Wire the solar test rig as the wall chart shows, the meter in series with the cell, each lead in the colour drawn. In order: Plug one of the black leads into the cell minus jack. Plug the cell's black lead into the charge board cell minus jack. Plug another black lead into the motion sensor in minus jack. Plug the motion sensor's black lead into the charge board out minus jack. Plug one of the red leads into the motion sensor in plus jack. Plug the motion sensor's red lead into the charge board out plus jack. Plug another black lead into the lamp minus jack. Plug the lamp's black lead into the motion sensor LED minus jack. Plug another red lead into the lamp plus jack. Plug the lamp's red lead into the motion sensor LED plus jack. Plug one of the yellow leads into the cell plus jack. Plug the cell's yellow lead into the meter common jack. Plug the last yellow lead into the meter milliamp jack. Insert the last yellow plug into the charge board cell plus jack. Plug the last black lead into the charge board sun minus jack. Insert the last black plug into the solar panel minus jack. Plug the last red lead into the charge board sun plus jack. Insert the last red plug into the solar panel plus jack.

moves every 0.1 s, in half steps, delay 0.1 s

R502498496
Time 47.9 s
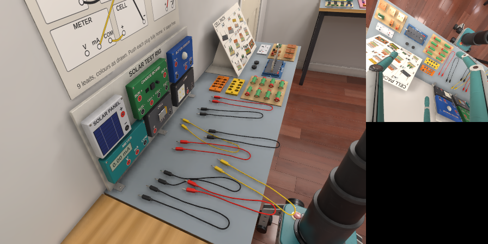C540 R577553511500600500458500409175t500404700i583548700m417548700e664477490

B497504504
B489513513
B479524524
B470534534
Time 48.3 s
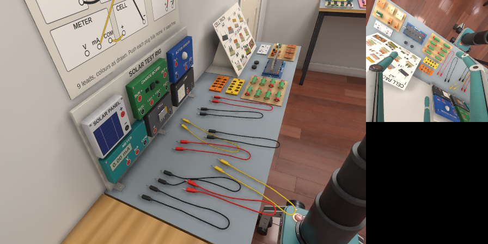C540 R574554505500600499461499408175t500404700i583548700m417548700e661476485

B464541540
B462543542
B465539540
B471532534
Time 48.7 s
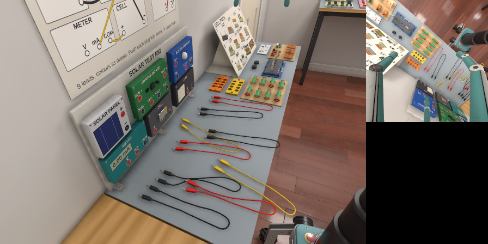C540 R563552471500600500473501404175t500404700i583548700m417548700e652476466

R504504515 B479521524
B489510512
hold
hold
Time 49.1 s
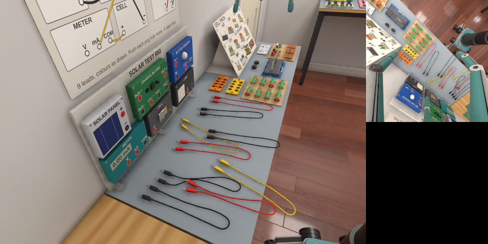C540 R561553461500600500477500403175t500404700i583548700m417548700e651478460

hold
hold
hold
hold
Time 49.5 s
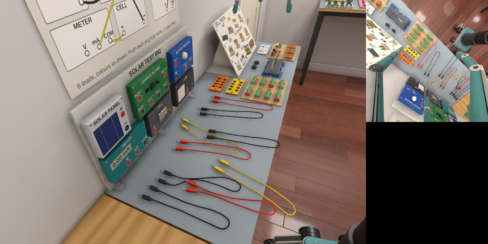C540 R562553464500600499477499403175t500404700i583548700m417548700e651477460

hold
hold
hold
hold
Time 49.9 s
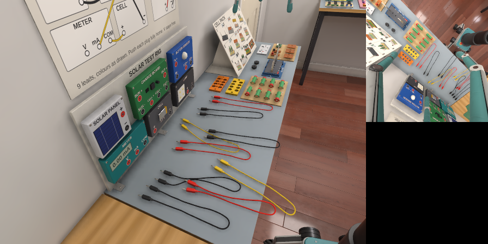C540 R561553462500600500477500403175t500404700i583548700m417548700e651477460

B500500500
R499500493498498501500
R496504488495496504500
R489512480490492510500e510518510
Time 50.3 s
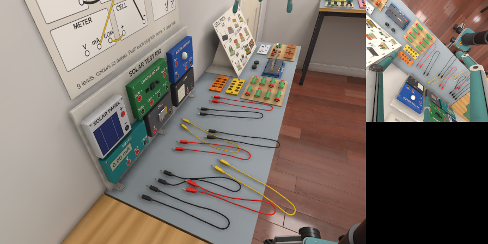C540 R561553462499600499478499402175t500404700i583548700m417548700e651477460

R481520474484486515500e513526513
R474526465479482522500e520532515
R466528455476478527500e521542519
R457530447471478534500e525552521
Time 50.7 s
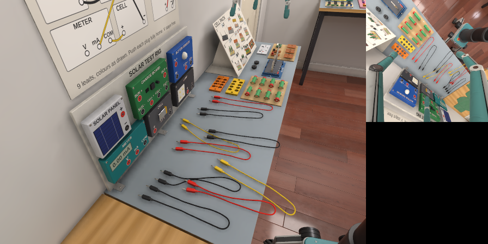C540 R556558456489599488488486402175t500404700i583548700m417548700e653481462

R449530441469476541500e527562524
R441526437466476548500e530570525
R433520433467478555500e529578526
R428512433467482560500e530586525
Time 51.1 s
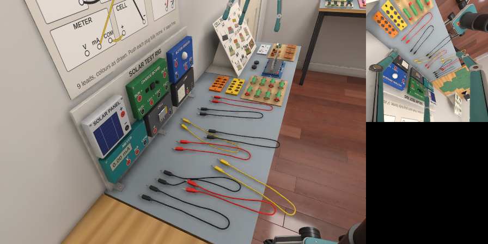C540 R544562445467588467509468406175t500404700i583548700m417548700e657490465

R420504436468488565500e527596524
R415498443470496568500e523606522
R413496452473504568500e521612519
R411496464477512567500e518618516
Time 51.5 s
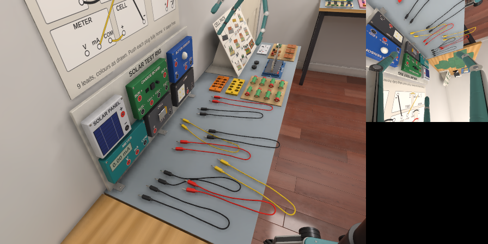C540 R528561435439563452527460413175t500404700i583548700m417548700e661505468

R411504476482520563500e510622512
R413518488486530555500
R419542496491536543500e490626500
R428566497495540529500e481624495
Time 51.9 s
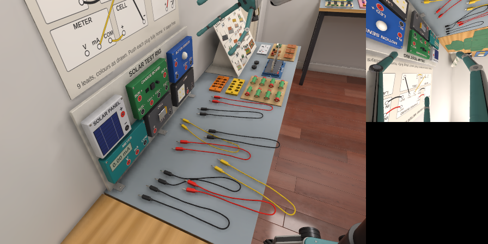C540 R512562433416535458528462412175t500404700i583548700m417548700e662525470

R437592489503540516500e474620490
R451620475508538501500e466620484
R467630460521532488500e461610480
R481618451540520483500e458592480
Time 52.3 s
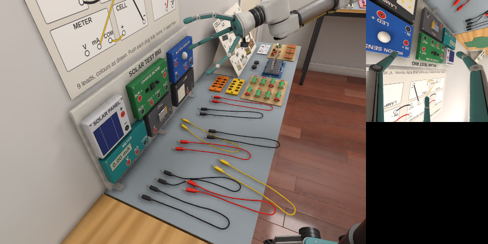C540 R502580432408532478511466406175t500404700i583548700m417548700e656544468

R494590451559508481500e456564484
R503566456572498481500e456538490
R513552459576492477500e452524492
R521546460577486474500e454516494
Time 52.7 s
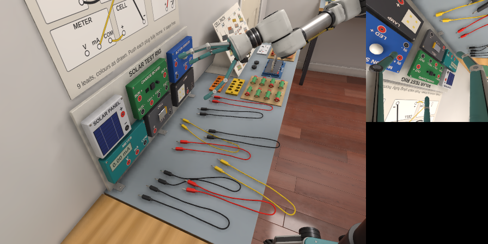C540 R502596426412548495507502400175t500404700i583548700m417548700e648554465

R530542458574480471500e452514492
R537536460572474468500
R543532460570472466500
R545526464568470466500
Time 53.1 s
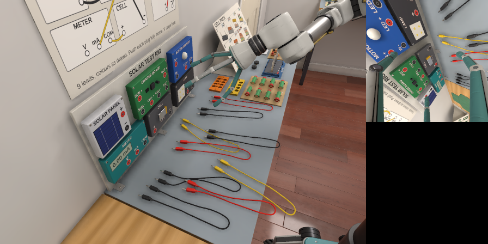C540 R508604420423563507524540412175t500404700i583548700m417548700e640557464

R546522468562468465500
R547516472556468468500
R546512478550470470500
R545508482546472471500
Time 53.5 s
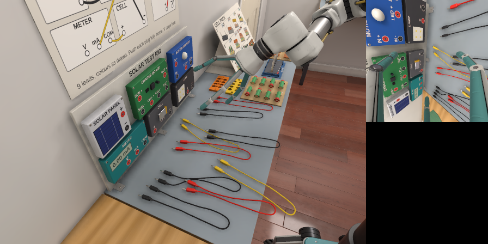C540 R516608416434573517549559436175t500404700i583548700m417548700e632557463

R540504486540474473500
R534500488535476477500
R528498490528480480500
R522498492521486485500
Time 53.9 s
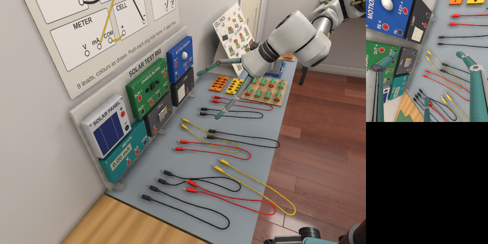C540 R523609414442578524566562458175t500404700i583548700m417548700e627557462

R516496495515490490500
R511498494
hold
R503498497
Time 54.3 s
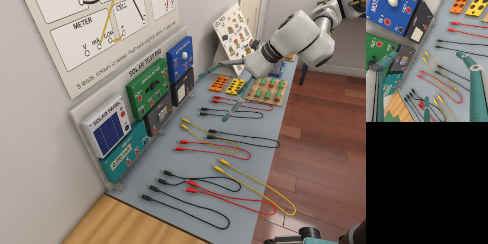C540 R525609414444579527571562465175t500404700i583548700m417548700e625557462

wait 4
R502496496
R503494495
hold
hold
hold
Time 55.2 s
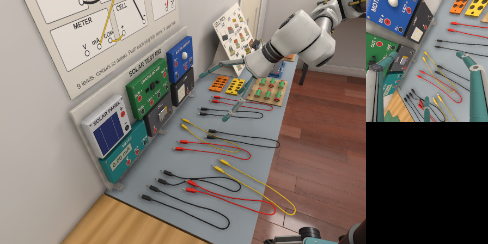C540 R525609414444579527571562465175t500404700i583548700m417548700e625557462

R502510499501498502500t500502500i498499500m502499500
R503520497503496503500t500508500i493496500m507496500
R504530499503494503500t500512500i490494500m510494500
R504534499501492504500t500511500i490494500m510494500
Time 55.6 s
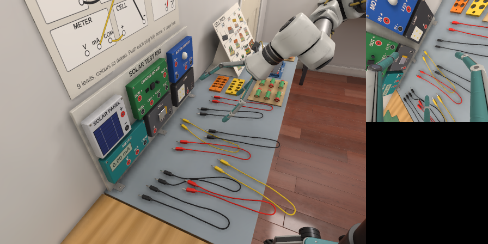C540 R525612414443578527570563467163t500412700i576544700m424544700e627558462

R503534497501494504500t500511500i490495500m510495500
R503534497502494506500t500511500i490495500m510495500
R503534497502494506500t500511500i491495500m509495500
R504534499t500511500i491494500m509494500
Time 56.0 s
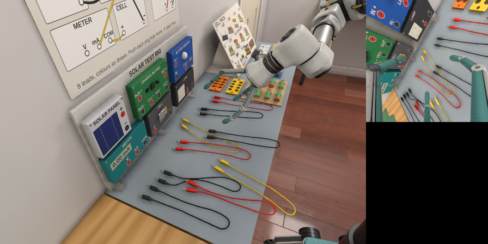C540 R525618414440576525570565470134t500427700i563537700m437537700e630560462

R504532499501496504500t500511500i491494500m509494500
R503532497501496504500t500511500i490494500m510494500
R503534497501496504500t500511500i490494500m510494500
R503534497503494503500t500511500i490494500m510494500
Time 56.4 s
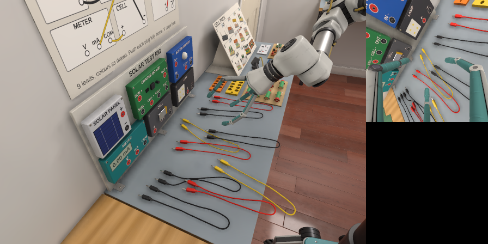C540 R526624414438574524569567472105t500441700i551530700m449529700e632561461

R504534499503496503500t500511500i490494500m510494500
R503534497501496504500t500512500i490494500m510494500
R503532497501496504500t500512500i490494500m510494500
R503534497501494504500t500512500i489494500m511494500
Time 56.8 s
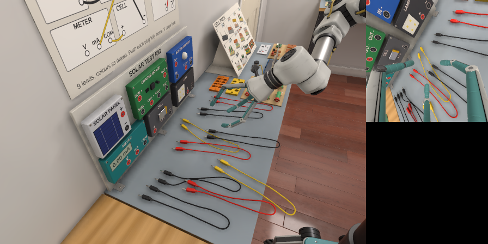C540 R526630414436573523568569475076t500457700i539522700m461522700e634563461

R504534499t500512500i489494500m511494500
R504534499503496503500t500512500i489494500m511494500
R503532497501496504500t500513500i489494500m511494500
R503532497501494504500t500513500i489494500m511494500
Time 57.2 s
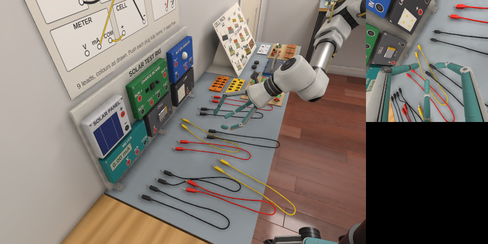C540 R526636414434571522568570477044t500473700i525514700m475514700e636565460

R503532497501494504500t500505499i495497499m506497499
R504534499t500518494i478487492m522487492
R504532499501496502500t500502500i497498500m503498500
R503530497501498502500t500509498i489494497m510494497
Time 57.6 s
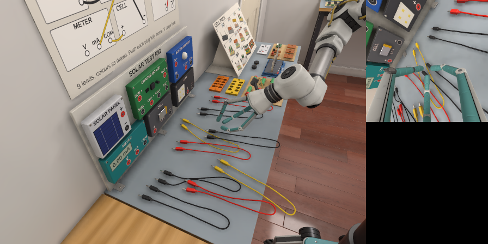C540 R526642414432570521567571480006t500489696i508504696m492504696e637567459

R503520497t500493503i508505504m492505504
Ri505503502
hold
hold
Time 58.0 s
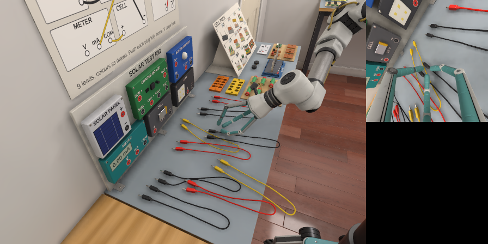C540 R526645414431570521567572480023t500482699i515509699m485509699e638568459

hold
R496498501500494500500
R490500503500488500500
R481504508500480500500
R476506509500474500500
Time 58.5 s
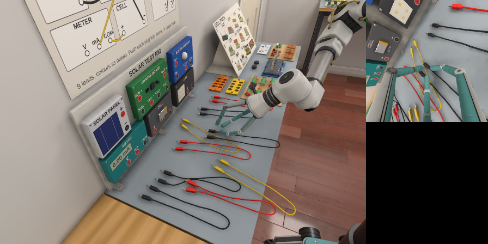C540 R525646414430570517568572484023t500482699i515509699m485509699e638566460

R474508513500472500500
R476508512500472500500
R481508508498476501500
R485508504498484501500
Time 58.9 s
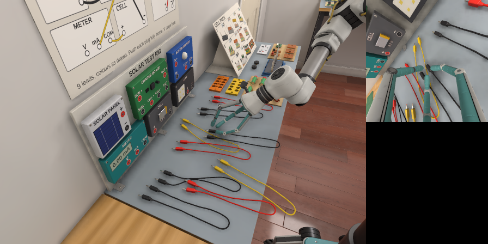C540 R520648416429570505570572495023t500482699i515509699m485509699e639562462

R493514501500490500500
R496518501t500502500i498499500m502498500
R499516498t500505500i496498500m504497500
R502510499i496497500
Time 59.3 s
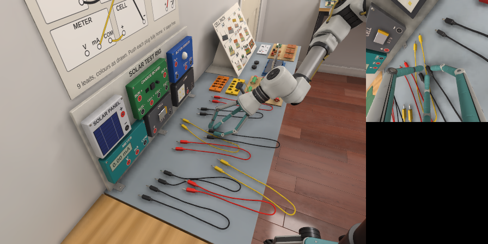C540 R519651416428570502570572498019t500484699i514508699m486508699e638563461

R502506499t500504500i496498500m504498500
R502504496t500504499i494497498m506497498
R500504497t500509497i487493495m513493495
R500500497t500514494i481490491m520490491
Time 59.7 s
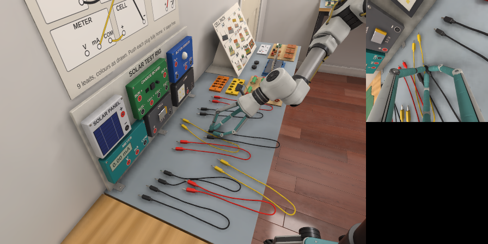C540 R519652416428570502570572498008t500491698i510504698m490504699e638563461

R500492497t500510496i483492493m518492493
R500484497t500507497i485495494m515495494
R500476497t500508497i480493492m519493492
R502470499i479492491m520492491
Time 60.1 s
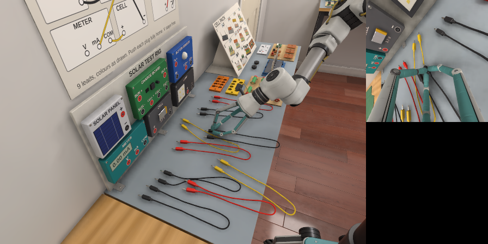C540 R519651416428570502570572498004t500494696i510503698m491503698e638563461

R502468499
R502466499m521492491
R500468497i479493491m521493491
R500470497
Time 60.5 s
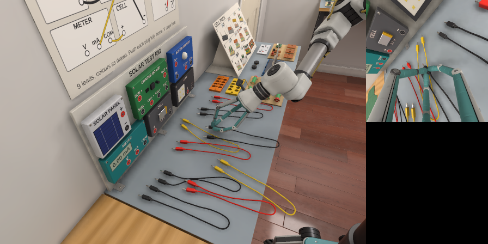C540 R519646417428570502570572498004t500495696i510503698m491502698e639561462

R503476497i478493491
R502482499
Rt500507498
hold
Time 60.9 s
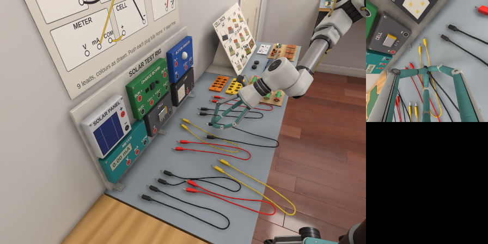C540 R519642417428570502570572498004t500495696i510503698m491503698e639558463

Ri478493491m522493491
hold
Rm522494491
Ri477494491
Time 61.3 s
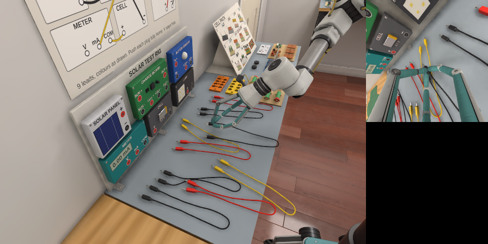C540 R519642417428570502570572498004t500495696i510503698m491503698e639558463

R497492497500504500500t500509496i473492488m526491488
R492482496500508503500t500510496i472491488
R473474499501516504500i472491487m527491487e478506495
R448472506502522506500t500509497
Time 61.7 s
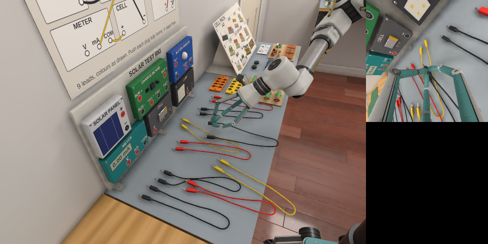C540 R517640417428569505569572495003t500496696i509503698m491503698e638559463

R419476511501528507500
R396484517501532507500i471491487
R388490521501530507500m528491487
R395494523502524506500t500508497
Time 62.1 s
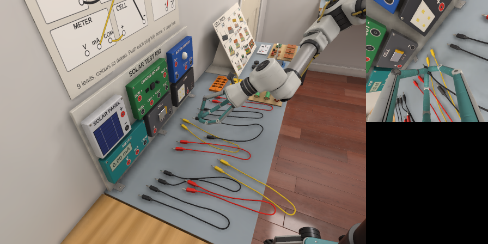C540 R501637421427566518564575484003t500496696i509503698m491503698e625565458

R414496521504516505500i471492487
R437496520503510503500
R459496513m528492487
hold
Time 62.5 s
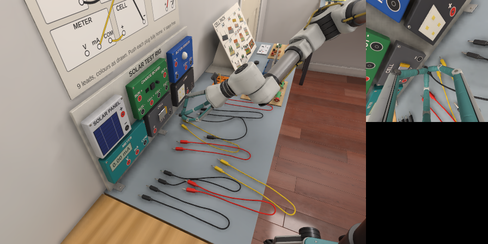C540 R488637426427565524561576480003t500496696i509503698m492503698e617569453

hold
Rt500507498
Ri471493487m529492487
R502498499i470493487
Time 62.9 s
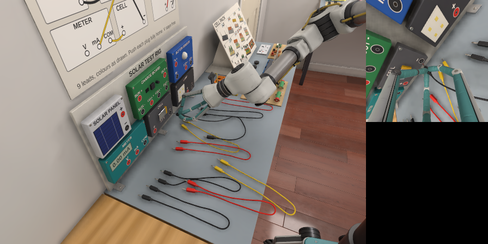C540 R487637426427564524561576480003t500496696i509504698m492503698e616569453

Rt500509497i467491485m531490486
R495492504499500498500t500510496i465489483m533489484
R489484509498500494500m534489483
R485486510i465489482
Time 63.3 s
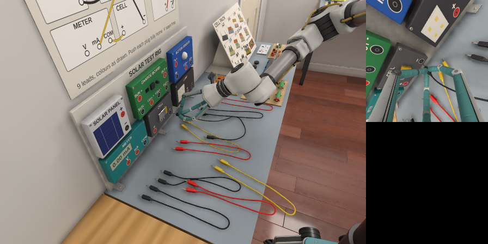C540 R487636427428565524562576479002t500497696i509504698m492503698e615568453

R488494504497502497500i465490483
R492506499
R492506496
R492504496500500500500t500509497
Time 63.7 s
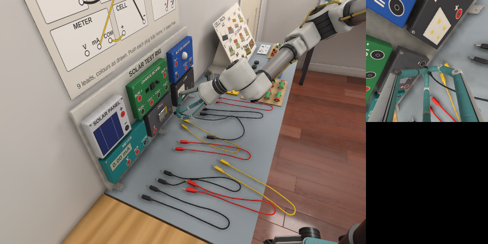C540 R485636428429567523563574478002t500497696i509504698m492503698e614567453

R494500499m535489483
R494496502t500508497
R493496503i466490484m534490483
R491496505
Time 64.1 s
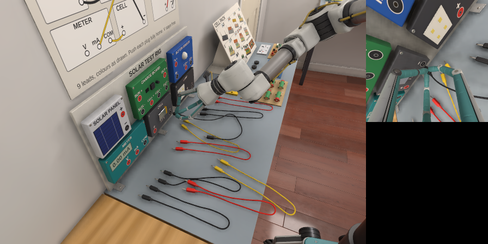C540 R484637428429567523563574478002t500497696i509504698m492504698e613568452

R490496503i466490483
R491496505
R491496505t500507497
Rt500506498
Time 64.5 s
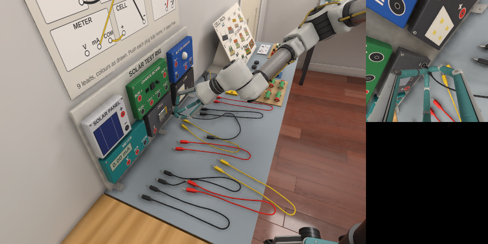C540 R482637429429567523563574478002t500497696i509505698m492504698e612568452

R496496501i465490483m534490483
hold
hold
Rt500503499i479493491m521493491
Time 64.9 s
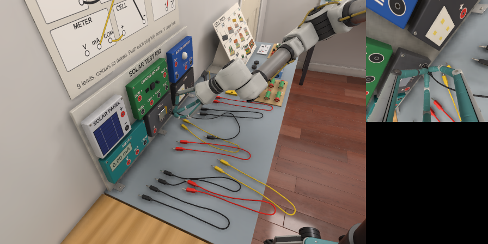C540 R482637429429567523563574478002t500497696i509505698m492504698e612567452

Rt500501500i496499499m504499499
R500498500t500499500i501500500m499500500
Rt500498500i501500500m499500500
Rt500497500i501500500m499500500
Rt500497500i501501499m499501499
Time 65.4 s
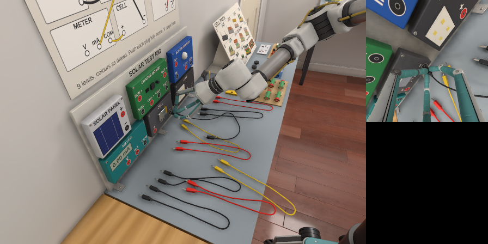C540 R482637429429567523563574478006t500496696i511506699m489505699e612568452

R500496497
Ri501501500
Ri500500501
Rt500496501i500500501m499501501
R505498496503502503500t500494503i501501501
R508502494507506515500t500493503m498501502
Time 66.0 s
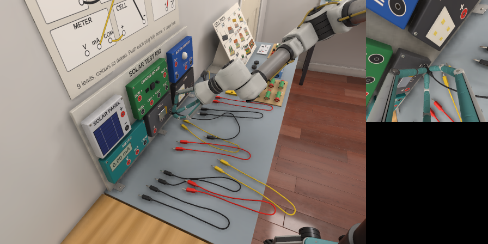C540 R482637429429567523563574478011t500492696i512507699m488506698e612568452

R515508490511510527500t500495502m499501501
R520514486514512533500t500497501
R521516485515514537500
R520518486515514537500t500499500
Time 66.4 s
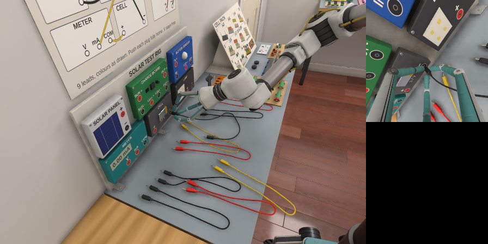C540 R484638428422555532551584480018t500485699i513508699m486508700e616576448

R517516486514512533500
R511506491508508522500i501500500
R505500493504504512500
hold
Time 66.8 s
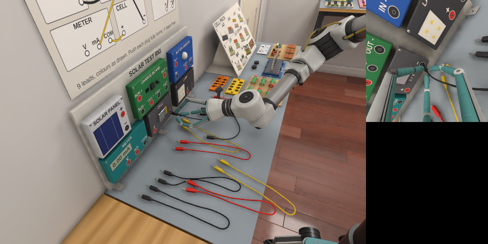C540 R485639427417539540535592483019t500484699i514508699m486508700e618583443

Rt500504500i496498500m504498500
hold
Rt500504500m504498500
Rt500505500i496498500m504497500
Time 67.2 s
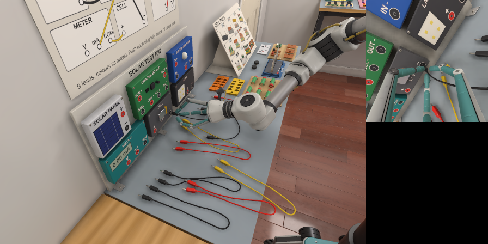C540 R485639427417538541534593484012t500487699i511506699m490506700e618583443

Rt500499500i496498500m504497500
Rt500499500m504497500
Rt500503499i498499499m503498499
Rt500510497i492495496m509495496
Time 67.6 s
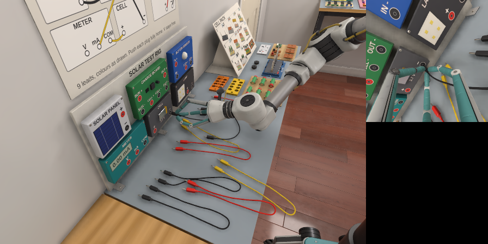C540 R486639427417538541534593484007t500488700i508504699m493504700e618583443

hold
R497496500i492496497m509495496
R494494502t500508498i491495497m509495496
R488490504t500509497i490494496m511494495
R485488507t500510497i488493495m512493495
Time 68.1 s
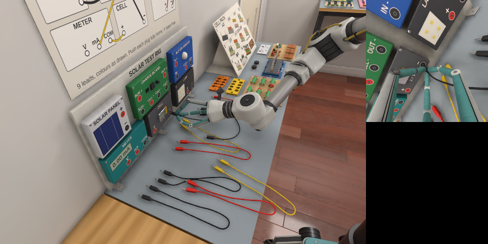C540 R485639427417538540534593483005t500491699i507505699m494505699e618583443

R482488509t500511496i487492494m513491494
R480486511t500511496i486490494m515490493
R480486511t500511496i485489494m516488493
R480484511t500512496i483488493m517487493
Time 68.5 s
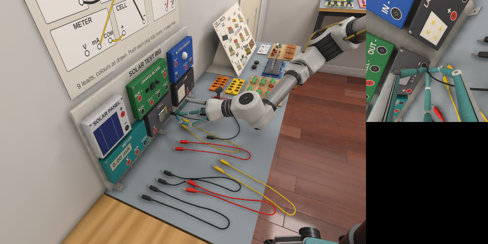C540 R484638428417538540534592483004t500493698i507507698m494507699e617582443

R485486510t500512495i482487492m518486491
R486486508t500513495i481486491m519485491
Rt500513494i479484490m521484489
R486490508t500513494i478483489m522483488
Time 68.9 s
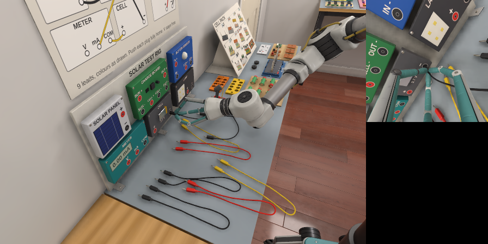C540 R484637428417539540535592483002t500498696i507508699m494508699e617582443

Rt500514494i477482488m523482487
R486492508i476481488m525481487
Rt500513495i474481487m526480486
Rt500514494i473480485m527479485
Rt500515494i472479485m529479484
hold
R493494503t500510496i478483488m523482488
R502498499t500497501i493491496m507491496
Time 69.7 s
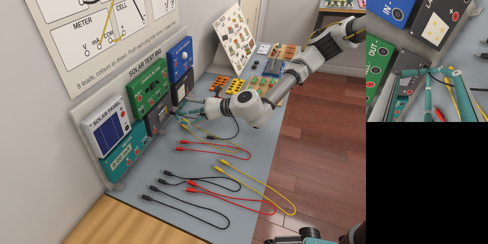C540 R484637428417539540535592483002t500498695i506508699m494508699e617582443

R505498496t500486504i506499500m493499500
R508498494t500484504i510502501m490502501
R508496494t500483504i510504501m489504501
R511498491t500494501i506503501m494503501
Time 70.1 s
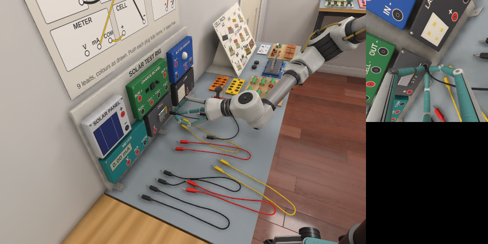C540 R484638428417538541534593483022t500482699i515509699m485509700e617583443

R518490491t500499500i501501500m499501500
R526480487t500502500i499500500m501500500
R537466483500498497500t500502500
R546456478498496494500e524472532
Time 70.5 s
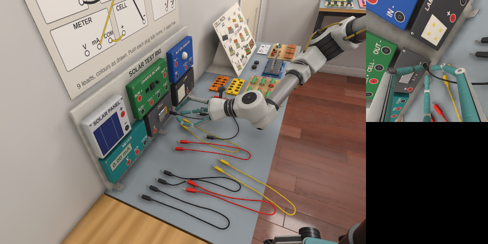C540 R488635426417538540534592484025t500481700i516509699m484509700e619582445

R563454470495492484500e530458543
R581458460491488473500e536448551
R596470451489484468500
R607486445488482466500
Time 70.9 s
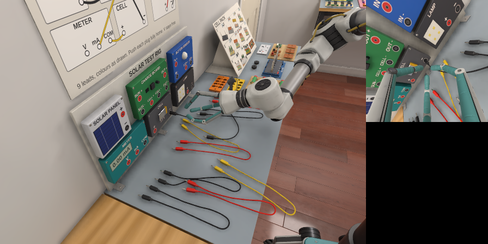C540 R500629419420550533547587482024t500482700i516509699m484509700e625574452

R607512445488484466500
R601536447489484468500
R583554456491488473500
R563562467495492481500
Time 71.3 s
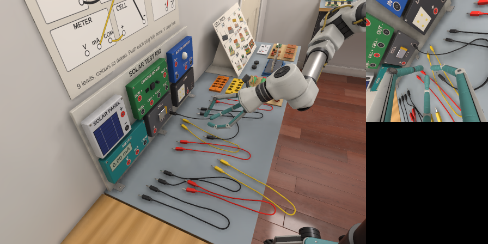C540 R518635409428566522563575481024t500482700i516509699m484509700e632570456

R544560478497496490500
R527548483
R515530490
R508514494
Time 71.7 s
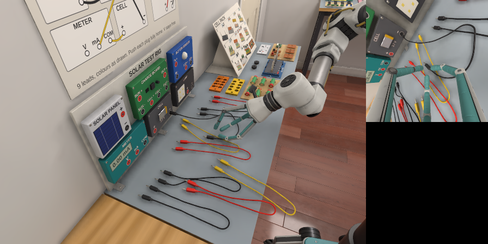C540 R524645406431570519567572481024t500482700i516509699m484509700e634573455

hold
hold
hold
R490500498
R479504499500504500500
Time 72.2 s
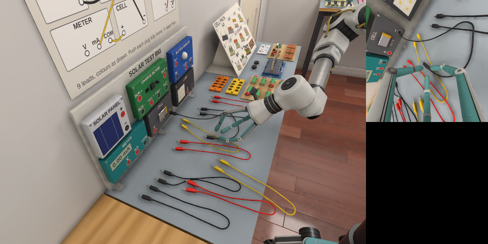C540 R524645406431570519567572481024t500482700i516509699m484509700e634573455

R466510499500506500500
R462512500500508500500
R467514501500506500500
R476514499500506500500
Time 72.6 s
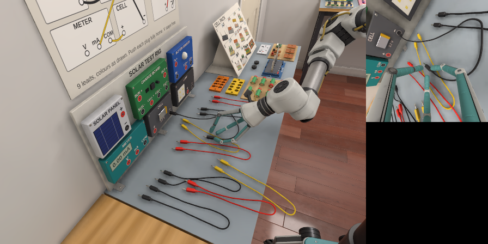C540 R518648406432570522566572479024t500482700i516509699m484509700e629576452

R489516499
R496516498t500503500i498499500m503498500
R502514499t500506500i496498500m505497500
R503510500i496498500
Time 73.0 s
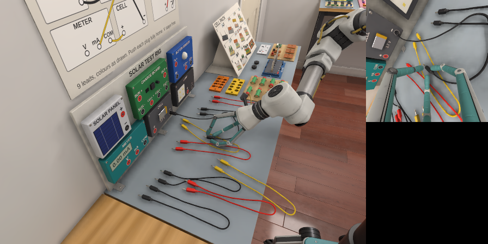C540 R516651407432570523566572478019t500485700i514507699m487508700e628578451

R503508500t500504500i496498501m504498500
R501506502t500503499i496500500m504498499
R501506502t500509497i490497497m511494496
R501504502t500499500i498502500m501501500
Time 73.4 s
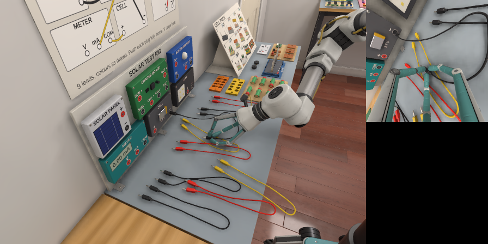C540 R517651407432570523566572478010t500489699i511503699m490505699e628578451

R501496502t500497501i498504501
R500488500t500499500i497503500m503500499
R500480500t500509497i490498497m512495496
R500472500t500515494i482492492m521490491
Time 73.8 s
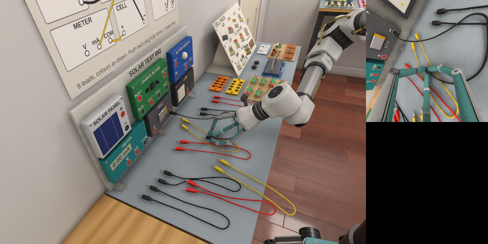C540 R517651407432570523566572478009t500490699i510504699m489505700e629578451

R502466499t500515495i479490491m523489490
R502466499t500511496
R502468496
R500470497
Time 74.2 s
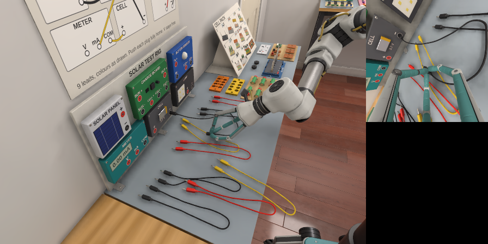C540 R517645407432570523566572478002t500497696i509503698m491503699e629575452

R500476497
R502482499
R502490499
hold
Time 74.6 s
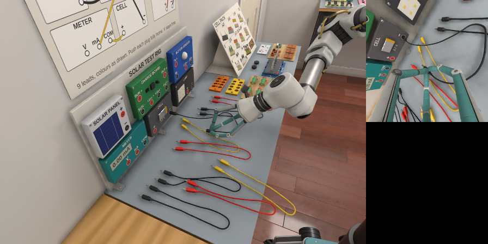C540 R516642408432570523566572478002t500497696i509503698m491503699e628574453

hold
hold
R499482496
R495466497501502502500
R488444494503504503500
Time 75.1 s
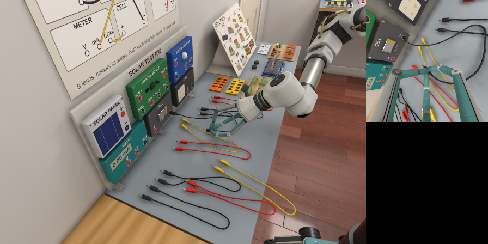C540 R516640407432570523566572478002t500497696i509503698m491503699e628574453

R481430495503506503500
R463414496501508504500e463480502
R446404497502510506500
R428404499502512506500
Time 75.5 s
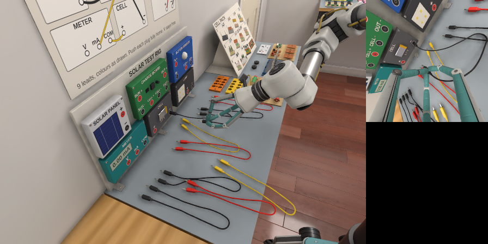C540 R512629408431568526563573476002t500497696i509503698m491503699e625573453

R416410501502512506500
R407420506503514507500
R404432508503512507500
R411444510504510505500
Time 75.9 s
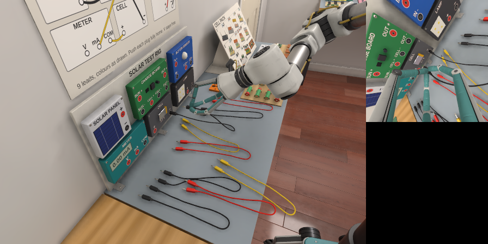C540 R495613410431564533558576472002t500497696i509503698m491503699e609570449

R422454512503508503500
R440468512
R456480510
R477490506
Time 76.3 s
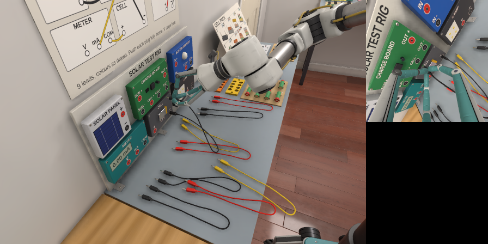C540 R484607412432563536556577471002t500497696i509503698m491503699e602569446

hold
hold
R502498499
hold
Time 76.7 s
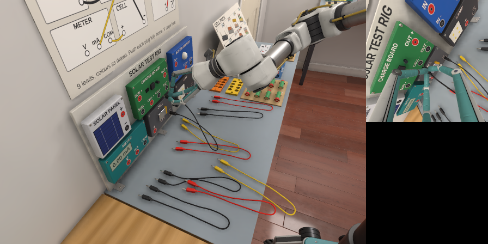C540 R482607413431563536556577471002t500497696i509503698m491503699e600568445

hold
R497492503500498503500
R492488506
R488492507
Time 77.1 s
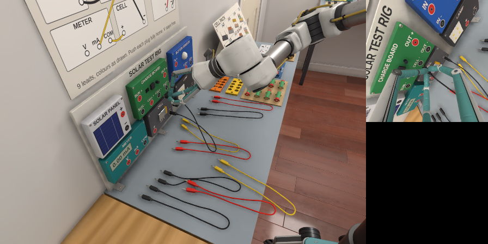C540 R481606414431563535556578471002t500497696i509503698m491503699e601568445

R488500504
R490506500
R490506498
R493504498
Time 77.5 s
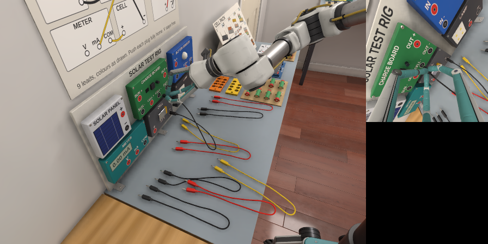C540 R479607415430563535556578471002t500497696i509503698m491503699e600568445

R494500499
R496496501
R494496502
R491496505
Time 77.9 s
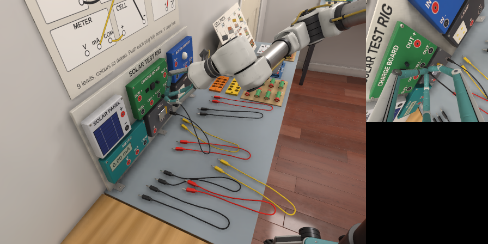C540 R478607415430563535556578471002t500497696i509504698m491504699e600568445

R491498505
R489498506
hold
R494496502
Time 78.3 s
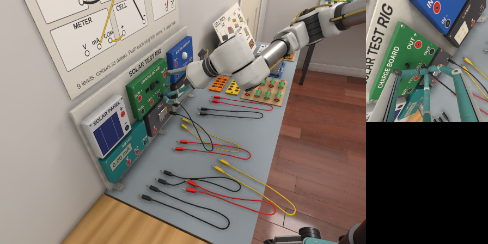C540 R477607416430563535556578471002t500498696i509504698m491504699e599568444

hold
hold
R496498501
hold
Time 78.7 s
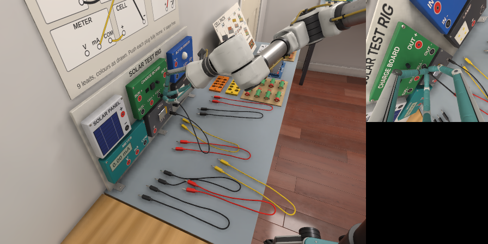C540 R477607416430563535556578471002t500498696i509504698m491504699e599568444

hold
Rt500505498i486493494m514492494
R498498501t500501500i497498499m503498499
R500498500t500499500i501500500m499500500
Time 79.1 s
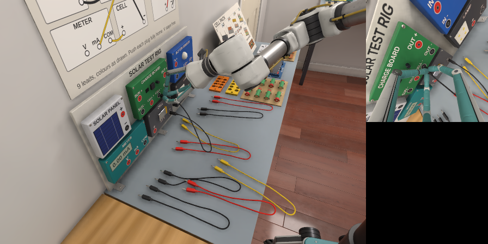C540 R477607416430563535556578471003t500498696i510504699m491504699e599568444

R502498499503500503500t500498500i501500500m499500500
R505502496506500511500t500497500i501501500m499501500
R509506495509500518500t500497500i502501500m499501500
R517512492513498526500t500497500i503502500m497502500
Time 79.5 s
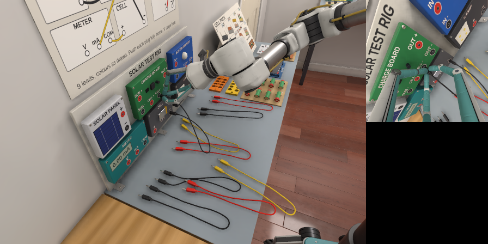C540 R477608416428558537552581473008t500495696i512505699m488506699e601569444

R520512489513498528500t500498500i502501500
R520514489514496530500i500501500m499501500
R517512489513496528500i499500500
R512510493511498520500
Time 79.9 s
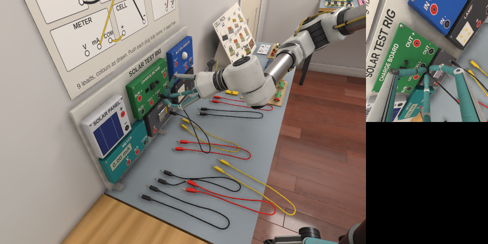C540 R479609415419543540538590481013t500491697i513507699m486507699e606574444

hold
hold
Rt500494503i499500501m503499500
Ri497499501m504498500
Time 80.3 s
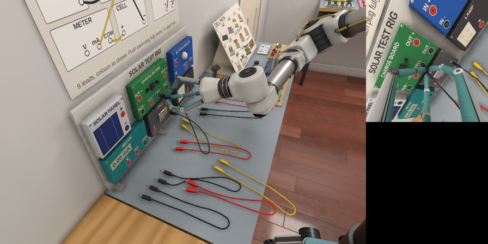C540 R479609415417538541534592484014t500489698i513506699m487507699e607576444

Rt500495502i496499500m504498500
Ri495498500m504498500
Ri495498500m504498500
Ri496498500m504498500
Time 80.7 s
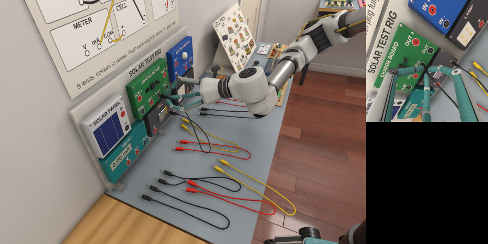C540 R479610415417538541534592484010t500484700i508505700m492504700e607576444

Ri495497500m505498500
Rt500504499i496497498m504498498
Rt500509497i490494495m510494495
Rt500510497i489493495m511493495
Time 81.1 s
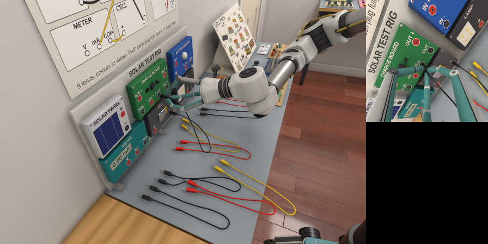C540 R480610414417538541534592484005t500486699i505503699m495504699e607576444

Rt500510497i489493495m511493495
R497494500t500511497i488492495m512492495
R496494501t500512496i486491494m514491494
R490492503t500512496i485490493m515490493
R485490507t500513495i484489492m516489492
R481488508t500514495i483488491m517488491
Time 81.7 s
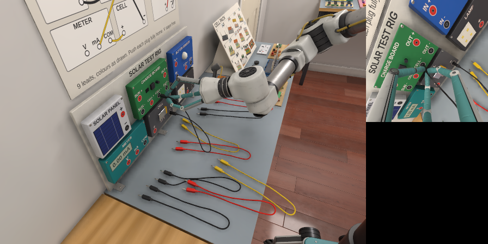C540 R479609415417538541535592484003t500488698i504505699m496505699e607575444

R479488509t500514495i481487491m519487491
R479488509500500503500t500514495i480485490m520485490
R481486508t500515494i479484489m521484489
R485484507t500516494i478483488m522483488
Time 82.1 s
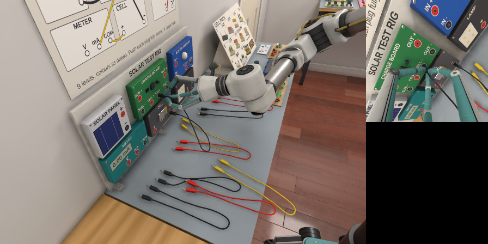C540 R478609415417539540535592483004t500490698i504507698m496507699e606575444

R485484507t500516494i476482488m523482488
R485486507t500515494i475480487m524480487
R485490507t500514494i474479485m525479485
Rt500514494i472478484m527478484
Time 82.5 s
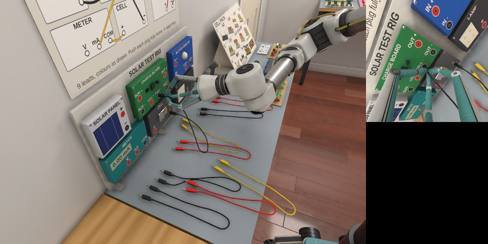C540 R478608415417539540535592483003t500495695i504509699m497509699e606575444

hold
hold
hold
R494496502t500513495i473479485m526479485
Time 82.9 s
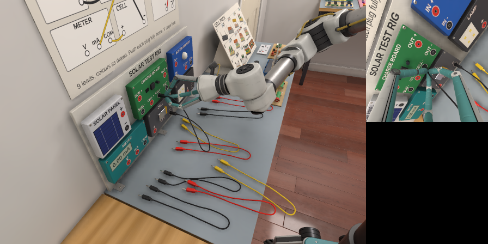C540 R478608415417539540535592483003t500496695i504509699m497509699e606575444

R503498497t500505499i485486492m514486492
R506498495t500493503i503496499m497496499
R508498494t500487504i512501501m488501501
R508498494t500486504i513502501m487502501
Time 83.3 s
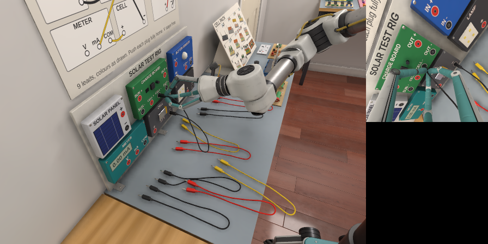C540 R478608415417538540534593483007t500490698i507506699m493507699e607575444

R511496494t500489503i511503501m488503501
R520490489t500498500i503502500m496501500
R527478486m501500500
R534460478499500496500
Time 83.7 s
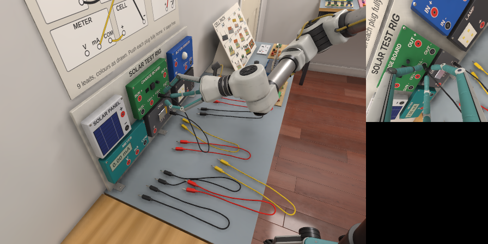C540 R481607414417538540534593483026t500481700i517510699m483510700e608575445

R534450465497500493500t500501500
R523462440493498482500i499499500
R512490413491498476500
R503526395490498475500
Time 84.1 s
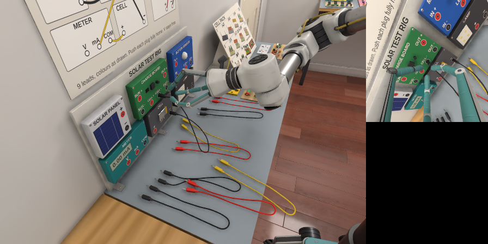C540 R485602406420546538541589480024t500482700i516509699m484509700e604575443

R499554390490498478500e447526437
R501574393492498481500
R501582399493498482500
R502588403493498482500
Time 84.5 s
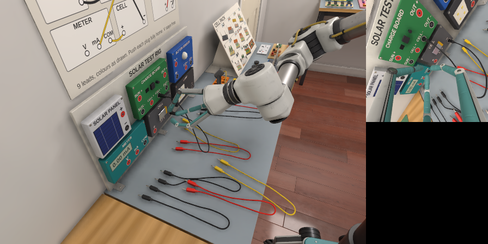C540 R485614387426557534552582476023t500482700i516509699m484509700e595580431

R501592406492498483500
R502594413492498483500
R501594419493498485500
R501590435494498487500
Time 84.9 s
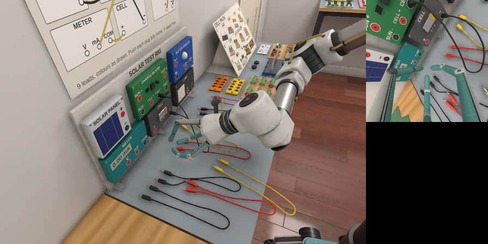C540 R484631372431566531560575473023t500482700i516509699m484509700e591586419

R501582448497498490500
R501564463498500494500
R501546476
R501526486
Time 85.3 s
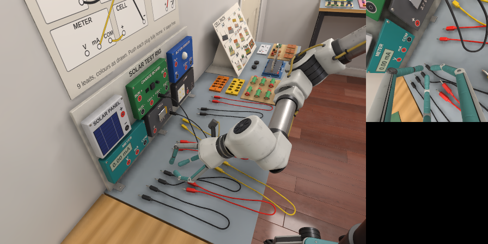C540 R484644365434569530563572472023t500482700i516509699m484509700e590590412

R502512493
hold
hold
hold
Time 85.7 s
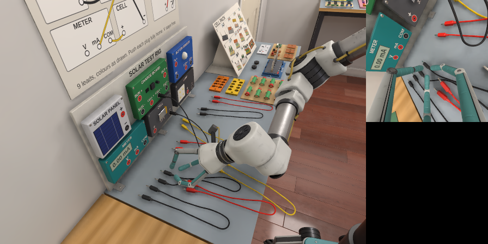C540 R484645364434569530564572472023t500482700i516509699m484509700e590590411

R493500503500498500500
R483504508500496500500
R473508514500492500500
R469512515500492500500
R472514513500492500500
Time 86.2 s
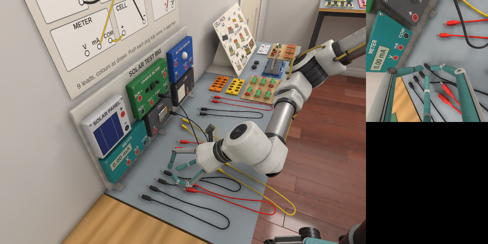C540 R481647366434570528564572474023t500482700i516509699m484509700e590589413

R481514508
R490516503
R497516500t500503500i498499500m503498500
R500514497t500505500i496498500m505497500
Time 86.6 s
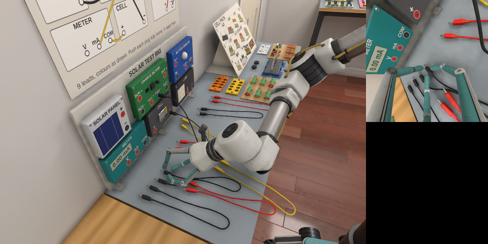C540 R478649367433570526565572475023t500482700i516509699m484509700e589589413

R500510497t500505500i496498500
R502506499t500501500i499500500m501499500
R502506499t500505498i494497498m507496497
Rt500511496i487493495m514493494
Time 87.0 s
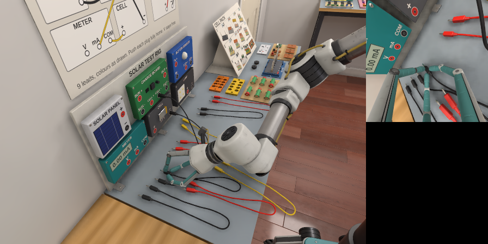C540 R477651367433570526565572475013t500487699i512506699m489505699e590589412

R502502499t500516494i480490492m521490491
R502492499t500513495i479491491m520491491
R502486499t500511496
R500476497t500509497m520491492
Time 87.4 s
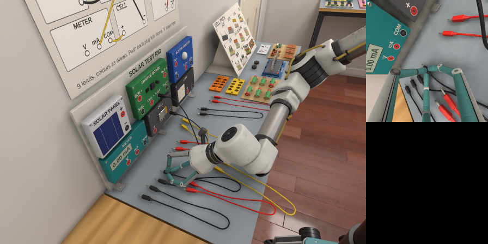C540 R478652367433570526565572475004t500495696i510503698m492502698e590589412

R500470497i479492491m521491491
R500466497
R502466499m521492491
R502468499i478492491
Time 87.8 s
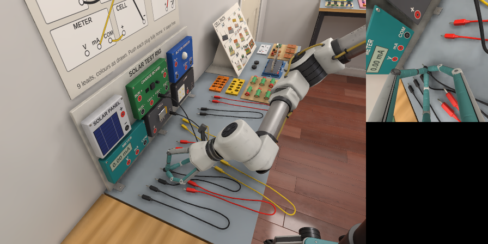C540 R477647367433570526565572475004t500495696i510503698m492502698e589588413

R502470499
R502476496
R500482497
Ri478493491m522493491
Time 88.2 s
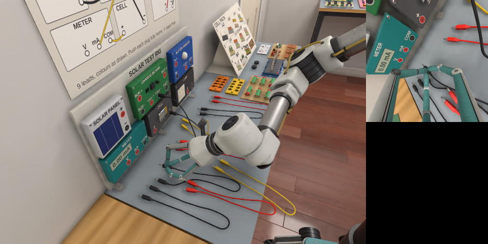C540 R478643367433570526565572475003t500495696i510503698m492502698e588587414

hold
Rt500507498
Ri477493491
hold
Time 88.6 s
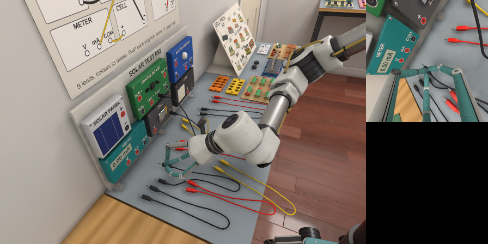C540 R477642367433570526565572475003t500495697i510503698m492503698e588587414

hold
R504482502t500510496i474491488m526491488
R508464507t500511496i473490488m527490488
R510436515i472490487m528490487
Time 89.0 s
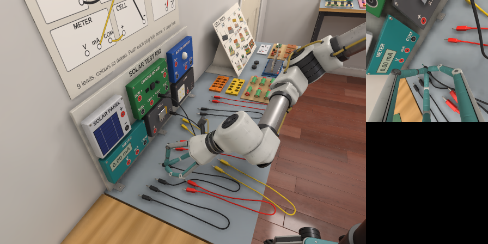C540 R478641368433570526565572475003t500496696i510503698m492503698e588586415

R513418523501500502500t500510496
R515396531
R519382539501502502500m528491487
R523378551501502502500
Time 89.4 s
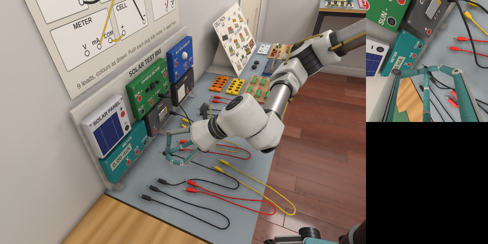C540 R480627372432569526565572475003t500496696i510503698m492503698e588581422

R526380564503504503500t500509496i471491487
R530392579
R533402592503502503500
R536422605503502503500t500508497m529491487
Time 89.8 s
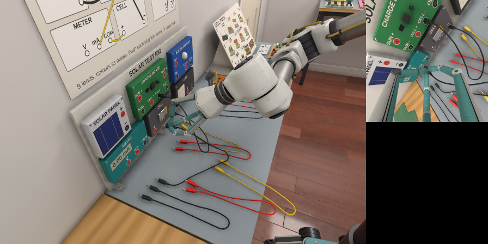C540 R484609382432568527563573475003t500496696i510504698m492503698e590576430

R536440615501502504500
R537462622501504504500i471491487
R536480628
R535498629503502503500m529492487
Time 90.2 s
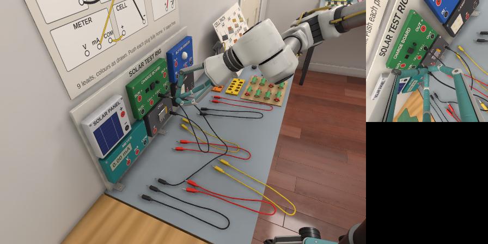C540 R491598404430566528561575475002t500497696i510504698m492503698e605567448

R533510630504502505500i471492487
R531526627504502505500t500507498
R525536624
R517540610501502504500
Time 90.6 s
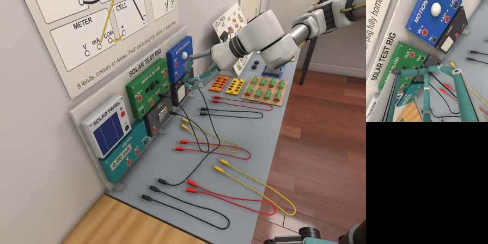C540 R497600427429564530559577475003t500496696i510504698m492504698e622561459

R509538593
R497528567
R488516546t500506498
R486506521
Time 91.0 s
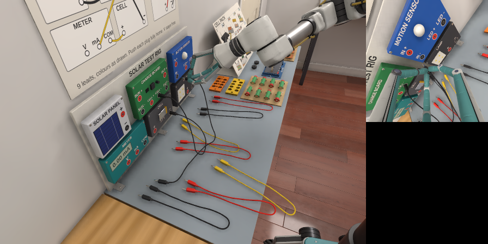C540 R498607442429563531558578475003t500496696i510504698m492504698e630558462

R493500508
Ri470492487m530493486
hold
Ri471493487
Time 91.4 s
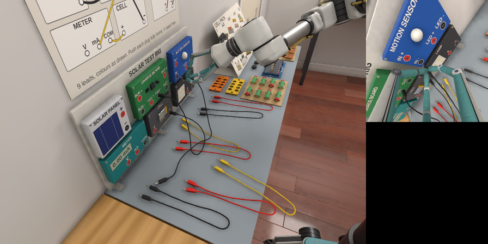C540 R496607445429563531558578475003t500496696i510504698m492504698e629558462

Rt500505498m529493487
R500494500
R494490505503502503500
R491490508i470493487
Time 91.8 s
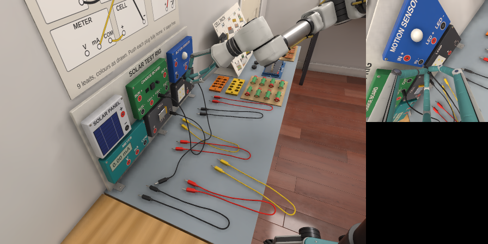C540 R496607445429563531558578475003t500496696i510504698m492504698e629558462

R488498504503500503500
R489502499t500505499
R490506498m530493487
R492504496t500504499
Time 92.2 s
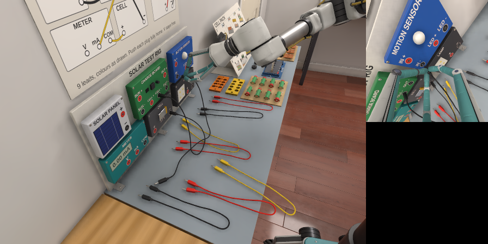C540 R494607446428561532556579476003t500496697i510504698m492504698e628559461

R494500499m530494486
R496498501
R494496502
R493496503
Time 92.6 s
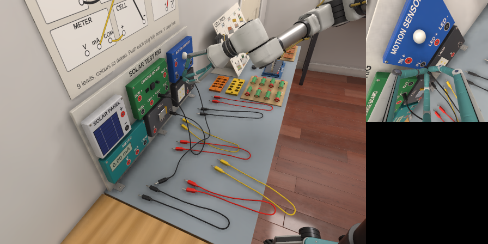C540 R493608446428561532556579476003t500496697i510505698m492504698e627560461

R491496505
R491496505t500503499
R491496505
Ri470492486m531493486
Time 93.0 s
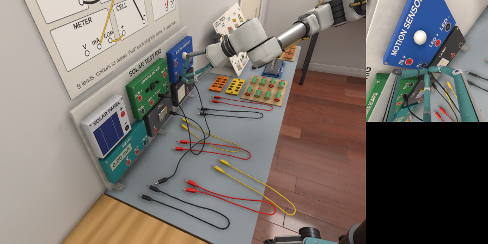C540 R492607447428561532556579476003t500497696i509505698m492505698e627560461

R496498501
hold
Rt500502500
hold
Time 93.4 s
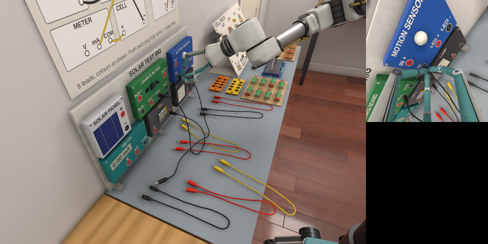C540 R491607447428561532556579476003t500497697i510506698m492505698e626560461

R497498500
Rt500501499i477492490m523492490
Rt500500499i492498497m508498497
R499498498t500499500i500501500m500501500
Ri501501500m499501500
R502498499501502502500t500498501i501501500m499501500
R505502496503502510500t500497501i501501500m499501500
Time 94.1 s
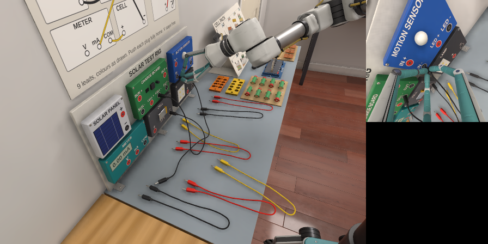C540 R491607447428561532556579476007t500496696i512507698m490506699e626560461

R511506494508502519500t500496500i502501500m498501500
R518510491510504525500
R521512488513504528500i501500500
R520512486513504528500i498499500
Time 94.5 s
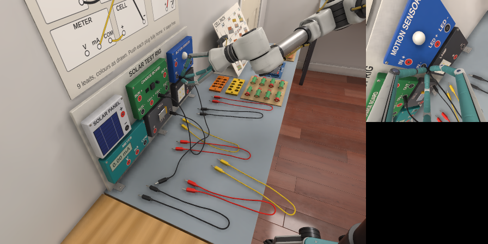C540 R493608447422550537545587479013t500492697i513508698m487508699e630564460

R517512489511502527500
R511506491508502519500t500501500m501500500
Rt500502500
hold
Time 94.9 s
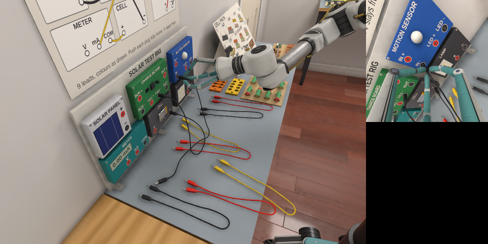C540 R494609446417538540534592483012t500490697i511507698m488508699e633568458

R503498497t500495502i500500501m500499501
Ri498499501m502498501
Rm503498501
Ri496498500m504497500
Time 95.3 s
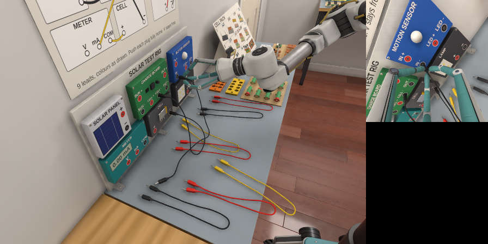C540 R495609446417538541534593483013t500486699i510506699m490506700e634569458

Rt500499500i496498500m505497500
Ri496498500m505497500
Ri496498500m501500500
Rt500503499i496497498m505497497
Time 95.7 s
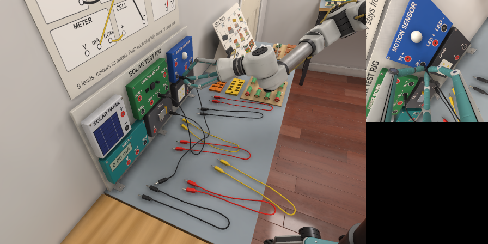C540 R495609446417538540534593483009t500485699i507504700m493504700e634569458

Rt500507498i492495496m510494495
Rt500507498i491495496
R499496498t500508498i490495496m511494496
R497496500t500508497i489494495m512493495
R494494502t500509497i488493495m513492495
R490492503t500510497i487492494m514491494
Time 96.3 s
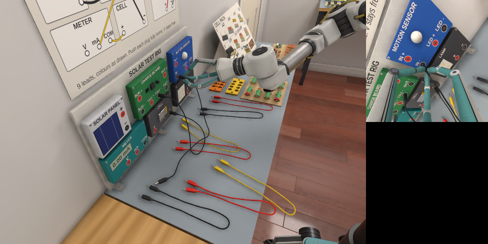C540 R495609446417538541534593483004t500488698i505504699m495504699e634569458

R485490507t500511496i486491493m516490493
R481488508t500511496i484490493m517489492
R479488509t500512496i483488492m518487492
R480488511t500512496i481487491m519486491
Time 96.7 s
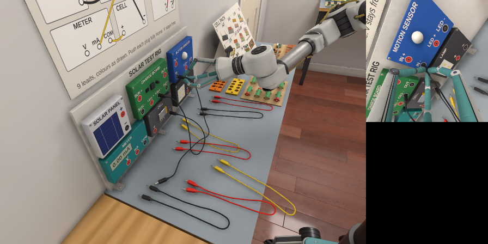C540 R494608446417538540534592483004t500491697i505505699m495506699e633568458

R483488508t500512496i480486490m520485490
R483484508i479485489m522484489
Rt500510496i477483488m523482488
Rt500511496i476482487m525481487
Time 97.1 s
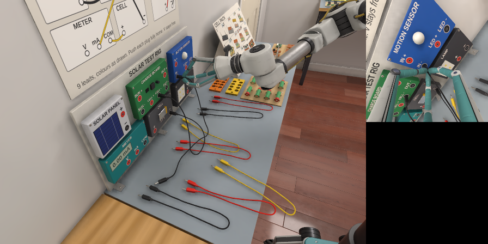C540 R493608447417539540535592483003t500495696i505507699m495508699e632568458

R483490508t500512495i475481486m526480486
Rt500513495i473480486m527479485
Rt500514494i472479484m528478484
Ri471479484m529478483
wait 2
R494494502t500512495i475481486m526480485
R500498497t500502499i488489493m512488493
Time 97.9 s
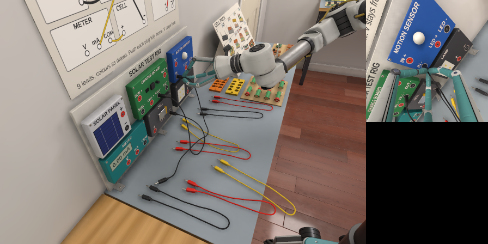C540 R493608447417539540535592483002t500496696i505507699m495508699e632568458

R505498496t500491503i505498499m495498499
R508498494t500487504i510503501m489502501
R509496492t500486504i512504501m488503501
R511496491
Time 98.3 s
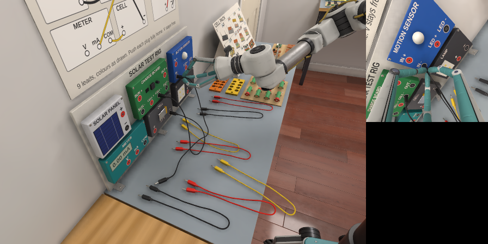C540 R493608447417538541534593483016t500485699i512507699m488507699e633568458

R518488488t500499500i502501500m498501500
R527478486i499500500
R536468478502496499500
R542464469500492497500t500501500
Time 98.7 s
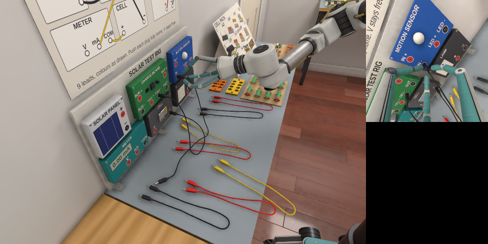C540 R497606445417538541534593483025t500481699i516509699m484509699e635567459

R542472453501482492500
R539484437499472486500
R529500415499466483500
R520514397499464483500
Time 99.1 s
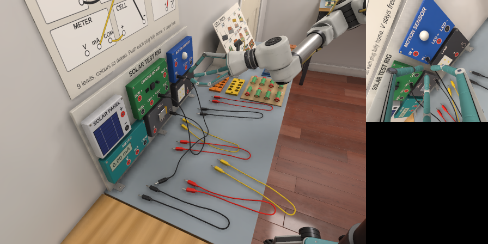C540 R503603436415543531541590488024t500482699i516509699m484509699e640561462

R507526384499464483500
R497534379499466483500
R490540379500470484500e456522484
R486544380500470484500
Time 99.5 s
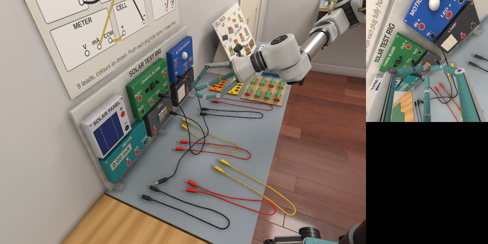C540 R504608416415551513551586496024t500482699i516509699m484509699e635564460

R481548384500472487500
R477552385500472487500
R474554388500474487500
R470556390499474486500
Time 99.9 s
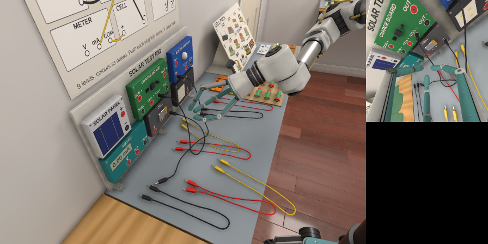C540 R500618395419558499558581506024t500482699i516509699m484509699e624570455

R464560395499472486500
R460564399499470486500
R455568406500468484500
R449570415500468484500
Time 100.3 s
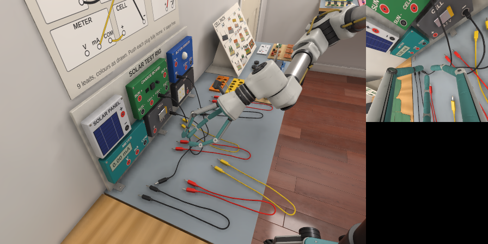C540 R493629377425565486563576515024t500482699i516509699m484509699e611574447

R450568435500476487500
R452562454499486493500
R463550470499492496500
R472536481
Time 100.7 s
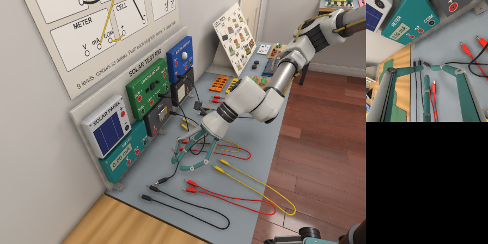C540 R484642366432569476565572523024t500482699i516509699m484509699e601576440

R482520491
hold
hold
hold
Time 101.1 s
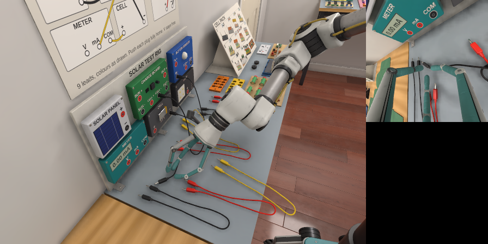C540 R481645364433570475566572524024t500482699i516509699m484509699e599576438

R509492492500506500500
R516488485500512500500
R530480473500522500500
R541476462501528502500
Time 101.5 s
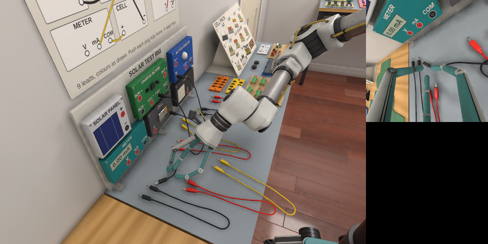C540 R483644363432570479567572520024t500482699i516509699m484509699e600578437

R558476448501536502500
R574476435501542502500
R586482425500546500500
R592488420500548500500
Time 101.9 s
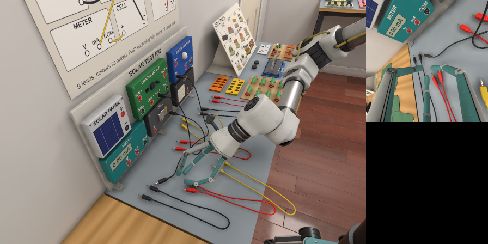C540 R494641354429570495570572504024t500482699i516509699m484509699e602588428

R594498419501548502500
R591506421503548500500
R578514432503542500500
R564518443502534499500
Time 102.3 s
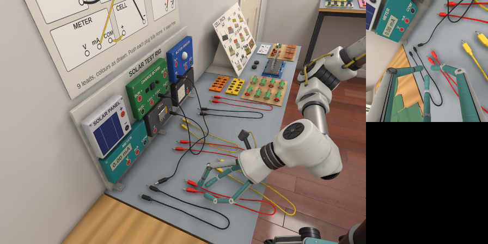C540 R509641341430570514568572485024t500482699i516509699m484509699e603600409

R549522458500522500500
R539520469
R523514481
hold
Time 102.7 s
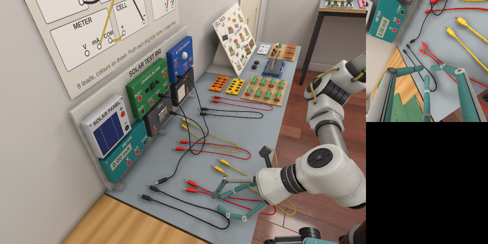C540 R516645336432570521566572479024t500482699i516509699m484509699e605605401

hold
hold
R495494504502494499500
R488488510502488499500
R475480523500478500500
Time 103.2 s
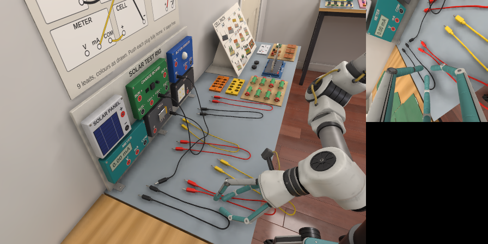C540 R516645336432570521567572479024t500482699i516509699m484509699e605605401

R464476535500472500500
R447476548500462500500
R431478561500456500500
R416484571500452500500
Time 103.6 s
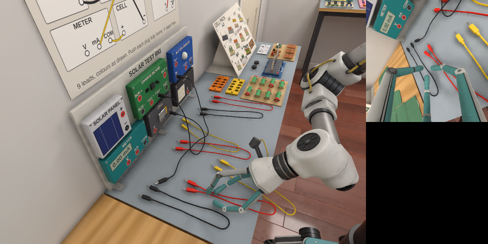C540 R509642342429570508570571493024t500482699i516509699m484509699e603597417

R408490577500452500500
R408498577498452501500
R411506574498454501500
R422512566498460501500
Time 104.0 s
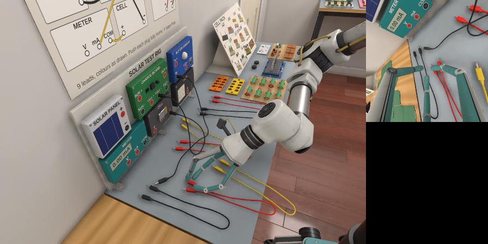C540 R495641352429570491569571510024t500482699i516509699m484509699e602586430

R436516554498466501500
R451520542500478500500
R464518529500488500500
R480512516
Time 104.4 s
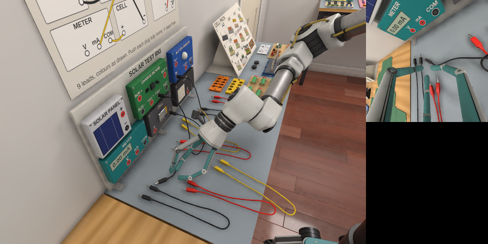C540 R484644362432570476565572524024t500482699i516509699m484509699e600576438

hold
hold
R502498499500500500500
hold
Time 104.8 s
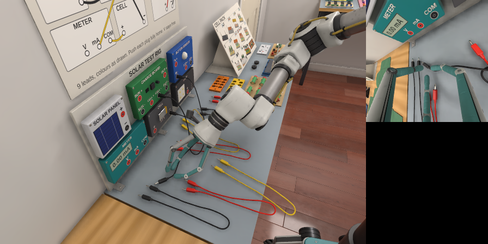C540 R481645364433570474565572525024t500482699i516509699m484509699e599575439

hold
R491502495
R481504489
R470510485500502500500
R468512482
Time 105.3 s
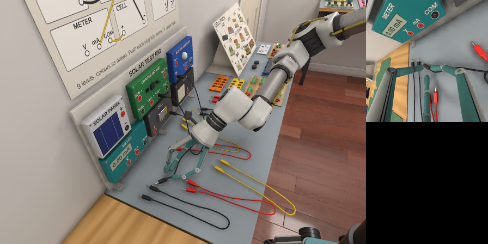C540 R479646364433570474565572525024t500482699i516509699m484509699e598575438

R473514486
R481514489e490512478
R491516495
R496516495t500503500i498499500m502499500
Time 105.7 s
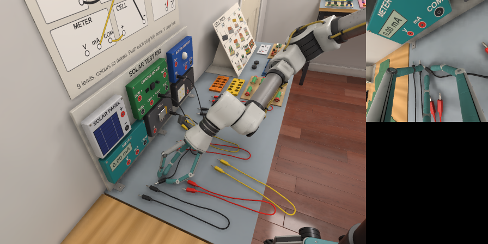C540 R474649362433570475565572524024t500482699i516509699m484509699e594577433

R499512498t500505500i496498500m504498500
R500508497t500505500i496498500m504498500
R502506499t500504500i496498500m504498500
R503506497t500503499i497498499m504498499
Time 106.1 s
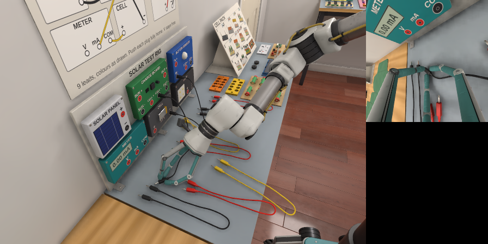C540 R474651362433570475565572524014t500487699i512507699m488507699e594578432

Rt500508497i490495496m510495496
Rt500513495i484492493m517492493
R502494499t500513495i481491492m519491492
R502486499t500512496i481491492m520491492
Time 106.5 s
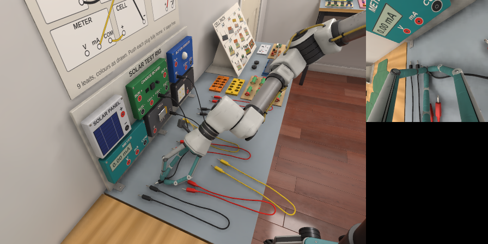C540 R474652362433570475565572524005t500494697i509503698m491503698e594579431

R502478499t500510496i480491492
R500470497
R500466497m520491491
R500466497t500508497
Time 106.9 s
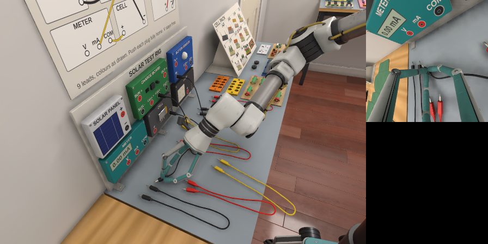C540 R474648362433570475565572524003t500495696i509503698m491503698e594577433

R500468497i480492491m521492491
R502470496t500506498i479494491m522493491
R502476499
R502482499t500505498i478495491m522494491
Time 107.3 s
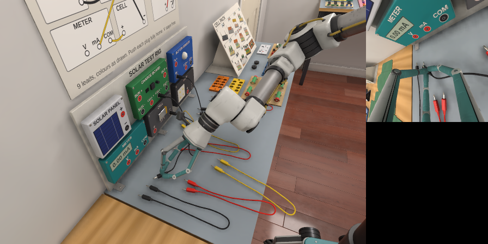C540 R474643362433570475565572524002t500497696i509502698m491502698e593575434

hold
hold
Rt500505499i478495491m523494491
Ri477496491
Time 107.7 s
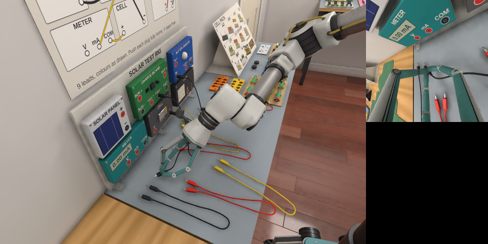C540 R474642362433570475565572524002t500497696i509502698m491502698e593574435

Rm523495491
hold
R503490500500502500500t500507497i473493488m528492488
R508476504500506500500i472493488m529492487
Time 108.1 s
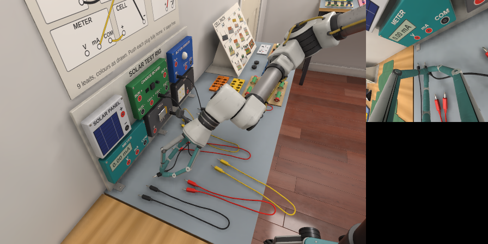C540 R474642362433570475565572524001t500498696i509503698m491503698e593574435

R514456511501512502500t500507497
R521436519501518502500i471494487
R527418530501522502500
R531402542500528500500t500506498i472494488m529493487
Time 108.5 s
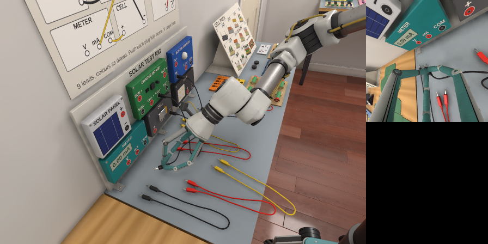C540 R476633366430569481567572518001t500498696i509503698m491503698e595572438

R536396554500530500500i472494488m528493488
R537394565501532502500t500505498i471494487
R538400572501534502500e530474540
R537404581501534502500m529493487
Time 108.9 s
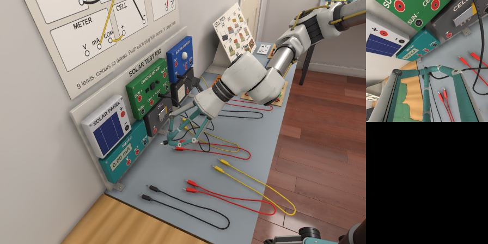C540 R483615377428569494568573506001t500498696i508503698m491503698e599567445

R535416588500536500500i471495487m529494487
R532424597501536502500t500504499
R530438604501538502500i471495488
R525450611501540502500t500503499
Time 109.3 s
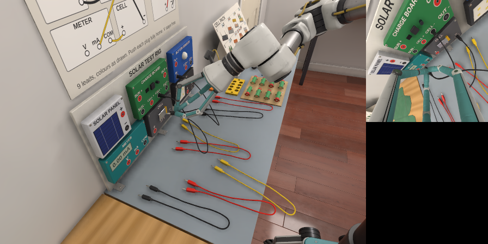C540 R489602395427568510568573491001t500498696i508503698m491503698e605562451

R516474613501542502500
R506498613501542502500
R496524601501534502500t500503499i471495487
R489540586m530494487
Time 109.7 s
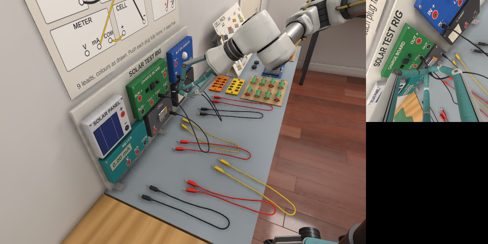C540 R491601415431568527563574476001t500498696i508503698m491503698e609560454

R482540563500510500500t500502499
R478530543
R479516525t500502500i470496487m530495487
hold
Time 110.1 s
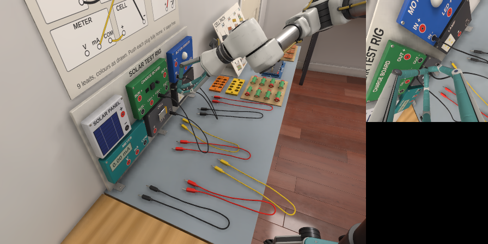C540 R488607425433568529562573473001t500498696i509503698m491503698e611561455

R496498501501500502500t500502500
hold
Rt500501499
hold
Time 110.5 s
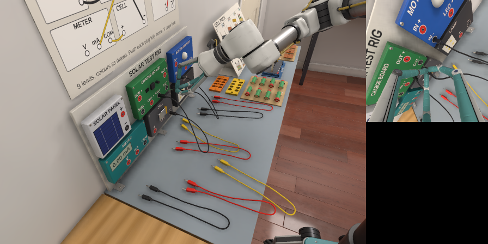C540 R487607426432567530562574473001t500498696i508504698m491504698e611561455

Rm531495487
R498494501501500502500t500501500
R494490505502500506500
R491492508503500507500
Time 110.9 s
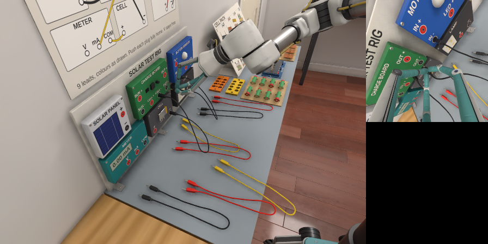C540 R486606426432566530561575474002t500497696i508504698m491503698e611561455

R491500505
R490504500
R489508496
R490504498
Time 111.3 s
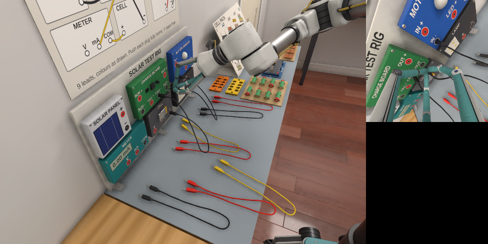C540 R484607427430565531559576474002t500497696i508504698m491503698e611562454

Rm531495486
R494496502i470495487
R493496503
R489496506
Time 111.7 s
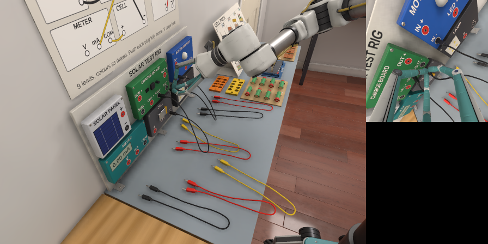C540 R484607427430565531559576474002t500498696i509505698m491505698e610562454

R487496506t500500501
R485496507
Rm530493487
R487498506
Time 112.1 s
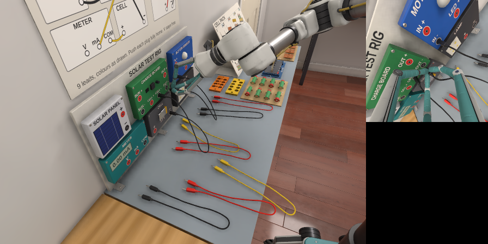C540 R483607427430565530560576474003t500498697i509507698m491506698e610562454

Rt500510494i477485489m523485489
hold
hold
R489502506t500506497i475488489m525487489
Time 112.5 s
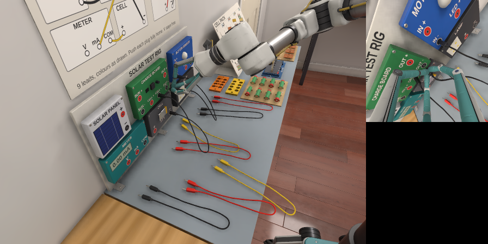C540 R483607427430565530560576474002t500501694i509504697m491505697e610562454

Ri475489489m525488489
Rt500505498i474489489
R501500502
R512500496
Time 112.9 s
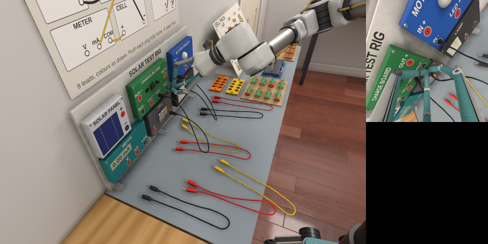C540 R483607428430565530560576474001t500501694i509504697m491505697e610562454

R522500490i474490489m526489489
R530500486
R527496486i474493489m526492489
R518496491
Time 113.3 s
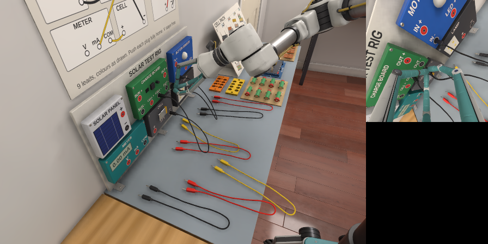C540 R486607426430565531559576474000t500500695i509503697m491503697e612562455

R508496494
Rt500506498i473493488m527492488
hold
hold
hold
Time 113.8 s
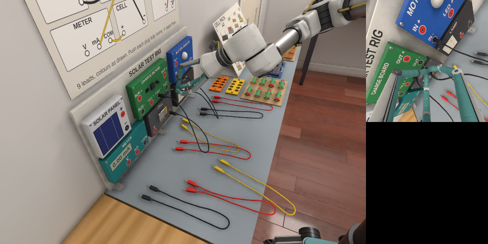C540 R487607426430565531559576474000t500500695i509503697m491503697e612562455

Rt500505498i472493488m528492488
R499496498500502500500t500507498i469492486m531490486
R491490502500506503500t500508497i467491485m532489485
R485484504502510506500m533489484
R485490504502510506500i466491484
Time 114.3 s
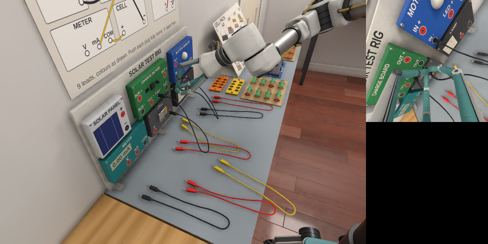C540 R486606426430564532558577473000t500500695i509503697m491503697e612562454

R487498500m534489484
R489504499t500507497
R490506498
R492504499
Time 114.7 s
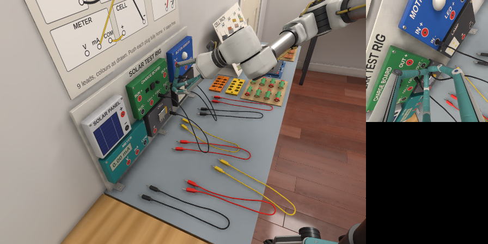C540 R484607427430562535556578472000t500500695i509503697m491503697e609564452

R494500499
R496496501t500506498m534489483
R494494502
R493496503
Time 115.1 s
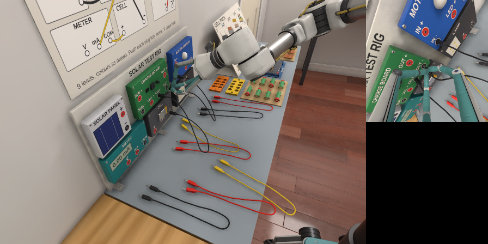C540 R483607428430562535556578472000t500500695i509503697m491503697e609564452

R490496503t500505499i466492484m534490484
R490498503
R491498505
hold
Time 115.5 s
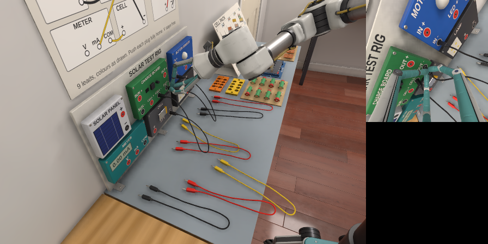C540 R481607428430563535556578472000t500500695i509504697m491504697e608564452

hold
Rt500503499i471489486m529489486
Rt500501500i486497495m514496495
Rt500499500i500501500m500500501
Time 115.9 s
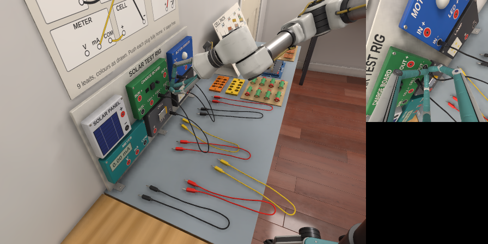C540 R481607428430563535556578472000t500500695i509504697m491504698e608564452

R498498501i501501500m499501500
Rt500498500i501501500m499500500
Rt500497500i501500500m499501499
Rt500496501i502501500m498501500
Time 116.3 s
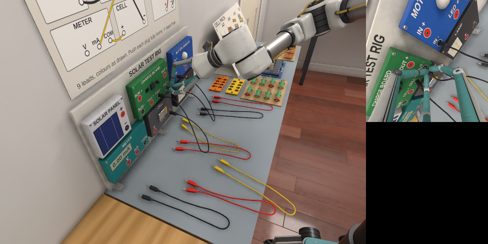C540 R481607429430562535556578472005t500498695i511506698m489505698e608564452

hold
Rt500499500i501500500m499501500
R502496496t500493502i500501501m499501501
R503496495t500491502i500501501
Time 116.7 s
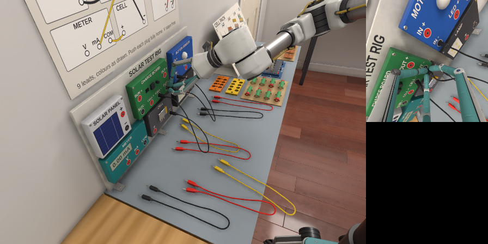C540 R481607429430562535556578472010t500494696i513506698m487506698e608564452

R506500495503500507500t500491503i501501501m499501501
R511504494508500517500t500495502i501501501m500501501
R519512492512498524500
R524514488514498527500t500499500m500501500
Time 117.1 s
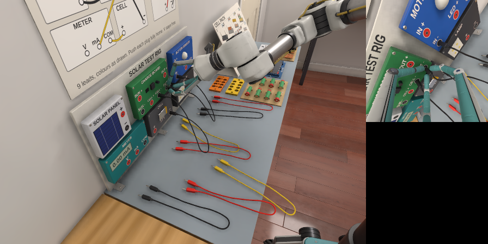C540 R482607428426556537550583475019t500485699i514508700m486508700e611566452

R526516487514498530500t500499500
R523516487514498530500
R518512491510498522500
hold
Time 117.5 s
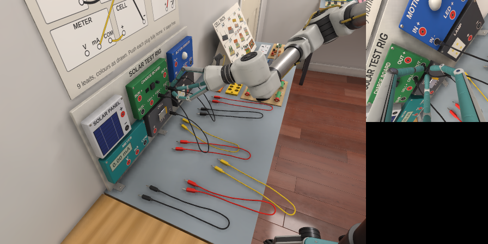C540 R485609427418540540536592482019t500484699i514508700m486508699e616571451

hold
R502498496501500502500t500501500i499499500
R500498497501500502500t500505500i495497500m504498500
hold
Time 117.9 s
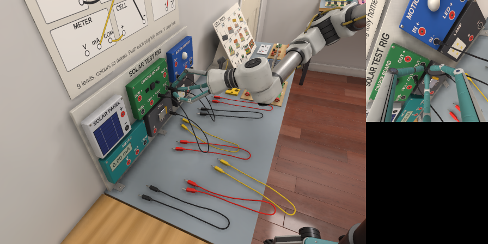C540 R485609427417538540534593484017t500486699i513507700m487508699e617572451

Rt500505500i495498500m504498500
Rt500499500i495498500m504498500
Rt500499500i495497500m504498500
Ri495497500m504498500
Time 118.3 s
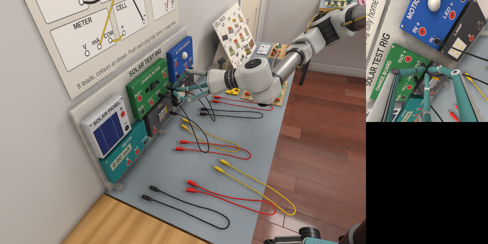C540 R485609427417538540534593484007t500487700i507504700m492505700e617572451

Rt500501500i498499499m501499500
Rt500509496i488493494m510494495
Rt500517493i479488489m520488490
Rt500523491i472484485m527484486
R500496497t500517494i478487489m521488490
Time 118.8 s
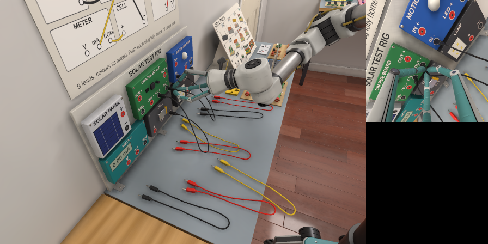C540 R485609427417538540534593484003t500490698i505503699m493504699e617572451

R497496500i478487489
R491496502t500516494i475485486m525486487
R487492506t500518493i472484484m528484485
R482492507t500520492i470482483m529483484
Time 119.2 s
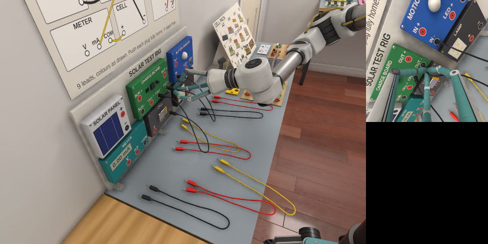C540 R485609427417538540534593484001t500493697i505503699m493504699e617572451

R479490509
R479490509
R479488509
R485486507
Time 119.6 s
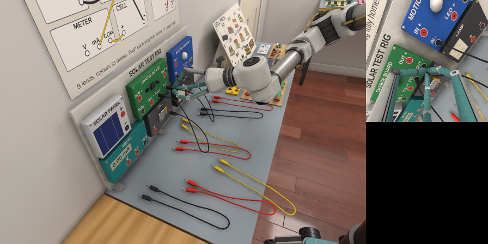C540 R484608427417538540535592484001t500495696i505505699m493506699e616572451

R485484507
R485486507
R485490507
hold
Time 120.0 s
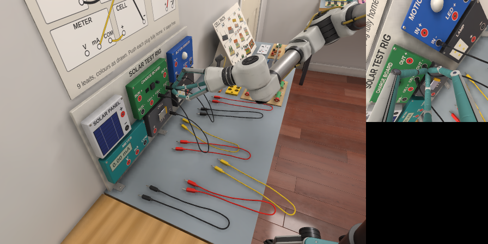C540 R484608428417539540535592483002t500496696i505506699m493507699e616571451

hold
R494494502t500515494i471480484m528480485
R502498496t500507498i482487491m518487491
R506498495t500494502i500497498m501496498
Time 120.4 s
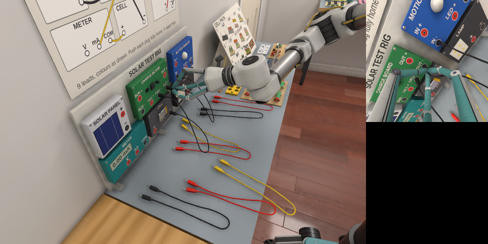C540 R484608427417538540535592483002t500496696i505505699m493507699e616572451

R508498494t500487503i510503500m492502500
R508496494t500486503i511505500m490504500
R511494494t500487503i511506501m491505501
R518488491t500497501i504502501m497502501
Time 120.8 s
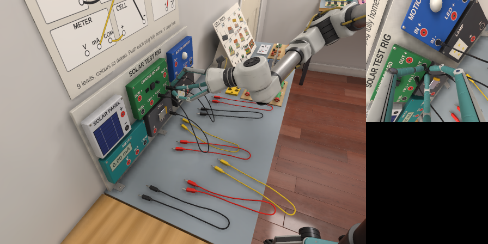C540 R485608427417538540534593484025t500481700i516509699m484509699e617572451

R528478487t500501500i500500501
R543464483499500498500i499499500
R557454485498498494500
R577458500496496488500
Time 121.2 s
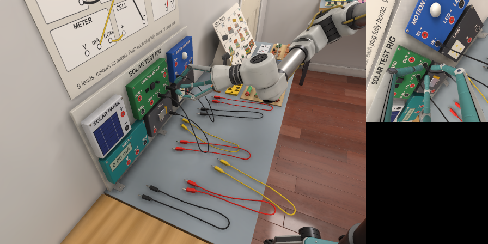C540 R491604425417539540535592483024t500481700i516509700m484509700e620570453

R594472521493494482500
R602500546492494478500
R599526562492494478500
R589548572492494481500
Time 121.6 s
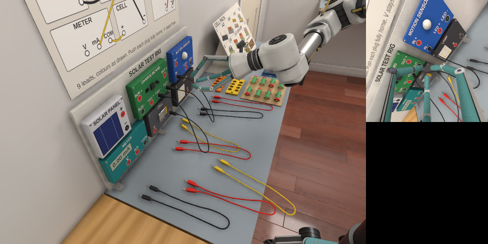C540 R508603430421550535546587481024t500482700i516509700m484509700e634559462

R580562577493494482500
R573570577495494484500
R567576577495494484500
R562580576493494485500
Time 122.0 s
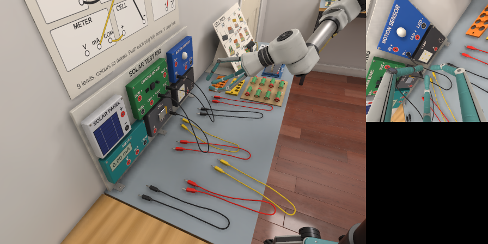C540 R521616443425558530555581479024t500482700i516509700m484509700e649548467

R559584576493494485500
R552588574495494484500
R545590572495494484500
R533584560496496488500
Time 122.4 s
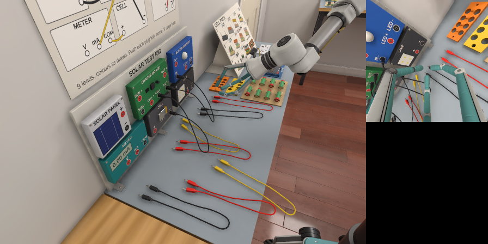C540 R531632456429566525562575478024t500482700i516509700m484509700e656542468

R525576550497498490500
R514560533
R508544522
R503526510
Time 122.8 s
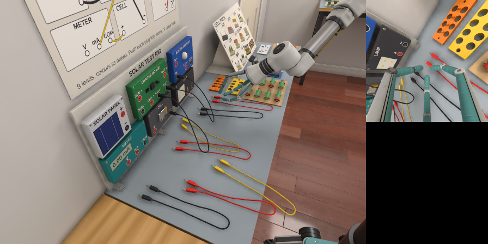C540 R534644463432570523566572477024t500482700i516509700m484509700e656544468

hold
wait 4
R500496497
hold
hold
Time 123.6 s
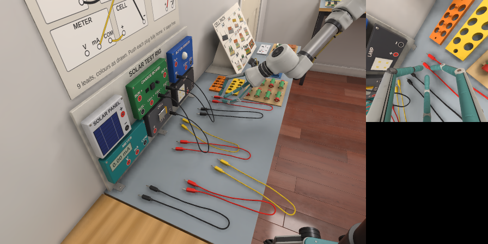C540 R534645464432570524566572477024t500482700i516509700m484509700e656545468

R490498500
R480502504
R469506507500502500500
R465510508
R472514507e476518496
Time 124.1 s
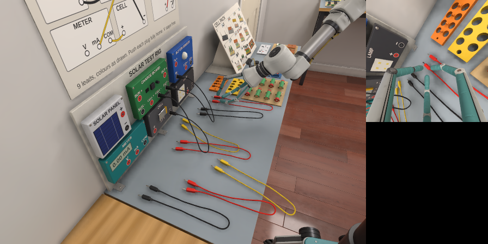C540 R531646465432570524566572477024t500482700i516509700m484509700e653548467

R480514504
R488514502
R496514498t500503500i497499500m503498500
R500512500t500505500i495498500m505497500
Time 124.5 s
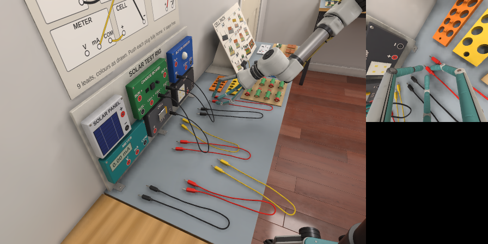C540 R527649466432570524566572477024t500482700i516509700m484509700e650550467

R502510499t500505500m505497500
R500506497t500501500i499499500m502499500
R500504497t500506498i493496497m507496497
Rt500511496i486493495m514492494
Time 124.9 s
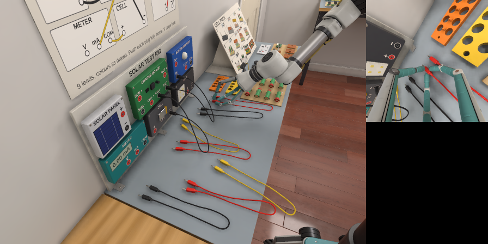C540 R527651466432570524566572477014t500486700i512506699m489506700e650551466

Rt500517494i479489491m521489491
R500490497t500511496i482491493m519491492
R502484496i481492492m520492492
R503476497i480492491m521492491
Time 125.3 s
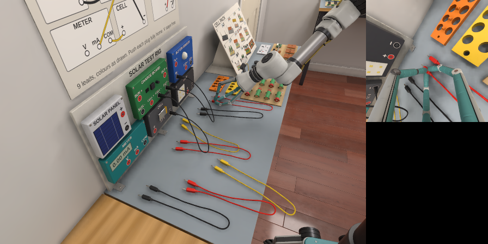C540 R527651466432570524566572477004t500495697i510503698m491502698e650551466

R502470499i479492491
R502466499
R500466497
R502466499
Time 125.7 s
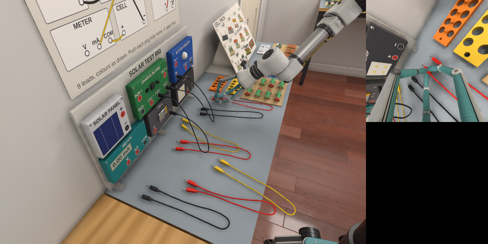C540 R527648466432570524566572477004t500495697i510503698m491502698e651549467

R500468497
R502476499m522492491
R500482497i479493491m522493491
Ri478493491
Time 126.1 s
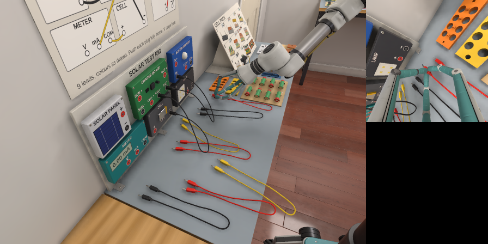C540 R527643466432570524566572477004t500495697i510503698m491502698e652546468

hold
hold
R501482494t500510496i476491489m525491489
R498466491501502502500t500511495i474490488m527491488
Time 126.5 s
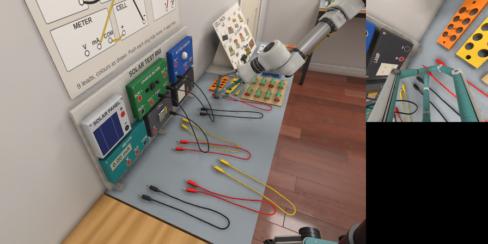C540 R527642466433570524566572477003t500495697i509503698m491503698e652545468

R496442485i473490488
R492424481501504502500m527490487
R486404473501504502500m528490487
R480392465500504503500t500509497i472491487
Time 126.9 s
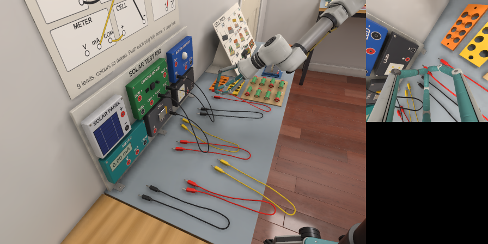C540 R526634465432569525565572476002t500497695i509503698m491503698e653543469

R469388455501504504500
R461388449503506503500m528491487
R448394442503506503500
R438402437503508503500m529491487
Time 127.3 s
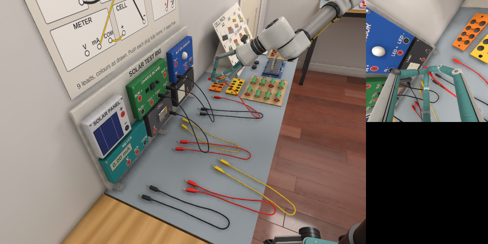C540 R521616459432568527563574475002t500497696i509504698m491503698e651540469

R429416434502508506500i471491487
R423426436502508506500t500508497
R425440445
R429450457503506503500m530492486
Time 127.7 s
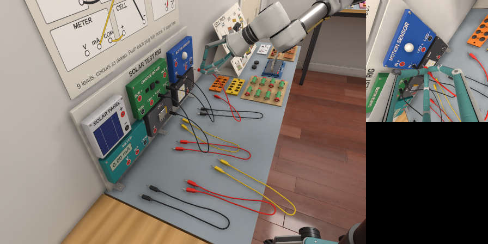C540 R507600448431565531559576473002t500497696i509504698m491503698e635547467

R443466477
R457478491i471492487
R476490499t500507498m529492487
hold
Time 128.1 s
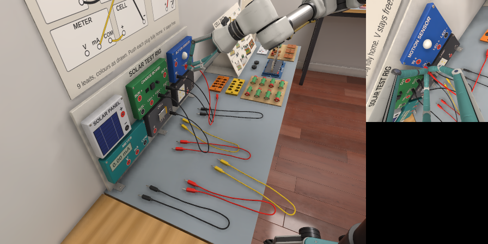C540 R497594444431565533558576472002t500497696i509504698m492503698e626550464

R499496498
hold
hold
R498492504501498504500t500508497i467490484m533490484
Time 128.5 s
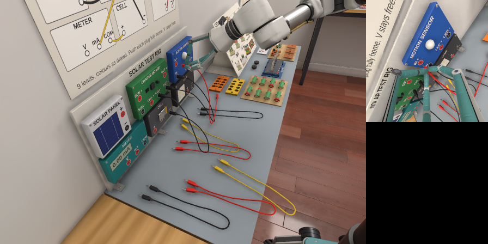C540 R496594445431564533558576472002t500497696i509504698m491503698e625550464

R493490508502498506500t500510497i465489483m535489483
R492494509502500506500t500510496m536489482
R490500503501500504500
R489504499i466489483m535490482e497498500
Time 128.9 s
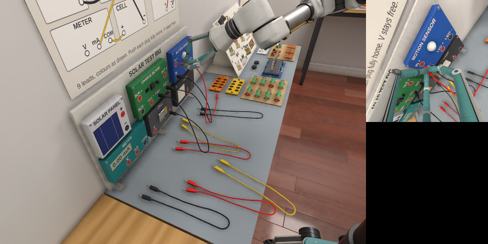C540 R495593446430563534556578473002t500497696i509504698m492503698e626550464

R490506498t500508497i466490484m534490483
R493502498
R496500498i466490483m535490483
R496496501m535490482
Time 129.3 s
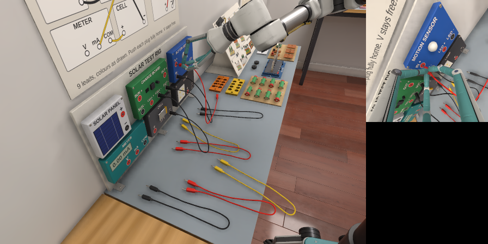C540 R493594446429562534556579473002t500497696i509504698m492504698e625550464

R494496502
R493496503t500507498m535491483
R490498503
R490498503
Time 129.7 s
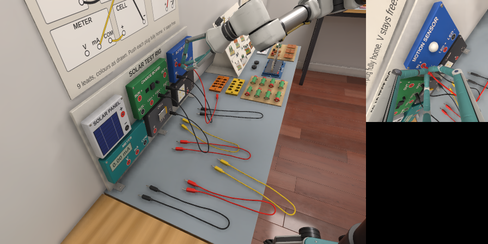C540 R492594447429562533556579473002t500498696i509505698m492504698e624550464

R491498505t500506498
R494498502
hold
Ri465490483
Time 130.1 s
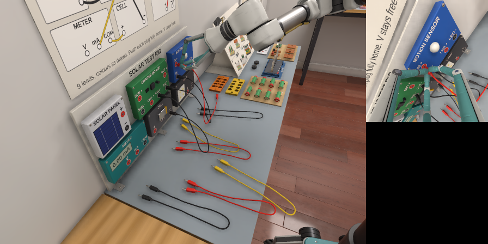C540 R491594447429562533556579473002t500498696i509505698m492505698e624550464

Rt500505498
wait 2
R498498501t500502500i482495493m519495493
Rt500500501i500500501m500500501
R500498500t500499500i501500500m499500500
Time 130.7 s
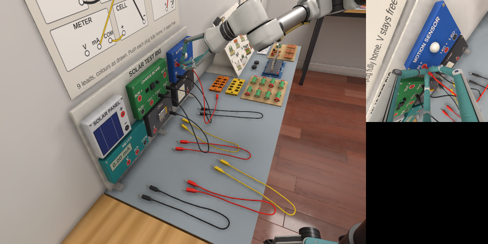C540 R491594447429562533556579473003t500498696i510506698m491505698e624550464

R502498499501500502500t500498500i501500500m499500500
R506502498505500509500t500497500i501501499m499501499
R509506495509502518500t500496500i502501499m499501499
R517510492513502526500i502502500m499502500
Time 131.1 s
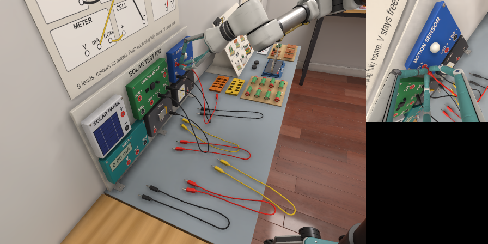C540 R491594448427559534554580474008t500495696i512506698m489506699e625551464

R521512488513500528500i501501500m499501500
R521512488514500530500i499499500
R520512489513500528500
R512508490
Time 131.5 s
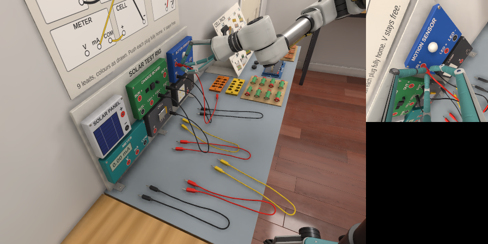C540 R494596447419544539540590481012t500492696i513507698m488507699e630556463

R507504492505500509500t500502499i499500500m501500500
Rt500504499
R502498496501500502500t500494503i500501502m501500501
Ri499499502m502498501
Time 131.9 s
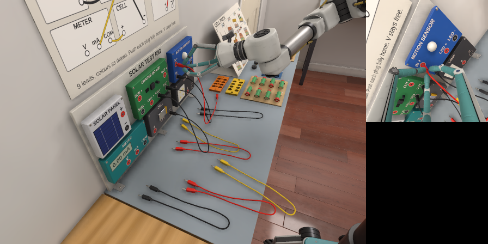C540 R495596446417538541534592484011t500491697i512507698m488507699e631558463

Rt500494502i498499501m503498501
Ri495497500m504497500
R502496499i495497500m505497500
Ri495497500m505497500
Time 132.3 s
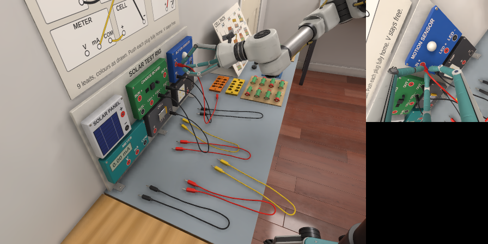C540 R495596446417538540534593484012t500484699i509505700m491505700e631558463

Rt500503499i496498498m504498498
Rt500507498i491495496m509495496
Rt500507498
Rt500507498i491495496m508495496
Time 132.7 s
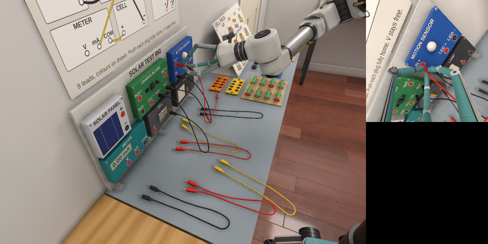C540 R495596446417538540534593484005t500487699i506504699m495504699e631558463

Rt500507498i490494496m510494496
R497496500t500508497i489493495m511493495
R494494499t500509497i488492495m512492495
R490492503t500510497i487491494m513491494
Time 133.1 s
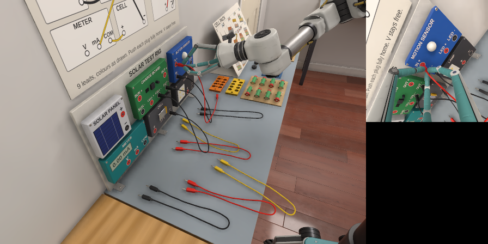C540 R495596446417538540534593484004t500488698i505504699m495504699e631558463

R484490505t500511496i485490493m515490493
R481488508
R479488509t500512496i483488492m517488492
R480488511t500512496i482486491m519487491
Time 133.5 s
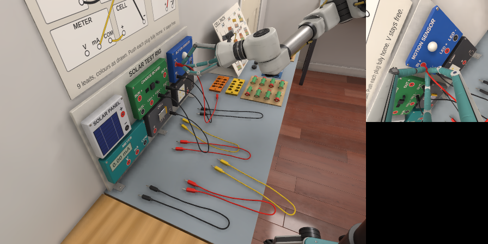C540 R494596446417538540535592483004t500490697i505506699m495505699e630557463

R483488508t500513496i480485490m520486490
R485484510t500513495i479484489m521484489
R483484508t500513495i478483488m523483488
Rt500513494i476481487m524482487
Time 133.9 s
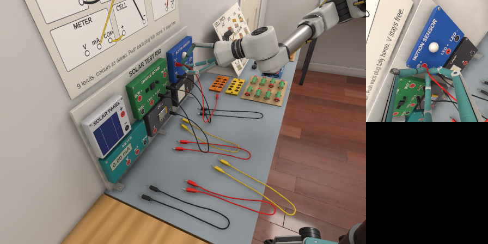C540 R493595447417539540535592483003t500495696i504508699m495508699e630557463

R485490507t500512495i475480486m525480486
Rt500512495i474479485m527479485
Rt500513495i473478485m528479485
Rt500514495i472478484m529478484
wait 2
R493494501t500511496i475480486m525480486
R500498497t500502500i489488494m511488494
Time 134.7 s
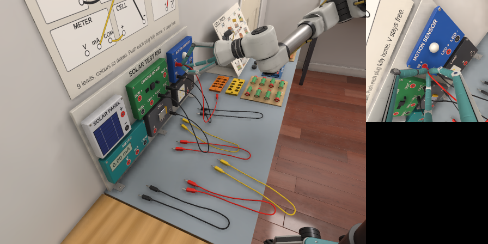C540 R493595447417539540535592483003t500496695i505508699m495508699e630557463

R503498495t500490503i505497499m495498499
R505498493t500487504i511501501m489501501
R508496494t500486504i512503501m488503501
R511496491i509504501
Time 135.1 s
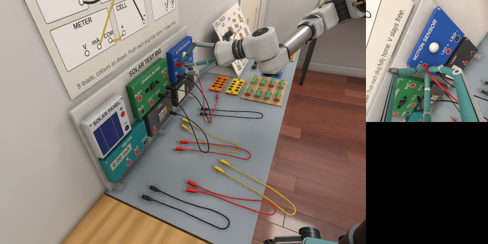C540 R493595446417538540534593483020t500483699i514508699m486508699e630558463

R520488489t500498500i502501500m498501500
R527480486t500501500
R536470484500502500500
R543464486499508498500
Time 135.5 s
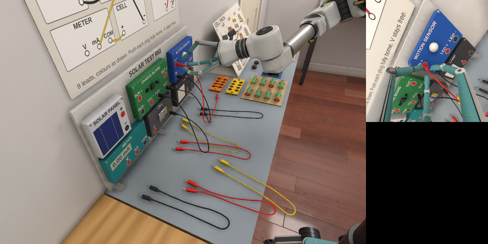C540 R497593445417538541534593483025t500482700i516509699m484509699e633556463

R545468495495518497500
R544478503491528492500
R544494513488536492500
R546510522487540490500
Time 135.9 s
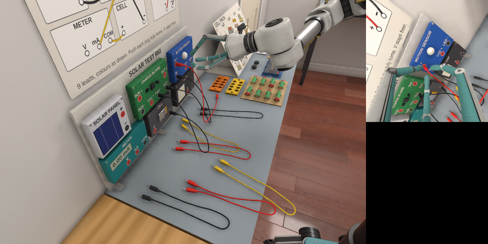C540 R505589446424543549534590475024t500482700i516509699m484509699e632556463

R548526531487542490500
R549540538488542489500
R548552544488544489500
R549562548488544489500e494514492
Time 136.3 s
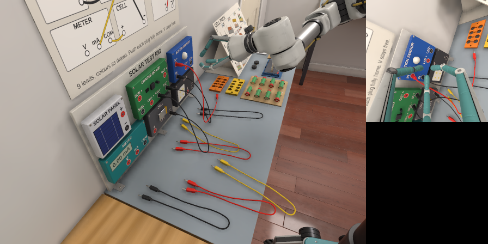C540 R513595452438550561532587461024t500482700i516509699m484509699e630559462

R547572549487542490500
R546580553487542490500
R544586554486542489500
R540590555486542489500
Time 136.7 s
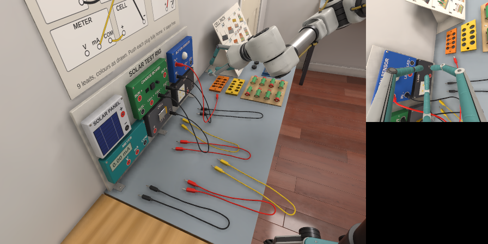C540 R524611463461559570524580445024t500482700i516509699m484509699e628563460

R537594552487542487500
R533596550488540489500
R531596547490536490500
R527594543489532493500
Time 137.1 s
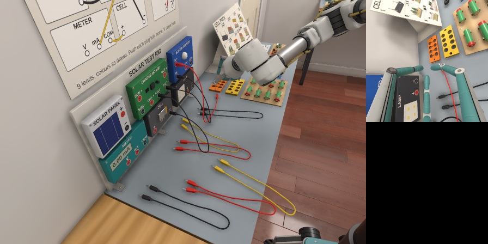C540 R531628472482567572515574435024t500482700i516509699m484509699e626568456

R520588528493522495500
R509578511496512498500
R492558481
R480534459
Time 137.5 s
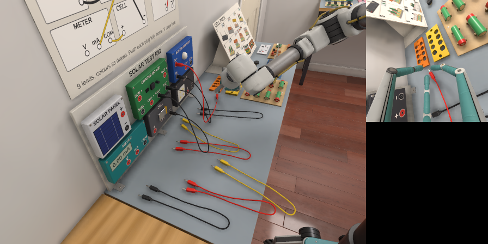C540 R534643475491570571509572431024t500482700i516509699m484509699e624573453

R473514450
R478506456
R486502473
hold
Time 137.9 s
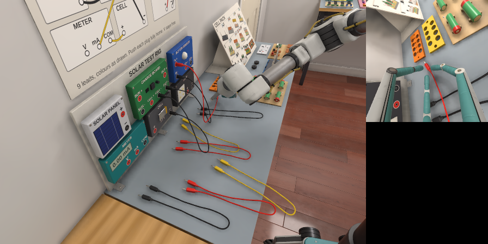C540 R529645468491570571509572431024t500482700i516509699m484509699e619577448

hold
hold
R501500507
R499504518
R498508530
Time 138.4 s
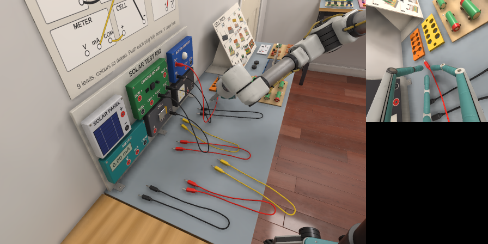C540 R529645468490570571509572431024t500482700i516509699m484509699e619577448

R498512532
R498512530
R499514521
R500516510
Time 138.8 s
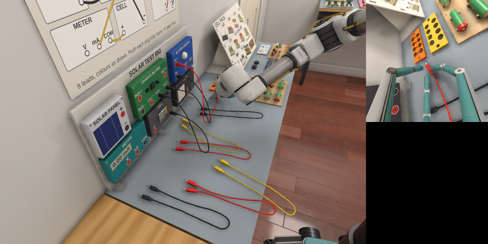C540 R528648474491570571509572431024t500482700i516509699m484509699e620577449

R503516503t500503500i498499500m502499500
R502512499t500505500i496498500m504498500
R502508499t500505500m504498500
R500506497t500504500i496498500m504498500
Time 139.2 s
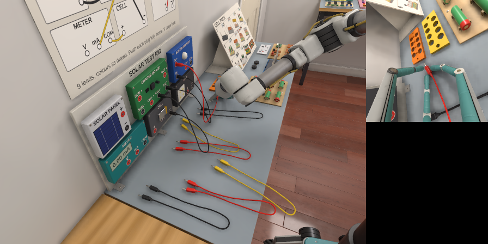C540 R528651475491570571509572431018t500486700i513508699m486508699e620577448

R502504496t500503499i497499499m503499499
R502504496t500508497i490495497m510495497
R502500499t500513495i483492493m517492493
R502492499t500514495i480491492m520491492
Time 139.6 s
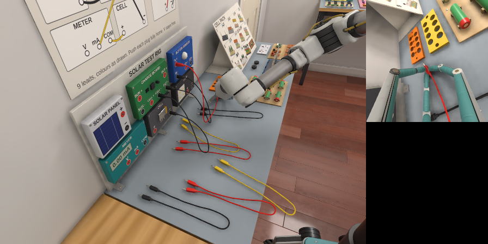C540 R528652475490570571509572431007t500492698i510503698m490503698e620578448

R502484499
R500476497t500510496i480491491
R500470497m520491491
R502466499i479491491
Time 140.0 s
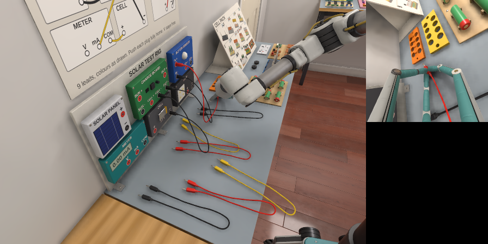C540 R528650475490570571509572431004t500495697i510503698m491503698e620577449

R502466499t500508497
R502468499i479492491m520492491
R500470497
R500476497e498486510
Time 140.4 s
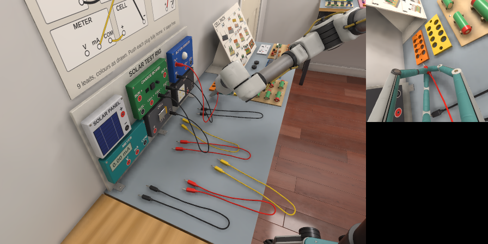C540 R528645475490570571509572431003t500496696i510503698m491503698e620575450

R502482499
R502488499
hold
Rt500507497i478492490m521493491
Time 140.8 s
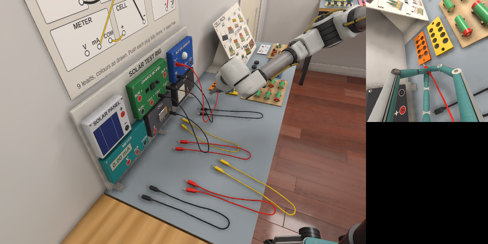C540 R528642475490570571509572431003t500496696i510503698m491503698e620574451

hold
hold
Ri478493491
Rt500507498
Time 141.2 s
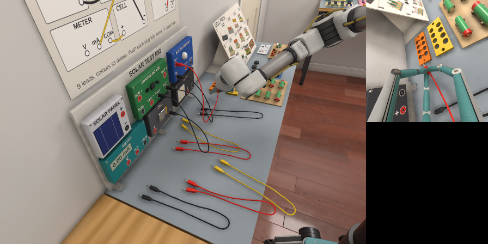C540 R528642475490570571509572431003t500495696i509503698m491503698e620574451

R503498497
Ri477494491m522493491
hold
hold
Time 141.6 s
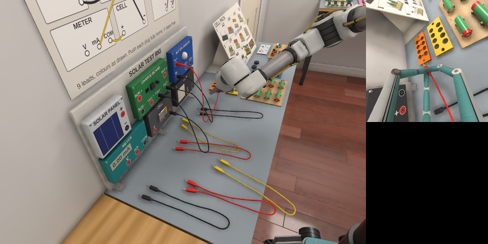C540 R528642475490570571509572431003t500496697i509504698m491503698e620574451

R505482493500496500500t500509497i475492489m525492490
R508464488500490500500t500510496i473491487m526491488
R516436482501484502500i472490487m527491488
R520416474501478502500
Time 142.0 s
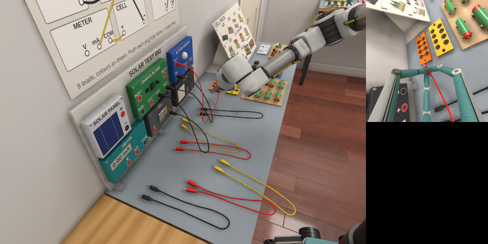C540 R529638474487570571513572432003t500496696i509504698m491504698e623571454

R521396465504472502500i472491487
R518384455504466502500m528491487
R506378441504462502500
R494378433503460503500i471491487
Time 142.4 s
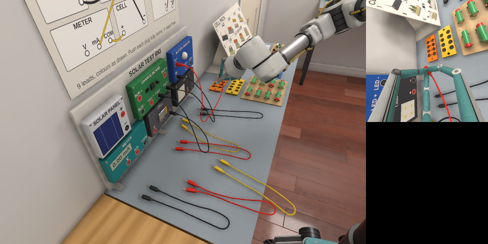C540 R531619467473568568524573436003t500497696i509504698m491504698e630563460

R480388424503458503500
R466396420504456502500
R452410412504454502500
R443420410504454502500t500508497i471492487
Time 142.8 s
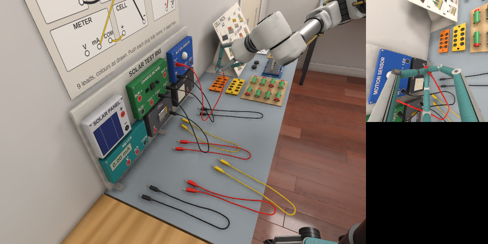C540 R524601453455566560539575446003t500497696i509504698m491504698e630558462

R434434409503452503500
R428446411503452503500m529491487
R425460417503452503500
R423470424503452503500m529492487
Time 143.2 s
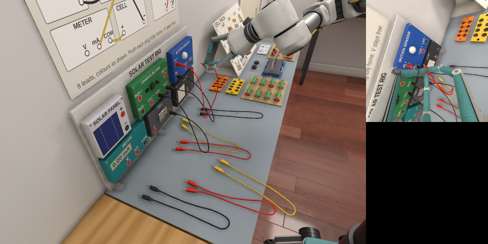C540 R512592439441565548550576458003t500497696i509504698m491504698e625557461

R426486434503452503500
R429498444503454503500
R432512457503464503500t500507497
R434522469503474503500t500507498i471493487
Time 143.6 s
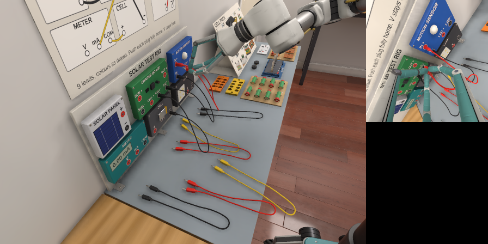C540 R497590427429563530559577476003t500497696i509504698m491504698e619557460

R442524482
R455516495
R474506500
hold
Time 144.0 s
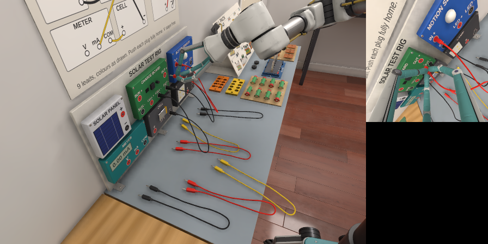C540 R488594425427563526559578480003t500497697i509504698m491504698e615559457

R499498498498498501500t500506498
hold
hold
hold
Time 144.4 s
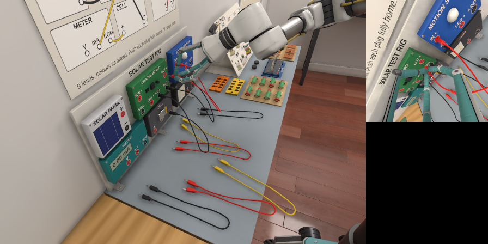C540 R487594426426563525559578480003t500496697i509504698m491504698e615559458

R497492503503502503500m530492486
R492488506502502506500
R489492506502502506500
R488500502m529492487
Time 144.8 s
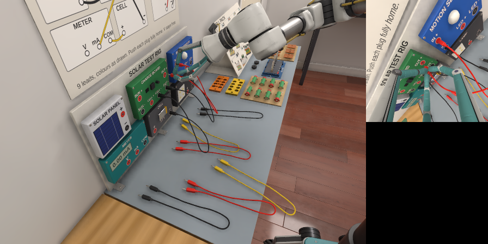C540 R486593427425561526557580480003t500496697i509504698m491504698e615559457

R490506498t500505498
R492506496
R493502498
R496500501i470493486m530492486
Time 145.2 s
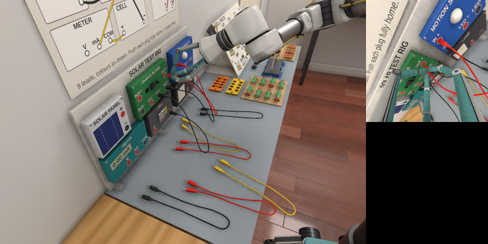C540 R484594427425560526557580480003t500496697i509504698m491504698e614560457

R494496502
R494496502m529493486
R491496502m529493487
R490496503t500504499
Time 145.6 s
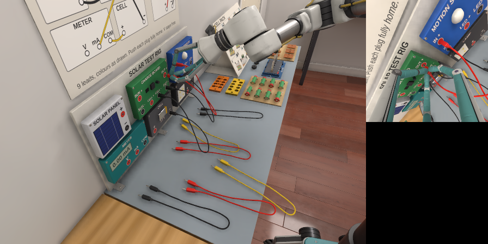C540 R483594427425560526557580480003t500497696i509505698m491505698e614560456

R491496505
R491496505
R494498502
hold
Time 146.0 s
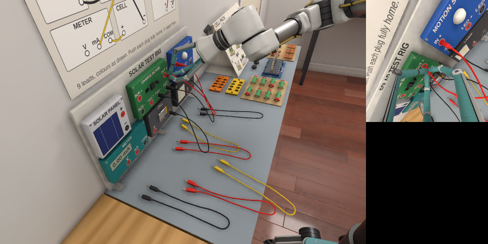C540 R482594428425560526557580480003t500497697i509505698m491505698e613560456

hold
R497498500t500502499i477492490m523492490
R500498500t500501500i490498497m509498497
Rt500499500i500501500m500501500
R502498499501502502500t500499500i501501500m499501500
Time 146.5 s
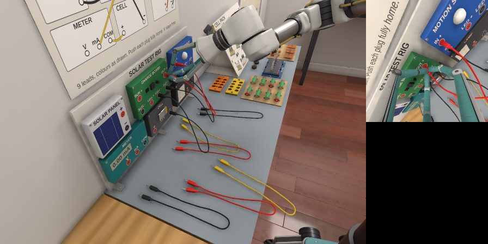C540 R482594428425560526557580480005t500496697i510506698m490506698e613560456

R505502496505504509500t500498500i501501500m499501500
R509506492507508518500t500497500i501501500m499501500
R514510489509512524500t500497500i502501500m499501500
R520512486511512527500m499501500
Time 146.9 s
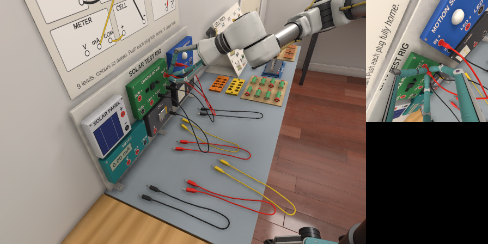C540 R483595428421553531550585481011t500493697i512507698m488507699e615563455

R519512485511512527500i500500499
R517512486511512527500i499499500m501500500
R512508490508508519500m501499500
hold
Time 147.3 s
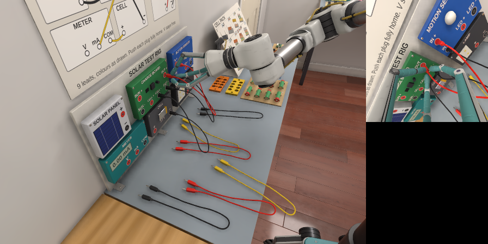C540 R485596427417540539537591483012t500491697i512507698m488508698e616569453

Ri499500500
Rt500495502i500500501m500500501
Ri498499501m502499501
hold
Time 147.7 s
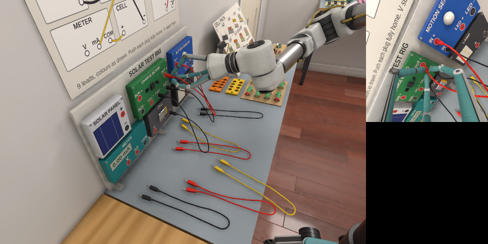C540 R485596427417538540534593484014t500486699i511507699m489507699e617571452

Ri496498500m504498500
Ri496498500m504498500
Ri496498500m504498500
Ri496497500m504497500
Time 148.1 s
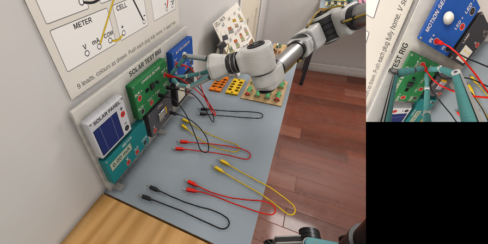C540 R485596427417538540534593484009t500485699i508505700m492505700e617571452

Rt500504499i496497498m504497498
R500496497t500507498i492495496m508495496
Rt500509497i490494495m510494495
Rt500509497i489494495m511494495
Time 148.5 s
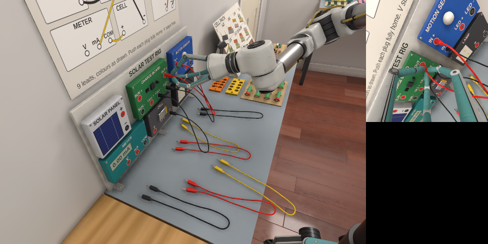C540 R485596427417538540534593484005t500488699i506504699m494504699e617571452

R497496500t500510497i488493495m512493495
R496494501t500510497i487492495m513492495
R490492503t500511496i486491494m514491494
R485490507t500512496i485490493m516490493
R481490508t500512495i483489492m517489492
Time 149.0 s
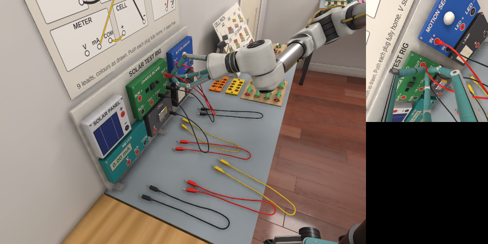C540 R485596427417538540535592484004t500489698i505505699m495505699e617571452

R480488511t500513495i482488491m518488491
R480488511t500513495i481486491m519486491
R483488508t500511497i479486490m521486490
R483486508t500511497i478484489m522484489
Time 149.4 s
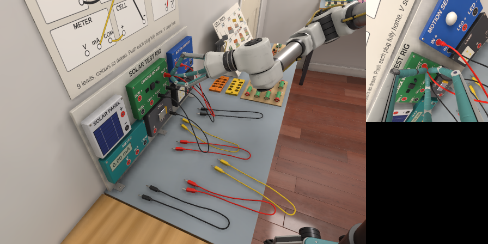C540 R484595427417539540535592484002t500494696i505506699m495506699e616570452

R483486508t500512496i477483488m523483488
R483490508t500512495i475481487m525481487
R483492508t500513495i474480486m526480486
Rt500514494i473479485m527480485
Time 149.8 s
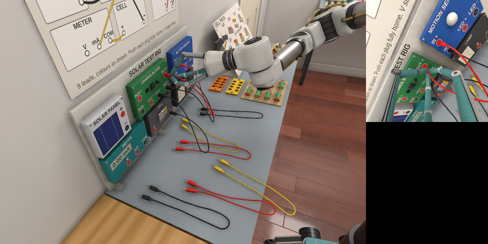C540 R484595427417539540535592484002t500496696i505508699m495508699e616570452

Rt500515494i471479484m529479484
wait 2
R494496502t500513495i474480486m526480486
R500498497t500502499i488488493m512489493
R505498496t500490503i504498499m496498499
R508498494t500487503i510502500m490502500
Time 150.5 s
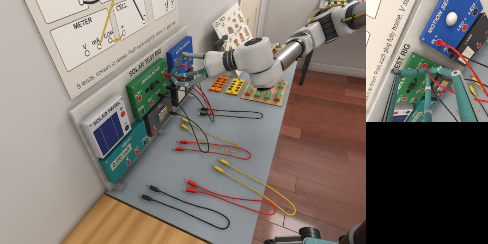C540 R484595427417538540535592484002t500494696i506506699m494506699e616570452

R509496492t500486504i512504501m488504501
R511494491t500491502
R518488491t500498501i503501501m497501501e508490509
R526478487t500501500i499500500m501500500
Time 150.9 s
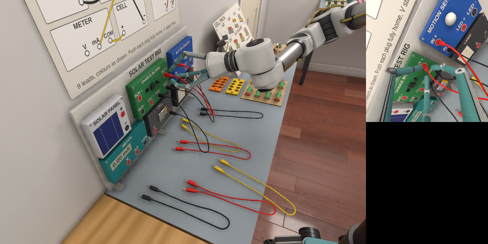C540 R485595427417538540534593484027t500480700i517510699m483509699e617571452

R536464487499498498500
R545452492498496494500
R553440518496490485500
R561438546494482477500
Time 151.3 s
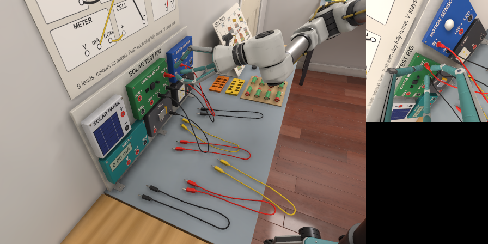C540 R492588426417541538538591484024t500481700i516509699m484509699e621565456

R572456570492476471500
R580484580490474469500
R578526578492478471500
R568558571493480475500
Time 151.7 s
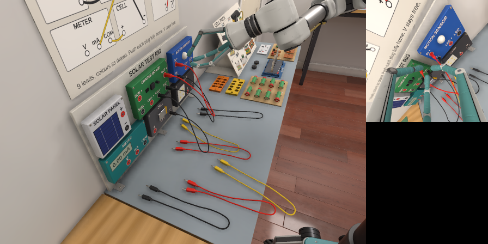C540 R505586438421556524554583486024t500481700i516509699m484509699e639546467

R556586557494484479500
R546602548495486484500
R539612538496488485500
R531616532497490487500
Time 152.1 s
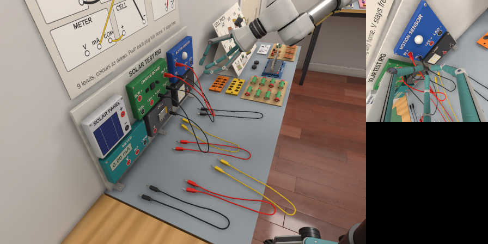C540 R514603446426565515564576488024t500481700i516509699m484509699e650540469

R526620525497492490500
R521622519498494494500
R520622515499496496500
R517618512
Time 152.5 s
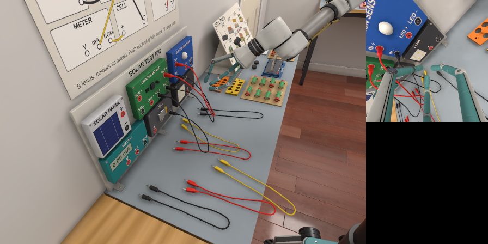C540 R518624450429569511568572489024t500481700i516509699m484509699e651544468

R515606509
R512592506
R509570505
R507550505
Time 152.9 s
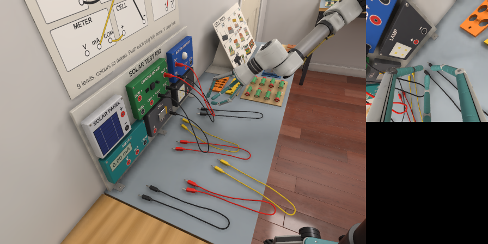C540 R520642452429569511569572490024t500481700i516509699m484509699e650552466

R504526502
R502510499
hold
R502498496
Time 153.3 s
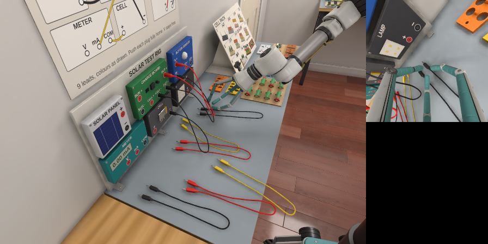C540 R521645452429569511569572490024t500481700i516509699m484509699e650554466

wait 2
R492500499
R480504501
R469508500500502500500
R464510500500504500500
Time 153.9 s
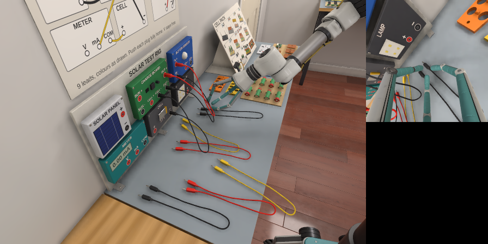C540 R519646453429569511569572490024t500481700i516509699m484509699e648556465

R470512501
R480514501
R490514500
R496516498t500504500i498499500m502499500
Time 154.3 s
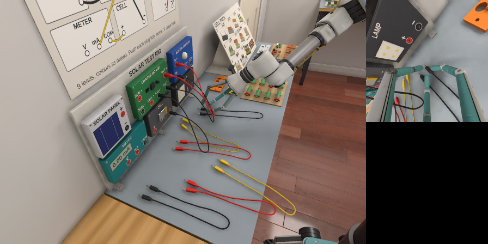C540 R514648453429570512569572488024t500481700i516509699m484509699e645559464

R499512498t500506500i496497500m504497500
R500508497t500506500
R502504499i496498500m504498500
R503504497t500504499i496498499m504498499
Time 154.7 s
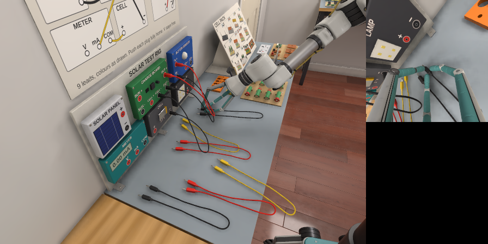C540 R513651453429569512569572488015t500487700i512507699m488507699e644561463

Rt500509496i490495496m510495496
Rt500499500i498501501m502501501
R500494497t500497501i499502501m501502501
R500486497t500499501i498501500m502501500
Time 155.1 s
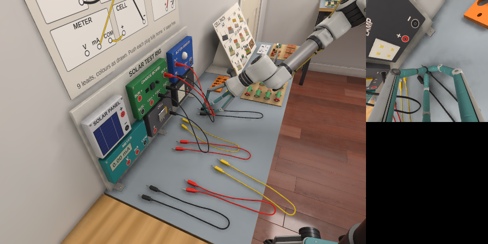C540 R513652453429569512568572488008t500491699i510504699m490504699e644561463

R500478497t500508498i489496496m511496496
R500470497t500514494i481490491m519490491
R502466499t500514494i479489490m521489490
R502466499
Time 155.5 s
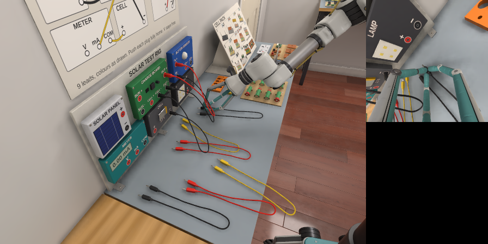C540 R513649453429569512568572488004t500496697i509503699m491503699e645559464

R502468499t500509497i479491491m521491491
R502470496
R500474497m521492491
R502482499i479492491
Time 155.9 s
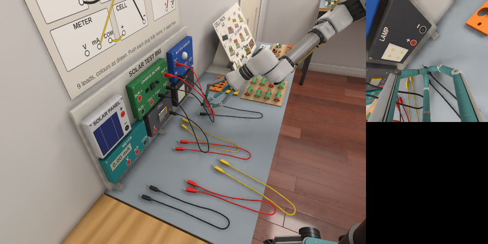C540 R513644453429569512568572488003t500496697i509503698m491503698e645556465

R502490499
hold
hold
hold
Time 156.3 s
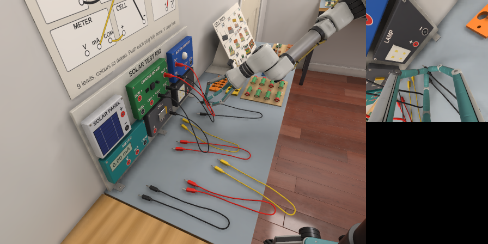C540 R513642453429569512569572488003t500496697i509503698m491503698e645555465

R506488501501504502500t500508497i478492491m522493491
R509478505503510503500
R514472517502516506500
R514472533502522509500i478493491
R509478552503528510500
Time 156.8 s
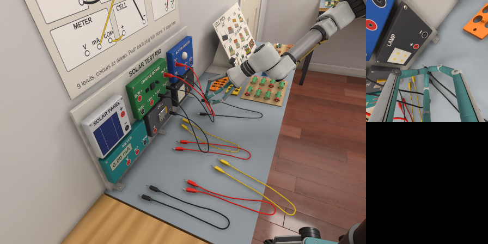C540 R515639456429568517566573485003t500496697i509503698m491503698e647554465

R501486568503532510500
R490492570503528510500m523493490
R481496562502522509500
R472496545t500507497i477493490
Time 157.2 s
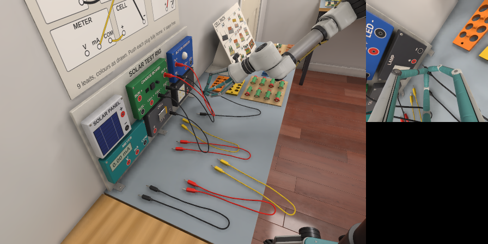C540 R515637468429563530559577476003t500496697i509504698m491503698e647556465

R473496530
R480496514
R493496503503502500500
Rm523494490
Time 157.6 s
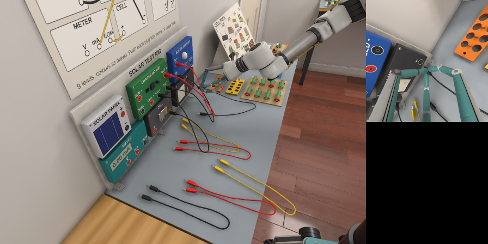C540 R511637473429562533556578474003t500496696i509504698m491504698e645558464

Rt500507498i477494490
R500496497500500500500m524494490
Rt500506498
Rm523494490
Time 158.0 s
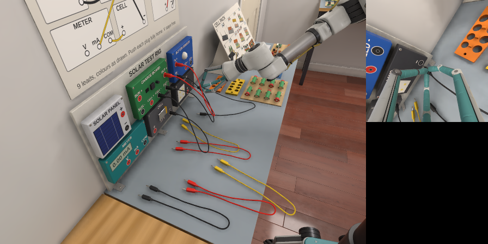C540 R510637474429562534556579474003t500497697i509504698m491504698e645558464

hold
R498494501
R494490505499500498500i476494490
R489490509m524493490
R488496504
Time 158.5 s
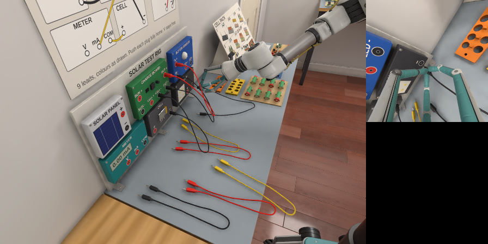C540 R510636474429562534556578474003t500497697i509504698m491504698e644558464

R490504500t500505498i477494490m524494490
R490506498
R492504499
R494500499i476494490
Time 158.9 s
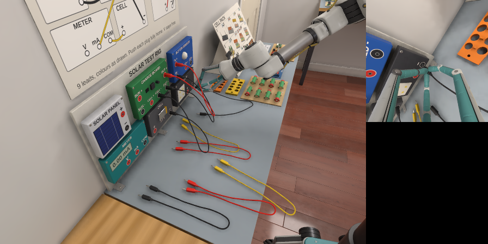C540 R508637475430563533557578473003t500497697i509504698m491504698e643559463

R494496499
R493496501
R491496502t500504499
R491496505m524494490
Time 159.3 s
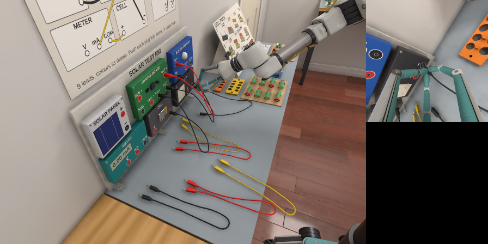C540 R506637475430563533557578473003t500497696i509505698m491505699e642560463

R491496505
R491496505
hold
R494496502t500503499
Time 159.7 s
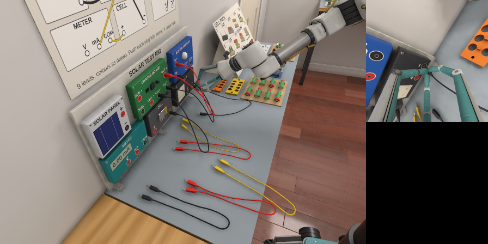C540 R505637476430563533557578473003t500497697i509506698m491505699e641560463

hold
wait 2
R496496501t500501500i488496496m513497496
R498496501t500501500i500500501m500500501
Rt500499500i501500500m499500500
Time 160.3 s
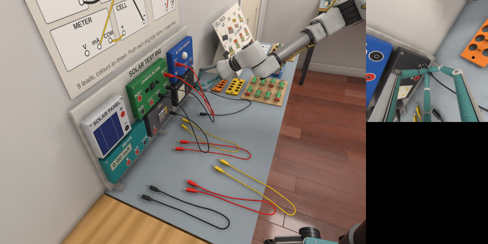C540 R505637476430563533557578473004t500498697i510507699m490506699e641560463

R500498500500502503500t500498500i501500500m499500500
R505502496503502510500t500496500i501501499m499501499
R511506494508502519500t500496500i502501499m498501499
R518510491513500526500t500497500i502502499m498502499
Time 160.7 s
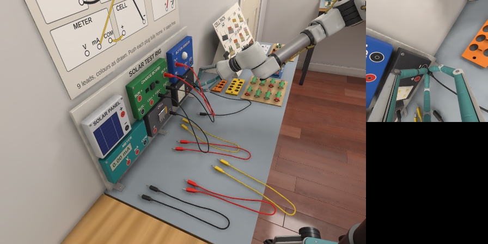C540 R505637476427559535553581474010t500494696i512507698m488507699e642562462

R521512488514500530500i501501500
R521514488515500531500t500496501i500500501m500500501e534550475
R520514489514500530500e530550473
R514508492509500521500t500497501
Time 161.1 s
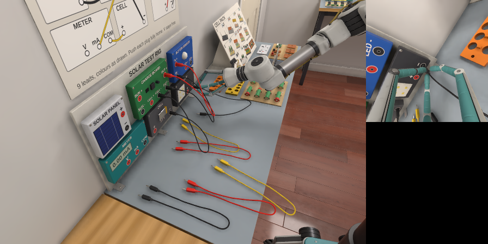C540 R508639475419543540538590481015t500489697i513508699m487508699e648570458

R508504494
hold
Rt500496501i499499500m502499500
Ri497497500m504498500
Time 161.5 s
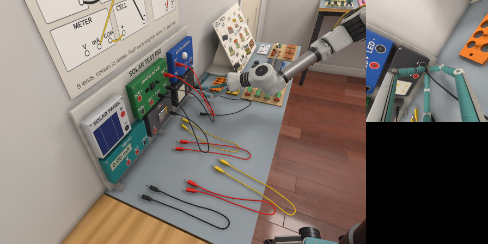C540 R509639475417538541534592483016t500487698i512508699m488507699e649572457

Rt500497501m504498500
Ri497498500m504498500
Rt500499500i496498500m504498500
Rm504497500
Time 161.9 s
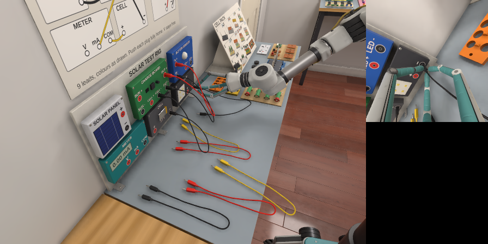C540 R509639475417538540534592483011t500483699i509505699m492505699e649572457

Ri496498500m499500500
Rt500505499i494497498m507496497
Rt500507498i492496496m509495496
Rt500507498
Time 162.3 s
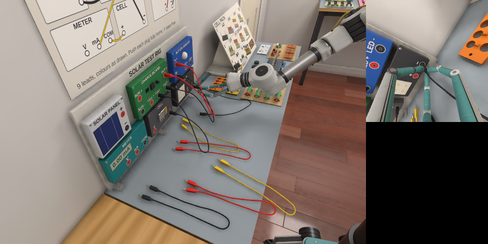C540 R509639475417538540534592483006t500485699i505503698m495504699e649572457

Ri494496497m507494497
R499494498t500507498i493495497m509494496
R494492499t500508498i492495497m510493496
R490490503t500509497i491494496m511492495
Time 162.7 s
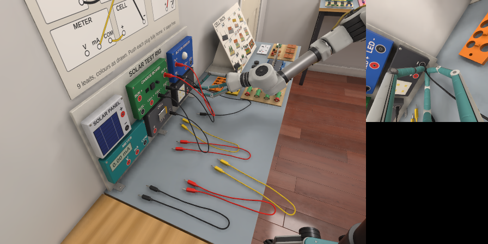C540 R509639475417538540534592483004t500487698i504503698m495504699e649572457

R484488505t500510497i489493495m513491494
R482486507t500510497i488491495m514490494
R481484508t500511496i487490494m515489492
R481484508t500511496i485489493m516487492
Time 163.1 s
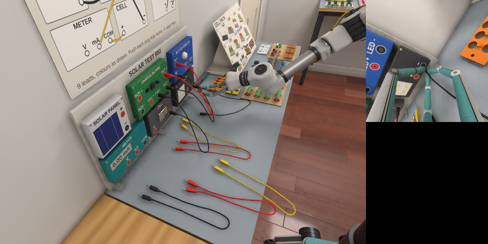C540 R508639475417539540535592483004t500489698i504505697m496506699e648572457

R479482509t500512496i484488493m518486491
R484482505t500512496i483487492m519485491
R484480505503500503500t500513495i481486491m520484490
Rt500513495i480484490m522482489
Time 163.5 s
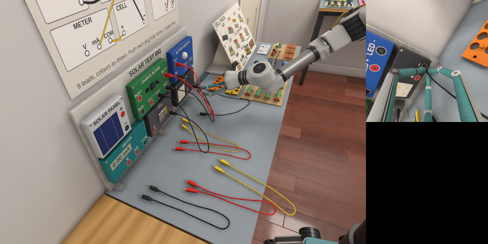C540 R507638476417539540535592483004t500491697i504507698m496508699e648572457

R485486504t500514494i478483489m523481487
Rt500514494i477482488m524480486
Rt500515494i476481487m525479486
Rt500514495i475480486m526479485
Rt500514495i473479485m527478484
hold
R484488505
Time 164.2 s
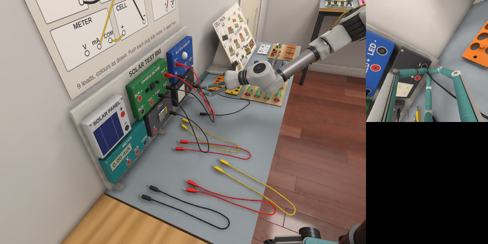C540 R507638476417539540535592483002t500495695i504508698m497508699e647572457

R490490503t500512496i476481487m524480486
R499496498t500502500i490489494m510488493
R505498496t500491503i506498500m494498499
R506498495t500487505i512502502m488501501
R506496495t500486505i513503502m487502502
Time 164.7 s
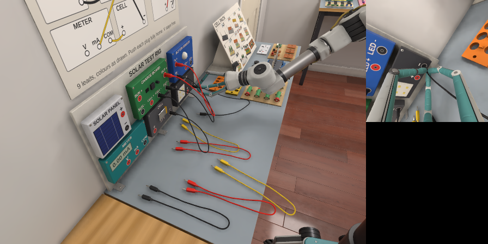C540 R507638476417538541534593483010t500488697i509506698m491507698e648572457

R509496495
R515492490t500499500i502501500m498501500
R524482488
R531470480499498498500i499500500
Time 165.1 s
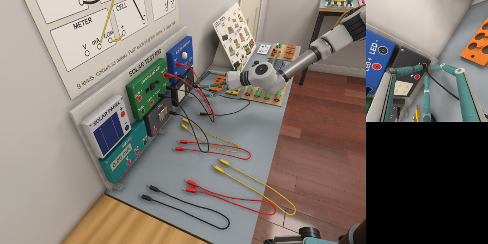C540 R509637475417538541534593483025t500481700i517509700m484509700e650571458

R534458475499494496500t500501500
R534454465497488487500
R525456451495482478500
R520464435493474472500
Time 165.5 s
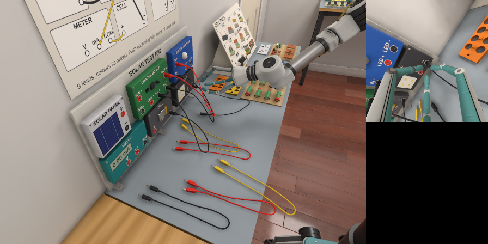C540 R515631469417544535541590484024t500482700i516509700m484509699e654561462

R516478421492472468500
R518498414491470466500
R517522409490470465500
R516544421492472468500
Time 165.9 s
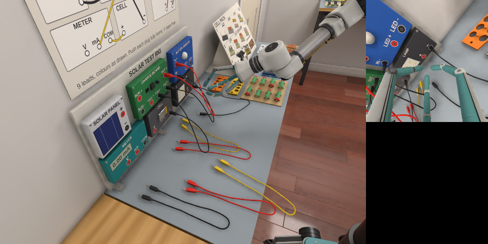C540 R517631454423561519559580488024t500482700i516509700m484509699e653552466

R513560436494478477500
R509564454496486485500
R508556468
R503538482
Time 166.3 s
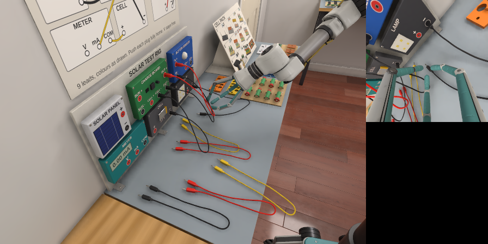C540 R519642445428569509569572492024t500482700i516509700m484509699e649555465

R504520489
hold
hold
hold
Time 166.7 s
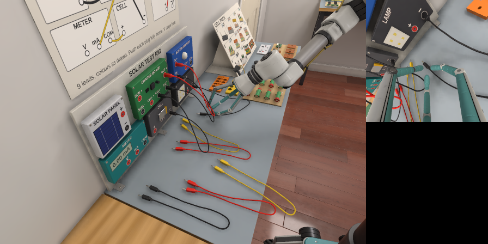C540 R519645444428569509569572492024t500482700i516509700m484509699e649557464

R490500498500502500500
R479504499500504500500
R469508500500506500500
R464512500502506499500
R470512501502506499500
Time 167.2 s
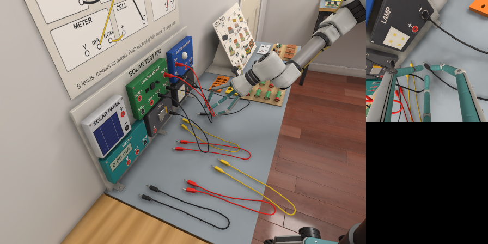C540 R515647444429569510569572490024t500482700i516509700m484509699e645560463

R479512499
R489514499
R496514498t500504500i497499500m502499500
R499514498t500506500i495498500m504498500
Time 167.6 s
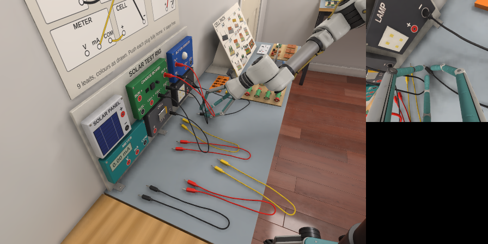C540 R512650445429570512569572489024t500482700i516509700m484509699e642563461

R502510499t500506500i495497500
R502506499i496498500m504498500
R503504497t500504499i496498499m504498499
Rt500509497i490495496m510495497
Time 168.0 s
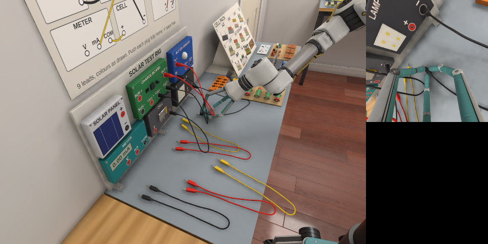C540 R512651445429570512569572489012t500488700i511505699m488506699e642564461

Rt500499500i499501500m502501500
R500494497t500497501m501502501
R502486499t500501500i497501500m503501500
R502478499t500509497i488496496m511496496
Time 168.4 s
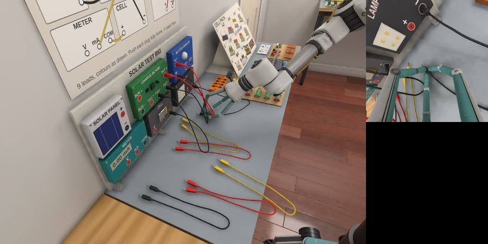C540 R512651445429570512569572489010t500489699i511505699m489505699e642564461

R502470499t500516494i480490491m519490491
R500466497t500515494i478488490m522488490
R500466497
R500466497
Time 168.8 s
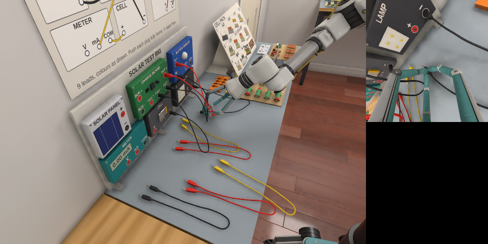C540 R512647445429570512569572489003t500497697i509503699m490503698e643561462

R500470497
R502476499
R500482497
hold
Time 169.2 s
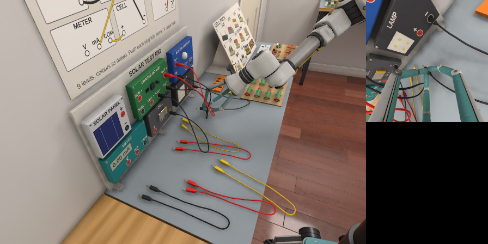C540 R512643445429570512569572489002t500497697i509503699m490503698e643559463

hold
hold
R504484499500504503500
R508468501500506503500
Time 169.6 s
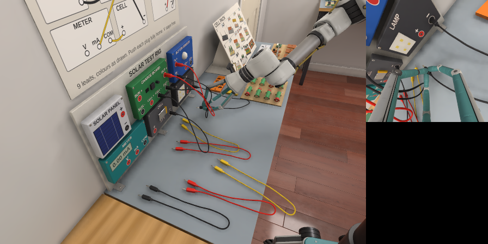C540 R512642445429570512569572489002t500497697i509503699m490503698e643559463

R512448508501510504500
R514434517501512504500
R512420531502516506500
R514412546502518506500
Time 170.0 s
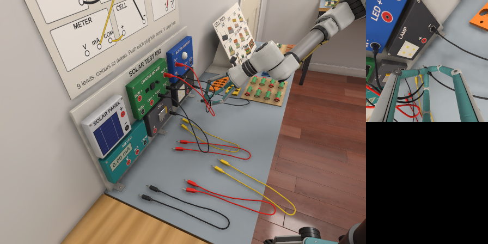C540 R514632448428568517566574484002t500497697i509503699m490503698e646554465

R509406559502518506500
R508408568502518506500
R502412573503520507500
R498418574503520507500
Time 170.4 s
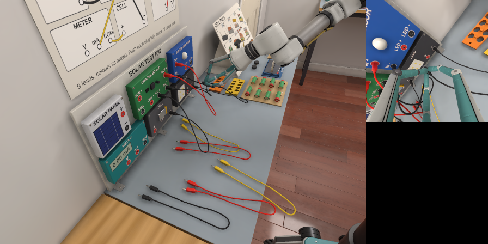C540 R515616460428565526561576478002t500497697i509503699m490503698e650545468

R491434569502518506500
R484450559502514506500
R477470544501510504500
R476484527
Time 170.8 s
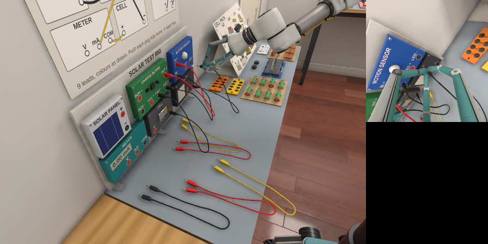C540 R513607472429562533556579474002t500497697i509503699m490503698e650542469

R482492512
hold
hold
R502496499
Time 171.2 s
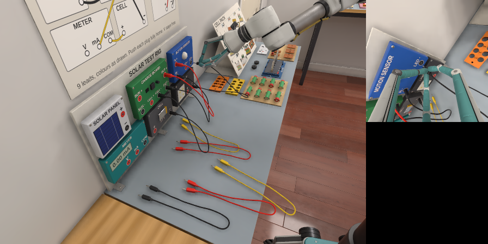C540 R510607474429562534556579473002t500497697i509503699m490503698e649544468

hold
hold
R497494503
R492490509
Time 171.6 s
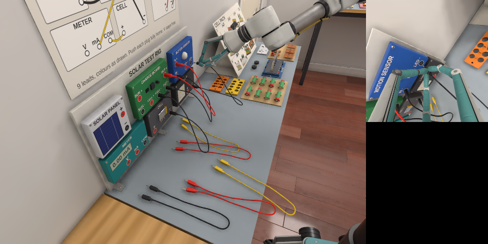C540 R510607474429562534556579473002t500497697i509503699m490503698e649544468

R489492509
R488500504
R489504499
R490506498
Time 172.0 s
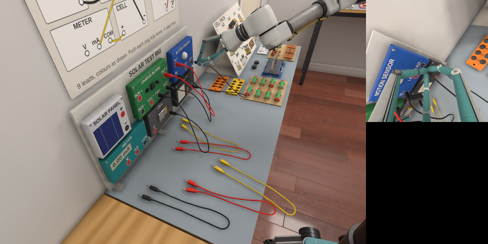C540 R508607476429562534556579473002t500497697i509503699m490503698e647545468

R492502496
R494498499
R496496501
R493496503
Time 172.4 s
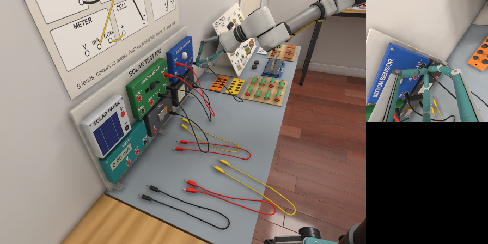C540 R507607476429562534555579473002t500497697i509503699m490503698e646546468

R491496505
R491496505
R490496503
R491498502
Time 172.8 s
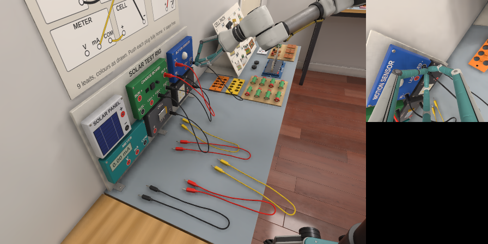C540 R506607477429562534556579473002t500498696i509504699m491504698e645546468

hold
hold
Rt500507497i484491493m516491493
Rt500502499i494497498m506497498
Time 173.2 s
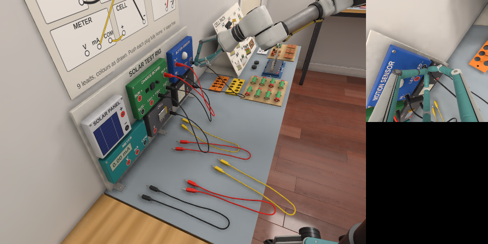C540 R506607477429562534556579473002t500498696i509504699m491504698e645546468

R497498500t500499500i501500500m499500500
Rt500499500i501500500m499500500
Rt500498500i501501500m499500500
Rt500497501i502501500m499501500
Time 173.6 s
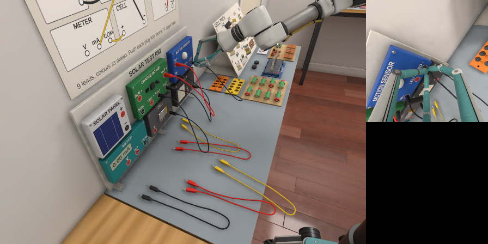C540 R505607477429562534556579473006t500497696i511505699m488505699e645546468

Rt500495501i503502500m497502500
hold
Rt500498500
Rt500495501i501501500m500501500
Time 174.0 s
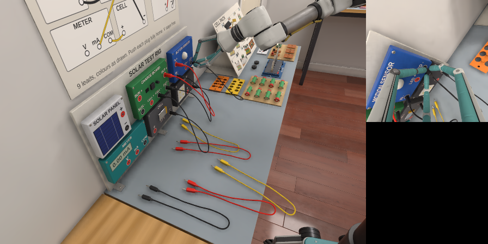C540 R505607477429562534555579473013t500492697i514506699m485507699e645546468

Rt500494501
Rt500494502i500501500
R505498496501500502500t500496501
R509500495506502511500t500498501i500501500
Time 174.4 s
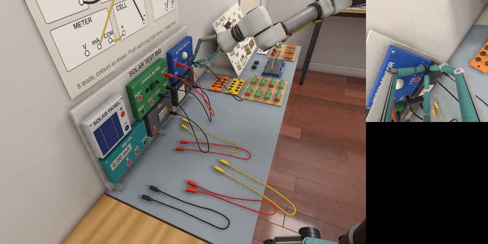C540 R505607477429561534555579473018t500485699i514507699m486508699e645546468

R512504493509502518500
R517510489512500524500
R520514486513500528500
R520514486513498528500t500499500
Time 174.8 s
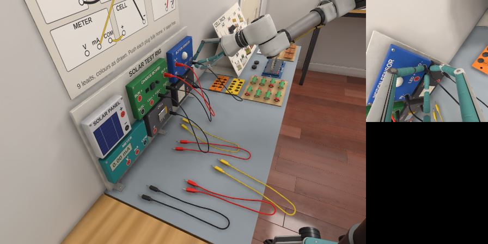C540 R507608476423550538545586478019t500484699i514508699m486508699e649549467

R518512488511498527500
R512508490508498519500
hold
hold
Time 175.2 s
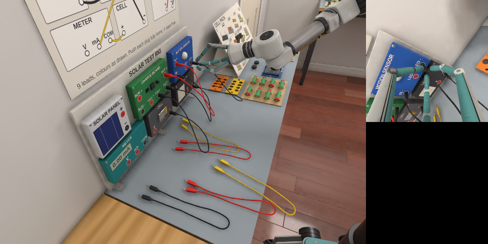C540 R509610475417538540535592483020t500483699i514508699m486508699e652552466

Rt500502500i498499500m502500500
Rt500504500i496498500m503499500
Rt500504500m503498500
Rt500504500i496498500m503498500
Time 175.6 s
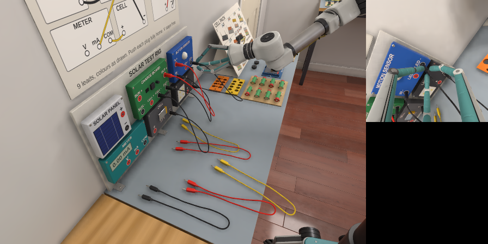C540 R509609475417538540534593483014t500487699i511506699m488507699e652552466

Rt500499500i496498500m503498500
Rt500499500i496498500m503498500
Ri496498500m503498500
Ri496498500m503498500
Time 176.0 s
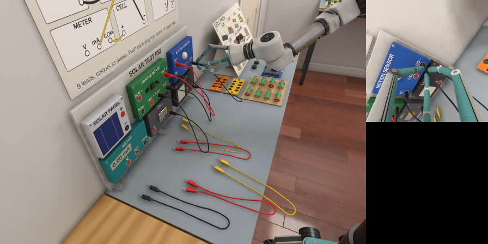C540 R509609475417538540534592483008t500486699i506504700m492504699e652552466

Ri500499500m500501500
Rt500507498i492495496m508496497
hold
R497494500t500507498i491495497m508495497
R494494499t500508497i490494496m509495496
R490492503t500509497i489493496m511494496
R484490505t500509497i488492495m512492495
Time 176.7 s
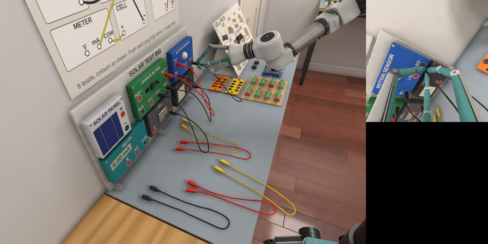C540 R509609475417538540534592483005t500489698i505504699m493505699e651552466

R481488508t500510497i487491494m513491494
R478486508t500510496i485490493m514490493
R479486509t500511496i484488493m516489493
R481486508t500512495i484487492m517488492
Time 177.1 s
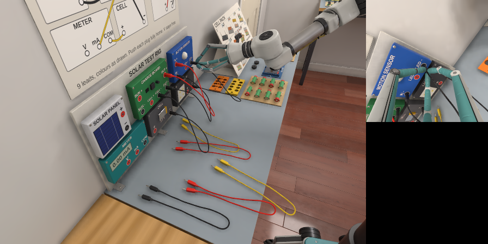C540 R507609476417539540535592483004t500491698i504506698m493507698e650553466

R484484505i482486492m518487492
R484484505t500512495i481485490m520485491
R484486505t500512495i480484489m521484490
R484490505t500511496i478482488m522483489
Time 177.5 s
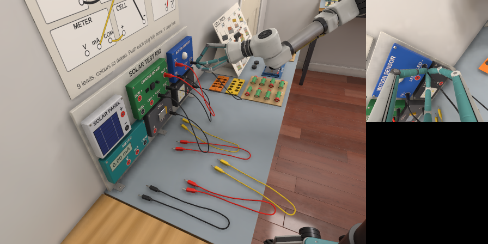C540 R507608476417539540535592483003t500496695i504508699m494508698e650552466

Rt500511496i477481487m523482488
Rt500512496i476481487m525481487
Rt500513496i475480486m526480487
Rt500514495i473479485m527480486
Rt500515494i472478484m528479485
hold
R490494503t500512495i475480486m525480486
R497496500t500502500i489488494m512488494
R503498495t500490503i506498499m497497499
R506498495t500486504i512502501m491501501
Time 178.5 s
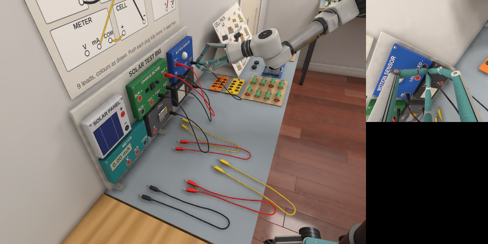C540 R507608476417539540535592483003t500495696i504507699m493508699e651552466

R506496495t500485504i513503501m490502501
R508496494i508503501m492503501
R515490490t500498500i502501500m498501500
R523482487t500501500i499500500
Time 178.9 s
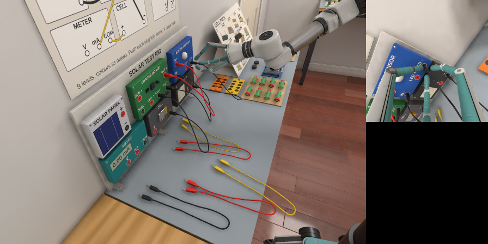C540 R508608475417538540534592483026t500480700i517509699m483509699e652552466

R529466479t500502500m501500500
R532448469499500498500
R521426452499498496500
R503408436498498491500
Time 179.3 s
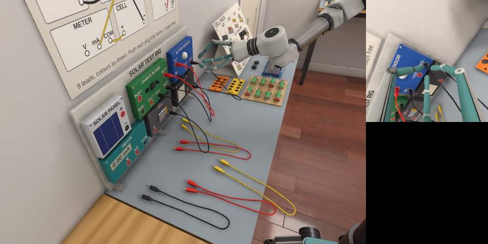C540 R512603472417539540535592483024t500482700i516509699m484509699e655545468

R486406416496496488500
R478414400496494485500
R473432383495494484500
R469452373495494484500
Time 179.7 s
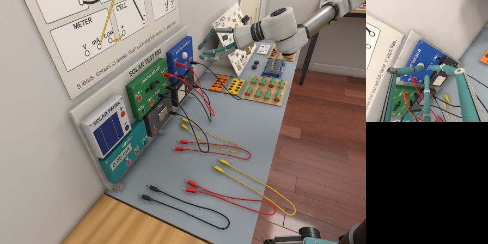C540 R510588458419545537541589482024t500482700i516509699m484509699e649546468

R466472368496496485500
R467490367496496485500
R467508367494496487500
R468522369496496488500
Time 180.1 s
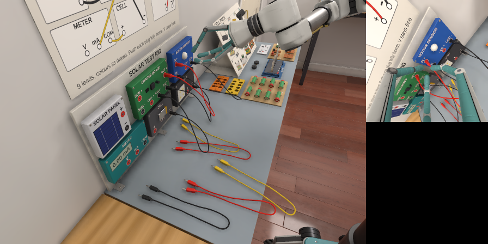C540 R504585436422553533550585480024t500482700i516509699m484509699e631559462

R468536371496496488500
R471546375496496488500
R470558380496496488500
R472566386497496490500
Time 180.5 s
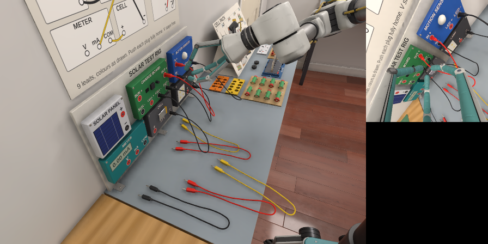C540 R498592414425560529556580479024t500482700i516509699m484509699e614570451

R475576392497496490500
R475584396497496490500
R478592402494496489500
R478598410495496491500
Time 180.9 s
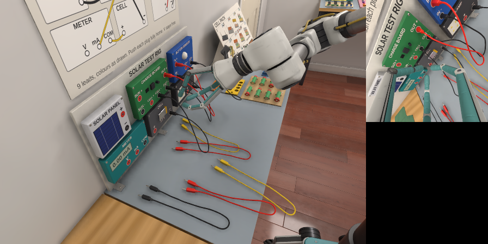C540 R493606396429565526561576478024t500482700i516509699m484509699e604579439

R482602420495496491500
R485606427
R485606437
R489610445
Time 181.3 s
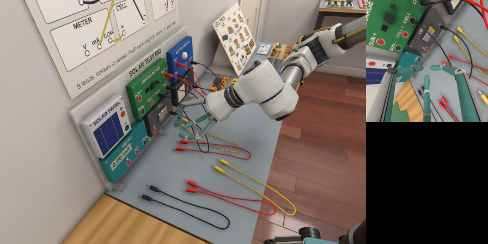C540 R489624382432569524565572478024t500482700i516509699m484509699e600586429

R497600464
R507584492500498500500
R516560523
R525534550
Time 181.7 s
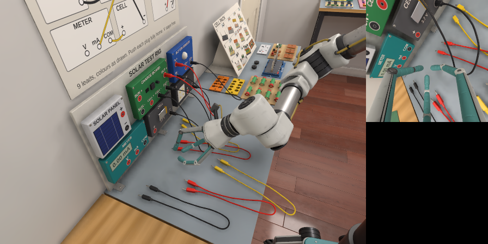C540 R488641377432569523566572478024t500482700i516509699m484509699e602591425

R530516566
R532504572
R531502573
R531502573
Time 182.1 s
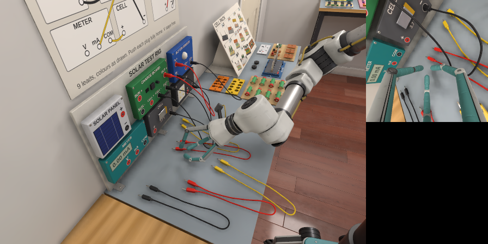C540 R493644388432569523566572478024t500482700i516509699m484509699e610588434

R529502564
R523500554
R516498536
R509498518
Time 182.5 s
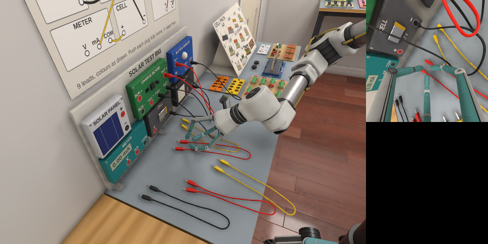C540 R498645399432569523566572478024t500482700i516509699m484509699e617585441

hold
hold
hold
R491502502
R481506505
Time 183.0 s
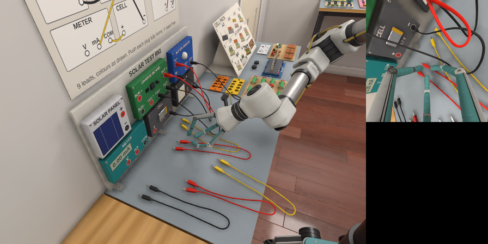C540 R498645401432569523566572478024t500482700i516509699m484509699e617585441

R471510508
R466510509
R471512508500498500500
R479514506
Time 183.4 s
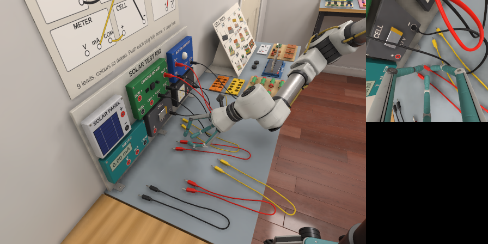C540 R493647403432569523566572478024t500482700i516509699m484509699e614585440

R488516502
R496516501t500503500i498499500m502499500
R500514497t500505500i496498500m504498500
R502510499t500505500i496498500
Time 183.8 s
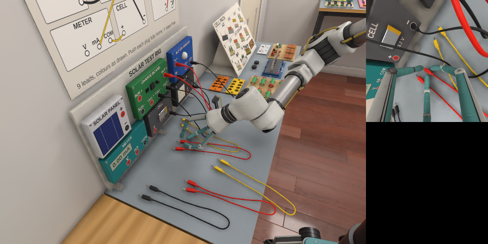C540 R491650404432569522566572479021t500484700i515508699m485509699e614585439

R503506497t500504500i496498500m504498500
R502506499t500503499i497499499m503499499
Rt500509497i490495497m510495497
R500502497t500514495i483492494m517492494
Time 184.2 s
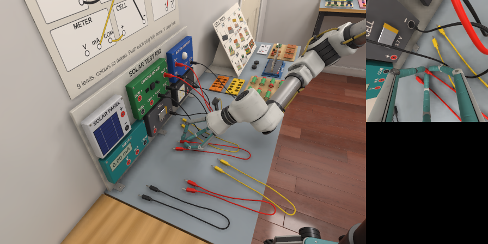C540 R491652404431569522566572479010t500489699i511504699m489504699e614586439

R500494497t500513495i482492493m518492493
R502486499t500513495i481492492m519492492
R502478499t500513495i480491491m520491491
R502470499
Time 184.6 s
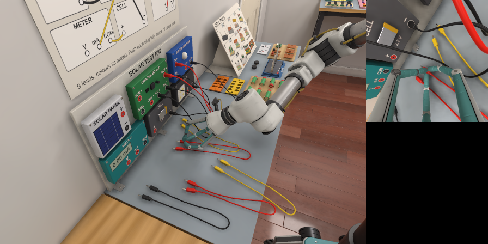C540 R491651404432569522566572479004t500495697i509503698m490503698e614585439

R500466497i479490491
R500466497
R500468497
R502470499m521490491
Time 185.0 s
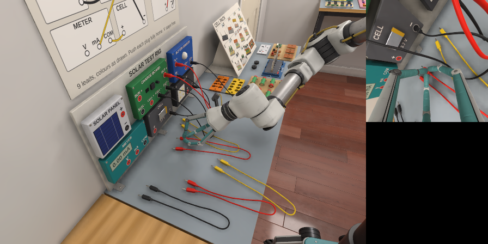C540 R491647404431569522566572479003t500496697i509503698m490503698e613584440

R502476499
R502482499
hold
hold
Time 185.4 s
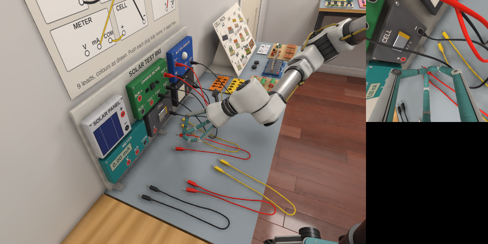C540 R491643404432569522566572479003t500496697i509503698m490503698e613583441

hold
R515496493500502500500
R533496486
R558498479500502500500
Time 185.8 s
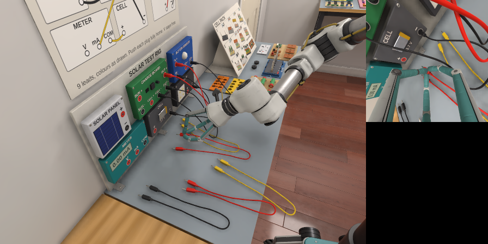C540 R493642403432569523566572478003t500496697i509503698m490503698e614583441

R577500474501504502500
R596502466
R611500462501506502500
R620500464501506502500
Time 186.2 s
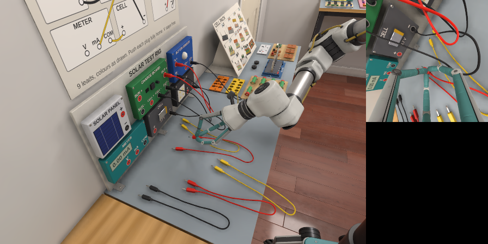C540 R508643398432569524565572477003t500496697i509503698m490503698e622585443

R627500472501508502500
R622498502501510502500
R613494532501510502500
R592492570503512503500
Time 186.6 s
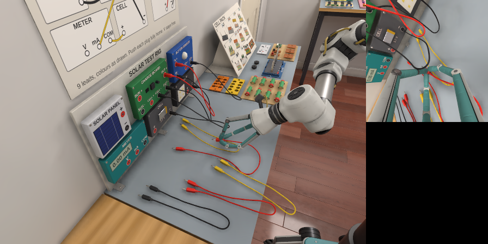C540 R529642397432568528563573474003t500496697i509503698m490503698e634585446

R569490596503512503500
R545490613503512503500
R523486620503512503500
R492488617503512503500
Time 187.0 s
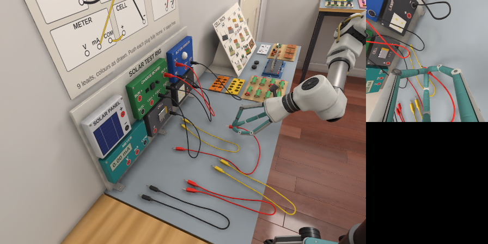C540 R539641415433567533560575471003t500496697i509503698m490503698e646574456

R460486610503510503500
R429488596501510502500e482464519
R411488587501510502500e468480511
R406488584501508502500
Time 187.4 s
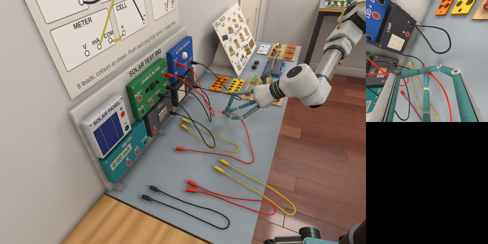C540 R532640432434565537557576468003t500496697i509503698m490503698e647568459

R408488587501506502500
R417486595
R426486596
R438488591
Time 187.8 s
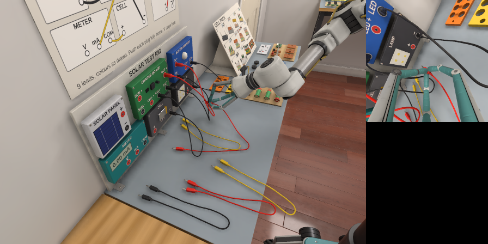C540 R515638450435565540556576467003t500496697i509503698m490503698e639566460

R448488578
R457492555
R466494535
R479496515
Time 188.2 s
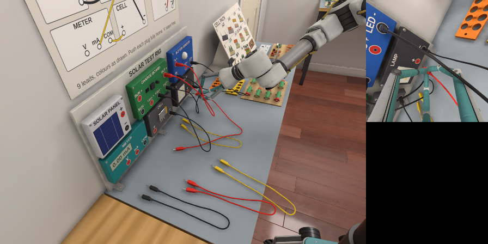C540 R507637462435565540556576467003t500496697i509503698m490503698e636564461

R491496505
hold
hold
R500496497
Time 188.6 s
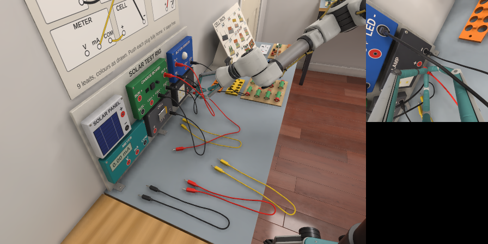C540 R505637463435565540556576467003t500496697i509503698m490503698e635564460

hold
hold
hold
hold
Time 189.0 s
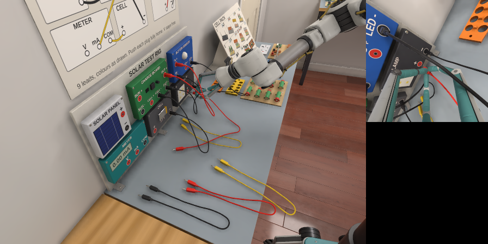C540 R505637463435565540556576467003t500496697i509503698m490503698e635565460

hold
hold
R497492503501500504500
R492490506501498507500
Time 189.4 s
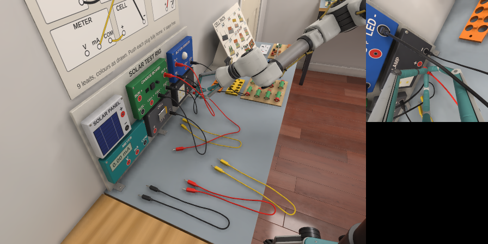C540 R505637463435564540555576467003t500496697i509503698m490503698e635565460

R489494509
R489500506
R490504500501500502500
R490504498
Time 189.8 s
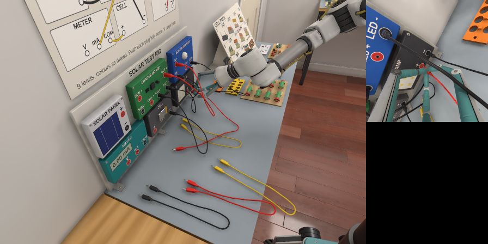C540 R503637464433563540554578467003t500496697i509503698m490503698e635565460

R493502498
R494500502
R494496502
R493494503
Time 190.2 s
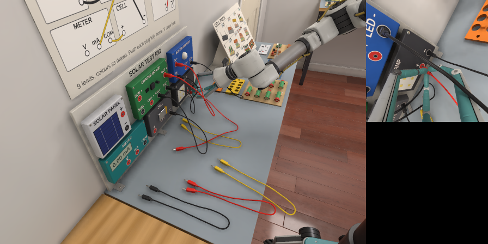C540 R502637465433562540553578468003t500496696i509503698m490503698e634566459

R490494503
R490496503
R490496503
R493496503
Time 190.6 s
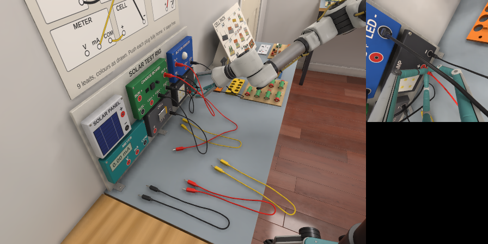C540 R500637465433563540553578467003t500497696i509504698m491504698e633566459

R494496502
hold
hold
hold
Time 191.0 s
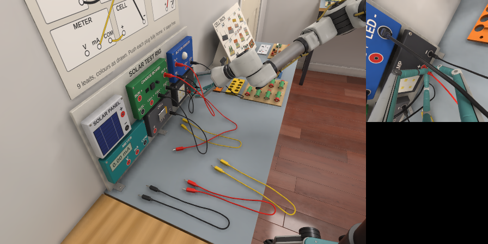C540 R500637465433563540554578467002t500497696i509504698m491504698e633566459

Rt500508497i482491492m518491492
R497496500t500499500i491496496m509496496
R500496500t500490502i501502500m499502500
R500498500501500502500t500487503i505504501m496504501
R504500499506496511500t500488503i505504501m495504501
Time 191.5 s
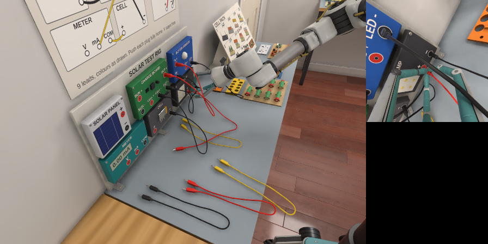C540 R500637466433563540553578467009t500491697i510505698m489506698e633566459

R511506494511494520500t500495501i504503501m496503501
R519510492513492526500m498501501
R522512490515490529500i500500501m500500501
R521512491515490529500i499500500m501499500
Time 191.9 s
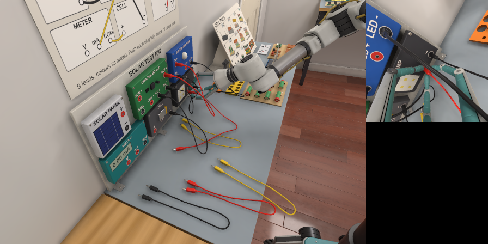C540 R501637465426553541546585474022t500483699i515509700m485509700e638570458

R518514488514490527500
R514508492511492520500
hold
R503498497
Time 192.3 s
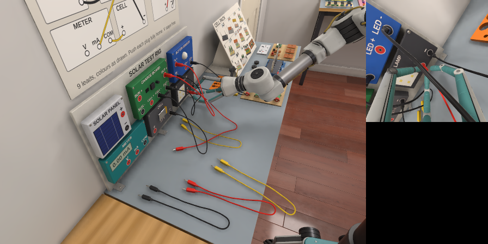C540 R503639464417539541535592483020t500483699i514508700m486508700e642574456

Rt500502500i498498500m503499500
Rt500504500i496497500m505497500
Ri496497500
Rt500504500i496497500m504497500
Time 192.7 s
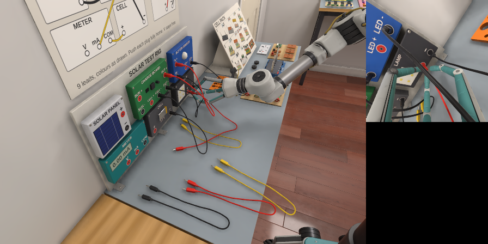C540 R503639464417538541534593484013t500486699i511506700m489506700e643574456

Rt500504500i495497500m504497500
Rt500500501m505497500
Rt500499500i499500500m501500500
Rt500507497i491495496m509495496
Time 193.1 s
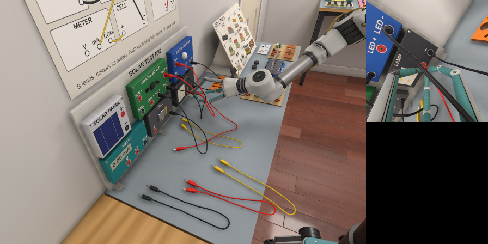C540 R503639464417538541534593484008t500488700i508504700m492505700e643574456

hold
R499494498t500508498i490495496m510495496
R496494501t500508498i490494496m510494496
R490490503t500509497i488493495m512493495
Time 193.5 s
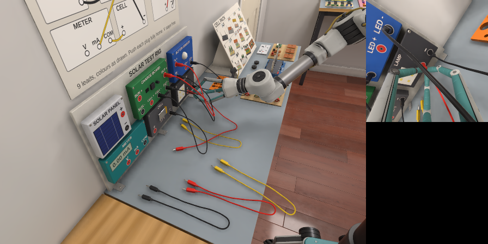C540 R503639464417538541534593484005t500489699i507504699m493504699e643574456

R485488507t500510496i487492494m513492494
R481486508t500511497i486491494m514491494
R479486509t500511496i484490493m515489493
R479484509t500511496i483488492m516488492
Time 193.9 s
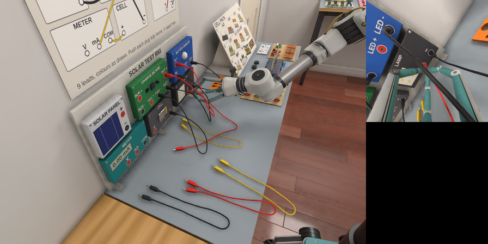C540 R503638464417538540535592484004t500492698i506506699m494507699e642574456

R482486509t500512496i482487492m518487492
R485484507t500512495i481486491m519486491
R485482507t500513495i480485490m520484490
R485486507t500513495i478484489m522483489
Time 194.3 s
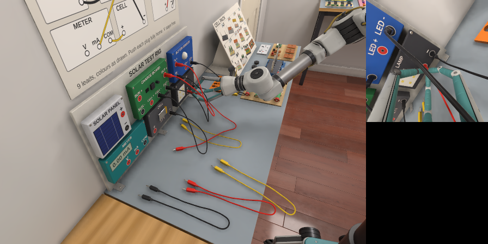C540 R502638465417539540535592483004t500494697i506507699m494508699e641573456

R485488507t500511496i477483488m523482488
R485490507i476481487m524481487
Rt500512495i474481486m525480486
Rt500514494i473480485m527480485
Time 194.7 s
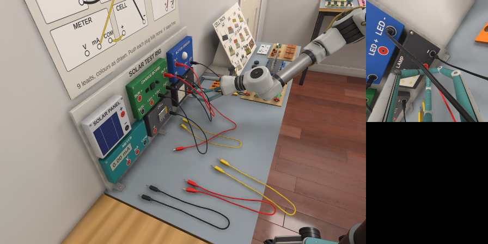C540 R502637465417539540535592483002t500497696i506508699m494508699e641573456

Ri472479485m528479485
Rt500516494i471479484m529478484
hold
hold
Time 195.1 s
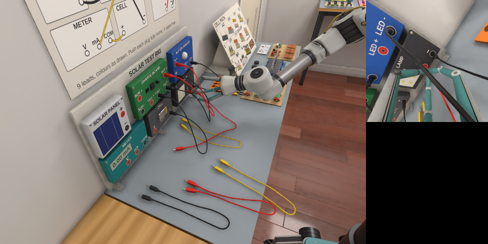C540 R502637465417539540535592483002t500497696i506508699m494508699e641573456

hold
R494494502t500514494i472480485m527479485
R503498497t500504498i484486491m516486491
R506498495t500491502i501496498m499496498
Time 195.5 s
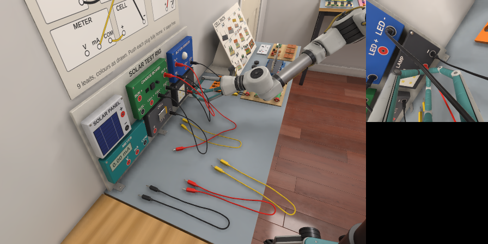C540 R502638465417539540535592483002t500497696i506507699m494508699e642574456

R508496494t500486503i510502500m490501500
R508494494t500485504i511505501m489504501
R511494494t500489503
R518488491t500498501i503502501m497502501
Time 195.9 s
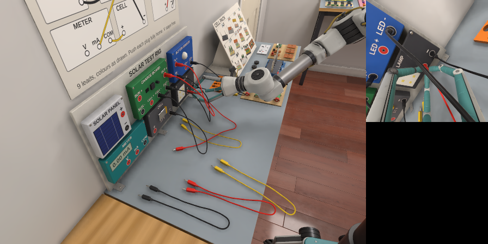C540 R503638464417538541534593484023t500481699i515509699m485509699e642573456

R527476486
R533454481i499499500m501500500
R532434476499498498500
R521406475499496496500
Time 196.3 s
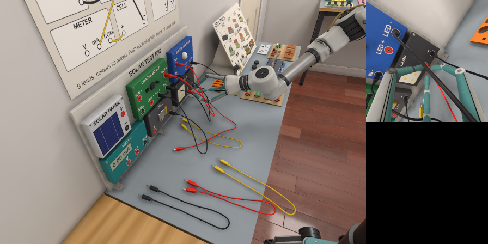C540 R507633462417538541534593484025t500481700i516509700m484510700e646569459

R507386471498494494500
R495372465498492491500
R492368458497492490500
R487370446498490488500
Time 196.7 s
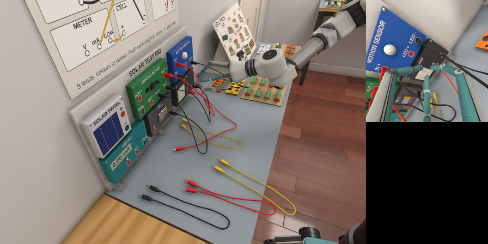C540 R508615457417542537538591484025t500481700i516509700m484510700e647558464

R486378434498490488500
R482388420497490490500
R479400407497490490500
R476414394496490488500e434502492
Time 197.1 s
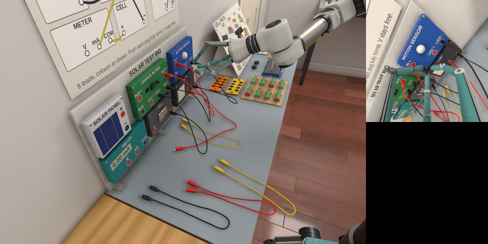C540 R505595446418547531545588484024t500481700i516509700m484510700e642553466

R472428386497490487500
R470446377497490487500
R468462371498490488500
R468484369498490488500
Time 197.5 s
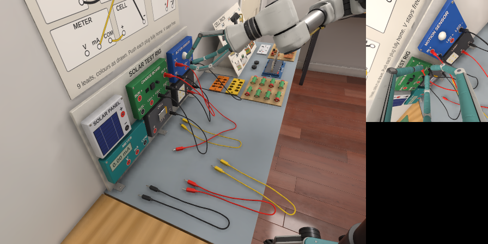C540 R499584426420554525552584485024t500481700i516509700m484510700e626557462

R470500367497490487500
R470518370497490487500
R471534375496490488500
R471554382497490490500
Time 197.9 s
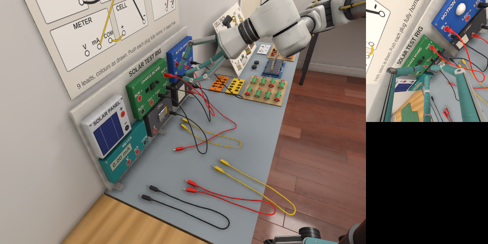C540 R493585404423560519559580487024t500481700i516509700m484510700e608564452

R475570389497490490500
R476584401497490490500
R480594411497490490500
R482604424497490490500
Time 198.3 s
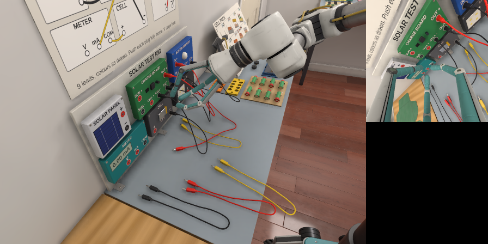C540 R488598385426566514565575489024t500481700i516509700m484510700e598572441

R486612434498492491500
R490616446498494494500
R493618457
R496618467
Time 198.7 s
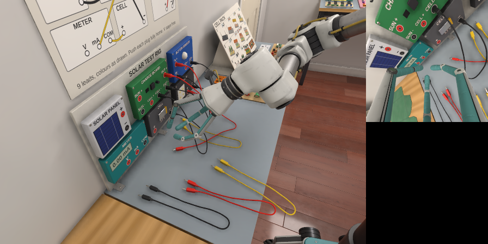C540 R485615375429569510569572491024t500481700i516509700m484510700e597577435

R498618476500498500500
R502606490
R509590508
R518560535
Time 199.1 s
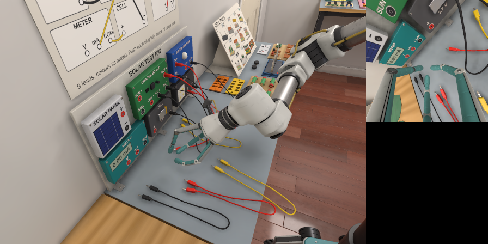C540 R485638371429570509569572491024t500481700i516509700m484510700e600586429

R526534554
R528516567
R531506570
R531504570
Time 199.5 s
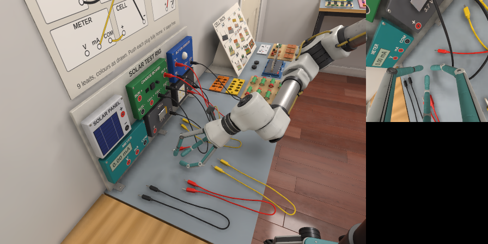C540 R489644380429570509569572491024t500481700i516509700m484510700e607585436

R530502569
R525500560
R519500546
R513500526
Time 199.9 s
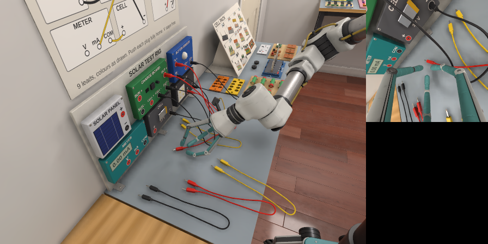C540 R493645391429570509569572491024t500481700i516509700m484510700e613582442

R507498512
hold
hold
hold
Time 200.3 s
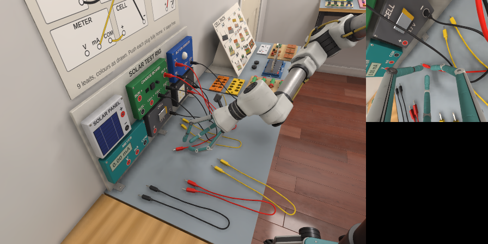C540 R495645395429570509569572491024t500481700i516509700m484510700e616580444

R492502499500498500500
R480506501500494500500
R468510502500490500500
R463512505500490500500
R470512504500492500500
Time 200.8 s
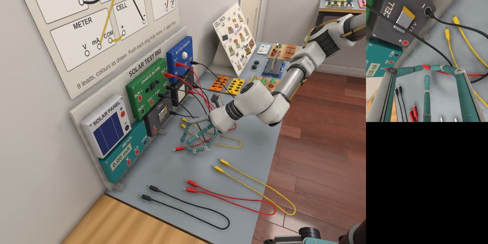C540 R491647395429570506569572494024t500481700i516509700m484510700e613580444

R478512502500494500500
R490516500
R496516498t500504500i497499500m503498500
R500514497t500506500i495498500m504497500
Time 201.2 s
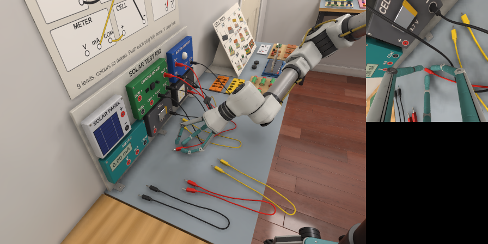C540 R487650396428570504570572496024t500481700i516509700m484510700e612580443

R502510499t500506500i495498500m504497500
R502508499t500503499i497499499m502498499
R502506499t500508497i491495497m510495497
Rt500513495i484492494m517492494
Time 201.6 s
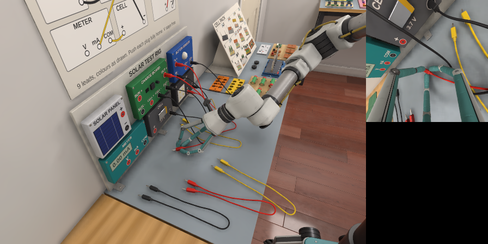C540 R487651396428570504570572496012t500488699i511505699m488505699e612581442

Rt500515495i480490492m520490492
R502494499t500510496i483493493m517493493
R502486499t500511496i482492493m519492493
R502478499t500512496i480491492m521491492
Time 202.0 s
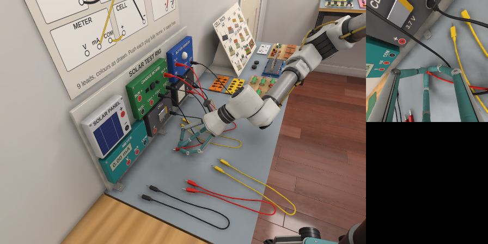C540 R487652396428570504570572496004t500494697i509503698m490503698e612581443

R500470497t500511496i480491491m521491491
R500466497t500511496i479490491m521490491
R500466497m522490491
R502466499
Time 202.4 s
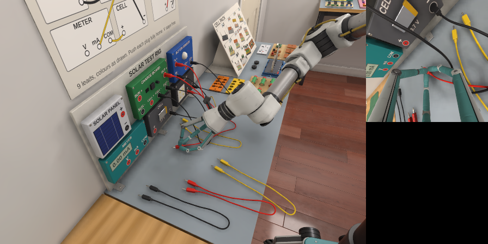C540 R487648396428570504570572496003t500496697i509503698m490503699e612579444

R502470499
R502476499
R502482496
hold
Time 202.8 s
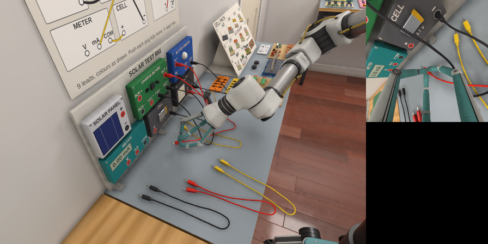C540 R487643396428570504570572496003t500496697i509503698m490503699e612577445

hold
hold
hold
R516498495501502502500
R534498488501504502500
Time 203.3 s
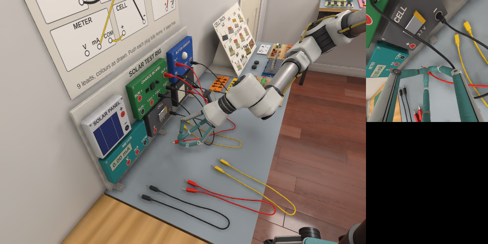C540 R487642396428570504570572496003t500496697i509503698m490503699e611577445

R560500479501508502500
R581500473501510502500
R602500467501512502500
R618500464500514503500
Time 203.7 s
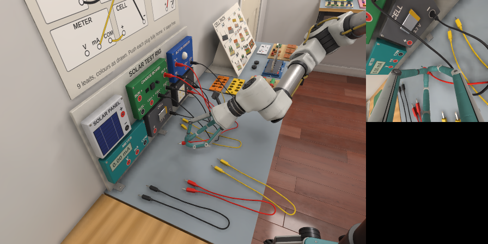C540 R497643393428569507569572493003t500496697i509503698m490503699e618580446

R629498465500518503500
R632498476501520504500
R625492505503522503500
R612486540503522503500
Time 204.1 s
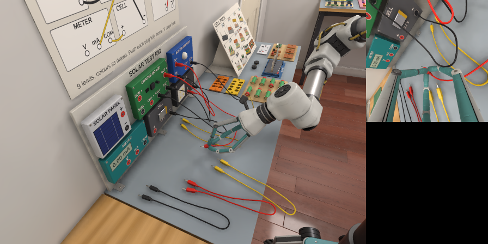C540 R519642388428568515566573486003t500496697i509503698m490503699e629584446

R590478579503522503500
R569476601501522504500
R552472615501522504500
R541468618503522503500
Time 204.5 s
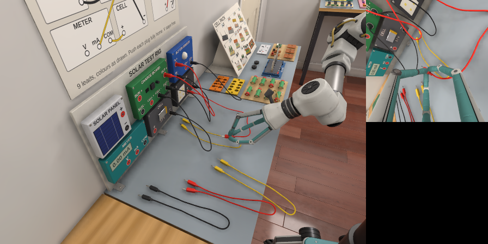C540 R535639401429566525563575479003t500496697i509503698m490503699e642576454

R523456618503520503500
R508446615503520503500
R484432608503518503500
R468424600501516502500
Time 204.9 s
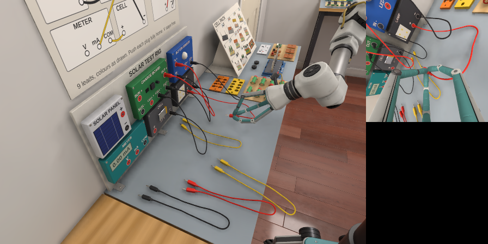C540 R539632423431565534558576472003t500496697i509503698m490503699e649563462

R453418592501514502500
R445418588501514502500
R437422587503512503500
R425430586501510502500
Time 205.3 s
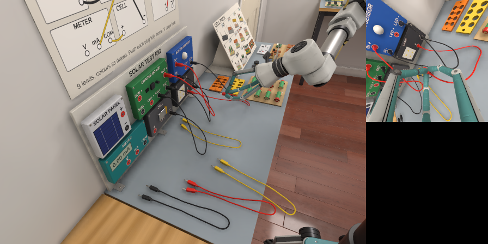C540 R531619440434564540555577468003t500496697i509503698m490503699e648554465

R414442582501506502500
R408454577
R412466566
R420474557
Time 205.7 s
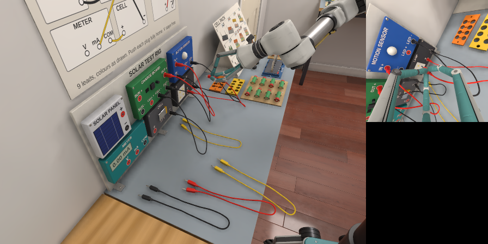C540 R519610453435563542553577466003t500496697i509503698m490503699e644552466

R436484539
R455488526
R474492513
hold
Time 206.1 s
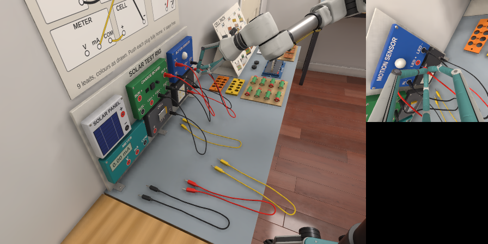C540 R507607462435563542553577466003t500496697i509503698m490503699e638554465

R499496498
hold
hold
hold
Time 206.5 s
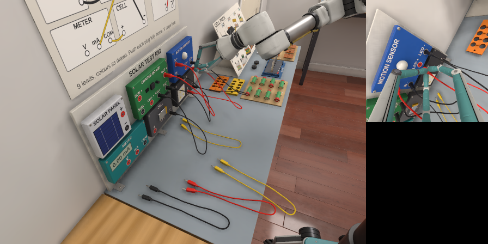C540 R505607463435563542553578466003t500496697i509503698m490503699e637554465

hold
hold
hold
hold
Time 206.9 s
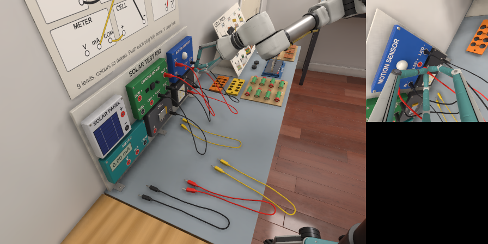C540 R505607463435563542553578466003t500496697i509503698m490503699e637554465

hold
R496494501500500503500
R491490505501498504500
R489494506
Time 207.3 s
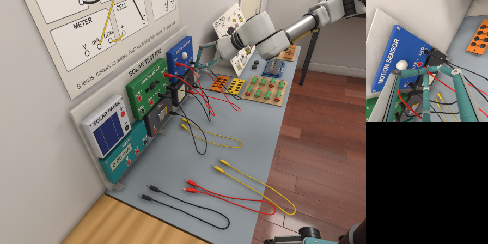C540 R505607463434563542553578466003t500496697i509503698m490503699e637554465

R490500503
R490504500
R490506498
R492502499
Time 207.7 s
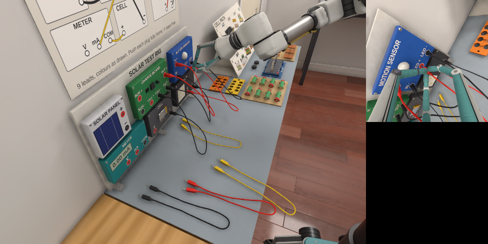C540 R503607464433562542552579467003t500496697i509503698m490503699e636555464

R494498499
R494496502
R494496502
R493496503
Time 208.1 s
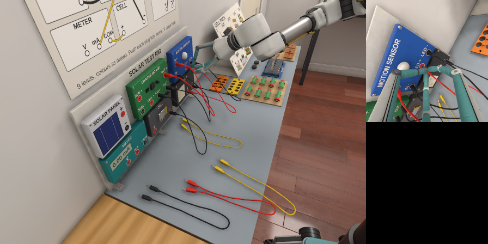C540 R502608464433562542552579467003t500497696i508504698m490503699e635556464

R491496505
R490496503
R490498503i480488491m523490490
hold
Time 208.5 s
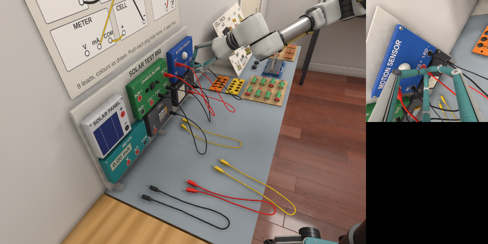C540 R500607465433562542552579467002t500497696i508504698m490503699e634556464

R496498501
hold
hold
Rt500506498i484491494m517491493
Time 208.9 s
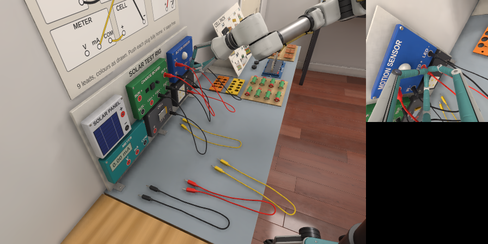C540 R500607465433562542552579467002t500498696i509503698m491504699e634556464

R500498500t500502499i494497498m506497498
Rt500499500i500501500m499500500
R502498499500500503500t500499500i501501500m499500500
R506502498505496509500t500498500i501501500m499500500
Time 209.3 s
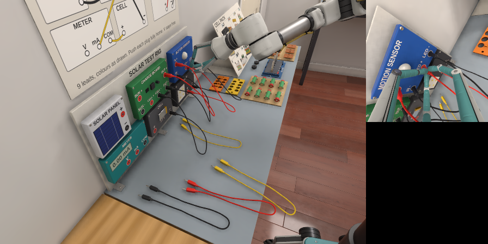C540 R500607465433562542552579467005t500497696i510504699m489505700e634556464

R510506497509492518500t500497500i502501499m499501499
R518510493514490524500t500495500i503502499m497502499
R521512491514488527500i502502500m497502500
R521514488514486527500i501501500m498501500
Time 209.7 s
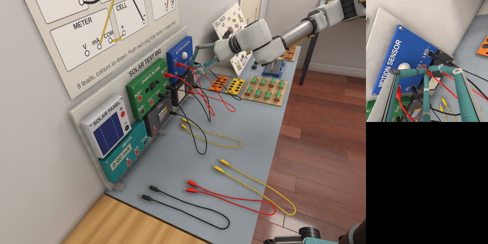C540 R501608465426552542545585474012t500492696i513505698m486506699e640557464

R520512489514486527500
R514508492
Rt500501500
R502500496503498503500
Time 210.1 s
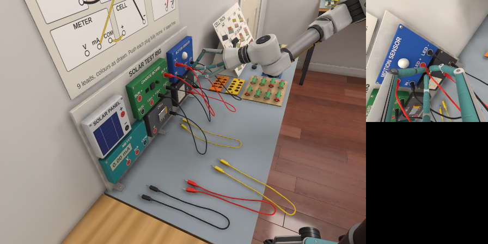C540 R503609464417539541535592483014t500490696i513506698m485507699e645559464

Rt500493503i500501501m502501500
Ri498500502m504500501
Ri497500501
Ri496499500m504498500
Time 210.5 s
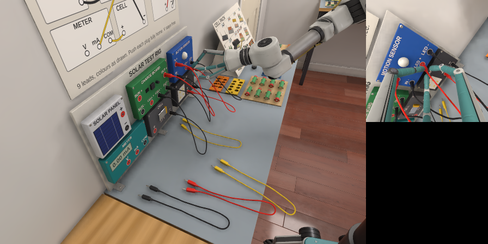C540 R503610464417538540534593484017t500483699i512506700m488507699e646559464

Ri495498500m505497500
Ri496497500m505497500
Ri496497500m504497500
Ri499499500m501499500
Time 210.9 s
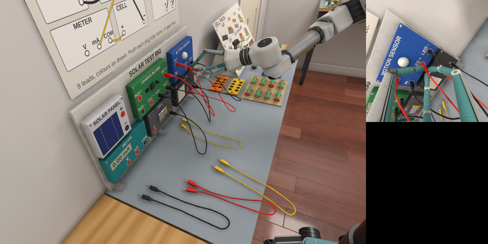C540 R503610464417538540534593484011t500483699i508505700m492505700e646559464

Rt500506498i492496496m508495496
Rt500507498i491495496m509495496
Rt500507498i491495496m509495496
Rt500507498i491494497m509495497
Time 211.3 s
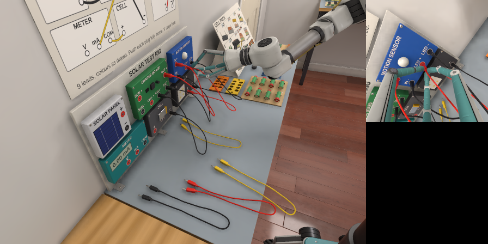C540 R503610464417538540534593484005t500485699i505503698m495503698e646559464

Rt500508498i490494496m510494496
R497494500t500509497i489493495m511493495
R496492501t500510497i487492494m513492494
R490490503t500511496i486491493m514491493
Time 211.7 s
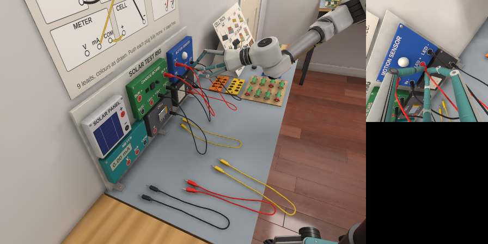C540 R503610464417538540534593484004t500486698i504504698m496503699e646559464

R485490507t500512496i485490493m516490493
R481488508t500513496i484489492m517489492
R480488511t500513495i483487491m518487491
R480486511t500513495i482486490m519486490
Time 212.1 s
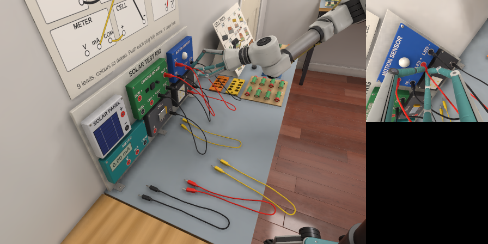C540 R503609464417539540535592483004t500489698i503506698m496506698e645559464

R479486512t500513495i480484490m520485490
R479484512t500514495i479483489m522483489
R482482512t500514495i478482489m523482489
R485486510t500515494i477481487m524481487
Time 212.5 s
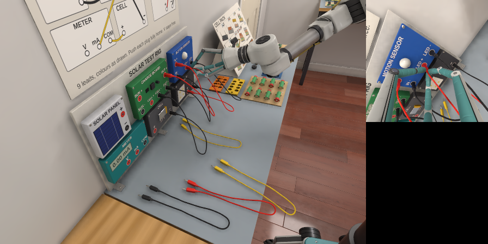C540 R501608464417539540535592483004t500491697i503507698m496507698e644559464

R486488508t500516493i475480486m525480486
Ri474479485m527479485
Rt500514495i473478484m528478484
hold
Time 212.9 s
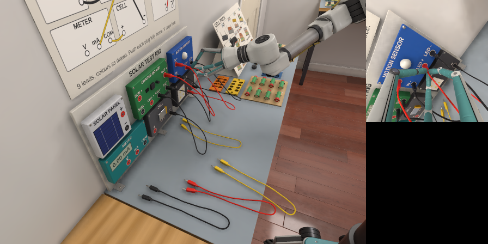C540 R501608464417539540535592483002t500495695i503508698m496508698e644559464

hold
R494494502t500512496i476480487m525480486
R500498497t500502500i490488494m511488494
R505498496t500492504i507498500m494498500
R506498495t500488504i513502501m488502501
R508496494t500487504i513503501m486503501
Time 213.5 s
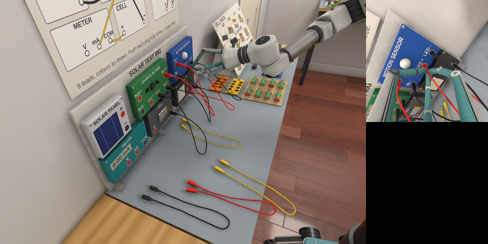C540 R502608464417538540534592484002t500493696i504507698m496506698e645559464

R509496492t500491502i510503501m491504501
R520488489t500498500i502501500m498501500
R529478485t500501500i499500500
R538468474499502498500
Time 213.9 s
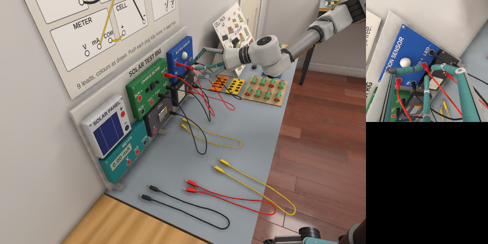C540 R503608464417538540534593484027t500480700i518509699m483509699e646558464

R546464458496504495500m501500500
R550476431494508489500
R550492406493510485500
R545512387492510483500e472538484
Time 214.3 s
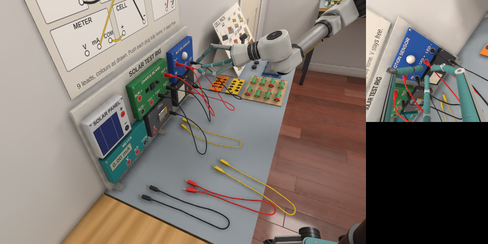C540 R511603455419542542537591480024t500481700i516509699m484509699e648556465

R541526379490510485500e460556473
R537536377492510486500e455568467
R534540377493510488500
R533542378494508489500
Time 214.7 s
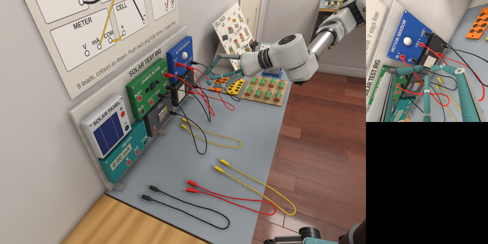C540 R518609435426551543543586473024t500481700i516509699m484509699e640567459

R531544380494508489500
R531548380494506489500
R530550381494506489500
R528552382495506491500
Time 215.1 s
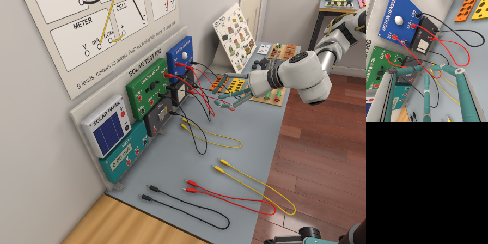C540 R523617415431557544547582468024t500481700i516509699m484509699e631582448

R528554382495508491500
R525554382494508489500
R525556382493508488500
R524560386494508487500
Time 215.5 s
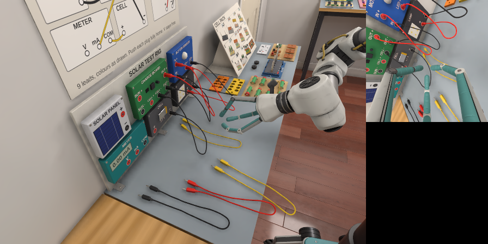C540 R527627395436562545550578463024t500481700i516509699m484509699e624596432

R521562393494508487500
R517560407494506489500
R512556423495506494500
R509548444496504495500
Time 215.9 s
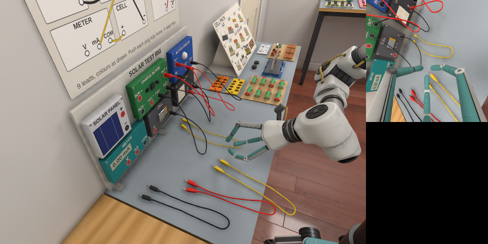C540 R530639377443568545554573458024t500481700i516509699m484509699e620604417

R507538461
R504522479
R502508490
hold
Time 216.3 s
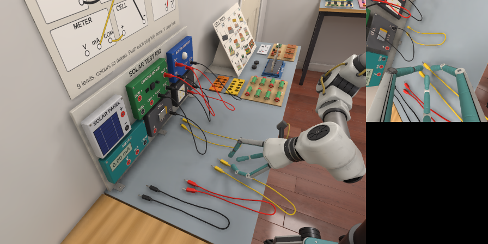C540 R531645371444570545554572456024t500481700i516509699m484509699e619606413

hold
R493502503
R483506511500502500500
R473510517500504500500
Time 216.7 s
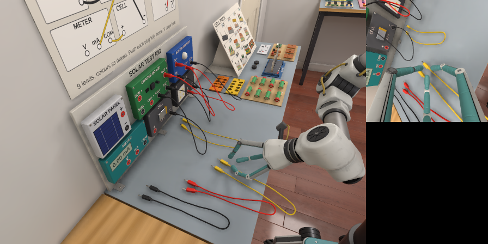C540 R531646371444570545554572456024t500481700i516509699m484509699e619606413

R471512518500506500500
R476514514
R482516509
R491518505
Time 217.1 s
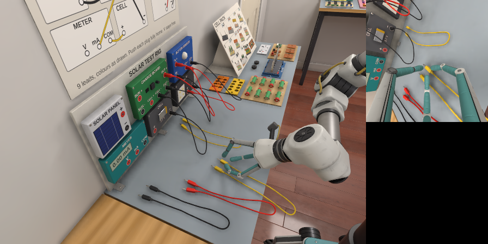C540 R526648375446570547553572454024t500481700i516509699m484509699e618605413

R496518501t500503500i498499500m502499500
R500514500t500505500i496498500m504498500
R502510499t500505500i496498500m504498500
R503506497t500504500i496498500m504498500
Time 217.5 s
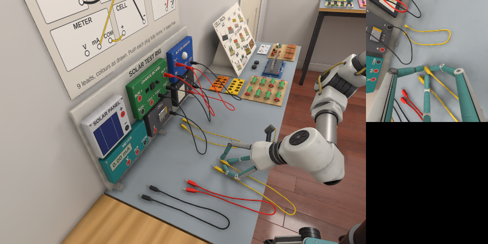C540 R525651375446570547553572454016t500486700i513507699m488507699e618605413

R503506497t500503499i497499499m503499499
Rt500509497i490495497m510495497
Rt500513495i483492494m517492494
R500494497t500514495i481491492m519491492
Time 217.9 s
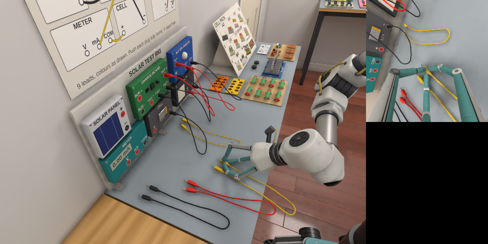C540 R525652375446570547553572455007t500492698i510503698m490503698e618605413

R502486499t500511496i482493493m518493493
R500478497t500511496i481492492m520492492
R502472499t500509496i480492491m520492491
R500468497
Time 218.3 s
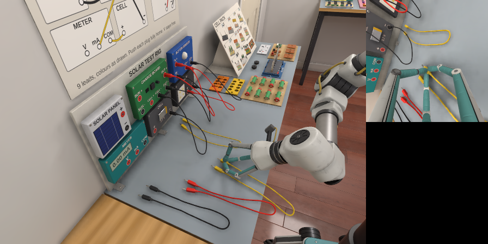C540 R525649375446570547553572454004t500495697i509503698m491503698e618605414

R502466499t500508497i479492491m521491491
R502466499m521492491
R500470497
R500476497
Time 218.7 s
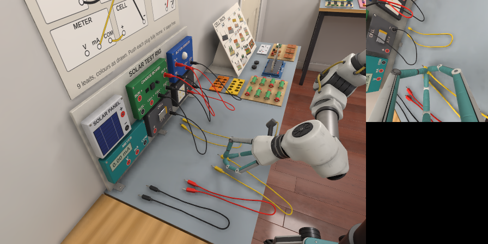C540 R525644375446570547553572454003t500495697i509503698m491503698e617605414

R500484497
hold
hold
R502496499i478493491m522493491
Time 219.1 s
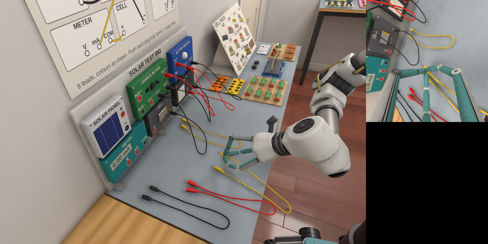C540 R525642375446570547553572454003t500495696i509503698m491503698e616605414

hold
Rt500507498
Rm522493490
R493496495t500510496i474491488m526491488
R481494492501496502500i473491487m527491487
R462490487503492503500t500511496
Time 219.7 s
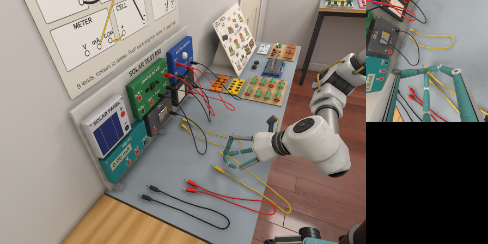C540 R525642375446570547553572455003t500496697i509503698m491503698e615604414

R443488484504486505500t500510496i472491487m528490487
R423484485502482506500
R404482490503478507500t500509497m528491487
R392482500503478507500
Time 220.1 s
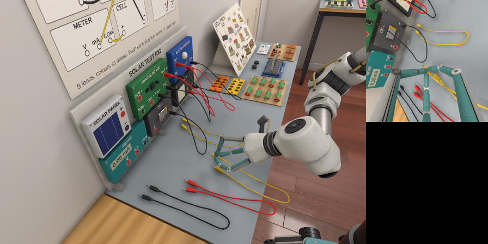C540 R514640373440568543555574460003t500496696i509503698m491503698e609601414

R385484513504478505500
R384488532502480506500
R388490549502482506500i471491487m529491487
R402494566502486506500
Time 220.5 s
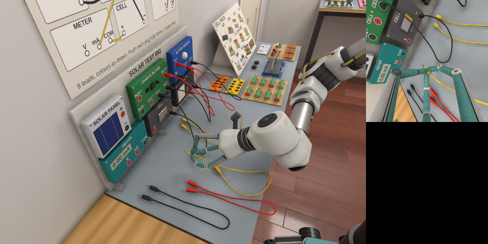C540 R493638376433565537556576469003t500496697i509503698m491503698e601595417

R417492582501490504500i471492487m529492487
R439494590i472492487
R458494588m528492487
R470496571t500508497i472492487
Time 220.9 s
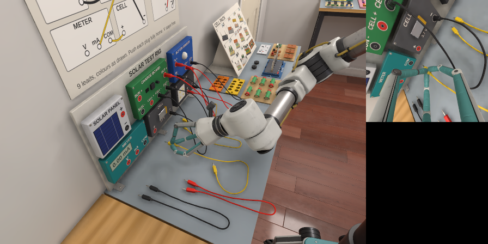C540 R480637391430563534557578472003t500496697i509504698m491504698e600590424

R473496550t500514494i475487488m525487488
R480498526
R488496510
hold
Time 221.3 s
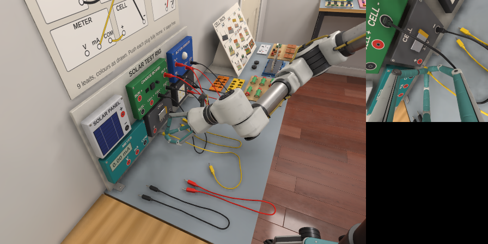C540 R475637400430563534557578472002t500497696i509503698m491503698e600588427

hold
hold
hold
R503498497
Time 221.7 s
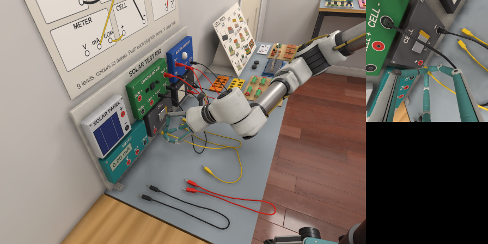C540 R475637400430563534556578472002t500497696i509503698m491503698e600588427

hold
hold
hold
hold
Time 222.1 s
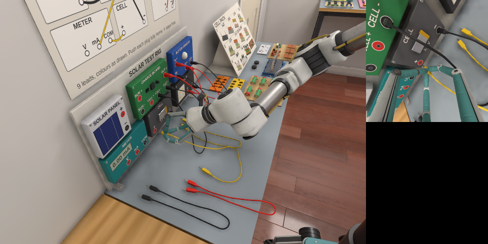C540 R475637400430563534556578472002t500497696i509503698m491503698e600588427

R495492504501500502500
R491488508503500503500
R488492510
R488498504
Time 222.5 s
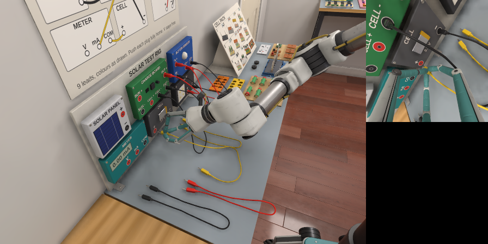C540 R474636401429562534556578473002t500497696i509503698m491503698e599587427

R489504499
R490506498
R493504498
R494500499
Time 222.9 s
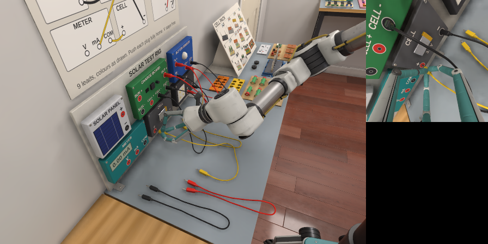C540 R472637401429562535555579473002t500497696i509503698m491503698e598587426

R496496501
R493496503
R491496505
R491496505
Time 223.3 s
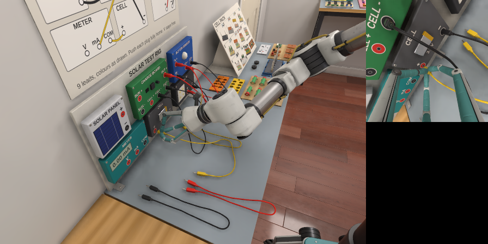C540 R471637402429562535555579473002t500497696i509503698m491503698e598587426

R491498505
R491498505
hold
hold
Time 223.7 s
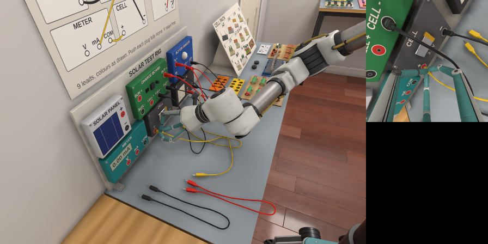C540 R470637402429562535556579473002t500498696i509504698m491504698e597587426

R497498503
hold
hold
R498498501t500512495i476488489m524488489
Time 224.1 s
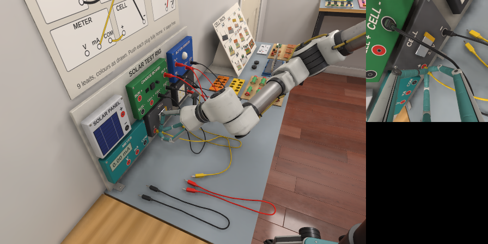C540 R470637402429562534556579473002t500498696i509504698m491504698e597587426

Rt500504499i484493494m516492494
R500498500t500493502i497500499m503500499
R500498500501500502500t500487504i504504501m495504501
R504502499506500511500t500486503i505505501m495505501
R510506497508500519500t500492502i505504501m495504501
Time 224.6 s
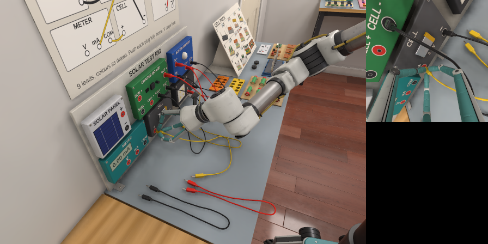C540 R469637403428560535554580474016t500485699i512507699m487507699e598587426

R518512491510500525500i503502501m498502501
R521512488513500528500t500501500i501500500
R520512486513500528500i499499500m501499500
R517510489513500528500
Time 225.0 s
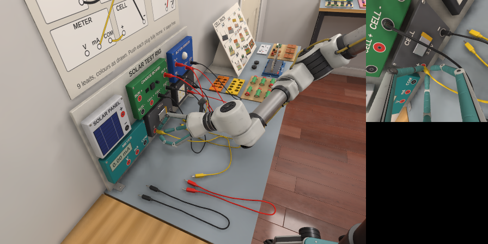C540 R472638402420546539542589480021t500484700i515508699m485509700e602591424

R512508493i499500500
R506502495506498511500
hold
Rt500503500i498499500m503498500
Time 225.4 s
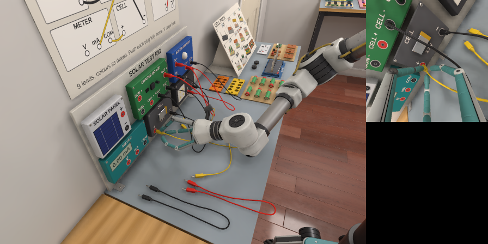C540 R473639401417538540534593484020t500484700i514508699m486508700e604593423

Rt500505500i496498500m505497500
R503498497t500505500i496498500
Rt500505500i496497500m505497500
Rt500501500i496497500m505497500
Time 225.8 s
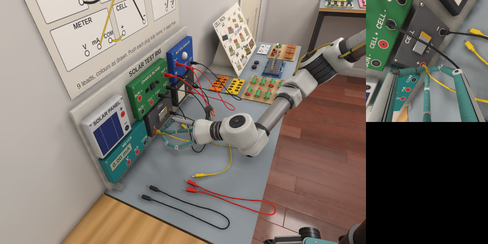C540 R473639401417538540534593484010t500488700i510506699m491505700e604593423

R502498499i496497500m505497500
Rt500500499i495498500m501500499
Rt500508497i493497497m508496496
Rt500511497i490495496m511494495
R497496500t500511497i489494495m513493495
R496494501t500511497i488493495m514492495
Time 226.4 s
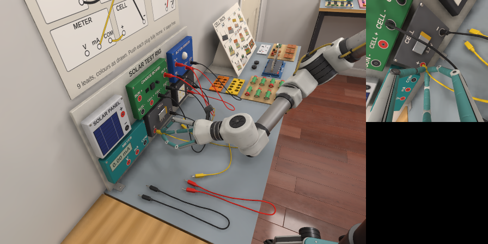C540 R473639401417538540534593484005t500490699i507504700m493504699e605593423

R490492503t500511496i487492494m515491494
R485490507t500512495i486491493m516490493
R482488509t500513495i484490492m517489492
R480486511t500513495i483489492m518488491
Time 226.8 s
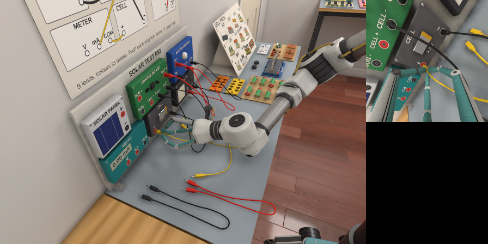C540 R472638401417538540535592484004t500493698i507506699m494506699e604593423

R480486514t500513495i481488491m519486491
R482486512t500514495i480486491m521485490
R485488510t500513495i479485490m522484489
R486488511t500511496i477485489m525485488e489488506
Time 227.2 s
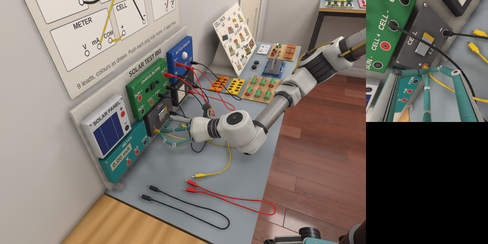C540 R471637402417538540535592484000t500501695i508501698m492501699e603592424

R488494510t500503499i482493493m519493493
R496500501t500504499i483495493m519494493
R503500497t500505498i481494492m521493492
Rt500496504i496503501m505503501
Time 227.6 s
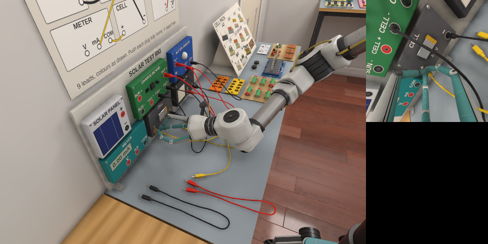C540 R469636404417538540534593484000t500500696i507499698m493499699e602591424

Rm506502501
Rt500497503i494502500m507502500
Rt500501502i492500499m510501499
Rt500502501i491500499
Rt500491501i499505499m500506498
R503500497t500485500i504507498m495509498
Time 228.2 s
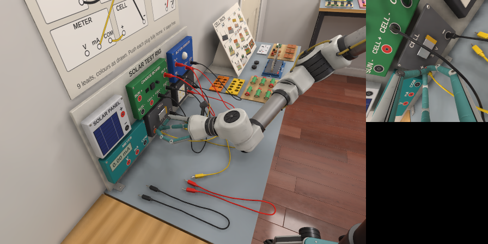C540 R469636403417537540534593484000t500500699i509500702m492499702e602591424

R505500496t500484501i505508498m494509498
R508498494m495509500
R511498494t500497500i503502500m497507500
R512496493m500502500
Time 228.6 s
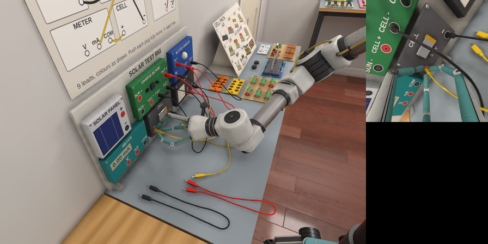C540 R470637403417538540534593484018t500484700i513508699m486507699e602591424

R512500493
R511506491m501499500
R509510492
R508514491
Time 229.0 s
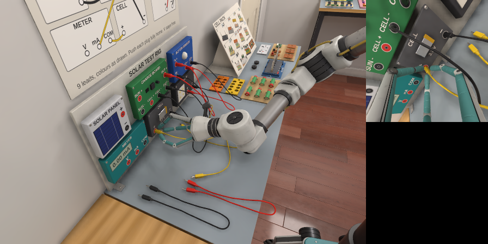C540 R471637402417538540534593484020t500484699i514508700m486509699e603592424

R508510494
hold
R503500497
hold
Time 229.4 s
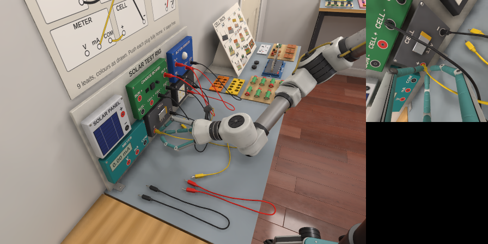C540 R472639401417538540534593484020t500484699i514508700m486508699e604593424

Rt500505500i496497500m504498500
hold
Rt500505500i496497500m504497500
Rt500499500i495498500m504497500
Ri496498500m504497500
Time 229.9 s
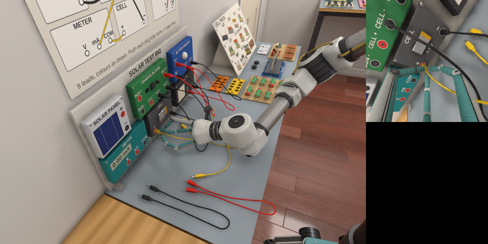C540 R472639401417538540534593484011t500487700i510505699m490506699e604593424

Ri495498500m504498500
Ri496497500m504498500
Ri496497500m504498500
Rt500505499i494497498m506497498
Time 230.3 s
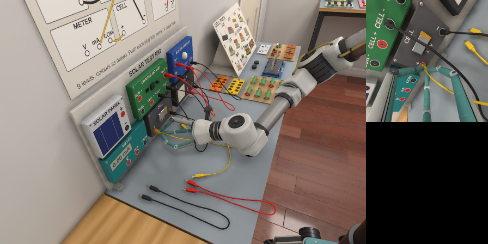C540 R472639401417538540534593484006t500485700i505503700m494503700e604593424

Rt500515495i483490492m517490492
Rt500524490i472484484m528484484
Rt500526489i469482482m531482482
Rt500523491
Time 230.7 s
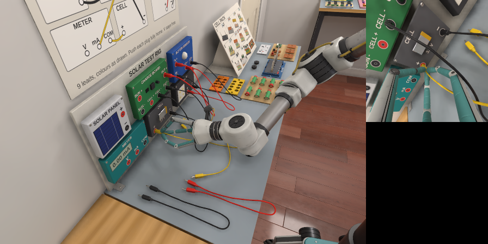C540 R472639401417537540534593484000t500490698i504502699m496503699e604593424

hold
R497498500
R493494503
R487490506
R483488508
R482486509
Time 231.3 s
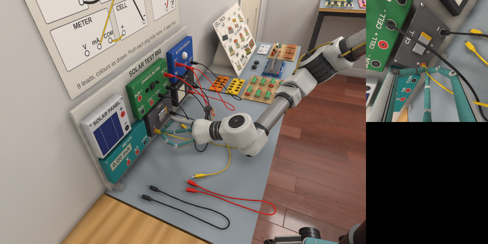C540 R472639401417538540534593484000t500491698i504503699m497504699e604592424

R480484511
R479484512
R479482512
hold
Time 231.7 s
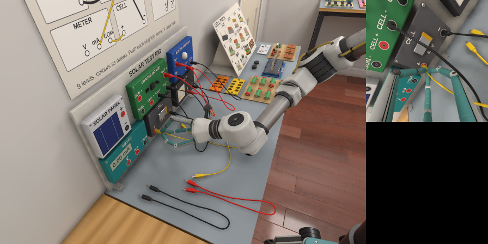C540 R472638402417539540535592484001t500493697i504505699m497506699e603592424

R479486512
R480488511
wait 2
R493494503t500516493i473481485m525481485
R503498497t500505498i488490493m511489493
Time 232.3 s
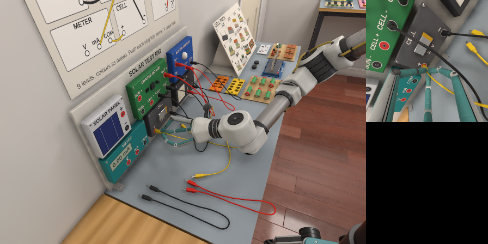C540 R472638402417539540535592483001t500494697i504506699m497507699e603592424

R506498495t500493501i505500499m494499499
R509498495t500489502i512504500m488503500
R511496494t500488503i513505501m487504501
R514494492
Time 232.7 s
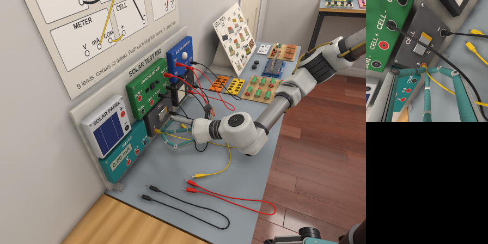C540 R472638402417538540534593484015t500485699i511507699m488507699e604593424

R518488488t500499501i502501501m498501501
R527478486
R542466479500498500500t500501499
R554456472500494497500
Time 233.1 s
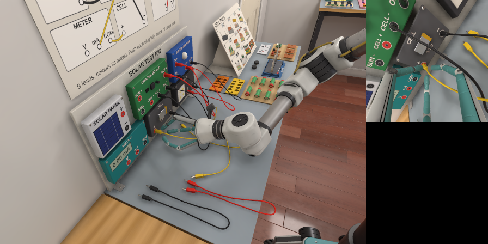C540 R476636400417538540534593484024t500482700i516509700m484509700e606593426

R574452461501482492500
R588452452499472486500
R597458448501464482500
R594462445499460480500
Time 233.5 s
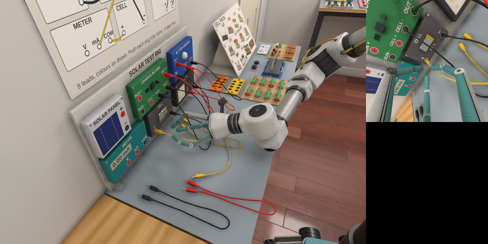C540 R488629392415543530541590488024t500482699i516509700m484509700e614590435

R584472445499458480500e538450569
R573480447499458480500
R562492450499458480500
R552502453501458479500
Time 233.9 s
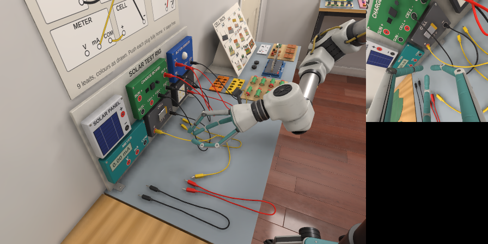C540 R502625382416553509553585499024t500482699i516509700m484509700e620582445

R543514458501458479500
R533524461499456480500
R523538468498458478500
R516548472499460480500
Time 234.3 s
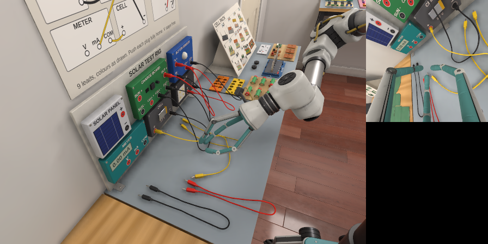C540 R509628374422562492561579511024t500482699i516509700m484509700e621576450

R509558480499468483500
R506564482498478488500
R503560487499488493500
R501550489500494497500
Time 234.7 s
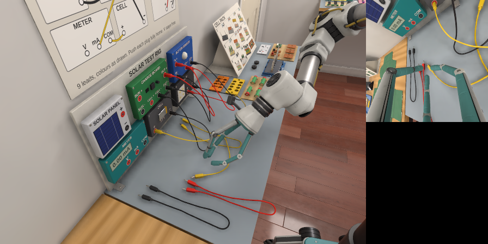C540 R511640369432569475565572524024t500482699i516509700m484509700e620573452

R501528492
R501512494500498500500
hold
hold
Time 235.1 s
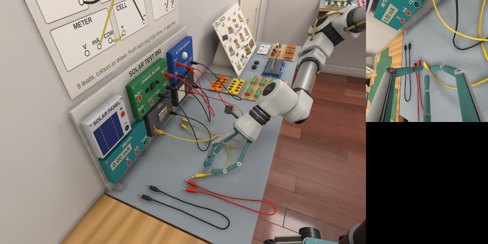C540 R511645368433570474565572525024t500482699i516509700m484509700e619574451

hold
R496500495500506500500
R491502492500512500500
R482504484500518500500
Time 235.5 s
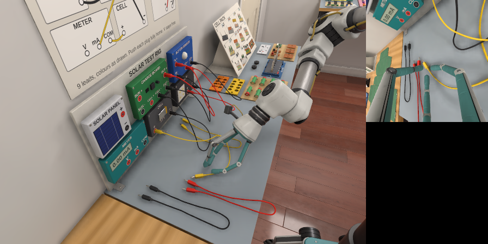C540 R510646368433570476566572523024t500482699i516509700m484509700e619575450

R476506480500524500500
R475508479500528500500
R476510480501526502500
R482508484501522502500
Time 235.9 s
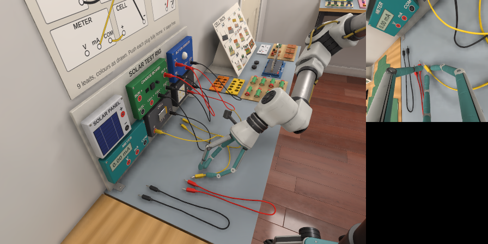C540 R506647365430570486568572513024t500482699i516509700m484509700e615582443

R486510489501514502500
R492514491500508500500
R496518495t500502501i497498500m503498500
R500516497t500504501i495497500m505497500
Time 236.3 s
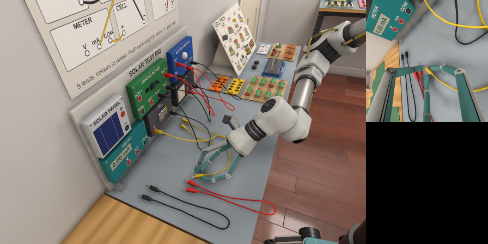C540 R504649364429570490569572509024t500482699i516509700m484509700e613585439

R500510497t500505500i495497499
R502508499t500502499m503499499
R502506499t500507498i492496497m508496497
Rt500512496i485492494m515493494
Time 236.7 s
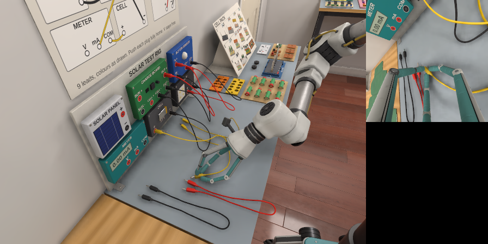C540 R504652364429570490569572509011t500487699i510504699m489504699e614586438

Rt500517494i479489491m521489491
R500492497t500509496i483493493m517493493
R500486497t500507497
R500476497t500508497i479492491m521492491
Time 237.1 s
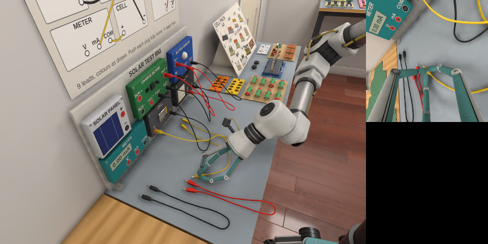C540 R504652364429570490569572509004t500494696i509502698m490502698e614586438

R502472499t500508497m522492491
R502468499i478492491
R500466497
R500466497
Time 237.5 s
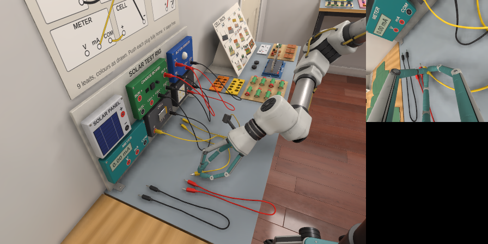C540 R504647364429570490569572509004t500495696i509502698m491502698e613584440

R500470497m522492491
R502478499
R502484499t500507498m523493491
Ri477493491
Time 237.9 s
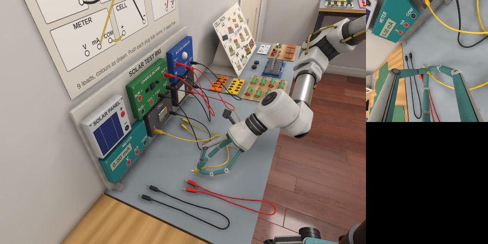C540 R504643364429570490569572509004t500495696i509502698m491502698e612583441

Ri477493490m523493490
R500496497
hold
Rm524493490
Ri476493490
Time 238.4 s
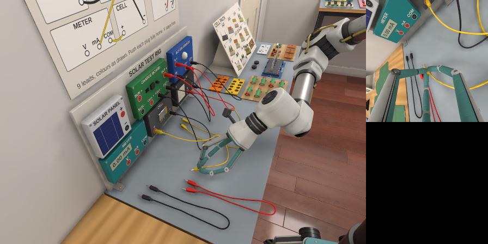C540 R504642364429570490569572509003t500495696i509503698m491503698e612583441

R502494499501504502500t500510497i473491488m527491488
R497490500501508502500t500510496i471491487m528490487
R490484503501516502500m529490486
R479478506500524503500
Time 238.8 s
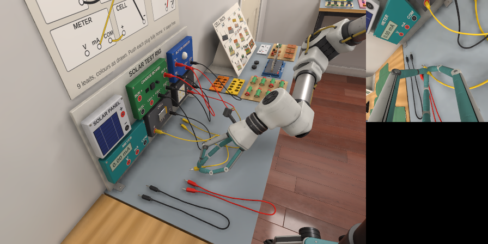C540 R503641365428569492569572507003t500496696i509503698m491503698e612583440

R464478513501532504500
R449480520501538504500i471491486m530491486
R430484528501542504500t500508497
R416486537502544506500i470491486
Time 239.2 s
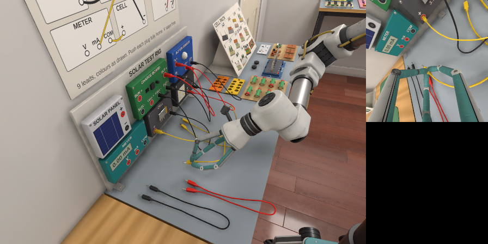C540 R495638370427568508567574492002t500496696i509503698m491503698e606587432

R407492541502546506500
R405496541502546506500m529492487
R411498539501540504500i471492487
R418496535501530504500
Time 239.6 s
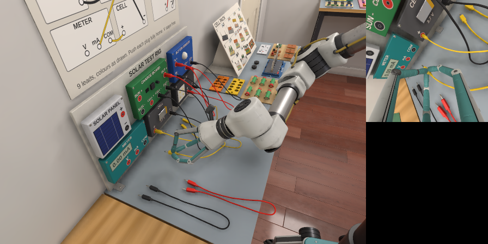C540 R479637379430565528561576476003t500496696i509503698m491503698e595589421

R433498531503518503500i470492486
R446496526t500507498m530492486
R465498518501504502500
R482496507
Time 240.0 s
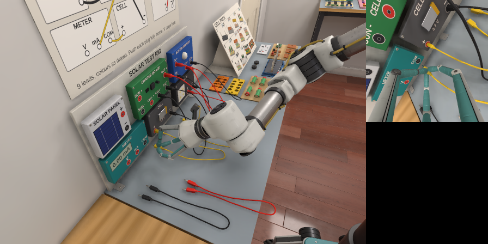C540 R468637385432564534558576472003t500496696i508503698m491503698e589587416

hold
Rt500506498
hold
Rm530493486
R500496500
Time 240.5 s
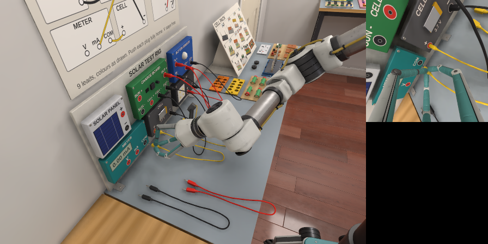C540 R468637385432564535557577471003t500496697i509503698m491503698e589587415

R497492505i470493486
R492488509500500503500
R489492509t500505498
R488500504
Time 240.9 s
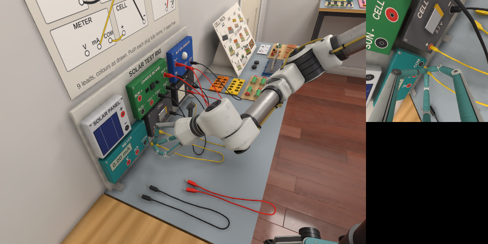C540 R466636387431564534557577471003t500496697i508504698m491504698e589586416

R489506499m531493486
R491506495
R493504498t500505499
R494500499t500504499i469493486
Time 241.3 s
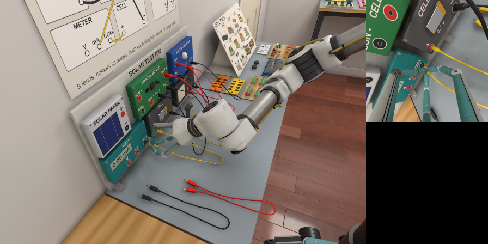C540 R464637387431564535557577471003t500496697i509503698m491504698e588586415

R494496502
R494496502
R491496505
R491496505
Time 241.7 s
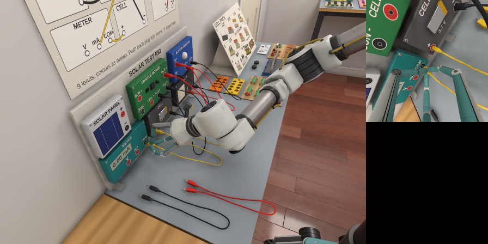C540 R464637387431564534557577471003t500496697i508504698m491504698e587586415

R489496506
hold
Rt500503499
R497496503
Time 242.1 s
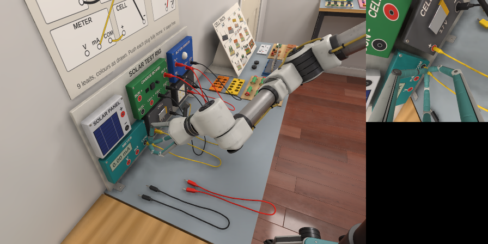C540 R463637388431564534557577471003t500496697i508504698m491504698e587585415

hold
Rt500502500
hold
Rm532493485
Rt500501500i484496494m517496494
Rt500500499i499500500m500500501
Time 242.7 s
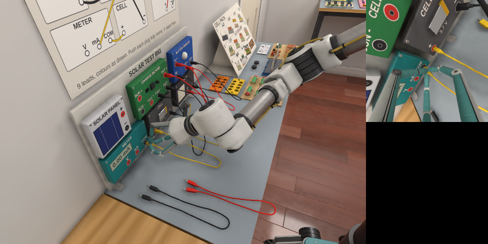C540 R463637388431564534557577471003t500496697i508504698m491505698e587585415

R498496501t500499500i501500500m499500500
Rt500498500i501500500m499500500
Rt500497500i501501499m499501499
Rt500496500i502501499m499501499
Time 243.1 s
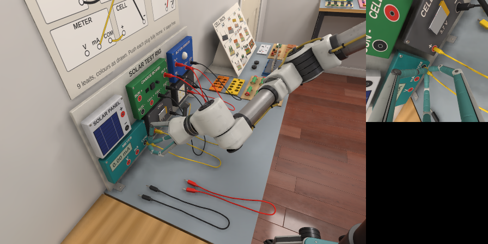C540 R462637388431564534557577471007t500495697i511505699m488506699e587585415

Ri502502500m498501499
Ri501501501
hold
R503498497t500496501i501500500m500500501
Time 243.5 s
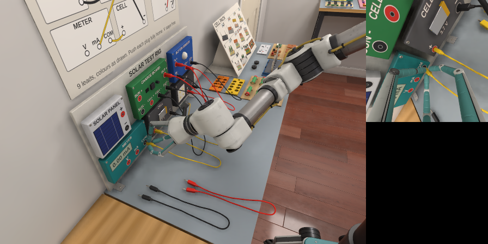C540 R462637388431563534557577471013t500491697i512507699m486507698e587585415

R506500495504500505500t500495502i501501500m500501501
R511504494507500515500t500494502
R514508492512498524500i501501501
R520512489514498530500t500498501
R521514488515498531500t500499501
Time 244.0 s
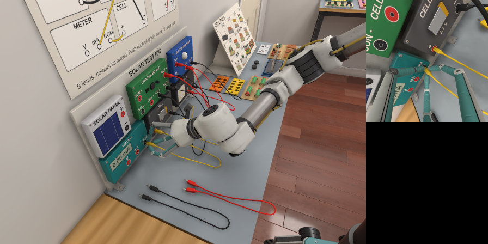C540 R463638388426556537550583475019t500485699i514508699m486508699e590588415

R520514489515498531500
R515512490513498526500
R509506492
hold
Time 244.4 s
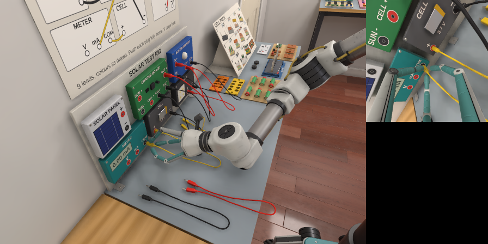C540 R466639387417539540536592483019t500484700i514508700m486508699e594592413

hold
Rt500506500i495497500m504498501
hold
Rt500506500i495497500m504498500
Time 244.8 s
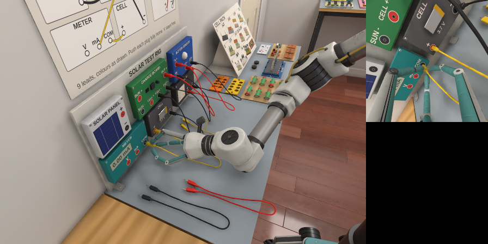C540 R466639386417538540534593484014t500487700i512507700m488507700e594592413

Rt500500499i495497500m505497500
Ri495497500m505497500
Ri495497500m505497500
Rt500508498i493496497m507497497
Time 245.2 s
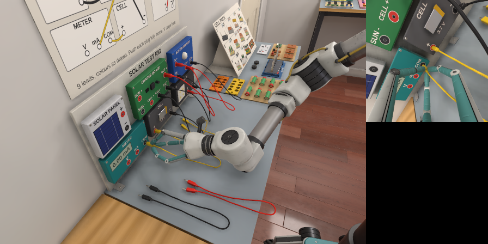C540 R466639386417538540534592484007t500487699i507504700m492504700e594592413

Rt500509498i491495495m509495495
R499496498t500509498i490495495m509495495
R497496500m509495496
R493494501t500509497i489494495m511494495
R488492504t500510497i488493495m512493495
R483490508t500511496i486492494m513491494
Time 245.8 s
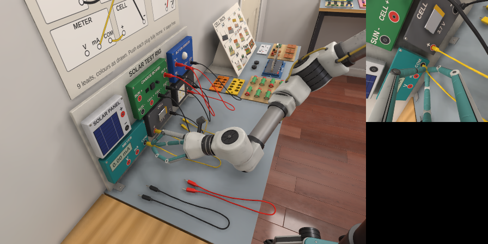C540 R466639386417538540534592484004t500490699i506504699m493505699e594592413

R482488512t500511496i485490493m515490493
R480486514t500511496i484489493m516489493
R480486514t500512496i483487492m517487492
R482484512t500512495i482486491m518486491
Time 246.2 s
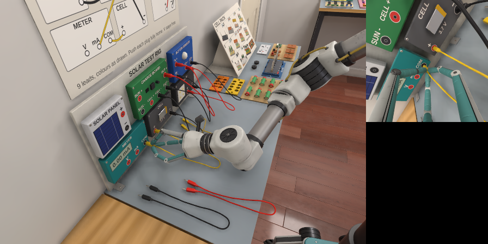C540 R464638387417539540535592483004t500493698i505506699m493507699e593591413

R486486508t500513495i480485491m520485491
Rt500513495i479484490m521484490
R486490508t500511496i478483489m522483489
Rt500511496i477482488m524482488
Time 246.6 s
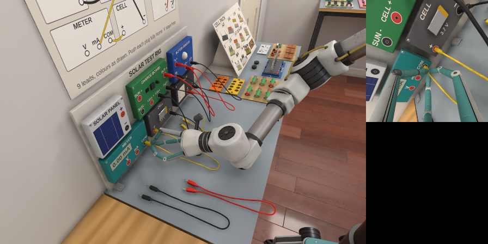C540 R464637387417539540535592483002t500498696i505508699m493509699e593591414

Rt500512495i475481487m525481487
Rt500513495i474480486m526480486
Rt500514494i473479485m528479485
Rt500515493i471479484m529479484
Rt500516493i471478483m530478483
Ri471479483
R495496504t500508497i480484489m521483489
R503498497t500495501i497493496m504493496
R506500495t500485504i509500500m492500500
R508498494t500484504i511503501m490502501
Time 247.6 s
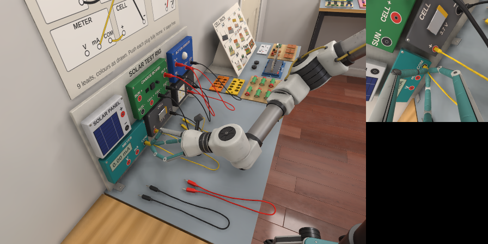C540 R464638387417539540535592483004t500494696i507505698m491506698e593592413

R509496495t500484504i511505502m491504502
R512496493t500495501i505503501m496502501
R518488491t500501500i500501500
R527478486m501500499
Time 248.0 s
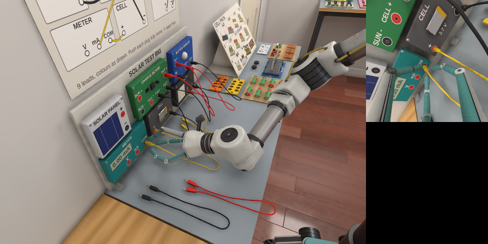C540 R466637386417538540534592484026t500480700i517510700m483509700e594592414

R539468484i499499500
R549460484497502497500
R556458486492502486500
R561458489486504473500
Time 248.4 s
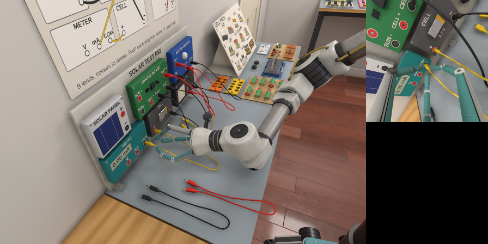C540 R473632384418541540536591482024t500482700i516509700m484509699e597593417

R566462496482504465500
R570464497480504462500
R577468502480504459500e508482535
R578470504480504459500
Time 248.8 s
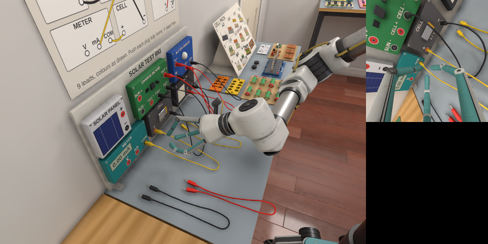C540 R486627383429561535554579470024t500482700i516509700m484509699e599591422

R579474508480504459500
R578478511480504459500
R578482517479504461500
R579486518480504459500
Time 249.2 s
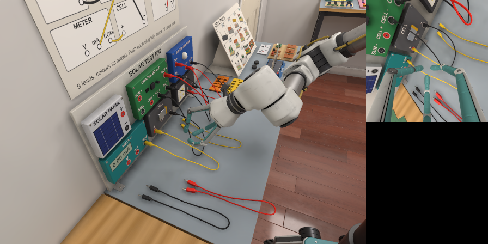C540 R500625384446580527569560460024t500482700i516509700m484509699e601588427

R576492521480504459500
R576496521480504459500
R573502523480504459500
R570508523479504461500e515480534
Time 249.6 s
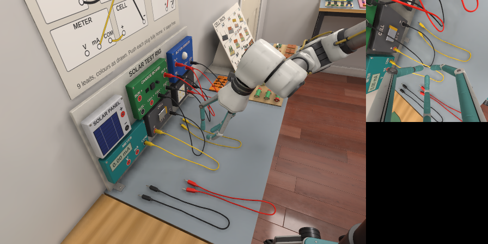C540 R513625387464592518579540453024t500482700i516509700m484509699e603587431

R566514524477504459500e511462548
R564516525479504458500e508444561
R560522526480504459500e506436562
R557528526480504459500e505434557
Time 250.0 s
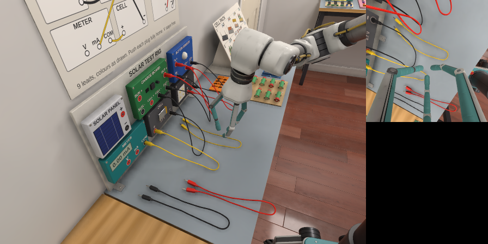C540 R527629391490599505584511447024t500482700i516509700m484509699e606579441

R550534524479506461500e505444547
R544538523480506462500e507464531
R542548520485504471500
R541554519489502483500
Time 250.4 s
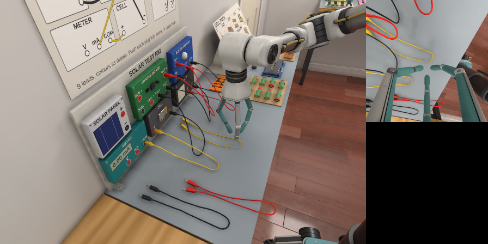C540 R537636394511599493582487445024t500482700i516509700m484509699e607572447

R535552515
R527540511497500497500
R517524505
hold
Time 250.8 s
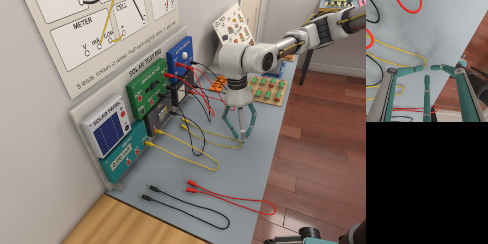C540 R542644397515598490582482445024t500482700i516509700m484509699e612573448

hold
hold
R502514499
R502528499
R502536499
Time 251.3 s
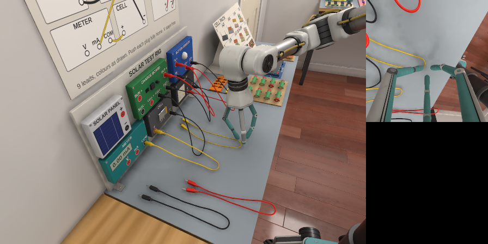C540 R542646397515598490582482445024t500482700i516509700m484509699e612574448

R502532496
R508522491
R517516486
R535508474
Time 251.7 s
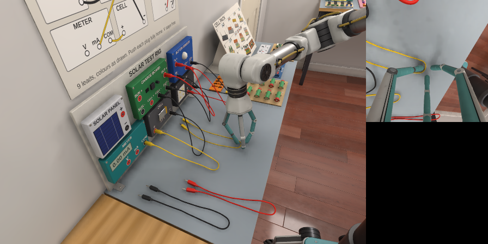C540 R543651396515598490582482445024t500482700i516509700m484509699e613576447

R555504460
R571504448
R577504443
R580504443t500499500
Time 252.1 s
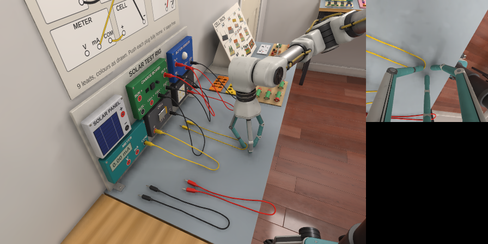C540 R551651390514599490582483445023t500482699i516509700m484509699e618578447

R580504443
R580504443
R574504445
R565508453
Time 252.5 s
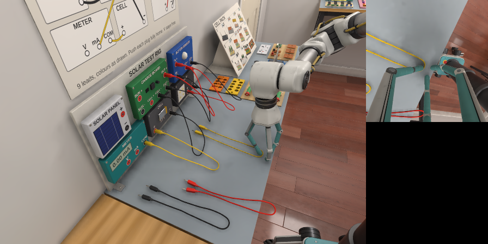C540 R561651382513599491582484445024t500482699i516509700m484509699e621579447

R554514462
R548520467
R548528467
R545520464
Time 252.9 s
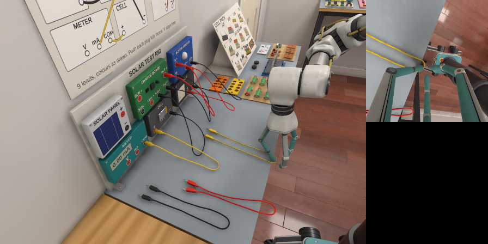C540 R571653375514599491582483445024t500481699i516509700m484509699e625582446

R548512461
R554506459t500501500
R555502460
R549500463
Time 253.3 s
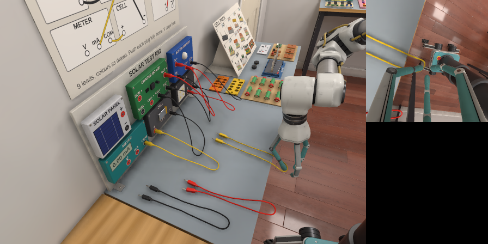C540 R580656367515598490582482445024t500482699i516509700m484509699e628586444

R540498470t500497500i502502500m497501501
R519488482t500495500i504503500m496502501
R497476497t500498500i502502500m498501500
R481460505t500497500i503502500m497502500
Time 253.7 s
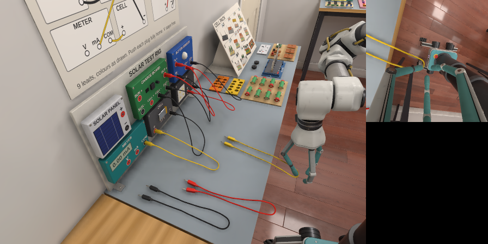C540 R585656363515598490582482445030t500478699i519511700m482511700e629587443

R473450509t500501500i500500499m500500499
R470442511
R467442514t500503500i497498500m503498500
R467450514i497498500m503498500
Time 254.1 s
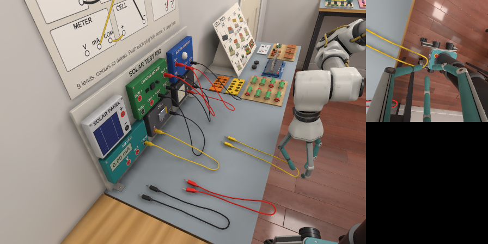C540 R581647365514598490582482445031t500479699i519511699m481511699e625584445

R470464511t500507498i492495498m508495498
R482478507t500501500i500499500m501500500
Rt500505499i495497499m505497499
Rt500498501i502502501m497502501
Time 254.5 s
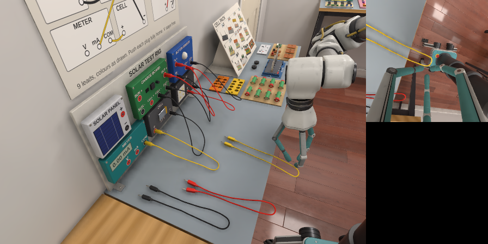C540 R576642367515598490582482445018t500484698i513507698m487507698e622582445

Ri501501501m498501501
hold
hold
hold
R497496500504500505500
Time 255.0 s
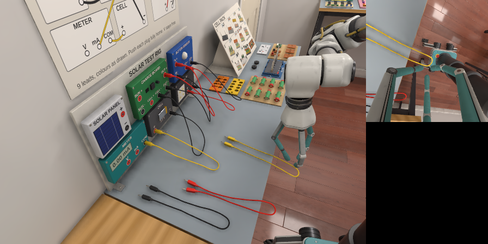C540 R576641367515598490582482445023t500482699i515509700m484509699e622582445

R494492502508500509500
R488488504510500515500e504504499
R485486507514500520500
R479486512517500527500
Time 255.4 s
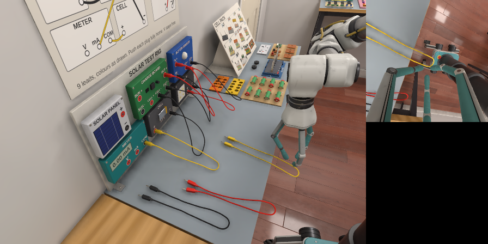C540 R574640369509599494583489445023t500482699i515509700m484509699e621583445

R470484517521500532500
R462486523523500535500
R456488525525500537500
R451494529523500538500
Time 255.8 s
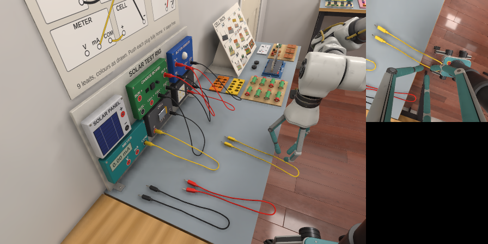C540 R568638373491599506582511445023t500482699i515509700m484509699e621584444

R448498531523500538500
R447504533523500538500
R445506534525500537500
R444512532526500538500
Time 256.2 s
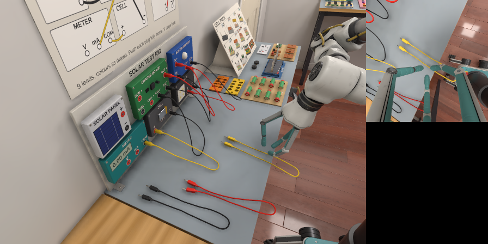C540 R557638380470593520577536448023t500482699i515509700m484509699e621584444

R445514531526500538500
R450518530523500538500
R456520528522498536500
R460524524520498531500
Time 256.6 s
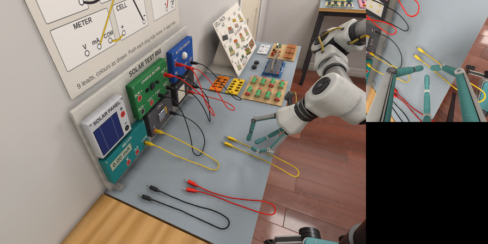C540 R546640387451581533567559455023t500482699i515509700m484509699e622585443

R464524522514498524500
R467522519510500515500
R473520514505500509500
R482512509
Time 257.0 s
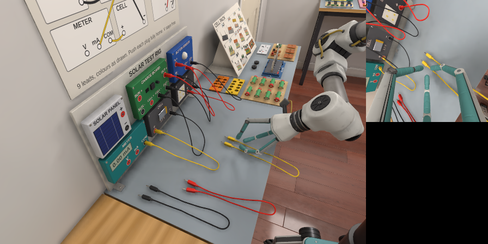C540 R540644392441571540559571461023t500482699i515509700m484509699e623586442

hold
hold
hold
R493502503
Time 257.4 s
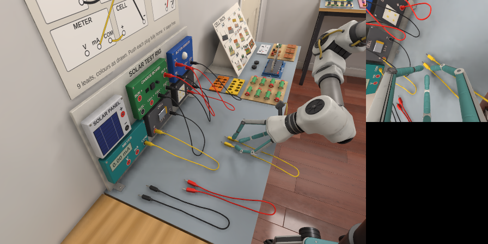C540 R538645393440570540558572461023t500482699i515509700m484509699e623586442

R483506508500502500500
R473512514
R471514515500504500500
R476516514
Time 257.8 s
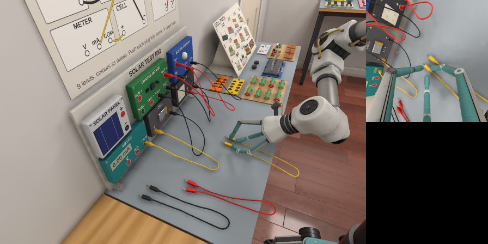C540 R534647395441570541557572460023t500482699i515509700m484509699e622585442

R483516508
R491516505
R497516500t500502500i497498500m502499500
R500514497t500504500i496497500m504498500
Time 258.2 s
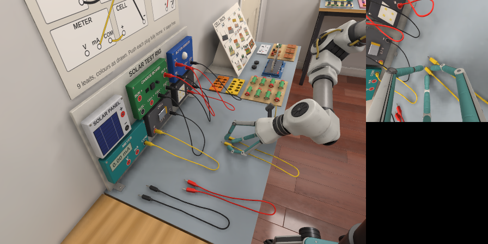C540 R531650397441570541557572460022t500482699i515509700m485509699e621586442

R502510496t500504500i495497500
R502506499t500504500m504498500
R502506499t500503499i496498499m504498499
Rt500508497i489495496m510495496
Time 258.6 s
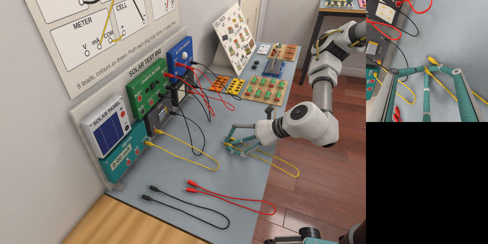C540 R531652397441570541557572460011t500488699i510504699m489505699e621586442

Rt500512495i482491492m517492493
R502494499t500513495i480491491m520491492
R502486499i480492491m520492492
R502476499t500509497m520492492
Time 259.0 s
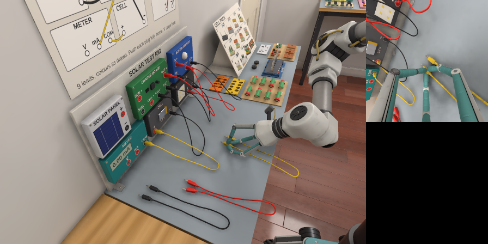C540 R532651397441570541557572460004t500494696i509502698m490502698e622586442

R500470497i479492491m521492491
R500468497
R500466497
R502468499t500507498
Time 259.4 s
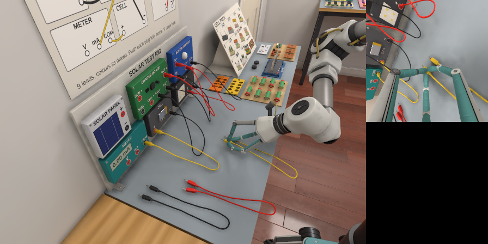C540 R532647397441570541557572460004t500494696i509502698m490502698e621585443

R502470499m521493492
R502476499i479493491
R500482497m521493491
Ri478493491
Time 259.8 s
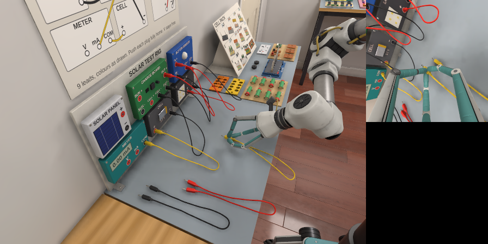C540 R532643397441570541557572460004t500494697i509502698m490503698e621584443

Rm522493491
hold
hold
R493496485501498502500t500510496i474491488m526491488
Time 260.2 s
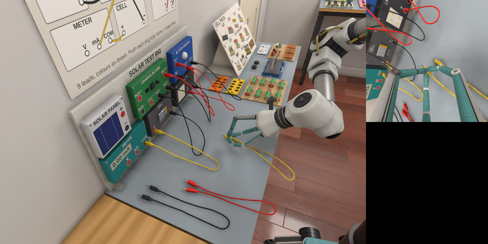C540 R531642397441570541557572460004t500495696i509502698m490503698e621584443

R485494469i473491488m527491488
R472490443503494503500
R461486423503492503500i473491487
R446484407504490505500
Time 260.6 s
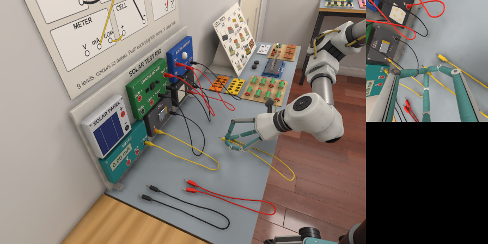C540 R527641389439569540557573462003t500495696i508502698m490503698e615587438

R433482398504490505500m528491487
R417482400502488506500e421510428
R401484410502488506500i472491487
R388486431502490506500
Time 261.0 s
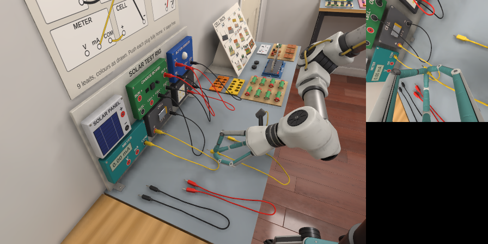C540 R515639375436566538557575467003t500495696i508502698m491503698e605590428

R376488448501490504500i472492487
R370490466501492504500
R367492479501492504500m528492487
R369496497t500508497
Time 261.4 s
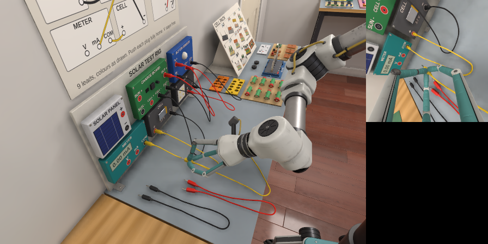C540 R490637367432564535557577471003t500496696i508503698m490503698e589587416

R372496513500494503500m529492487
R385498529i471492487
R402500535
R427500531i471493487
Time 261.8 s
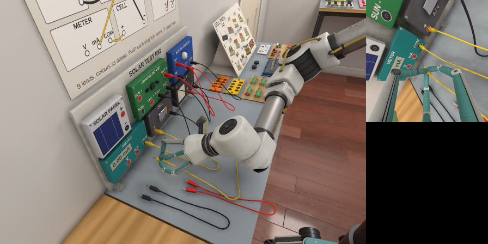C540 R469637371430563534557577472003t500496696i508503698m491503698e582582411

R449498523
R472498513
Ri472493487m528493487
R497496500
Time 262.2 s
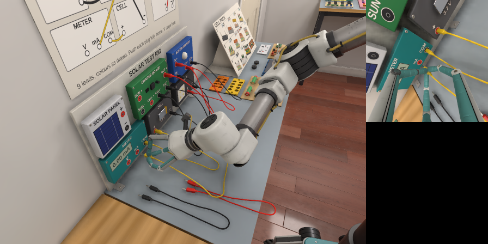C540 R462638374430563534557577472003t500496696i508503698m491503698e579580410

Rt500507497
Rt500507498i471493487m529492487
Rt500506498
R498494501500502500500t500509497i467490484m534489484
R493488508500502497500t500510496i466490483m535489483
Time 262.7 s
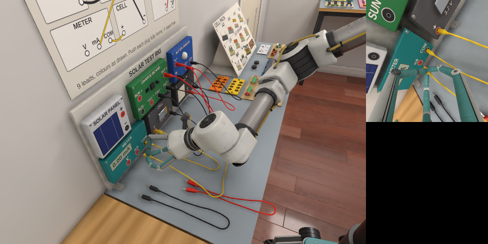C540 R462637374430563533557578472003t500496696i508503698m491504698e579580411

R488486510499504496500i465490483
R487492506
R490502500i466491484m534490484
R490508498t500509497
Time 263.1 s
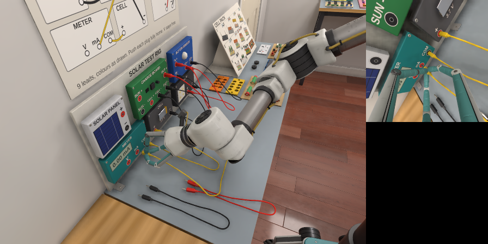C540 R460636376432565534558576471002t500496696i508503698m491504698e578579410

R492506499m534490483
R493502501i466491483
R496498501t500508497i466491484
R493496503i467491484
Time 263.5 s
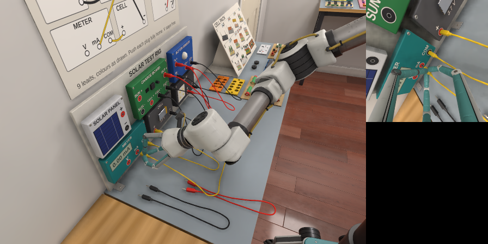C540 R459637376432565534558576471002t500497696i508504698m491504698e577579409

R491496505
R491496508m534490483
R491496508t500507498
R491496508i466490484
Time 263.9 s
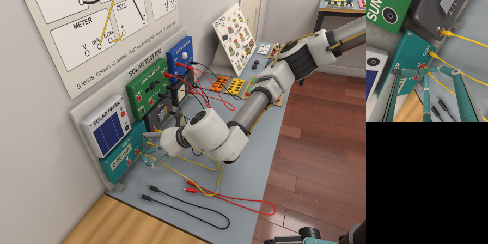C540 R458637377432565534558576471002t500497696i508504698m491505698e577578409

hold
hold
R497498503
Rt500506498i466491483
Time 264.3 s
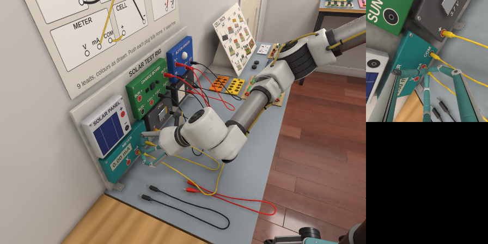C540 R457637377432565534558576471002t500497696i508504698m491505698e577578409

hold
Rt500505498m535490483
Rt500504498i475491488m526491488
Rt500501500i491497497m509497497
R498498501t500499500i500501500m499500500
Rt500499500i501501500m499500500
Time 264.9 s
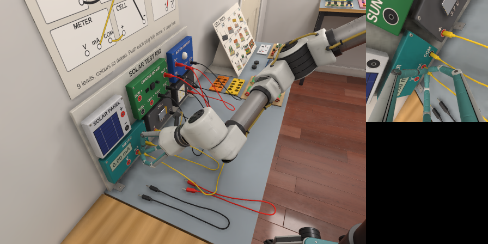C540 R457637377432565534558576471003t500497696i509505698m490505698e577578409

R503498500503500503500t500498500i501500500m499500500
R506502498506500511500t500497501i501500500m499501500
R513506494509498521500i502501500
R518512491513498528500t500498500i501501500
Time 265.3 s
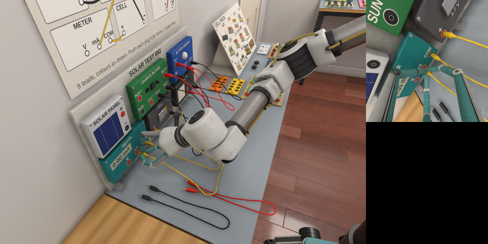C540 R457637377430562536556578472009t500494696i511506699m487506699e578580409

R521514488515498531500
R523514487516498533500
R520512486515498531500
R514508492510498522500
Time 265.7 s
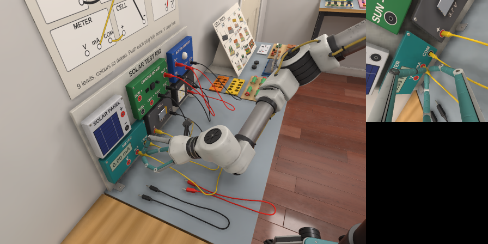C540 R459638376421548539543588479012t500492696i512507699m487507699e581584408

R508504494m501499500
Rt500503499
Rt500494503i499500501m500500501
Rt500493503i498499501m503499501
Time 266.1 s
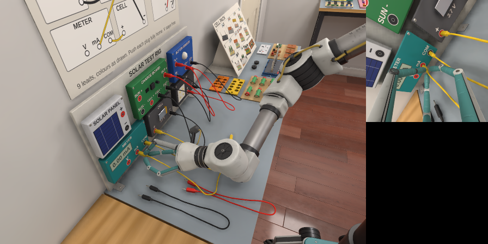C540 R460639376417538541534593484011t500491697i512507699m488506699e583586407

Ri497498501
Ri496497500m504498500
Ri495497500m504498500
Ri495497500m504498500
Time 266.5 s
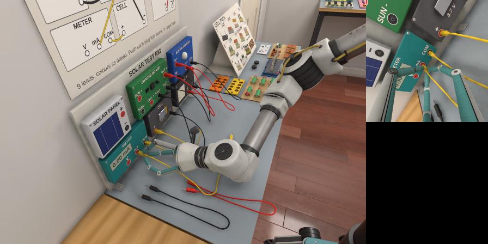C540 R460639376417538540534593484011t500484700i508504700m491505699e583586406

Rt500501500i499500500m501500500
Rt500507498i492495496m508496496
Rt500508498i491495496m509495496
Rt500507498i491495496m509495496
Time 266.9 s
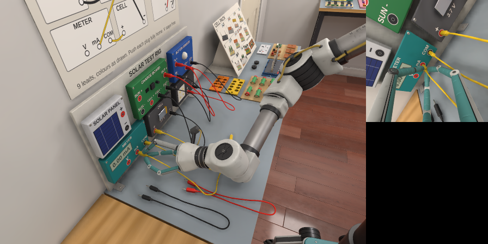C540 R461639375417538540534593484006t500487699i506503699m493504699e583586406

Rt500507498i490494496m510494496
R497496500t500508497i489493495m511493495
R494494502t500509497i488493495m512492495
R491492505t500510496i486492494m514492494
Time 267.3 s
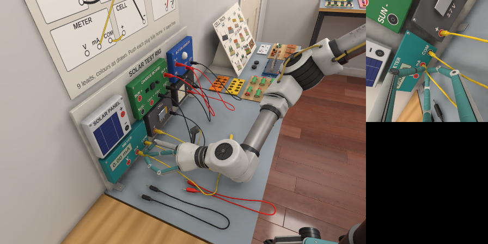C540 R460639375417538540534593484004t500488698i505503699m494504699e583586406

R486490508t500510497i485491494m515491494
R483488511t500511496i484490493m516490493
R480486514t500511496i483488492m517488492
R480486514t500512496i482487491m519487491e488486504
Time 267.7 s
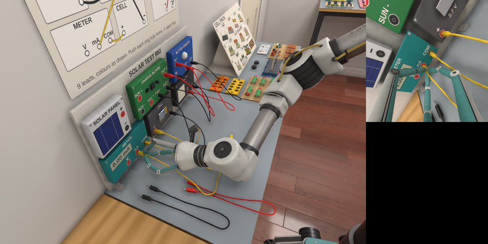C540 R460638376417538540535592484002t500493697i504505699m494506699e582586407

R480486514t500510496i480486490m520486490
R483486511t500510496i479485489m521485489
R483484511t500510496i478483488m523483488
R483486511t500511496i476482487m524482488
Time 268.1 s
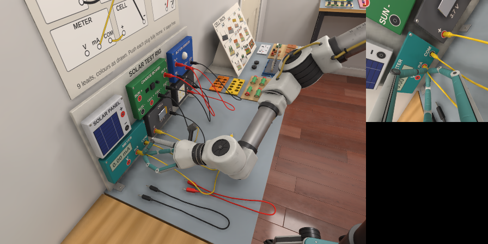C540 R459637376417539540535592484002t500495696i504507699m494508699e582584407

R483490511t500512496i475481487m525481487
Rt500512495i474480485m526480486
Rt500513495i472479485m528480485
Rt500514494i471479484m529479484
Ri471479483
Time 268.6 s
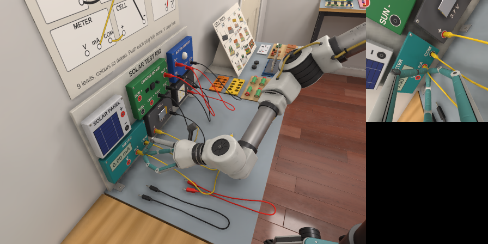C540 R459637376417539540535592483002t500496695i504507699m494508699e582584407

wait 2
R494496505t500512495i474481486m526481486
R503498497t500502499i489489493m512488493
R506500495t500490503i505498499m496498499
R508498494t500487504i511503501m490502501
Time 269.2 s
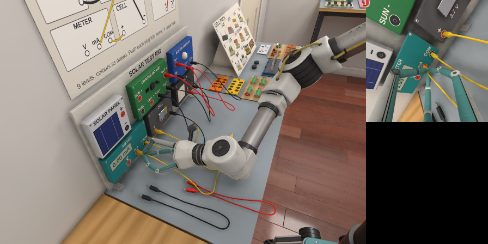C540 R459638376417538540535592484002t500494696i505505698m494506699e582585407

R511496494t500486504i512504501m489504501
R512496493
R520490489t500499500i503501500m498501500
R527480486
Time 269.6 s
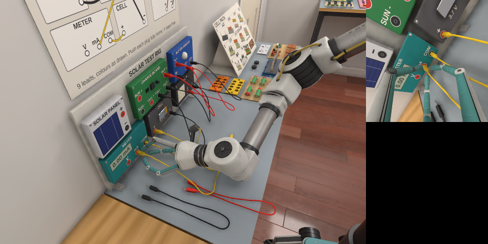C540 R461637375417538540534593484026t500480700i517509699m483510700e582585408

R539470484498504501500i499500500
R547464485497508500500
R552468489495518497500
R555472494493530495500
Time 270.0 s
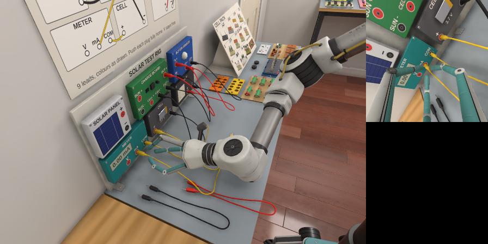C540 R468632373419539543534592481025t500481699i516509699m484509699e584586409

R557478500489538493500
R562482504489542493500
R568484512489544493500
R573486513489546493500
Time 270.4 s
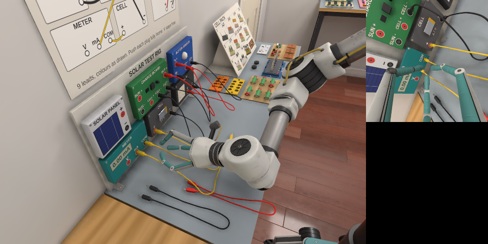C540 R479630375432545557531589467024t500481699i516509699m484509699e585590403

R575488519488546492500e507516471
R576488521488544492500
R578494527488544492500
R577494525489544493500e525528470
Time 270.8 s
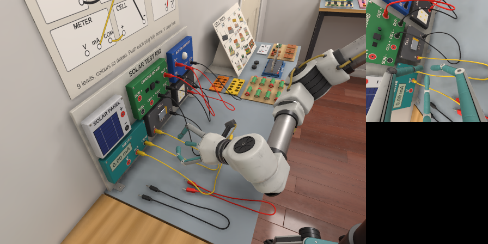C540 R493629379451553569525585453024t500481699i516509699m484509699e587593399

R571498525489542493500e556560432
R570500526489540493500e579578397
R571508530491542492500e588576380
R572510535491542492500e577556379
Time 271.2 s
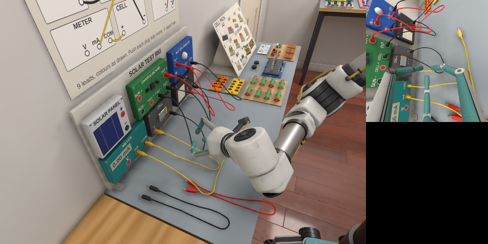C540 R507629384470561574516579441024t500481699i516509699m484509699e598604384

R570516536492544493500e560536387
R566522534491544492500e546520398
R562528532492544493500e531508411
R557532529491542492500e520500422
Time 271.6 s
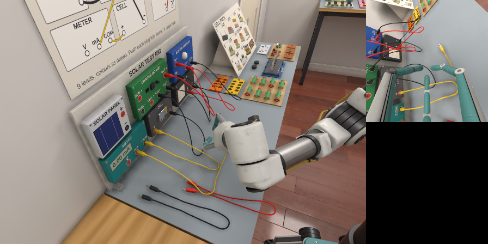C540 R518633390490566574504575434024t500481699i516509699m484509699e605609370

R553540527493534495500e522500438
R549546525496522495500e529506466
R543548522499512498500
R534540516500506500500
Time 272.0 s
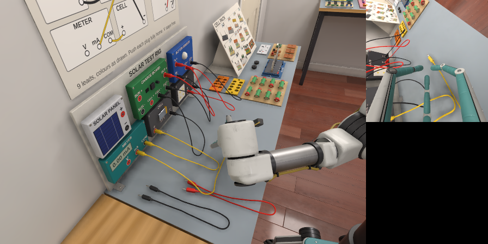C540 R529641394507569572494572431024t500481699i516509699m484509699e611610358

R522526511
R510512502
hold
hold
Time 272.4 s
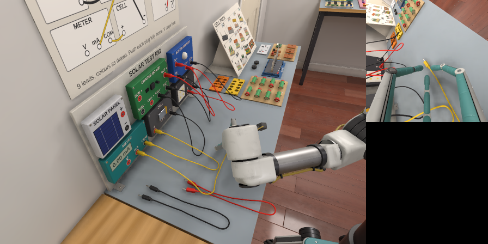C540 R532645396507569572493572431024t500481699i516509699m484509699e614611359

hold
R505500509500498500500
R506504521
R509510534500496500500
R507512538500494500500
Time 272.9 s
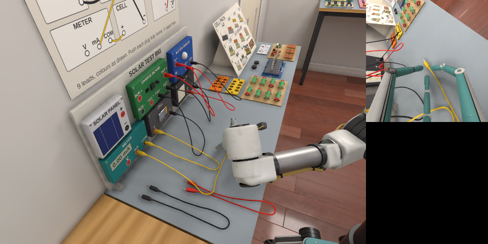C540 R533646398507569572494572431024t500481699i516509699m484509699e615612361

R508514535500494500500
R507516525
R506516513500498500500
R504518505t500503500i498499500m502499500
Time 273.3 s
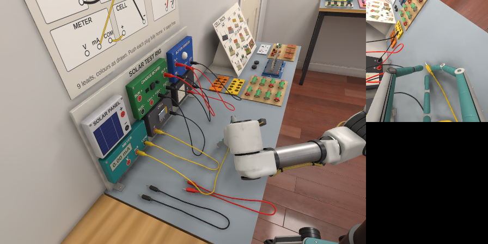C540 R533648403505570572496572431024t500481699i516509699m484509699e618613364

R500514500t500505500i496498500m504498500
R500510497t500505500i496498500m504498500
R500506497t500504500i496498500m504498500
R502506499t500502499i497499499m503499499
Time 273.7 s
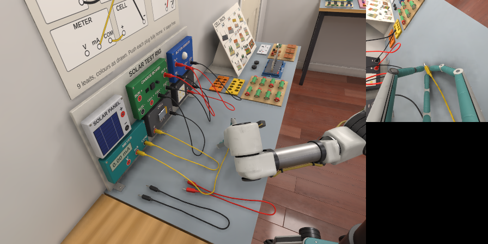C540 R533651404505570572496572431015t500487699i512506699m487506699e618614365

Rt500508498i490495497m510496497
Rt500513495i483492493m517492493
R502494499t500515494i480490491m520491491
R502486499t500511495i481491492m519492492
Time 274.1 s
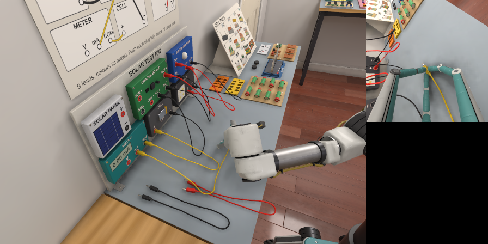C540 R533652404505570572496572431006t500493697i509503698m490503698e618614365

R502476499i480491492m520492492
R502470499t500508497i479491491
R500468497i479492491e497498493
R502466496e496496485
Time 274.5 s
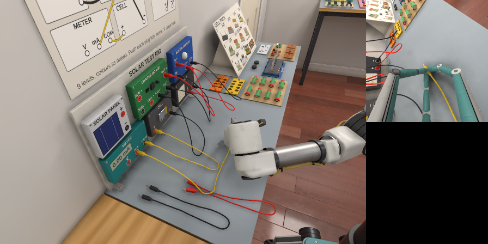C540 R534649404504570572496572430004t500495696i509502698m491503698e618613364

R502468496t500507498m520492492e496496480
R502470499e496496480
R502478499i478493491
R502484499
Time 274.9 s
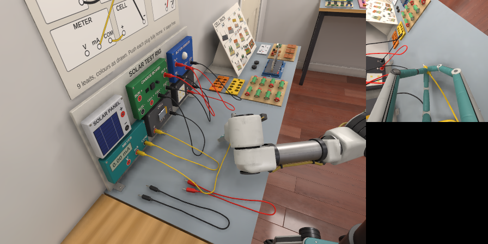C540 R534644404505570571496572430004t500495696i509503698m491503698e617613361

R502490499m521493492
Rm521493491
hold
hold
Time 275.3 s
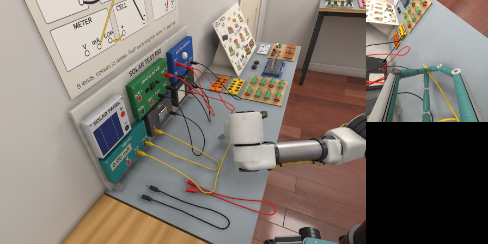C540 R534642404505570572496572430004t500495696i509503698m491503698e617613361

R503490495501494502500t500509497i475492489m524492490
R505480491501488502500t500510496i473491487m526491488
R509468485503480500500t500510496
R512460483503472500500i472491487m527490488e537510495
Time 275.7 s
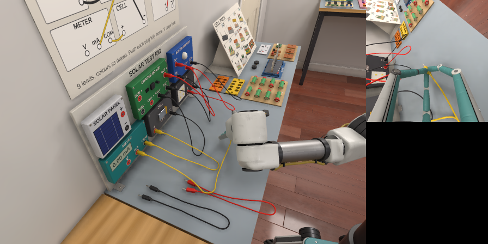C540 R534640403500569572500572431003t500496696i509503698m491503698e620614362

R511452478503466500500e548510487
R508444475503460503500e551512493
R504442473504456502500t500509497m527491488
R500444474504454502500
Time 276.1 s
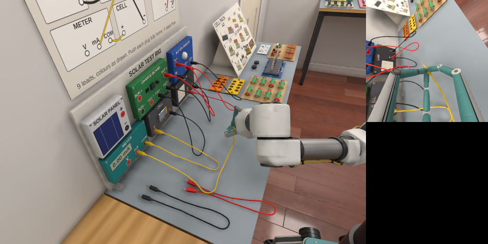C540 R534632400486568571512573433003t500496696i509503698m491503698e626615360

R493448475504454502500
R484450477504454502500i471491487
R477454478504454502500
R469458481504454502500i471492487m528491487
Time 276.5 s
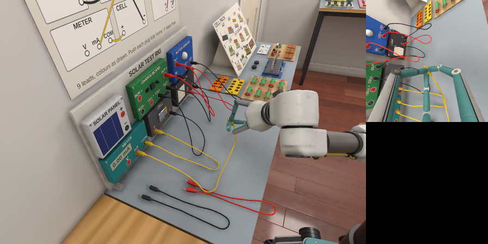C540 R530623396464567565531575441003t500496696i509503698m491503698e633617366

R462462485503454503500t500508497
R454464488503454503500
R445466493503454503500m528492487
R438468496503454503500m529492487
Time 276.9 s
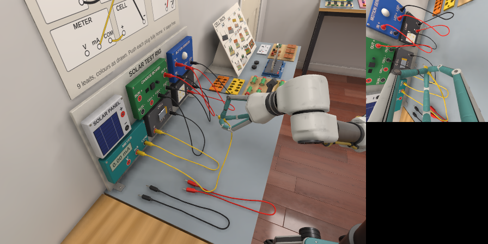C540 R521617393446565554545576453003t500496696i509504698m491504698e633618374

R427468502503454503500
R418470507503454503500i472493487e463486579
R409472514503454503500e455480588
R401476521503456503500t500507498e449474587
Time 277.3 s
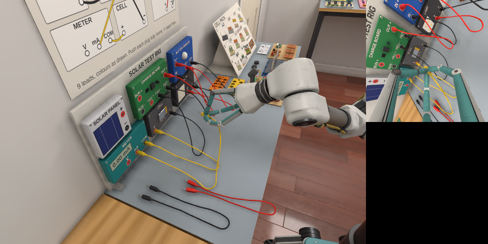C540 R506612394433563539555577468003t500496696i509504698m491504698e627616387

R393478527503466503500i471492487e436472567
R387478529501478502500e424468546
R395480529501488502500e422468527
R406482524500494500500i471493487e430468518
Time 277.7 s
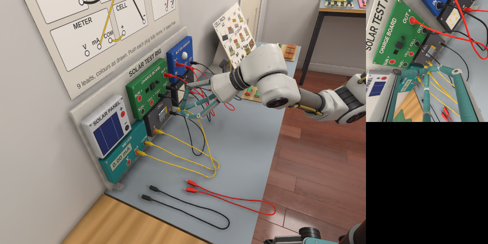C540 R487609399427562528559578478003t500496697i509504698m491504698e615610396

R431488520t500506498e448474511
R450492515e463482509
R473496509e481490505
hold
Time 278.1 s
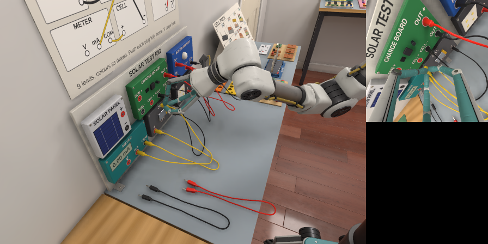C540 R477607402427563527559578479003t500496697i509504698m491504698e608607397

hold
Ri470493486
Rm529492486
Rt500505498
R498494501501500502500m529492487
R492488506501500504500m529493487
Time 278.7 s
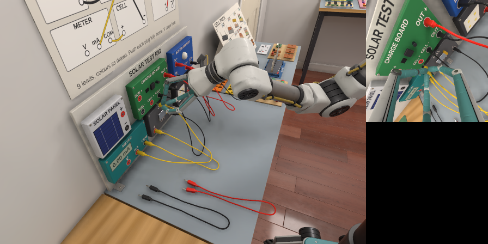C540 R476607402427563527559578479003t500496697i509504698m491504698e607607397

R488488507
R487494506
R488502502i470494486
R490506498
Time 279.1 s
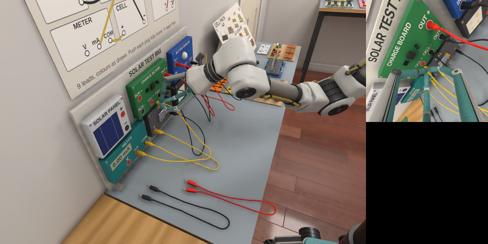C540 R474606404426561527557579479003t500496697i509504698m491504698e606606398

R492506496t500504499
R493500498
R496498501
R494496502
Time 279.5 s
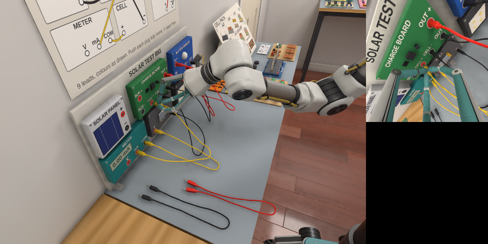C540 R472607404426561527557579479003t500496697i509504698m491504698e605605398

R493496503
R491496505
R491498505t500503499m529493487
R491498505
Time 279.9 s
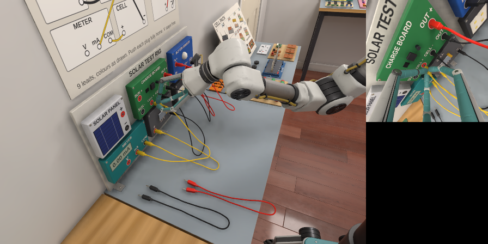C540 R472607405426561527557579479003t500497697i509505698m491505698e604605398

hold
hold
hold
Rt500502500i478493491m522493491
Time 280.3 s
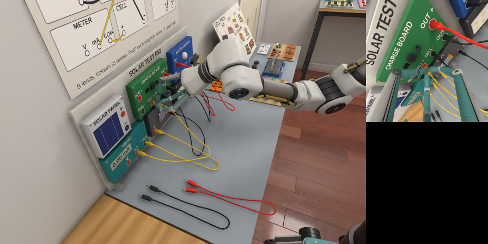C540 R471607405426561527558579479003t500497697i509505698m491505698e604605399

Rt500501500i492498497m508498497
R500498500t500499500i501500500m499500500
R502498499501502502500i501501500m499501500
R506502498505504509500t500497500i501501500m499500500
R509506492508508519500t500497500i501501500m499501500
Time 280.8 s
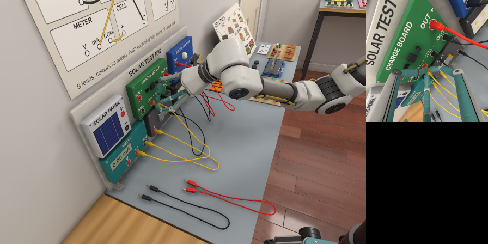C540 R471607405426561528557579479007t500496697i511506698m489506698e604605398

R515510490510510525500t500497500i502501500m499501500e552530481
R520512486511510530500i501500500
R520512486511510530500i499500500
R517512486511510527500
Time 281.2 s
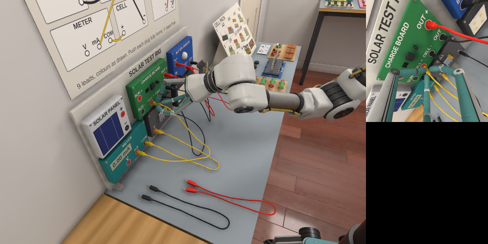C540 R473608405420548535544588481012t500492697i512507698m487507698e613610395

R511508488508506519500m501499500
Rt500502500m502499500
R502500496
Rt500495502i500499501m500500501
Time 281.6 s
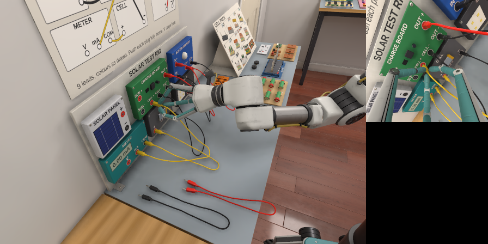C540 R474609404417538540534593483011t500491697i511507698m489507698e617612393

Rt500494502i498498501m502499501
hold
Ri496498500m504498500
Ri496498500m504498500
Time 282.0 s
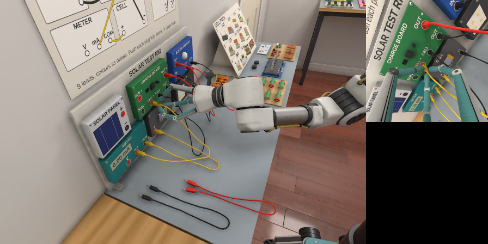C540 R474609404417538540534593483012t500485699i509505699m490506699e617612393

Ri496498500m504498500
Rt500503499i497498499m503498499
Rt500507498i492495496m508495496
Rt500507498
Rt500507498i492495496m509495496
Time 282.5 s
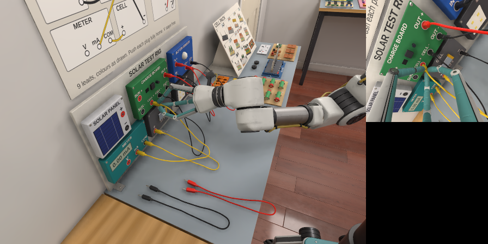C540 R474609404417538540534593483007t500487699i507504699m493504699e617612393

Rt500507498i491495497m509495497
R497496500t500508498i489494496m511494496
R496494501t500509497i488493495m512493495
R490492503t500510496i487491494m513491494
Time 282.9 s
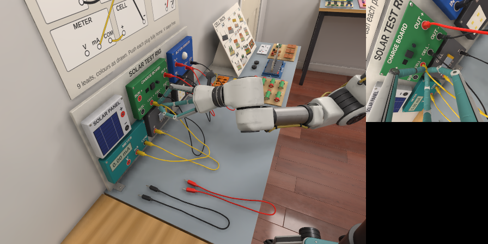C540 R474609404417538540534593483004t500489699i505505699m494505699e617612393

R485490507t500511496i486490493m515490493
R482490509t500511496i484489493m516489493
R482488509t500512496i483488492m517488492
R480486511t500512495i482487491m518487491
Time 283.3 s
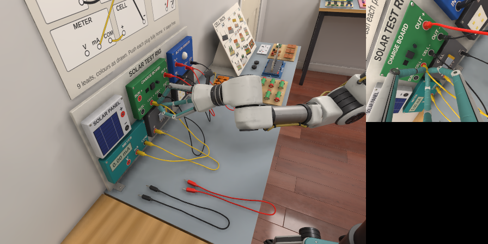C540 R473609404417538540535592483004t500491698i505506698m495506699e616611393

R483488508t500513495i480486490m520486490
R485484507t500513495i479484490m521485490
Ri478483489m522483489
R485488507t500510497i476481488m524482488
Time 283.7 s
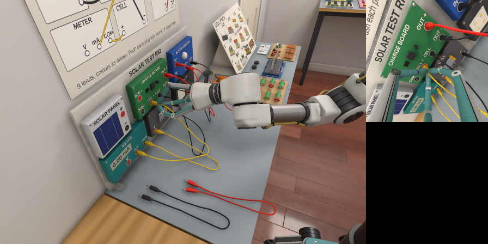C540 R472608404417539540535592483003t500497695i505508699m495508699e615611394

R485492507t500511496i475480487m525481487
Rt500512495i474480486m526480486
Rt500513495i473479485m527479485
Rt500514494i471478484m529478484
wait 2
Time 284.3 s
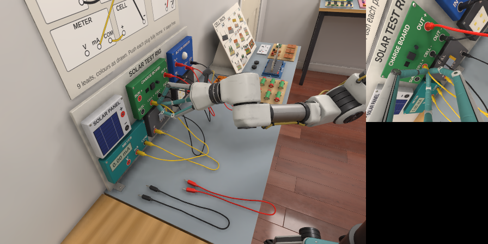C540 R472608405417539540535592483003t500497695i505508699m495508699e614611394

R494496502t500511495i475480486m525480486
R503498497t500501499i488488493m512488493
R506498495t500490503i504497499m496497499
R508498494t500486504i510502501m490502501
R508496494t500486504i512504501m489504501
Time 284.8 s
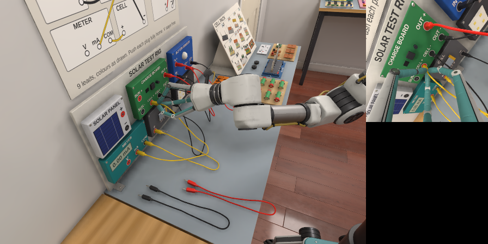C540 R473608404417538540534592483004t500493696i507506698m493506698e616611394

R511496494t500491502
R518488491t500498500i503501500m497501500
R527478483t500501500i499500500m500499500
R533464471499500496500m501499500e503504482
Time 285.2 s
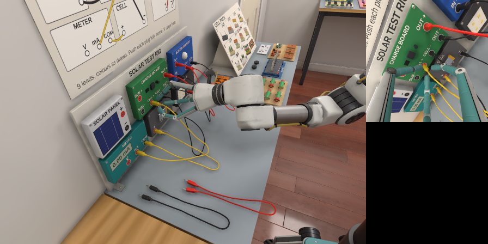C540 R475607403417538540534593483026t500481699i517509699m483509699e617612394

R532456456498502491500
R518470427493502485500
R502496401490502478500
R491528387488502476500
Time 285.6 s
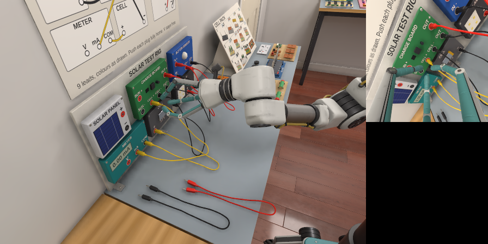C540 R479603393420545539541589480024t500482699i516509699m484509699e613612386

R489552385491500476500
R492568391491500479500
R493578395492500481500e482492430
R492586401491502482500
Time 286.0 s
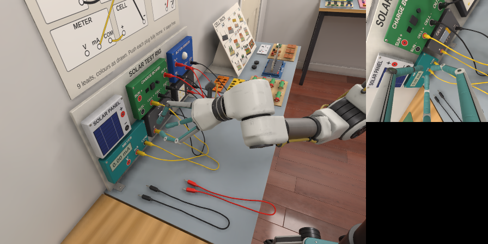C540 R477614374427558536552582475024t500482699i516509699m484509699e607610373

R490590405491502482500
R491592412491500482500
R493594418492500483500
R495590430494500487500
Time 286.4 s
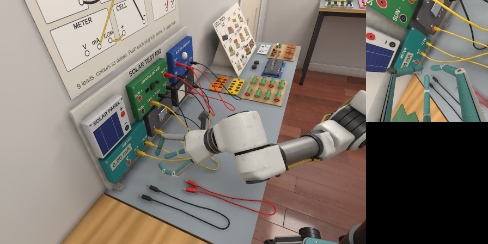C540 R475631358434567534560574470024t500482699i516509699m484509699e604608363

R498580443
R499562460
R500546472
R502526483
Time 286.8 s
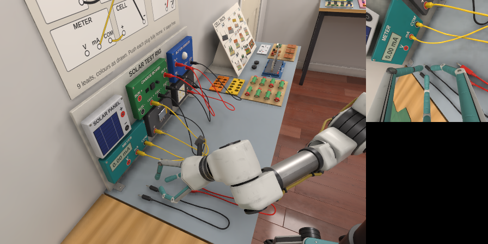C540 R474644350436569533562572469024t500482699i516509699m484509699e603607359

hold
R502502496
hold
hold
R491500502
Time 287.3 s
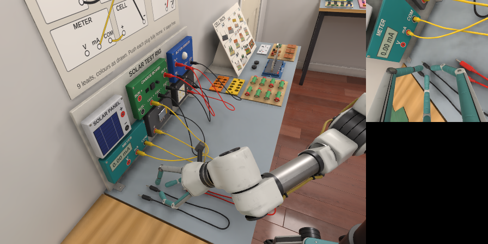C540 R474645349436569533562572469024t500482699i516509699m484509699e603607359

R481504508
R472508513
R469512515500498500500
R473512511
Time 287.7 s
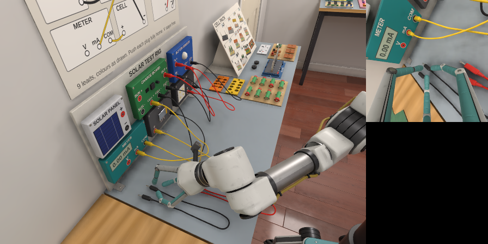C540 R470647351436569533562572469024t500482699i516509699m484509699e600605360

R481516508
R490516503
R496516501t500503500i498499500m502499500
R502514499t500505500i496498500m504498500
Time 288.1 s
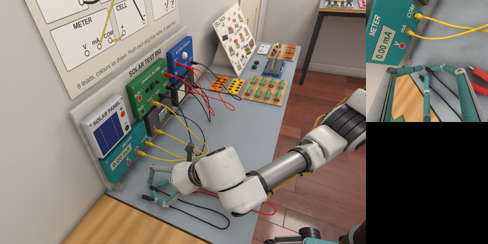C540 R467650353436570532562572469023t500482699i515509699m485509699e598604361

R502508499i496498500
R502506496t500504500i496498500m504498500
R500506497t500503499i497498499m503498499
Rt500508497i491495496m510495496
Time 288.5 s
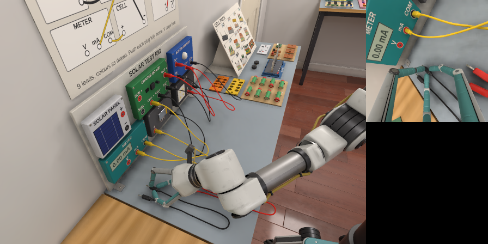C540 R467652353436569532562572469012t500488699i511505699m489505699e598604361

R502502499t500513495i483492493m517492493
R502494499t500514495i480491492m520491492
R502484499
R502476499t500509497i480491492m520491492
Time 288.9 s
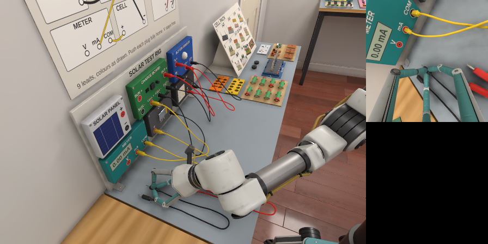C540 R467651353436570532562572469004t500495697i509503698m491503698e598604361

R502470499
R502468499
R502468499i480492491m520492491
R500468497
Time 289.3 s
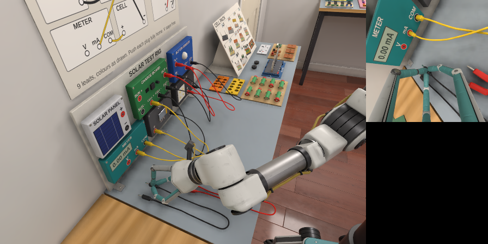C540 R467647353436570532562572469004t500495697i509503698m491503698e598604361

R502470496e497496490
R502476496i479493491
R502482496m521493491
hold
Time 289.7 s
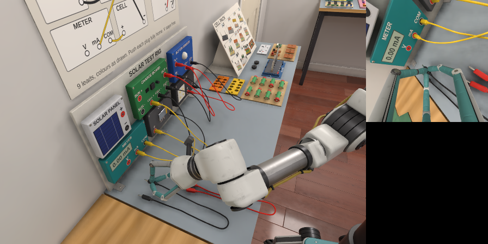C540 R467643353436570532562572469004t500495697i509503698m491503698e598604360

hold
Rt500507497
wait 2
R505484503t500510496i475491489m525491489
R509468508501500502500t500511496i474491488m526491488
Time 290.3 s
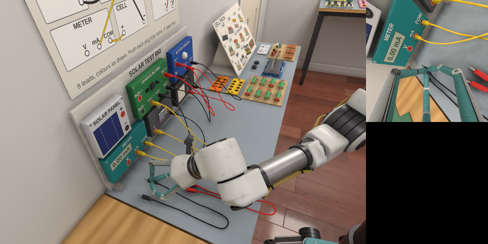C540 R467642353436570532562572469003t500495696i509503698m491503698e598604360

R515448519i473491488
R518432532503500503500t500510496m527491488
R520418551502500506500
R521412568502500506500
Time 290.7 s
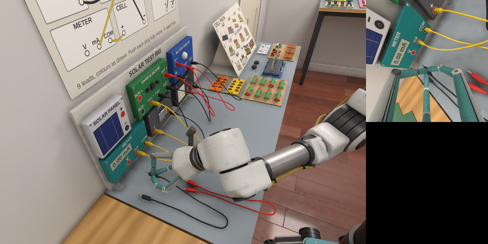C540 R469633357435568532561573470003t500496696i509503698m491503698e600605363

R520412582502500506500t500509497
R517414591504500505500
R512420598504500505500i472491487m528491487e499504547
R508424599504500505500
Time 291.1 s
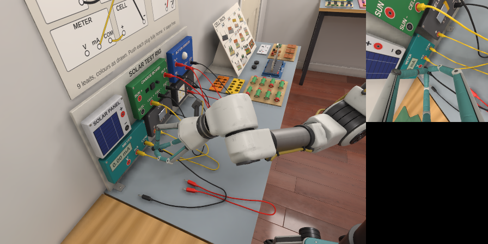C540 R473619371432566533559575471003t500496696i509503698m491503698e601607371

R502438591504502505500
R494452579504502505500t500508497
R484470557i472492487m528492487
R478484536
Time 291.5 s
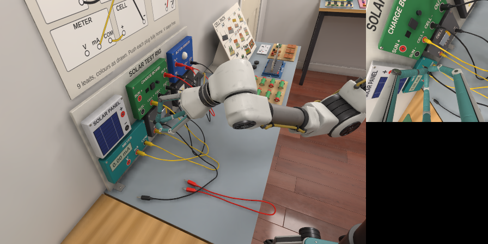C540 R473609387431563534557577472003t500496696i509504698m491503698e600606379

R483494517
R491496505
Rm529492487
Ri471492487
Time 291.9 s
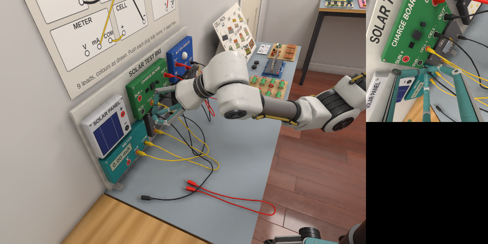C540 R470608390431563535557577472003t500496696i509504698m491504698e598605380

Rt500507497
Ri472493487m528492487
R498494501t500510496i467490484m533490484
R494488505500500503500i466489483m534489483
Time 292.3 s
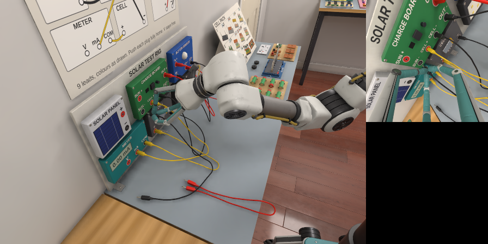C540 R470607390431563535557578472003t500496696i509504698m491504698e598605380

R489488509
R488496504
R490504500
R490508498m534490483
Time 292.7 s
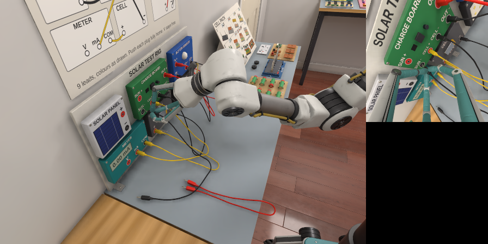C540 R468607392430562535556578472002t500497696i509504698m491504698e597604381

R492504496t500509497i466490483
R493500498
R494496499
R494496502i467490484
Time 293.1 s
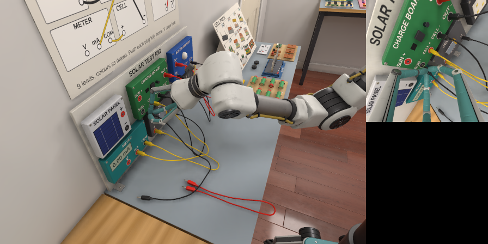C540 R466608392430562535556578472002t500497696i509504698m491504698e596604381

R493496503
R491498505t500508497m534490483
R491498505i467490484m534491484
R491498505
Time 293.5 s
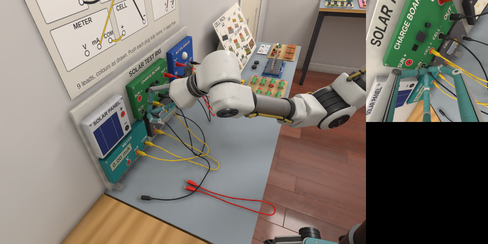C540 R465607392430563535556578472002t500497696i509505698m491504698e595603381

R494498505t500507498
R497498503501500502500m534490483
Rt500506498
hold
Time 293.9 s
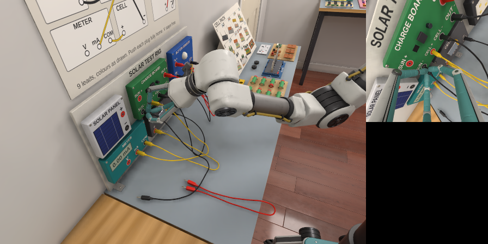C540 R465607393430562535556578472002t500498696i509505698m492505698e595603381

Ri466490483
hold
Rt500504499i475491489m525491489
Rt500501500i491497497m509497497
Rt500499500i501500500m500501500
Rt500499500m499501500
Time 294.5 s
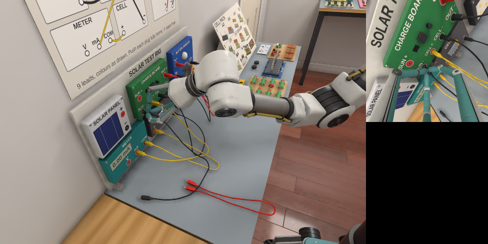C540 R465607393430562535555578472003t500497696i509505698m491505698e595603382

Rt500498500i501500500m499500500
Rt500497500i501501500m499500500
Rt500497500i502501500m499501500
R503498497t500497500
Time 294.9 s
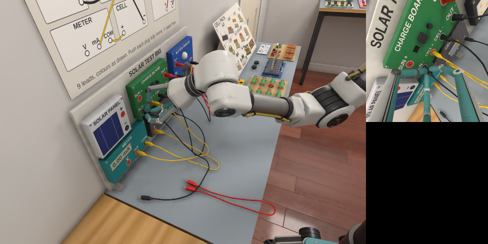C540 R464607393430562535555578472009t500495696i512506698m489506699e595603382

Rt500499500i500500499
Ri498499500
R505498496501500502500
R509502495505500509500
R512506493509500518500
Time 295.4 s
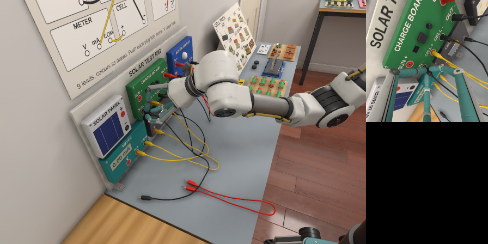C540 R464607393429561535555579472010t500493696i511506698m488507699e596603382

R518510491513498526500e556532506
R521510488513498528500
R521512488514498530500
R520512489513498528500
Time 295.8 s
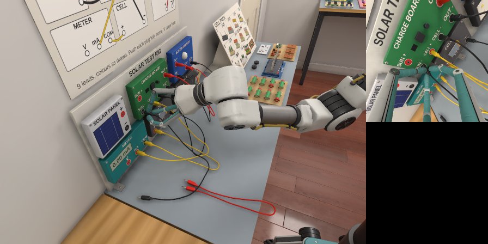C540 R467608392422549539544587478010t500492696i511506698m488507699e606609383

R514508492509498521500
Rt500502500m501499500
R502500496503500503500
Rt500494502i500500501m500500501
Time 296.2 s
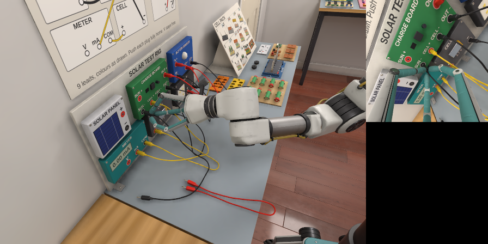C540 R468609391417538540534593483010t500491697i511506698m488507699e611611384

Ri498499501m502499501
Rt500494502i497499501m503498501
Ri496498500m504498500
Ri496498500m504497500
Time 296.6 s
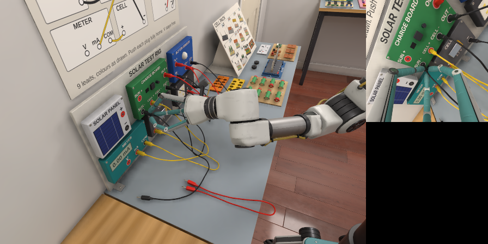C540 R468609391417538541534593484011t500485699i509505699m491506700e611611384

Ri496498500m505497500
Rt500502500i497499499m503498499
Rt500507498i491495496m509495496
hold
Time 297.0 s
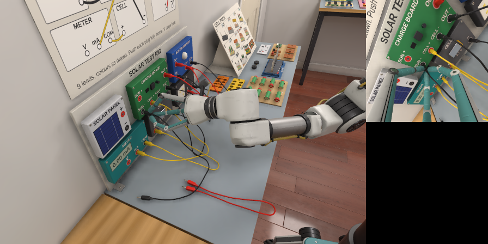C540 R468609391417538540534593484006t500487699i507504699m493504699e611611384

Rt500507498i490494496m510494496
Rt500508498i489494496m510494496
R497496500t500509497i488493495m512493495
R496494501t500510496i487492494m513492494
R491492505t500510496i486491493m514491493
R485492507t500511496i485490493m516490493
R482490509t500512496i483489492m517489492
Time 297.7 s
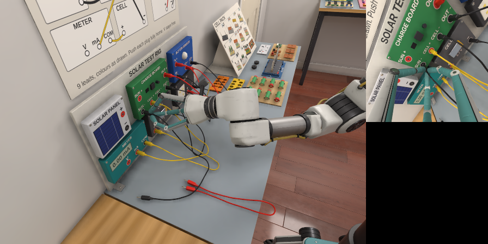C540 R468609392417538540534592484004t500490698i505505698m495505699e610611384

R480490511t500512496i482487492m518487492
R480488511t500512496i481486491m519486491
R485488510t500513495i479485490m521485490
R485486510t500513495i478484489m522484489
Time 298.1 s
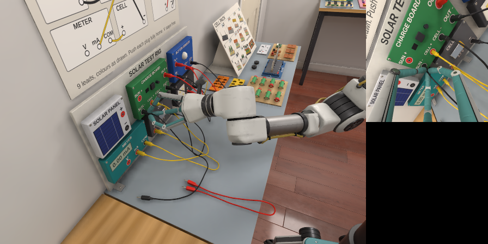C540 R467608392417539540535592483004t500493697i505507699m495507699e609610384

R485486510t500512495i477482488m523482488
Rt500511496i475481487m525481487
R485492510t500512496i474480486m526480486
Rt500513495i473479485m527479485
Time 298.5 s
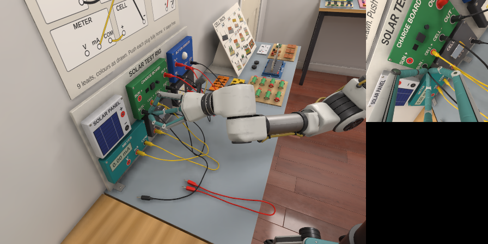C540 R467608392417539540535592483003t500497695i505508699m495508699e608610384

Rt500514494i472478484m528478484
Ri471478483m529478483
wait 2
R494496502t500512495i474480485m526480485
R503498497t500501499i488488493m512488493
R506500495t500490503i505498499m496497499
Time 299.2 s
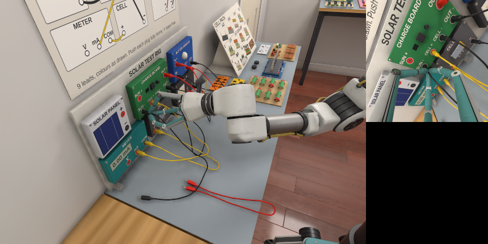C540 R467608392417539540535592483002t500496695i505508699m495508699e609610384

R509498495t500487504i511502501m490502501
R511496494t500486504i512504501m488503501
R512496493m491503501
R518490488t500498500i502501500m497501500
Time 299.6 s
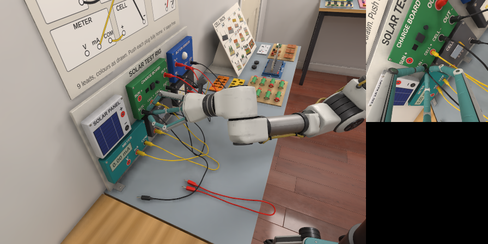C540 R468608392417538540534593484023t500482699i516509699m485509700e610611384

R526480484t500501500m501500500
R532466476499498498500
R534458465498496494500
R522470441495492484500i499500500
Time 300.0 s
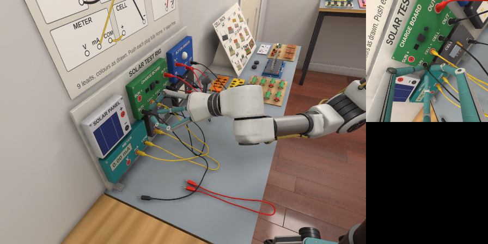C540 R472605389417538540535592484024t500482700i516509699m484509700e612611383

R507492417493488475500e468488454
R498524402491486473500e466486445
R494550397493486475500
R495572401492488478500
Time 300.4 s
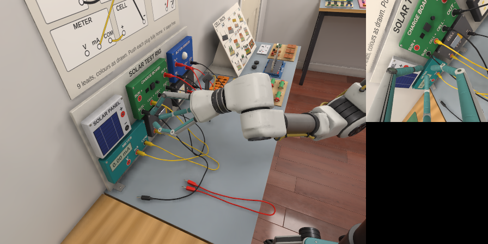C540 R473606375420550532547586482024t500482700i516509699m484509700e607610375

R494580407494490479500
R495588411494490479500
R495592417492490481500
R497596423492490481500e494494467
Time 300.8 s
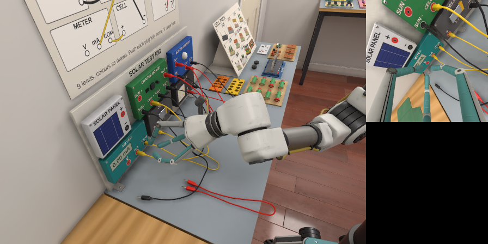C540 R471621359425561525559579482024t500482700i516509699m484509700e605608368

R497596430493490482500e494494467
R498588440494492487500
R499578452
R500562464
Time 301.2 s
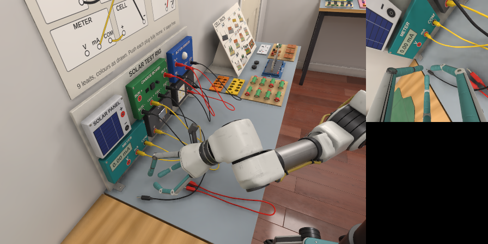C540 R471637347430569519567572482024t500482700i516509699m484509700e604608363

R500546474
R500524484500498500500
hold
hold
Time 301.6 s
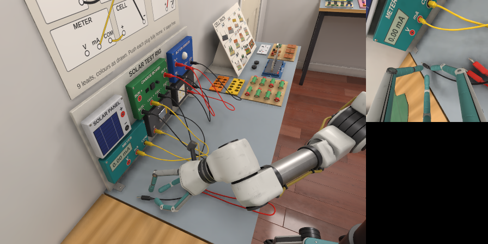C540 R470645343430569518567572482024t500482700i516509699m484509700e604608362

hold
hold
R491502502500498500500
R481506505500494500500
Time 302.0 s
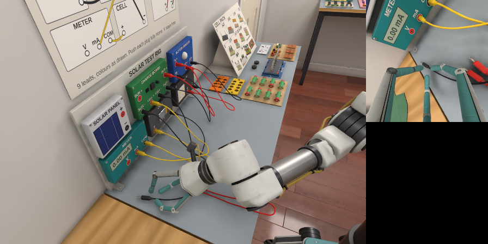C540 R470645343430570518567572483024t500482700i516509699m484509700e604607363

R469510510500490500500
R465512510500490500500
R469512507500492500500
R478514505500494500500
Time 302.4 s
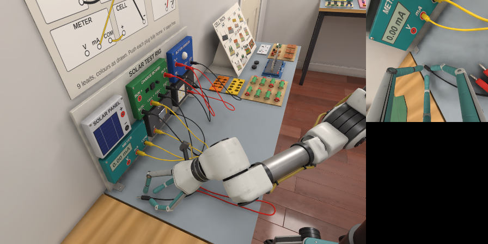C540 R464648345430570514568572486024t500482700i516509699m484509700e600606365

R488516502
R496516501t500503500i498499500m503499500
R500514497t500505500i496498500m505498500
R502510499t500505500i496498500m505497500
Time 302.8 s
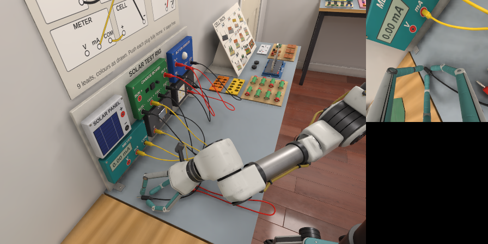C540 R463651346429570513568572487019t500484700i514508699m487508700e599605366

R503506497t500504500i496498500
R502506499t500503499i496498499m504498499
R502506499t500508497i490495496m511495496
R502502499t500513495i484492493m517492493
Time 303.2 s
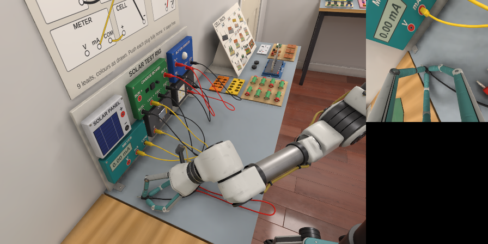C540 R463652345429570513568572487010t500489699i511504699m490504699e599605366

R502494499i484493494m517493493
R502486499i483493493m518493492
R502478499t500509496i481492492m520491491
R500470497i480492492
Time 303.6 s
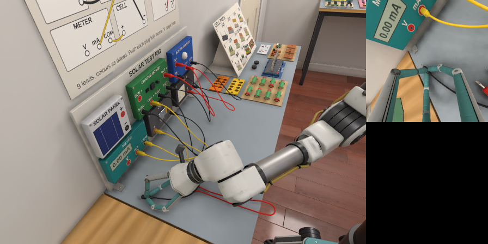C540 R463651346429570513568572487004t500494697i510503698m491503698e599605366

R500468497m520491491
R500466497m521492491
R502468499t500507498i479492492e498498494
R502470499
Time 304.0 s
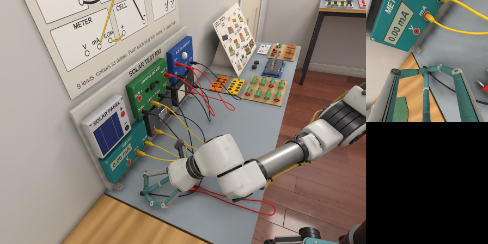C540 R463645346429570513568572487003t500495696i510503698m491502698e599605366

R503476497
R502482496i479493491
Rm522493491
R500494497
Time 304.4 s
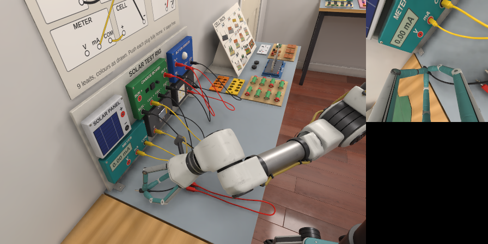C540 R463642346429570513568572487003t500495696i509503698m491503698e599605365

hold
Ri478493491
Ri478494491
hold
R503490500t500510496i474492488m526491488
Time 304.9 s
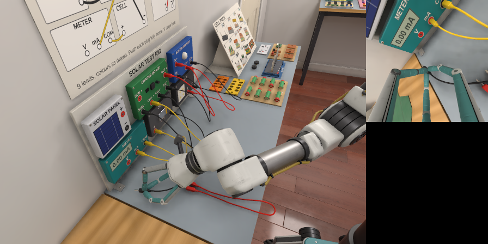C540 R463642346429570513568572487003t500495696i509503698m491503698e599605365

R504474502501502502500i473491487m527491487
R509452508501506502500m528491487
R511432514501512502500
R513412526501516504500
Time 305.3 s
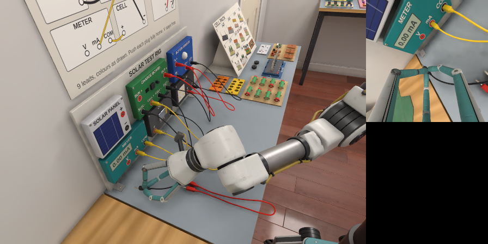C540 R463637347429569514568572486003t500496696i509503698m491503698e598605366

R514398540502522506500
R512394560502526506500e485490494
R506396575502530506500t500509497i472492487e478486495
R497410579502528506500m529491487e472482500
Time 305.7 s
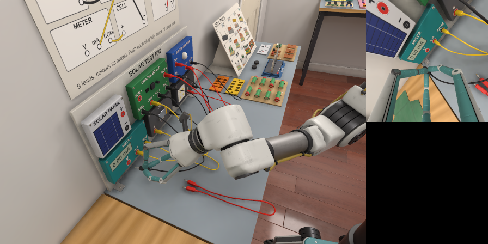C540 R466621355430567524563574478003t500496696i509503698m491503698e596604365

R489426576504524505500m529492487
R481446562503518503500
R475464546t500508497
R477482526i472492487
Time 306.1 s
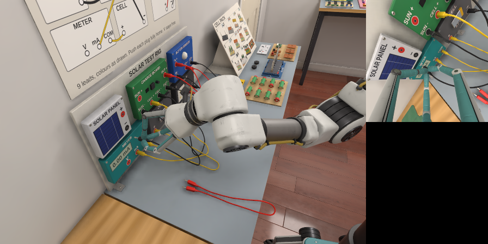C540 R464609368432565534558576471003t500496696i509504698m491503698e591600366

R486490511501502502500m529492487
hold
hold
hold
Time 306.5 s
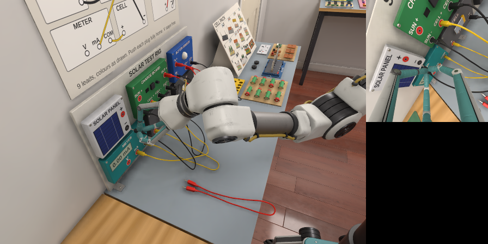C540 R461607371432564535557577471003t500496696i509504698m491503698e590599367

Rt500507498
Rt500509497i468491485m532490485
R497492503503498503500t500510496i466490483m534489483
R492488506504498505500t500511496i466489483m535489483
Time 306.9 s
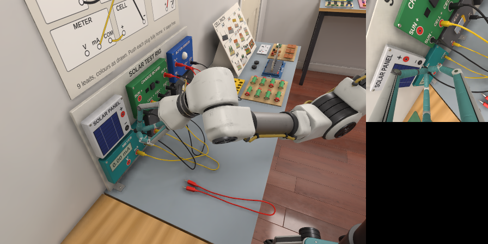C540 R461607371432564535557577471002t500496696i509504698m491503698e590599367

R488492507
R490500503t500510496i467490483m535490483
R490506500
R490506498i466490483
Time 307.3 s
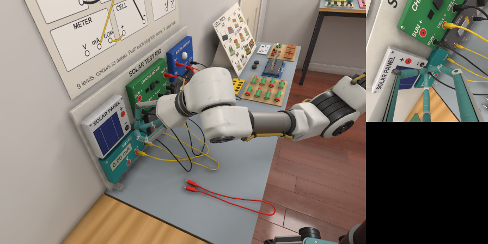C540 R459607373430562535556578472002t500497696i509504698m492503698e589599369

R493502498m534490483
R494500499t500509497
R496496501i467490484
R494496502t500508497
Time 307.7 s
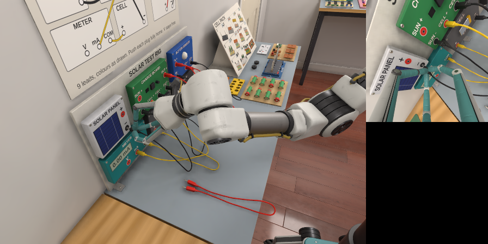C540 R458607373430562535556578472002t500497696i509504698m491503698e588598369

R491496505m535491483
R491498505
R492498506m534491483
R492498506
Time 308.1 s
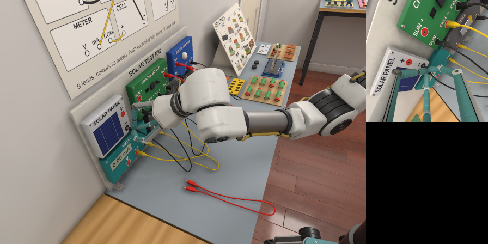C540 R457607373430563535556578472002t500497696i509505698m492504698e587598369

Ri466490483
Rt500506498
hold
hold
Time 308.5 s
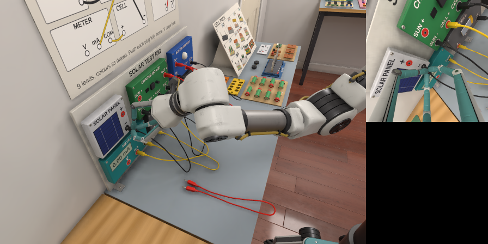C540 R456607374430563535556578472002t500497696i509505698m492505698e587597369

Rt500504498i476492489m524492489
Rt500501500i493498498m508498498
R498498501t500499500i501500500m499500500
Rt500499500i501500500m499501500
Rt500498500i501500500m499500500
Rt500497500i501501500m499501500
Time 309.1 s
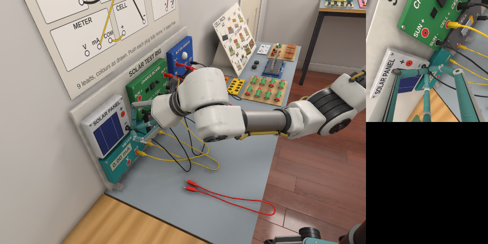C540 R456607374430563535556578472006t500497696i511506698m489506699e587597369

Rt500497501i501501500m499501500
Rt500498500
Ri499500500
hold
R505498496500500503500
R508502494504500512500
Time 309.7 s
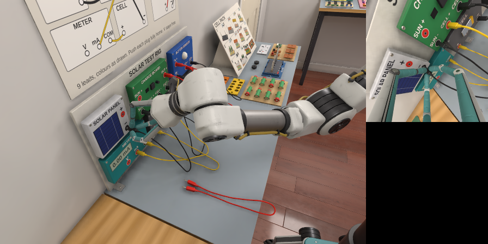C540 R456607374430562535556578472010t500493696i511507698m488507699e587597370

R512506493509500521500
R517512492513498526500
R520512489513498528500
R520514489514498530500
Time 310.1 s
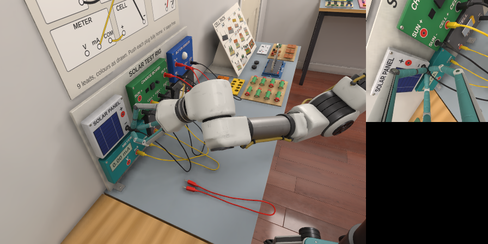C540 R457608374424552538547585477010t500493696i511507698m488507699e594602372

R517512489513498528500
R511508491509498518500t500501500
R505504493505498509500
hold
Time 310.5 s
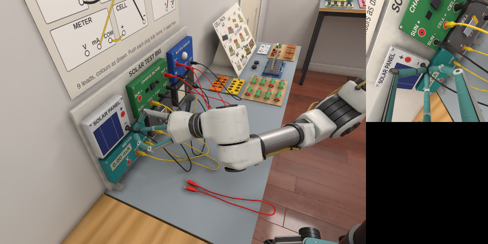C540 R459609373417539541535592483011t500491697i511507698m488507699e599606375

Rt500493503i500500501m501499501
Ri498499501m503498501
hold
Ri497498501m505498500
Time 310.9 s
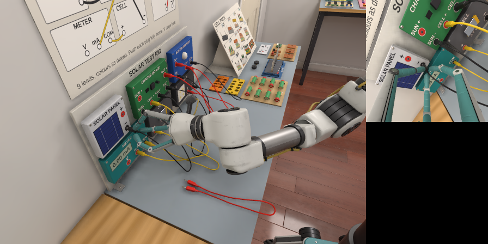C540 R459609372417538540534593484014t500486699i511506699m489506700e600606375

Ri496498500m505497500
Ri496497500m505497500
Rt500502500i497498499m503498499
Rt500508498i491495496m509495496
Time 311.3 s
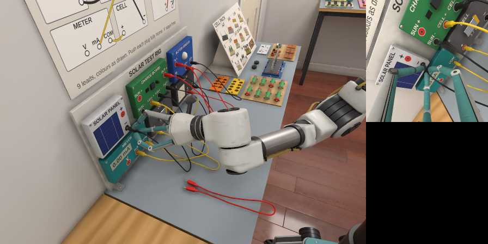C540 R459609372417538540534593484009t500485700i508504700m493504700e600606375

hold
Rt500507498i490494496m509495496
Rt500508498i489493496m510494496
R498496501t500509497i488493495m511493495
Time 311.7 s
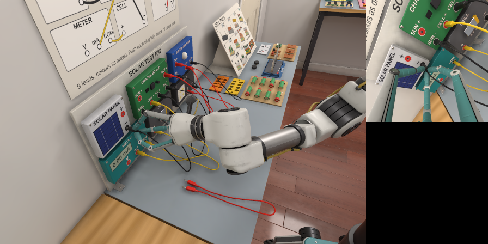C540 R459609372417538540534593484005t500488699i506504699m495503699e600606375

R494494502t500510496i487492494m513492494
R489492506t500511496i485491494m514491494
R486490508t500511496i484489493m515490493
R483490511t500512496i483488492m517489492
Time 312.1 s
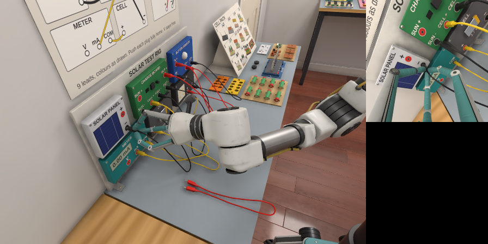C540 R459609373417538540535592483004t500490698i506506699m495504699e599606375

R482488512t500513495i482487491m518488491
R480488514t500513495i480486491m519487491
R483488511t500513495i479485490m521485490
R486486511t500512496i478483489m522484489
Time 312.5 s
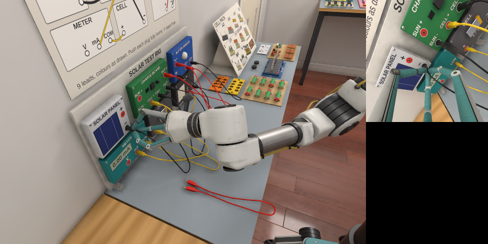C540 R457608373417539540535592483002t500495696i505508699m495507699e598605376

R486486511t500511496i477482488m524482488
R486488511t500512496i475481487m525481487
R486492511t500512495i474480486m526480486
Rt500513495i473479485m527479485
Rt500514494i472478484m529479484
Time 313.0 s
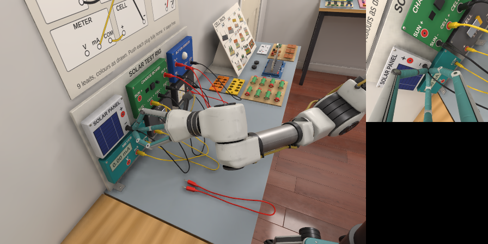C540 R457608373417539540535592483002t500496696i505509699m495508699e598605376

Rt500515494i470477483m530478483
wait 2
R495496504t500514494i471478484m529478484
R503500497t500507497i481483489m519484489
R506500495t500494502i499494497m501495497
R509498495t500487503i510501500m490502500
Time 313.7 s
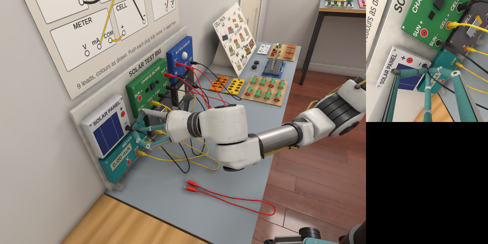C540 R458608373417538540535592483002t500494696i505506699m495505699e599605375

R509496495t500487503i511503500m489504500
R511494494t500487503i511505501m489505501
R517488489t500497501i504502501m496502501
R527480483t500501500
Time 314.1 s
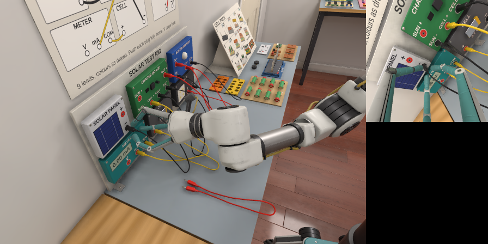C540 R459608373417538540534593484027t500480700i517510699m483510699e600606375

R542468479499500498500i499499500m501499500e520510484
R557462472499502496500
R576464464495502491500m501500500
R593478456492504483500
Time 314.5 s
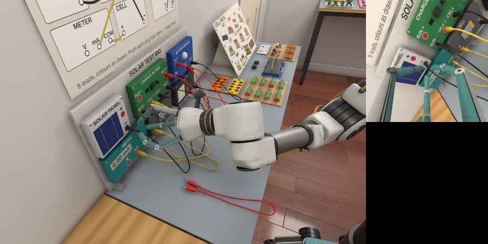C540 R468602368418540540536592482024t500482699i516509700m484509699e604608372

R603506453491506479500
R604532454490506478500
R597560458490506478500
R586578464490506478500
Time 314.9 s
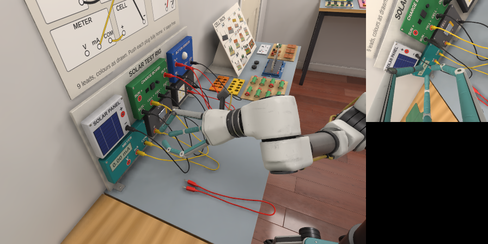C540 R485607360424552539546585475024t500482699i516509700m484509700e612611365

R576592467491506479500
R567600472491506479500e557514475
R557606475491506479500
R548606479489504480500
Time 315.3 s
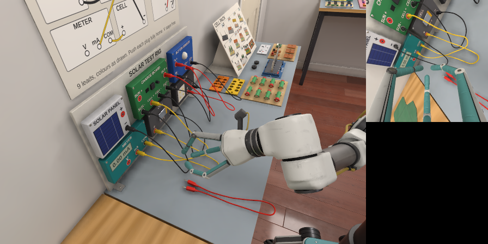C540 R498625355433564538555577469024t500482699i516509700m484509700e622614360

R536600484493504485500
R528588490495502491500
R519568492
R513550494
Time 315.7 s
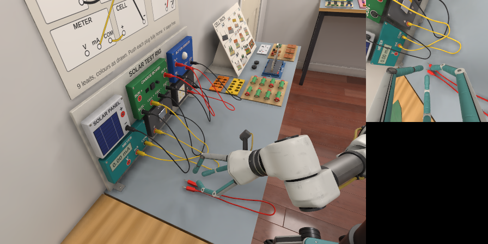C540 R503640353438569537560572465024t500482699i516509700m484509700e627615360

R506528495
hold
hold
hold
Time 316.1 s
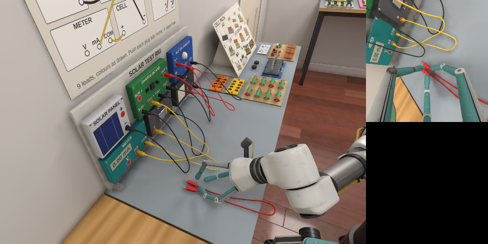C540 R504645352438569536560572465024t500482699i516509700m484509700e629616361

R487500506499500496500
R473504514497500493500
R463506517494500489500
R465510518494502489500
R476516512
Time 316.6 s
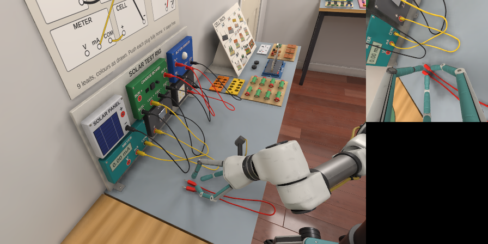C540 R500646355440572535562569464024t500482699i516509700m484509700e625615361

R488518507
R497514500
hold
R502506499
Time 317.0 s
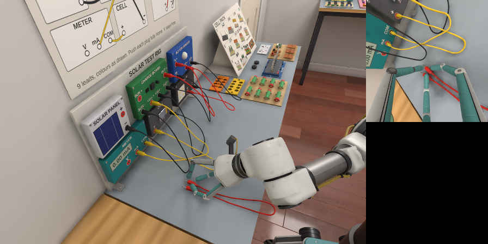C540 R497649356443574534564567462021t500482699i516509700m487505698e622614361

Rt500502500i497499500m500503502
Rt500505500i496498500m502502502
Ri496498500m503502502
Rt500505500i496497500m503502501
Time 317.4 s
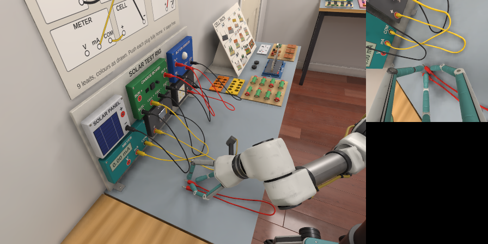C540 R497649356443574534564567462015t500485699i513508699m489503698e622614361

Rt500501500i498499500
Rt500505498i493496497m506500498
Rt500508497i490494496m510498497
Ri490495496
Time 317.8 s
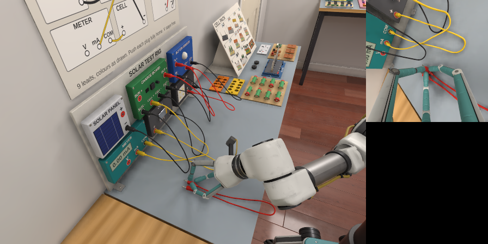C540 R497650356443575534564567462006t500490698i509504698m492501698e622614361

R502498499m509498497
Rt500499500i496500499m505501499
Rt500498501i497500500m504501500
hold
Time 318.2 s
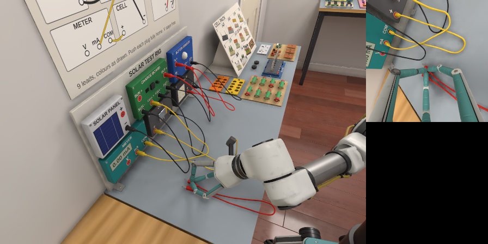C540 R497650356443575534564567462003t500493697i509503698m492501698e622614361

R502498499t500503499i492497497m509498497
R504498502t500505499
R509498505t500498502i500502501m498505501
R518496509i500503502m498506501
R523496512m498506501
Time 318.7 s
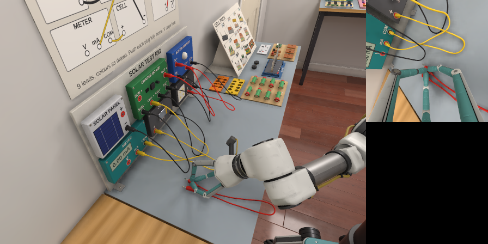C540 R498650357443574534564567462004t500492699i508503699m492502699e623615362

R523498512t500499500i501503501m499504501
R519500511t500497500i503503501m498505501
R512500506t500492500i507504500m493508501
Rm492509500e507502497
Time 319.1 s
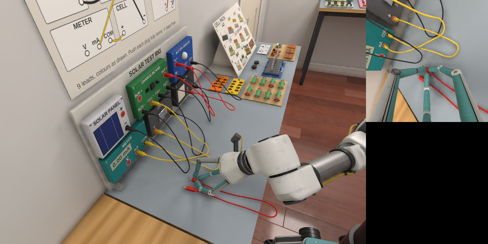C540 R501649359443574534564567462009t500490700i509507700m490505699e626615363

Rm493509500
Rm498502500
Rm501497500
Rm502496500
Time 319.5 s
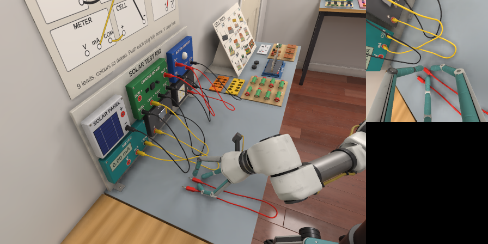C540 R502650359443575534564567462026t500482700i515509700m482513700e627616363

R500496497m502497500
R500494497
R500486497m501499500
R503478497
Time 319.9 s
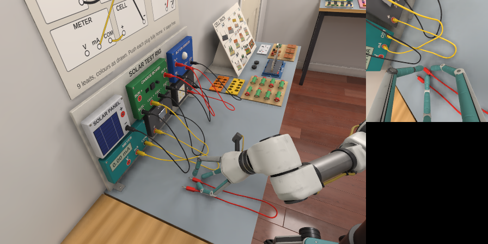C540 R502649359443575534564567462024t500482700i515509700m484510700e626616362

R515474490503500507500
R530474483507500512500
R541486477507500512500
R541494477
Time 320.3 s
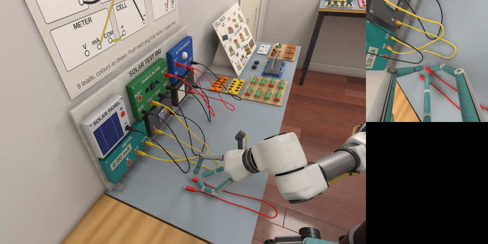C540 R505645358440571536561570464023t500482700i515509700m484509700e631616363

R527500483
hold
R505500496
hold
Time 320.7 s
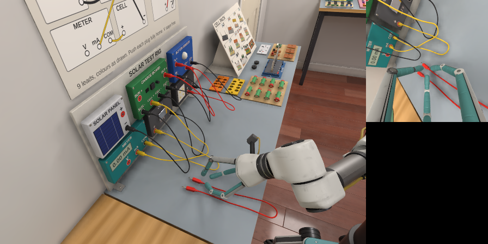C540 R509645355438570537560572464023t500482700i515509700m484509700e634617362

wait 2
R491502502500496500500
R481504508500492500500
R469510515500488500500
R464512516500488500500
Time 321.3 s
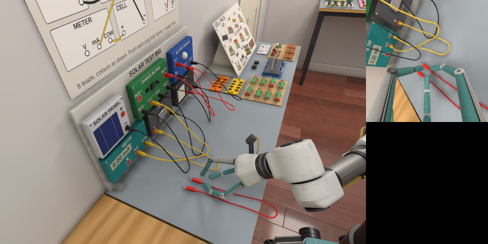C540 R507646356438570536561572465023t500482700i515509700m484509700e633617363

R470514514500490500500
R478514508500492500500
R490516503
R496518501t500504500i497497500m503498500
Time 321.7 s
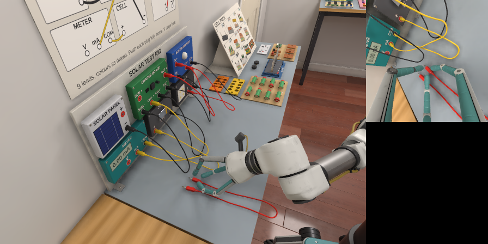C540 R501649359436570531563572469023t500482700i515509700m484509700e630617368

R500514500t500506500i495496500m505497500
R502510499
R503506497t500504499i495497498m504497499
R503506497t500501500i498500500m502499500
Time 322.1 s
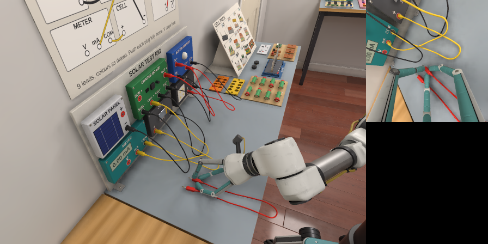C540 R501651359436570531563572470012t500488700i511505700m489506700e630617369

Ri498501500
hold
R500496497m502502500
R500488497t500503500
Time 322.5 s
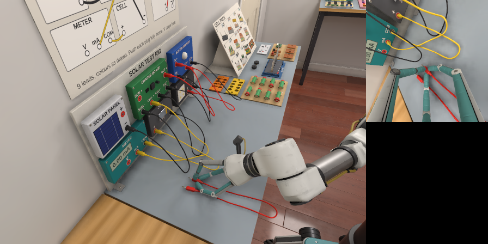C540 R501652359435570531563572470010t500489700i511504700m489504700e630617369

R500480497t500506500m501502500
R502472499
R502468499t500506500e498498491
R502466499t500504498i493496497m507496497
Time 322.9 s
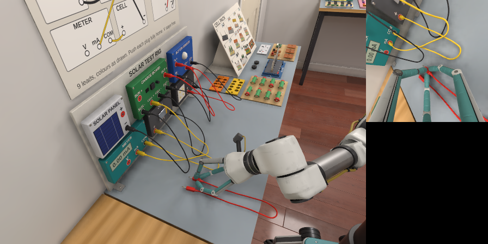C540 R501649359436570531563572470008t500494700i511506700m489506700e630617368

R500468497t500509495i485491493m515492494
R500470497t500514493i477487489m522487490
R502476499i477488490m522488490
R502484499
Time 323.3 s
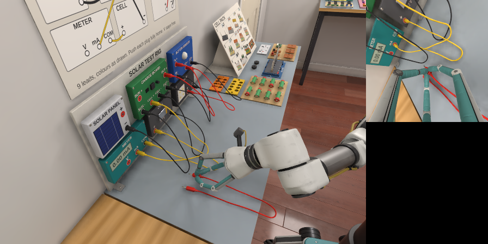C540 R501644359436570531563571470002t500498698i509504699m490504699e629616367

Ri478490490m522490490
R500494497m523490490
hold
hold
hold
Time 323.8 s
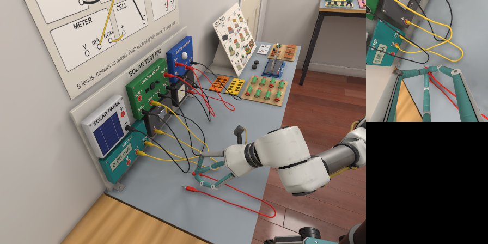C540 R501642359436570531563571470002t500498697i509504699m490504699e629616367

R502506499
R503518497t500511495i477491490m523490490
R503528497
R503534497
R503532497
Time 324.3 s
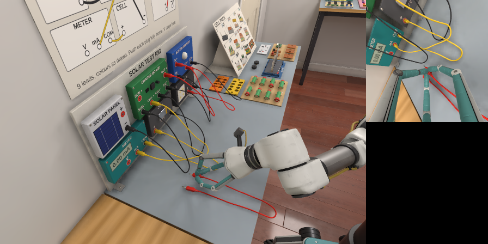C540 R501646359436570531563572470002t500498697i509504699m490504699e630617367

R503528497t500508497i482493493m518493493
R503518497t500503499i494498498m506498498
Rt500499500i501500500m499500500
Rt500499500i501500500m499500500
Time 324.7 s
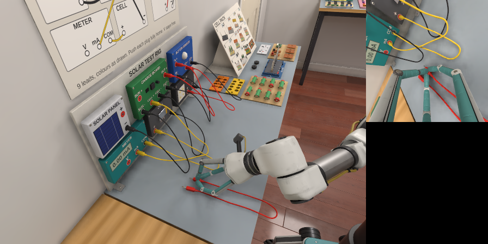C540 R501650359436570531563571470003t500498697i509505699m490505699e630617368

Rt500498500i501501500m499501500
Rt500498500i501501500m499501500
Rt500492500i504503499m495503499
Rt500489501i505504500m494504500
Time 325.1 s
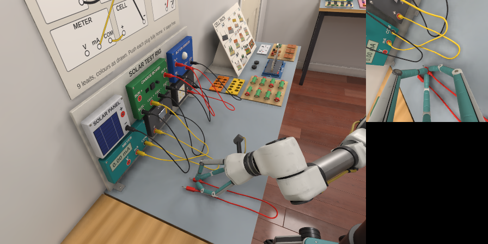C540 R502651359436570531563571470008t500495697i511506700m488506699e631617368

Rt500490501i504503500m496503500
Rt500494502m500501501
Rt500497501
Rt500498501
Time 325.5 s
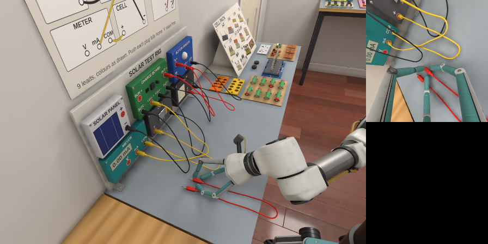C540 R502651359436570531563571470023t500483699i516509699m483509700e631617368

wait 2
R500494497
R500486497
R503478497
R515476493
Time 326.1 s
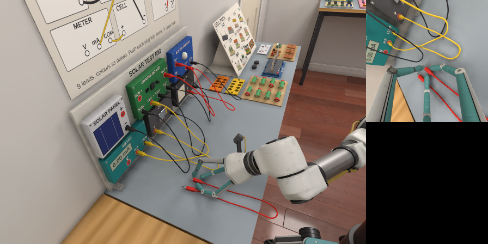C540 R501649359436570531563572470023t500482700i516509699m484509700e630617368

R530480486
R539482481
R538484480
R526488487
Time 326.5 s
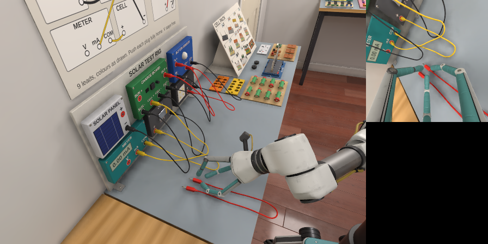C540 R507646356435570531563572470023t500482700i516509699m484509700e634617367

hold
hold
hold
R488502504500498500500
R475508510500496500500
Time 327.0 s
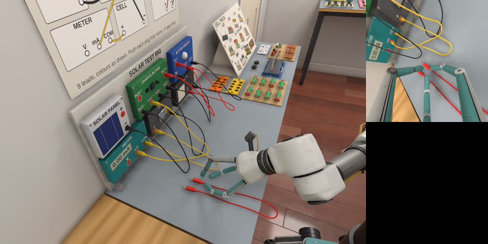C540 R508645356436570531563571470023t500482700i516509699m484509700e635617367

R466514515
R470518514500496500500e485498510
R479520509e492500506
R490522503t500503500i498499500m503498500
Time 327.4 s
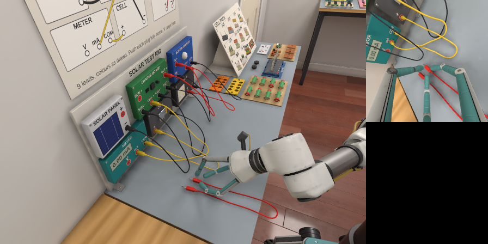C540 R503648358435570530564571471023t500482700i516509699m484509700e632617369

R497518500t500505500i496498500m505497500
R502512499t500505500m505497500
R502508499t500504500i496498500
R503508497t500503499i497498499m504498498
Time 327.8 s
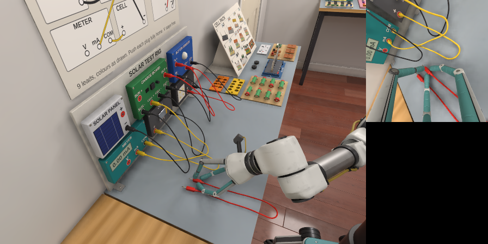C540 R502651359435570529564571471015t500487700i513507699m488506700e632617369

Rt500508497i491496497m511495496
R500502497t500499500i498501501m501501500
R500494497t500499501i499503501m501502501
R500486497t500503499i494499498m506499498
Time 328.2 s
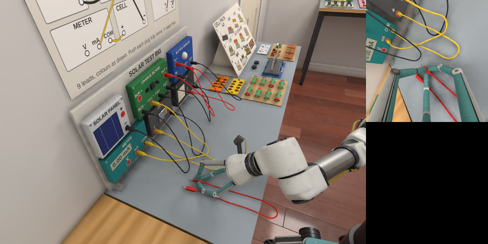C540 R502652359435570529564572472009t500490699i511503699m490503699e632617369

R500478497t500511496i486495494m515494494
R502470499t500516494i479490491m521489490
R502466499t500512495
R502466499t500509496i480490491m521490490
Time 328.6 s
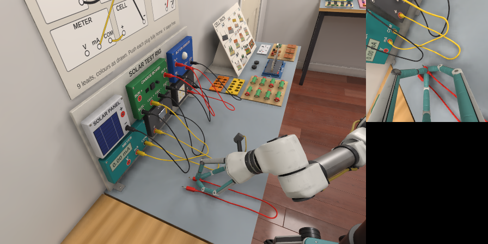C540 R502649359435570529564571471003t500496697i510504698m491503698e631617369

R500468497i480491491
R500470497t500508497m522491491
R500476497
R502484499i479492491m522492491
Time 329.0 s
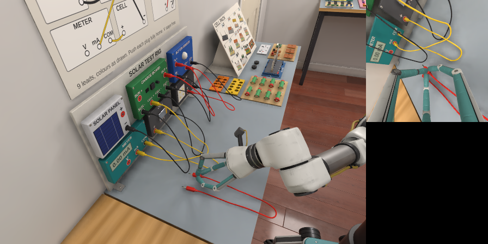C540 R502643358435570529564571471003t500496696i510503698m491503698e630617368

hold
hold
hold
R511486494t500510496i476491489m524491489
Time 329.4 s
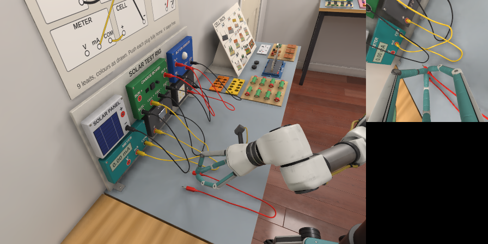C540 R502642359435570529564571471003t500496697i510503698m491503698e630617368

R522474490t500512495i474490488m526490488
R536460484m527490487
R543452480
R540440483501500502500t500511496i474490488e518502481
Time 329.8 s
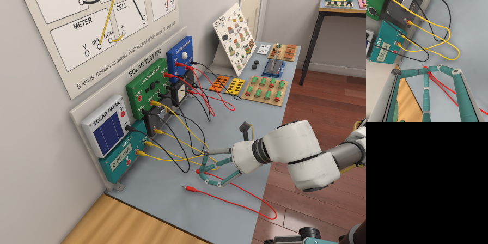C540 R507637357435570529564571471002t500497696i509503698m491503698e632617367

R531430490i473490488m528490487
R508416507503502503500
R483406524504502505500m528491487
R457402542504502505500t500510496
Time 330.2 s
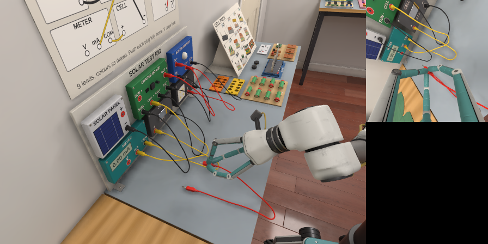C540 R509624357434568530562573472002t500497696i509504698m492503698e630617365

R439406555502502506500
R428416563502502506500
R420424567502502506500i472491487e417474518
R417434569504502505500e418472523
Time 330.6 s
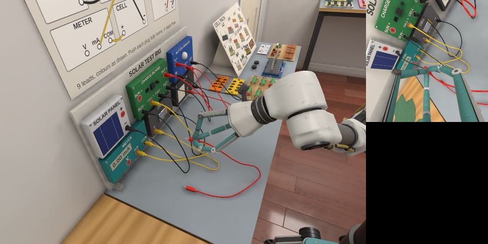C540 R497609368432566532560575472002t500497696i509504698m492503698e616613368

R413440570502502506500m529491487e422470527
R413446570503502507500e424468533
R413450570e428466535
R421456564502500506500e435466532
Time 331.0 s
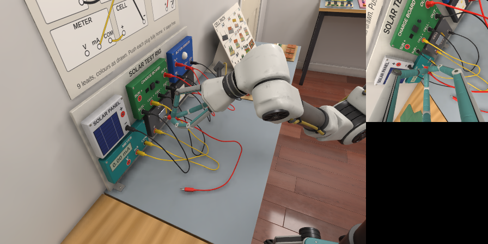C540 R482599381430563533557577473002t500497696i509504698m492503698e603608373

R430462554t500509497m529492487
R445474537i471491487
R459484523501500502500
R478492510
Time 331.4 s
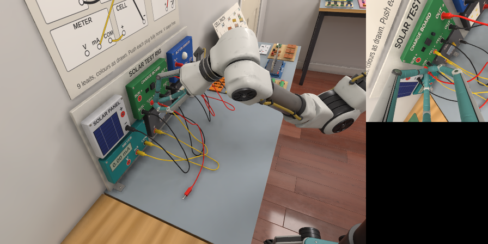C540 R471595390429562534556578473002t500497696i509504698m492504698e595603377

Ri472492488m529492487
hold
Rt500508497i472492487
hold
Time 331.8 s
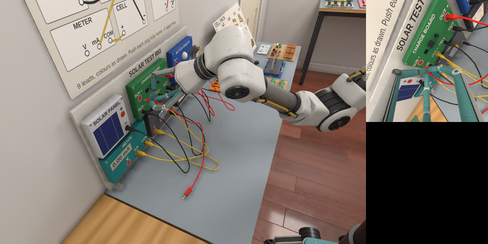C540 R470594390429562534556578474002t500497696i509504698m492504698e594602378

hold
R495490504499500498500m529493487
R489486509499502498500
R486490508i471492487
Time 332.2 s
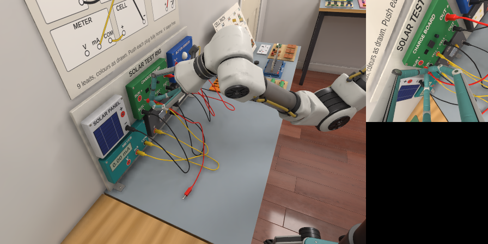C540 R469593391430562534556578473002t500497696i509504698m492504698e592601378

R487500503t500507497
R490506498
R492504496500500500500t500507498
R493502498
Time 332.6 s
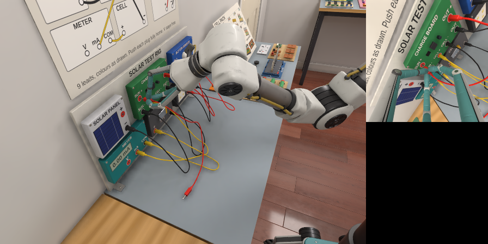C540 R467594392430563534556578473002t500497696i509504698m492504698e591600378

R496498501
R494496502
R493496503m530493486
R491498505t500506498
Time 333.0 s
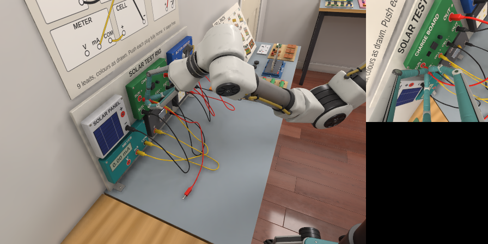C540 R466594392430563534557578472002t500498697i509505698m492505698e590600378

R491498505
R491500505
R491500505i471491487
hold
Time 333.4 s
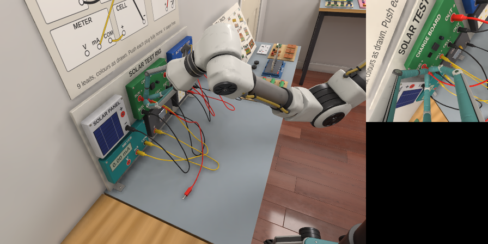C540 R465594393430563534557578472002t500498696i509506698m492505698e590599379

hold
Rt500504498
hold
Rt500504499
hold
Rt500502499i485496494m516496494
R497500500t500500499i500500501m500500501
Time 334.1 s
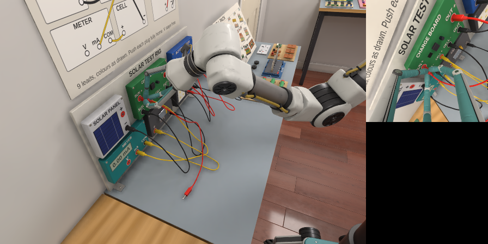C540 R465594393430563534557578472003t500498696i509506698m492506698e590599379

R500500500t500499500i501500500m499500500
Rt500498500i501500500m499500500
R503502497502500506500t500497500i501501499m499501499
R509504495507500515500t500496500i502501499m499501499
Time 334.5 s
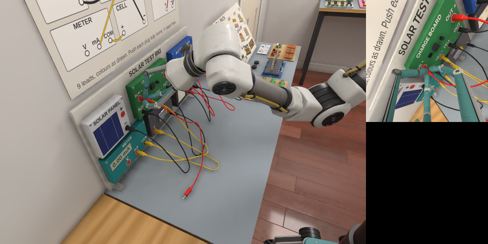C540 R465594393430562534556578473007t500496696i512507699m489507699e590599379

R515510493510500522500i502501500m498502500
R520512489513500528500i501501500m499501500
R523512487514500530500i499500500
R521514488515500531500e567538510
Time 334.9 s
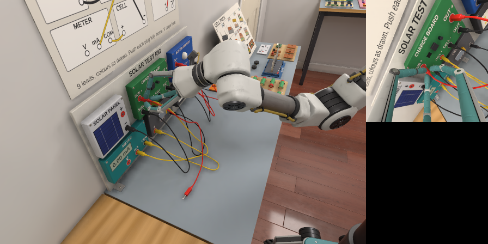C540 R466595393423551538546586477012t500492696i513508698m487508699e596604381

R517510489513500526500m501500500
Rt500502500
hold
Rt500503499
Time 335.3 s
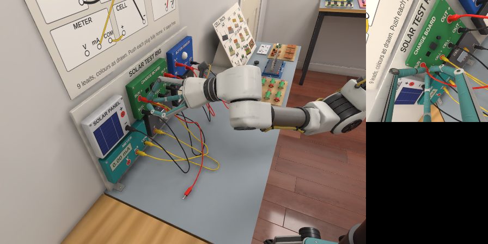C540 R468596392417538541534592483012t500492697i512508698m488508699e606609382

Rt500493503i499499502m502498501
hold
Ri498498501m502498501
Ri495497500m504497500
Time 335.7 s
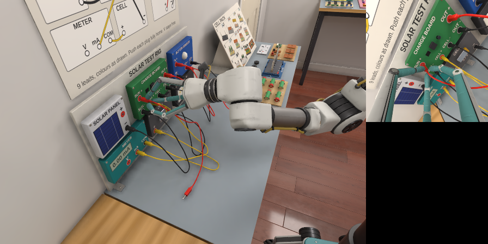C540 R468596392417538541534592483014t500486700i511507700m490506699e606609382

Ri495497500m504497500
Ri495497500m505497500
Rt500501500i499499500m501499500
Rt500507498i491495496m508495496
Rt500508497i490495495m509495495
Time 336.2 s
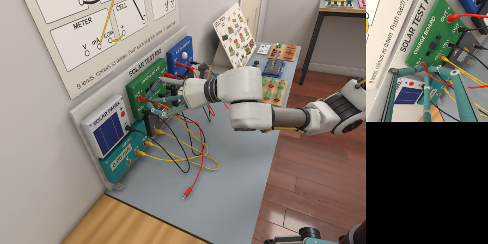C540 R468596392417538541534592483007t500487700i507504700m493504700e606609382

Rt500508498i490494496m510494496
Rt500509497i489493495m510494496
R497496500t500509497i488492495m512493495
R491494502t500510496i487492494m513492494
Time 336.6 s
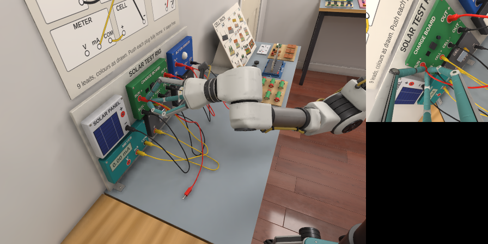C540 R468596392417538541534592483004t500488699i506504699m495504699e606609382

R487492506t500511496i485491493m514491494
R483490508t500512496i484489493m515490493
R482490509t500512496i483488492m516489492
R482490512t500512496i482487492m518487492
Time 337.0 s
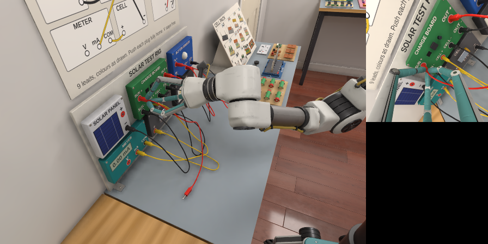C540 R467595392417539541535592483004t500491698i505506699m495506699e605608382

R482490512t500513495i481486491m519486491
R486486508t500513495i480484490m521485490
R485486510t500514495i478483489m522484489
Rt500511496i477482488m523482488
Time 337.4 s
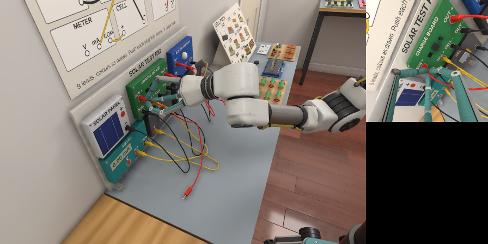C540 R467595392417539540535592483003t500496696i505508699m495508699e604608382

R485492510t500511496i476480487m525481487
Rt500512495i474479486m526480486
Rt500513495i473478485m527479485
R485494510t500514494i472478484m529478484
Ri471477483
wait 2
R494496502t500512495i474479486m526479486
R503500497t500502499i488487493m512488493
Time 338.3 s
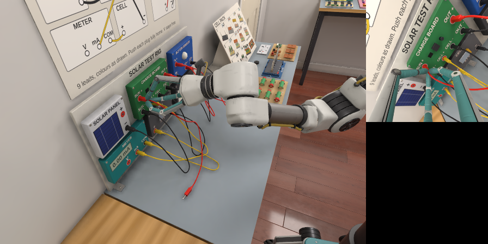C540 R467595392417539540535592483003t500497696i505509699m495508699e604608382

R506500495t500490503i505497499m496497499
R508498494t500486503i511501500m490502500
R509496495t500486504i512503501m489504501
R511494494t500491502m491504501
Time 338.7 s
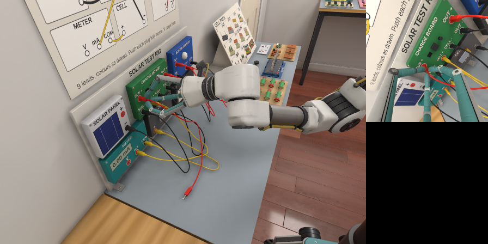C540 R467595392417538541534592483020t500483699i514508699m486508699e605609382

R520488489t500498501i502501501m497501501
R527478483501498502500t500501500m500499500
R539470479500496500500i499500500m501499500
R545468476500492497500m501500500
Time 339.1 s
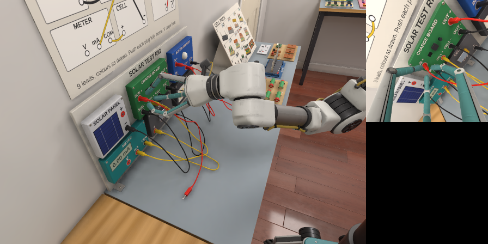C540 R471592390416538540534593484025t500481700i516509700m483509700e607610382

R551476474501480492500m501500500
R553486473501470489500e534510532
R556502470501462486500e542512546
R558516463503458485500e547510555
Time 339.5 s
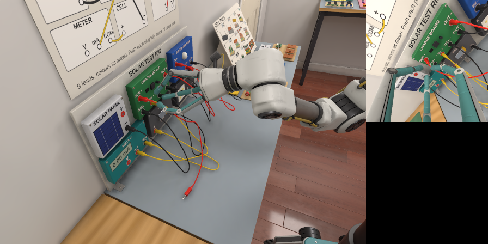C540 R480590385414542527541591490024t500481700i516509700m484509700e613611386

R559530458503456485500e548504572
R558542454503456485500e545494597
R556554452502456483500e545488607
R555566450502456483500e541474621
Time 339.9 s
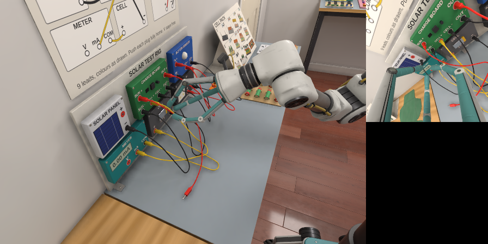C540 R489598376414550506550586503024t500481700i516509700m484509700e621611400

R551574449502456483500e538468614
R548580448502456483500e529456618
R542584450502454483500e520452607
R538588454500454484500e506442609
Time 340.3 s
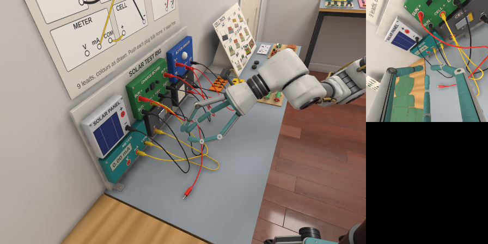C540 R497612366420558485556581518024t500481700i516509700m484509700e627605418

R529590459500454484500e494436600
R521590462501456482500e474426595
R512586470502456483500e455416588
R502584477502458483500e442410578
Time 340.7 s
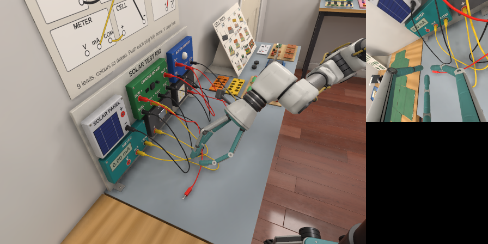C540 R502628357433566466557575533024t500481700i516509700m484509700e624594434

R493580488500468487500e440420559
R485574494501478492500e445434540
R482560497499488496500e454452522
R483544501500492497500e464464513
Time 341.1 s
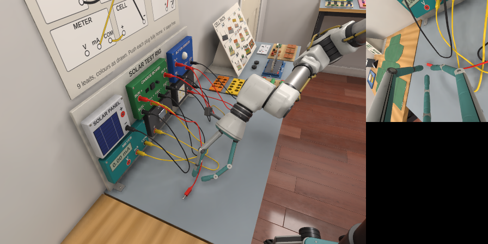C540 R501642356442569457555572542024t500481700i516509700m484509700e615583442

R489526499e478478508
Re489488506
R500502497
hold
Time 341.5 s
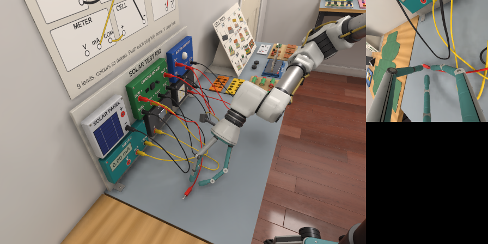C540 R499645356444570455555572543024t500481700i516509700m484509700e612581442

hold
R490502488500498500500e482490499
R477508478500496500500e462480495
R470514473500494500500e448474490
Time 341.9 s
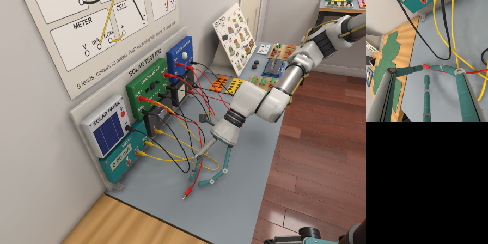C540 R498646354444570455554572543024t500481700i516509700m484509700e609580442

R471518474500494500500e451472491
R482520484e464480493
R491520489t500503500i497498500m503499500e478488495
R498518494t500506500i495497500m504498500
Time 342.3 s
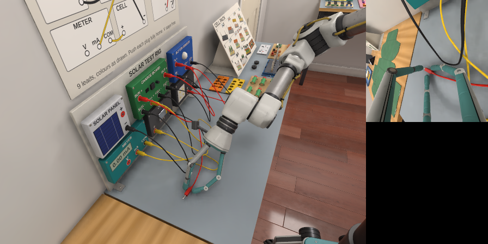C540 R494650351446570453553572545023t500482700i515509700m485509700e602576440

R500514497i495497500m504497500
R500508497t500502499i497499499m502498499
R502508499t500507498i490495497m509495497
Rt500512496i484492494m516492494
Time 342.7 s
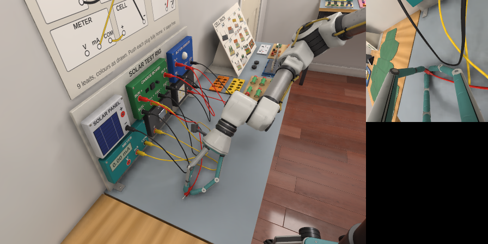C540 R493652351445569453553572545011t500488699i510504699m489505699e602577440

R503502497t500516494i479490491m521490491
R503492497t500497501i501503501m501503501
R502484499t500497501i497502500m502502500
R502476499t500503499i488496496m511497496
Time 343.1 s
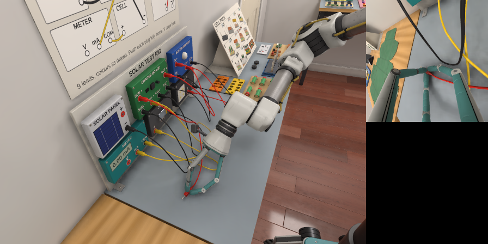C540 R494651351446570453553572545009t500491698i510504699m489504699e602576440

R500470497t500513495i480490491m519491492
R500468497t500514495i478489490m522489491
R500466497
R502468499t500509497i478491491m522491491
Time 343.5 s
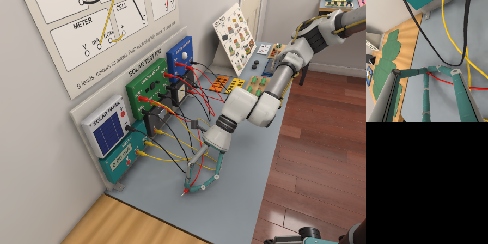C540 R493647351445570453553572545003t500496696i508502699m490503699e601574441

R503470497
R500476497i478491490
R502484496
R502490496i478492490
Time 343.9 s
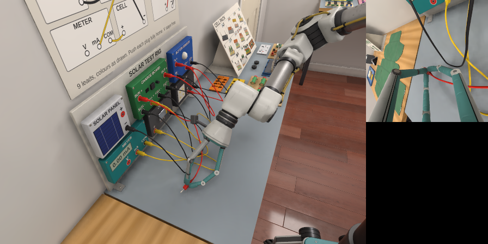C540 R493642351445570453553572545003t500496697i508502699m490503699e601572443

hold
R502496499
Rm523492490
hold
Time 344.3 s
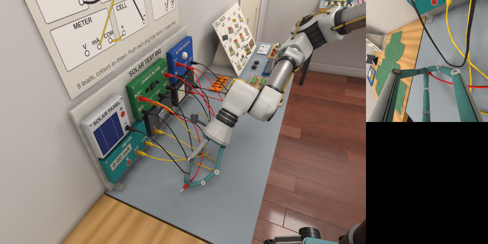C540 R493642351446570453553572545003t500496697i508502699m490503699e601572443

hold
R505490496501504502500
R506480495501510502500t500508497i477493490
R509466492501518502500
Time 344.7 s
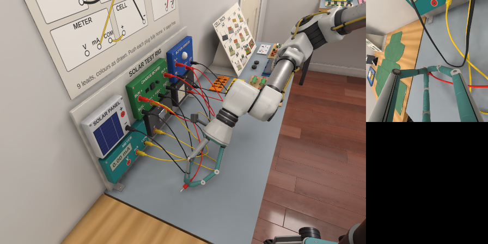C540 R494641351444570455554572544003t500496697i508502699m490503699e602573443

R511454491500526503500
R509442492500534503500m524493490
R506432495498540504500
R499424498499544506500
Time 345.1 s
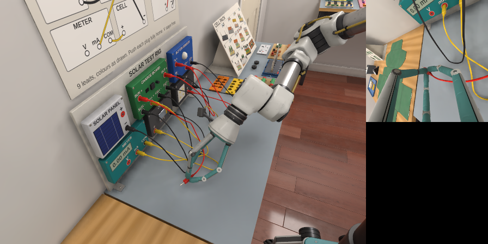C540 R495632351436569465560573534003t500496697i508503699m490503699e604577441

R491422502499546506500i476493490e492530465
R479422506501546504500e479526461
R473422509501546504500
R466426512501546504500m524494490
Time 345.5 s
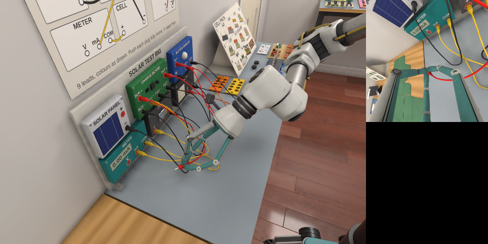C540 R491619353428567483565574516003t500496696i508503699m490503699e601582434

R461428516501546504500
R455432518501546504500i476494490
R454434519501544504500
R449438520501544504500
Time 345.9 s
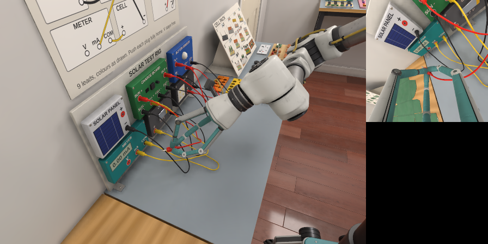C540 R483607358424565503565576499003t500496696i508503699m490504699e592583425

R449444520501546504500t500507498
R447450520501546504500
R448456519501546504500
R451462519500544503500
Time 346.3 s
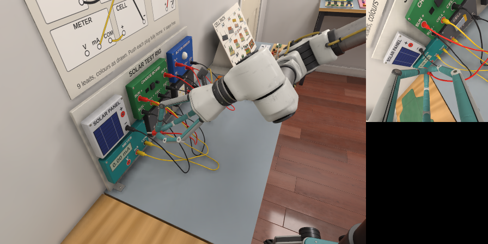C540 R474599364427564523561577482003t500496697i508503699m490504699e581581414

R453468518501542504500t500506497
R451478519500536503500i476494490
R449484520500526503500t500506498m525494490
R455490521501516502500
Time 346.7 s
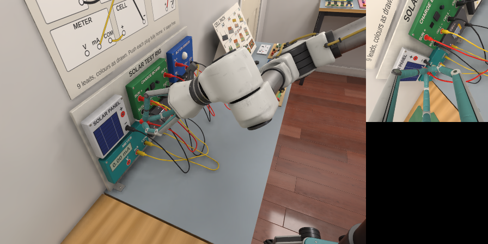C540 R467595368432563538555578470003t500496696i508503699m490504699e575578406

R463494517
R478498510
R490498503
Rt500505498
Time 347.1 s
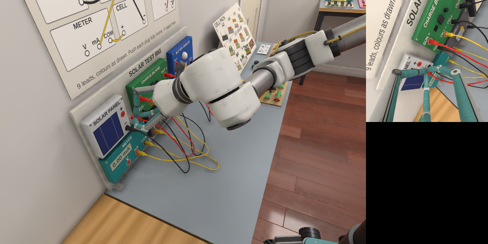C540 R461594372434562542553578467003t500496697i508503699m490504699e571575402

hold
hold
R497490503498500501500i476495490
R491486508
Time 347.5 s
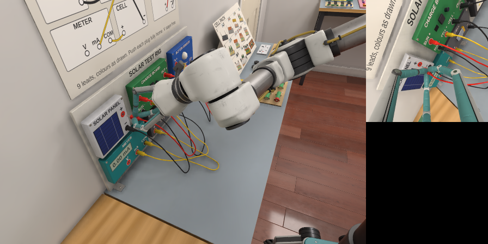C540 R461594372434562541553578467003t500496697i508503699m490504699e571575402

R488490507m525494489
R490500503
R490506498
R490506498
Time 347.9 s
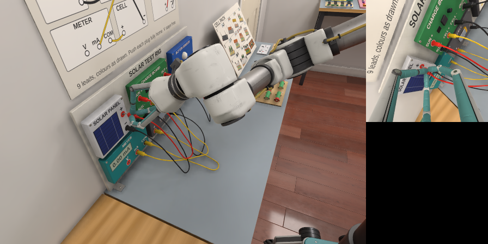C540 R459594373433562541553578467003t500497697i508504699m490504699e571574403

R493502498t500504499
R496500501m526494489
R496498501
R493496503
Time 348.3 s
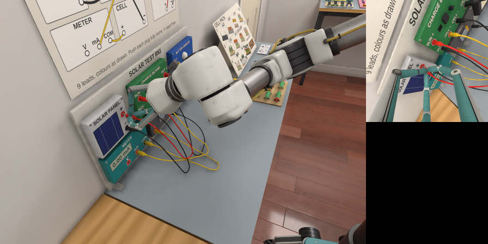C540 R457594374433562541553578467003t500496697i508504699m490504699e571574402

R493496503
R491498505m526494489
R491498505
R491500505
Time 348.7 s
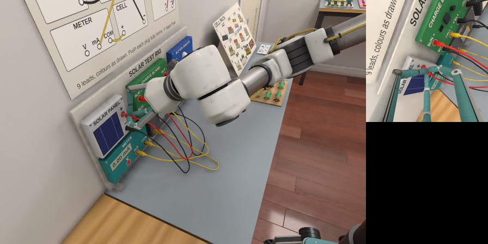C540 R456594374433562541553578467003t500497697i508505699m490505699e570573402

hold
R497498503t500502499
hold
Ri475493490
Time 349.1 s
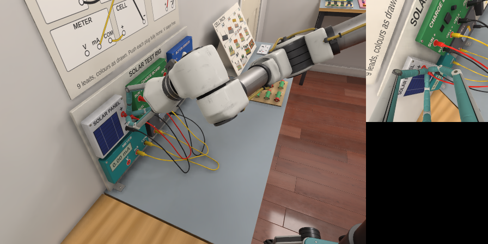C540 R456594374433562541553578467003t500497696i508505699m491506699e570573402

hold
hold
R498498501t500501500i482495493m518495493
Ri495499498m506499498
R500498500t500499500i501500500m499500500
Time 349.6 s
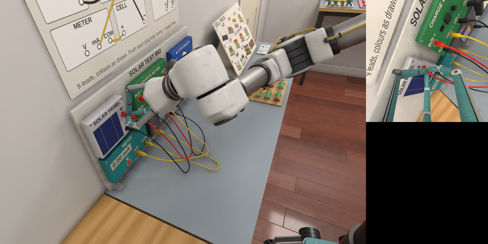C540 R456594374433562541553578467004t500497697i509505699m490506699e570573402

R502498499503500503500t500498500i501501500m499501500
R506502498506498511500t500497500i501501500m499501500
R510506497511494520500t500497500i502501500m499501500
R518510493513490526500t500497500i503502500m498501500
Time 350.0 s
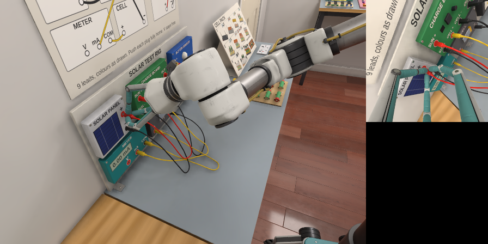C540 R456594375430558542549582470009t500494696i511506699m488507699e572574404

R522512490514488527500i502501500m498502500
R521514488514488527500m499501500
R518512488516488526500
R512508490511492520500m502499500
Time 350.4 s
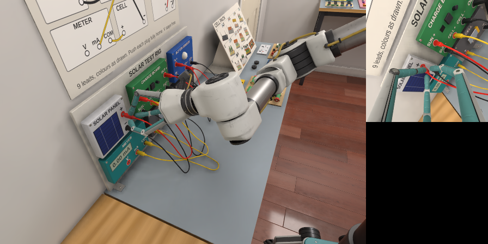C540 R458596374420544541539590479014t500491697i513508699m486508699e576578408

hold
hold
Rt500494502i498499500m501499500
Ri496498500m503498500
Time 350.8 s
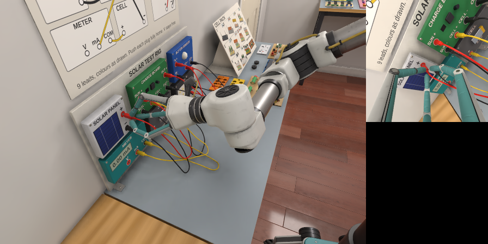C540 R459596373417538541534593483014t500489697i513507699m488507699e579580410

Rm503498500
Rt500498501i496498500m503498500
Ri496498500m503498500
Ri496498500m503498500
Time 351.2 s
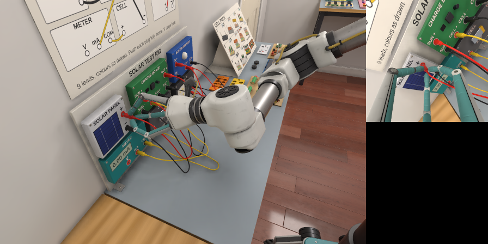C540 R459596373417538541534593483011t500484700i508505699m491505699e579580410

Ri501500500m504498500
Rt500504499i496497498m504498498
Rt500508497i491495496m508495496
Ri490494496
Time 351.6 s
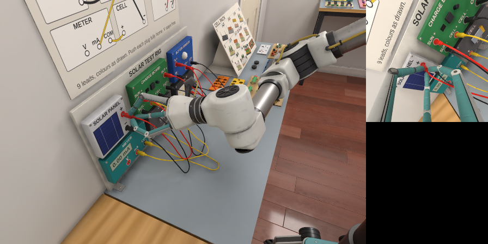C540 R459596372417538541534593483006t500487699i507504699m494504698e579580410

Rt500506498i491494497m508496497
Rt500507498i490494496m509495497
Ri489493496m510494496
R498496501t500508497i488492494m511493495
R496494501t500509497i486492494m513492495
R491492505t500511497i485491494m514492494
R486490508t500511496i484490492m515491493
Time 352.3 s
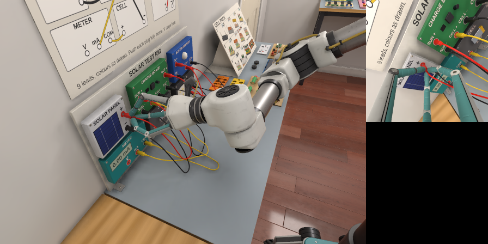C540 R459596373417538540534593483004t500489698i505504698m495504698e579580410

R483490511t500512496i482488492m517490492
R482490512t500512496i481487491m518488492
R480490514t500512496i480486490m520487491
R480490514501500502500t500512496i478484489m521486490
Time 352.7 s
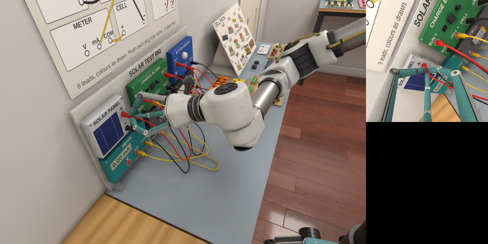C540 R458595373417538540534592483002t500494696i505506699m495506699e578579410

R485488510t500511496i477483488m522484489
R486488511t500511496i475482487m524483488
Rt500512495i474481486m525482487
R486492511t500513495i473480485m527481486
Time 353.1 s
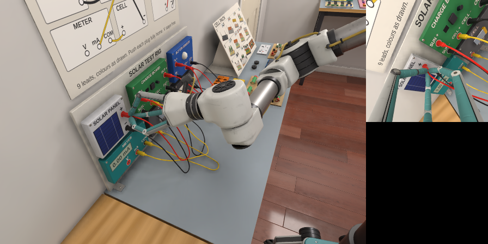C540 R457595373417539540535592483002t500496696i505508699m495507699e578579410

Rt500514494i471479484m528480485
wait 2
R495496504t500512495i474480486m525481486
R503500497t500502499i488488493m512489493
R506500495t500490503i504498499m496498499
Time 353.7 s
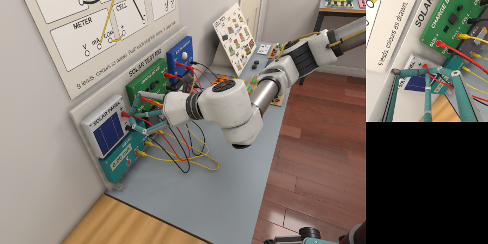C540 R458595373417538540535592483002t500495696i505507699m494506699e578579410

R508498494t500487504i510502501m490503501
R509496492t500486504i512504501m489504501
R511496491m492504501
R518490488t500498500i503501500m497501500
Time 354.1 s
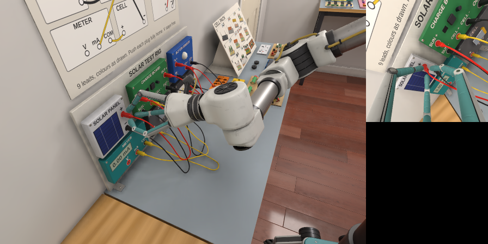C540 R459595373417538540534593484025t500481700i517509700m484509699e579580410

R527480486t500501500i499500500m501500500
R541466485500502500500
R554456487499506498500
R572452503497512497500
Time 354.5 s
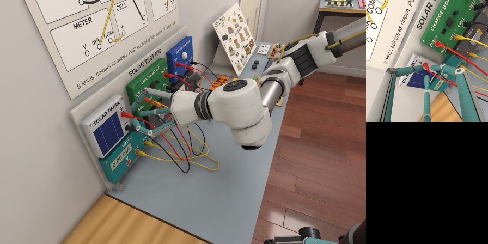C540 R464591371417538541534593483024t500482700i516509700m485509699e579580410

R587456522498518494500
R599464543498522494500
R605472557498522494500t500498500i502501500m497501500
R605480567499520496500t500492500i507504500m492504500
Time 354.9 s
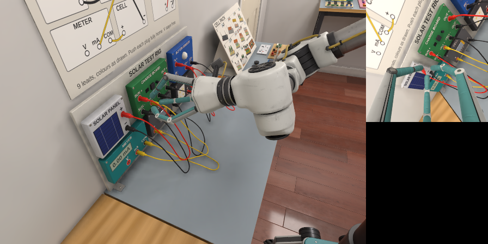C540 R481584377423541549534591477024t500481700i516509700m484509699e583582414

R603484571499518496500t500498500i502501500m498501500
R602486575499518496500t500495500i505503500m495503500
R600488576497518497500m498501500
R597492576497518497500t500491500i508504500m493504500e570544520
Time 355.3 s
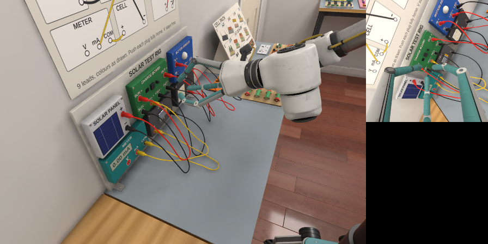C540 R499582390429544555534590473038t500475700i522513700m478512699e591585422

R593494574498520494500t500498500i502501500m499501500e587578481
R582498567498520494500t500495500i505503500m495503500e590592453
R571500559499518496500t500498500i502501500m498502500e579580449
R552502548500514497500t500492500i507504500m493504500e565558460
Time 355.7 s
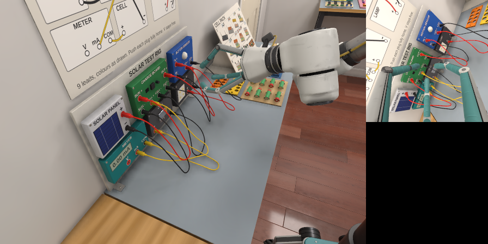C540 R514582402436547561534588467050t500469700i527516700m473515699e605598417

R536504535t500489500i510506500m490506500e551542471
R522502521t500485500i514508500m486508500e534524485
Rt500483500i515509500m484509500
Rt500483500i515509500m484509500
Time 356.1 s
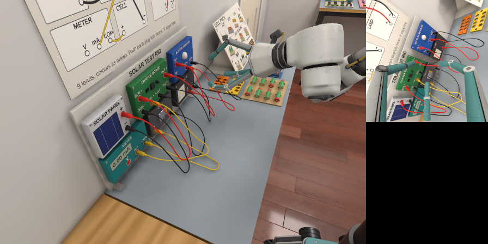C540 R519583407438548563533588466083t500452700i542524700m459524699e612603413

R500498497t500483500i515509500m485509500
Rt500483500i515509500m485508500
Rt500483500i515509500m485508500
Rt500483500i515508500m485509500
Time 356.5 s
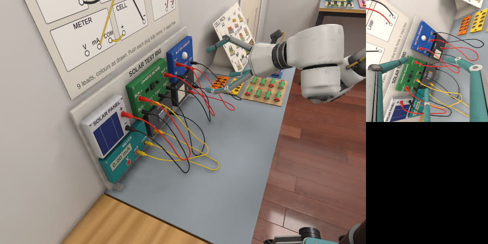C540 R519583407439547563533588466128t500429700i561535700m439535700e612603413

Rt500488500i511506500m489507500
Rt500493499i506503499
hold
hold
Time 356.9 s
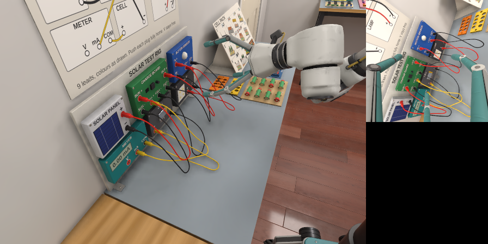C540 R519583407439547563533588466153t500417699i571541699m428542700e612603413

hold
hold
hold
hold
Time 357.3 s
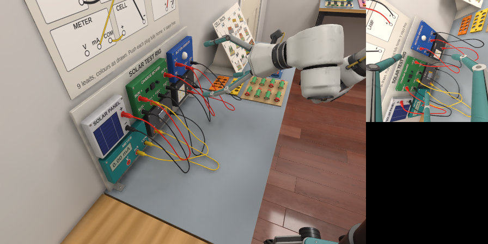C540 R519583407439547563533588466154t500416699i572541699m428542700e612603413

hold
hold
hold
hold
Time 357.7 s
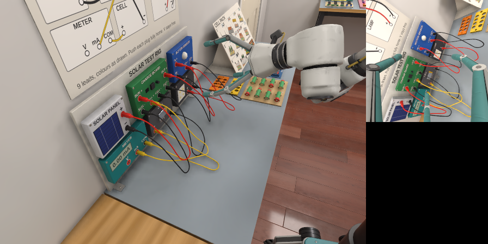C540 R519583407439547563533588466154t500416699i572541699m428542700e612603413

done
